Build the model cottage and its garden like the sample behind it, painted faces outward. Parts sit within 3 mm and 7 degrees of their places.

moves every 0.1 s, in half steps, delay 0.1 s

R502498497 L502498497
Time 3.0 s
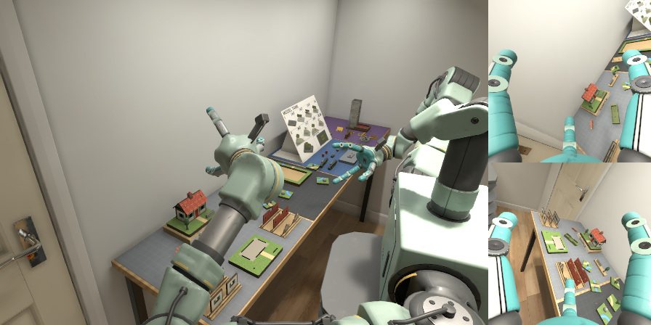C526 R584620484411514457457503590142t500418647i571541647m429541647e655551480 L490570423475511596597509524142t500582647i571459647m429459647e475598313

B503497496
B512488486
R500498500 B524477473
B534466461
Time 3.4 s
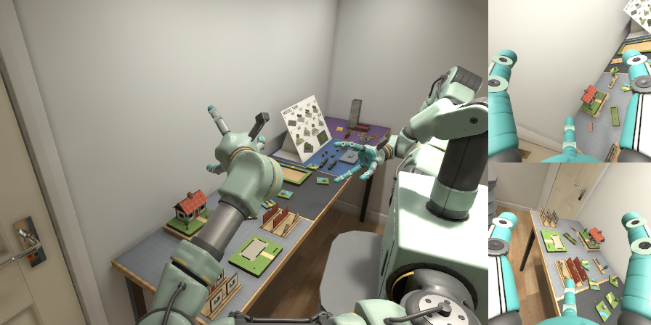C526 R586619488409514461461503592142t500418647i571541647m429541647e657551483 L490569430479510597597509521142t500582647i571459647m429459647e471598323

B541460454
B543457452
B540460455
B533466462
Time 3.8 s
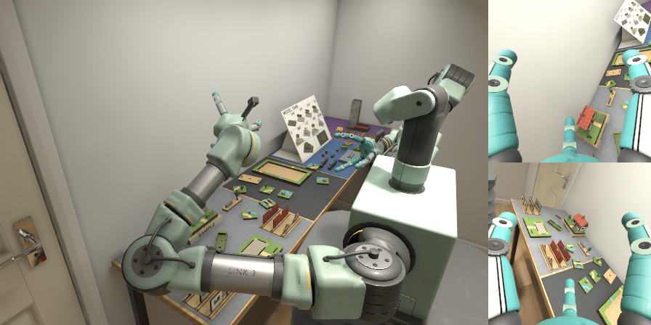C526 R591621511405514471471504596142t500418647i571541647m429541647e662551493 L490570465490512599599508509142t500582647i571459647m429459647e461598352

B523477473
B511489486
L500494484
hold
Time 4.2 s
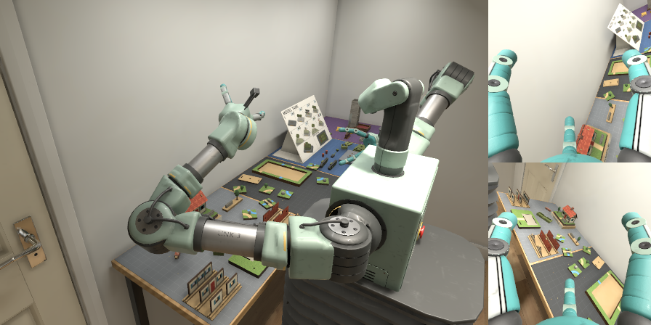C526 R598620520403513477478504597142t500418647i571541647m429541647e667550500 L493570481496511599600509503142t500582647i571459647m429459647e455598376

hold
hold
hold
hold
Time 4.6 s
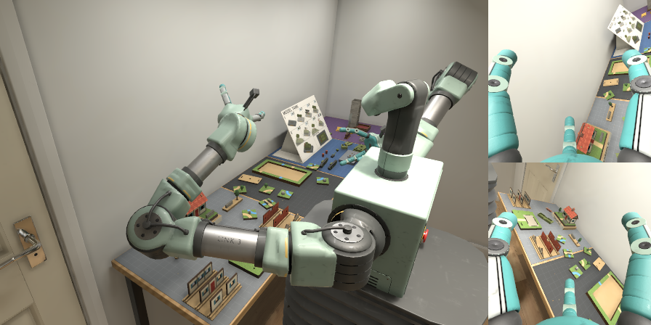C526 R598620519404514477478503597142t500418647i571541647m429541647e667551500 L493569480496511599600509503142t500582647i571459647m429459647e455598376

R502496497
hold
hold
hold
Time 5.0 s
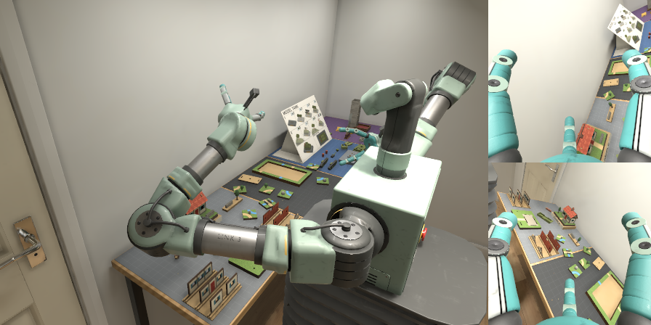C526 R598620520404514477478503597142t500418647i571541647m429541647e667551500 L493570480496511599600509503142t500582647i571459647m429459647e455598376

hold
hold
R500498500519500507500 L487518479493504492500
R499496502540500511500 L470538455487506483500
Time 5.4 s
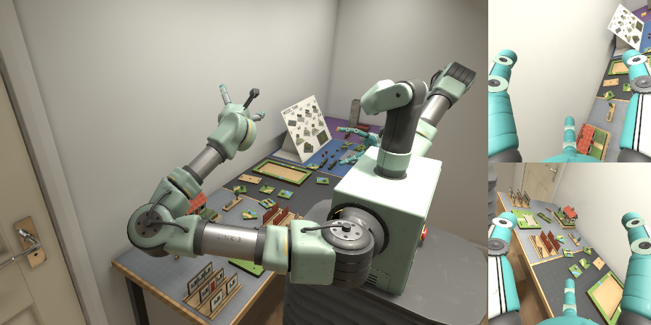C526 R598620520403513478478502597142t500418647i571541647m429541647e667551500 L493570480497512599600508502142t500582647i571459647m429459647e455599376

R498496503559500518500 L458554432482510476500
R497494505569502521500 L456560419481512473500
R493494508574502524500 L457558411481514468500
R490494510577502526500 L459556403483514465500
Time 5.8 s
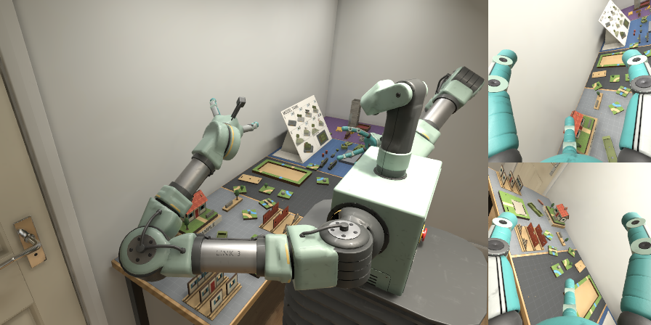C526 R597620521402511482479471594142t500418647i571541647m429541647e672554498 L487579471503521598600496497142t500582647i571459647m429459647e454603365

R483492509580502530500 L461548392486514460500
R473488507581500535500 L462542381490512457500
R456478500580498546500 L459532368493510452500
R439466493575492555500 L453522357497504450500
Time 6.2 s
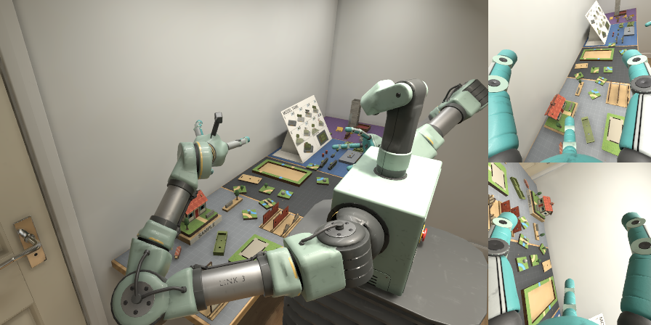C526 R594618523401501485488431572142t500418647i571541647m429541647e680563495 L481587454516526595596474491142t500582647i571459647m429459647e457611345

R420454479557482565500 L442508349498494443500
R403444465537468572500 L430494342500482440500
R392442447510452570500 L413476343500468436500
R385448436492442562500 L398458349505454431500
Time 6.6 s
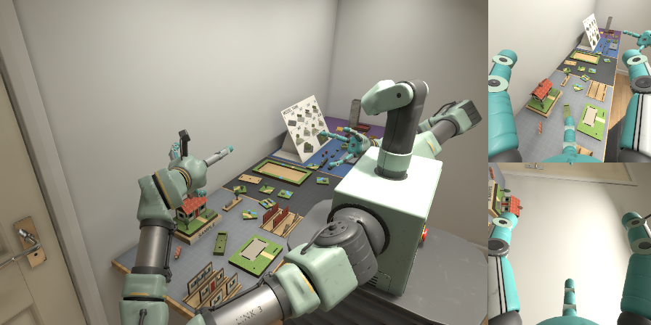C526 R581611520408473471511412547142t500418647i571541647m429541647e682581502 L471588430519521596584446495142t500582647i571459647m429459647e466616320

R374470427483442546500 L388436366513444429500
R365494427484450528500 L388422382522440430500
R369516438495470509500 L402418409531446439500e589380413
R382528453507488495500 L415422430534452448500
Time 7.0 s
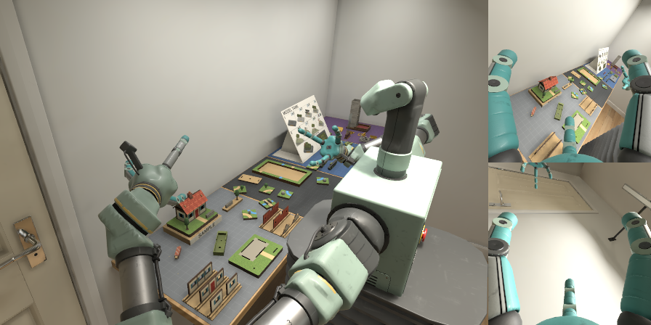C526 R561606508431449448516420557142t500418647i571541647m429541647e665599523 L452579409496511599555417511142t500582647i571459647m429459647e482605297

R392538468517504487500 L428426445541458452500
R391546481526516478500 L431426448555460449500
R387552492531526474500 L434428455569462440500
R393550505533530471500 L447440479574472436500
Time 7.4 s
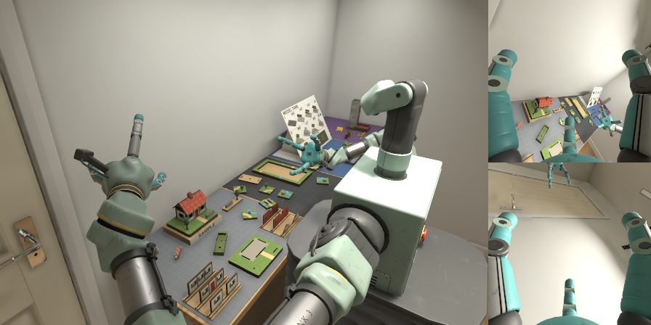C526 R542612503427459445511414550142t500418647i571541647m429541647e651608532 L439566400474492596528404499142t500582647i571459647m429459647e493591288

R406546515530530469500e464502514 L466454506572484435500
R418542522527530469500e467496513 L490468533565498438500
R427538530525530468500e470494513 L513482558555508441500
R432536534523530467500 L531496574543516442500
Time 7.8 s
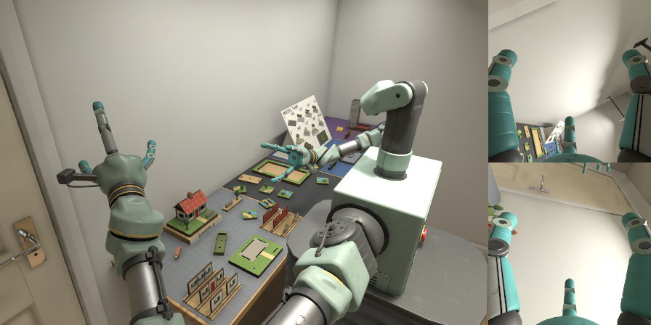C526 R526621505414480453503406534142t500418647i571541647m429541647e644609535 L433558400458469585494407463142t500582647i571459647m429459647e490596290

R433532540521530464500 L549514591531522439500
R435530545519532463500 L570534607515528437500
R433524552517534459500 L589554618500532436500
R438518556514538455500 L606574624482536434500
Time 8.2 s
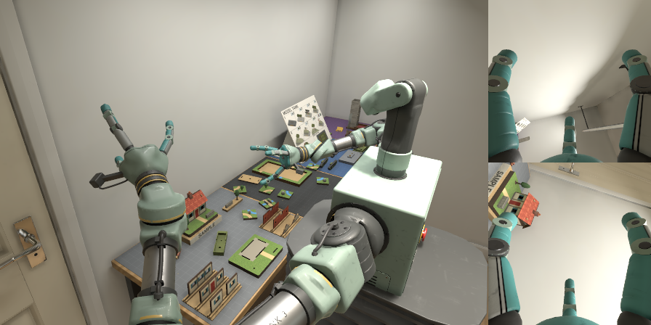C526 R514627512406503467489403523142t500418647i571541647m429541647e639609537 L440561415457469585459423451142t500582647i571459647m429459647e480602299

R442508557509540452500 L619594617468538435500
R451498553503542451500 L626614602453538438500
R460488542497540450500 L621632579441534443500
R470478524491538448500 L607644550432528447500
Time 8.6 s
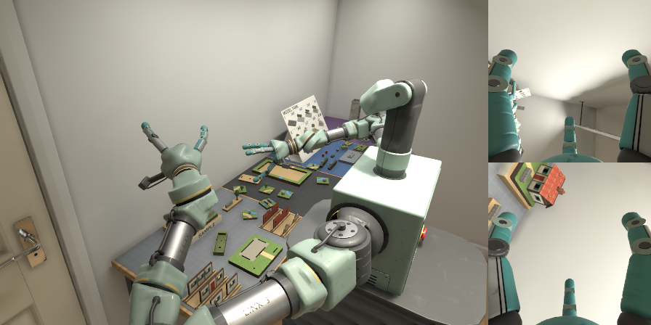C526 R504629523406532490467409525142t500418647i571541647m429541647e629601540 L461580436472504596423439480142t500582647i571459647m429459647e469600313

R478470506484536447500 L589652521427522451500
R487460483479534449500 L568654493423516453500
R495454465475530451500 L551652467424510456500e489474524
R502448448473526454500 L535644447426506460500e495478513
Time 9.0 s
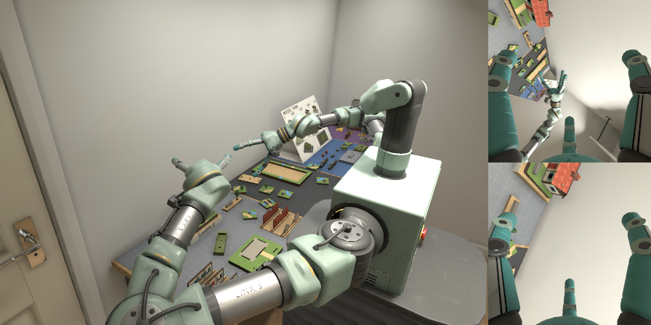C526 R501626524416554502451422540142t500418647i571541647m429541647e620593541 L473603438486542590410456507142t500582647i571459647m429459647e466597318

R509448436474522457500 L522632430430500462500
R513448429476520461500 L513616417435496465500
R518450425480518463500 L509600413441492466500
R521454427482516467500 L507584412446492469500
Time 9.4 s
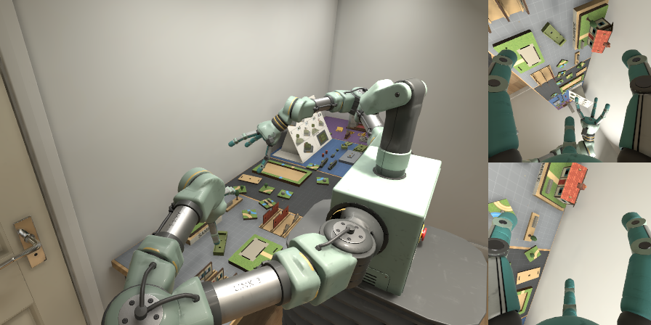C526 R503617513432574502441444558142t500418647i571541647m429541647e608575539 L477628424500577564403484519142t500582647i571459647m429459647e466594318

R523462437488512472500 L505562427458492473500
R517476459 L505536452
R509488480496502491500
hold
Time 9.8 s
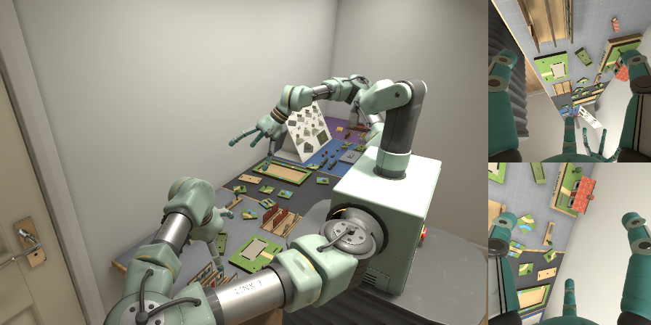C526 R505613505442581501438454564142t500418647i571541647m429541647e603566536 L477636415507587549402498517142t500582647i571459647m429459647e467594317

L503498499497500501500
hold
hold
hold
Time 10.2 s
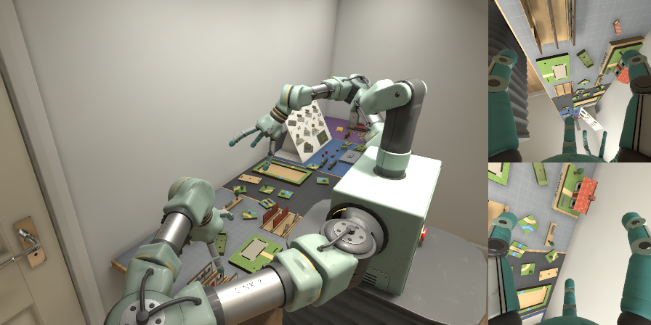C526 R506613505442582500438456564142t500418647i571541647m429541647e603566535 L477636414507587548402499517142t500582647i571459647m429459647e467594317

hold
hold
R503496499
L504496500
hold
R503496499
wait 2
R505504499501500498500
R515538497508500486500
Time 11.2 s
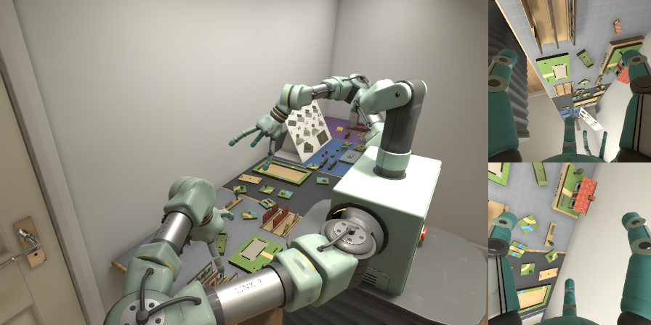C526 R506613504442582500438456564142t500418647i571541647m429541647e603566535 L477636414507587548402499517142t500582647i571459647m429459647e467594317

R534590497522500466500e452504495
R553634500534498448500e425500489
R562638504539496444500e417504487
R552600507532496456500
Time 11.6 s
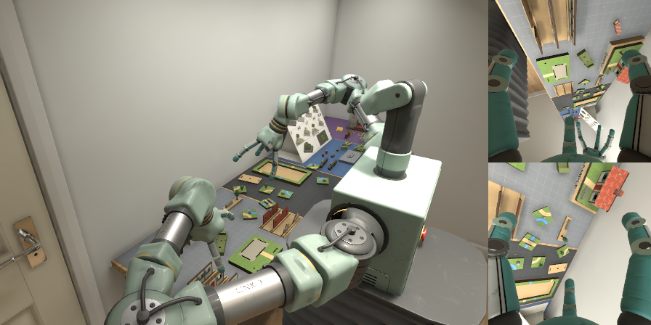C526 R511627505458590510430461559142t500418647i571541647m429541647e598566535 L477636414507587548402499517142t500582647i571459647m429459647e467594317

R535554504
hold
hold
hold
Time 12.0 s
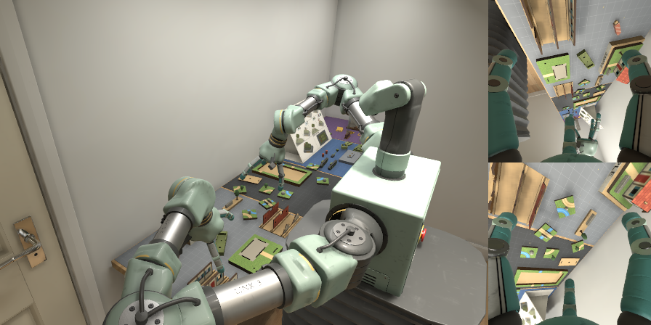C526 R517638505472594520423465554142t500418647i571541647m429541647e590566533 L477636414507587548402499517142t500582647i571459647m429459647e467594317

hold
R486504508497500494500t500502500i499499500m501499500 L503522499t500498500i498501500m502501500
R468512519493500489500t500509500i492496500m508496500 L503548499t500497501i496502502m504502502
R443536534487500483500t500512500i490494500m510494500 L503578499t500488504i484509505m516509505
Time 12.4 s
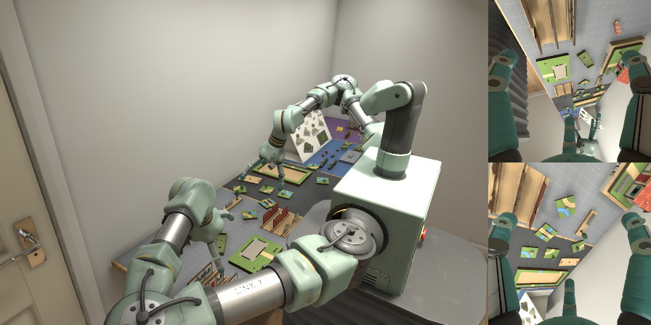C526 R516638506473594519423467554142t500419647i570540647m430540647e589566533 L477637414507587548402499517142t500581647i570460647m430460647e467595317

R425558547486500480500t500511500i490495500m510495500 L500592500t500494500i495503500m505503500
R411580555484500479500t500508499i491495499m509495499 L500572500t500491499i493504498m507504498
R404592558485500478500t500506500i491495500m509495500 L501542498t500495498i498501497m502501497
R404600558486500480500t500505500i491494500m509494500 Lt500494499i494503498m506503498
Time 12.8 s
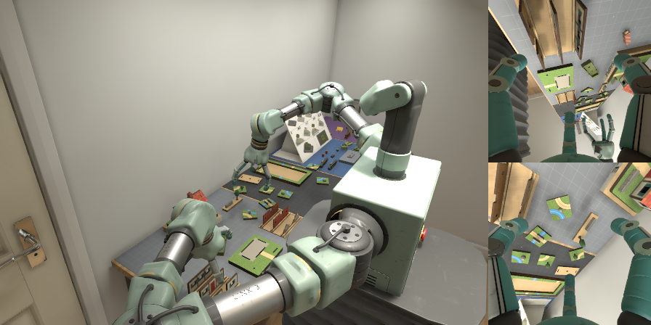C526 R502650514486598510420483557114t500434647i556533647m444533647e575575532 L477651414507587548402499517122t500570647i560465647m440465647e467601316

R407602557488500481500t500505500i490494500m510494500 Lt500493499i498502499m502502499
R416598553488500484500t500507500i490494500m510494500 Lt500499500i497502500m503502500
R427590546490500485500t500508500i490494500m510494500 Lt500499500i498501500m502501500
R447576536493500489500t500508500i490494500m510494500 Lt500499500
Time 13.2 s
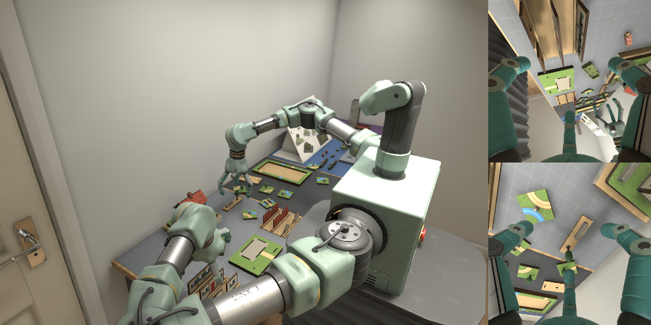C526 R489664522495600503418494557095t500440647i546527647m454527647e563586529 L477652414507587548402499517114t500565647i556468647m444468647e467602316

R463560525495500493500t500508500i490494500m510494500 Lt500499500i497501500m503501500
R482538515t500508500i490494500m510494500 Lt500488500i483510500m517510500
Rt500509500i489494500m511494500 Lt500499500i500501500m500501500
Rt500511500i489494500m511494500 Li503499500m497499500
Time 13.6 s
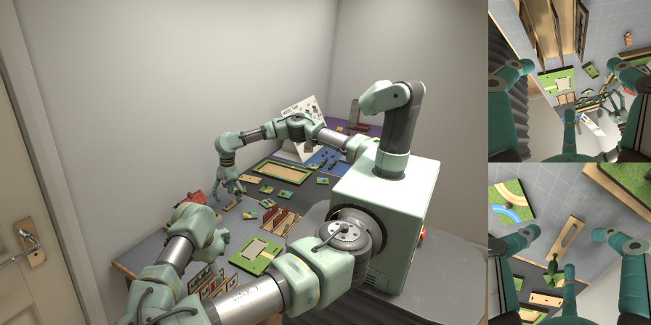C526 R483674526500600500418500558071t500450647i535520647m465520647e552597523 L477652414507587548402499517098t500560647i548472647m452472647e467602316

Rt500512500i489494500m511494500
Rt500512500i490494500m510494500
R503498499t500512500i495497500m505497500
Rt500512500i496498500m504498500
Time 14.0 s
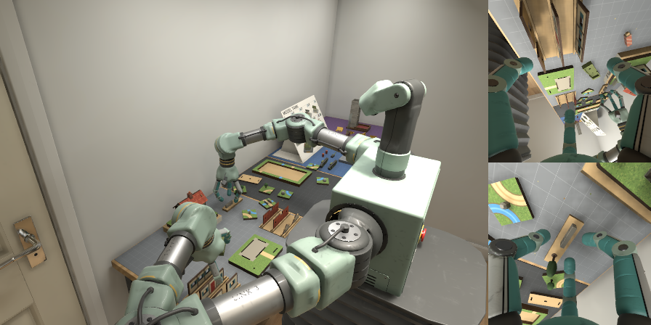C526 R483674526500600500418500557044t500464647i523513647m477513647e552598523 L477652414507587548402499517109t500563647i554469647m446469647e467602316

Rt500509500
Rt500505498i490494496m510494496
R503504499t500503500i499499500m501499500
R503514499t500505498i494496497m506496497
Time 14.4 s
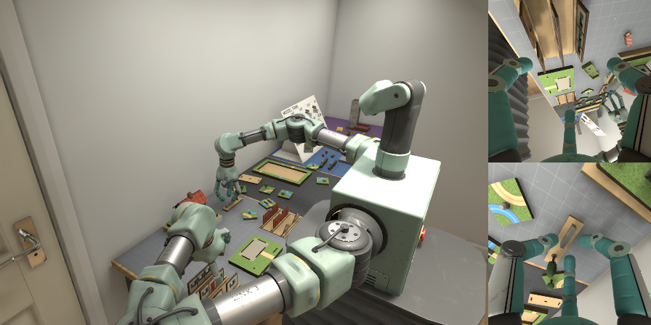C526 R483674526500600500418500558026t500474646i516509645m484509645e552598523 L477652414507587548402499517110t500563647i554469647m446469647e467602316

R503526499t500511497i490494495m510494495
R503532499t500499500i501501500m499501500
R502528501t500498502i506503503m494504503
R502522501i509505504m491505504
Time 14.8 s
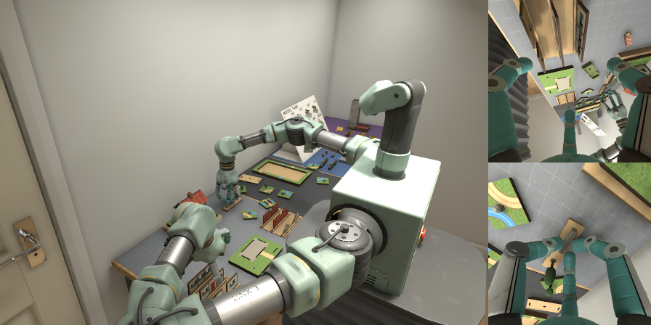C526 R483679526500600500418500558017t500479645i513507643m487507643e551600522 L477652414507587548402499517110t500563647i554469647m446469647e467602316

R503514499
hold
R503500499499500502500
hold
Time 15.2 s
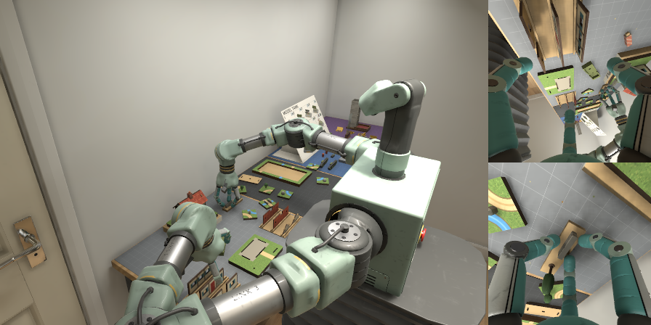C526 R483681526500600500418500558030t500476647i520511647m480511647e551602522 L477652414507587548402499517110t500563647i554469647m446469647e467602316

Rt500506500i496498500m504498500
hold
Rt500506500i495498500m505498500
Rt500506500i495497500m505497500
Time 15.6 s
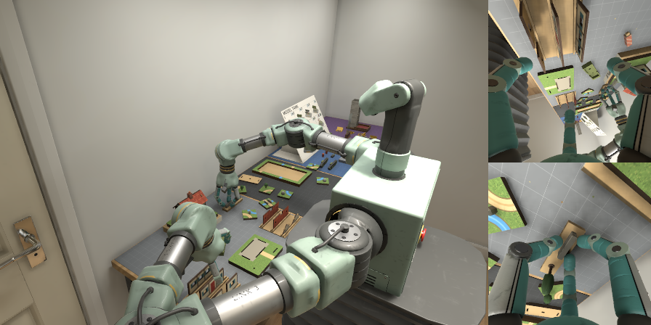C526 R483681526499600500418500558021t500482647i516509647m484509647e551602522 L477652414507587548402499517110t500563647i554469647m446469647e467602316

Rt500506500i495497500m504497500
Rt500506500i495497500m504497500
Rt500501500i495497500m505497500
Rt500500499i495497499m503498499
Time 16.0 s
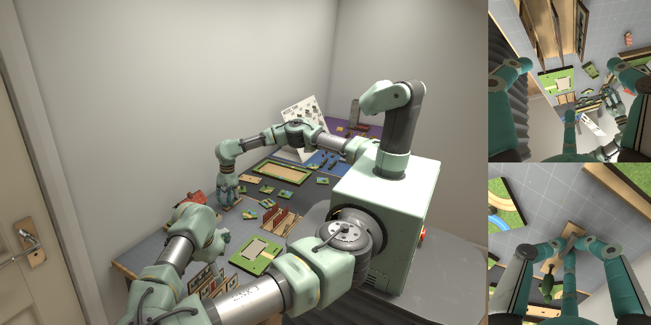C526 R483681526500600500418500558013t500486648i512508647m487507647e551602522 L477652414507587548402499517110t500563647i554469647m446469647e467602316

Ri494496499m501500499
Rt500503499i498498499m502499499
R503498499t500510496i493495495m509495495
Rt500516492i486491490m516490490
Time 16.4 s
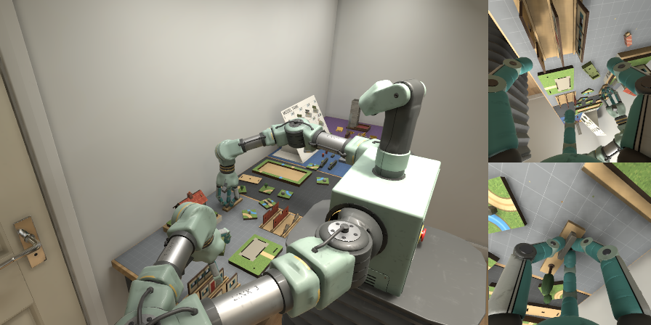C526 R483681526500600500418500558010t500485647i509506647m489507647e551602522 L477652414507587548402499517110t500563647i554469647m446469647e467602316

Rt500519490i481488486m520487487
Ri483488488m515488489
R503496499i485488488m514489490
R503492499t500517491i486488489m513489490
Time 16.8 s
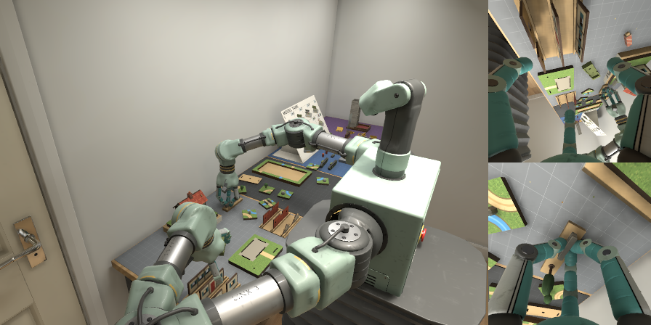C526 R483681526500600500418500558003t500487647i506505645m494505645e551602522 L477652414507587548402499517110t500563647i554469647m446469647e467602316

R503488499i486487489m513488490
R502482501
R503480502
R503478502
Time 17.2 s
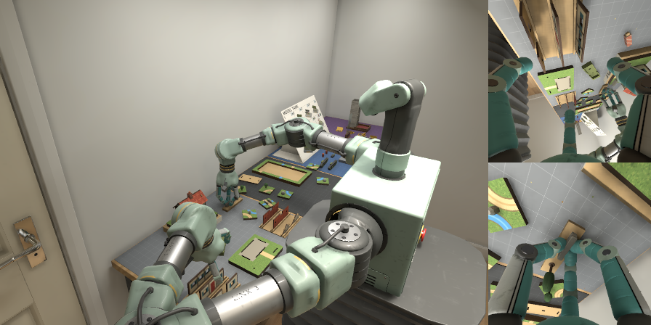C526 R483680526500600500418500558003t500487647i506505645m494505645e551602522 L477652414507587548402499517110t500563647i554469647m446469647e467602316

R504482500i483489488m516489489
hold
hold
R503496499
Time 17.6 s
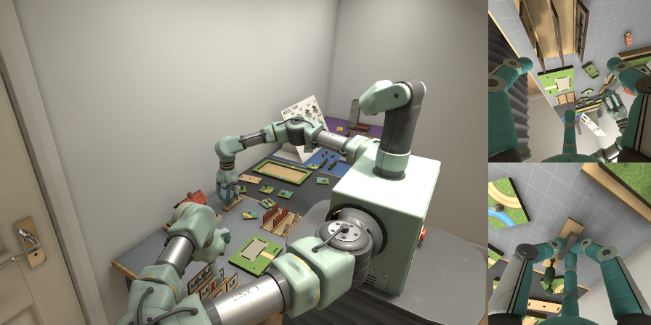C526 R483677526499600500418500558003t500487647i506505645m494505645e552600523 L477652414507587548402499517110t500563647i554469647m446469647e467602316

hold
R503496499
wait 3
R504496500
hold
hold
R504498500
hold
hold
R512472486
R523448467
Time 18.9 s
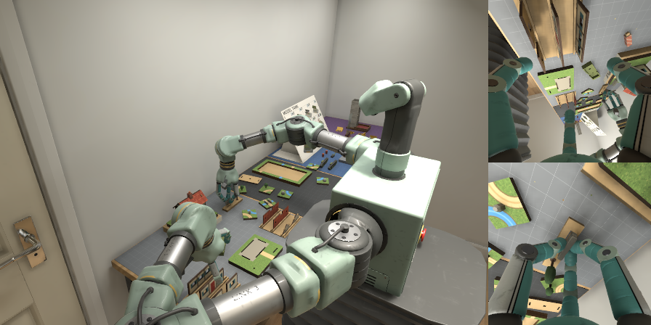C526 R483677526500600500418500558003t500487647i506505645m494505645e552600523 L477652414507587548402499517110t500563647i554469647m446469647e467602316

R544436431499500497500
R565444399
R580462373
R589478362498502496500e522444506
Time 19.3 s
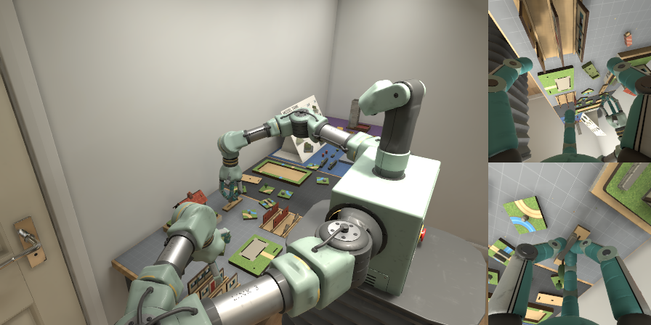C526 R489669515500600500418500557003t500487647i506505645m494505645e558590526 L477652414507587548402499517110t500563647i554469647m446469647e467602316

R591492358e510456499
R592502357499500495500
R592512357499500495500
R592518357
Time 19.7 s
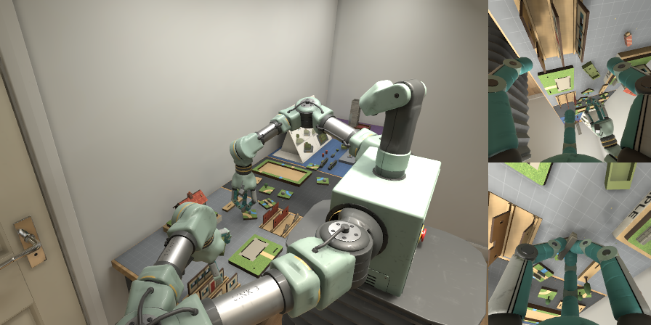C526 R502667495502600500419501558003t500487647i506505645m494505645e560584526 L477652414507587548402499517110t500563647i554469647m446469647e467602316

R591524358498500496500
R587528365498500496500
R577530383
R563530403498500496500
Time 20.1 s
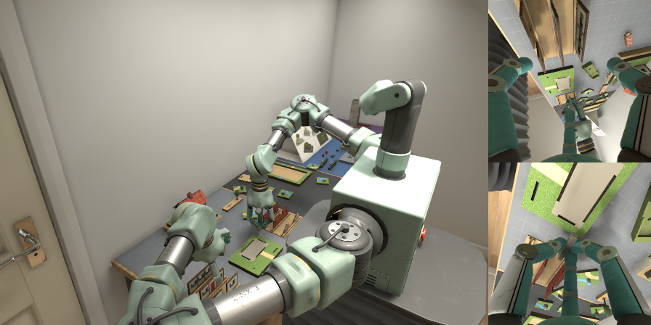C526 R516671472504600500418503558003t500487647i506505645m494505645e554581521 L477652414507587548402499517110t500563647i554469647m446469647e467601316

R547528430
R533526454
R519518474
hold
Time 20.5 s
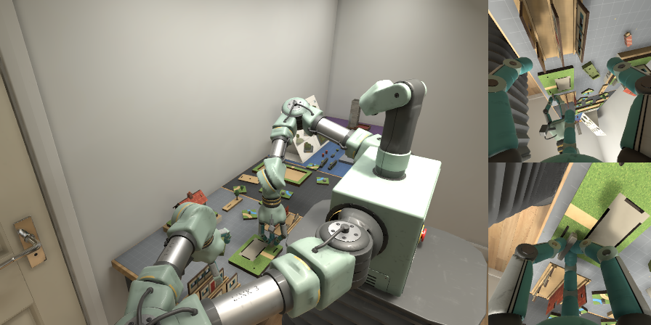C526 R524676459505600499418505558003t500487647i506505645m494505645e546582515 L477652414507587548402499517110t500563647i554469647m446469647e467601316

R505502496497500501500
hold
hold
R502498501500500500500
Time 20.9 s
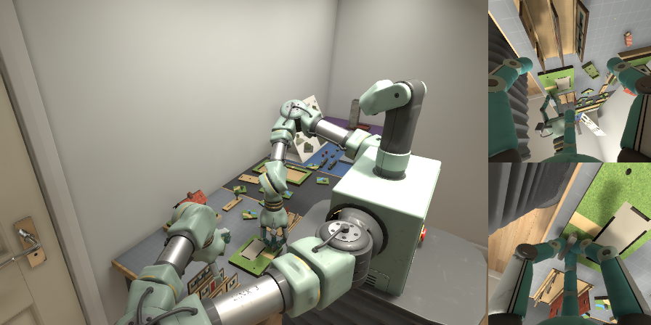C526 R525678457505600498419506558003t500487647i506505645m494505645e545584515 L477652414507587548402499517110t500563647i554469647m446469647e467601316

hold
hold
R502500501
R503504502
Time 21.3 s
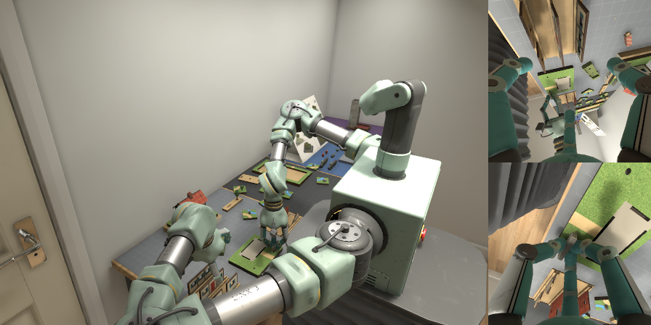C526 R525678457505600498419506558003t500487647i506505645m494505645e545584515 L477652414507587548402499517110t500563647i554469647m446469647e467601316

R503508502
R504508500
R503506499
hold
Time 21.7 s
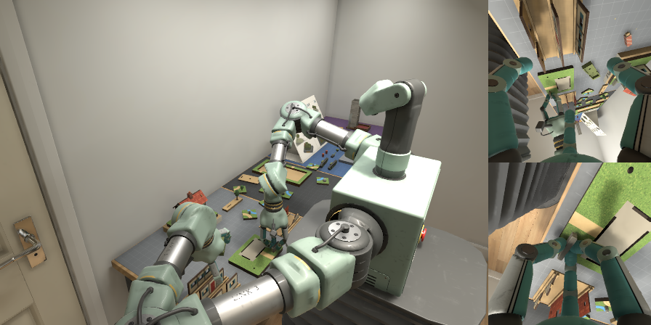C526 R525679458506600498419506558003t500487647i506505645m494505645e545585515 L477652414507587548402499517110t500563647i554469647m446469647e467601316

hold
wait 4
R502500501
hold
hold
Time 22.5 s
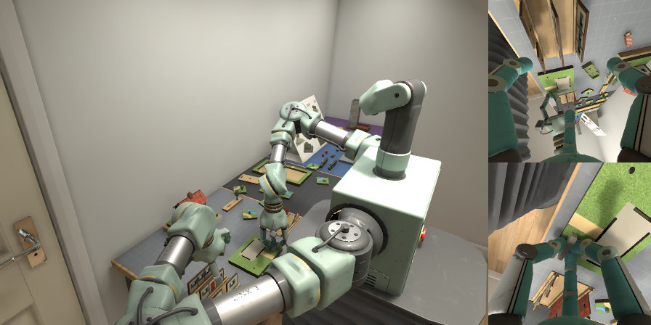C526 R525679457505600498419506558003t500487647i506505645m494505645e545585515 L477652414507587548402499517110t500563647i554469647m446469647e467601316

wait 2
R502500501
R502502501
R502504501
R502504501i484489488m515489489
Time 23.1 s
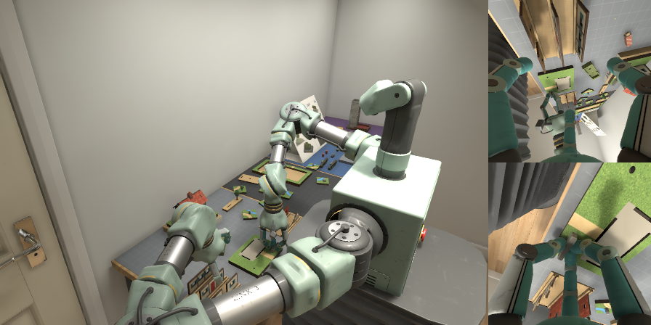C526 R525680458506600498419506558003t500487647i506505645m494505645e545586515 L477652414507587548402499517110t500563647i554469647m446469647e467601316

Rt500511494i490493493m509493493
Rt500500498i503500499m497500499
Rt500492500i512505502m488505502
Rt500491500i514506502m486506502
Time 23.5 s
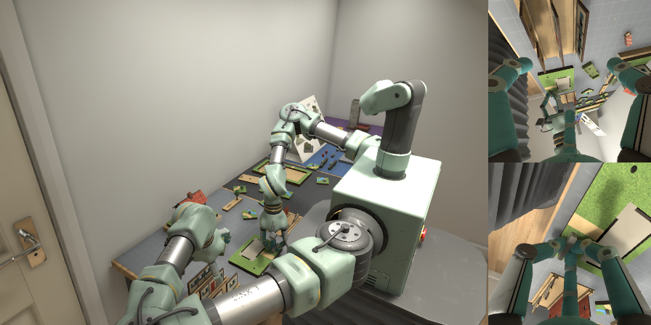C526 R525681458506600498419506558005t500486647i506506645m494506644e545586515 L477652414507587548402499517110t500563647i554469647m446469647e467601316

Rt500492500i514506502m486506503
R504498500t500497500i506503500m494503501
hold
Rm501500500
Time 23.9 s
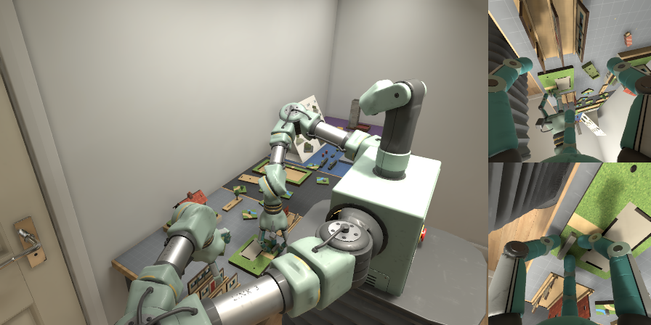C526 R525681458505600498419506558030t500477646i520511646m480512647e545587515 L477652414507587548402499517110t500563647i554469647m446469647e467601316

hold
Ri499500500
Rm501499500
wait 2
R500478507503496502500
R495456520506488506500e517470510
R486436548509474512500
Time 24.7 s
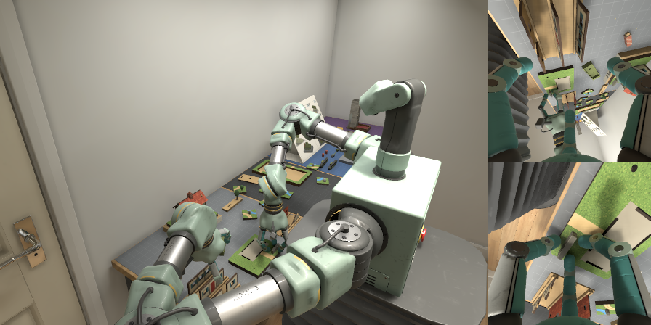C526 R525680458505600498418506558028t500478647i519511646m481511647e545586515 L477652414507587548402499517110t500563647i554469647m446469647e467601316

R478432575511462518500m499500500
R469440602514454520500
R464450618516450521500t500499500i501500500m498501500
R460462625519448520500m499501500
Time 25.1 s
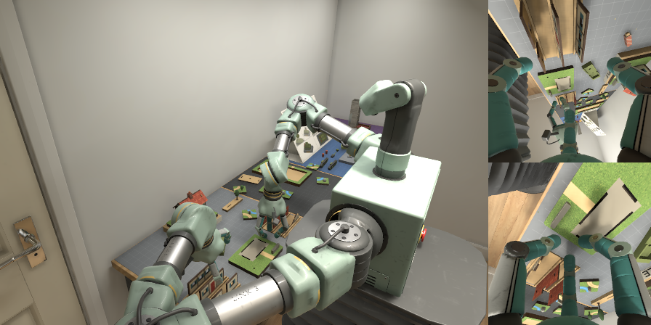C526 R521670468497600504410496543028t500478647i519511646m481511647e553579520 L477652414507587548402499517110t500563647i554469647m446469647e467601316

R457468630521448519500t500498500i502501500m498501500
R456476632524450518500m499501500
R455482634525450517500t500498500i502501500m498501500
R455488634526450515500
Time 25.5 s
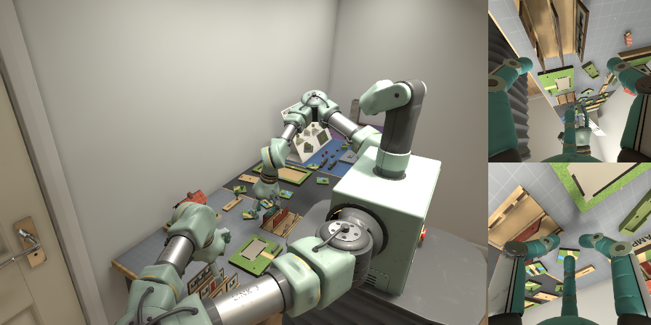C526 R514665489484598512403483514032t500476647i520512646m479512647e567579529 L477652414507587548402499517110t500563647i554469647m446469647e467602316

R457492635529452514500i502501500
R455498634530452513500t500499500m499501500
R456502632531454514500
R457506623530456513500
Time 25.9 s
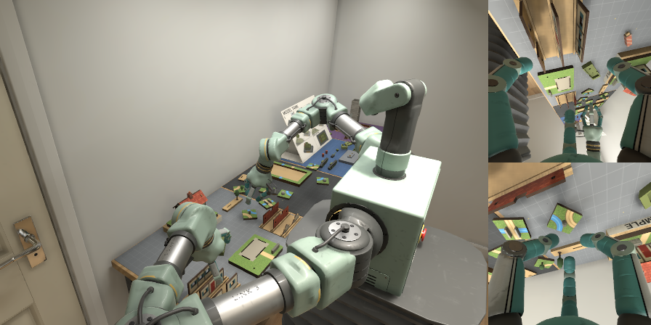C526 R506664510472594520404475485035t500475647i522513646m478512647e578584535 L477652414507587548402499517110t500563647i554469647m446469647e467602316

R462510610529460510500
R468514588524470507500
R474514566518478506500
R484512539
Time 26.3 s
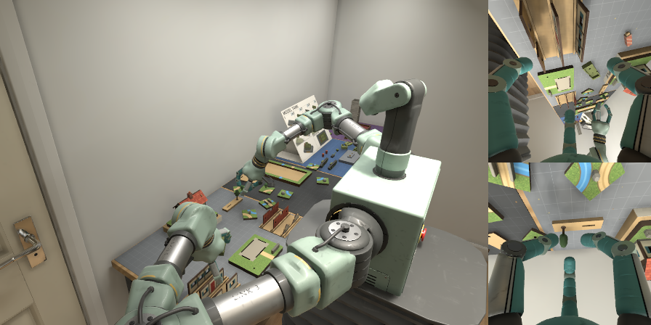C526 R498666531462588527413475458036t500474647i523513646m477513647e584592539 L477652414507587548402499517110t500563647i554469647m446469647e467602316

hold
hold
hold
hold
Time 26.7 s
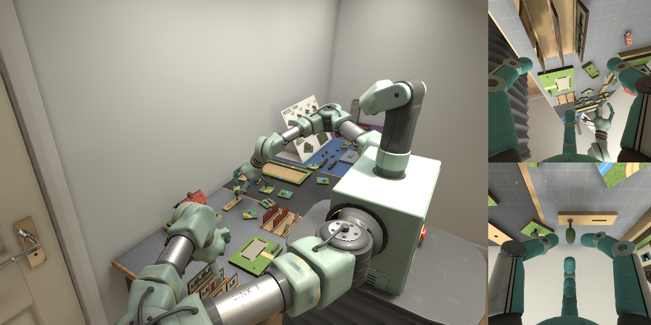C526 R497667534459587529415475454036t500474647i523513646m477513647e584594539 L477652414507587548402499517110t500563647i554469647m446469647e467601316

hold
hold
R500496496
hold
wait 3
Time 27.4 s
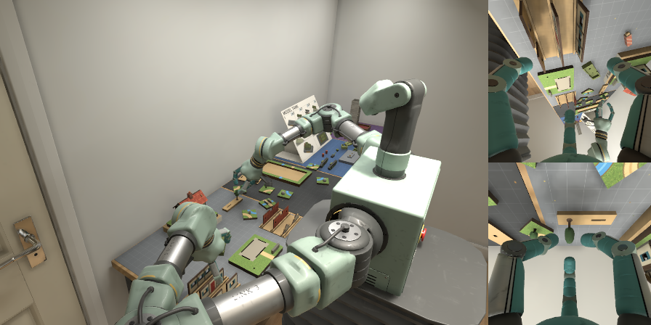C526 R496667534459587529415475454036t500474647i523513646m477513647e584594539 L477652414507587548402499517110t500563647i554469647m446469647e467601316

R495512504
R490526510
R483538513
R483538513
R487530511
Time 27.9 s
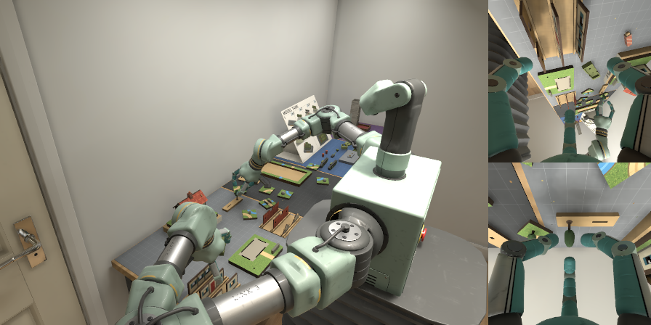C526 R495670535459587528415475454036t500474647i523513646m477513647e583596538 L477652414507587548402499517110t500563647i554469647m446469647e467601316

R492522507
R495512504
hold
hold
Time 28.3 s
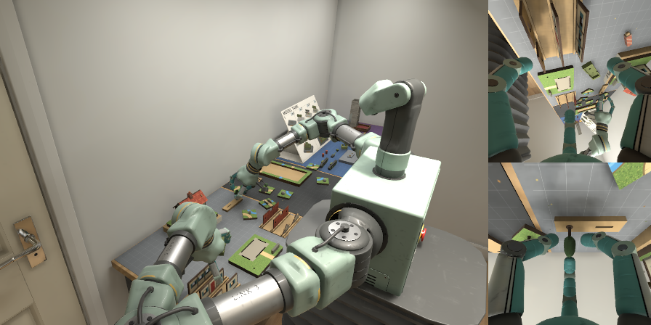C526 R493675537459587529415475454036t500474647i523513646m477513647e580599538 L477652414507587548402499517110t500563647i554469647m446469647e467601316

R503498499t500504500i497498500m504498500
Rt500505500m505497500
Rt500505500i496498500
Rt500505500i496498500m505497500
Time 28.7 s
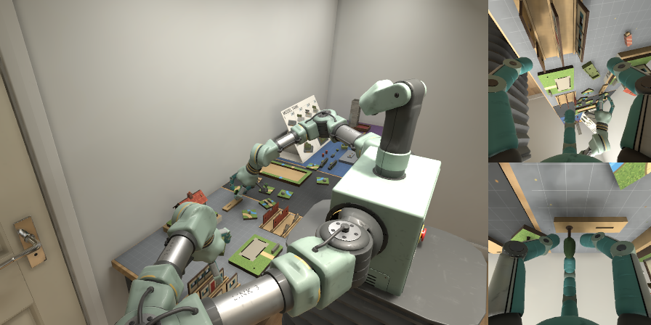C526 R493675537459587528415475454031t500477647i521512646m480512647e580599538 L477652414507587548402499517110t500563647i554469647m446469647e467601316

Rt500505500i496498500m505497500
Rt500505500i496498500m505497500
Rt500505500i496498500m505497500
Rt500505500i496498500m505497499
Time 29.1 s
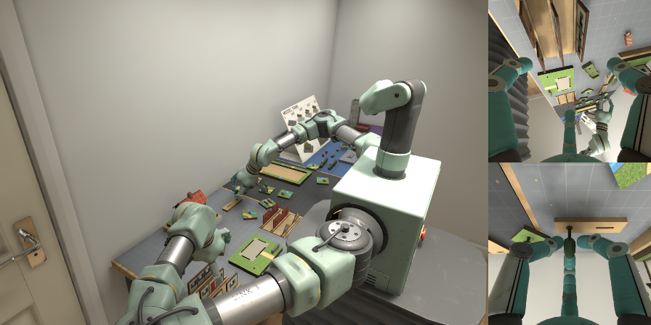C526 R493675537459587528415475454019t500483647i516510646m486508647e580599538 L477652414507587548402499517110t500563647i554469647m446469647e467601316

Rt500505500i496498500m505497499
Rt500502499i497498499m504498498
Rt500507496i491494495m510494494
Rt500511493i485491491m516491490
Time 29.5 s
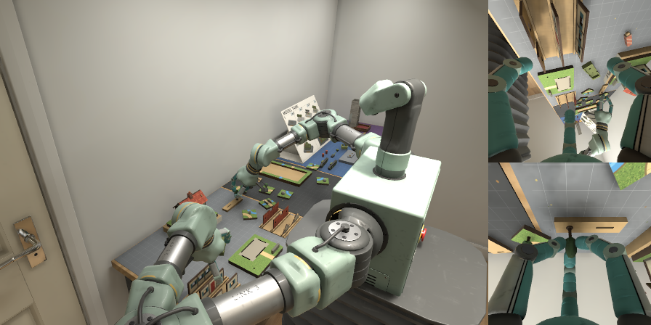C526 R493675537459587529415475454015t500486647i515509647m488507647e581599538 L477652414507587548402499517110t500563647i554469647m446469647e467601316

Rt500513493i484491490m516490490
R503494499
R503490499m515491491
R502484501
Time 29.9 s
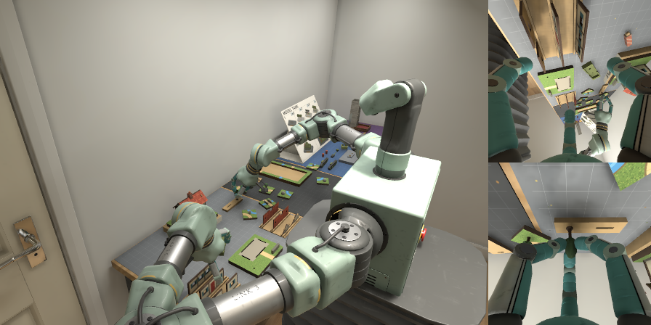C526 R493675537459587528415475454012t500487646i514508646m489506646e581599538 L477652414507587548402499517110t500563647i554469647m446469647e467601316

R500478500
R500476500
R501476498
R503482499
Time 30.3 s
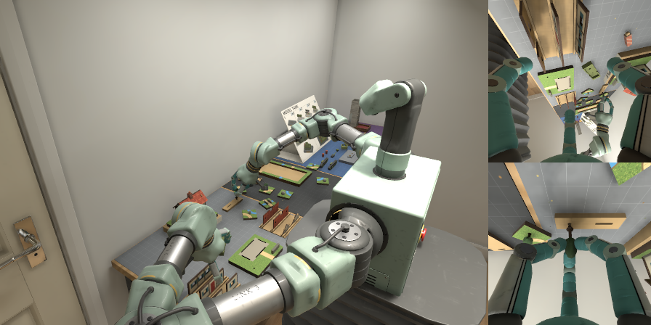C526 R493673537459587528415475454012t500487646i513508646m489506646e581598538 L477652414507587548402499517110t500563647i554469647m446469647e467601316

hold
hold
hold
hold
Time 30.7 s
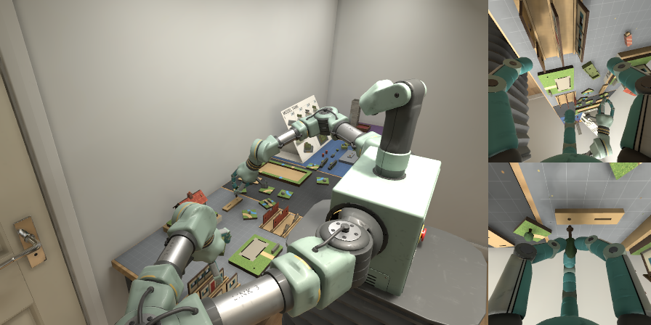C526 R493671537459587528415475454012t500487646i513508646m489506646e581597538 L477652414507587548402499517110t500563647i554469647m446469647e467601316

R506474482
R508454463
R514440423498500499500i486490491m515493491
R520446389498500496500
R524460362
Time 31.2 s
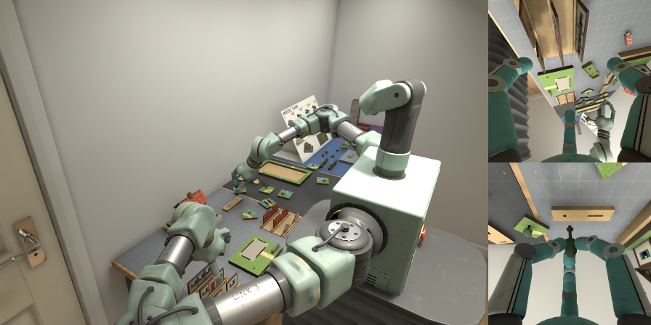C526 R493666532459587528415475455012t500487646i514508646m489506646e581593538 L477652414507587548402499517110t500563647i554469647m446469647e467601316

R525474348498500496500
R525486344497500498500
R526494342495500497500
R528502343
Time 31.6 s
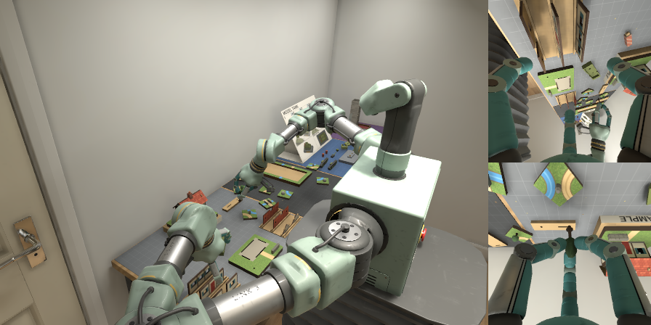C526 R497661509461588527414476455012t500487646i514508646m490506646e573586534 L477652414507587548402499517110t500563647i554469647m446469647e467601316

R528504343497500498500
R528508343498500496500
R528512343
R528516343495500497500
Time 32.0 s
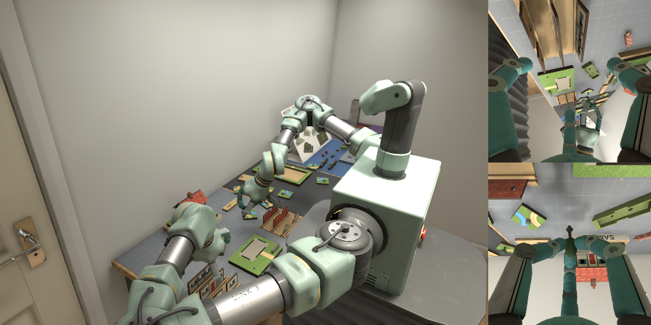C526 R501661484462589526414476455012t500487646i514508646m490506646e557582524 L477652414507587548402499517110t500563647i554469647m446469647e467601316

R527520345i484491490m513492492
R528522348495500497500
R527524354
R525526373497500498500
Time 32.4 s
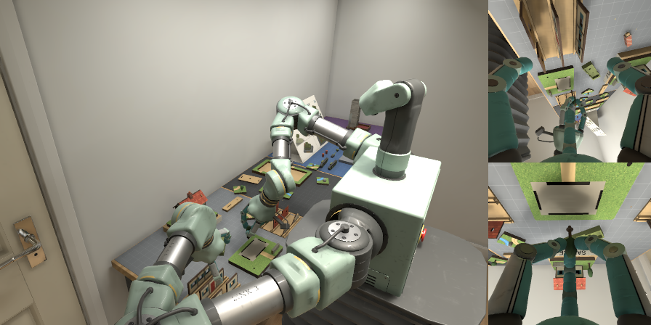C526 R504665459463590524414476455012t500487646i514508646m490506646e538579505 L477652414507587548402499517110t500563647i554469647m446469647e467601316

R520524398497500498500
R516524428
R512522451
R509516473
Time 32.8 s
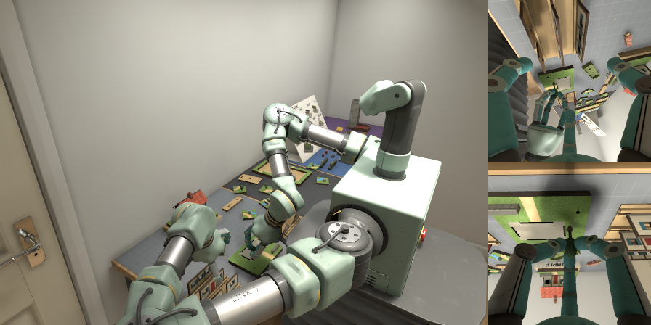C526 R507669440464591523413477456012t500487646i514508646m490506646e527580487 L477652414507587548402499517110t500563647i554469647m446469647e467601316

hold
hold
hold
hold
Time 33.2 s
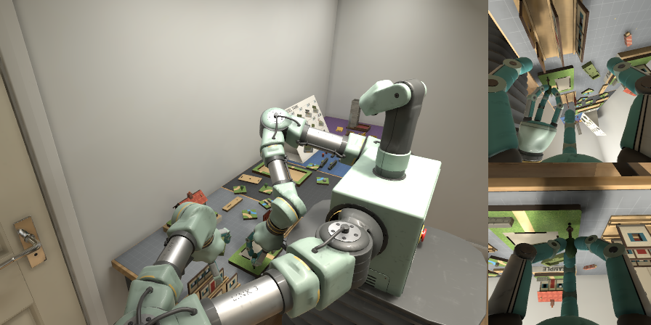C526 R508671436465591522413477456012t500487646i514508646m490506646e525581483 L477652414507587548402499517110t500563647i554469647m446469647e467601316

hold
hold
R503498502
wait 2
R502498501498500499500
R501500503497500498500
R501502503
R502506501i485490490m513493493
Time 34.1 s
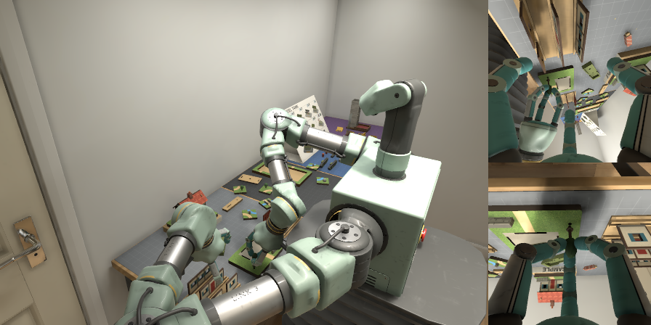C526 R508671437465591522413477456012t500487646i514508646m489506646e525582484 L477652414507587548402499517110t500563647i554469647m446469647e467601316

R502506501
R503506499
R503504499
hold
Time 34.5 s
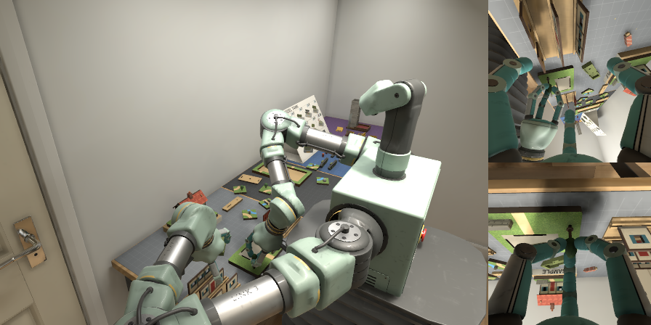C526 R508673437466592521413477456012t500487646i514508646m489506646e525583485 L477652414507587548402499517110t500563647i554469647m446469647e467601316

hold
hold
R502502501
R502504501
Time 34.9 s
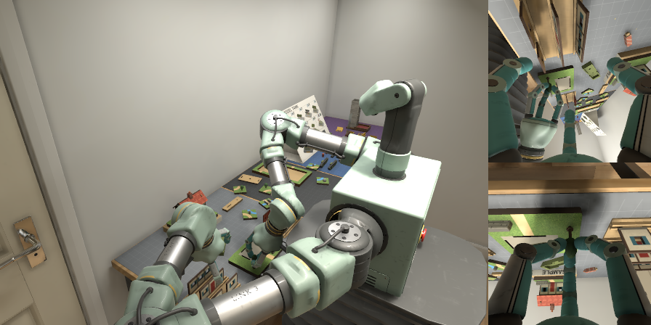C526 R508673437466592521413477456012t500487646i514508646m489506646e525584485 L477652414507587548402499517110t500563647i554469647m446469647e467601316

R502506501
R504504500t501509495i488492493m510495495
R504502500t500503498i496497498m503498498
Rt500499500i501500500m499500500
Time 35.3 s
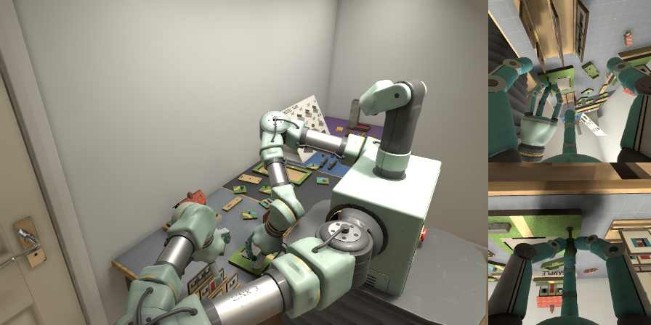C526 R508674437466592521413477456012t500487646i514508646m489506646e525585485 L477652414507587548402499517110t500563647i554469647m446469647e467601316

Rt500498500i502501500m498501500
Rt500497500i503502500m498502500
Rt500496500i503502500m497502500
Rt500491500i508504500m491505500
Ri505503500
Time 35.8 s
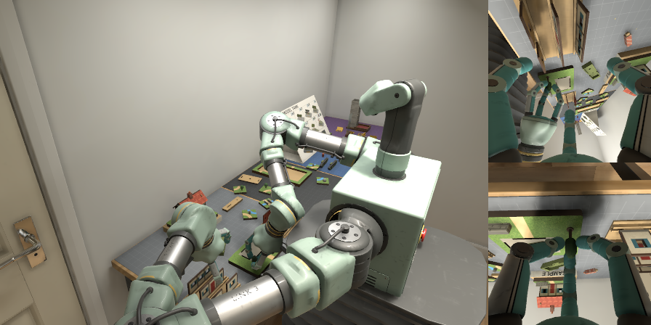C526 R508675437466592521413477456020t500482646i518510646m486508646e525585485 L477652414507587548402499517110t500563647i554469647m446469647e467601316

hold
Ri500501501
Ri500500501
hold
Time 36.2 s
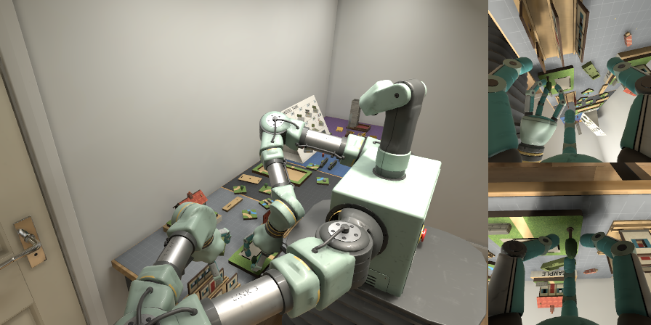C526 R508675437466592521413477456034t500475646i522513647m478512646e525585485 L477652414507587548402499517110t500563647i554469647m446469647e467601316

R502498501
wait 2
R506474501500498500500 L510496499500510500500t500490500i493503500m507503500
R510448503501494498500 L519498495497524501500t500487500i490505500m510505500
R516416512502482497500e530434531 L531518490496540500500t500488500i490505500m510505500
R519396523503470495500e548428557 L542542487496552500500i490506500m510506500
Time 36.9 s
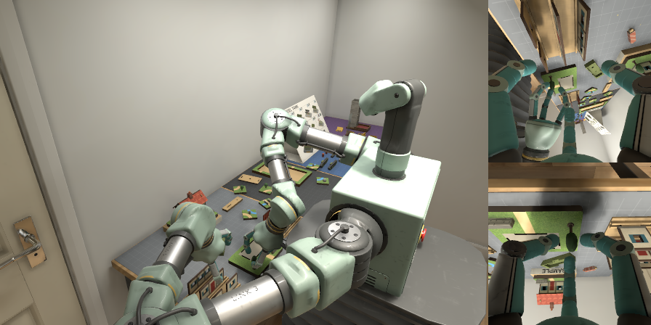C526 R508670437466592520414478455034t500475646i522513647m478512646e526582485 L478652414510588547403499524094t500553647i548472647m452472647e467601316

R524386539503456495500e568432586 L546562488496554500500t500497500i490506500m510506500
R525386553505448496500e584440606 L546568492498548499500t500497500i490506500m510506500
R526394568506440497500e598458621 L538562499500536500500t500495500i490506500m510506500
R527402578506436497500t500498501i501501500m498501501e612480627 L530552504501526498500t500489500i489506500m511506500
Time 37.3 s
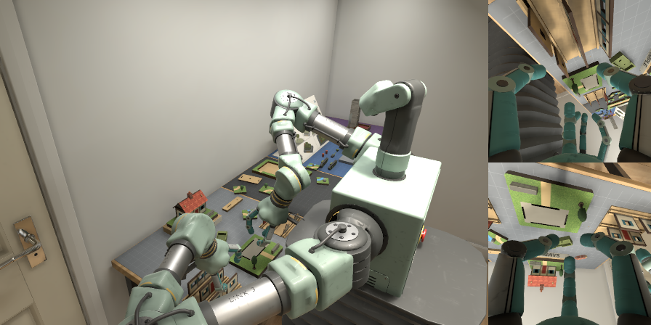C526 R511653443464592514426481435034t500475646i522513647m478512646e535570496 L486661411523588540414500550073t500549647i537478647m463478647e466605318

R527414585508434498500 L521534503t500488500i489506500m511506500
R527424589507432500500t500495500i504502499m496502500 Lt500488500i489507500m511507500
R528436595509430501500t500493500i506504500m494504500 L504504500t500487500i489507500m511507500
R531444599510428503500t500497500i503502500m498502500 Lt500487500i493504500m507504500
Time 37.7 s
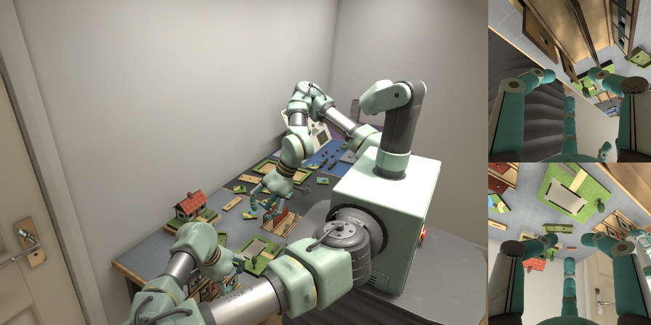C526 R516638458462592502458485410042t500471647i525514646m475514647e560569522 L489667412527588539418500558042t500533647i523487647m477487647e465609320

R533456602510426506500t500491500i508505500m492505500 Lt500487499i494503499m506503499
R534468605511426509500t500497500i504502500m497502500 Lt500496499i494503498m506503498
R538482607512428511500t500489500i510506500m490506500 Lt500490496i484509493m516509493
R540496606512428511500t500497500i503501500m497501500 Lt500497499i497502499m503502499
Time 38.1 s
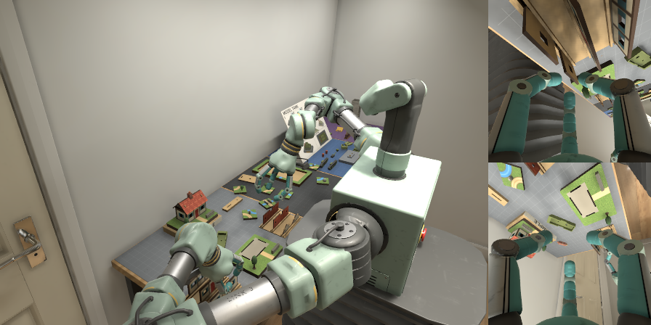C526 R521632474460591491498489401056t500464647i531518647m469518647e585580537 L489667412527588539418500558022t500522646i515491645m485491645e465609319

R544514604513430514500t500490500i509505500m491505500 Lt500489496i490506494m510506494
R549532600513432514500t500497500i503501500m497501500 Lt500502502i507496503m493496503
R552558590512438516500t500490500i509506500m490506500 Lt500499500i498501500m502501500
R555578578510448515500t500484500i514508500m486508500 Lt500504503i508496504m492496504
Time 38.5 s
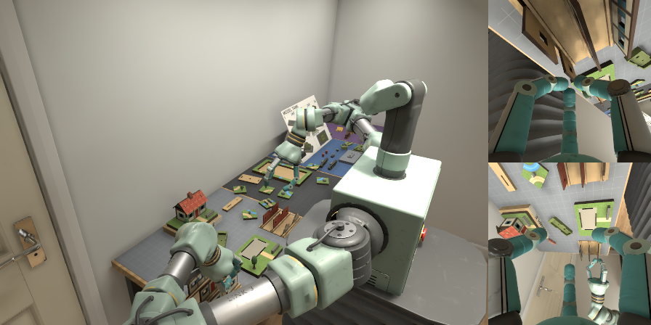C526 R527635489458589482531495405070t500457647i537521647m463521647e603591542 L489667412527588539418500557012t500516645i511494643m489494643e465609319

R552590558507464511500t500481500i517510500m483510500
R547588539 Li505497502m495497502
R531562518m493504499
R518534506
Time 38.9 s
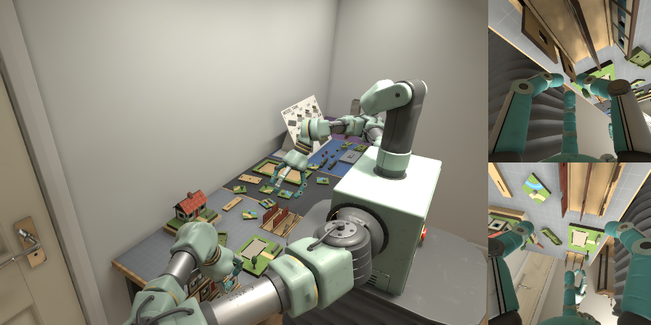C526 R535649498457587477549501413107t500438647i553531647m447531647e622603541 L489667412527588539418500557022t500519647i516491646m484491646e465609319

hold
hold
hold
hold
hold
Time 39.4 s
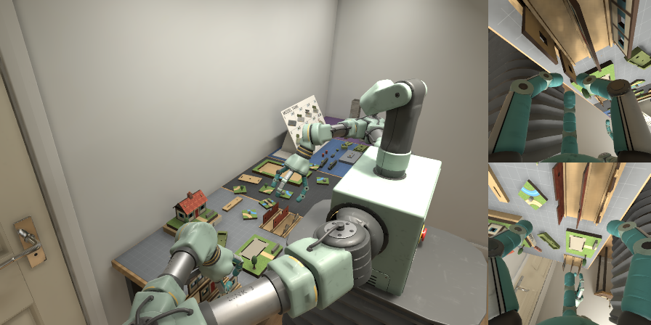C526 R536652498457587477549501413110t500437647i554531647m445531646e626605541 L489667412527588539418500558022t500519647i517490646m484490646e465609320

hold
R499496497
hold
hold
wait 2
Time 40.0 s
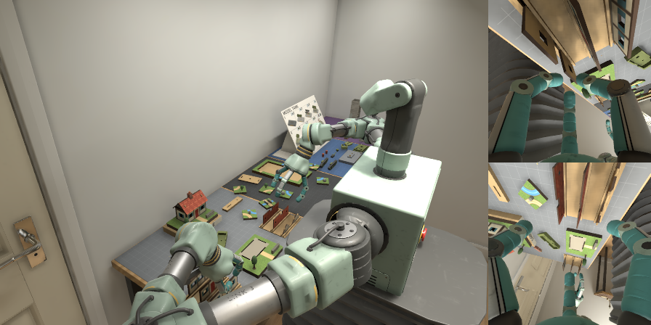C526 R536652498457587477549501413110t500437647i554531647m445531646e625605541 L489667412527588539418500558022t500519647i517490646m484490646e465609320

L505510503
L508520507
L512530511
L511528513
L510524510
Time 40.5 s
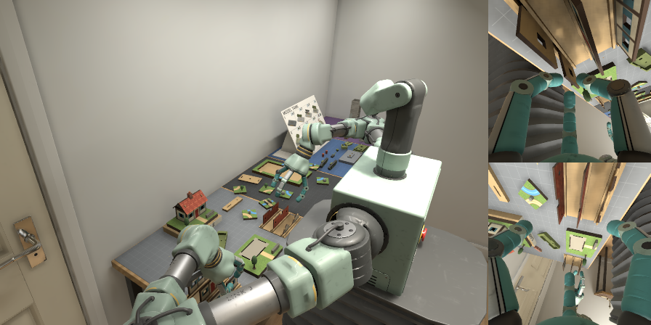C526 R536652498457587477549501413110t500437647i554531647m445531646e625605541 L490671414527588539418500558022t500519647i517490646m484490646e465611322

L508516507
L505510503
hold
hold
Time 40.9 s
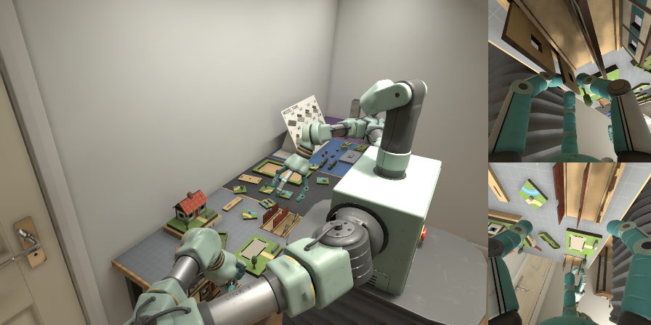C526 R536652498457587477549501413110t500437647i554531647m445531646e625605541 L490674415527588539418500557022t500519647i517490646m484490646e464613323

Lt500496500i497502500m503502500
Lt500495500i496502500
Lt500495500m504502500
Lt500495500i496502500m504502500
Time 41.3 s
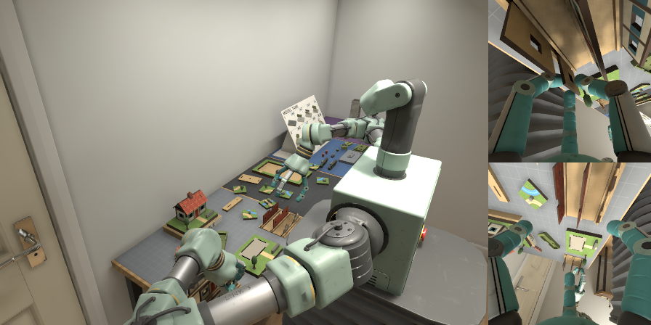C526 R536652498457587477549501413110t500437647i554531647m445531646e625605541 L491674415527588539418500557016t500516647i514492646m486492646e464613323

Lt500495500i496502500m504502500
Lt500495500i496502500m504502500
Lt500495500i496503500m504503500
Lt500500499i500501500m504503500
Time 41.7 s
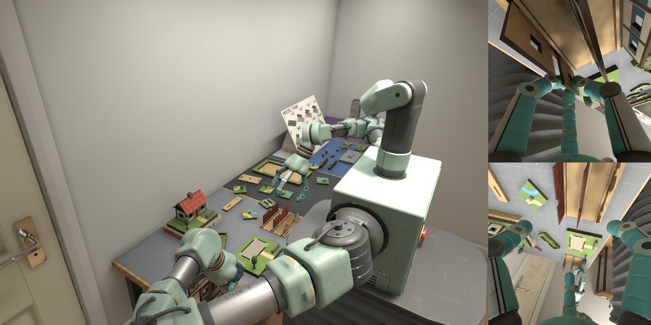C526 R536652498457587477549501413110t500437647i554531647m445531646e625605541 L491674415527588539418500558008t500511647i510493647m489493647e464613323

Lt500501499m505504500
Lm505504499
Lt500497499i498501499m502502499
Lt500488495i488507494m510506493
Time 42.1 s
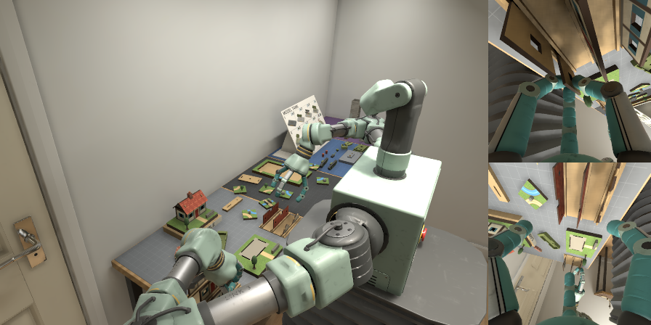C526 R536652498457587477549501413110t500437647i554531647m445531646e625605541 L491674415527588539418500557006t500513647i511494647m493495647e464613323

Lt500481490i479512486m518512486
Lt500477486i476515481m523516479
Lt500479487i479515483m522516481
L501494498t500479487i478514482
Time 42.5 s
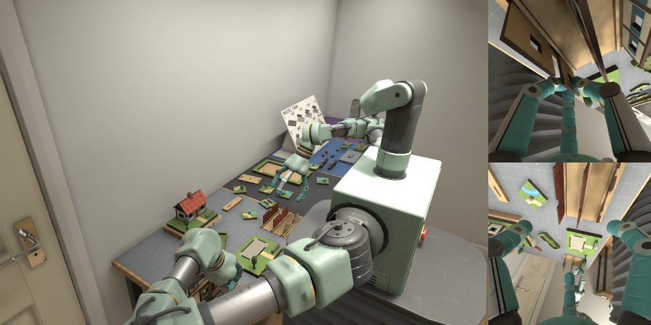C526 R536652498457587477549501413110t500437647i554531647m445531646e625605541 L490674415527588539418500557000t500509646i506495645m495495646e464613323

L501490498
L501486498
L503482499
L503480499
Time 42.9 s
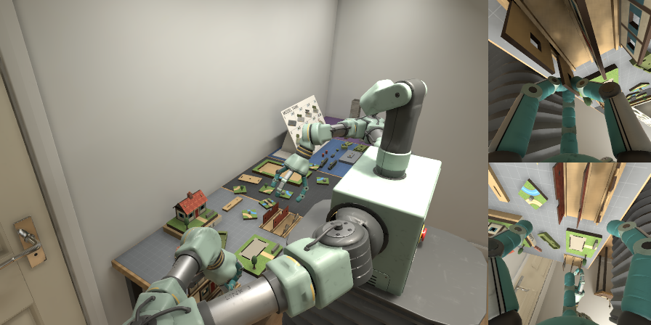C526 R536652498457587477549501413110t500437647i554531647m445531646e625605541 L490672415527588539418500557000t500509646i506495645m495495646e464612323

L503478499
L501484498
hold
hold
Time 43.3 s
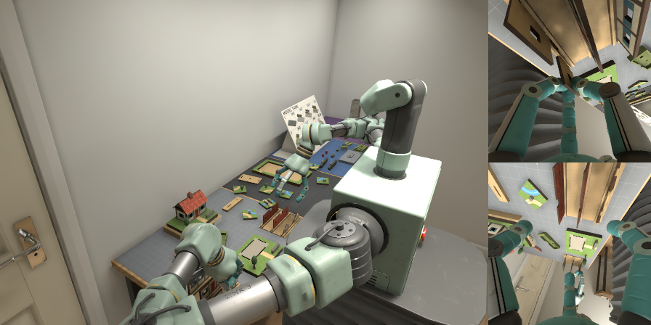C526 R536652498457587477549501413110t500437647i554531647m445531646e625605541 L491670415527588539418500558000t500509646i506495645m495495646e464611323

Lm521517482
hold
hold
L506470510
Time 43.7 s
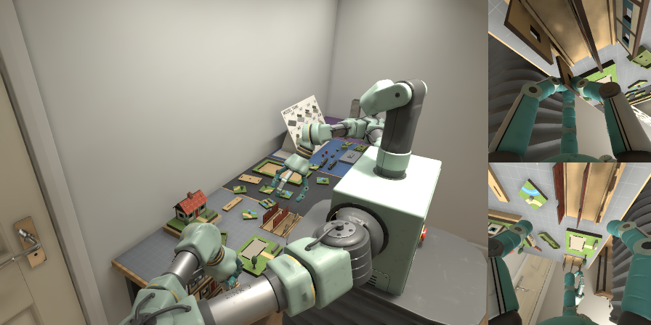C526 R536652498457587477549501413110t500437647i554531647m445531646e625605541 L491670415527588539418500558000t500510646i506495645m495496646e464611323

L511444525499498502500e481466533
L523426552495486501500e465456568
L534430573489468503500
L542444584485448503500e456440636
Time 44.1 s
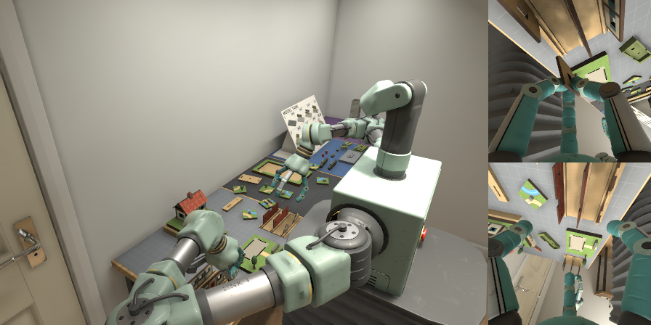C526 R536652498457587477549501413110t500437647i554531647m445531646e625605541 L492662419525589538416500555000t500510646i506495645m495496646e462607327

L543460585482432503500e460428653
L542472580484422504500t501479487m520517482e474426665
R502498497 L541482577485416505500
L540488574490412506500
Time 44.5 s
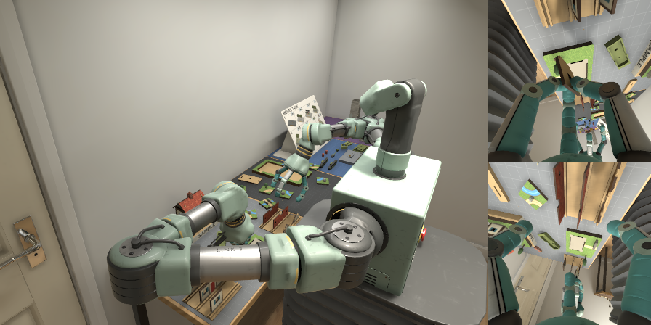C526 R536652498457587477549501413110t500437647i554531647m445531646e625605541 L499656434507593535401502516000t500510646i506495645m495496646e455594356

L541494577493408508500
L541498577498406508500
L540502579504406509500
L543508578508408509500
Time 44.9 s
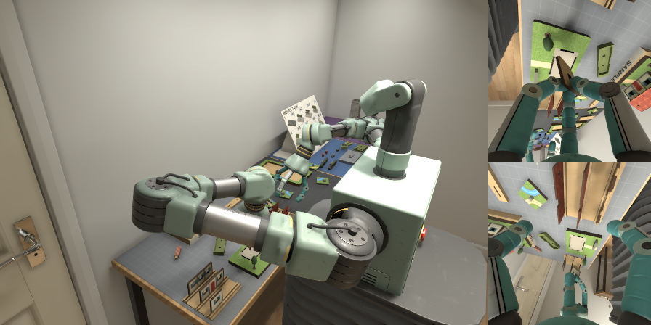C526 R536652498457587477549501413110t500437647i554531647m445531646e625605541 L504655445489594531404498472000t500510646i505495645m495496646e458584380

L543514578515410511500
L544524581516416512500t501479487m519518483
L545534582519424511500e606490653
L540546574516444509500
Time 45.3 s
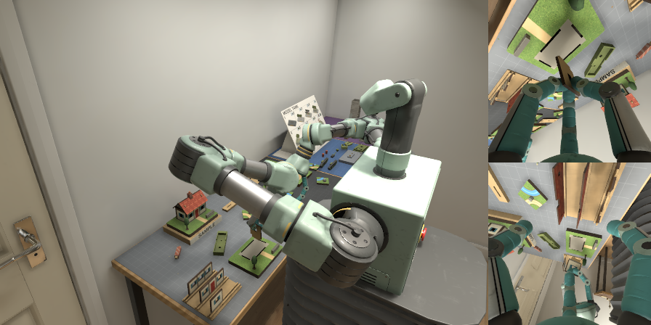C526 R536652498457587477549501413110t500437647i554531647m445531646e625605541 L510658459468591527428496430000t500510646i505495645m495496646e472574409

L536554562
L524556542
L515550522
L507534508
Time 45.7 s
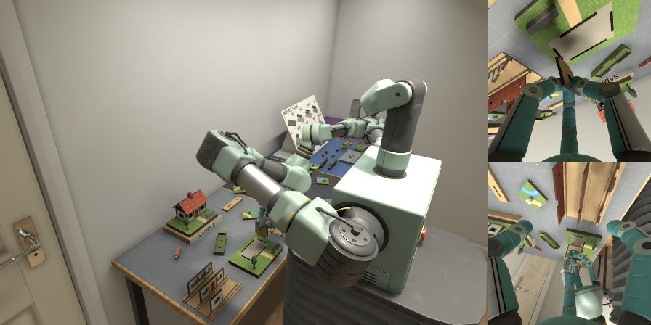C526 R536652498457587477549501413110t500437647i554531647m445531646e625605541 L516667469460588525443498418000t500510646i505495645m495496646e484578426

hold
hold
Lt501478487m519518483
Lt501478487
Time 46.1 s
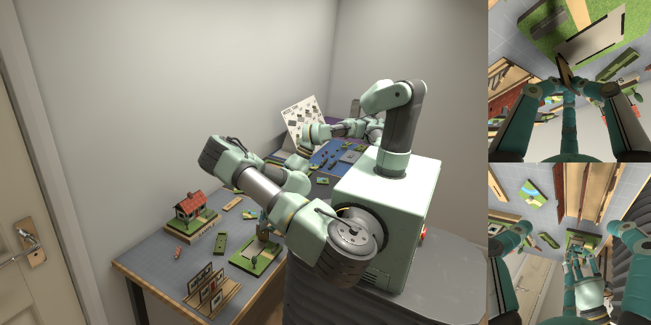C526 R536652498457587477549501413110t500437647i554531647m445531646e625605541 L516670469461588525443498418000t500510646i505495645m495496646e485582428

Lt501478487
Lt501478486
hold
L500498496
L499498495t501478486m519519483
Lt501478486
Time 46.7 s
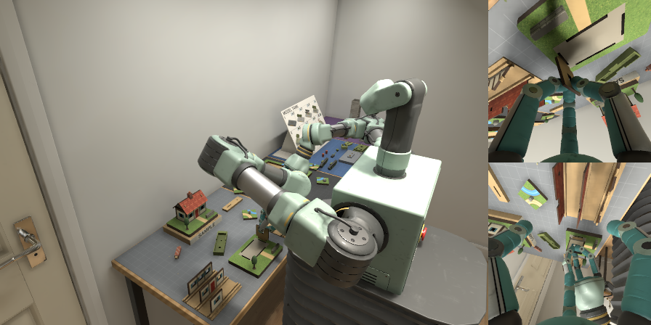C526 R536652498457587477549501413110t500437647i554531647m445531646e625605541 L516670469461588525443498418000t500510646i505495645m494496646e485582428

Lt501478486
Lt501478486
Lt501478486
Lt501478486
L501498498500502500500t501478486i479514482
L503498499498506503500t501478486i479515482m519518483
L503498499494510506500t501478486
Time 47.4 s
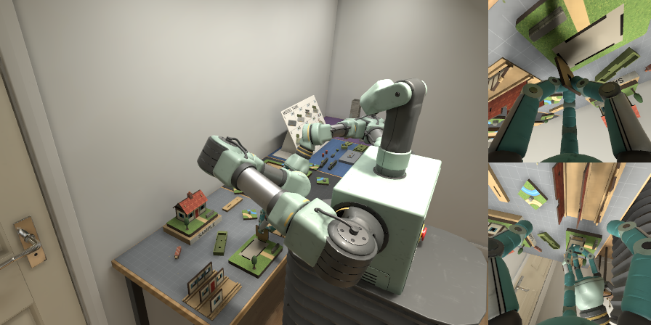C526 R536652498457587477549501413110t500437647i554531647m445531646e625605541 L516670469461588525443498418000t500510646i505495645m494496646e485582428

Lt501478486
L501500498t501478486m518519483
L501502498t501478486
L499506497t501478486
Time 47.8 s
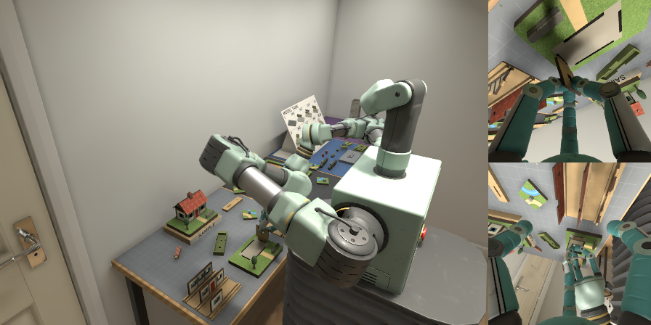C526 R536652498457587477549501413110t500437647i554531647m445531646e625605541 L516670469459588525439494421000t500510646i505495645m494496646e486582429

L501508498t501478486
L502508497t501478486m518518484
L502504497t501478486
Lt501478486
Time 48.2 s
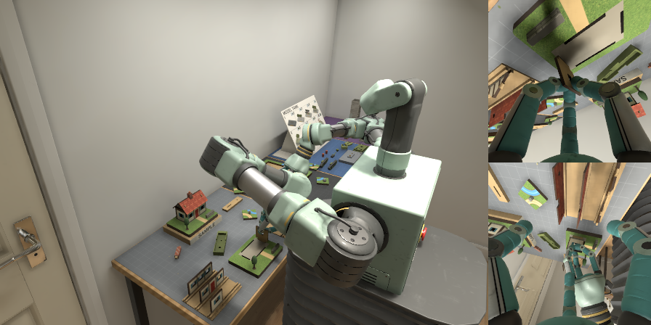C526 R536652498457587477549501413110t500437647i554531647m445531646e625605541 L516672470459588525439494421000t500510646i505496644m494496646e486583429

Lt501478486
Lt501478486
Lt501478486i479516481
Lt501478486
L499500497t501478486
L499504497t501478486
L499508497t501478486m517518485
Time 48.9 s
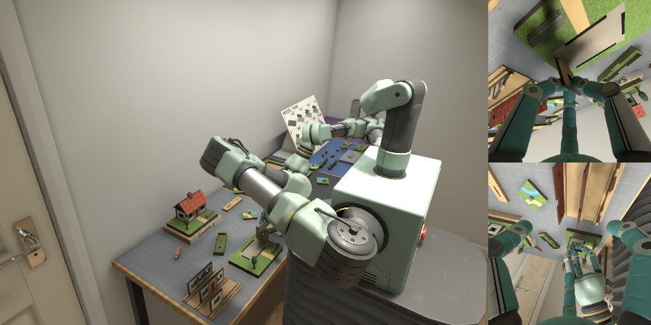C526 R536652498457587477549501413110t500437647i554531647m445531646e625605541 L516672469459588525439494421000t500510646i505496644m494496646e486583429

L501508498t501481488i482514484m515515487
Lt500492496i492506495m506507496
L502502497t500501500i501500500m499500500
Lt500502500i502499500m498499500
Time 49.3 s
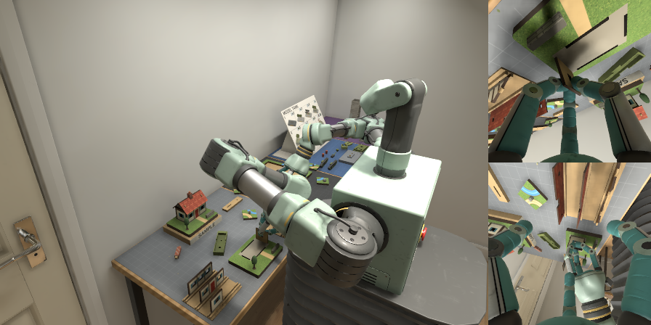C526 R536652498457587477549501413110t500437647i554531647m445531646e625605541 L516674469460588525439494421000t500510646i505496645m494496646e486585430

Lt500502500i503498500m498498500
Lt500503500i503498500m497498500
L501498498t500508500i509496501m492495500
Li510496501m492496500
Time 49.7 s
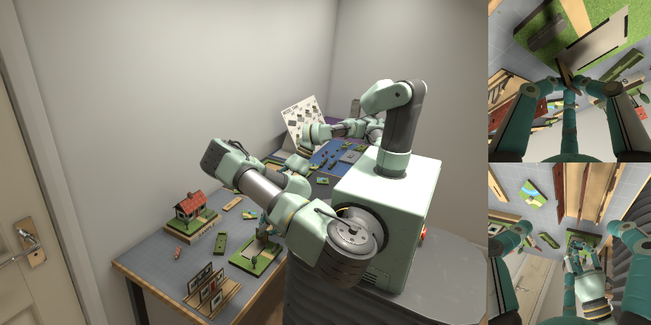C526 R536652498457587477549501413110t500437647i554531647m445531646e625605541 L516674469459588525439494421008t500514647i508493645m491494646e486585430

Lt500505499i508497501
Lt500501500
hold
Lm499499500
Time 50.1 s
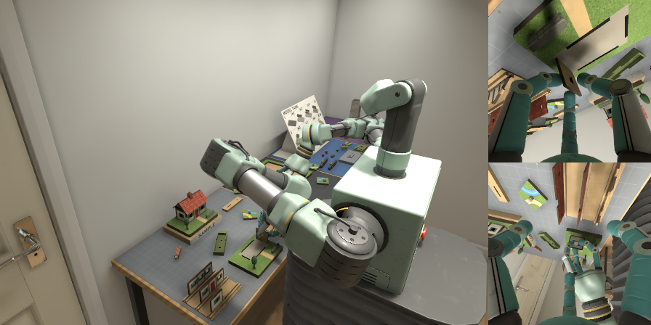C526 R536652498457587477549501413110t500437647i554531647m445531646e625605541 L516674469460588525439494421023t500520646i517490646m484491646e486585430

hold
Li500500501
hold
hold
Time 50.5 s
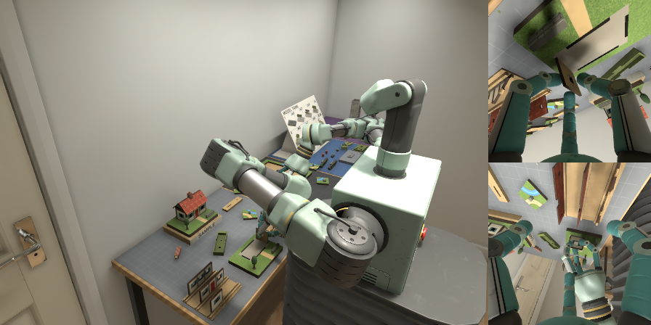C526 R536652498457587477549501413110t500437647i554531647m445531646e625605541 L516674469459588525439494421024t500520647i517490647m483490646e486585430

L504472493501498498500
L508446486501494498500e500458488
L509412473501480494500e501426478
L505392459502466489500
L495386444502452485500
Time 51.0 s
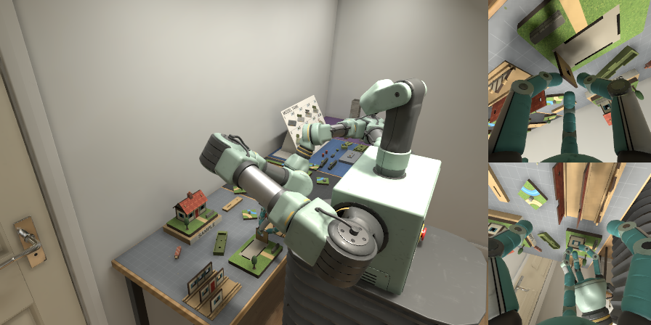C526 R536652498457587477549501413110t500437647i554531647m445531646e625605541 L517666467460589523444496417024t500520647i517490647m483490646e486575427

L485390434500440484500
L473406422500432484500
L466422416499426486500
L459440412498424487500e482432418
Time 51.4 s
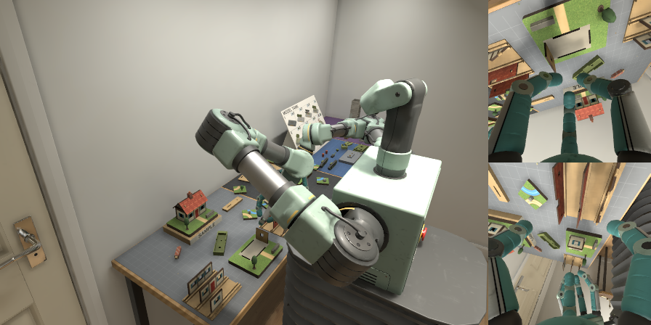C526 R536652498457587477549501413110t500437647i554531647m445531646e625605541 L514649457462592511473500404024t500520647i517490647m483490646e486557416

L452454408499422490500e480446419
L447470405497422494500e476460422
L441484402497422498500
L440500401496422500500
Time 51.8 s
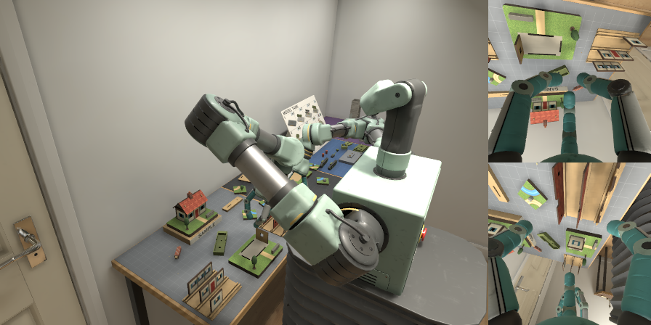C526 R536652498457587477549501413110t500437647i554531647m445531646e625605541 L506642442466594494516500401024t500520647i517490647m483490646e482549403

L437512401495424504500
L434526402494428506500
L434540402493430508500e466516455
L435558405492436509500e458534464
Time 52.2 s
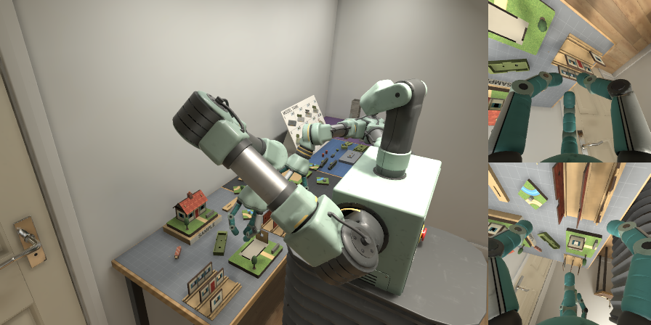C526 R536652498457587477549501413110t500437647i554531647m445531646e625605541 L497644428470593480551498414024t500520647i517490647m483490646e480547395

L438574407493442512500e451552472
L444586417494454510500e437582468
L452588426495468509500e426608460
L463580444497482505500e428616456
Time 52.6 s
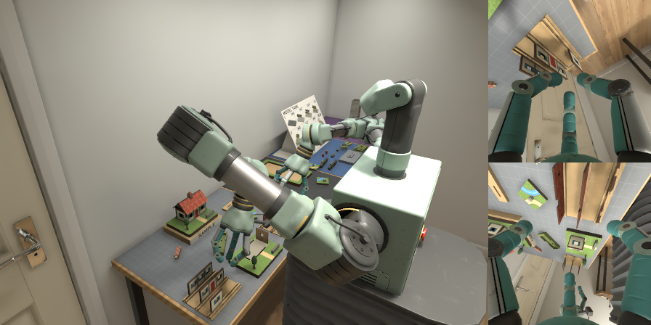C526 R536652498457587477549501413110t500437647i554531647m445531646e625605541 L487654413474591467577499436024t500520647i517490647m483490646e472554389

L474566457e442602460
L484542475e465568473
hold
L500504496502500501500
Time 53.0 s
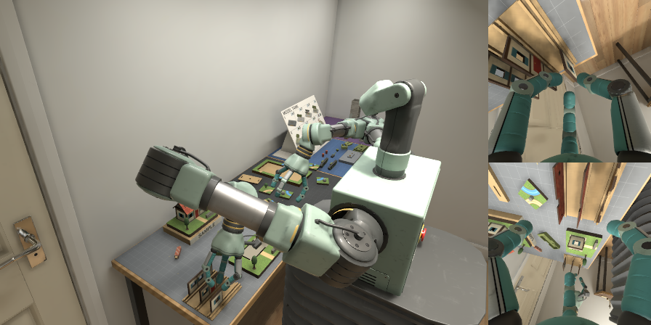C526 R536652498457587477549501413110t500437647i554531647m445531646e625605541 L482666405475590464582499442024t500520647i517490647m483490646e462570383

hold
hold
hold
L497510494
L493522489
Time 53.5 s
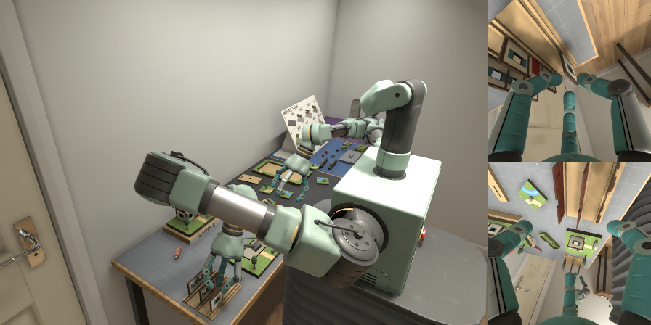C526 R536652498457587477549501413110t500437647i554531647m445531646e625605541 L482667405475590464582500442024t500520647i517490647m483490646e461572382

L490530485e487538490
L490530485e484544484
L494524487e486544485
L494518490e487538483
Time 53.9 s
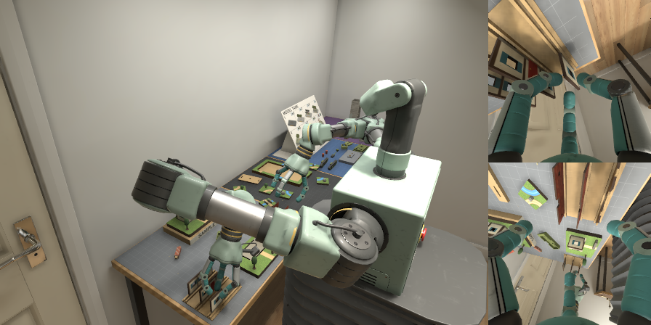C526 R536652498457587477549501413110t500437647i554531647m445531646e625605541 L480671403475590464582500442024t500520647i517490647m483490646e460576381

Le493526489
L500504496
hold
Lt500495500i496503500m503502501
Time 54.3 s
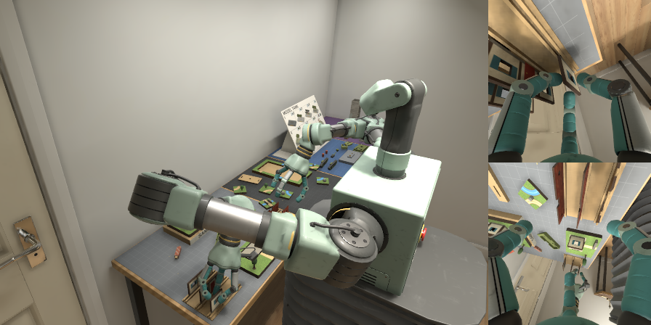C526 R536652498457587477549501413110t500437647i554531647m445531646e625605541 L480674402475590464582500442024t500520647i517490647m483490646e458581379

Lt500494500i495503500
Lt500494500m504503500
Lt500494499i495503499m505503499
Lt500494500i495503500m505503500
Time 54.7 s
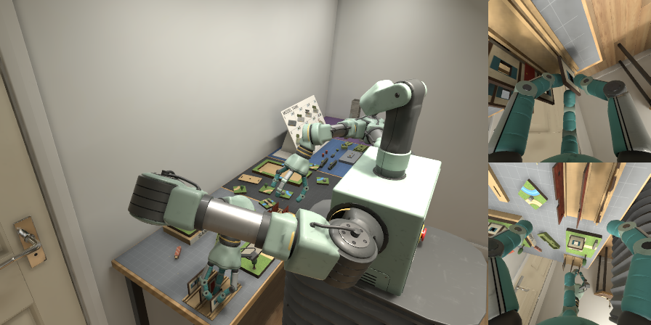C526 R536652498457587477549501413110t500437647i554531647m445531646e625605541 L480674402475590464582500442015t500515647i513492647m486491647e458581379

Lt500495500i495503500m505503500
Lt500501500i499500500m504503500
Lt500501499m506504499
Li501500499m506504499
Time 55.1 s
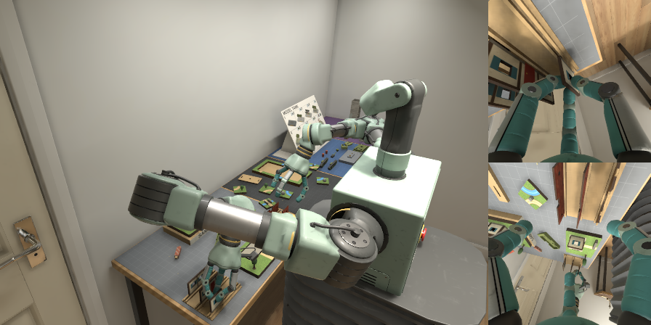C526 R536652498457587477549501413110t500437647i554531647m445531646e625605541 L480674402475590464582500442007t500511648i509494648m490493648e458581379

Lt500495498i495504497m505503497
Lt500486493i485510491m512508491
Lt500479488i476514483m520513483
Lt500478487i475515481m522515481
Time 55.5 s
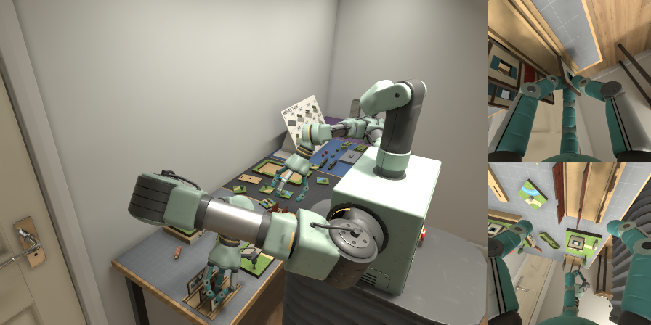C526 R536652498457587477549501413110t500437647i554531647m445531646e625605541 L480674402475590464582500442002t500511646i507495646m494495646e458581379

L501494498
L499490497m523514481
L499486497t500480488i478514482
L501482498
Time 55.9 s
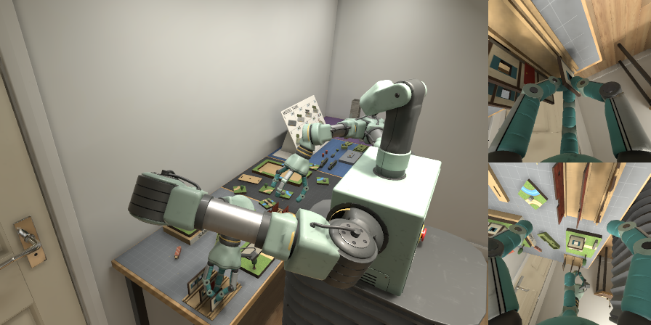C526 R536652498457587477549501413110t500437647i554531647m445531646e625605541 L480673402475590464582500442000t500510646i505496645m495496646e458580379

L501480498
L501480498
L501484498
hold
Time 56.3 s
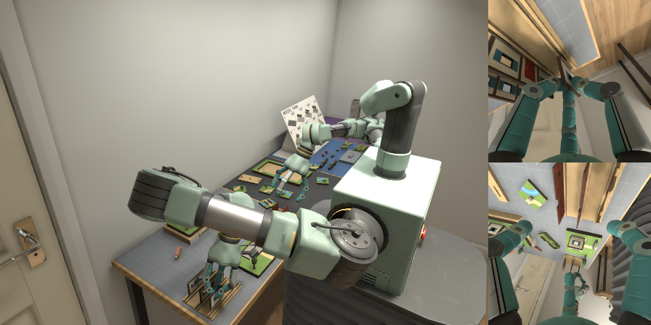C526 R536652498457587477549501413110t500437647i554531647m445531646e625605541 L480670402475590465582500442000t500510646i505496645m495496646e459577378

hold
hold
hold
L506484506502514497500
L511470518504530493500
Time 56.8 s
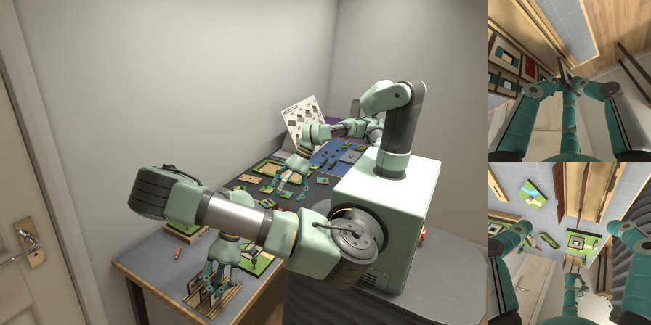C526 R536652498457587477549501413110t500437647i554531647m445531646e625605541 L480670402475590464582500442000t500510646i505496645m495496646e459577378

L522458538507552488500
L528452555508566486500e504492505
L536454569508576486500
L538456578507580488500
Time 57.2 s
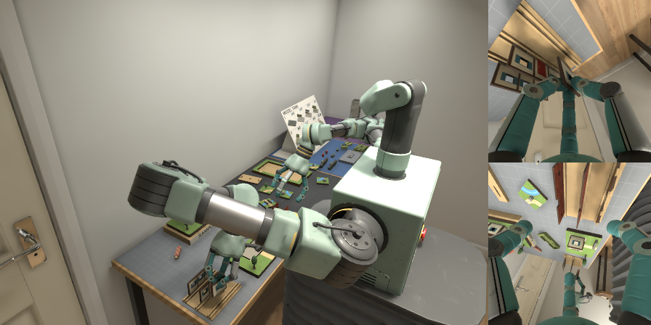C526 R536652498457587477549501413110t500437647i554531647m445531646e625605541 L482665408472592473567498425000t500510646i505496645m495496646e460574377

R501498498 L541462581507582492500
L542466584506584494500
L543474585505584499500
L545480586506584501500e507526552
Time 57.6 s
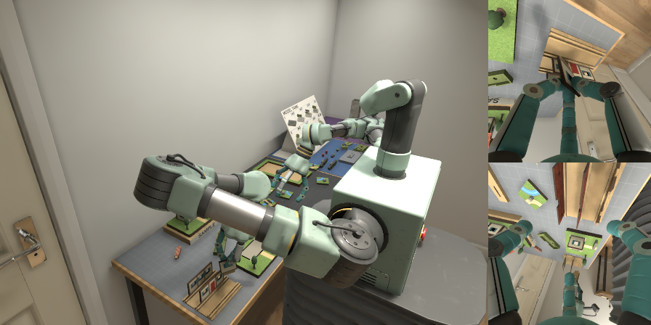C526 R536652498457587477549501413110t500437647i554531647m445531646e625605541 L489658423469595492521498402000t500510646i505496645m495496646e461574385

L545492586506584506500e506536557
L543502585506582510500e508550562
L541522581504580514500
L538536575503576515500
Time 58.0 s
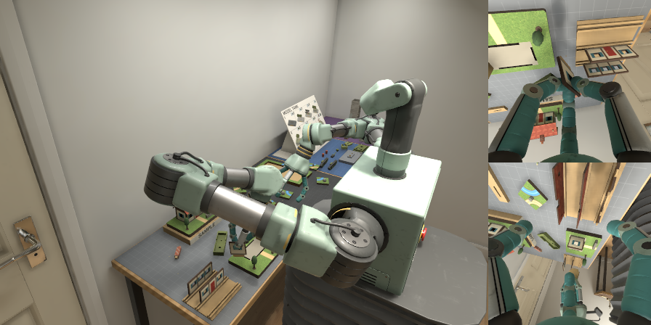C526 R536652498457587477549501413110t500437647i554531647m445531646e625605541 L495656436467594507481501402000t500510646i505496645m495496646e463578392

L531552559504560514500
L523558541503544511500
L513558521
L506548510
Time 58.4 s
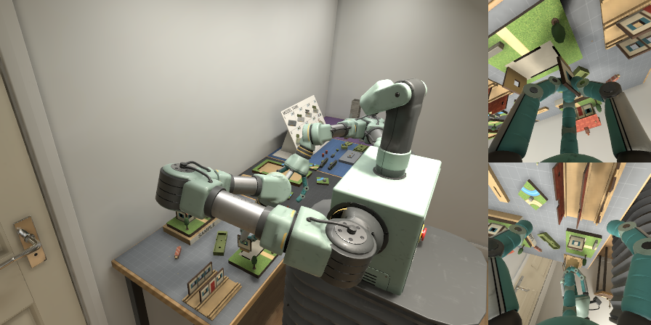C526 R536652498457587477549501413110t500437647i554531647m445531646e625605541 L501664447465591521447499415000t500510646i505496645m495496646e464589401

L502532501
hold
hold
hold
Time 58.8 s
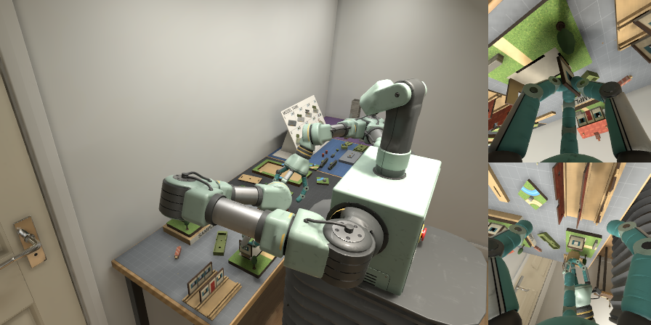C526 R536652498457587477549501413110t500437647i554531647m445531646e625605541 L501670449464591523443499418000t500510646i505496645m495496646e464596403

L502498497
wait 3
L502500497
L502504497
L502508497
L501508498
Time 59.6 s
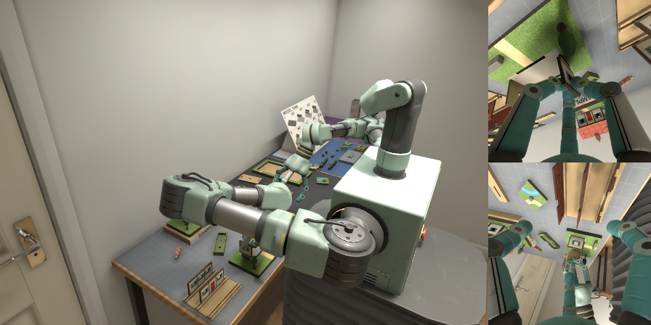C526 R536652498457587477549501413110t500437647i554531647m445531646e625605541 L501671449464591523443499418000t500510646i505496645m495496646e464596403

L501506498
hold
hold
hold
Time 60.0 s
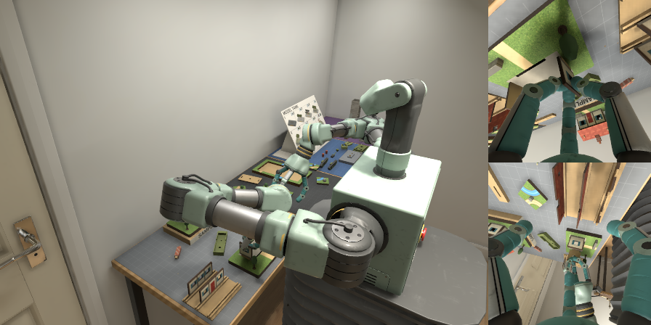C526 R536652498457587477549501413110t500437647i554531647m445531646e625605541 L502672449464591523443499418000t500510646i505496645m495496646e464597403

hold
L501502498
L499506497
L499508497
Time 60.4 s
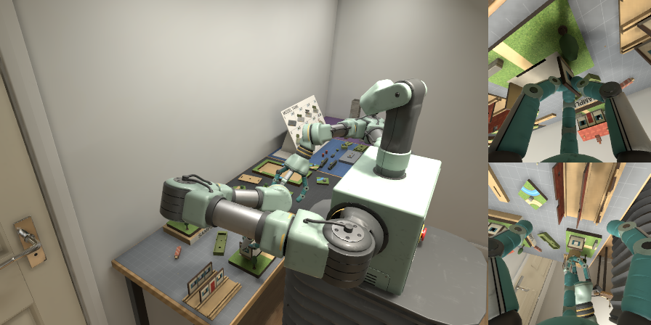C526 R536652498457587477549501413110t500437647i554531647m445531646e625605541 L502672449464591523443499418000t500510646i505496645m495496646e464597403

L500508496t500484491i483511487m518511486
Lt500495497i494504496m506504496
Lt500501500i501500500m499500500
Lt500502500i502499500m498499500
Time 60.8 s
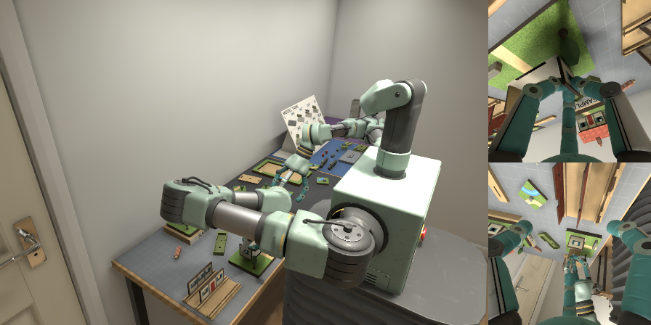C526 R536652498457587477549501413110t500437647i554531647m445531646e625605541 L501674449464591523443499418000t500510646i506495645m495495646e464599403

L501500498t500503500i503499500m498499500
Lt500504500i503498500m497498500e498510496
Lt500509500i508496501m491496500
Lt500507500i508496501
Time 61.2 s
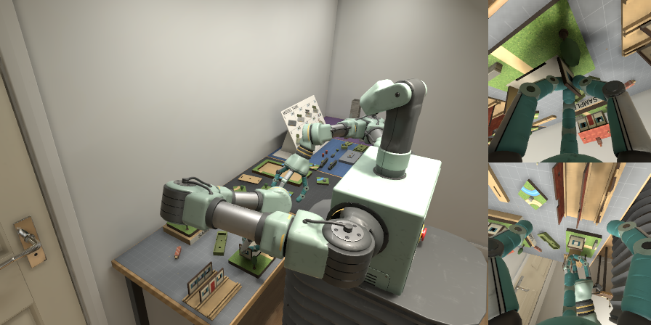C526 R536652498457587477549501413110t500437647i554531647m445531646e625605541 L501674449464591523443499418007t500514646i508494645m492494646e464599403

Lt500504500i507497501m493497501
Lm496498501
hold
Li501500500
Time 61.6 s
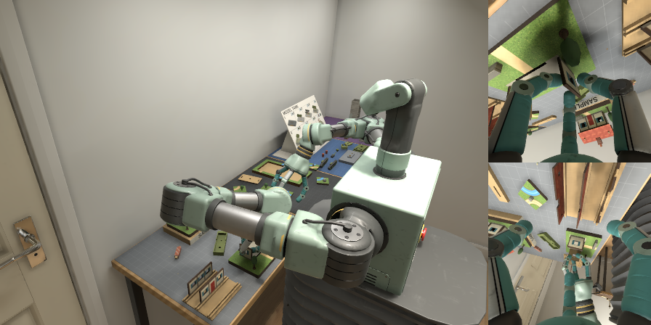C526 R536652498457587477549501413110t500437647i554531647m445531646e625605541 L501674449465591523443499418023t500521646i516490646m484490646e464600403

hold
hold
hold
hold
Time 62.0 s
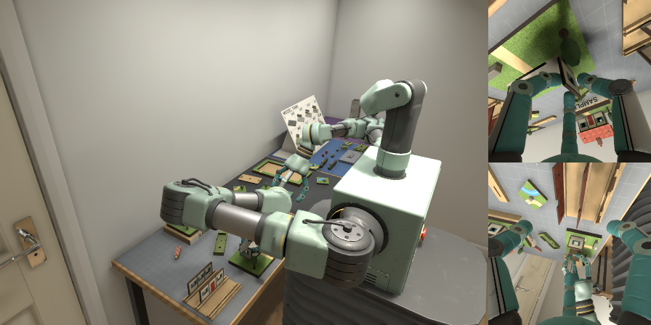C526 R536652498457587477549501413110t500437647i554531647m445531646e625605541 L501674449465591523443499418024t500520646i517490646m483490647e464600403

hold
hold
L499470497
L495442493499502502500
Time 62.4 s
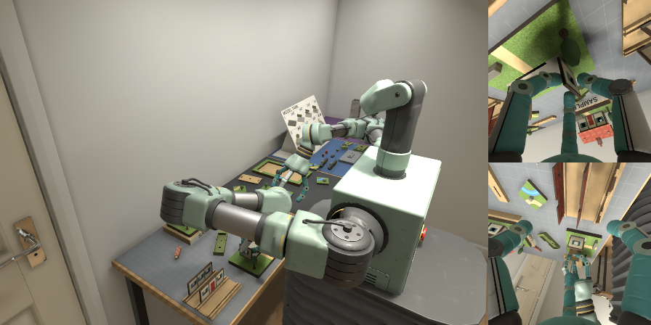C526 R536652498457587477549501413110t500437647i554531647m445531646e625605541 L501674449465591523443499418024t500520646i517490646m483490647e464600403

L484408479499506502500
L474394462497514498500e476420422
L464406447491536495500e457454374
L457430438485562489500m501501500e451504338
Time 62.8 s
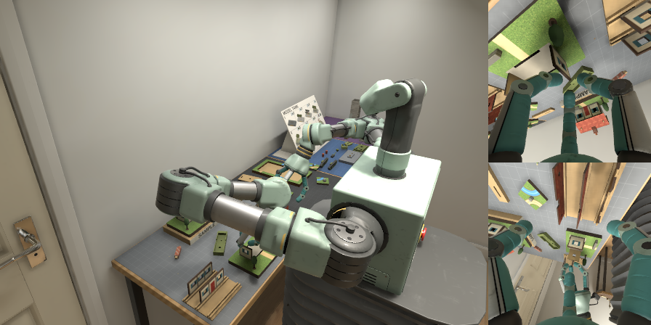C526 R536652498457587477549501413110t500437647i554531647m445531646e625605541 L500663447465591524441498419024t500520646i517490646m483490647e463589399

L455460435484582488500t500499500m500501500e456544324
L454478436485590489500e467564324
L456494440492594491500
L459502444495596493500
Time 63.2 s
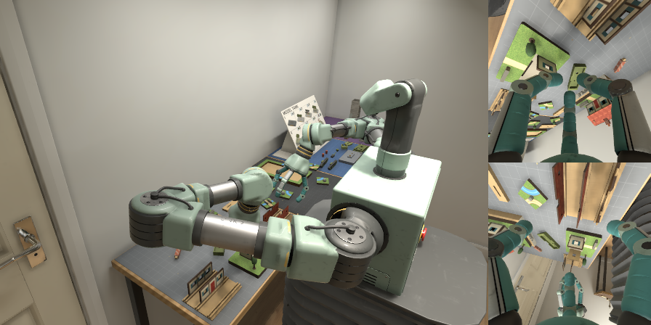C526 R536652498457587477549501413110t500437647i554531647m445531646e625605541 L493654437480594527415497447023t500520646i517490646m483491647e455592372

L459508444501598494500m500499500e510582351
L460514442506598494500e521586367
L458520441510596494500e529584374
L458526441515594495500
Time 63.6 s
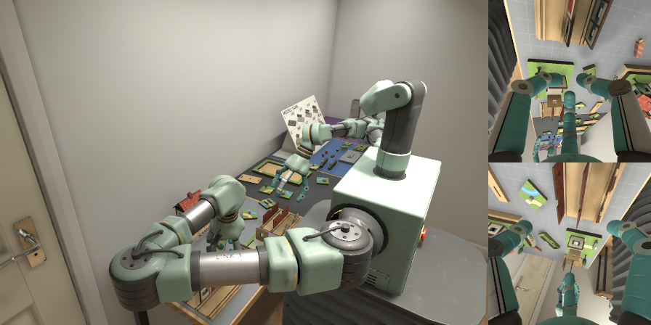C526 R536652498457587477549501413110t500437647i554531647m445531646e625606541 L486656428503595531400502504023t500519646i517490646m483490647e457608343

L458530441518586497500
L461536443520578498500
L467542449516558500500
L473546459
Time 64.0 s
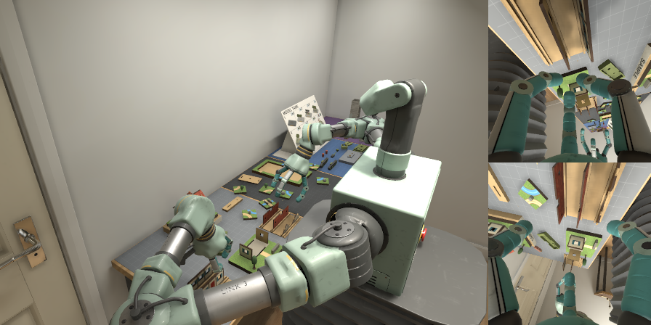C526 R536652498457587477549501413110t500437647i554531647m445531646e625605541 L480660420519592534410502545023t500519646i517490646m483490647e461614330

L482540471
hold
L499510495500502500500
L501500498
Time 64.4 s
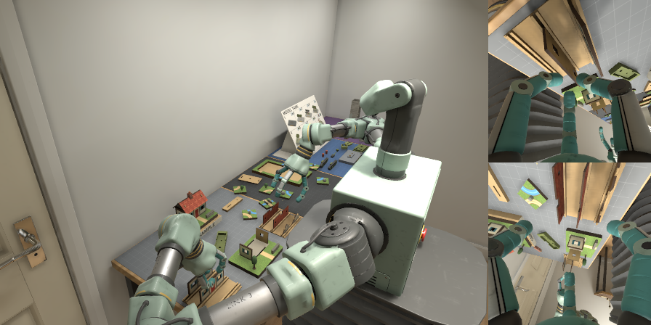C526 R536652498457587477549501413110t500437647i554531647m445531646e625605541 L476667414524591535418500557023t500519646i517490646m483490647e465618323

hold
hold
L505508503
L509520508
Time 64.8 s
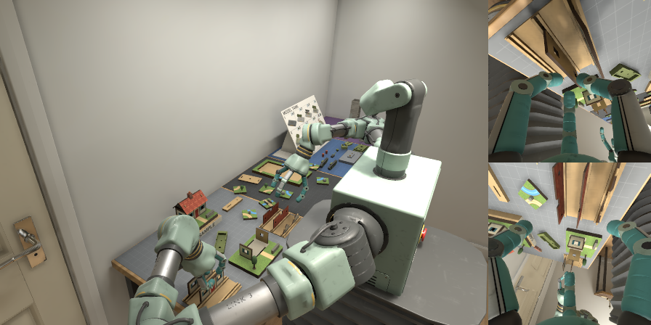C526 R536652498457587477549501413110t500437647i554531647m445531646e625605541 L476667414525591535418500558023t500520646i517490646m483490647e465618324

L512530511
L511530513
L508524509
L506518506
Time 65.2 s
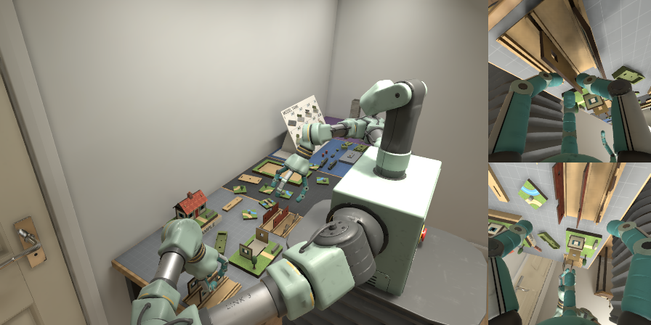C526 R536652498457587477549501413110t500437647i554531647m445531646e625605541 L478672416525591534418500558023t500520646i517490646m483490647e465620325

hold
hold
hold
Lt500496500i497502500m504503500
Li496502500
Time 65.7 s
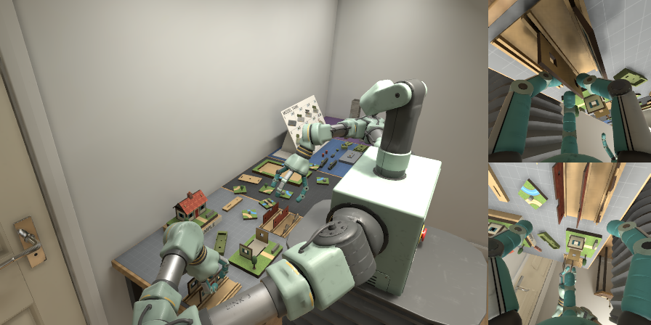C526 R536652498457587477549501413110t500437647i554531647m445531646e625605541 L478674417525591534418500558023t500519646i517490646m483490647e465622326

Lt500495500i496502500m504503500
Lt500495500i496502500m505503500
Lt500496500i496502500m505503500
Lt500495500i496503500m505503500
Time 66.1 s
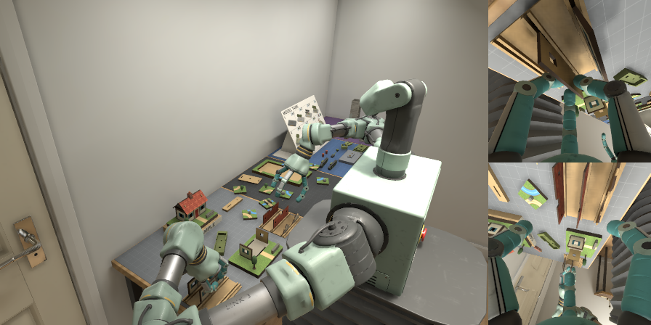C526 R536652498457587477549501413110t500437647i554531647m445531646e625605541 L478674417525591534418500558012t500513646i513492647m488493647e465622326

Lt500495500i496503500m505503499
Lt500501500i496503500m501501499
Lt500498499i498501499m503502498
Lt500490495i489506493m512508493
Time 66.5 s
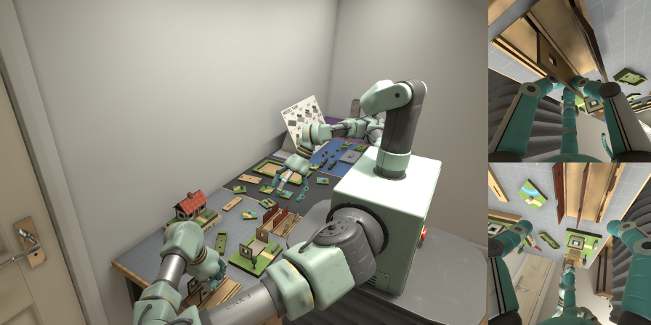C526 R536652498457587477549501413110t500437647i554531647m445531646e625605541 L478674417525591535418500558006t500511647i510494647m491494647e465622326

Lt500482490i481511485m521513485
Lt500478487i477515481m525516480
Li478514482m523515481
L503494499
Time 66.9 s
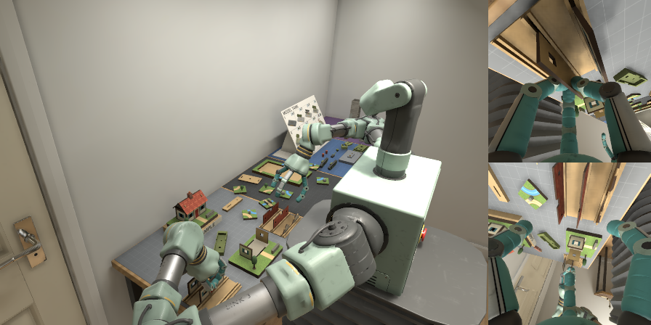C526 R536652498457587477549501413110t500437647i554531647m445531646e625605541 L478674417525591534418500558000t500510646i506495645m495496645e465622326

L503492499
L503486499
L501482498
L501478498
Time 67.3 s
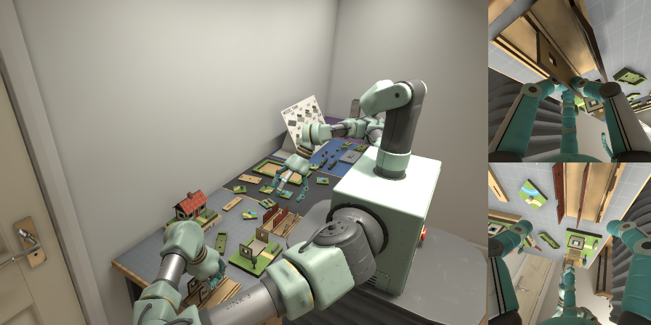C526 R536652498457587477549501413110t500437647i554531647m445531646e625605541 L478673417525591535418500558000t500510646i506496645m495496645e464622326

L501478498
hold
hold
hold
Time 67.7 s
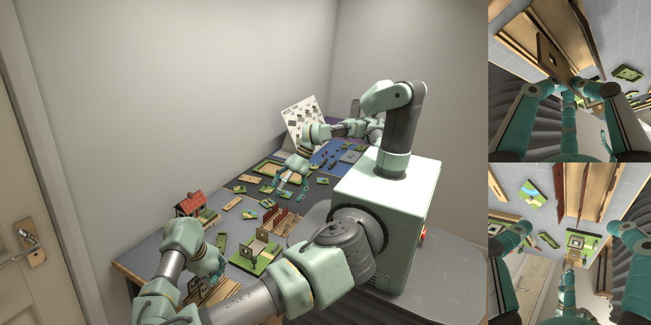C526 R536652498457587477549501413110t500437647i554531647m445531646e625605541 L478670417525591534418500558000t500510646i506496645m495496645e464620326

Lm521516482
hold
hold
hold
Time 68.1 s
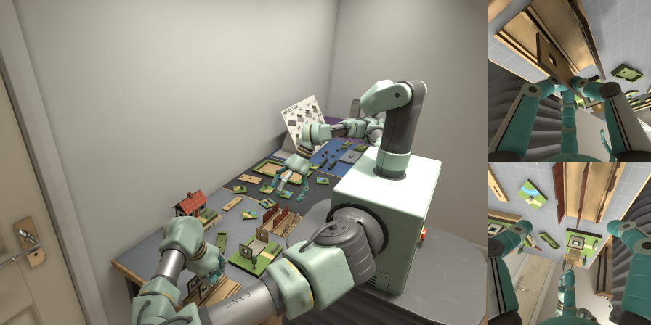C526 R536652498457587477549501413110t500437647i554531647m445531646e625605541 L478670417525591534418500558000t500510646i506496645m495496645e464620326

hold
L502496501
hold
hold
L503498499
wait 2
L504470500
L508438502
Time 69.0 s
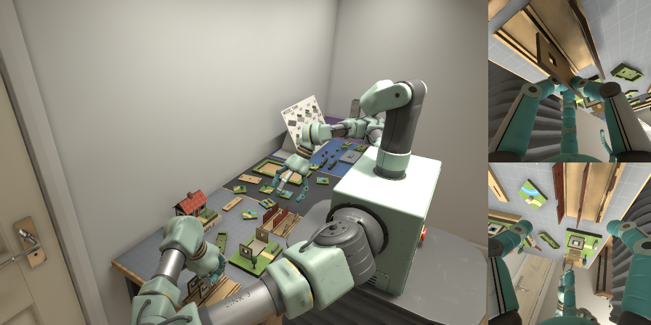C526 R536652498457587477549501413110t500437647i554531647m445531646e625605541 L478670417525591534418500558000t500510646i506496645m495496645e464620326

L521400512m523515481
L538380522
L563378539
L585388553502500501500
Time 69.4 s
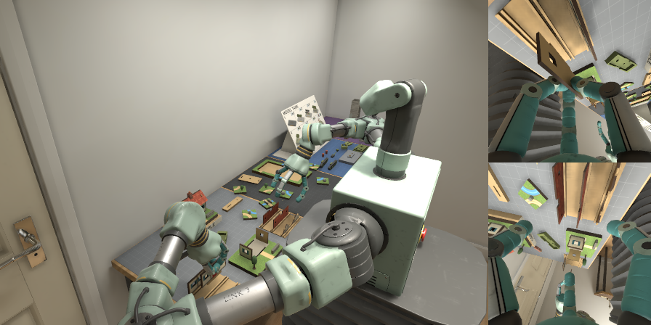C526 R536652498457587477549501413110t500437647i554531647m445531646e625605541 L481658419525591535418500558000t500510646i506496645m495496645e462614329

L604414567
L616442579
L621476586500500500500
L620506592
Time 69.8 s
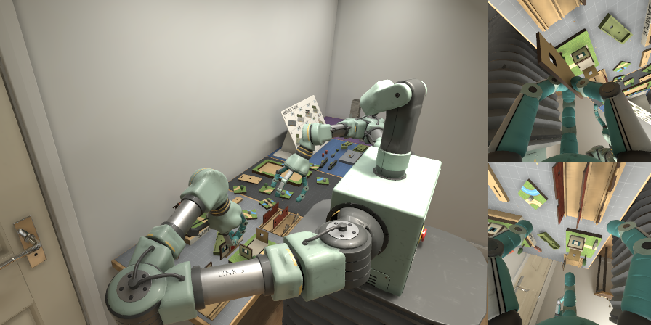C526 R536652498457587477549501413110t500437647i554531647m445531646e625605541 L495642428524590535418499558000t500510646i506496645m495496645e456605344

L607540594502498501500
L592568592
L567596585
L540610574
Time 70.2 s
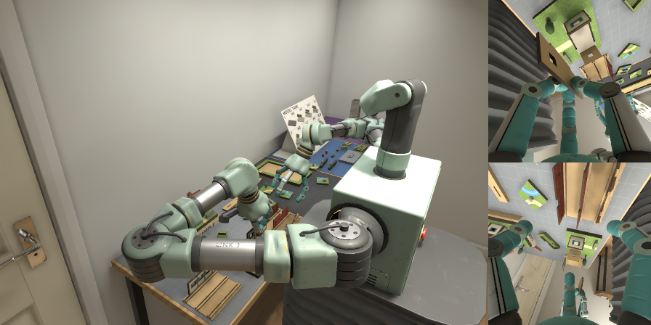C526 R536652498457587477549501413110t500437647i554531647m445531646e625605541 L513647444523591535418499557000t500510646i506496645m495496645e455605370

L515606557
L499590538
L489568524
L488550514502500501500
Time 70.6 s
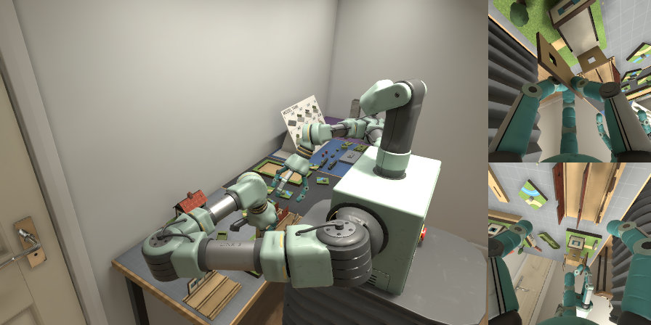C526 R536652498457587477549501413110t500437647i554531647m445531646e625605541 L518664455523591535418499557000t500510646i506496645m495496645e458620382

L492530507e508538493
hold
hold
hold
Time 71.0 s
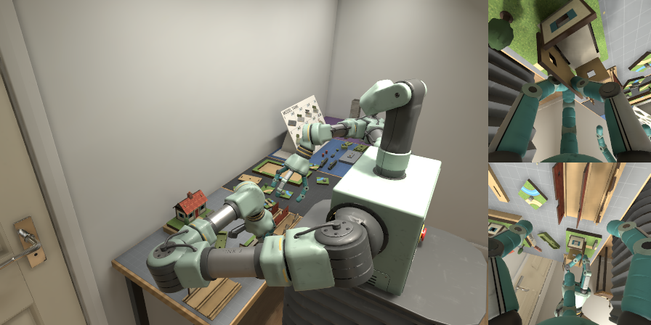C526 R536652498457587477549501413110t500437647i554531647m445531646e625605541 L516670457523590536418498557000t500510646i506496645m495496645e460627381

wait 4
L500498496
hold
hold
L497498498
hold
L496500500
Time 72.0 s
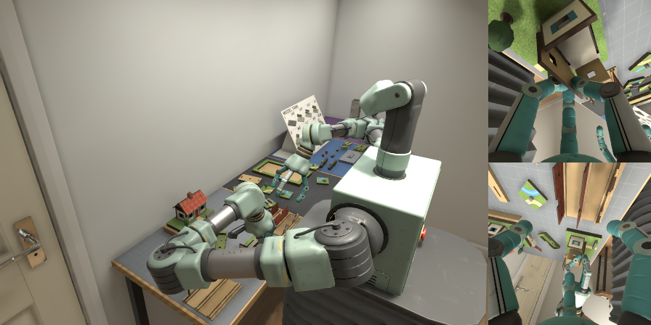C526 R536652498457587477549501413110t500437647i554531647m445531646e625605541 L516671457523590536418498557000t500510646i506496645m495496645e460627380

hold
L499502497
L499502497
L502506497
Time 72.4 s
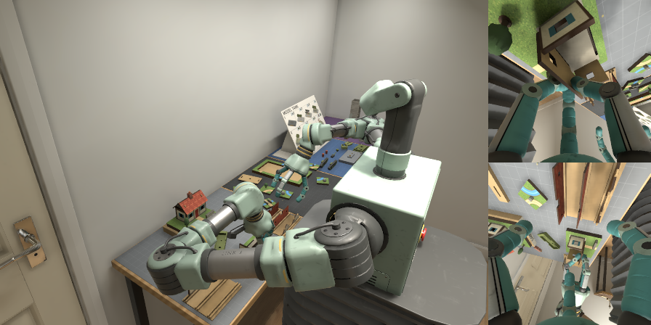C526 R536652498457587477549501413110t500437647i554531647m445531646e625605541 L516671457523590536418498557000t500510646i506496645m495496645e460628380

L501506498
hold
L501502498
hold
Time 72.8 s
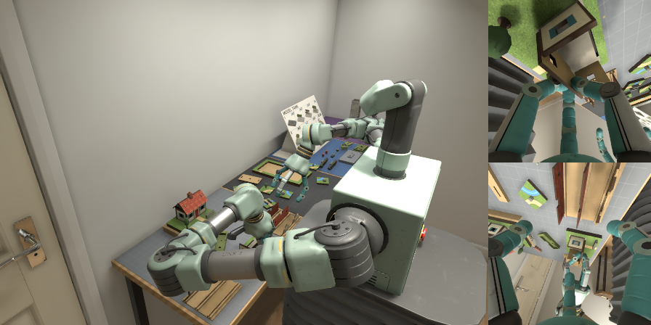C526 R536652498457587477549501413110t500437647i554531647m445531646e625605541 L516672457523590536418498557000t500510646i506496645m495496645e460628380

L500500496
hold
hold
L500504496
L500508496
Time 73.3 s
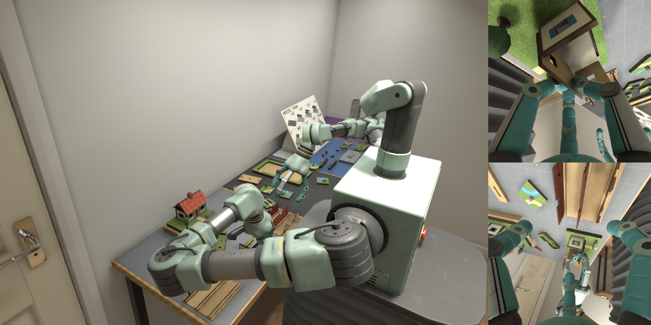C526 R536652498457587477549501413110t500437647i554531647m445531646e625605541 L516672457523590536418498557000t500510646i506496644m495496645e460628380

L500512496
L499512495t500484491i484510488m518511487
Lt500495497i494504496m507504496
L497508494t500501500i501500500m500499500
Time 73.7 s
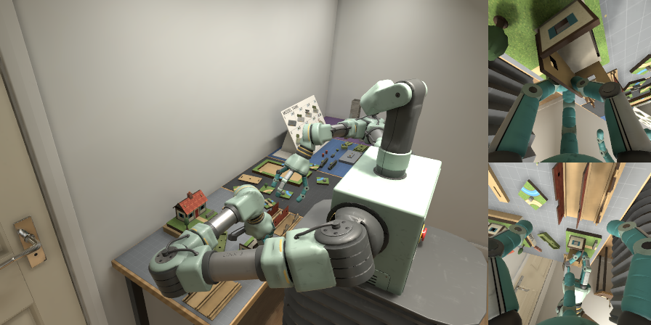C526 R536652498457587477549501413110t500437647i554531647m445531646e625605541 L516673457523590537418498557000t500510646i505496644m495496646e461629380

Lt500502500i502499500m499499500
Lt500503500i503499500m498499500
Lt500503500i504498500m497498500
Lt500508500i508497501m491496500
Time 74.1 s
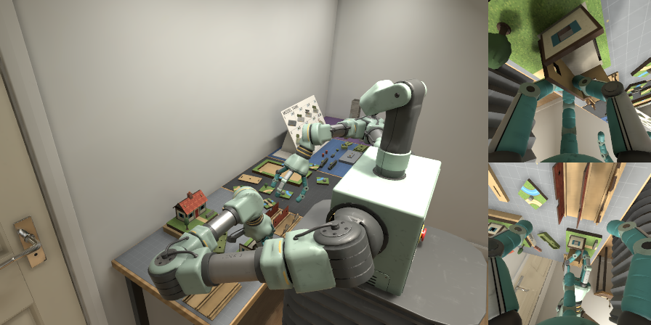C526 R536652498457587477549501413110t500437647i554531647m445531646e625605541 L515674457523590536418498557006t500513647i508494645m492494646e461630379

Lt500506500i508496501
hold
Li504498501m496498501
hold
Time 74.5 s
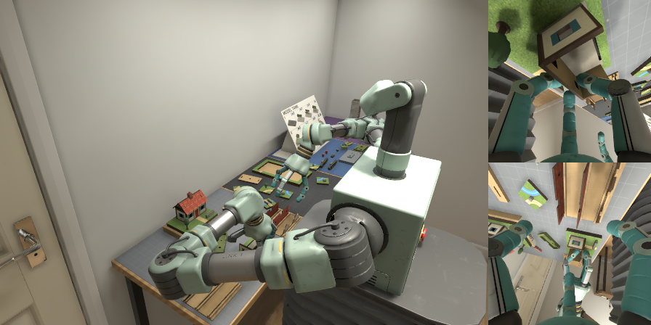C526 R536652498457587477549501413110t500437647i554531647m445531646e625605541 L516674457523590536418498557021t500520647i516490646m485490646e461630380

hold
Lm499500500
hold
hold
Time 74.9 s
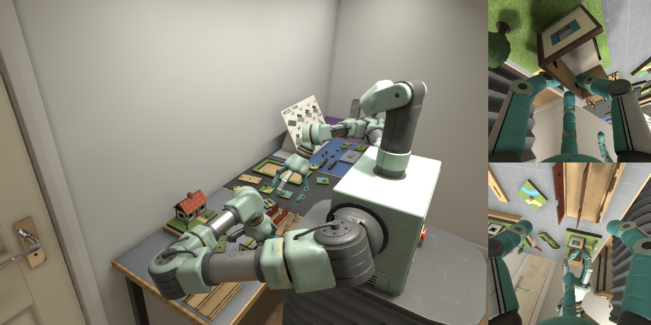C526 R536652498457587477549501413110t500437647i554531647m445531646e625605541 L516674457523590536418498557023t500520647i517490646m483490647e461630380

hold
L496476491
L490450485496498502500
L477418475491498508500
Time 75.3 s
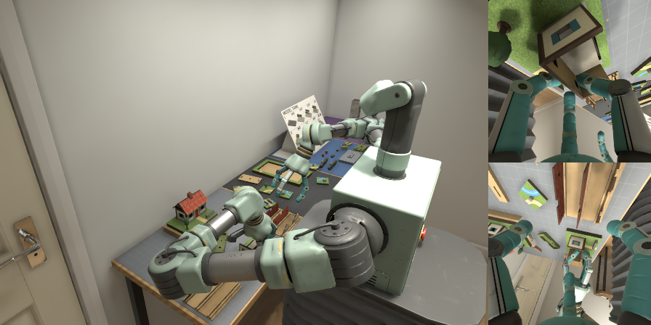C526 R536652498457587477549501413110t500437647i554531647m445531646e625605541 L515673456523590536418498557024t500520647i517490646m483490647e461630380

L465400464481500512500
L445402452470500520500
L428414440461500524500
L413440434455500530500
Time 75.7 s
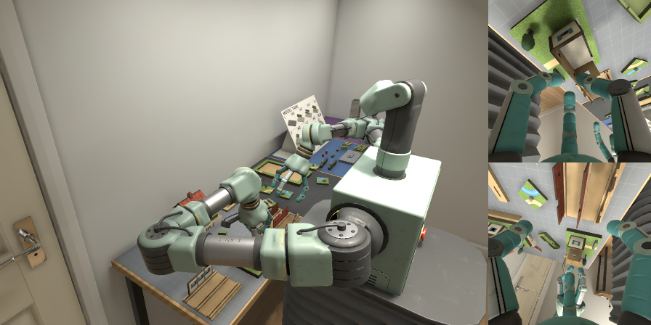C526 R536652498457587477549501413110t500437647i554531647m445531646e625605541 L507657449514596523418498557024t500520647i517490646m483490647e456606380

L406466432451500532500
L400492433448500535500
L399512435446500534500
L401530436448500535500e508470523
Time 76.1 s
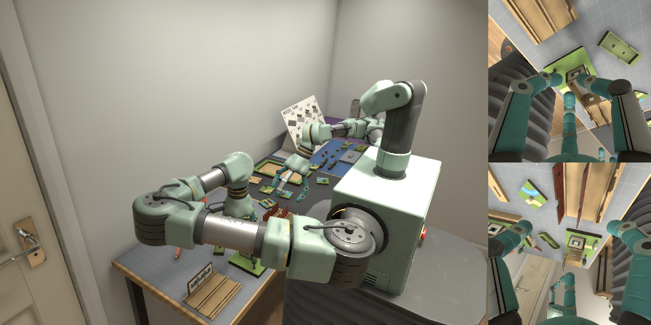C526 R536652498457587477549501413110t500437647i554531647m445531646e625605541 L493654440498600500418499557024t500520647i517490646m483490647e456593380

L403542437449500533500
L411550442454500531500
L423552449459500527500
L441548459469500521500
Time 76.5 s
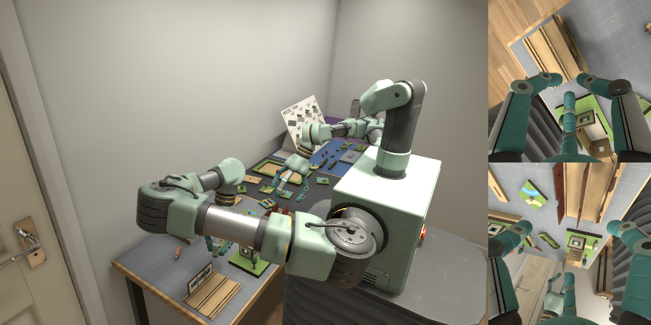C526 R536652498457587477549501413110t500437647i554531647m445531646e625605541 L475662428479593470418500557024t500520647i517490646m483490647e458589385

L459540467479502516500
L477526480
hold
L497502494499500502500
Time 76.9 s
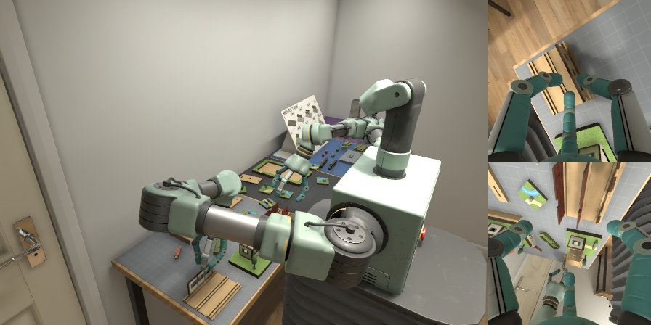C526 R536652498457587477549501413110t500437647i554531647m445531646e625605541 L470667424473588462418500558024t500520647i517490646m483490647e458591386

L500500496
hold
L501498498
hold
L501500498
L497510494
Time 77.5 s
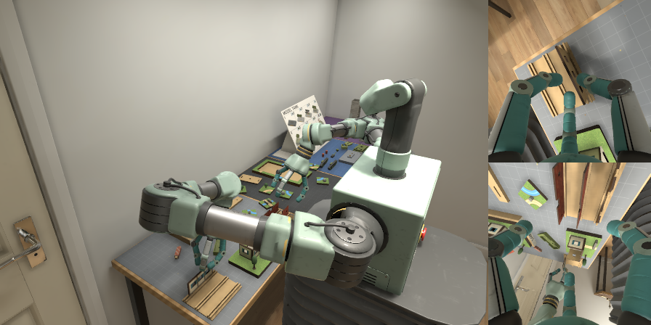C526 R536652498457587477549501413110t500437647i554531647m445531646e625605541 L470667424473588462418500558024t500520647i517490646m483490647e458591387

L495520488
L493528484
L491528483
L492524486
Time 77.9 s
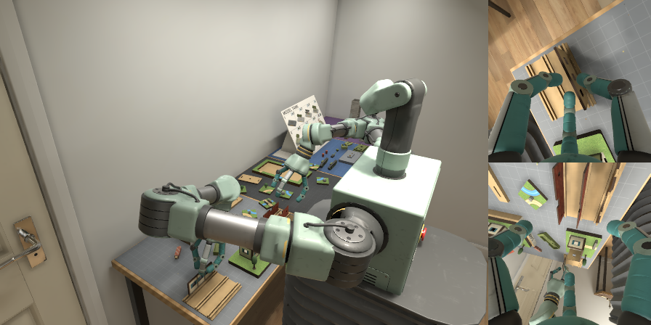C526 R536652498457587477549501413110t500437647i554531647m445531646e625605541 L469671423473588462418500558024t500520647i517490646m483490647e458594386

L495518488
hold
hold
hold
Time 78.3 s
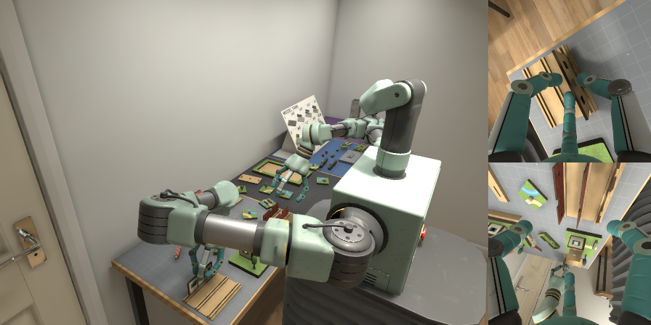C526 R536652498457587477549501413110t500437647i554531647m445531646e625605541 L468674422473588462418500558024t500520647i517490646m483490647e457597384

Lt500496500i497502500m504502500
Lt500495500m504503500
Lt500495500i496502500m504503500
Lt500495500i496502500m505503500
Lt500495500i496502500m505503500
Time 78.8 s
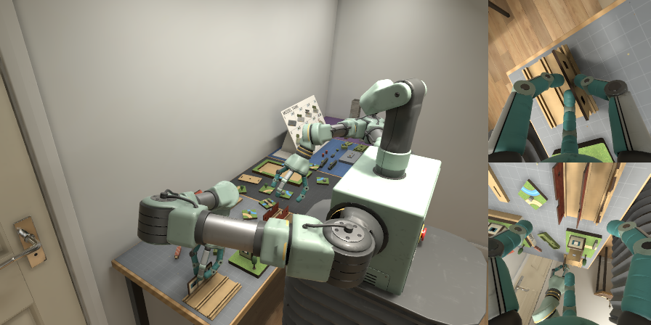C526 R536652498457587477549501413110t500437647i554531647m445531646e625605541 L468674422473588462418500558015t500515647i514492646m486492647e457597384

Lt500495500i496503500m505503500
Lt500495500i496503500m505503500
Lt500500499i496503500m500500499
Li495503500
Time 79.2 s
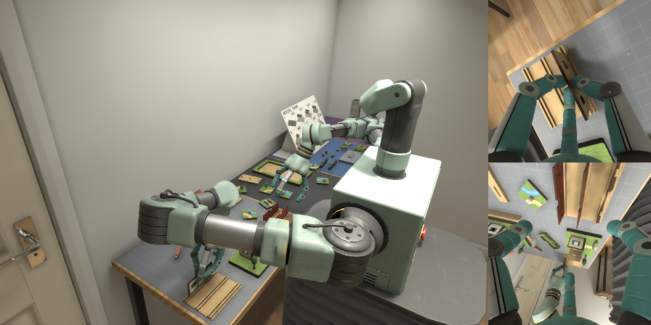C526 R536652498457587477549501413110t500437647i554531647m445531646e625605541 L468674422473588462418500558007t500511647i511493647m490494648e457597384

Lt500501499i495504499m499500499
Lt500498499i499501499m501501499
Lt500490495i491506493m511507494
Lt500482491i482511486m520512487
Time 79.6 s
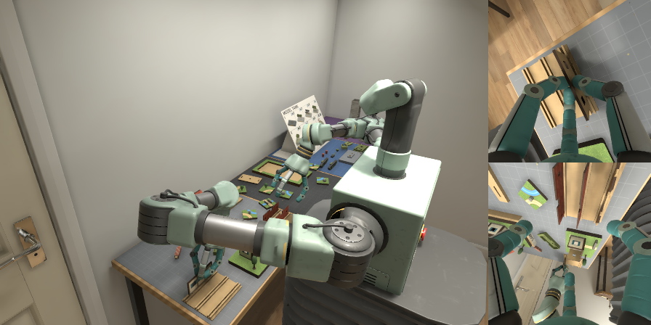C526 R536652498457587477549501413110t500437647i554531647m445531646e625605541 L468674422473588462418500558006t500513647i507495647m490494646e457597384

Lt500478487i476515480m525515481
Li478515482m522514483
L499494497m522514482
L499492497t500481488i477514481
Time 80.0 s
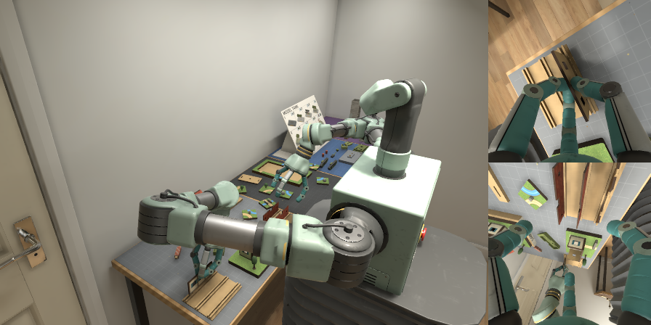C526 R536652498457587477549501413110t500437647i554531647m445531646e625605541 L468674422473588462418500558000t500510646i505496645m495496645e457597384

L499486497
L501482498
L501478498
L502478497
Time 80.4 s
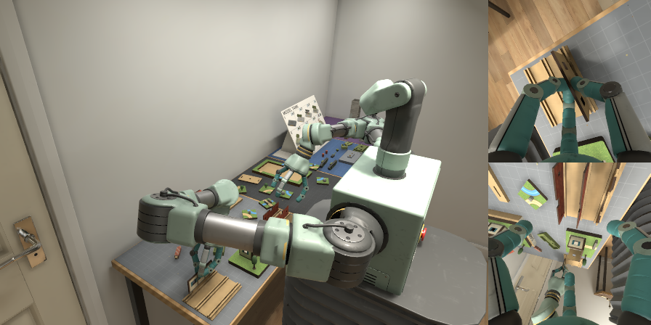C526 R536652498457587477549501413110t500437647i554531647m445531646e625605541 L468672422473588462418500558000t500510646i505496645m495496645e457596384

hold
hold
hold
hold
L502488504510482503500
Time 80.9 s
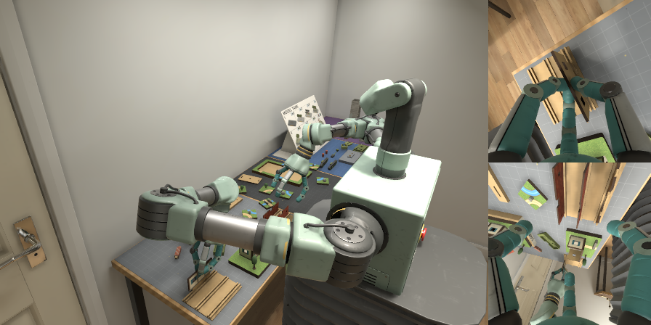C526 R536652498457587477549501413110t500437647i554531647m445531646e625605541 L468670421473588462418500558000t500510646i505496645m495496645e457594384

L505478512519464507500
L509470524533440510500
L513470533541422512500
L515470541544410512500e499482486
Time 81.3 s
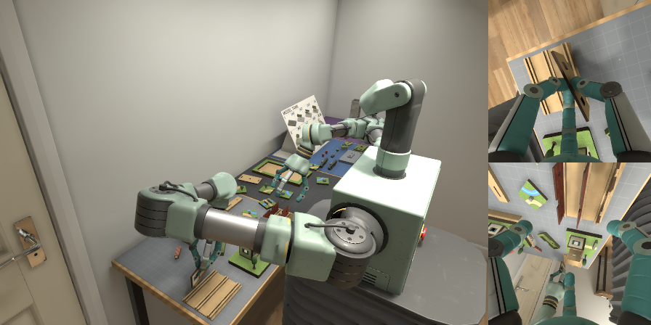C526 R536652498457587477549501413110t500437647i554531647m445531646e625605541 L469667424477591466409491539000t500510646i505496645m495496645e457591383

L518472549543404509500e501482491
L520474553543400506500
L522478554540400502500
L523480552538398499500
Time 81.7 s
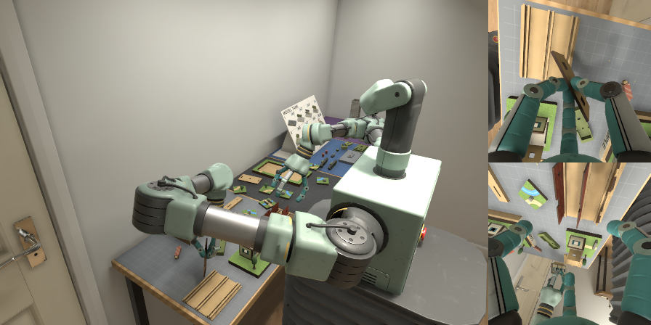C526 R536652498457587477549501413110t500437647i554531647m445531646e625605541 L472663432487597480403483484000t500510646i505496645m495496645e457587381

L525480553535398495500
L525482553533398491500
L527484553530398487500
L527488553526398483500
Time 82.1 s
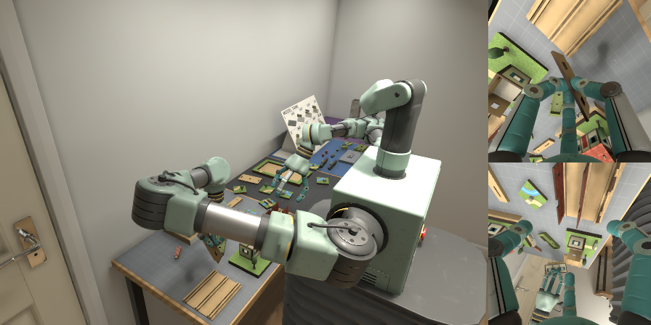C526 R536652498457587477549501413110t500437647i554531647m445531646e625605541 L477660443498600496432496427000t500510646i505496645m495496645e458583380

L530490552524396479500
L530492552521396475500
L533494551518398473500
L535498548515398470500
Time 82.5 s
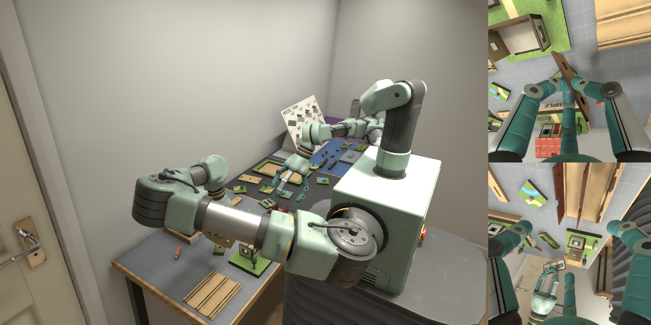C526 R536652498457587477549501413110t500437647i554531647m445531646e625605541 L481659451508599509476510403000t500510646i505496645m495496645e458583380

L538502547513400466500
L541508545511400460500
L543512541508402458500
L548522532505404455500
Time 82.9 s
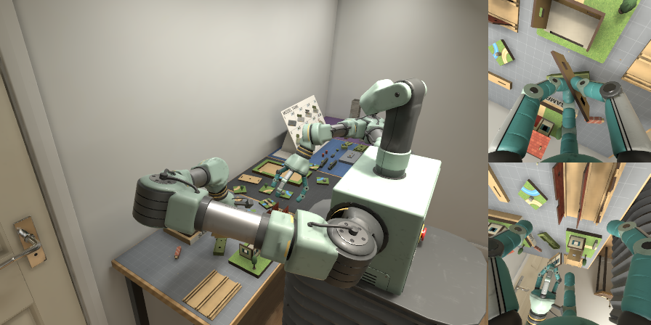C526 R536652498457587477549501413110t500437647i554531647m445531646e625605541 L488660460518596522534516407000t500510646i505496645m495496645e458583381

L552530526503410455500
L552536514502428460500
L547538502501448470500
L541536493501470482500
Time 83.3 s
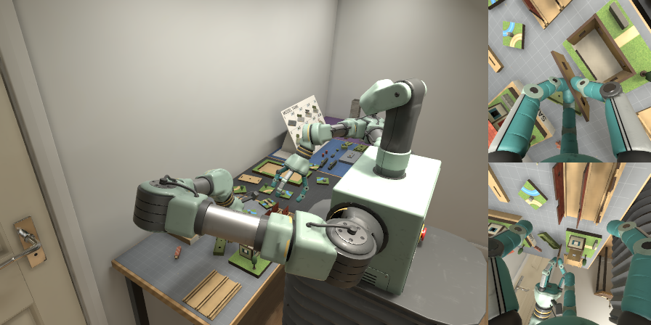C526 R536652498457587477549501413110t500437647i554531647m445531646e625605541 L496665464526590534575503434000t500510646i505496645m495496645e458587382

L533532487
L522522490
hold
hold
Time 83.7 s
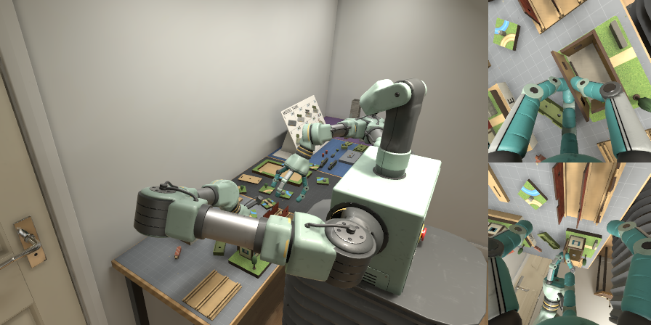C526 R536652498457587477549501413110t500437647i554531647m445531646e625605541 L501670463528589537581499441000t500510646i505496645m495496645e457591382

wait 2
L503498495
L504498493
hold
L503500495
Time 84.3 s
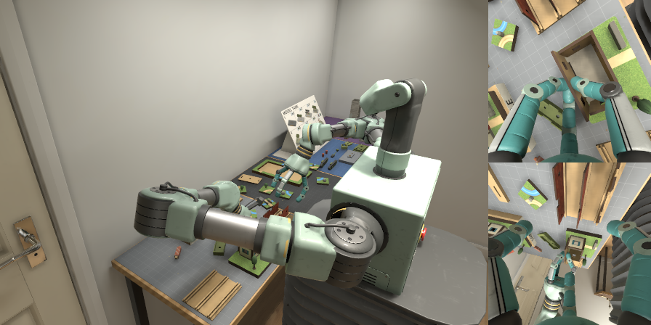C526 R536652498457587477549501413110t500437647i554531647m445531646e625605541 L501671463528589537581499441000t500510646i505496645m495496645e457591382

L502502497
L502506497
L501506498
L501508498
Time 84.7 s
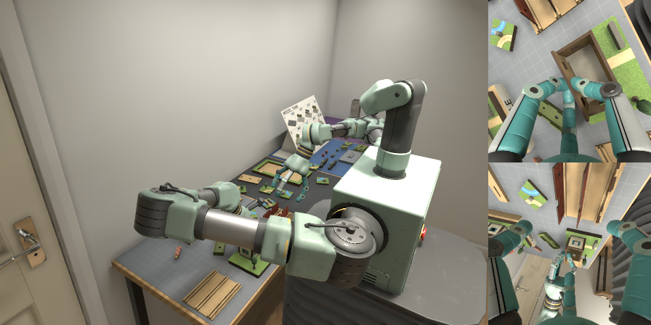C526 R536652498457587477549501413110t500437647i554531647m445531646e625605541 L501671463528589537581499441000t500510646i505496645m495496645e457592382

hold
hold
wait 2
L502502497
L502506497
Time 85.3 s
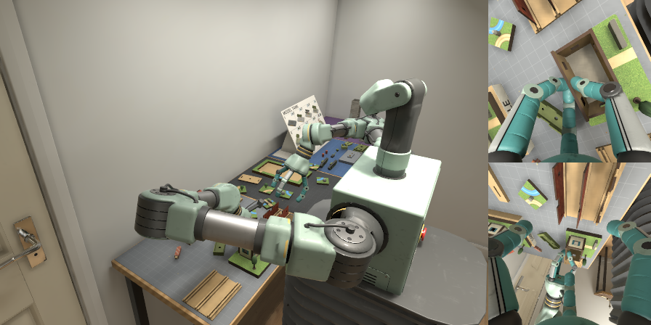C526 R536652498457587477549501413110t500437647i554531647m445531646e625605541 L501672463528589537581499441000t500510646i505496645m495496645e457592383

L502508497
L499506497t500485492i482511487m517511488
L499504497t500495497i494504496m506504496
Lt500501500i501500500m499500500
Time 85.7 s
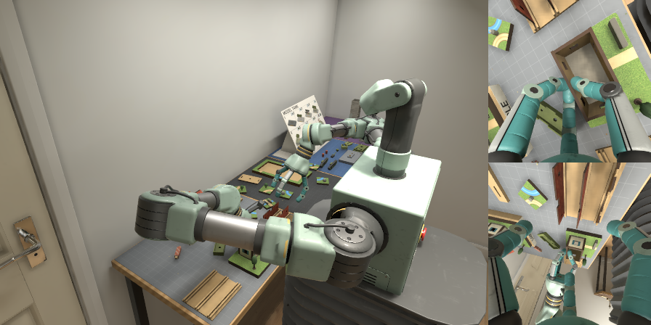C526 R536652498457587477549501413110t500437647i554531647m445531646e625605541 L502674463528589537581499441000t500510646i505495645m494496645e457593383

Lt500502500i502499500m498499500
Lt500503500i502499500m497499500
Lt500503500i503498500m497498500
Lt500508500i510495500m492496501
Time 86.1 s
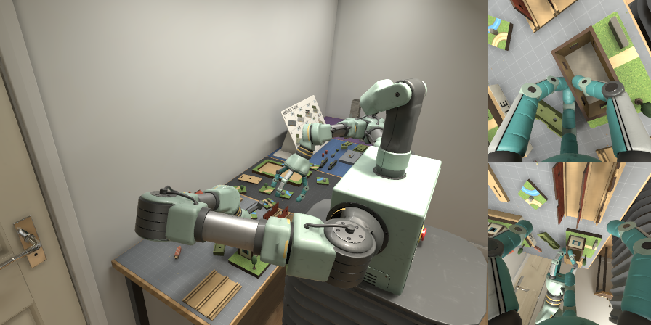C526 R536652498457587477549501413110t500437647i554531647m445531646e625605541 L501674463528589537581499441005t500513646i507494646m492494645e457594383

Lm492496501
Lt500504500i507497501m493497501
hold
hold
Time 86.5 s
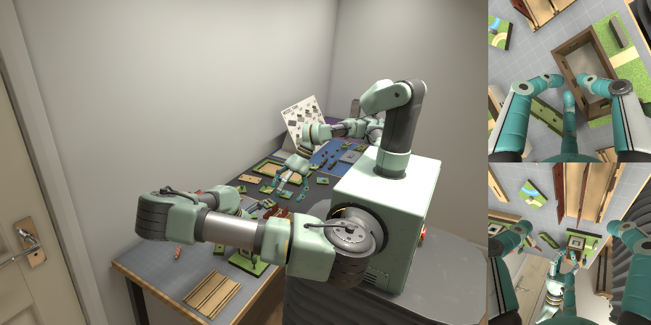C526 R536652498457587477549501413110t500437647i554531647m445531646e625605541 L501674463528589537581499441022t500520646i516490646m484490646e457594383

Li501500500
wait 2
R502488501497514494500 L498484492504510505500
R504478505493532489500 L494470483507522511500
R504468509488558481500 L487458470515542522500
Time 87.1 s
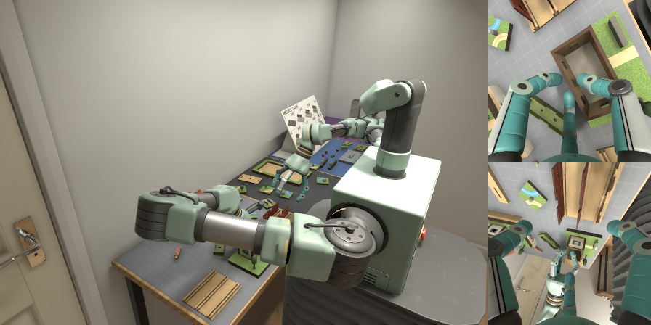C526 R536651499458588478546500411110t500437647i554531647m445531646e625605541 L501673463528589537579501439024t500520646i517490646m483490646e457594383

R500464512484576475500 L485454459520558530500
R496462514483588474500 L478452450525572537500
R493462517483596474500 L475454444526580543500
R492464518483600477500 L472458440527584546500
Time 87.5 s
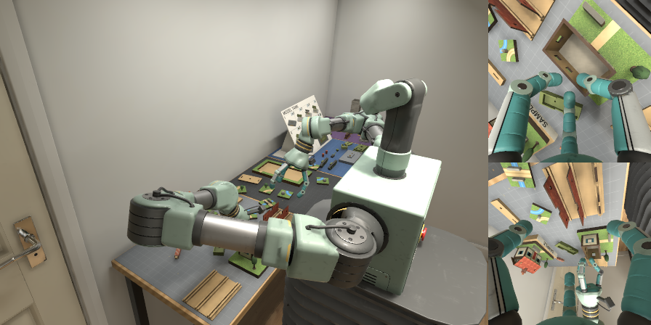C526 R536646501462591486507488401110t500437647i554531647m445531646e621601541 L498666457525589539555520419024t500520646i517490646m483490646e456590375

R492466518484602479500 L473460438526584547500t500503500i502499500m497499500
R490468517485602482500 L472462436526584547500
R490470517487602486500 L472466436523584548500t500505500i504498500m496498500
R488472516490604490500 L472468436523586548500t500507500i506497500m494496500
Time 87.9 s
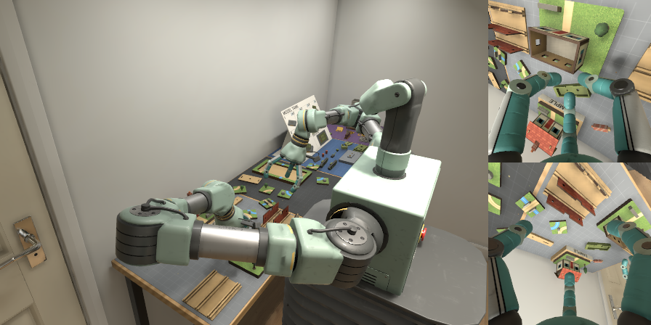C526 R535641505469595499446481418110t500437647i554531647m445531646e613591542 L493659446520589542499543410029t500523646i519489646m481489646e455589358

R487472518492604491500 L472470436520586549500t500504500i504498500m496497500
R487474518493606496500 L471470435520586549500t500511500i510494500m490494500
R487476518494606499500 L471472435519584550500t500504500i504498500m496498500
R490480517496606502500 L472474433519584550500t500511500i510494500m490494500
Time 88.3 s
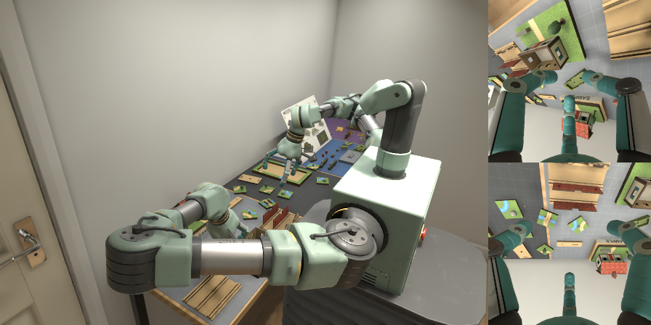C526 R533637508475596510412482456110t500437647i554531647m445531646e608584541 L488656437517589543453546425044t500531646i526485646m474485646e456589348

R490486517498602503500 L473476434518586552500t500503500i504498500m496498500
R492496514501590505500 L473478434516586553500t500511500i510494500m490494500
R491504511501574505500 L472482436516586553500t500503500i504498500m496498500
R494506506501548505500 L471486437513584554500t500511500i510494500m490495500
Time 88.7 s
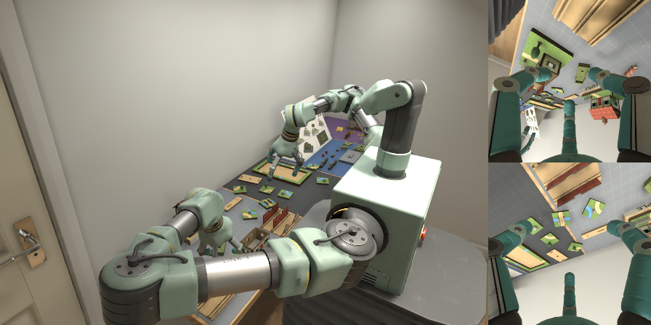C526 R531636512482596521402480508110t500437647i554531647m445531646e601576539 L483652426512588546414532461062t500539646i533481646m466480646e460591333

L473490438514582552500t500503500i503498500m497498500
R502500501501510503500 L476496445510574547500t500511500i510494500m490495500
L481504452508560539500t500516500i514492500m486492500
L488506468504540525500t500517500i515491500m485491500
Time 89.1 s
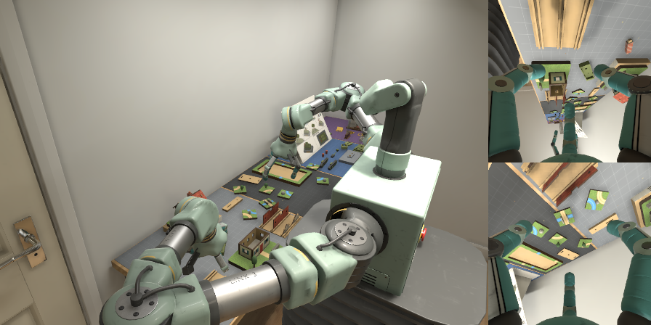C526 R531637512483596524405478523110t500437647i554531647m445531646e598573538 L478651417508587548400507505079t500548646i541476647m459476647e465594320

L494504483t500512500
hold
hold
hold
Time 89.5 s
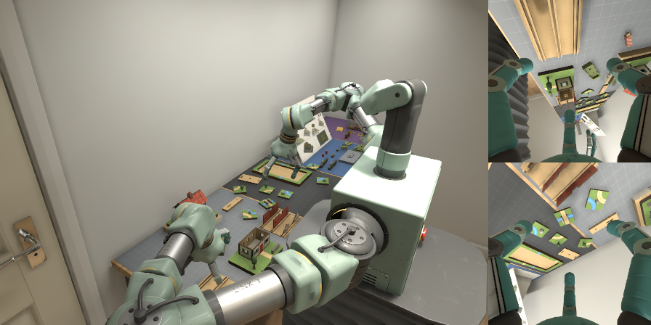C526 R531637512483596525406477524110t500437647i554531647m445531646e599573538 L477652414507587548402499518108t500563647i554469647m446469647e467596316

Li501500500
hold
hold
L503496502
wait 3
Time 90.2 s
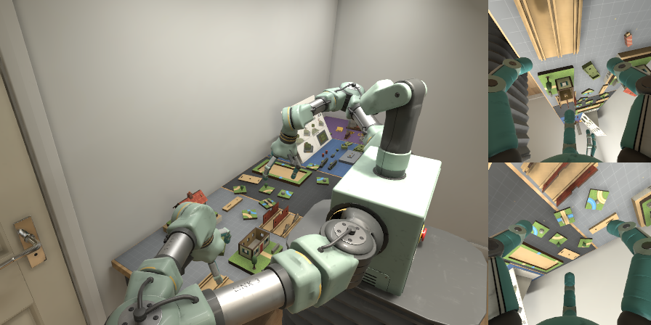C526 R531637512483596524405477524110t500437647i554531647m445531646e599573538 L477652414507588548402499517109t500563647i554469647m446469646e467596316

hold
B500496500
B498484500
L503498502 B497468501
B495453501
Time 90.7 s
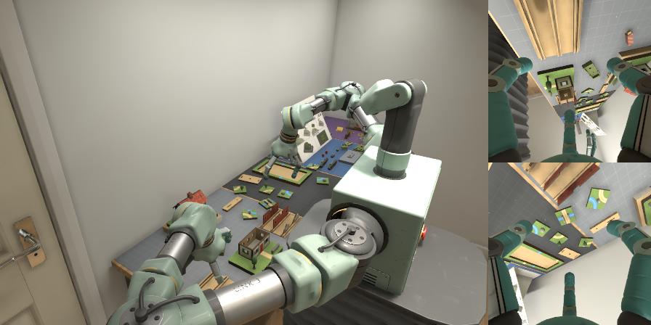C526 R533636515484595525405478523110t500437647i554531647m445531646e603573542 L480652417508587548401499517109t500563647i554469647m446469646e471596321

B495445501
B494444500
B496452500
B497465500
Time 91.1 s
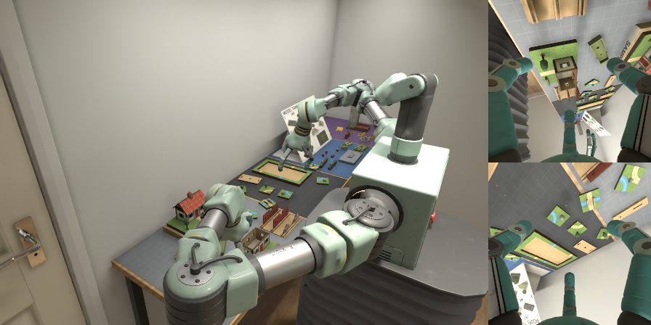C526 R548637533483596524406477524110t500437647i554531647m445531646e614574555 L495651434507588547402498518109t500563647i554469647m446469646e481596334

B498483501
hold
hold
hold
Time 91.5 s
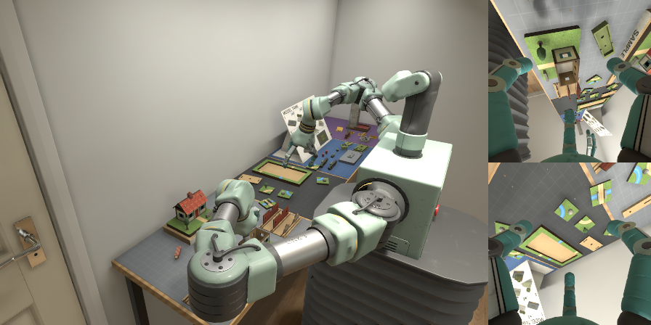C526 R551637536483596524405477523110t500437647i554531647m445531646e618573561 L498652438507588548401499517109t500563647i554469647m446469646e489596339

hold
hold
hold
hold
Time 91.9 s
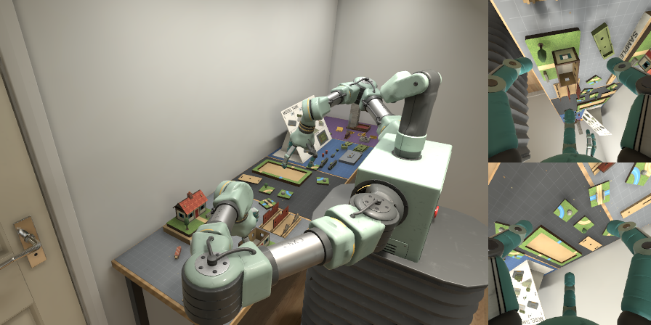C526 R551637536483596524405477523110t500437647i554531647m445531646e619573561 L498652438507588548401499517109t500563647i554469647m446469646e488596339

hold
hold
hold
hold
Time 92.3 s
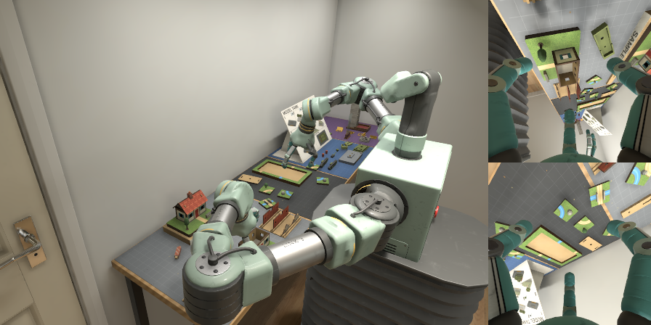C526 R551637536483596524405477523110t500437647i554531647m445531646e619573561 L498652438507587548401499517109t500563647i554469647m446469646e488596340

hold
B500497502
B501487510
B503473521
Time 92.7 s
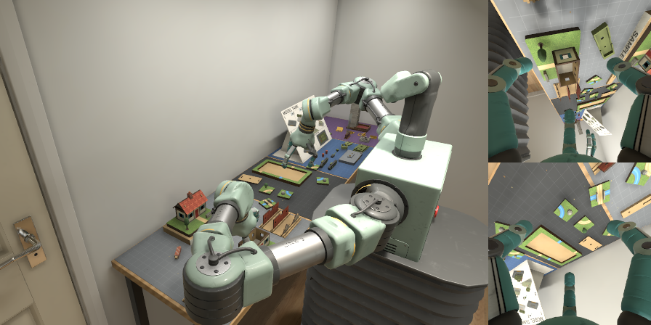C526 R551636536483595525405478522110t500437647i554531647m445531646e618573563 L498652437507587548401499516109t500563647i554469647m446469646e490596340

B505464527
B504467524
B502481513
hold
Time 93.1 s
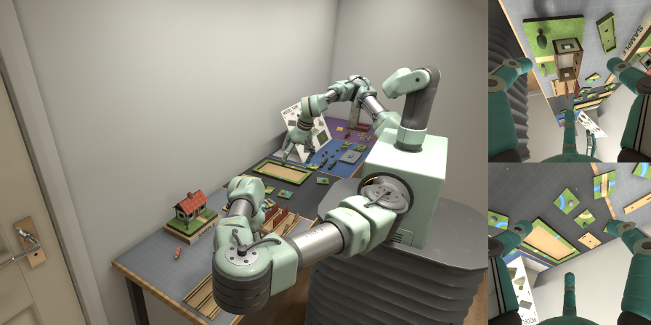C526 R551637545481596522404477517110t500437647i554531647m445531646e616574573 L504651444504588548401499511109t500563647i554469647m446469646e499596344

hold
hold
hold
hold
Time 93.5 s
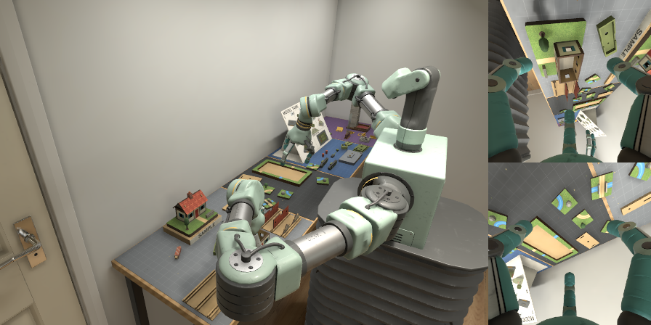C526 R549636542482595524404478516110t500437647i554531647m445531646e615573574 L503652440504587549400499510109t500563647i554469647m446469646e501596343

hold
hold
hold
hold
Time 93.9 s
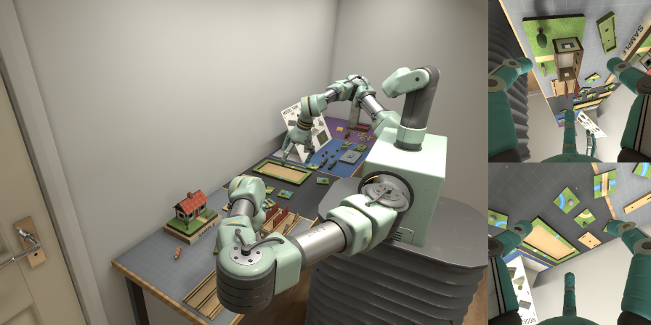C526 R550637544482596523404477517110t500437647i554531647m445531646e616573574 L504652443504588548401499510109t500563647i554469647m446469646e500596344

hold
hold
hold
R498502515500488496500
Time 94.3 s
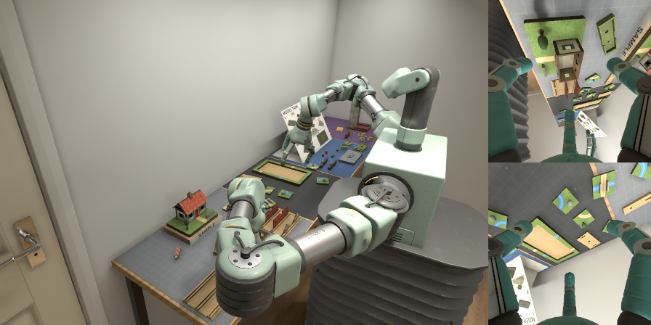C526 R550637544482596523404477517110t500437647i554531647m445531646e615573574 L503652442504587548401499510109t500563647i554469647m446469646e501596343

R490508529501474491500t500502500m501500500
R470520548500456484500t500506500i495497501m506497501
R451530562499442481500t500505500i497498500m503498500
R432542569499434478500i496498500m504498500
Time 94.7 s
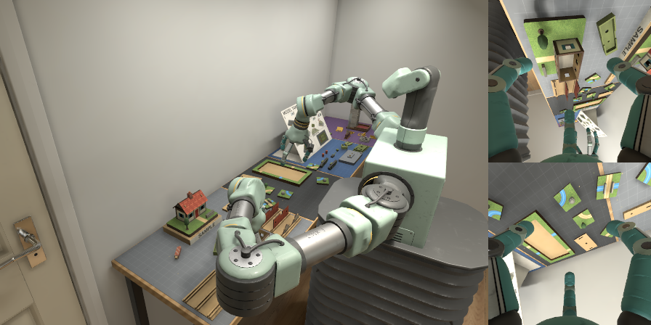C526 R547639548484597521401483502105t500441647i553531647m448530647e616576575 L503652442504587548401499510109t500563647i554469647m446469646e501596343

R422548571497430477500i497498500m504498500
R416552569496428479500t500499500i498499500m502499500
R414554568497428482500t500502500i497498500m502498500
R413556567496428484500t500499500i499499500m502499500
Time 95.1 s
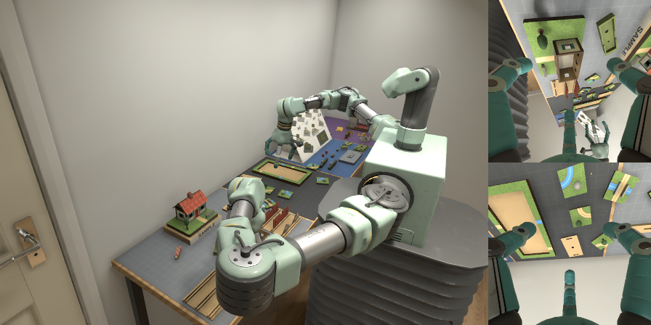C526 R533648561490599512408496460098t500442647i549528647m451528647e606588575 L503652442504588548401499510109t500563647i554469647m446469646e501596343

R411558566495428485500t500505500i493496500m507495500
R412560565495428485500t500502500i499500500m501500500
R411562562494430487500t500505500i494497500m506497500
R419560557493434489500t500500499i502501500m497502500
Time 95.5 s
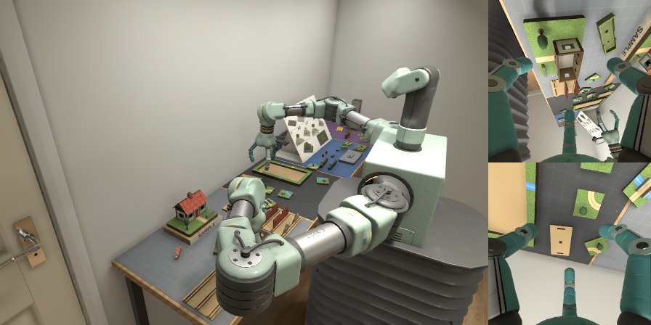C526 R520656570495600506427501432090t500445647i546526647m455526647e596596572 L503652442504588548401499510109t500563647i554469647m446469646e501596343

R428556549493440492500t500499500
R447550536494454494500
R463542525497466498500
R480528514498482499500
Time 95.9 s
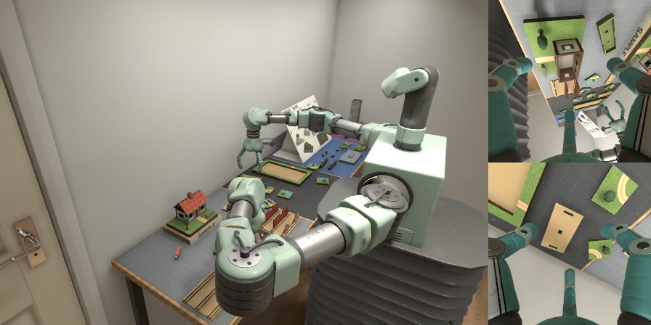C526 R509666578500600500452500412093t500445647i547527647m453527647e580605563 L503652442504588548401499510109t500563647i554469647m446469646e501596343

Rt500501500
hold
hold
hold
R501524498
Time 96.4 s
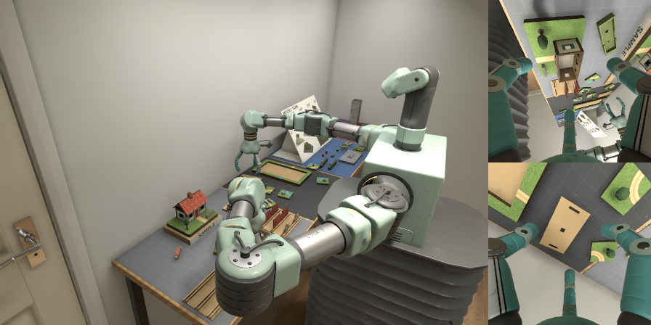C526 R507669580500600500457500410093t500445647i547527647m453528647e575607560 L503652442504587548401499510109t500563647i554469647m446469646e501596343

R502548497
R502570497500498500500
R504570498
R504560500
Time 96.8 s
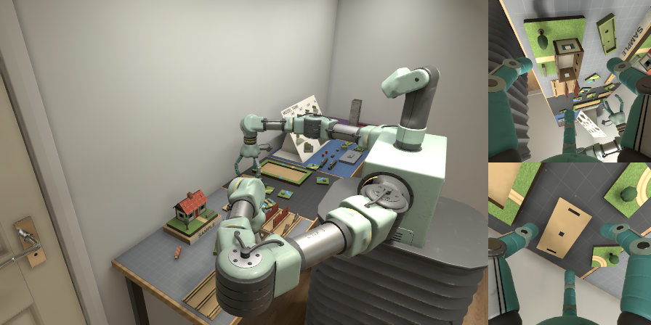C526 R507677579500600500457500410093t500445647i547527647m453528647e574613558 L503652442504587548401499510109t500563647i554469647m446469646e501596343

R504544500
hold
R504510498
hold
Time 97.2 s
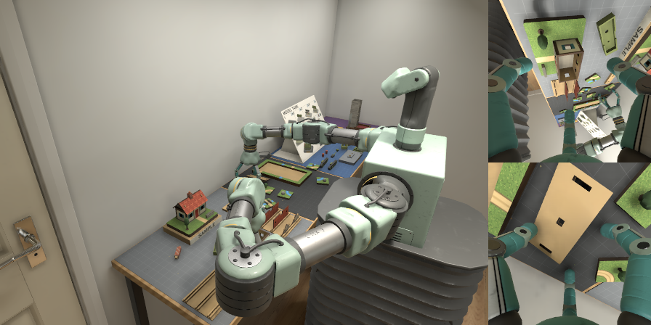C526 R507683580500600500458500409095t500443647i547527647m453528647e574615557 L503652442504587548401499510109t500563647i554469647m446469646e501596343

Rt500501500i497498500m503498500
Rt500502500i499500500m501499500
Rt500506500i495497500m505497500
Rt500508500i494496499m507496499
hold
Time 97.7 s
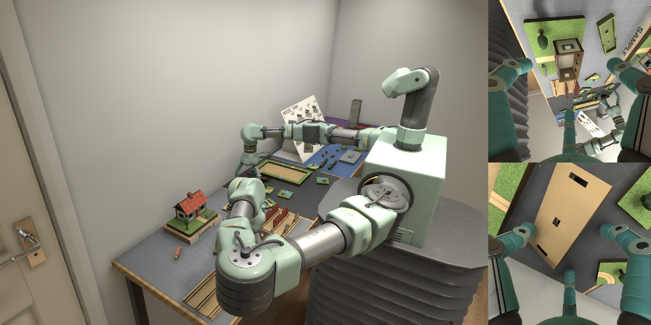C526 R507684580500600501458501409092t500443646i545526647m454526647e574616557 L503652442504587548401499510109t500563647i554469647m446469646e501596343

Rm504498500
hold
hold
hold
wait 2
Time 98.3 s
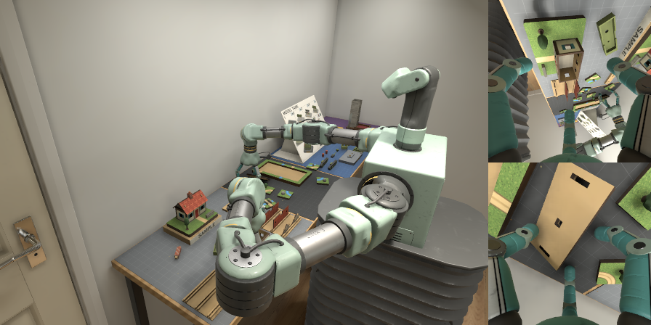C526 R507684580500600501458501409081t500446646i540523646m460523647e574616557 L503652442504587548401499510109t500563647i554469647m446469646e501596343

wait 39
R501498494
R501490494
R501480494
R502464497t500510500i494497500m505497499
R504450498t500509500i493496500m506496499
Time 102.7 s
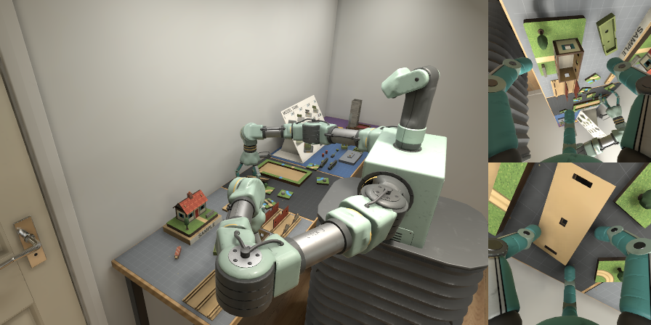C526 R507683579500600500458500409079t500450646i540523646m460523647e574615557 L503652442504588548401499510109t500563647i554469647m446469646e501596343

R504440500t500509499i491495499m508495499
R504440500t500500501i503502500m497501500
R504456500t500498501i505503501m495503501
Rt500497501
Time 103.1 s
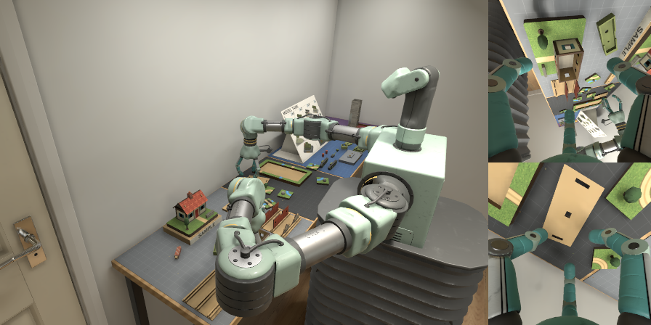C526 R507673580500600500458500409069t500456647i536521646m464521646e575610559 L503652442504587548401499510109t500563647i554469647m446469646e501596343

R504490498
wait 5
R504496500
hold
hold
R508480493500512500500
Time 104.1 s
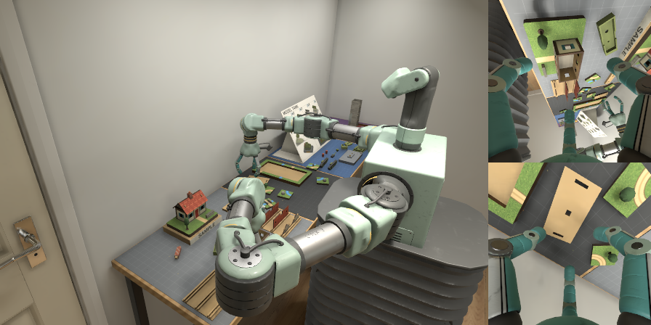C526 R507672580500600500458500409074t500455647i539522647m461523647e575610559 L503652442504587548401499510109t500563647i554469647m446469646e501596343

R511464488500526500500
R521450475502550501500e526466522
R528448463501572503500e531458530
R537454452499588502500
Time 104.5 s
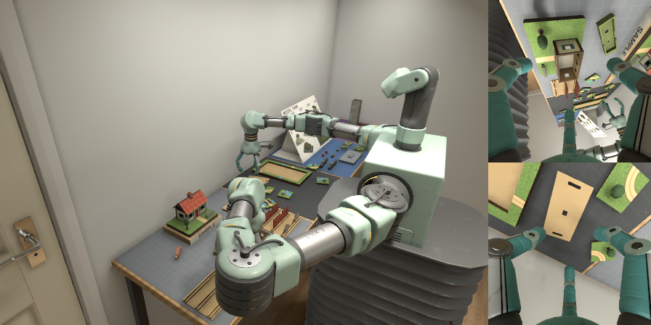C526 R508667577500600500444500417074t500455647i539522647m461523647e579605563 L503652442504587548401499510109t500563647i554469647m446469646e501596343

R540460447497598501500t500499500i501501500
R542468448498602499500
R542476451498606499500t500497500i502502500m498501500
R540482454498610499500
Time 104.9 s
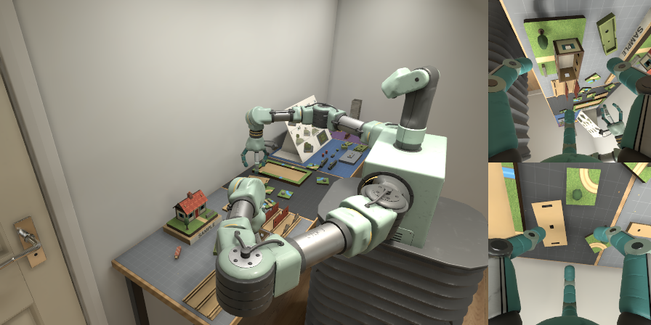C526 R513662570499600501413500451074t500455647i539523647m461523647e585600567 L503652442504587548401499510109t500563647i554469647m446469646e501596343

R538486462498612499500t500496500i503502500m497502500
R532490472497614501500i503501500m497502500
R528494484500614500500t500497500i504502500m497502500
R521498496500616500500t500497500m497502500
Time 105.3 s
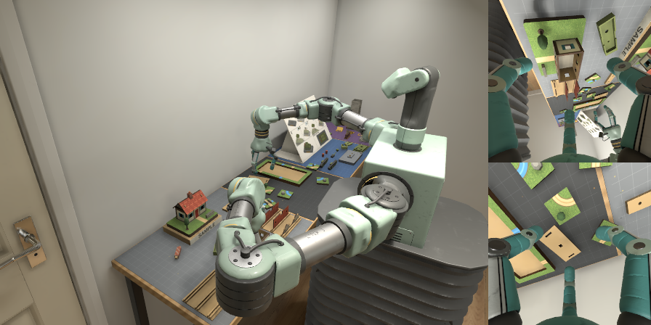C526 R519659564500600500400500510081t500451647i542524647m458524647e590594569 L503652442504587548401499510109t500563647i554469647m446469646e501596343

R515500506500616500500t500496500i503502500m496502500
R509504521497614501500i503502500
R503506532499614502500t500496500i503502500m497502500
R497510545499610502500
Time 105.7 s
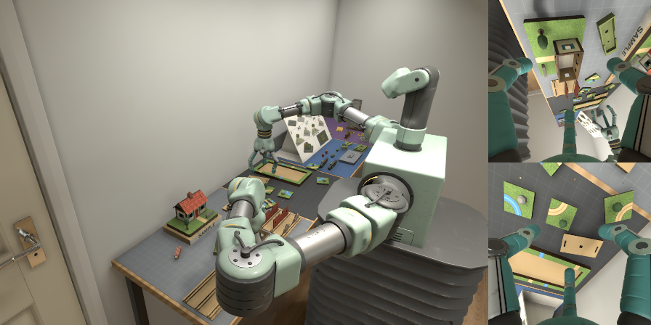C526 R522660564500600500426500567089t500447647i545526647m455526647e592589569 L503652442504587548401499510109t500563647i554469647m446469646e501596343

R492514553500608500500
R487518562500606500500
R484522564500602500500
R484526564500594500500
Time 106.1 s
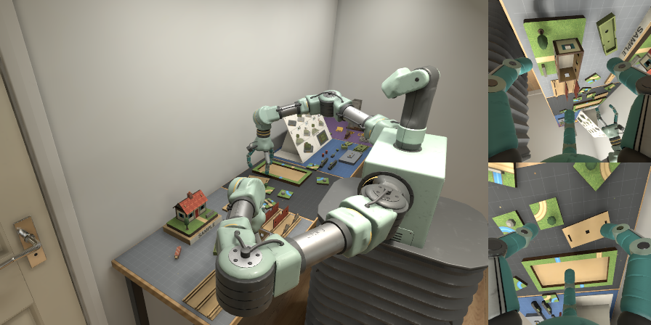C526 R520662572500600500478500598093t500445647i547527647m453527647e590588569 L503652442504588548401499510109t500563647i554469647m446469646e501596343

R486530557500582500500e461520480
R488532544502562501500
R493532533502540501500
R496524519
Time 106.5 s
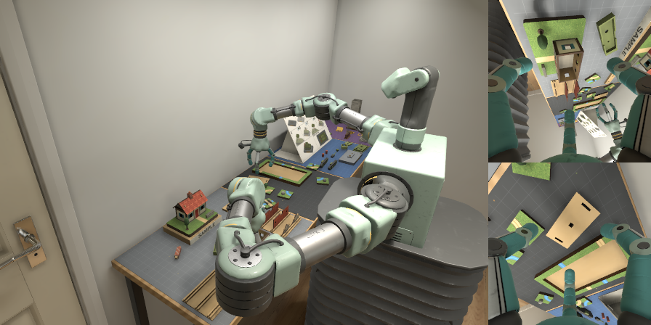C526 R517668582500600500529500596093t500445647i547527647m453527647e584592566 L503652442504588548401499510109t500563647i554469647m446469646e501596343

hold
hold
R503498499
hold
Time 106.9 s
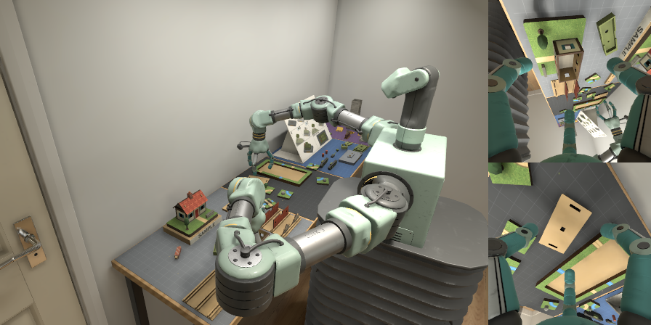C526 R517670584500600500535500594093t500445647i547527647m453527647e583593565 L503652442504588548401499510109t500563647i554469647m446469646e501596343

hold
R503522499
R502546501
R503564499500502500500
R503564499
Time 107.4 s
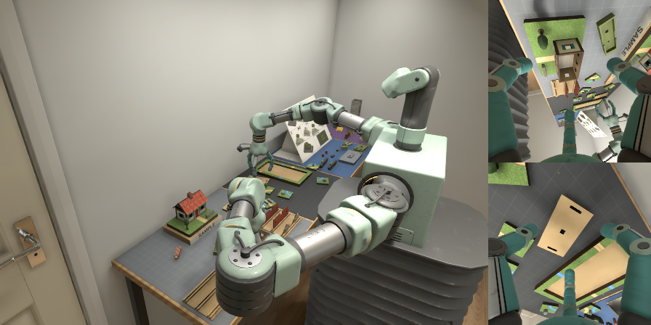C526 R517675584500600500535500594093t500445647i547527647m453527647e583595565 L503652442504587548401499510109t500563647i554469647m446469646e501596343

R501552498
R503538499
R503522499
hold
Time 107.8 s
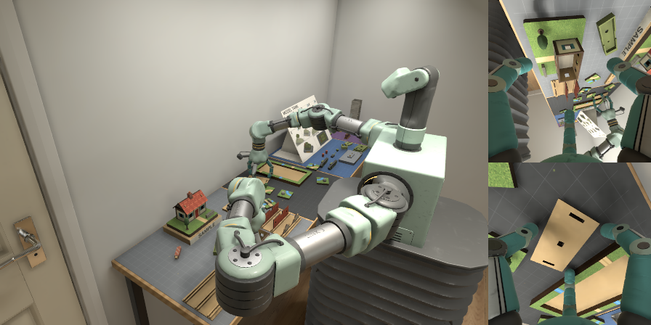C526 R517683584500600500535500594093t500445647i547527647m453527647e581601564 L503652442504588548401499510109t500563647i554469647m446469646e501596343

hold
Rt500504500i497498500m503498500
Rt500510500i496498500m504497500
hold
Rt500504500i496498500m504497500
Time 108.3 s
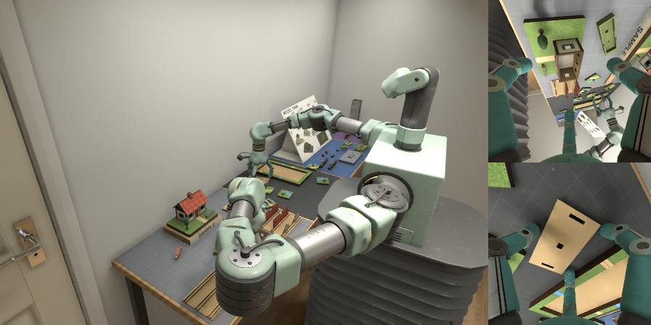C526 R517684584500600500535500594088t500448647i546527647m455526647e581602564 L503652442504587548401499510109t500563647i554469647m446469646e501596343

Rt500503500i496497500m504498500
Rt500500499m500500499
Ri496497500m499501500
Rt500503500i498498500m503498500
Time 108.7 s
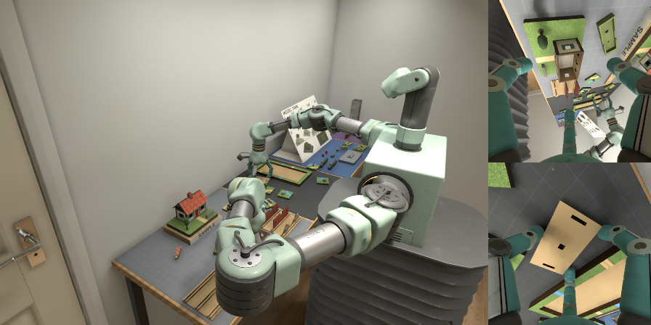C526 R517684584500600500535500594081t500453647i543525647m458525646e581602564 L503652442504588548401499510109t500563647i554469647m446469646e501596343

Rt500507499i493495499m509495499
Rt500511499i488493498m514492498
R503496499t500511498i487492497m512492498
R503488499t500514498i489491498m509491499
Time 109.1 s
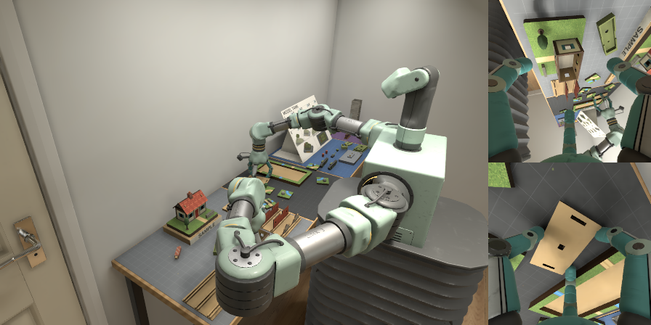C526 R517684584500600500535500594073t500454647i537523646m464524646e581602564 L503652442504588548401499510109t500563647i554469647m446469646e501596343

R503476499t500511499i497494500m503493500
R503460499t500509499i502495500m498495500
R504450498t500507499i504496500m497495500
R504442498t500506499i504497500m497496500
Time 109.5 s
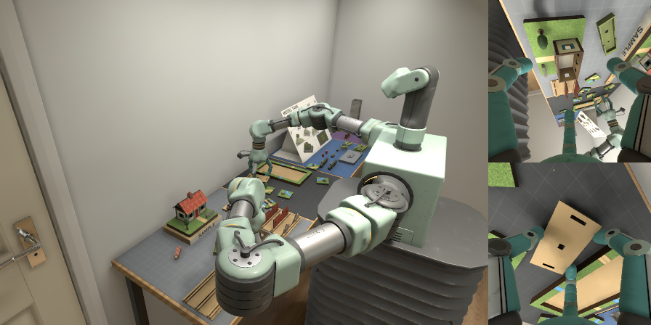C526 R517681584500600500535500594071t500454647i535523646m465523646e582600565 L503652442504588548401499510109t500563647i554469647m446469646e501596343

R503440499t500505499m497497500
R503456499i503498500m497498500
Rt500504500i503498500
Rm497498500
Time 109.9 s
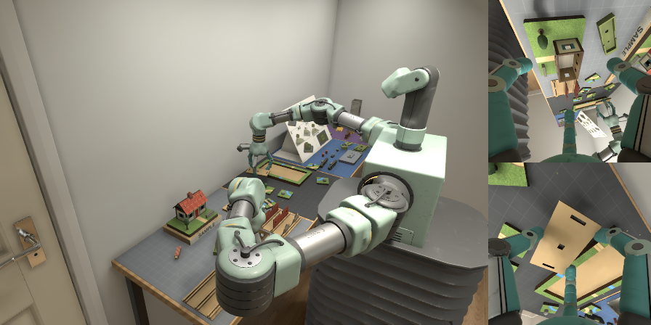C526 R517672584500600500535500594074t500453647i537524646m463524646e583595565 L503652442504587548401499510109t500563647i554469647m446469646e501596343

Rt500505500i502497500m498497500
R503496499t500509499i499495500m500495500
Rt500511498i497493499m503493499
R511488493501494503500i496493499
R526476478503484506500t500509499i498494500m502494500
R546458460507472508500t500507499i500495500m499495500e567452532
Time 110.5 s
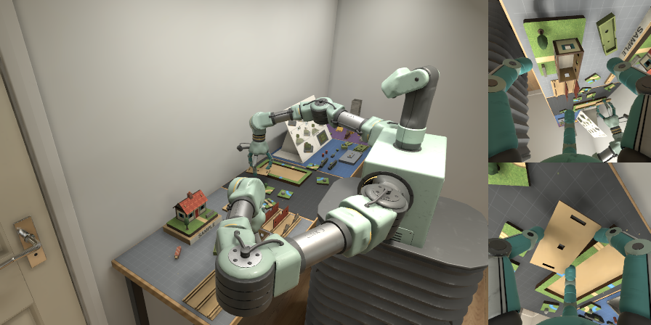C526 R517672584500600500534500594073t500454647i537523646m463523646e585594566 L503652442504588548401499510109t500563647i554469647m446469646e501596343

R566442441509460512500t500506499i501496500m499497500e591438539
R579432428514452512500t500505499i502497500m499497500
R588430419515448513500m499498500
R591430414516446512500t500507500i500496500m500496500
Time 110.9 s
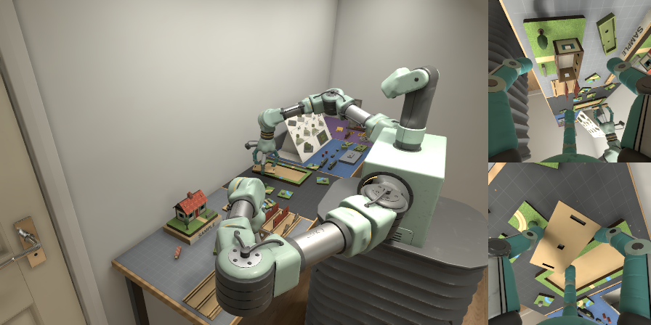C526 R525665577494600505517496599074t500453647i538523646m462523647e597585571 L503652442504587548401499510109t500563647i554469647m446469646e501596343

R592430412516446512500t500509499i498495499m501495499
R593432411517446510500t500510499i497494499m502494499
R593432411518448508500t500509499i498494500
R593436411521448508500t500508499i500495500m500495500
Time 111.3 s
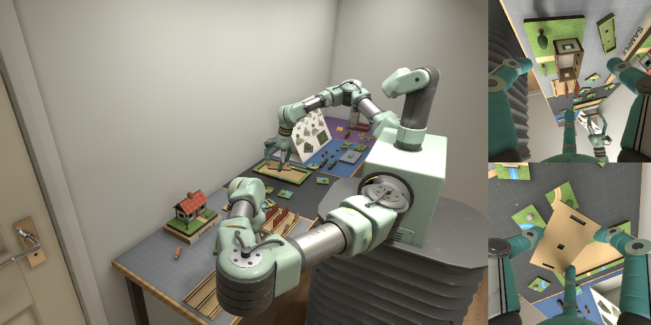C526 R539654563484598511488487598074t500453647i537523646m463523646e614578575 L503652442504587548401499510109t500563647i554469647m446469646e501596343

R593438411521448508500t500507499i501496500m499496500
R590446416521452508500
R583456423518460506500i501497500m499497500
R566470441514472504500i500496500
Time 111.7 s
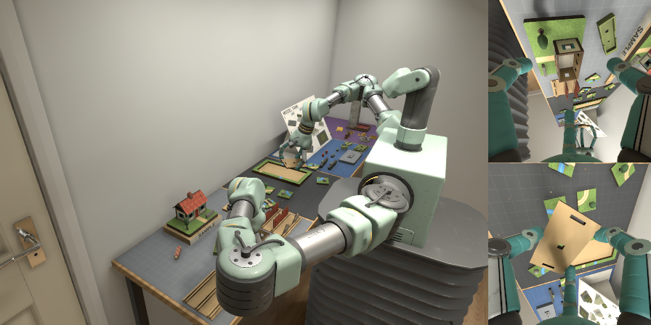C526 R553644549475595517462474589074t500453647i538523646m463523646e627573575 L503652442504587548401499510109t500563647i554469647m446469646e501596343

R541482466m500496500
R518492485
hold
R503498499499500497500
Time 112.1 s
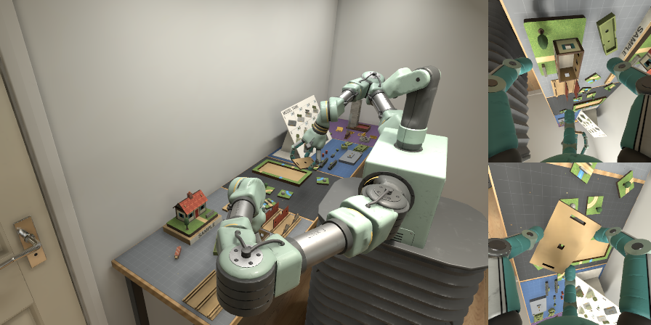C526 R561640542471594520452468581074t500453647i538523647m462523646e631571574 L503652442504587548401499510109t500563647i554469647m446469646e500596343

hold
hold
hold
hold
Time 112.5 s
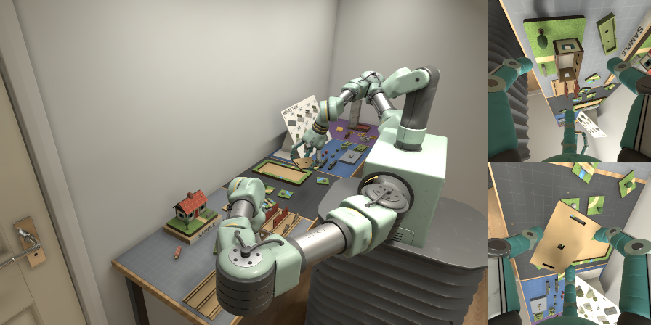C526 R561640542472594520451469581074t500453647i538523647m462523647e631570574 L503652442504588548401499510109t500563647i554469647m446469646e500596343

R501498498
B500503499
B501514497
B501529494
B502544490
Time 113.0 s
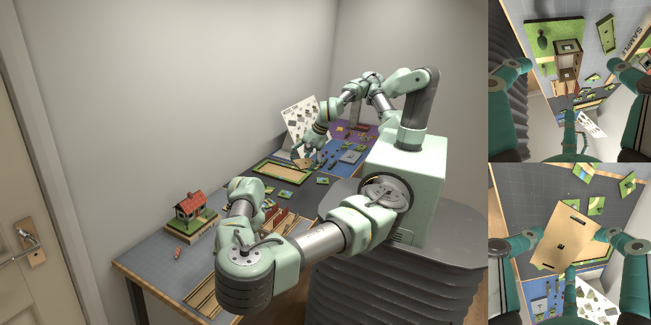C526 R561640541472594519452469582074t500453647i538523647m462523647e630570573 L503651441504588548401498511109t500563647i554469647m446469646e499596342

B502554488
B503561487
B503563486
B503560486
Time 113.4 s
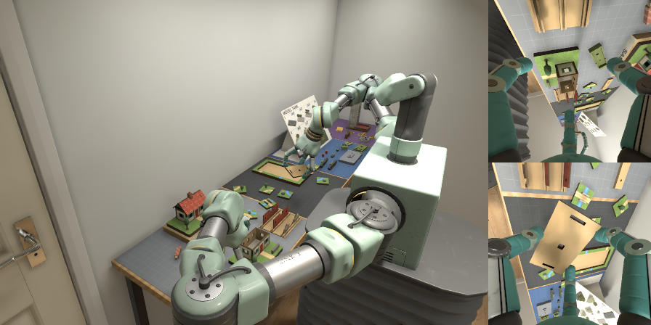C526 R551640522473594521454468583074t500453647i538523647m462523647e622570555 L489652425506587548401499514109t500563647i554469647m446469646e486596328

R506500506 B502552488
B502540491
B501526494
hold
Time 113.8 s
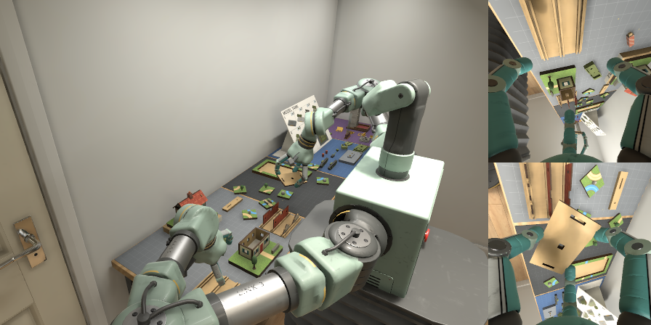C526 R542640507474594522457468585074t500453647i538523647m463523647e615571535 L477652412508587548402499517109t500563647i554469647m446469646e468596315

hold
hold
hold
hold
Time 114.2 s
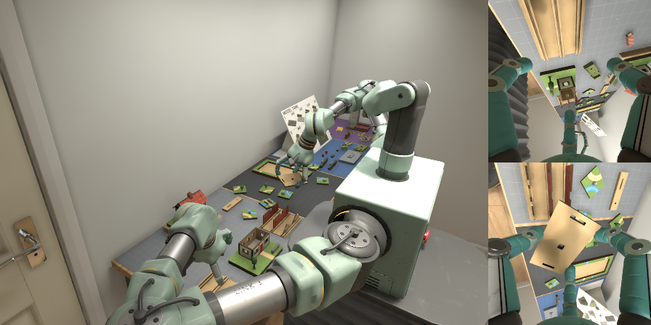C526 R543640508473594521458469585074t500453647i538523647m462523647e614570535 L478651413507588548402499517109t500563647i554469647m446469646e468596314

hold
hold
hold
hold
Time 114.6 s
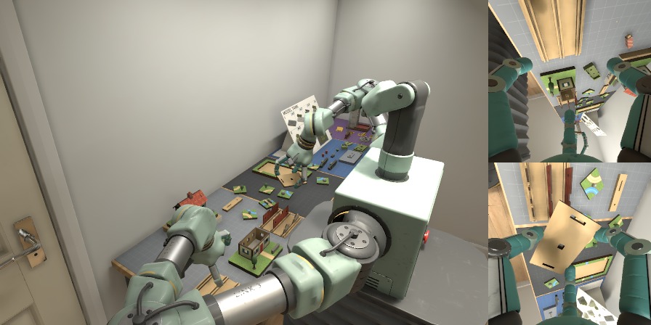C526 R542640507474594522457469585074t500453647i538523647m462523647e614570535 L477652412507587548401499517109t500563647i554469647m446469646e468596314

R501498498500498500500
R482498483499492495500
R461498464497486489500
R436512435494478483500
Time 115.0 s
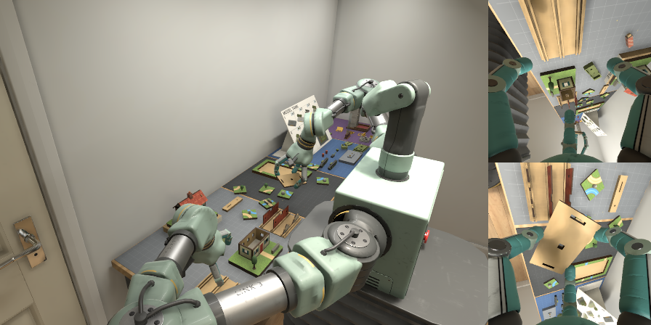C526 R541640506474594521455469584074t500453647i538523647m462523647e613570535 L478652412507588548402499517109t500563647i554469647m446469646e468596314

R420528410492474477500
R413544394492470477500
R412554385491470479500
R415560384490470481500
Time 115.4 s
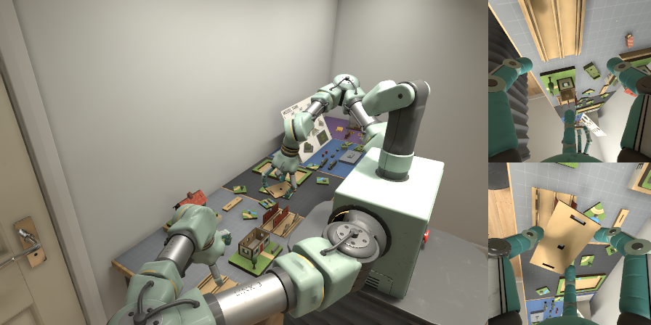C526 R527646491485598513439480576074t500453647i538523647m463523647e583565529 L477652412507588548402499517109t500563647i554469647m446469646e468596314

R417564383488470481500
R420568387488470481500e352560440
R424570392487472483500e368570440
R434564406489474487500e390572443
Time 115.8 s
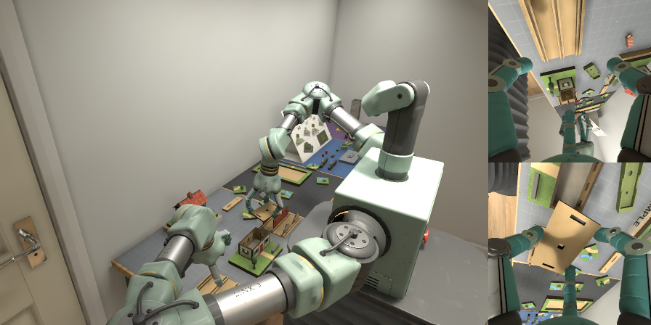C526 R515656474493600506427491567074t500453647i538523647m463523647e564570522 L478652412507588548402499517109t500563647i554469647m446469646e468596314

R447556423490478490500
R464546447492484493500
R479538465496490495500
R489524482
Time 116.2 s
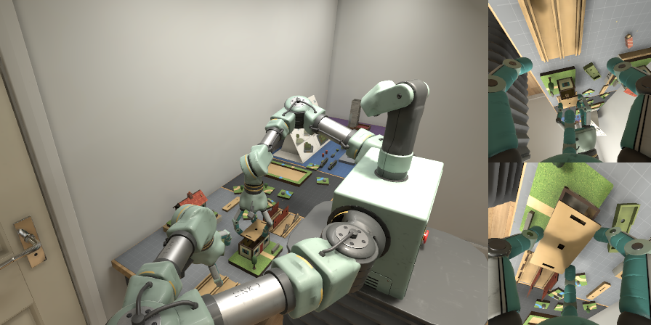C526 R506665462499600501419499559074t500453647i538523647m463523647e548580514 L477652412507587548402499517109t500563647i554469647m446469646e468596314

R498512492
hold
hold
hold
hold
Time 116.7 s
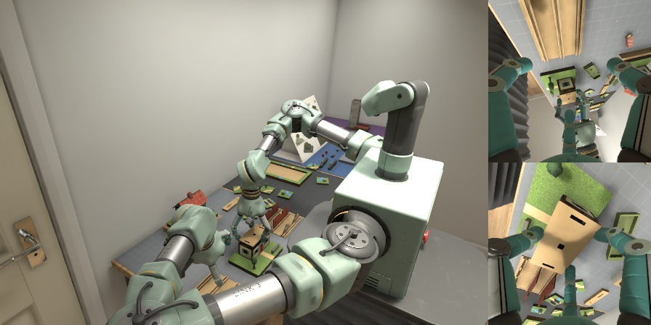C526 R505668460500600500418500557074t500453647i538523647m463523647e545583512 L478652412507587548402499517109t500563647i554469647m446469646e468596314

hold
hold
R501496503
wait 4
R503498499
R504500498
R504502498
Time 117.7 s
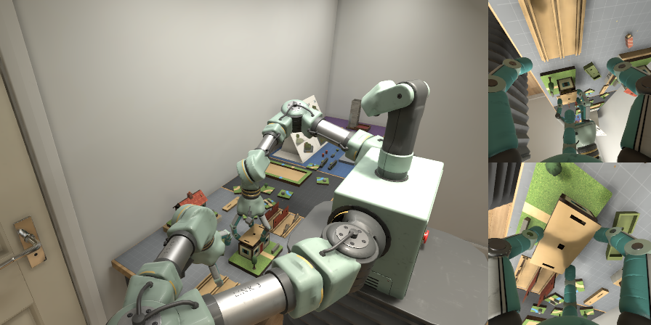C526 R505668460500600501418500557074t500453647i538523647m463523647e545583512 L478652412507587548402499517109t500563647i554469647m446469646e468596314

R504506498
R504506500
R504506500
hold
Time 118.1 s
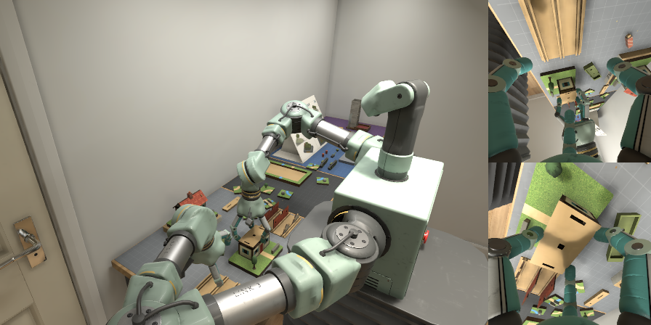C526 R505669460500600501418500557074t500453647i538523647m463523647e545583512 L478652412507587548402499517109t500563647i554469647m446469646e468596314

hold
hold
R502498501
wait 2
R503500499
R501502498
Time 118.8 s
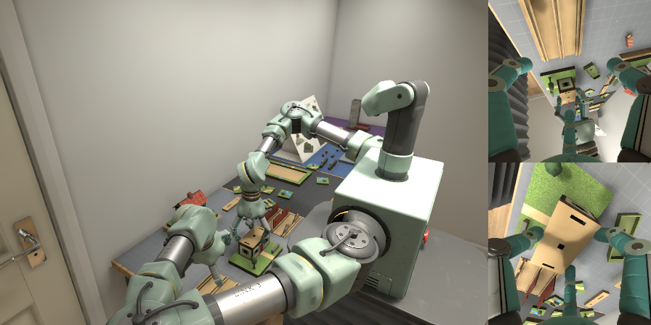C526 R505669460500600501418500557074t500453647i538523647m463523647e545584512 L478652412507587548402499517109t500563647i554469647m446469646e468596314

hold
R503502499t500505500i500497500m500497500
Rt500502500i500499500m500499500
Rt500499500i501500500m499500500
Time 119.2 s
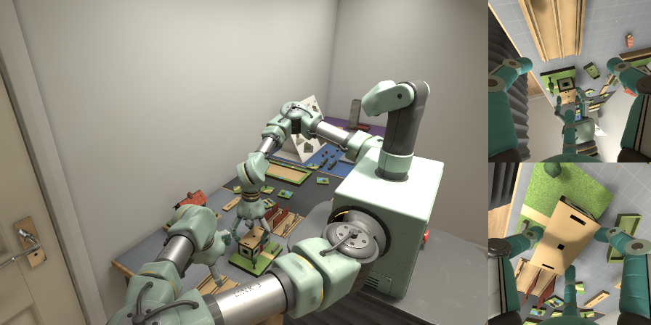C526 R505670460500600501418500557075t500453647i538523647m463523647e544584512 L478652412507587548402499517109t500563647i554469647m446469646e468596314

R502500501t500498500i502501500m498501500
Rt500497500i504502500m496502500
Rt500496500i505502500m495502500
Rt500493500i508504500m491504500
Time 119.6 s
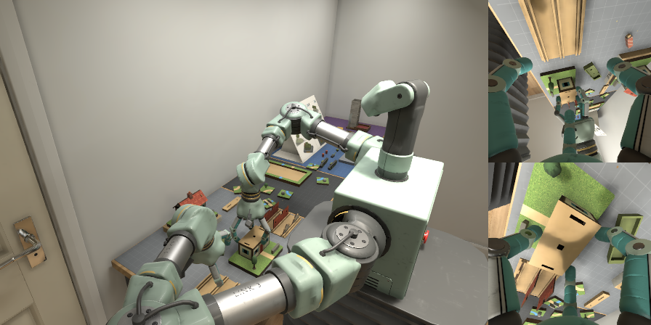C526 R505670460500600500418500557080t500450647i540525647m460524647e544585512 L478652412507587548402499517109t500563647i554469647m446469646e468596314

Rt500495500m493503500
Ri505502500
hold
hold
hold
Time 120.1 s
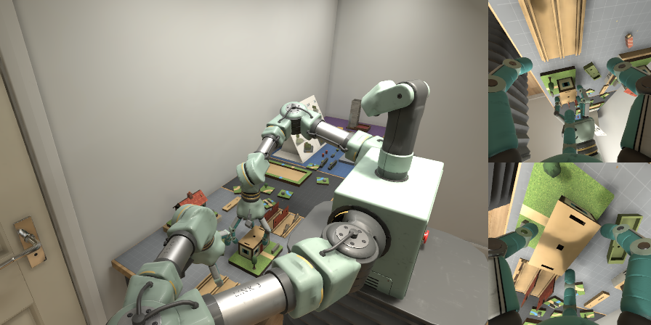C526 R505670460500600501418500557094t500445647i547528647m453528647e544585512 L478652412507587548402499517109t500563647i554469647m446469646e468596314

R503482511501496505500t500502500i498498500m502498500
R503466523504492509500t500506500i493496500m507495500
R502452536510482519500t500508500i494496500m506496500
R502454545515474527500t500500499i499499500m501499500
R502466545515474527500t500505499i494497499m506497499
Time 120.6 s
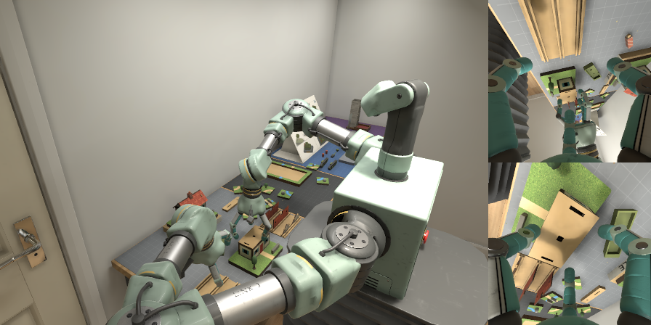C526 R504666463496600502416495554083t500449647i543525647m458524647e547582513 L477652412507587548402499517109t500563647i554469647m446469646e468596314

R502484540513480521500t500508499i489494499m511494499
R503500527508488514500t500505500i496498500m504498500
R503512515t500500501
R501518505t500501501i502501501m498501501
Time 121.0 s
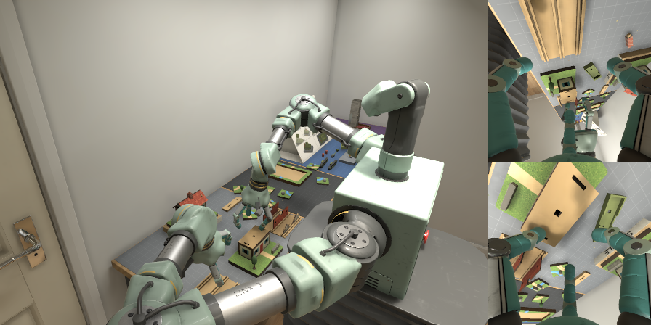C526 R504663470482598508412480543068t500456646i535521646m465520646e553580518 L478652412507587548402499517109t500563647i554469647m446469646e468596314

R503516502500500500500
hold
hold
R503496499
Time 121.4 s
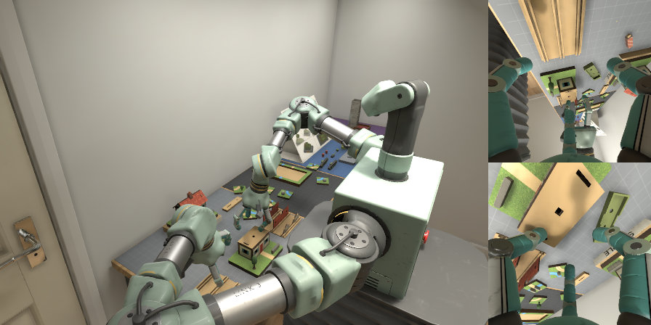C526 R504665470481598509411479542070t500457647i538522647m463522647e553582519 L478652412507587548401499517109t500563647i554469647m446469646e468596314

R503490499t500499500
R500486500
R503480499
R503470499
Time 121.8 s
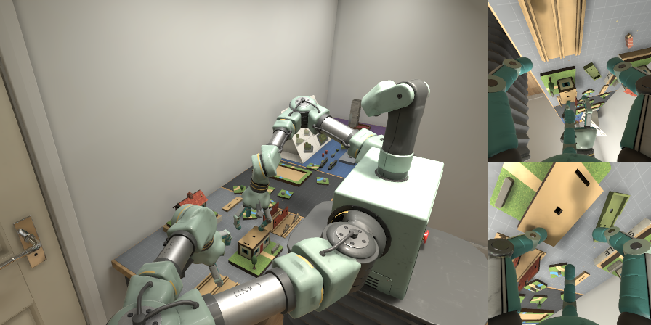C526 R504664470481598509412479542070t500457647i537522647m463522647e553581518 L477652412507587548402499517109t500563647i554469647m446469646e468596314

R503460499
R503464499
hold
hold
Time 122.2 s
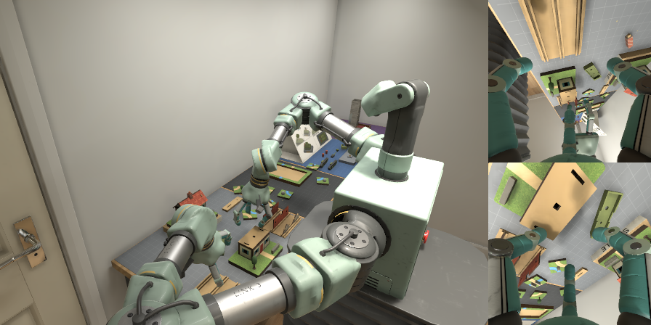C526 R504660470481598509411479542070t500457647i537522647m463521647e554577518 L478652412507587548402499517109t500563647i554469647m446469646e468596314

hold
hold
R507490504500486500500e508512509 L487498518496498500500t500498500i499501500m502501500
R511482509502468501500 L469500538490496501500t500493501i492505501m509505501
R521476516503444502500 L444512569486492501500t500496500i497501500m503502500
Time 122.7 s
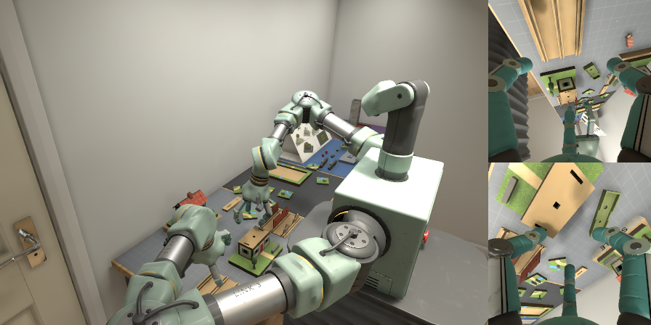C526 R504658470481598509411479541070t500457647i537522647m463521647e554576518 L477652412507588548401499517109t500563647i554469647m446469646e467596314

R529474526507424504500 L427528594481490501500t500490500i491505500m509505500
R537476533509410505500 L416544613481490501500t500492500i491505500m510506500
R544478537509404508500 L413554623480490502500t500493500i490506500m510506500
R547480539513400510500 L414560626480490502500t500495500i490506500m510506500
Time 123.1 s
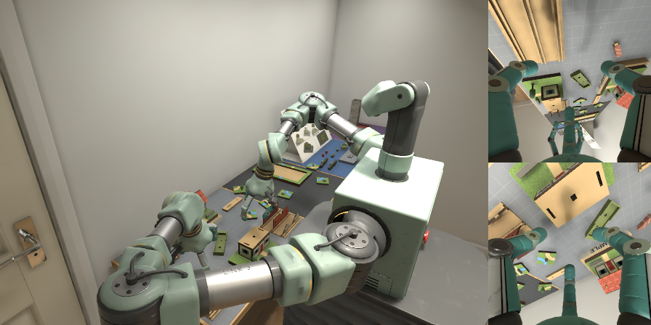C526 R508654474477597503403477499070t500457647i537522647m463521647e566580527 L465657428505592538401501512086t500552647i544474647m457475647e458595338

R549480540514400512500t500498500i502501500m497501500 L415566624482490503500t500494500i490506500m510506500
R549482540515400513500 L420566618484490504500t500492500i489506500m510506500e489524660
R550486541517402514500t500496500i503502500m496502500 L430566605486490504500t500488500i489506500m511506500
R550488541519402515500t500495500i504502500m496503500 L446558582489492503500t500488500i489506500m511506500
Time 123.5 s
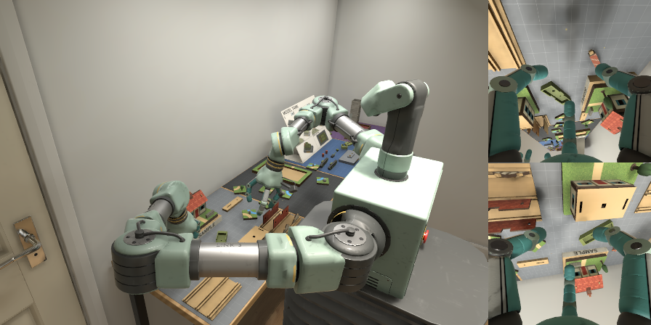C526 R514652479471596496416473453073t500456647i538522647m461522647e577585533 L452666445503595530400501508067t500546647i535480647m467481647e455597358

R550488541520402518500t500496500m497502500 L461550556492494502500t500487500i490506500m505503500
R548488541520402521500t500493500i507504500m494504500 L478532531t500487500i495503500m505503500
R549490540522404522500t500497500i504502500m497502500 Lt500496499i495503498m505503498
R550492541525404524500t500491500i508505500m492505500 Lt500491496i487508494m515509494
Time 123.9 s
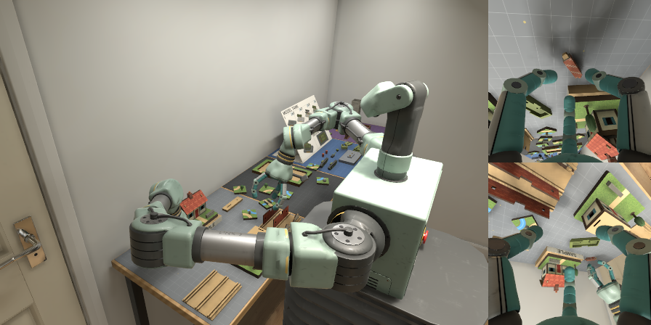C526 R522650486466594489456474414082t500450647i542524647m457525647e594592539 L445675456502597524400501504041t500531647i523487647m475486647e456602374

R550496541526404527500t500497500i503502500m496502500 Lt500497499i496502499m503502499
R549498540528406528500t500490500i508505500m491505500 Lt500489497i490506496m509505496
R546502540527410529500t500496500i504502500m497502500 Lt500502502i506496503m494496503
R542508536524422526500t500494500i506503500m494503500 Lt500502502
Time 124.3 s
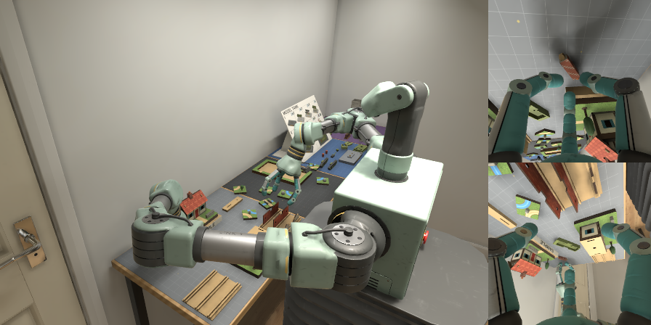C526 R530650493461590482509484402097t500443647i549528647m451528647e612599540 L444676457501597524400500504024t500523645i516491644m484491644e456602375

R537514533520436521500 Lt500504502
R525512521514458515500
hold
Lm499500500
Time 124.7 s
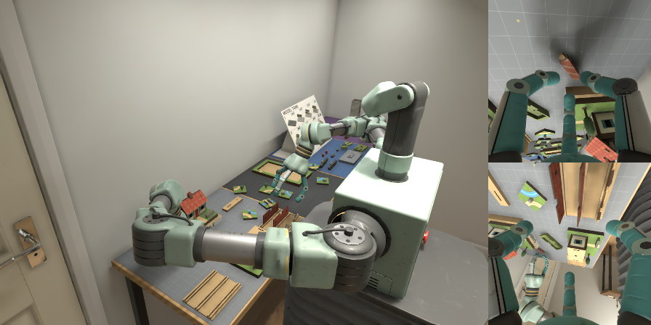C526 R536651498458588477546499411109t500438647i554531647m446531647e626603539 L444676457501597524400500504033t500525647i521488647m479488646e456603375

hold
hold
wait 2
R500498496
R500498493 L500498496
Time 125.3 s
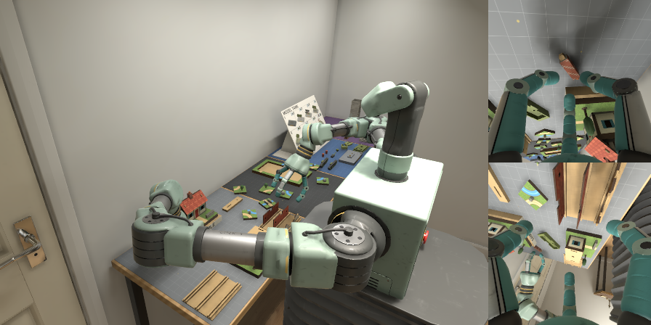C526 R536652499457587477549501413109t500438647i554531647m445531647e627603539 L444676457501597524400500504034t500525646i521487647m478487646e456603375

hold
hold
hold
hold
L499508497
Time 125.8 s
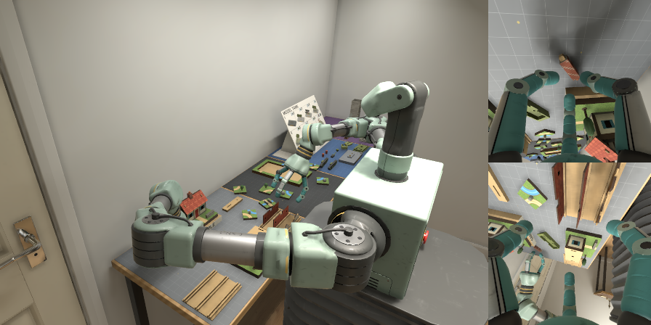C526 R536652498457587477549501413109t500438647i554531647m445531647e627603539 L444676457501597524400500504034t500525646i521487647m478487646e456603375

L499520497
L499530497
L500530496
L500524496
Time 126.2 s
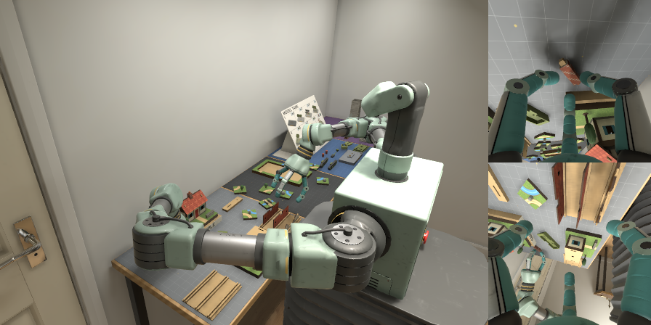C526 R536652498457587477549501413109t500438647i554531647m445531647e627603539 L444680457501597524400500504034t500525646i521487647m478487646e456605375

L502518497
hold
L501502498
hold
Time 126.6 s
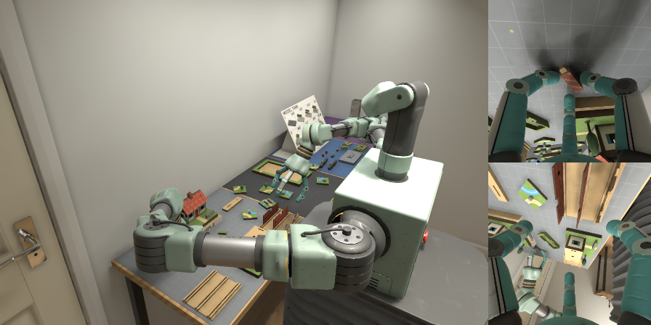C526 R536652498457587477549501413109t500438647i554531647m445531647e627603539 L444683457501597524400500504034t500525646i521487647m478487646e456607375

Lt500496500i496502500m503502500
Lt500495500i496503500m504502500
Li496503500m504502500
Lt500495500i496503500m504502500
Lt500495500i496503500m504502500
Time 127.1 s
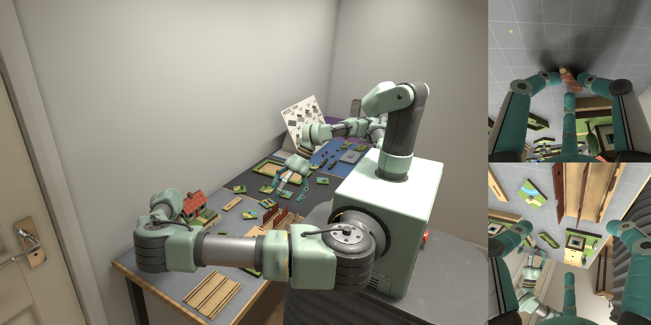C526 R536652498457587477549501413109t500438647i554531647m445531647e627603539 L444683457501597524400500504025t500520646i518490647m482489646e456607375

Lt500495500i495503500m504502500
Lt500501500i498501500m504503500
Lt500501500i500500499m504503500
Lm505503499
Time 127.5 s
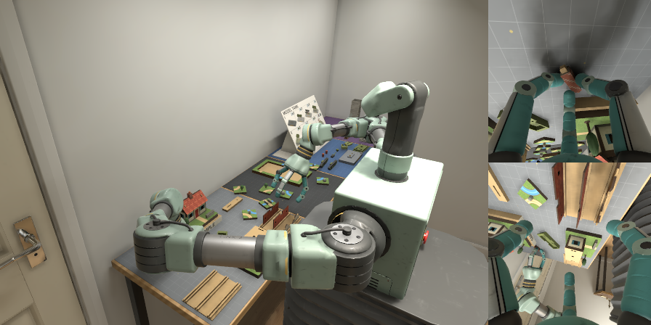C526 R536652498457587477549501413109t500438647i554531647m445531647e627603539 L444683457501597524400500504019t500519647i515491647m486491647e456607375

Lm505503500
Lm505503499
Lm505504499
Lm506504499
Lm505504499
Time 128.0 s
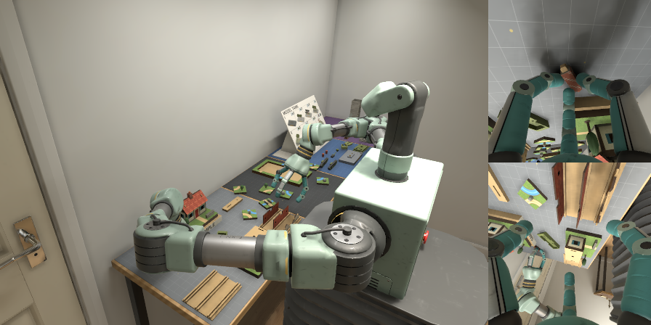C526 R536652498457587477549501413109t500438647i554531647m445531647e627603539 L444683457501597524400500504018t500519647i515491646m489492647e456607375

Lm505505499
Lm506505499
Lt500495498i497502499m505505497
Lt500491496i492504496m509507493
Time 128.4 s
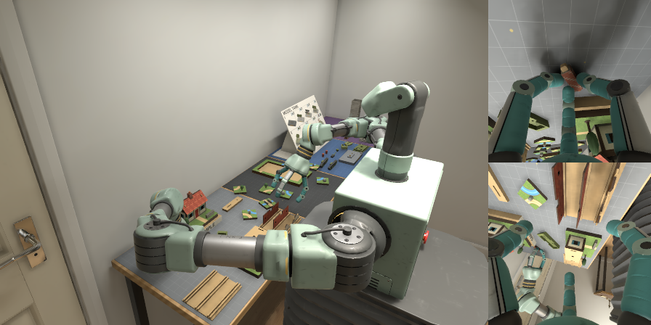C526 R536652498457587477549501413109t500438647i554531647m445531647e626603539 L444683457501597524400500504016t500520647i515491646m493493648e456607375

Lt500489495i490506495m511509491
L501496498m509509493
L501494498t500489496i495504498m506508496
L501490498t500490496i495504497m507508495
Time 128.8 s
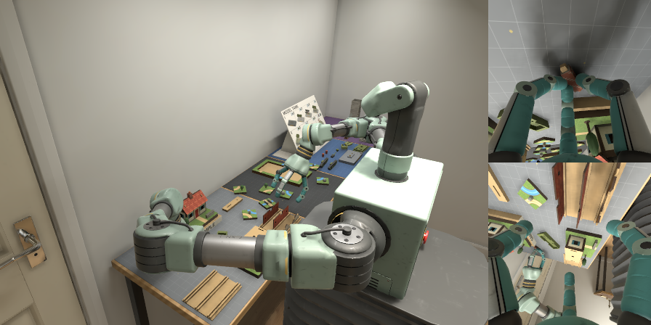C526 R536652498457587477549501413109t500438647i554531647m445531647e626603539 L444683457501597524400500504009t500518647i510493644m497494645e456607375

L501486498
L501484498
L501482498
hold
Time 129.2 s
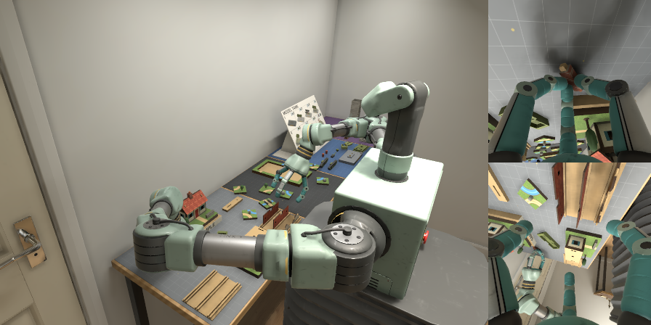C526 R536652498457587477549501413109t500438647i554531647m445531647e626603539 L444681457501597524400500504007t500516646i509493644m497494645e456606375

hold
hold
hold
L502488497493516500500
L503478495486534501500
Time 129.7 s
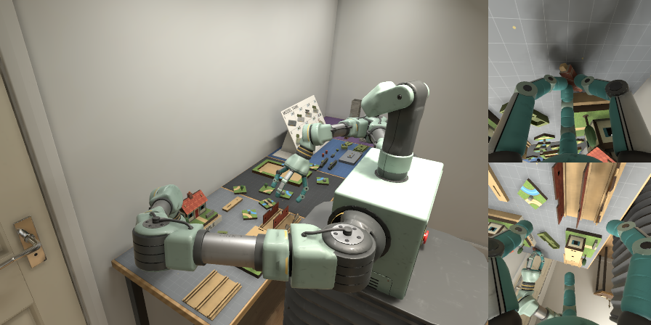C526 R536652498457587477549501413109t500438647i554531647m445531647e627603539 L444680457501597524400500504007t500516646i509493644m497494645e456605375

L505472491477560500500
L505474487471578497500
L507482483469592494500
L507488483469600486500e525504581
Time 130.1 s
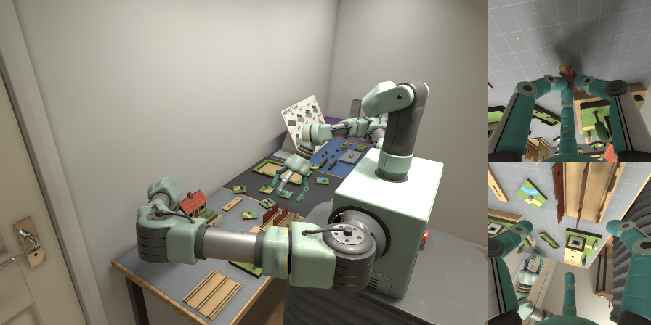C526 R536652498457587477549501413109t500438647i554531647m445531647e627603539 L444677455507599511406503535007t500516646i509493644m497494645e458604383

L508496482472602481500e527514589
L508500482473602475500e535522592
L508508482477596473500e538530594
L508512482480588470500
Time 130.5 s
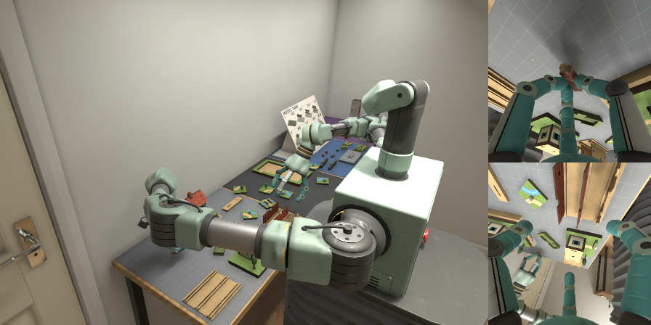C526 R536652498457587477549501413109t500438647i554531647m445531647e627603539 L446676452515598491435517574007t500516646i509493644m497494645e461605392

L506512485485570473500
L505514487490552478500
L503516490493532484500
L502518492496520491500e526534538
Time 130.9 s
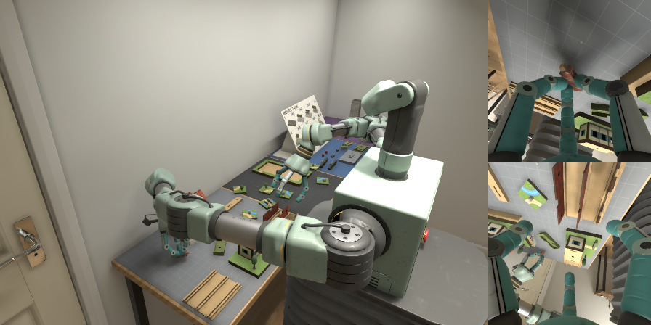C526 R536652498457587477549501413109t500438647i554531647m445531647e627603539 L447678450522594473475533591007t500516646i509493644m497494645e467610404

L502518492
L503516495t500495498i497503498m505506496
L503510495500502500500t500498499i499501499m502502498
Lt500501500i501500500m499500500
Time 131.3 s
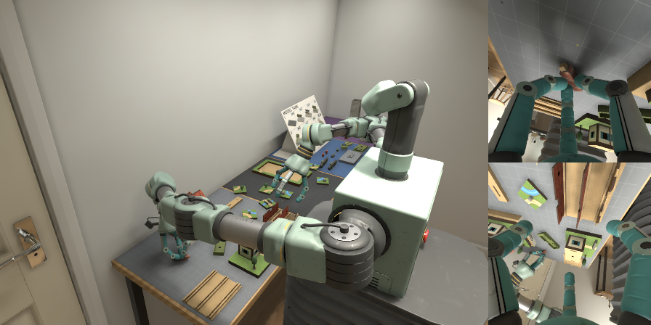C526 R536652498457587477549501413109t500438647i554531647m445531647e626603539 L447682449524592469484535592007t500516646i510493644m497494645e469614408

L502498497t500502500i502499500m498499500
Lt500504500i503498500m497498500
Lt500504500i504498500m496498500
Lt500508500i508496501m485494500
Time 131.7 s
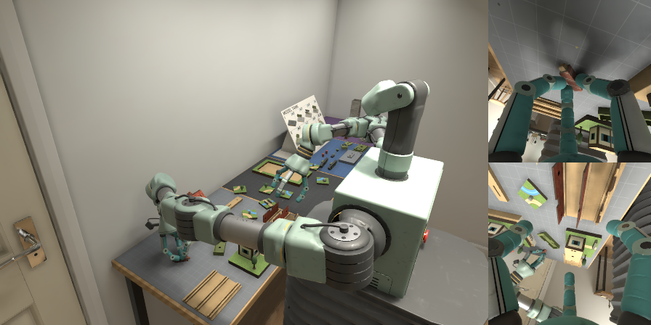C526 R536652498457587477549501413109t500438647i554531647m445531647e626603539 L447682449524592469485535592011t500518646i511492644m495493646e470614408

Lt500505500i508497502m485495501
Li507497502
Lm493498501
hold
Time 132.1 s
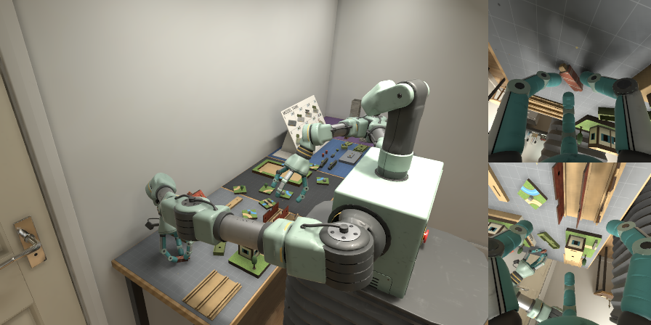C526 R536652498457587477549501413109t500438647i554531647m445531647e626603539 L447682449524592469485535592030t500525646i519489645m482488646e470614408

Lt500500501
Li501500501
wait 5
L503498495t500501500
L504498493
hold
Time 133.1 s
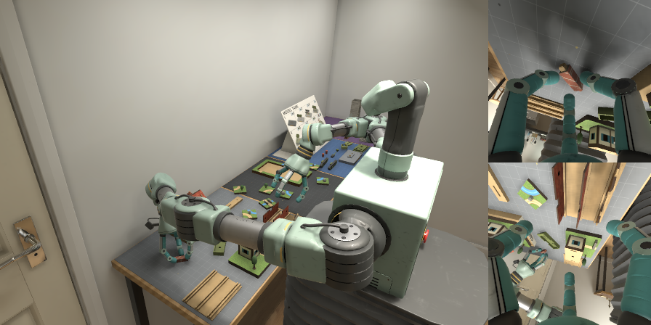C526 R536652498457587477549501413109t500438647i554531647m445531647e626603539 L447682449524592469485535592034t500525647i522488647m479487647e469614408

hold
hold
L502490497497490512500
L503482499497480526500t500499500m500501500
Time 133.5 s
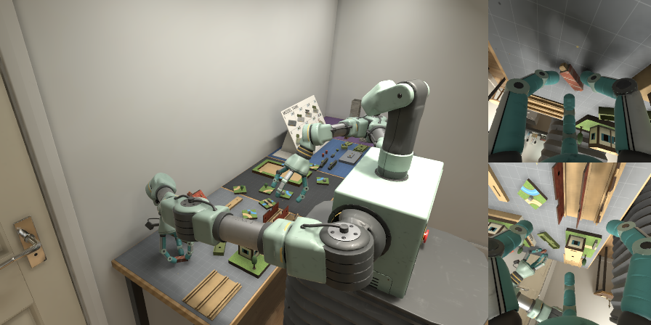C526 R536652498457587477549501413109t500438647i554531647m445531647e626603539 L447682449523592469484535592034t500525647i522488647m479487647e469614407

L504474500498462547500
L506470501501450563500i499501500
L509470501505438575500t500499500m501501500
L512472500510432582500
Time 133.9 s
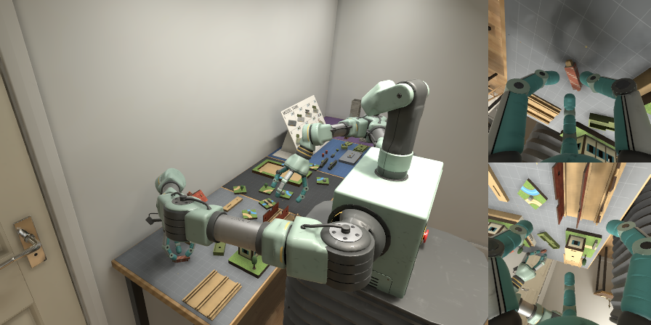C526 R536652498457587477549501413109t500438647i554531647m445531647e626603539 L447679450505595471458529586033t500524647i521488647m479488647e465609401

L513476498520428585500t500499500i499500500
L514482496526428587500
L514484496535428587500
L515488495541430586500
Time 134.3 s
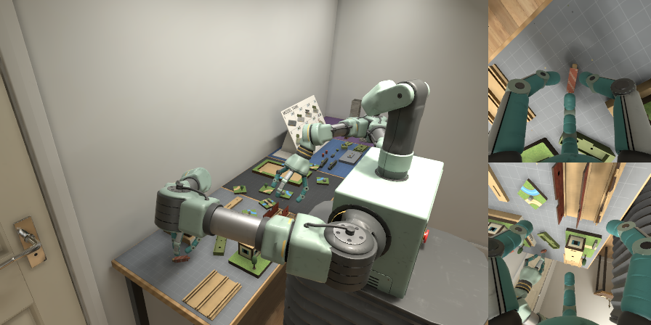C526 R536652498457587477549501413109t500438647i554531647m445531647e627603539 L447675450470592476423491563031t500524647i520488647m479488647e462599397

L515492495549434584500
L515496495554438582500
L512500495558446575500e532494560
L511504497556454567500e527522553
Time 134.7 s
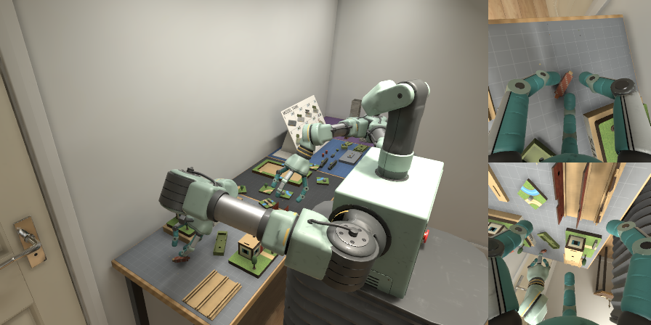C526 R536652498457587477549501413109t500438647i554531647m445531647e626603539 L448674449437576482422442525031t500523647i520488647m480488646e466592402

L509510496548466553500e519540539
L506516497535476539500e511554525
L505514496522486522500e505544512
hold
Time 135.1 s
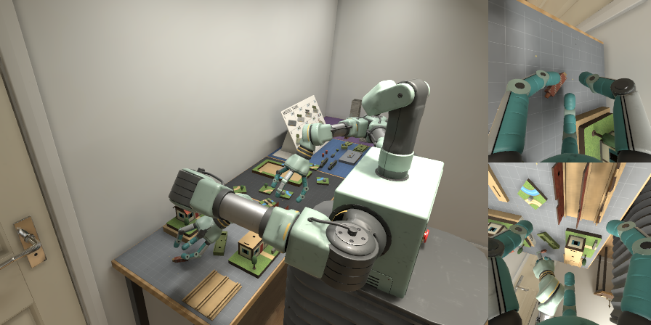C526 R536652498457587477549501413109t500438647i554531647m445531647e626603539 L449675449421559486441419494031t500523647i520488647m480488646e469595409

hold
hold
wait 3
L498498499
hold
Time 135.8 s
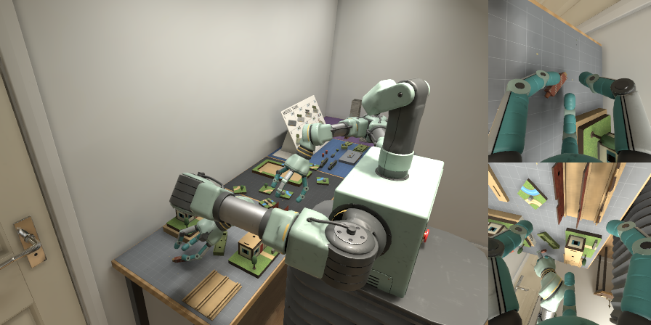C526 R536652498457587477549501413109t500438647i554531647m445531647e626603539 L449676449420558486443418490031t500523647i520488647m480488646e469598410

hold
hold
hold
L502508497
L502520497499498502500
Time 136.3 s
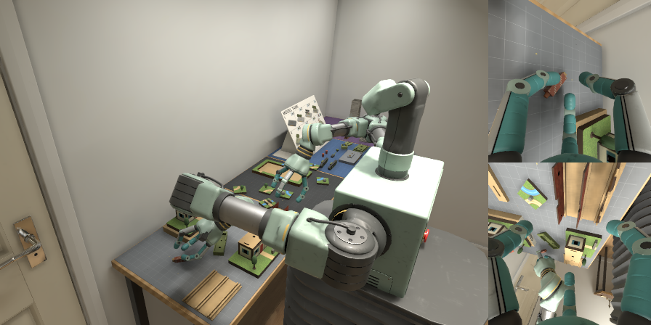C526 R536652498457587477549501413109t500438647i554531647m445531647e626603539 L449676450420558486443418490031t500523647i520488647m480488646e469598410

L502528497
L501528498e502544501
L501522498e497542494
L502518497e494538487
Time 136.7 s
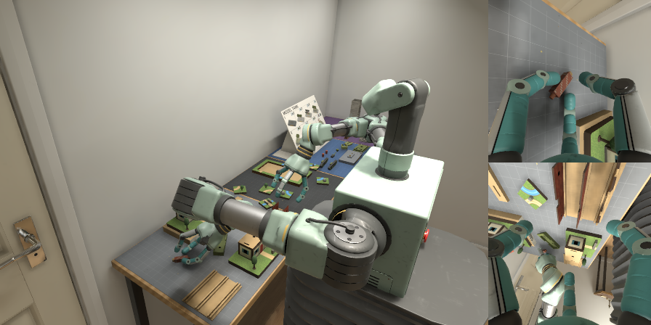C526 R536652498457587477549501413109t500438647i554531647m445531647e626603539 L449680450419557485444418490031t500523647i520488647m480488646e470602411

Le496530491
hold
hold
Lt500496500i496502500m504502500
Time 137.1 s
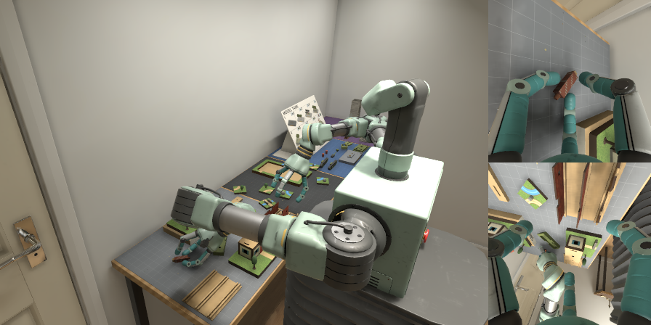C526 R536652498457587477549501413109t500438647i554531647m445531647e626603539 L449682450419557485444418490031t500523647i520488647m480488646e469607409

Lt500495500i495503500
Lt500495500m504502500
Lt500495500i495503500m504502500
Lt500495500i495503500m504502500
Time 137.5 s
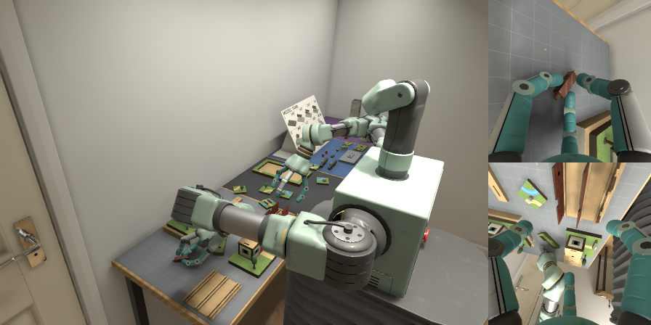C526 R536652498457587477549501413109t500438647i554531647m445531647e626603539 L449683450419557485444418490020t500518647i515491647m484491647e469607409

Lt500495500i495503500m504502500
Lt500495500i495503500m505503500
Lt500495500i499500499m500500499
Lt500495500m500500499
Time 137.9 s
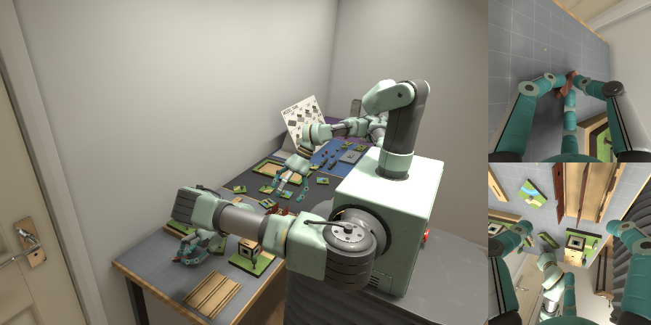C526 R536652498457587477549501413109t500438647i554531647m445531647e626603539 L449683449419557485444418490013t500513647i513493648m486492648e469607409

Lt500495500m500499499
Lt500495500
Lt500499499i498501499m502500499
Lt500497497i494503497m506503497
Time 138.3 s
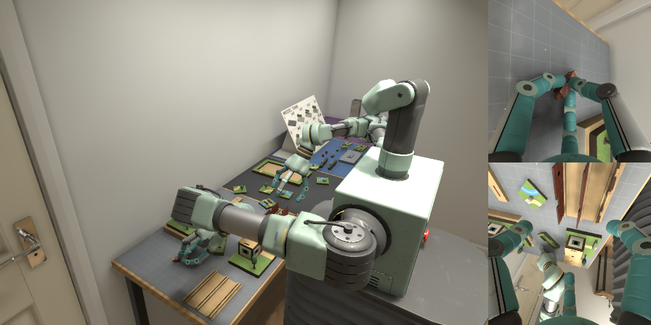C526 R536652498457587477549501413109t500438647i554531647m445531647e626603539 L449683449419557485444418490010t500507647i513493647m485492647e469607409

Lt500495496i490506495m510505495
Lt500494496i488506494m511506494
Lm511505495
Lt500496498
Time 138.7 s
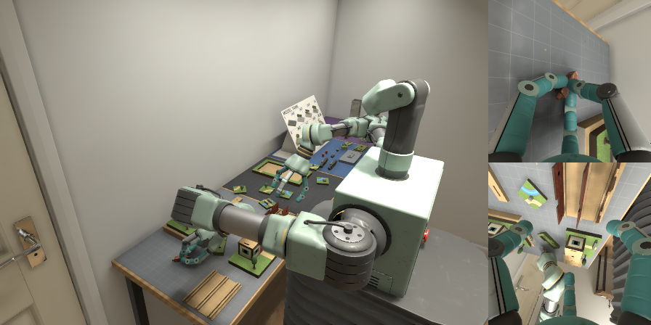C526 R536652498457587477549501413109t500438647i554531647m445531647e626603539 L449683449419557485444418490005t500504644i512495646m486494645e469607409

L501494498
L501492498m511503495
L501486498
L501482498
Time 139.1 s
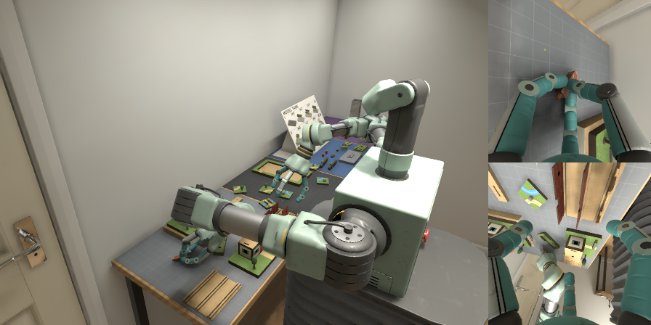C526 R536652498457587477549501413109t500438647i554531647m445531647e626603539 L449682450419557485444418490005t500504644i512495646m486494646e469607409

L499478497
L499478497
L500484496
L502490497
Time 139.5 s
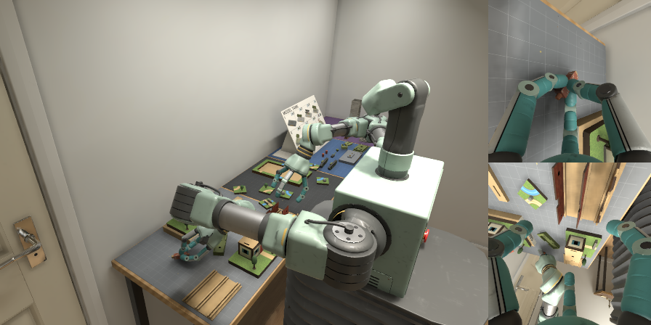C526 R536652498457587477549501413109t500438647i554531647m445531647e626603539 L449679450419557485444418490005t500504644i512495646m486494646e469604409

hold
hold
hold
L512482500513496489500
L525466501525492477500i489503495
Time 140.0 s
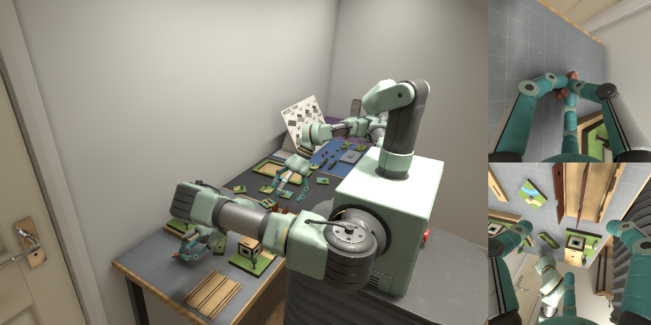C526 R536652498457587477549501413109t500438647i554531647m445531647e626603539 L449679450419557485444418490005t500504644i512495646m486494646e469604409

L547450502540486463500t500497499
L565444503549482452500
L581442503553480445500i488503494
L589442505553478440500
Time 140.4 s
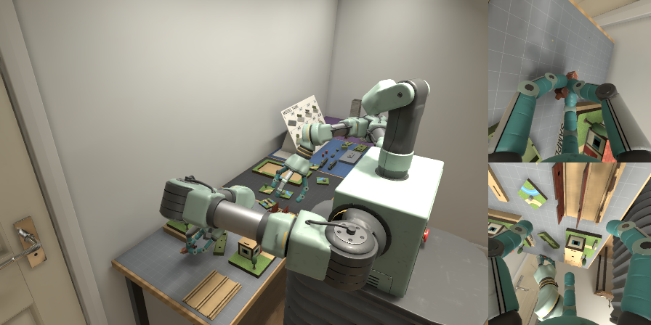C526 R536652498457587477549501413109t500438647i554531647m445531647e626603539 L457672450434574493430435470005t500504644i512495646m486494646e465597402

L594444508550474437500t500497498
L597448508549472436500
L599452509545472434500m512503495
L600456507542472434500
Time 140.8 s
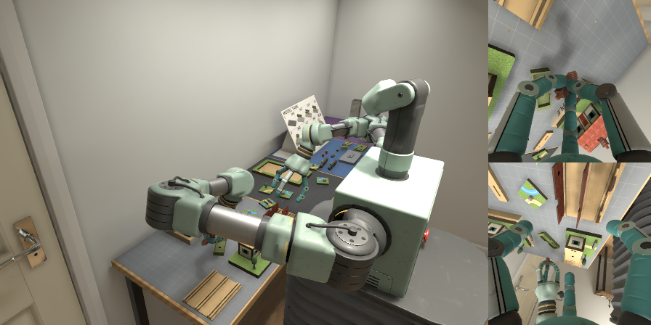C526 R536652498457587477549501413109t500438647i554531647m445531647e626603539 L473664452463592509420473446005t500503644i511495646m486494646e460592390

L599462509539470432500
L600466507537470429500
L597474508533470427500
L593480507529472426500e488576440
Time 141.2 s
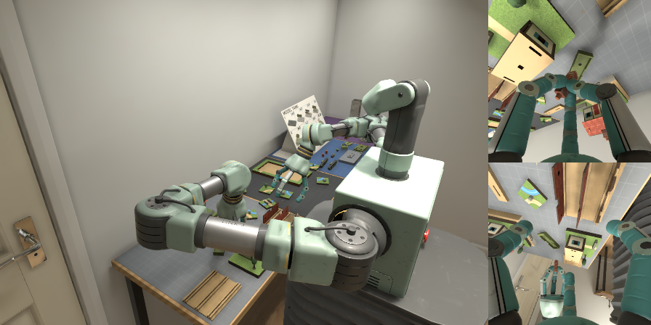C526 R536652498457587477549501413109t500438647i554531647m445531647e626603539 L492658455500596529431521431005t500503644i512495646m486494646e457597377

L579492507524476435500
L562502504518480445500
L545512503512488463500m512503494
L531520499509492477500
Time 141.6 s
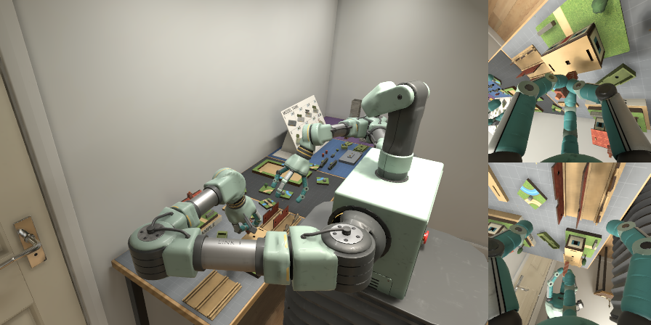C526 R536652498457587477549501413109t500438647i554531647m445531647e626603539 L504658456526588540451548427005t500503644i512495646m486494646e456609370

L517518498t500498499
hold
hold
hold
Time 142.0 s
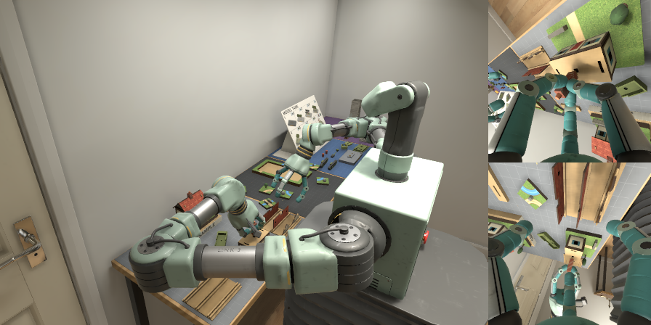C526 R536652498457587477549501413109t500438647i554531647m445531647e626603539 L506660456530585543455552427005t500504644i512495646m487494646e456613369

hold
L502500497
L502504497
L502506497
L501508498
L501508498
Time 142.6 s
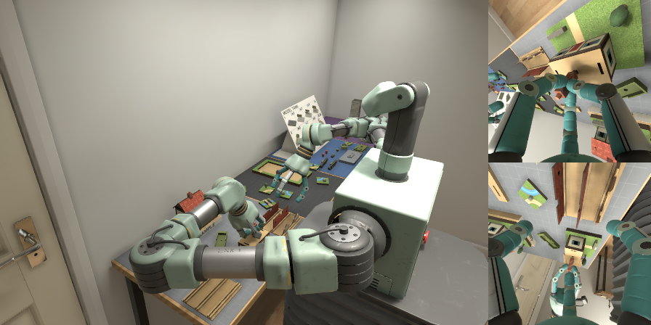C526 R536652498457587477549501413109t500438647i554531647m445531647e626603539 L506661456530585543455552427005t500504644i512495646m487494646e456613369

hold
Li487503494m512502494
hold
hold
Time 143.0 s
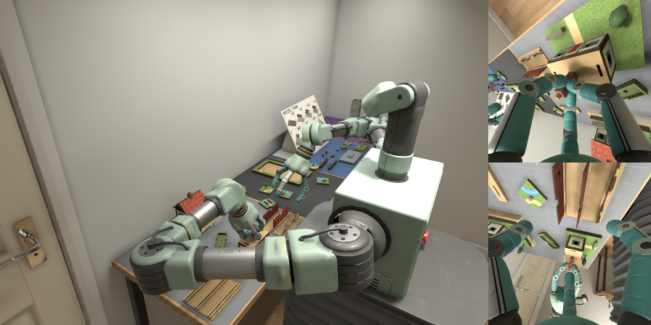C526 R536652498457587477549501413109t500438647i554531647m445531647e626603539 L506662456530585543455552428005t500504644i512495646m487493646e456614369

L501500498
L501502498
hold
L500502496t500499499i490502495m509502496
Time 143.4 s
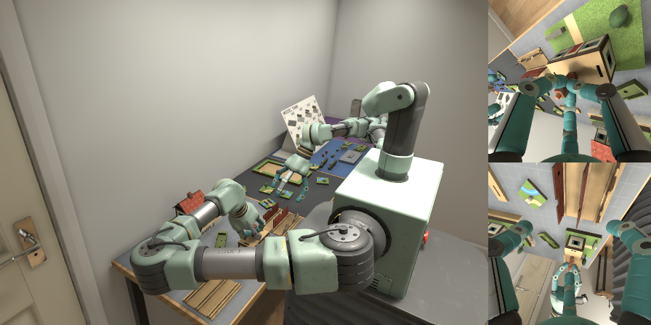C526 R536652498457587477549501413109t500438647i554531647m445531647e626603539 L506663456530586543455552428005t500504644i512495646m487493646e456614369

Lt500499500i497501499m503501499
L500500496t500501500i501500500m499500500
Lt500502500i502499500m498499500
Lt500504500i503498500m497498500
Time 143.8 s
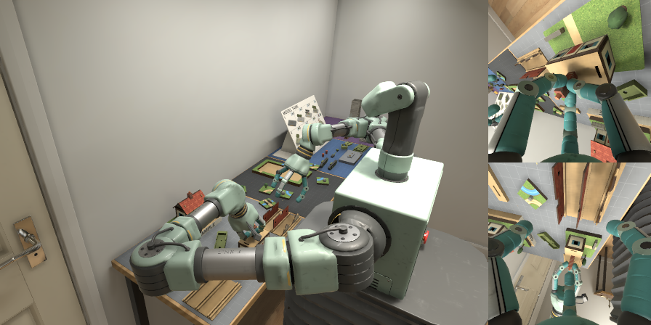C526 R536652498457587477549501413109t500438647i554531647m445531647e626603539 L506663456530585543455552428007t500504644i513494646m485493646e456615369

Lt500505500i503498500m497498500
L501498498t500516501i509494500m491494500
Lt500515502i506495500m494495500
Lt500513502m497497501
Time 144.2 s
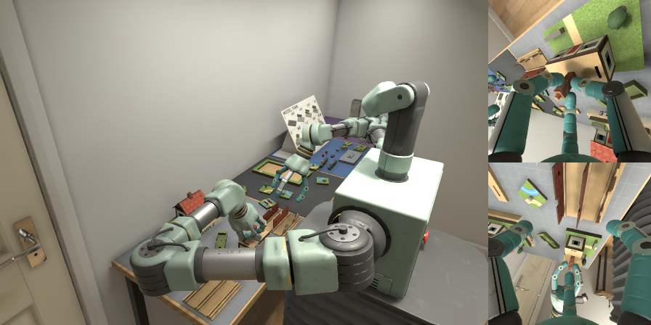C526 R536652498457587477549501413109t500438647i554531647m445531647e626603539 L506663456530586543455552428026t500518645i519490646m479489646e456615369

hold
hold
hold
R504494493502510489500t500505500i497499500m503498500 L490484481
R508496486501520478500t500509500i494497500m507496500 L477472464501502503500
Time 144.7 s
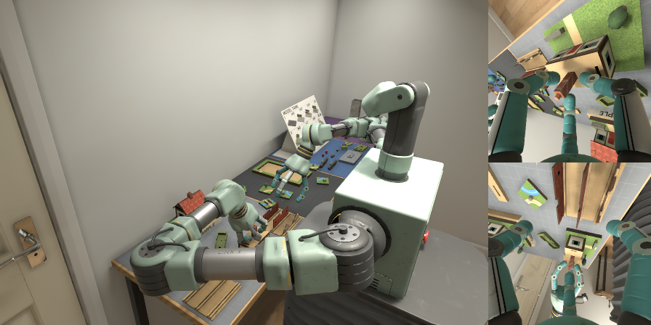C526 R536652498457587477549501413109t500438647i554531647m445531647e626603539 L506663456530586543455552427032t500523646i521488646m478488647e456615369

R509510473503536463500t500513500i491495500m509495500 L461462440506516513500
R507532460504548454500t500509500i491495500m510495500 L451460425511532525500t500503500i502499500m499499499
R504556449507556448500i491495500m510495500 L448462417517550538500
R501570445509560448500t500502500i491494500m510495500 L448466417521562547500t500504500i504498500m497498500
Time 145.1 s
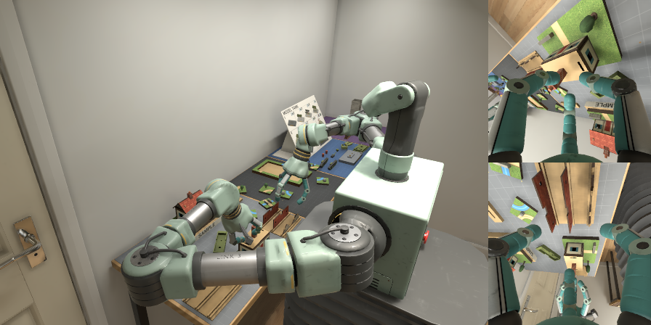C526 R538656493474596486527493404085t500450647i544526647m456525647e611600540 L499657446526586543440550437034t500525646i522488646m478487646e455610356

R500574447514556452500t500503500i490494500m510494500 L449470420523568552500t500508500i508495500m493496500
R498572455516550461500t500507500i490494500m510494500 L451474421521572556500t500504500i504497500m496498500
R498564467513538470500t500512500i489494500m511493500 L453476422518572557500t500511500i510494500m490494500
R500552477509526480500t500512500i489494500m511493500 L454478420517574558500t500504500i503498500m496498500
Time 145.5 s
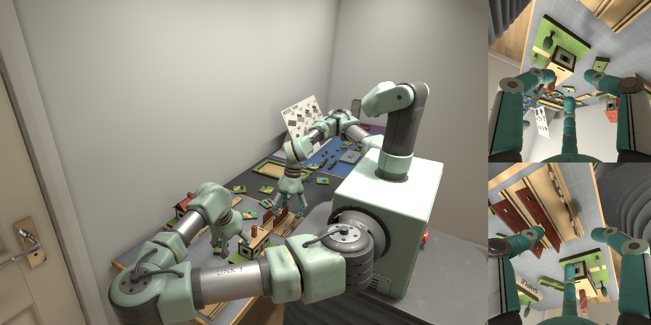C526 R538667487494600497500497400067t500455647i535520647m466520647e593598539 L491653435519587545413536467046t500531646i527484646m473485646e457609344

R503534488506516490500t500513499i488493499m511493499 L453480422515572557500t500511500i510495500m490494500
Rt500513499i488493499m511493499 L452484419513568554500t500503500i503498500m497498500
R502504497t500513500i493496500m505497500 L451494421508552542500t500511500i510494500m490494500
Rt500512500i495497500m505498500 L453504425506534526500t500516500i514492500m486492500
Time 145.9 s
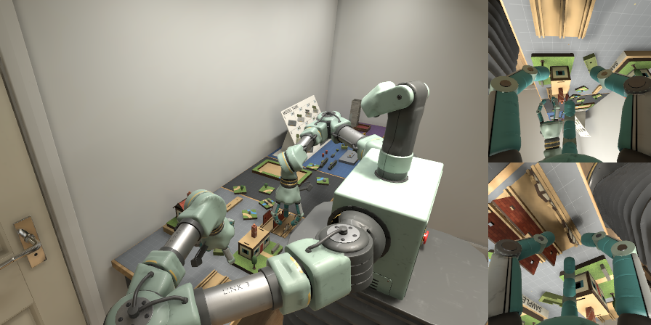C526 R538673485500600500490500400037t500471646i521512647m479512646e583600537 L483651422510587548400507507064t500540647i534480646m466480646e461608329

Rt500500499m502500500 L466508446t500522500i520489500m480489500
Rt500503498i492496497m508496497 L480506470501506505500i515491500m485491500
Rt500503500i498499500m502499500
Rt500504500i496498499m503498499 L500498500499500502500
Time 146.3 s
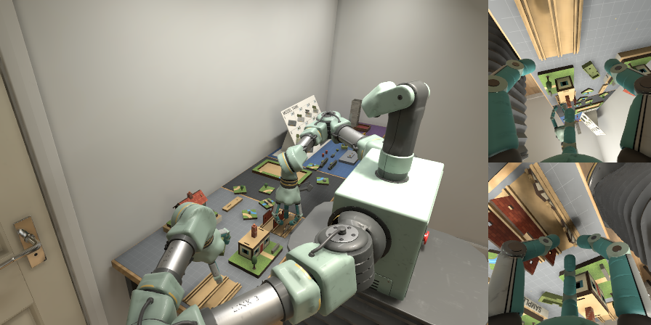C526 R538673484500600500490500400023t500478645i515509646m484509645e583600537 L477652414507587548401499517107t500562647i553469647m447469647e467608316

Rt500506498i495497497m505497497
Rt500501501i501501501m499500501
Rt500501500i498499500m502499500
Rt500503499i495497498m504497498
Rt500499501i503501501m498501501
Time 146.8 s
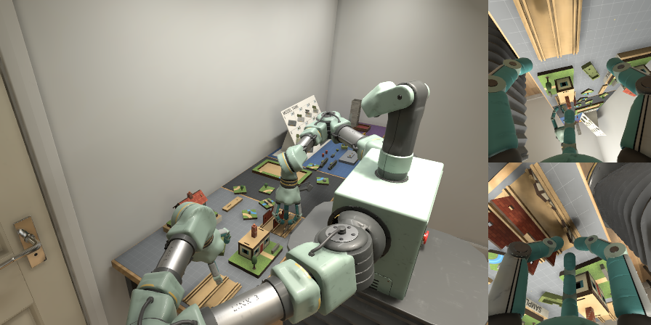C526 R538673485500600500490500400019t500481646i514508646m485509646e583600537 L477652414507587548401499517109t500563647i554469647m446469647e467608316

R503498502 L505498503
hold
hold
hold
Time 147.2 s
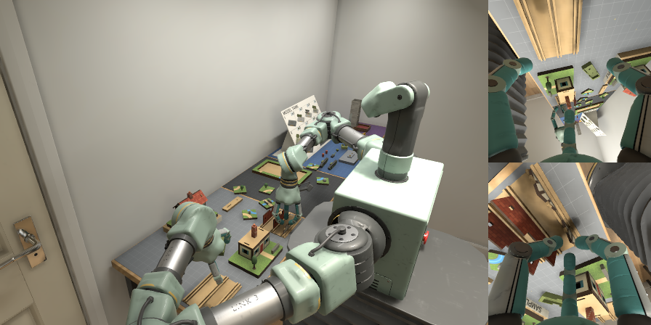C526 R538673485500600500490500400021t500481647i516509646m484509646e583600537 L477652414507587548401499517109t500563647i554469647m446469647e466608317

hold
R502510501
R500524500
R502534501
R503534499
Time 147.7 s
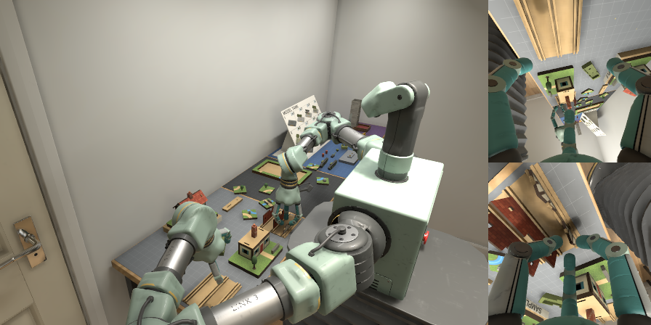C526 R538674485500600500490500400023t500480647i517509647m484509646e583601537 L477652414507587548401499517109t500563647i554469647m446469647e466608317

R503526499
R503520499
hold
hold
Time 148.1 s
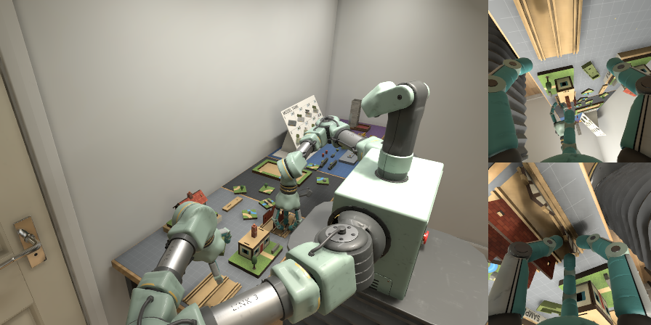C526 R538679485500600500490500400023t500480647i517509647m484509646e583605537 L477652414507587548401499517109t500563647i554469647m446469647e466608317

hold
Rt500505500i496498500m503498500
Rm504498500
Rt500506500i495498500
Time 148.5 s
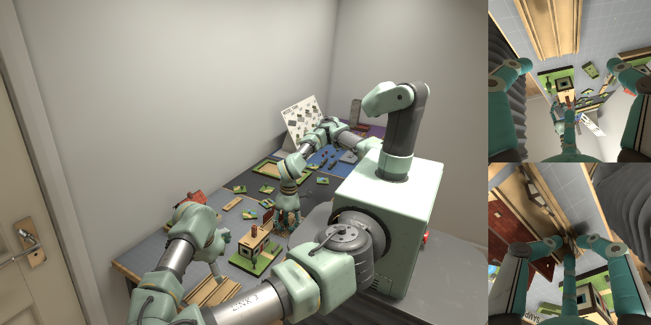C526 R538680485500600500490500400020t500482647i516509647m484509647e583606537 L477652414507587548401499517109t500563647i554469647m446469647e466608317

Rt500506500i495498500m504498500
Rt500506500i495497500m504498500
Rt500506500i495497500m504498500
Ri497498500m504497500
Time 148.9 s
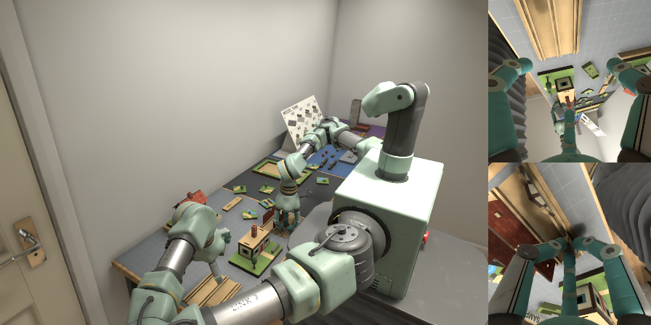C526 R538680485500600500490500400009t500489647i511507647m488507647e583606537 L477652414507587548401499517109t500563647i554469647m446469647e466608317

Rt500500499i500500499m504497500
Rm505497500
Rm505497500
Rt500506498i492495497m505498497
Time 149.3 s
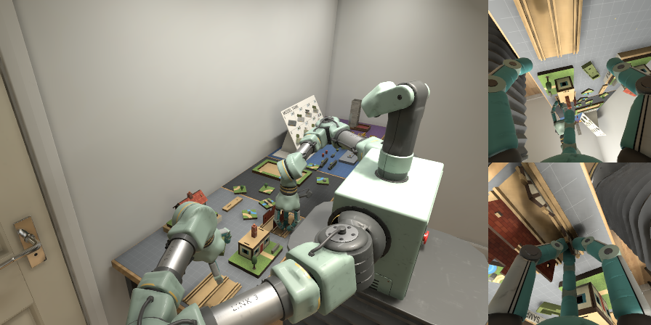C526 R538680485500600500490500400006t500490647i511507647m492504647e583606537 L477652414507587548401499517109t500563647i554469647m446469647e466608317

Rt500514493i482489489m515492489
Rt500521488i474485481m523488480
Rt500521487i473484479m525487479
hold
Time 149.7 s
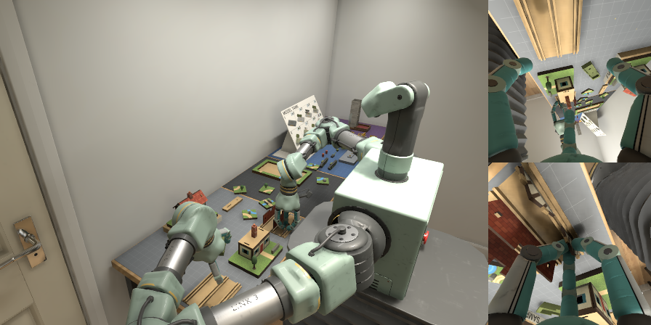C526 R538680485500600500490500400000t500493646i509506646m494502646e583606537 L477652414507587548401499517109t500563647i554469647m446469647e466608317

R501494498m523487481
R501492498
R503486499
R503482499
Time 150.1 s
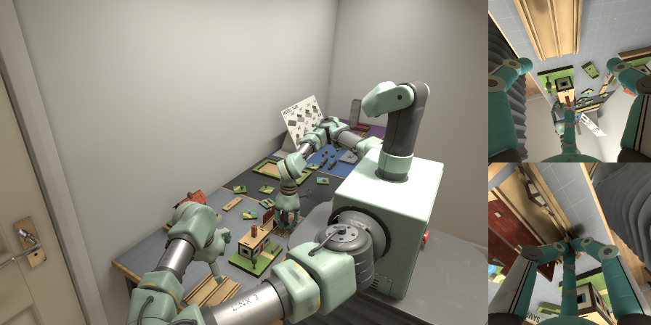C526 R538680485500600500490500400000t500494645i509506646m495502645e583605537 L477652414507587548401499517109t500563647i554469647m446469647e466608317

R502478501
R502478501
hold
R503490499
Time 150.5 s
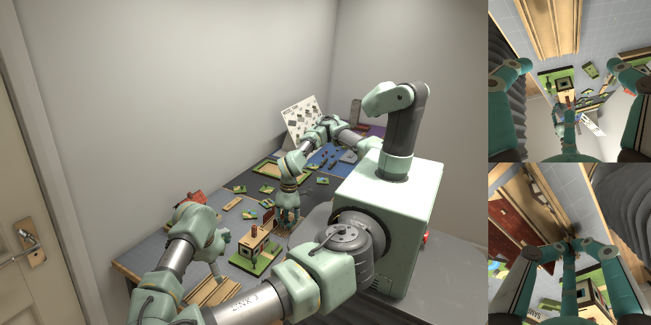C526 R538677485500600500490500400000t500493645i509506646m494502645e583603537 L477652414507587548401499517109t500563647i554469647m446469647e466608317

hold
hold
hold
R495480493498514499500
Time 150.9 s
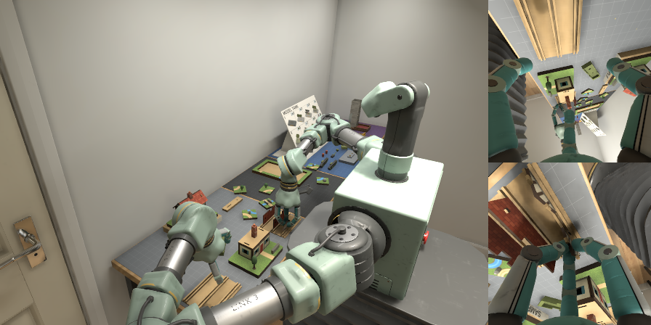C526 R538676485500600500490500400000t500493645i509506646m494502645e583602537 L477652414507587548401499517109t500563647i554469647m446469647e466608317

R485460482497530501500
R470436469497552501500
R456422456497566501500
R446416446498574499500
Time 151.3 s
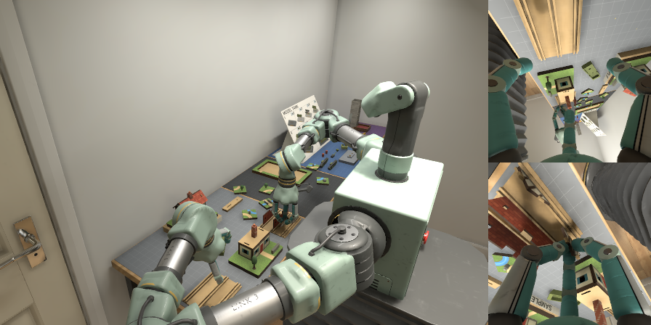C526 R535670482500600499473499404000t500493645i509506646m494502645e580598536 L477652414507587548401499517109t500563647i554469647m446469647e466608317

R440416440498578499500
R436420435498580499500
R435424433497582501500
R432432431496584500500
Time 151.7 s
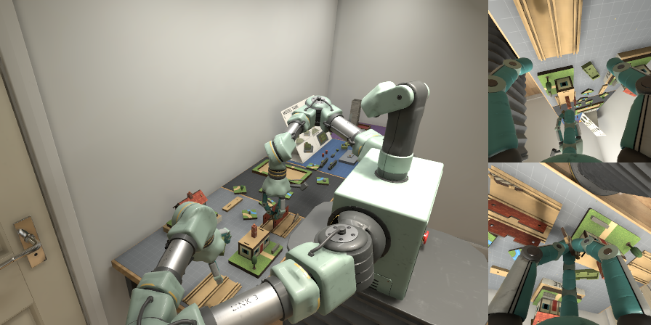C526 R525657473500600498435499424000t500493645i509506646m494502645e568583529 L477652414507587548401499517109t500563647i554469647m446469647e466608317

R432440431496586500500
R428456429497586498500
R428474429497588498500e428456424
R431506432497586498500e426482428
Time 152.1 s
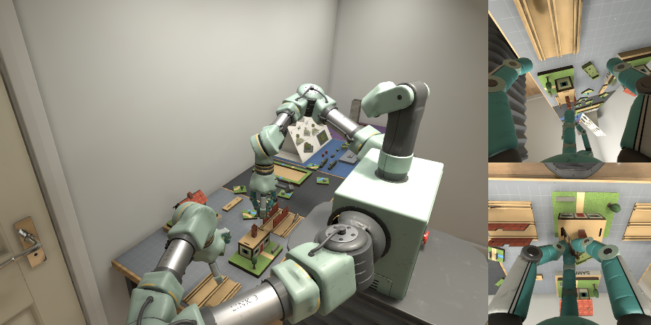C526 R512648460500600497405499468000t500493645i509506646m494502645e554568514 L477652414507587548401499517109t500563647i554469647m446469647e466608317

R438536439497580498500
R456564456498560499500
R473574471497538501500
R487568486499518502500
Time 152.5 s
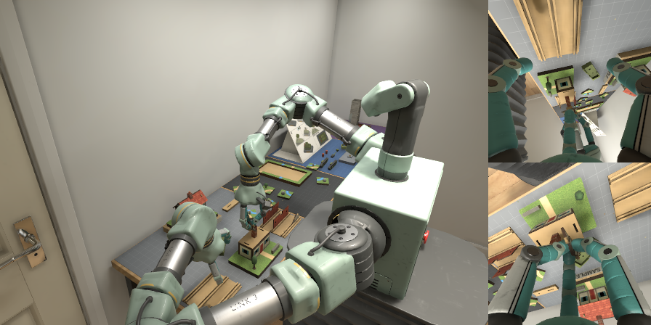C526 R503654452500600496400500503000t500493645i509506646m494502645e545569506 L477652414507587548401499517109t500563647i554469647m446469647e466608317

R497556494
R501534498
hold
hold
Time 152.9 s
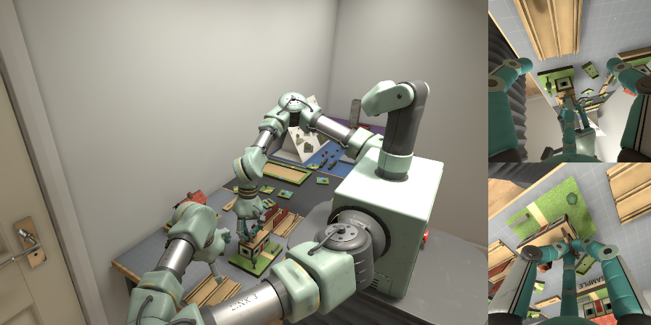C526 R502663451499600495400499508000t500493645i509506646m494502645e541575505 L477652414507587548401499517109t500563647i554469647m446469647e466608317

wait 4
R503498502
hold
hold
hold
R504500500501500503500
R504504500
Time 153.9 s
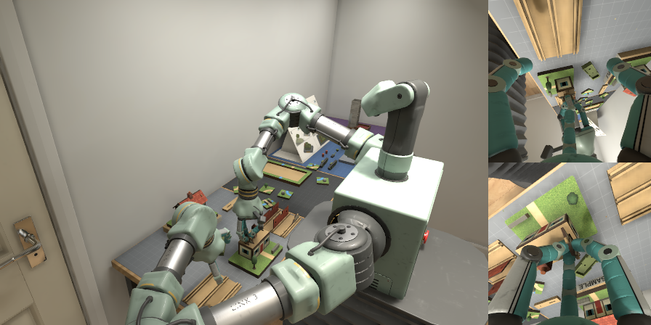C526 R502663451499600495400499508000t500493645i509506646m494502645e541575505 L477652414507587548401499517109t500563647i554469647m446469647e466608317

R504506500
R504508500
R503508499
hold
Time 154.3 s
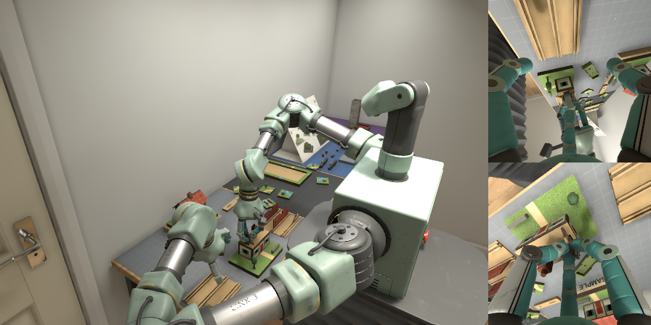C526 R502665451498600496400498508000t500493645i509506646m494502645e541576505 L477652414507587548401499517109t500563647i554469647m446469647e466608317

R502502501
hold
hold
R503500499
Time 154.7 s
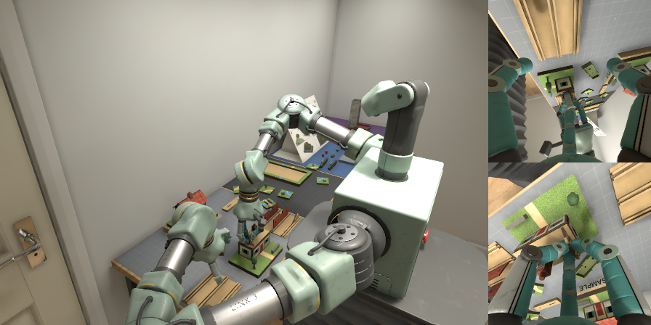C526 R502666451498600496400498508000t500493645i509506646m494502645e541577505 L477652414507587548401499517109t500563647i554469647m446469647e466608317

R503504499
hold
R503504499t500515491i480488486m518490486
R503502499t500505497i493496496m507496496
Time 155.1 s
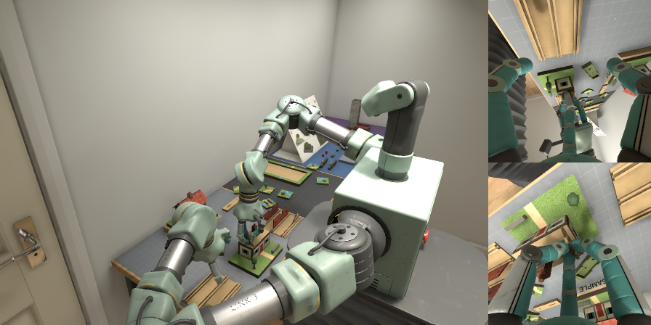C526 R502666451498600496400498508000t500493645i509506646m494502645e541577505 L477652414507587548401499517109t500563647i554469647m446469647e466608317

Rt500499500i501500500m499500500
Rt500498500i502501500m498501500
Rt500497500i502501500m497502500
Rt500496500i503502500m497502500
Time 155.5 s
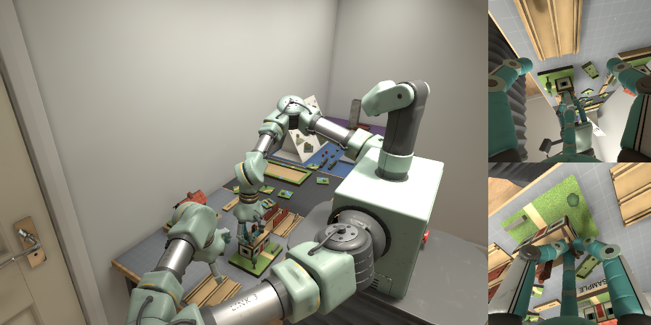C526 R502667451498600496400498508005t500491646i512507647m492503646e540577505 L477652414507587548401499517109t500563647i554469647m446469647e466608317

Rt500490500i507504499m492505500
Rm492505501
Ri503502500m494505501
Rt500498501i501500501
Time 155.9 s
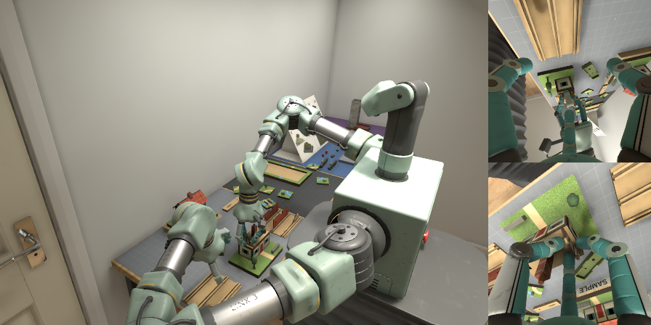C526 R502667451498600496400498508020t500482646i517510646m485507646e540578505 L477652414507587548401499517109t500563647i554469647m446469647e466608317

Rt500499501
Rm499501500
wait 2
R505472503
R509444508500502500500
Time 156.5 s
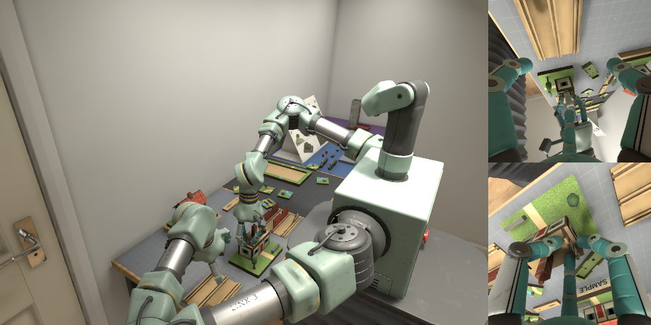C526 R502667451498600496400498508023t500481647i517510647m483510647e540578505 L477652414507587548401499517109t500563647i554469647m446469647e466608317

R524410526502510501500
R546398545501518498500
R571414573501526498500
R591444594502532497500
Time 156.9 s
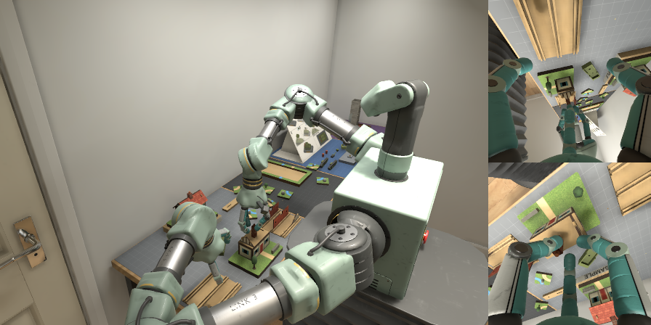C526 R507652457498600497401498515023t500481647i517510647m483510647e550565509 L477652414507587548401499517109t500563647i554469647m446469647e466608317

R604484608502534497500e613482581
R607512615502534497500e615506585
R608534613502534497500e615528585
R607548610504532498500
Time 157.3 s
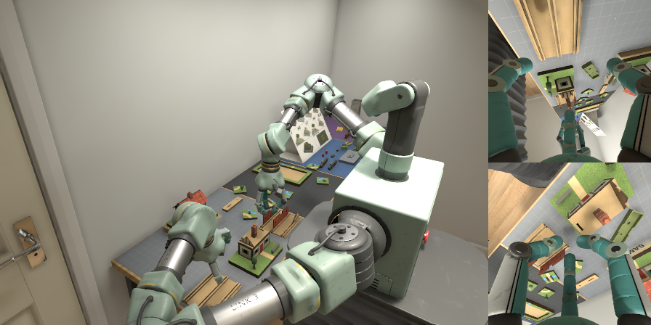C526 R522651472499600498405499531023t500481647i517510647m483510647e564563519 L477652414507587548401499517109t500563647i554469647m446469647e466608317

R605562607504532498500
R602570603504530498500
R593574595501528498500e617584561
R581572584501526498500e607590550
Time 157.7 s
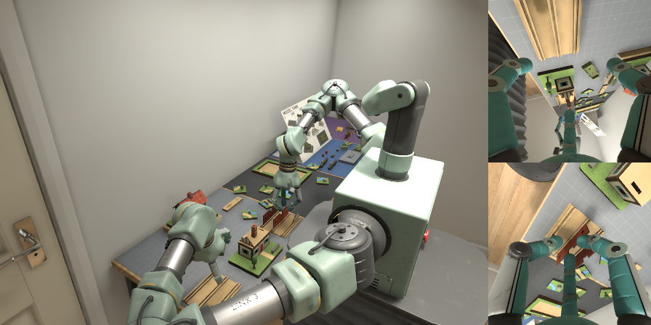C526 R538661489499600499412500548023t500481647i517510647m483510647e583570531 L477652414507587548401499517109t500563647i554469647m446469647e466608316

R563566564501520498500e586592538
R546554545503514499500e561576526
R527534525503508499500e533552515
hold
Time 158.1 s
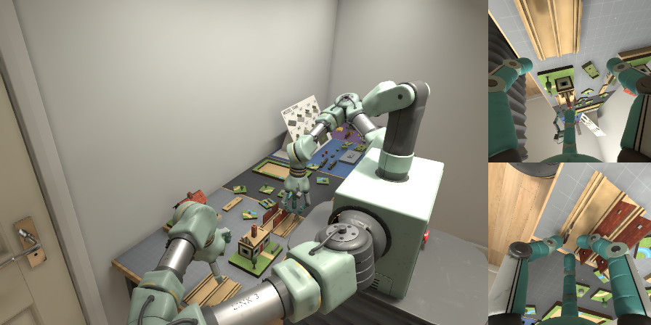C526 R548672500500600499418500557023t500481647i517510647m483510647e599584538 L477652415507587548401499517109t500563647i554469647m446469647e466608317

hold
hold
hold
hold
hold
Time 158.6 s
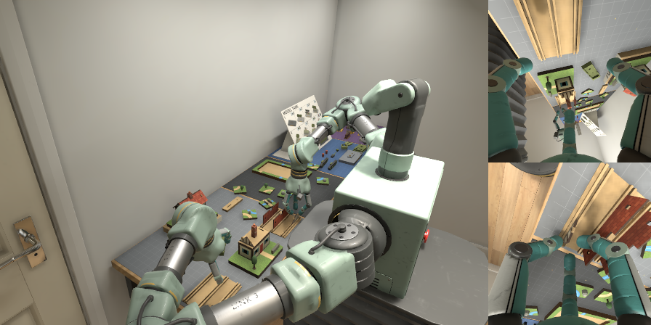C526 R549673501500600500418500558023t500481647i517510647m483510647e601587539 L477652414507587548401499517109t500563647i554469647m446469647e466608317

R501498498
R499498497
hold
hold
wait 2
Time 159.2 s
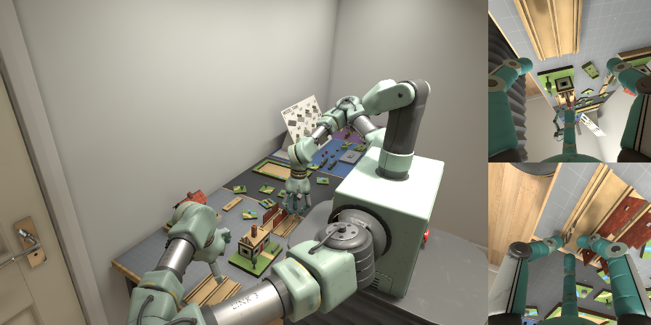C526 R549673500500600500418500558023t500481647i517510647m483510647e601587539 L477652414507587548401499517109t500563647i554469647m446469647e466607317

R503510499
R503522499
R503532499
R503534499
R502528501
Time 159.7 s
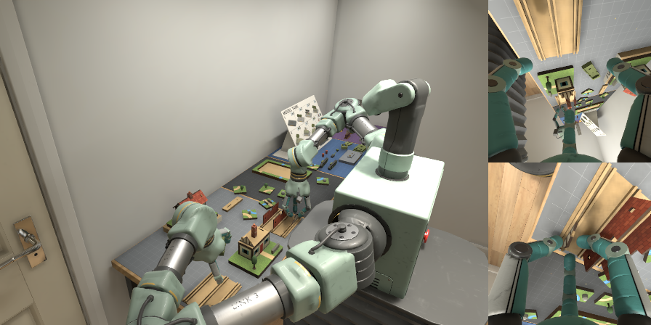C526 R549677500500600500418500558023t500481647i517510647m483510647e600589539 L477652414507587548401499517109t500563647i554469647m446469647e466607317

R503520499
R500510500
R501504498
hold
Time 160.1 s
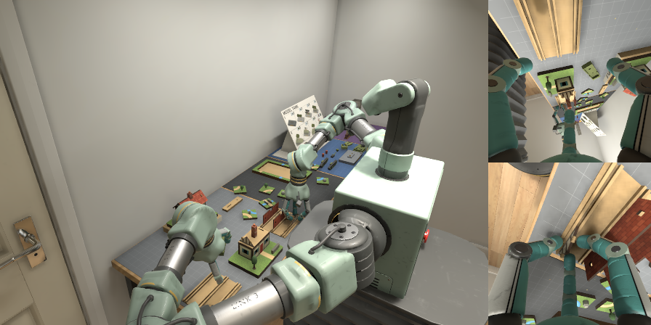C526 R549680500500600500418500558023t500481647i517510647m483510647e600592539 L477652414507587548401499517109t500563647i554469647m446469647e466607317

Rt500505500i496498500m504498500
Ri495497500m504497500
Rt500506500i495497500m504497500
Rt500506500i495497500m505497500
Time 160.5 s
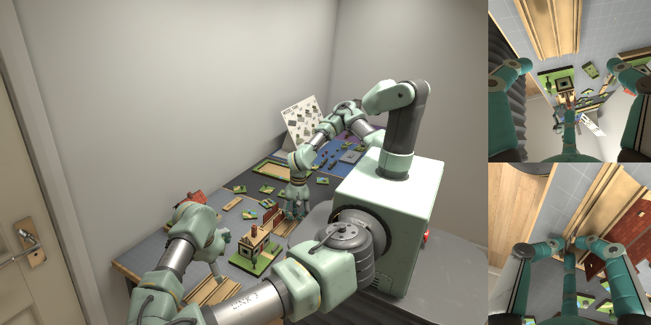C526 R549680500500600500418500558016t500485647i514508647m486508647e599592539 L477652414507587548401499517109t500563647i554469647m446469647e466607317

Rt500505500i495497500m505497500
Rt500506500i495497500m505497500
Rt500501499i498499499m505497499
Rt500500499m506496499
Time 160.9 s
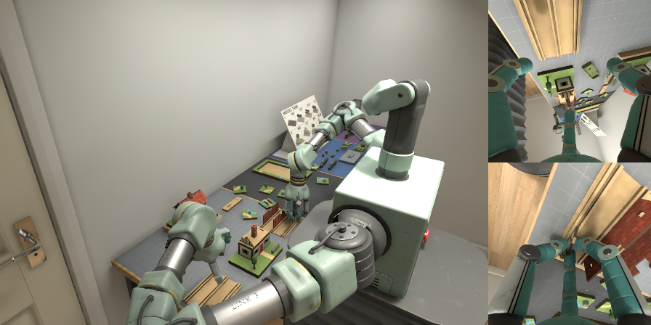C526 R549680500500600500418500558007t500489648i510506648m490506648e599592539 L477652414507587548401499517109t500563647i554469647m446469647e466607317

Rt500502499i498498499m504497499
Rt500512495i488492494m509494494
Rt500520490i479487487m517489487
Rt500525485i474484479m524485479
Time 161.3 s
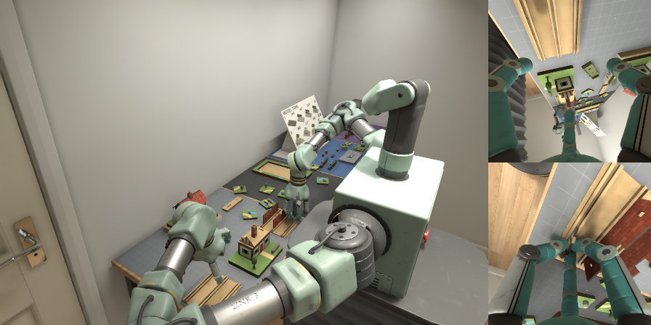C526 R549680500500600500418500558001t500490647i506505646m494505646e599592539 L477652414507587548401499517109t500563647i554469647m446469647e466607317

Ri477484480
R503494499i478484481m523484481
R500492500t500522486i477485480m523485480
R500486500
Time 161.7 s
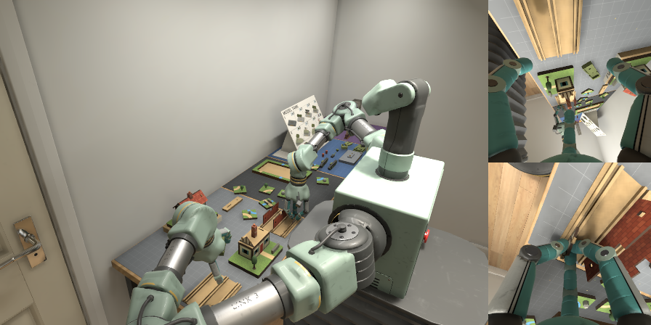C526 R549680500500600500418500558000t500491647i505505646m495505646e599592539 L477652414507587548401499517109t500563647i554469647m446469647e466607317

R500482500
R501478498
R503478499
R503484499
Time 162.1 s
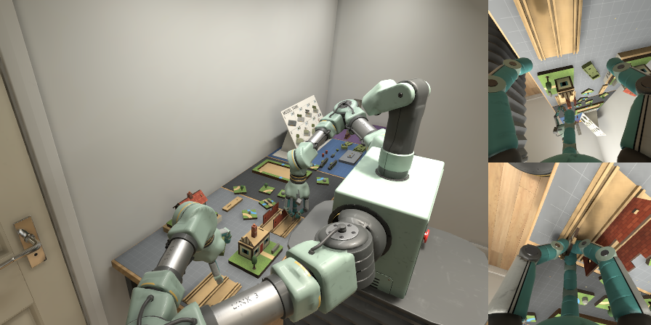C526 R549678500500600500418500558000t500491647i505505646m495505646e600590539 L477652414507587548401499517109t500563647i554469647m446469647e466607317

hold
hold
hold
R493486492500484500500
R483472481500466500500
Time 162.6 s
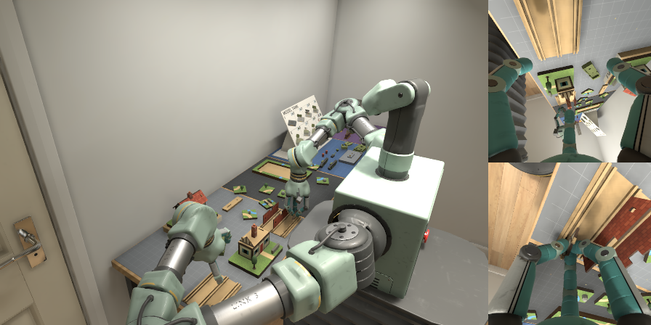C526 R549676501500600500418500558000t500491647i505505646m495505646e600589539 L477652414507587548401499517109t500563647i554469647m446469647e466607317

R465460464500442500500
R450458450500426500500
R440460440500416500500
R434462434501412498500
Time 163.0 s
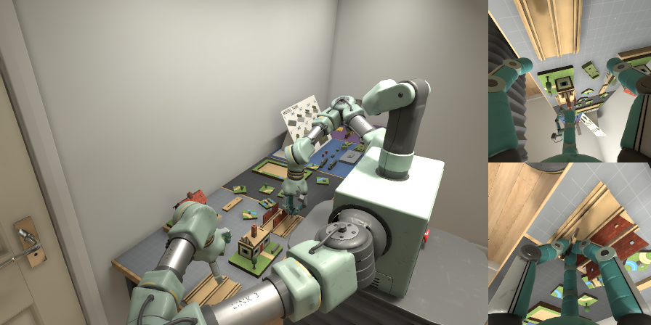C526 R544672496500600500407500536000t500491647i505505646m495505646e594586538 L477652414507587548401499517109t500563647i554469647m446469647e466607317

R432464431501412498500
R430468430500412500500
R428472429500412500500
R428476429500412500500
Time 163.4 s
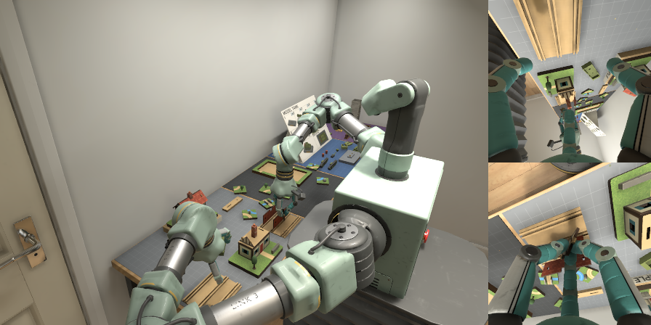C526 R532665484501600501402501481000t500491647i505505646m495505646e574582531 L477652414507587548401499517109t500563647i554469647m446469647e466607317

R430478430500412500500
R432482433500414500500
R442488441500424500500
R454496452500436500500
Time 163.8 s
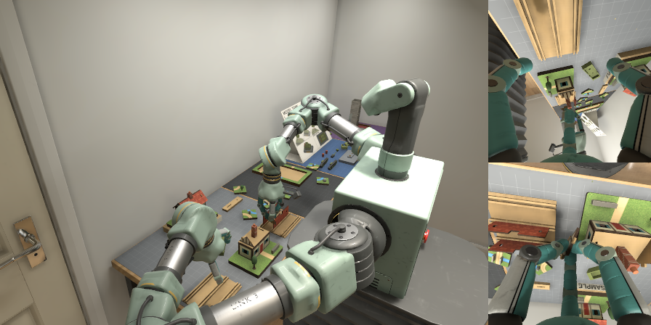C526 R521663475501600501418501442000t500491647i505505646m495505646e563582526 L477652414507587548401499517109t500563647i554469647m446469647e466607317

R469504466500454500500
R478508478500468500500
R489508487
hold
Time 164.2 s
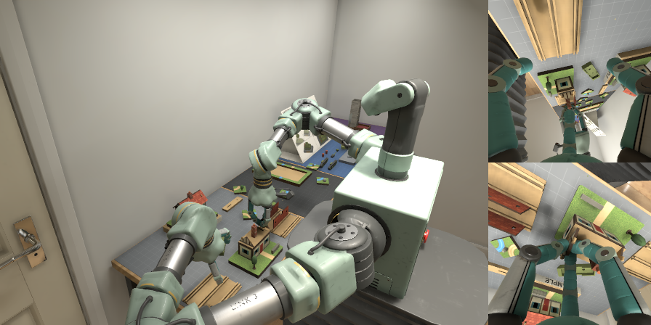C526 R514663468501600502440502420000t500491647i505505646m495505646e555584521 L477652414507587548401499517109t500563647i554469647m446469647e466607317

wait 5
R503498502
hold
hold
R503500502
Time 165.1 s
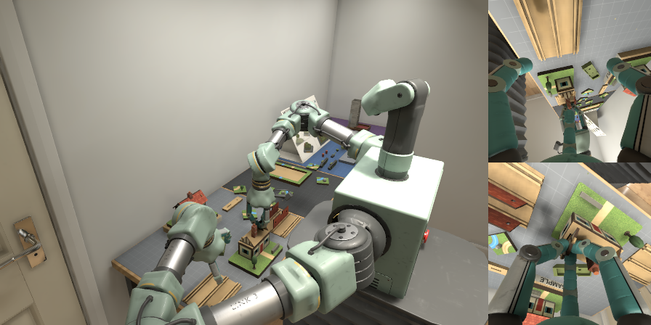C526 R513664467501600502442502418000t500491647i505505646m495505646e554585520 L477652414507587548401499517109t500563647i554469647m446469647e466607317

R503500502500498500500
R503504502e501516503
R503506502
R504508500
R504506500
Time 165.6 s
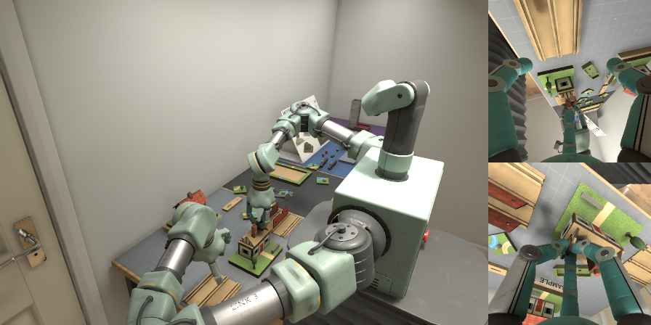C526 R514665468501600502443502418000t500491647i505505646m495505646e554587521 L477652414507587548401499517109t500563647i554469647m446469647e466608317

R503504499
hold
hold
hold
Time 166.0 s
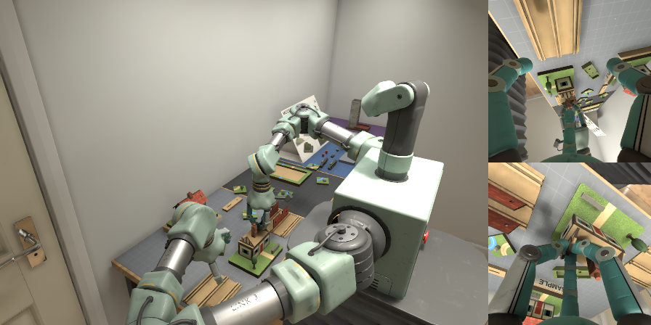C526 R514666468501600502443502418000t500491647i505505646m495505646e554588521 L477652414507587548401499517109t500563647i554469647m446469647e466608317

R504500500
R504504500
R504506500
Rt500517490i482488486m518488486
R503502499t500506497i493496496m507496496
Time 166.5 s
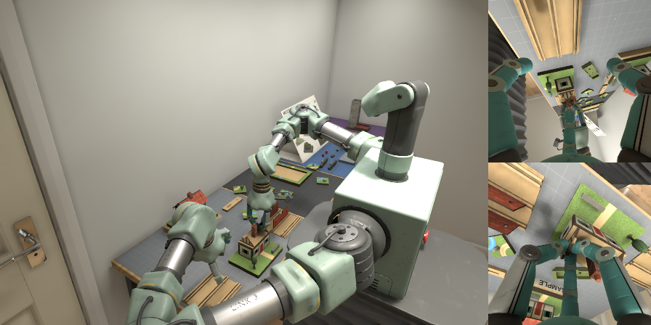C526 R514666468501600502443502418000t500491647i505505646m495505646e554588521 L477652414507587548401499517109t500563647i554469647m446469647e466608317

Rt500499500i501500500m499500500
Rt500498500i502501500m498501500
Rt500497500i503501500m497501500
Rt500496499i503502499m497502499
Rt500491499i509504500m491504500
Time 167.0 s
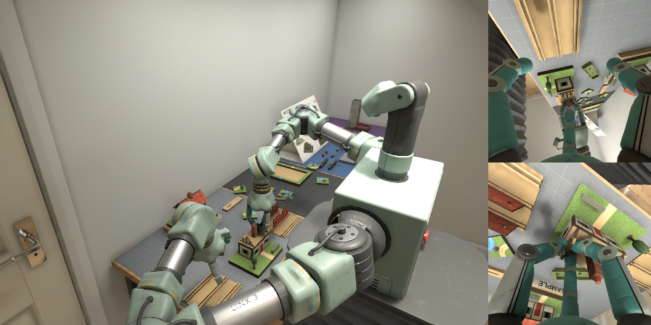C526 R514667467501600502443502418006t500487647i507506646m492506646e554589521 L477652414507587548401499517109t500563647i554469647m446469647e466608317

Rt500493499
Rt500496500
Ri504501501
hold
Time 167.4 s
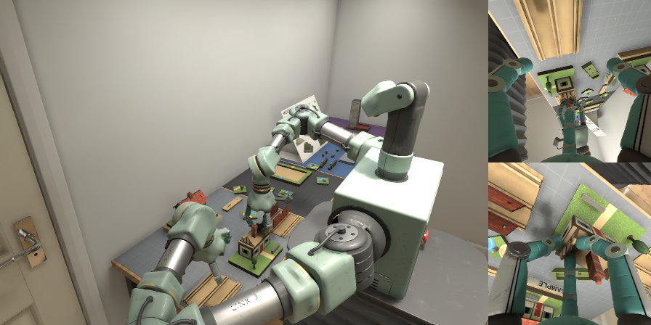C526 R514667467501600502443502418022t500480646i515510646m484510646e554589521 L477652414507587548401499517109t500563647i554469647m446469647e466608317

hold
R503472502500504500500
R507444504501510503500
R514410515501530505500
R525398524501550505500t500496500i504502500m496502500
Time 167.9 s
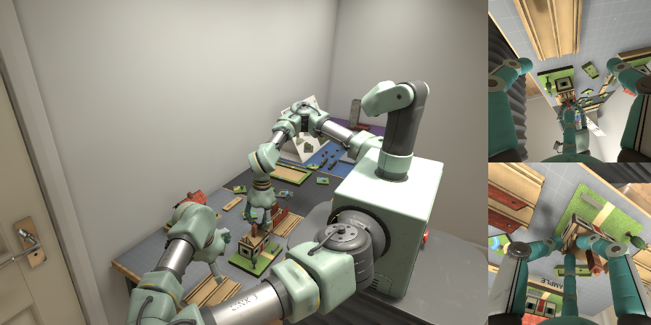C526 R514661468500600502439502421023t500480646i517510646m483510646e555583521 L477652414507587548401499517109t500563647i554469647m446469647e466608317

R540412539502572508500t500493500i506503500m494503500
R552440551501588510500t500496500i504502500m496502500
R560476560500596512500t500490500i509505500m491505500
R563504564500600512500t500496500i504502500m496502500
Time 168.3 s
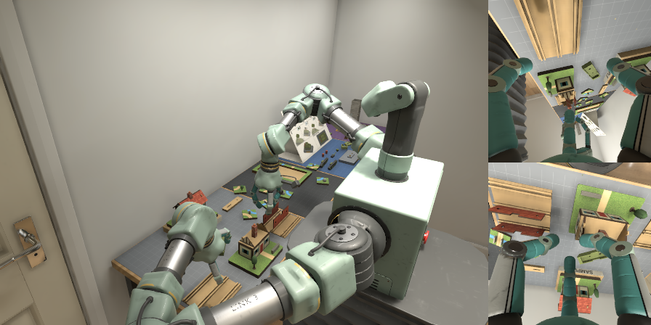C526 R520649474497600504414499448033t500475646i521512647m479513646e564572523 L477652414507587548401499517109t500563647i554469647m446469647e466608317

R564530565499600513500t500489500i510506500m490506500e576506540
R565546563497598512500t500497500i503502500m497502500
R567560560496596514500t500490500i510506500m491505500
R568568555496592514500t500485500i514508500m486508500
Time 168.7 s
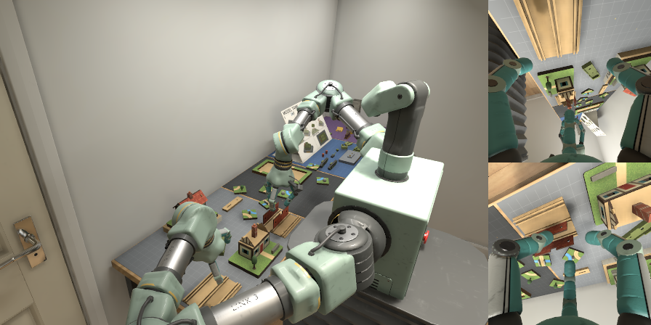C526 R530654484492599506400492501051t500466647i529517647m471517646e577570529 L477652414507587548401499517109t500563647i554469647m446469647e466608317

R564572546495584513500t500477500i521512500m479512500
R559570538496576511500t500473500i524514500m476514500
R551562525495558509500t500474500i525514500m475514500
R540552514498540508500t500475500i523513499m479512500
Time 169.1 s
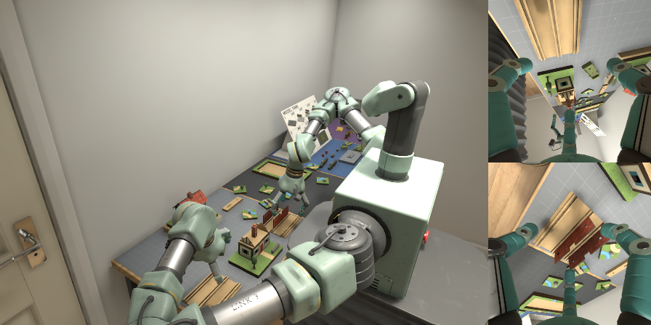C526 R540667492488599508414485549111t500436647i555532647m445532647e589579536 L477652414507587548401499517109t500563647i554469647m446469647e466608317

R528532504t500482499i516509499m484509499
Rt500491500m491505499
R507504500500502500500t500496500
Rt500499500
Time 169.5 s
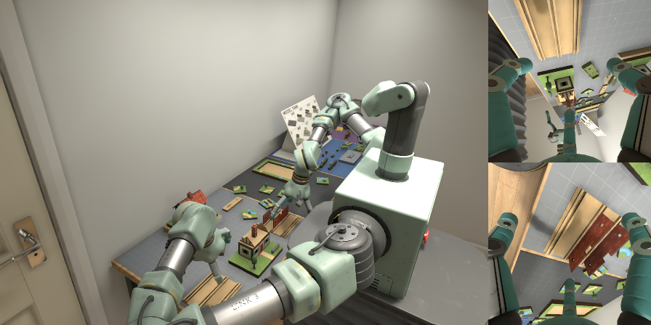C526 R543671493487599509419484557142t500419647i571541646m429541646e592583537 L477652414507587548401499517109t500563647i554469647m446469647e466608317

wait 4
R501496498
hold
hold
R501498498
hold
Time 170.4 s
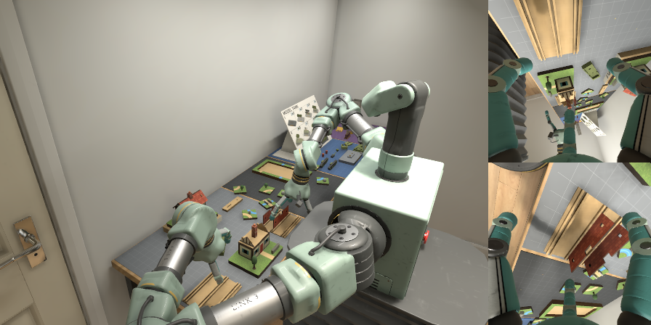C526 R543671493487599509419484557142t500418647i571541646m429541646e591583537 L477652414507587548401499517109t500563647i554469647m446469647e466608317

hold
R500514500
R499528502
R499538502
R499538502
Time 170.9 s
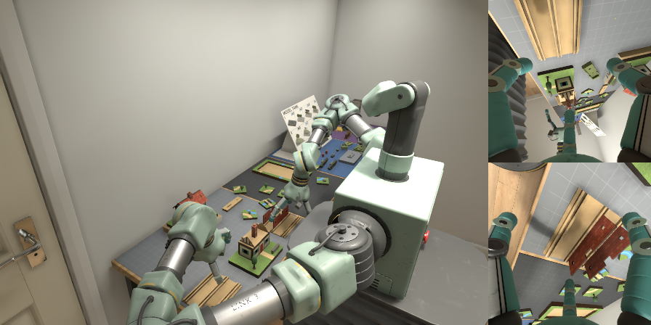C526 R543675493487599509419484557142t500418647i571541646m429541646e590586537 L477652414507587548401499517109t500563647i554469647m446469647e466608317

R500532500
R500524500
hold
hold
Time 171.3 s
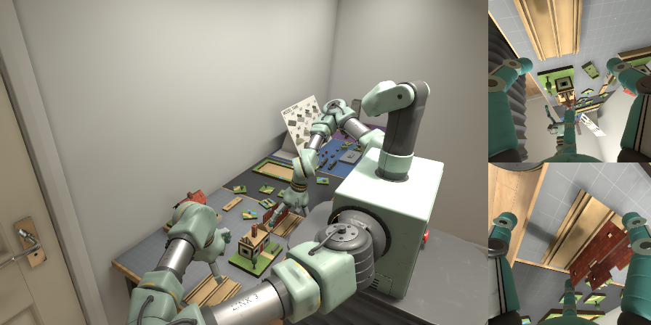C526 R543679493487599509419484557142t500418647i571541646m429541646e589590537 L477652414507587548401499517109t500563647i554469647m446469647e466608317

R503500499
Rt500505500i496498500m504497500
Ri495497500m505497500
Rt500505500
Rt500504500i496498500m504498500
Rt500503500
Rt500499500i498499501m503499501
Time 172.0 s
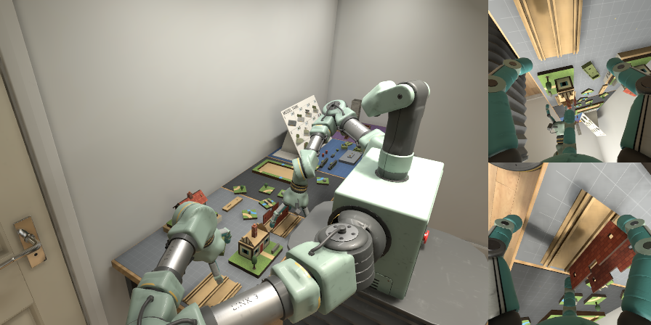C526 R543680493487599509419484557134t500425647i565538646m435537646e589590538 L477652414507587548401499517109t500563647i554469647m446469647e466608317

Rt500502501i493496502m507496502
Rt500506502i488493503m512493503
Rt500508502i487493503m513493503
Ri487494503
hold
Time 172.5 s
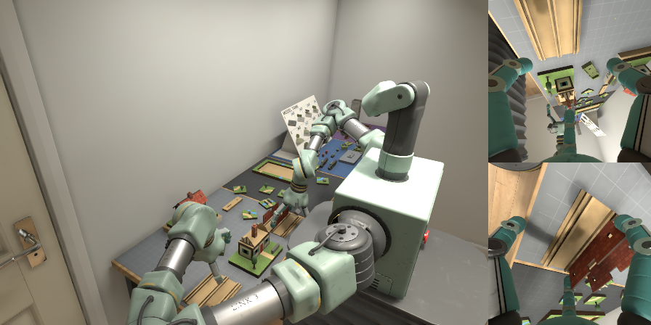C526 R543680493487599509419484557127t500430648i564534647m436534647e589590538 L477652414507587548401499517109t500563647i554469647m446469647e466608317

R503496499
R503492499t500494497i500503499m500503499
R503484499t500494498i500504499
R503480499t500495498m501504499
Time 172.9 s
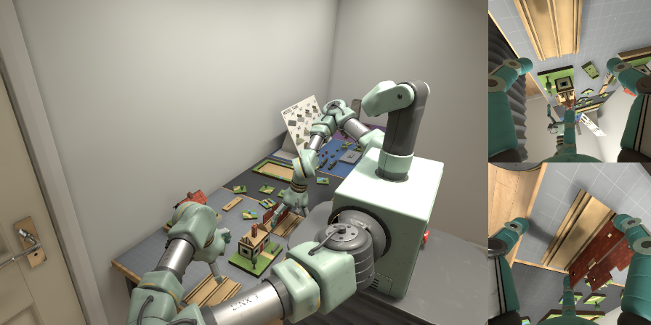C526 R543679493487599509419484557129t500430648i565535647m435535647e589590538 L477652414507587548401499517109t500563647i554469647m446469647e466608317

R503476499
R501476498i498501500
R501482498
Ri497500500m503500501
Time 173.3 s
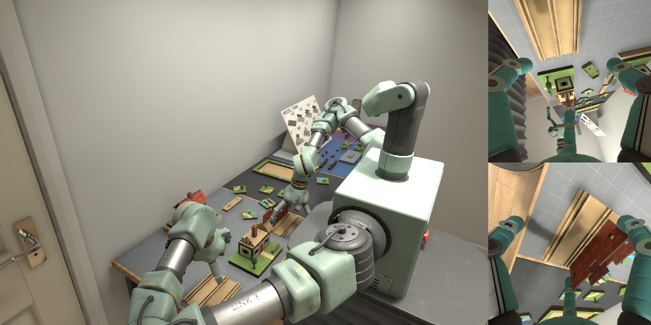C526 R543676493487599509419484557133t500427647i565538646m435538646e590588537 L477652414507587548401499517109t500563647i554469647m446469647e466608317

hold
Ri497499501m503499501
hold
Ri496499501m504498501
R499484502502496501500
R492462502504486500500i496498501
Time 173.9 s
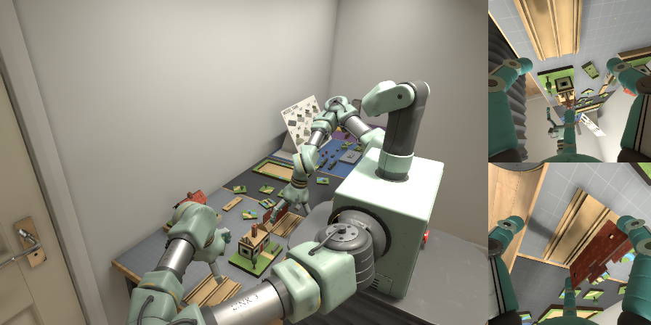C526 R543675493487599509419484557133t500427646i565538646m435538646e590587537 L477652414507587548401499517109t500563647i554469647m446469647e466608317

R479438500508466502500
R467424497515442502500
R457424491520422502500i495498502m505498502
R450428487525410501500
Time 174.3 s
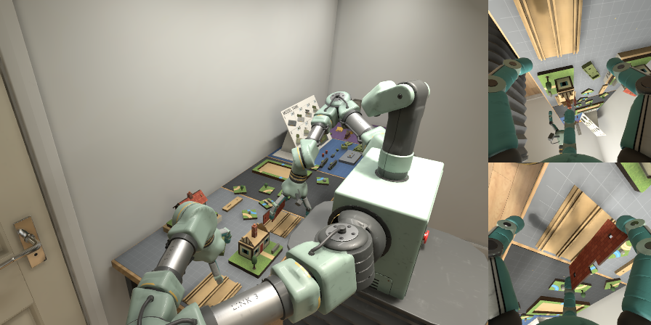C526 R540668494485598510412482544132t500427646i565537646m435537646e590581536 L477652414507587548401499517109t500563647i554469647m446469647e466608317

R446438481528406500500
R444446477531404499500
R442454476533402498500m505499501
R442460473535402495500m506499501
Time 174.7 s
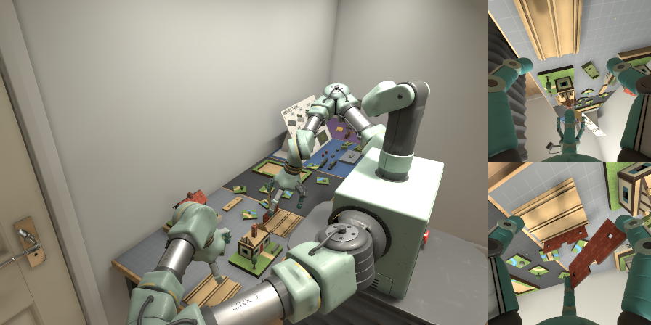C526 R531658491478596515403479492132t500427647i564536647m436536647e584573532 L477652414507587548401499517109t500563647i554469647m446469647e466608317

R441466470538400494500i494499501
R441472470541402493500i494500501e439494474
R442476469541402493500m506500501e440498472
R444480470543404493500e441500470
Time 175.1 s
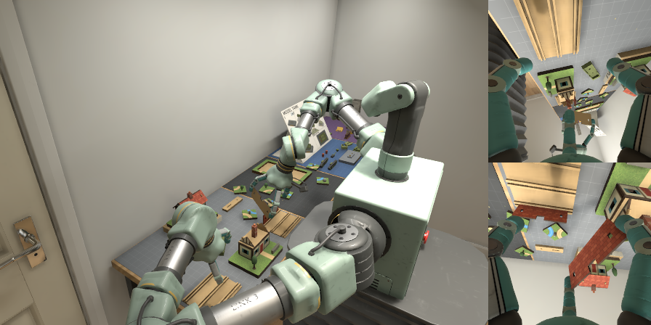C526 R520651487470593522426492433131t500427647i564536647m436536647e573569527 L477652414507587548401499517109t500563647i554469647m446469647e466608317

R446484466545404489500e438498467
R446488466548404489500i493499501
R447490465549404487500
R448494463552406486500
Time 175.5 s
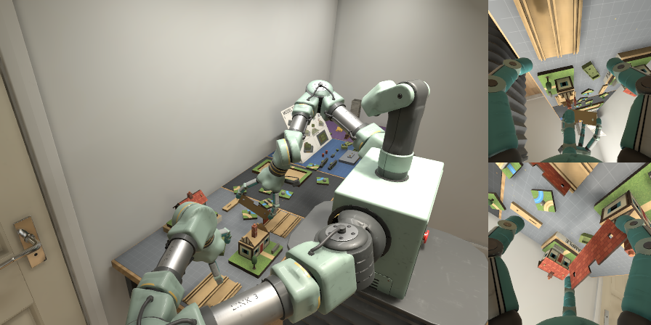C526 R510649482463589527471516406131t500427647i564537646m436537646e563569521 L477652414507587548401499517109t500563647i554469647m446469647e466608317

R450500462553408484500
R453504461556408484500
R458512460558410480500m507499501
R463518460559412481500
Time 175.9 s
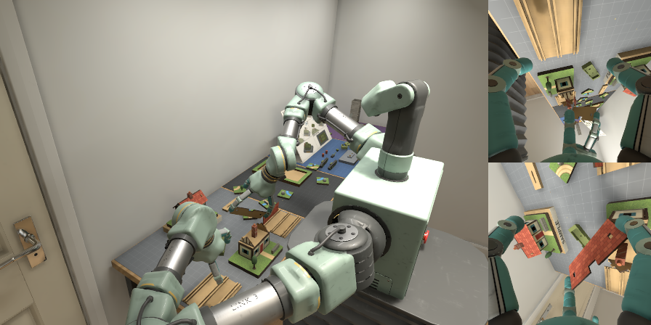C526 R502649476457585531516541410131t500427647i564536646m436537646e555569516 L477652414507587548401499517109t500563647i554469647m446469647e466608317

R472524461555422481500i493500502
R483528465546434485500
R495530469534454489500m507500502
R505532475519474495500i492499502e468530479
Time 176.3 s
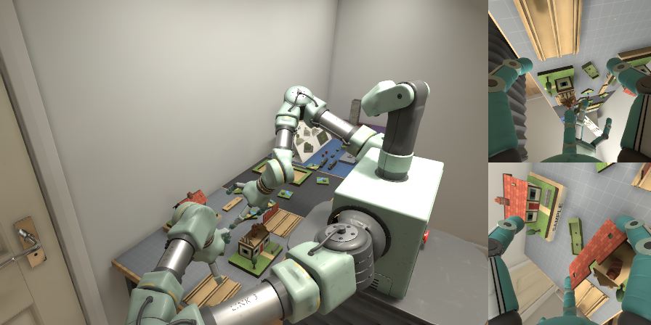C526 R496653470451580535556560443132t500427647i564537646m436537646e545571507 L477652414507587548401499517109t500563647i554469647m446469647e466608317

R510528483508488498500
R510518490m508499502
hold
Ri492498501
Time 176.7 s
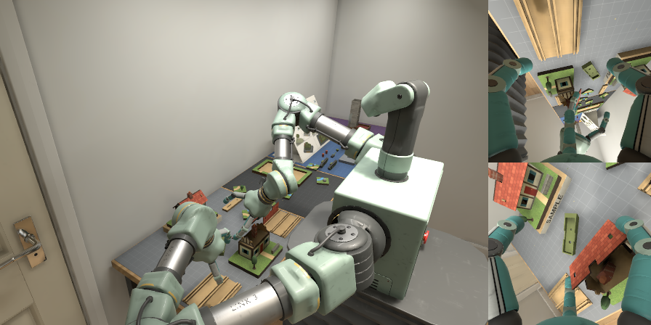C526 R497658467449578536564562455132t500427647i564537647m436538646e541575504 L477652414507587548401499517109t500563647i554469647m446469647e466608317

Rm508498502
Rm509498502
hold
R506500497
R509504496500502500500
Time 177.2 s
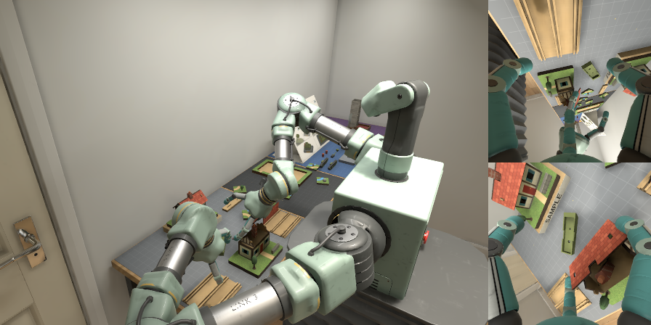C526 R497658467449578536564562455131t500427647i564537646m436537647e541575504 L477652414507587548401499517109t500563647i554469647m446469647e466608317

R513506494i492498502m509497502
R513508494
R512508495
R509506496
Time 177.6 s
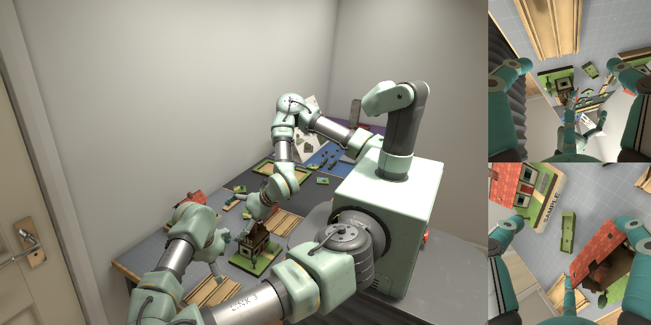C526 R498659466449578536564562455131t500427647i564537646m436537647e540575503 L477652414507587548401499517109t500563647i554469647m446469647e466608317

Rm509498501
R505500499
Ri491498502
Rm509499502
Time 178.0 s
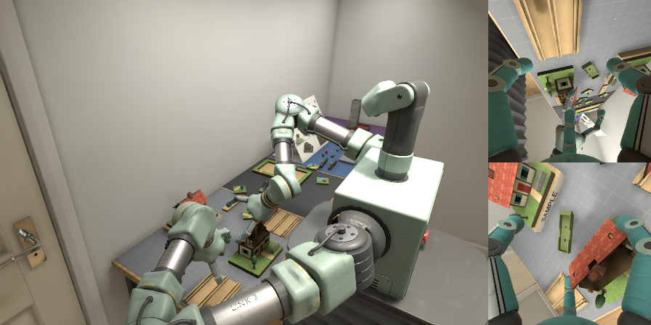C526 R499660465449578536564562455131t500427647i564537646m437536646e539576502 L477652414507587548401499517109t500563647i554469647m446469647e466608317

hold
Ri490499502
hold
R504500500
R505500499
hold
Rt500492500i498503503m502504503
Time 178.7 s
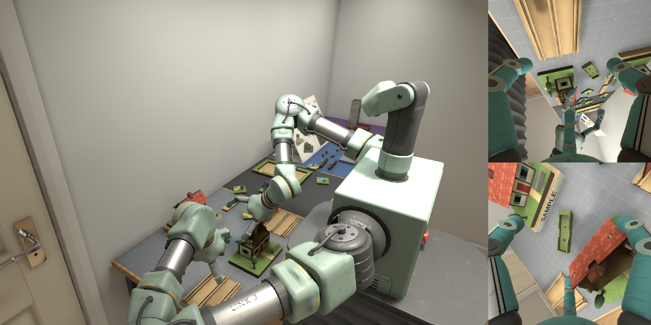C526 R499660465449578536564562455131t500427647i564537646m436536646e539576502 L477652414507587548401499517109t500563647i554469647m446469647e466608317

Ri500504503m500505503
Rt500493500i501504503m499505502
Ri500502502m500503501
Rt500499500i499501501m500501501
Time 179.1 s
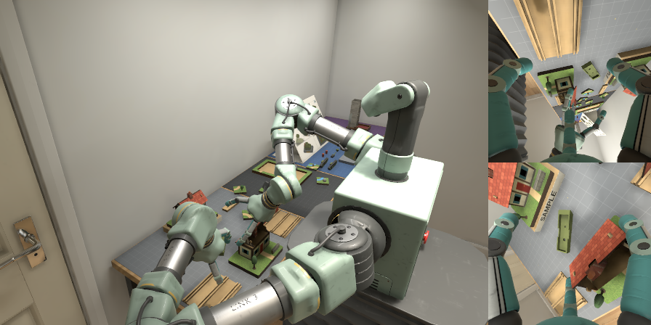C526 R499660465449578536564562455142t500419647i568541648m432541648e539576502 L477652414507587548401499517109t500563647i554469647m446469647e466608317

hold
Rm501500501
Ri498500500m502500500
Rm502499500
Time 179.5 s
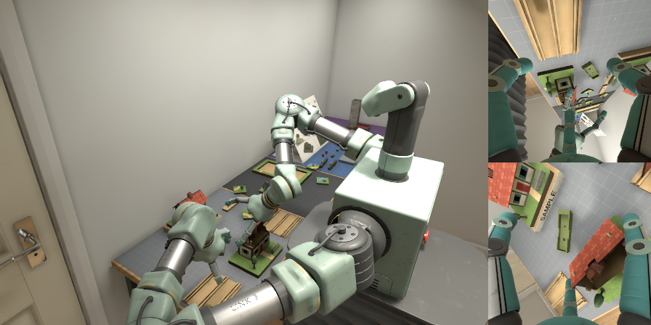C526 R499660465449578536564562455142t500418646i570542648m429542648e539576502 L477652414507587548401499517109t500563647i554469647m446469647e466608317

hold
Ri499500500
Rm501500500
Ri500500499
Rm500500499
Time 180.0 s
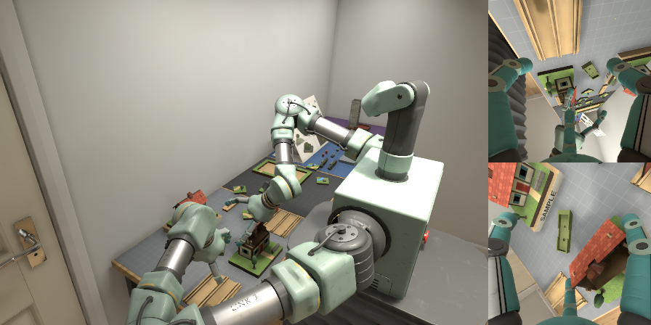C526 R499660465449578536564562455142t500418646i569541648m430541647e539576502 L477652414507587548401499517109t500563647i554469647m446469647e466608317

Ri501500499
hold
Ri502500500m498500500
R504492500
R506468506
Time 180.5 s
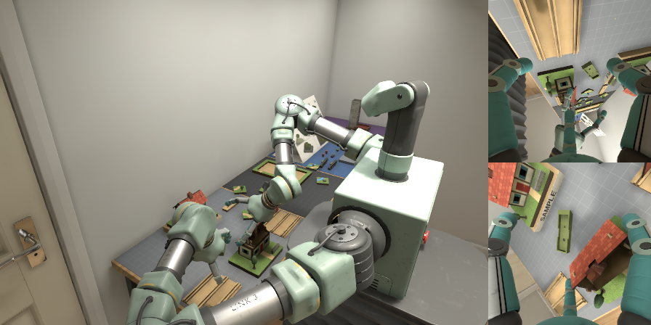C526 R499660465449578536564562455142t500418647i571541647m430541647e539576502 L477652414507587548401499517109t500563647i554469647m446469647e466608317

R512442516499500497500
R528420548495500493500
R545420582491500488500e618456600
R563448615488500484500
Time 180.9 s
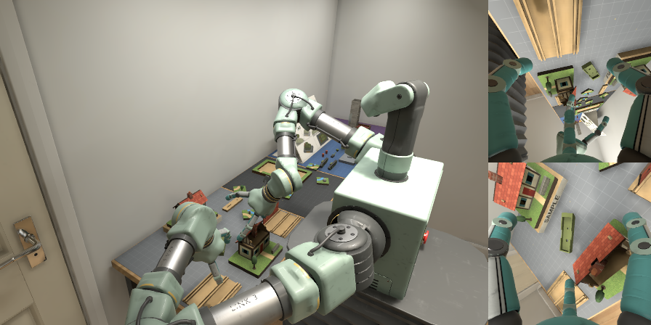C526 R501652469451580535565560454142t500418647i571541647m429541647e548568509 L477652414507587548401499517109t500563647i554469647m446469647e466608317

R573484634487500483500
R577524643487500483500
R571550640488500484500
R563570627490500485500
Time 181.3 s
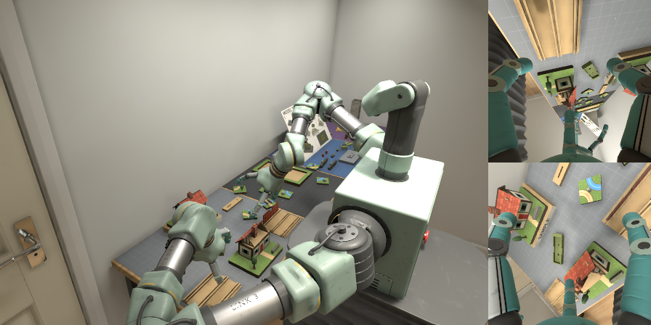C526 R513650490458586529570551450142t500418647i571541647m429541647e575574529 L477652414507587548401499517109t500563647i554469647m446469647e466608317

R551578608494500487500
R535576580494500490500
R520564553
R509542528
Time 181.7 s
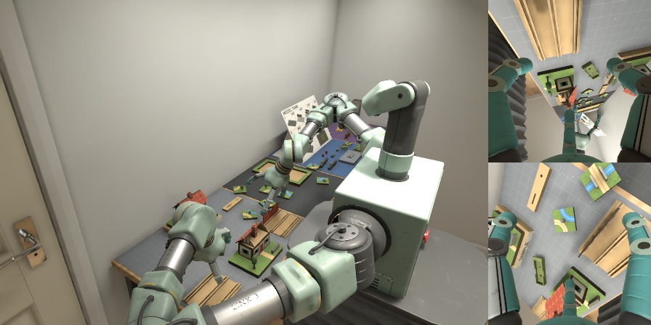C526 R520661505464590525574544448142t500418647i571541647m429541647e588584536 L477652414507587548401499517109t500563647i554469647m446469647e466608316

hold
hold
hold
hold
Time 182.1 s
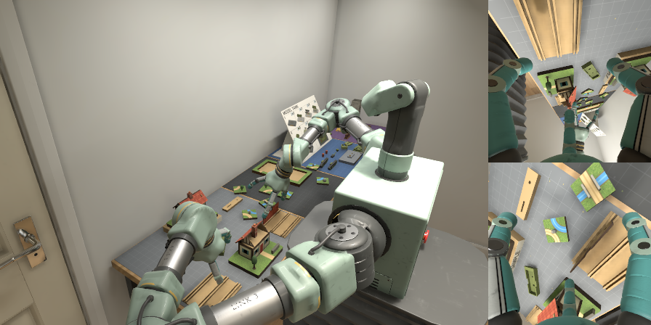C526 R521666509465591525574542448142t500418647i571541647m429541647e591589538 L477652414507587548401499517109t500563647i554469647m446469647e466608317

hold
R498510499
R496524502
R494536503
R495538504
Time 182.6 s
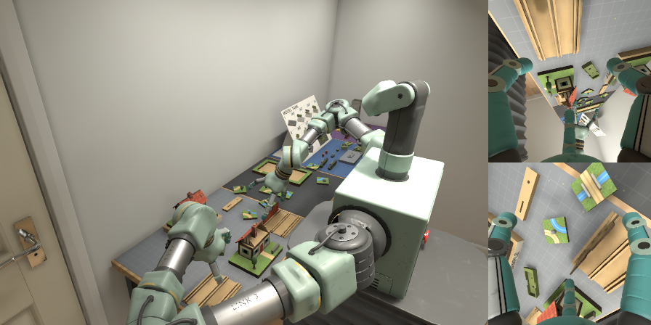C526 R520670509465591525574542448142t500418647i571541647m429541647e590591538 L477652414507587548401499517109t500563647i554469647m446469647e466608317

R495532504
R498524503
hold
hold
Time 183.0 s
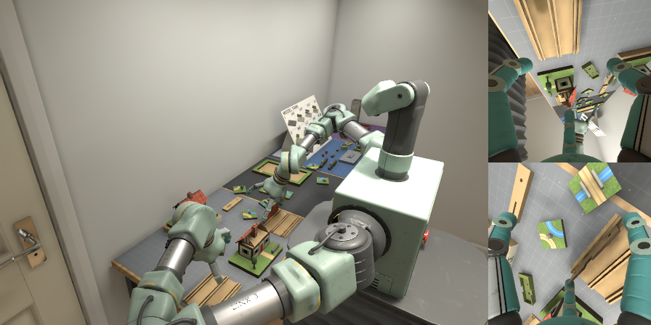C526 R519674510466591525574542448142t500418647i571541647m429541647e589594538 L477652414507587548401499517109t500563647i554469647m446469647e466608317

hold
Rt500505500i496498500m504498500
Ri496497500m505497500
Rt500505500
Rt500504500i497498500m503498500
Ri496498500m503498500
Rt500499500i499499500m501499500
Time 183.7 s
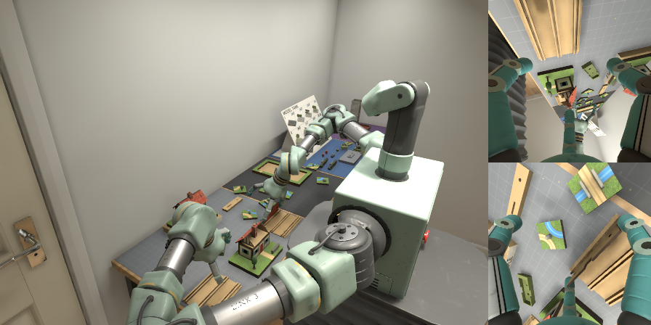C526 R519675510465591525574542448134t500425647i565538647m435537647e589594538 L477652414507587548401499517109t500563647i554469647m446469647e466608317

Rt500502502i495497502m506497502
Rt500506502i490495503m511494503
Rt500509502i488494503m512493503
hold
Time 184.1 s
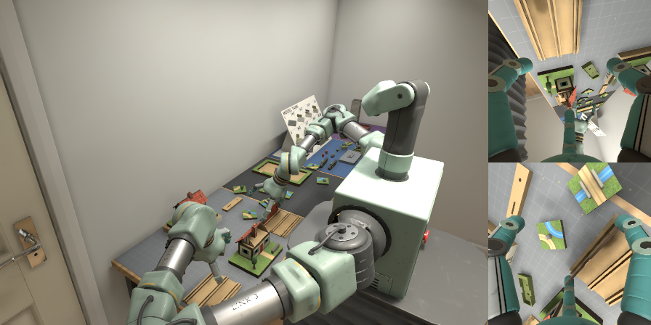C526 R520675510465591525574542448128t500430649i564535648m437535648e589594538 L477652414507587548401499517109t500563647i554469647m446469647e466608317

hold
Rm511496502
hold
R501494498
R501490498t500493498i499502499m500503499
R501484498i499503498m500504498
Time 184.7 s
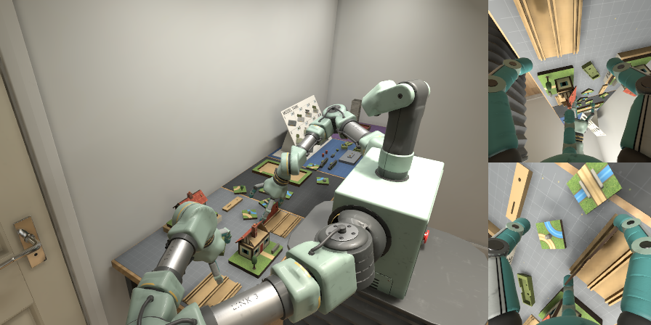C526 R520675510465591524574542448125t500434649i564534648m437534648e589594538 L477652414507587548401499517109t500563647i554469647m446469647e466608317

R501478498t500494498
R503476499i498502499
R503476499
Rm502500500
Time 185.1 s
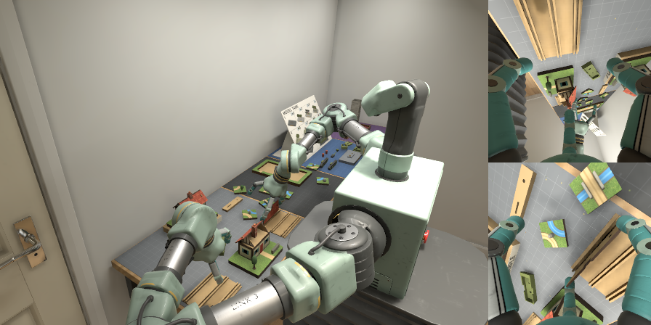C526 R519672510465590525574543448133t500427647i565537646m435538646e589593538 L477652414507587548401499517109t500563647i554469647m446469647e466608317

hold
Ri497500501m503500501
Rm503499501
Ri497499502
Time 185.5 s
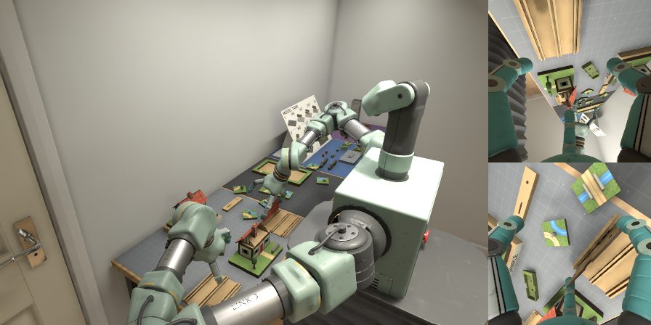C526 R519670510465591525574542448133t500426647i565538646m435538646e590591538 L477652414507587548401499517109t500563647i554469647m446469647e466608317

Rm504499502
R501494498498500499500m504498502
R500474493496500495500i496498501
R498452483489500487500m504498501
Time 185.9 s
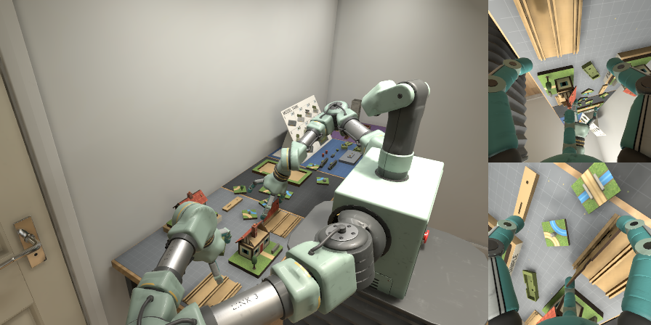C526 R519670510465591524574542448133t500426647i565538647m436538646e590591538 L477652414507587548401499517109t500563647i554469647m446469647e466608317

R496434463481500473500
R493430440471500458500
R488436417464500449500i496499501m504499501
R485448401460500445500m505499501
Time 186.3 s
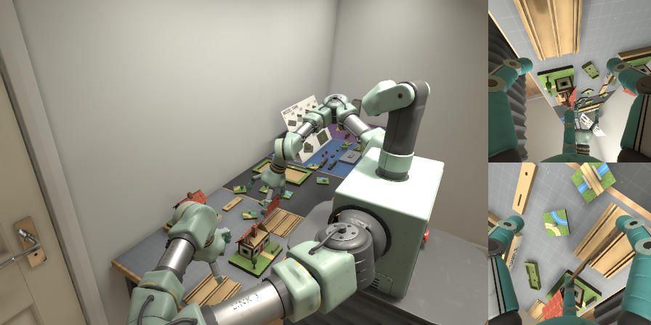C526 R519661504480597514579524444132t500426647i564537647m436536647e582579534 L477652414507587548401499517109t500563647i554469647m446469647e466608317

R482462391459502444500i495499501
R481474385460502445500
R478486381461502447500
R476500378465500452500
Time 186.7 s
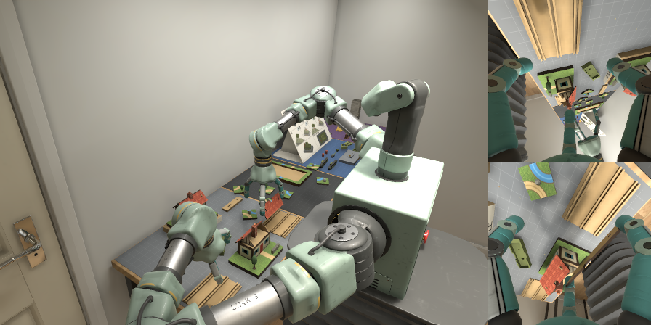C526 R517656489507600495581492442131t500426647i564537647m436536647e570574527 L477652414507587548401499517109t500563647i554469647m446469647e466608317

R470516376474500464500m505500501
R465532381482500478500
R464542406i494499501
R466548434495502497500e438546455
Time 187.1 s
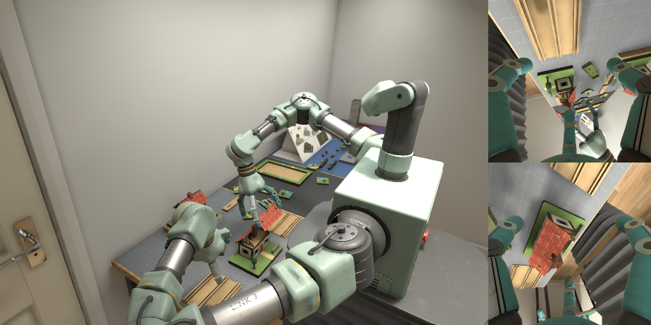C526 R511658466529593479576464446131t500427647i564537647m436537647e548580514 L477652414507587548401499517109t500563647i554469647m446469647e466608317

R471546470e458538469
R477540491m506500501
R487526502500500500500
hold
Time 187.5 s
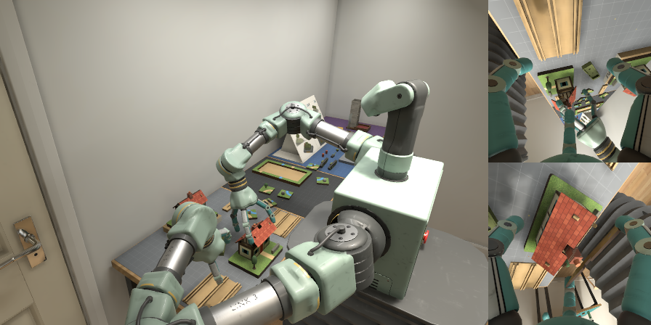C526 R506666460530593477575462446131t500427647i564536646m436537646e543586510 L477652414507587548401499517109t500563647i554469647m446469647e466608317

Rm506499501
Ri494499501
hold
hold
Rm507499501
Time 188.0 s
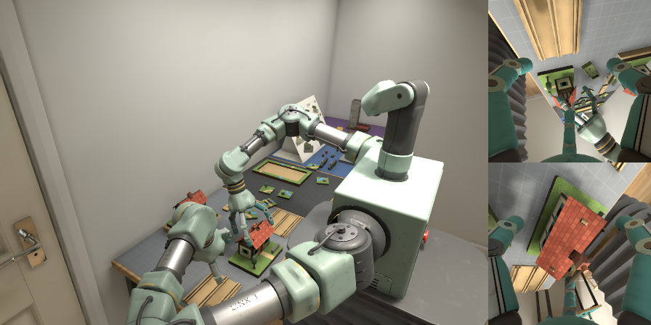C526 R506667461530593477575462446132t500427647i564537646m436537646e543586510 L477652414507587548401499517109t500563647i554469647m446469647e466608317

hold
Ri493499502
Rm507498502
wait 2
R502500501506500506500
R501502503508498509500
R501500503508498509500
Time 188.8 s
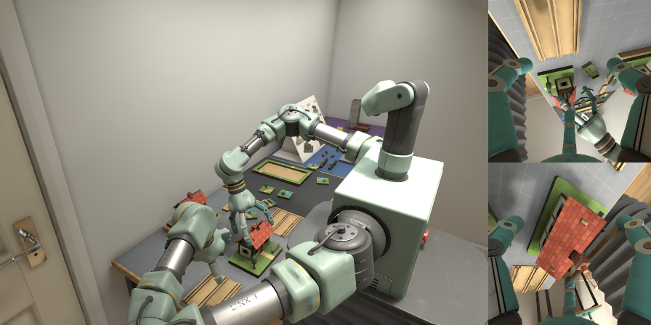C526 R506667461530593478575463446131t500427647i564537647m436537647e543586510 L477652414507587548401499517109t500563647i554469647m446469647e466608317

R502500501505498507500
R499500502i492499502
R498504503i492499502
R495506504i492499501
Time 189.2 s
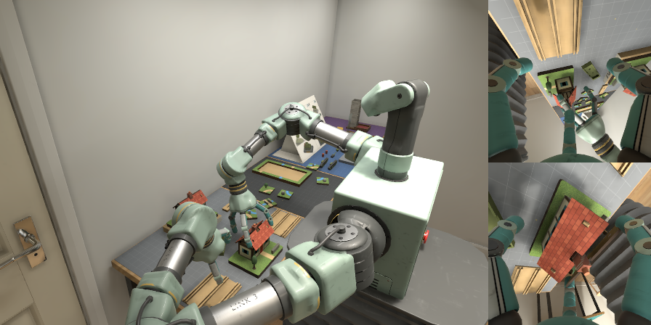C526 R505667461526595482577468445131t500427647i564537647m436536647e543585510 L477652414507587548401499517109t500563647i554469647m446469647e466608317

R497506505
hold
Rm508499502
hold
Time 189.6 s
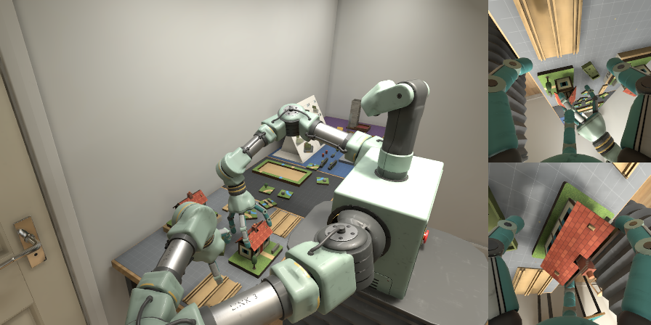C526 R504668462526595482577468445131t500427647i564536646m436536646e543586510 L477652414507587548401499517109t500563647i554469647m446469647e466608317

hold
R503498499
R501498498
hold
R500498500t500496500i496502502m505502502
Rt500491499i501505502m500505502
Rt500492500i502506502m499505502
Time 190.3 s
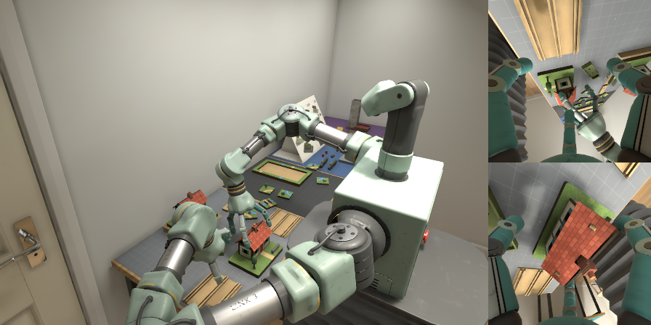C526 R504669462526595482577468445132t500426647i564537646m436537647e542586510 L477652414507587548401499517109t500563647i554469647m446469647e466608317

Ri503504501m498504501
Ri503501500m497501500
Ri504499499m496499499
Ri503498499m496498499
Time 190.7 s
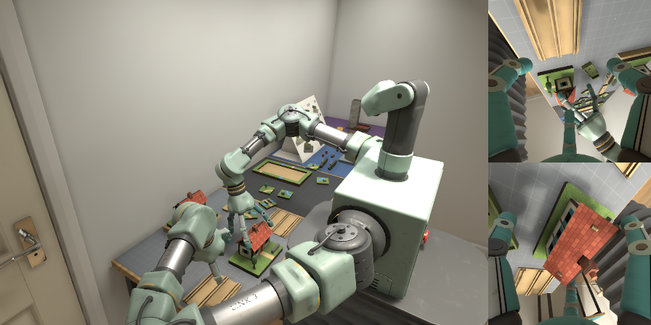C526 R504669462526595482577468445142t500418647i568543648m433542648e542586510 L477652414507587548401499517109t500563647i554469647m446469647e466608317

Rm497499499
Rm498500499
hold
hold
R509480508499504509500
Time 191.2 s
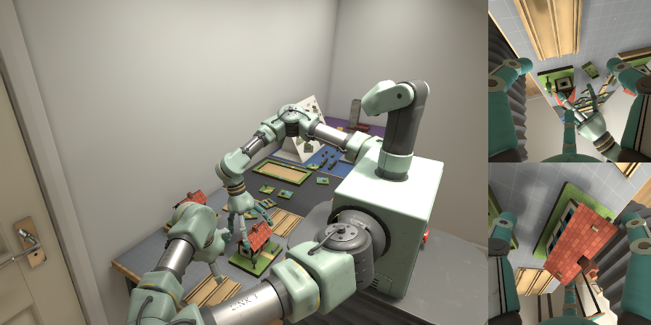C526 R504669462526595482577468445142t500418647i571541647m429541647e542586510 L477652414507587548401499517109t500563647i554469647m446469647e466608317

R520458518501510519500
R534434541501518531500
R549420558499522541500
R563414575498526547500
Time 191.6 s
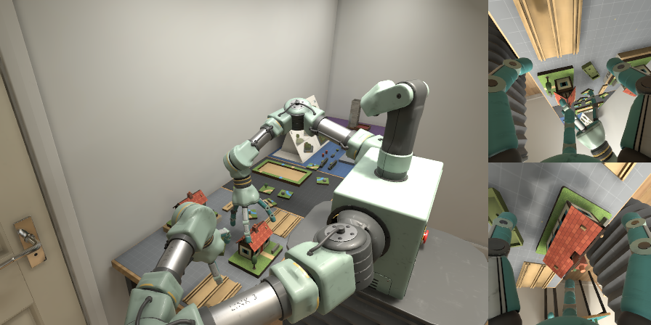C526 R506663465515597481577477440142t500418647i571541647m429541647e548582515 L477652414507587548401499517109t500563647i554469647m446469647e466608317

R569412584497528554500e682456593
R572416588495528553500
R572424588494528550500
R567438580492522542500
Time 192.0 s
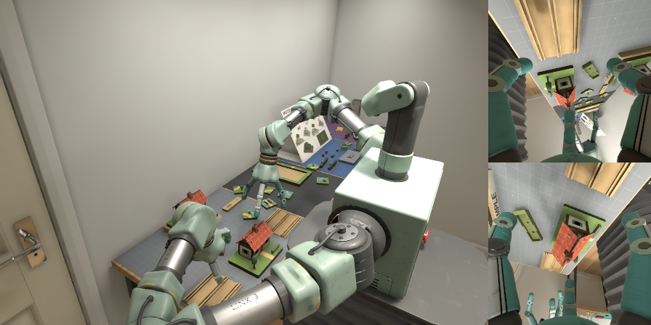C526 R516649479483597480570497429142t500418647i571541647m429541647e576574530 L477652414507587548401499517109t500563647i554469647m446469647e466608317

R559454571494518531500
R539472548496510519500
R520486525
hold
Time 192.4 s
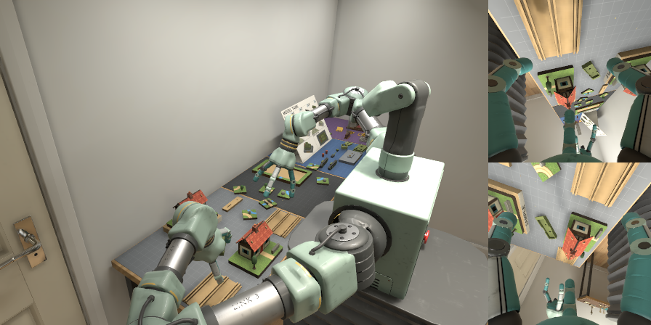C526 R524642490465591479563507423142t500418647i571541647m429541647e605578537 L478652415507587548401498517109t500563647i554469647m446469647e466608317

hold
hold
R503498499
L503496499
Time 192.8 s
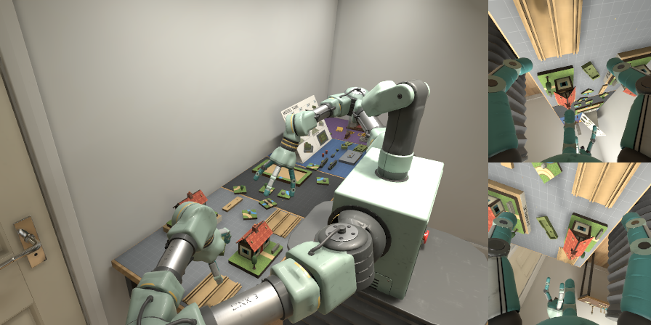C526 R524642490465591479563507423142t500418647i571541647m429541647e605578537 L477652414507587548401499517109t500563647i554469647m446469647e466608317

hold
hold
hold
hold
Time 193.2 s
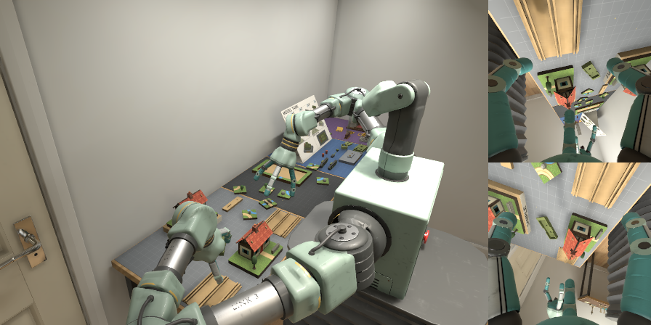C526 R524642490465591479563507423142t500418647i571541647m429541647e605578537 L477652414507587548401499517109t500563647i554469647m446469647e466608317

hold
hold
hold
hold
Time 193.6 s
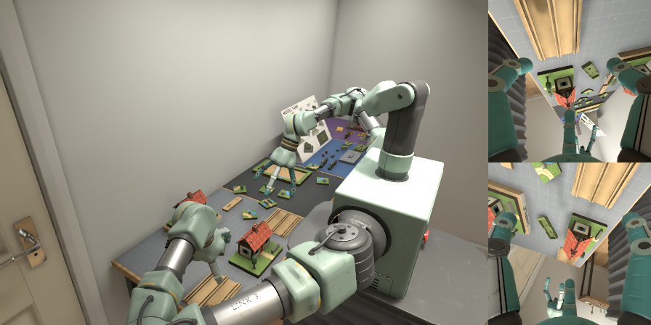C526 R524642490465591479563507423142t500418647i571541647m429541647e605578537 L477652414507587548401499517109t500563647i554469647m446469647e466608317

done
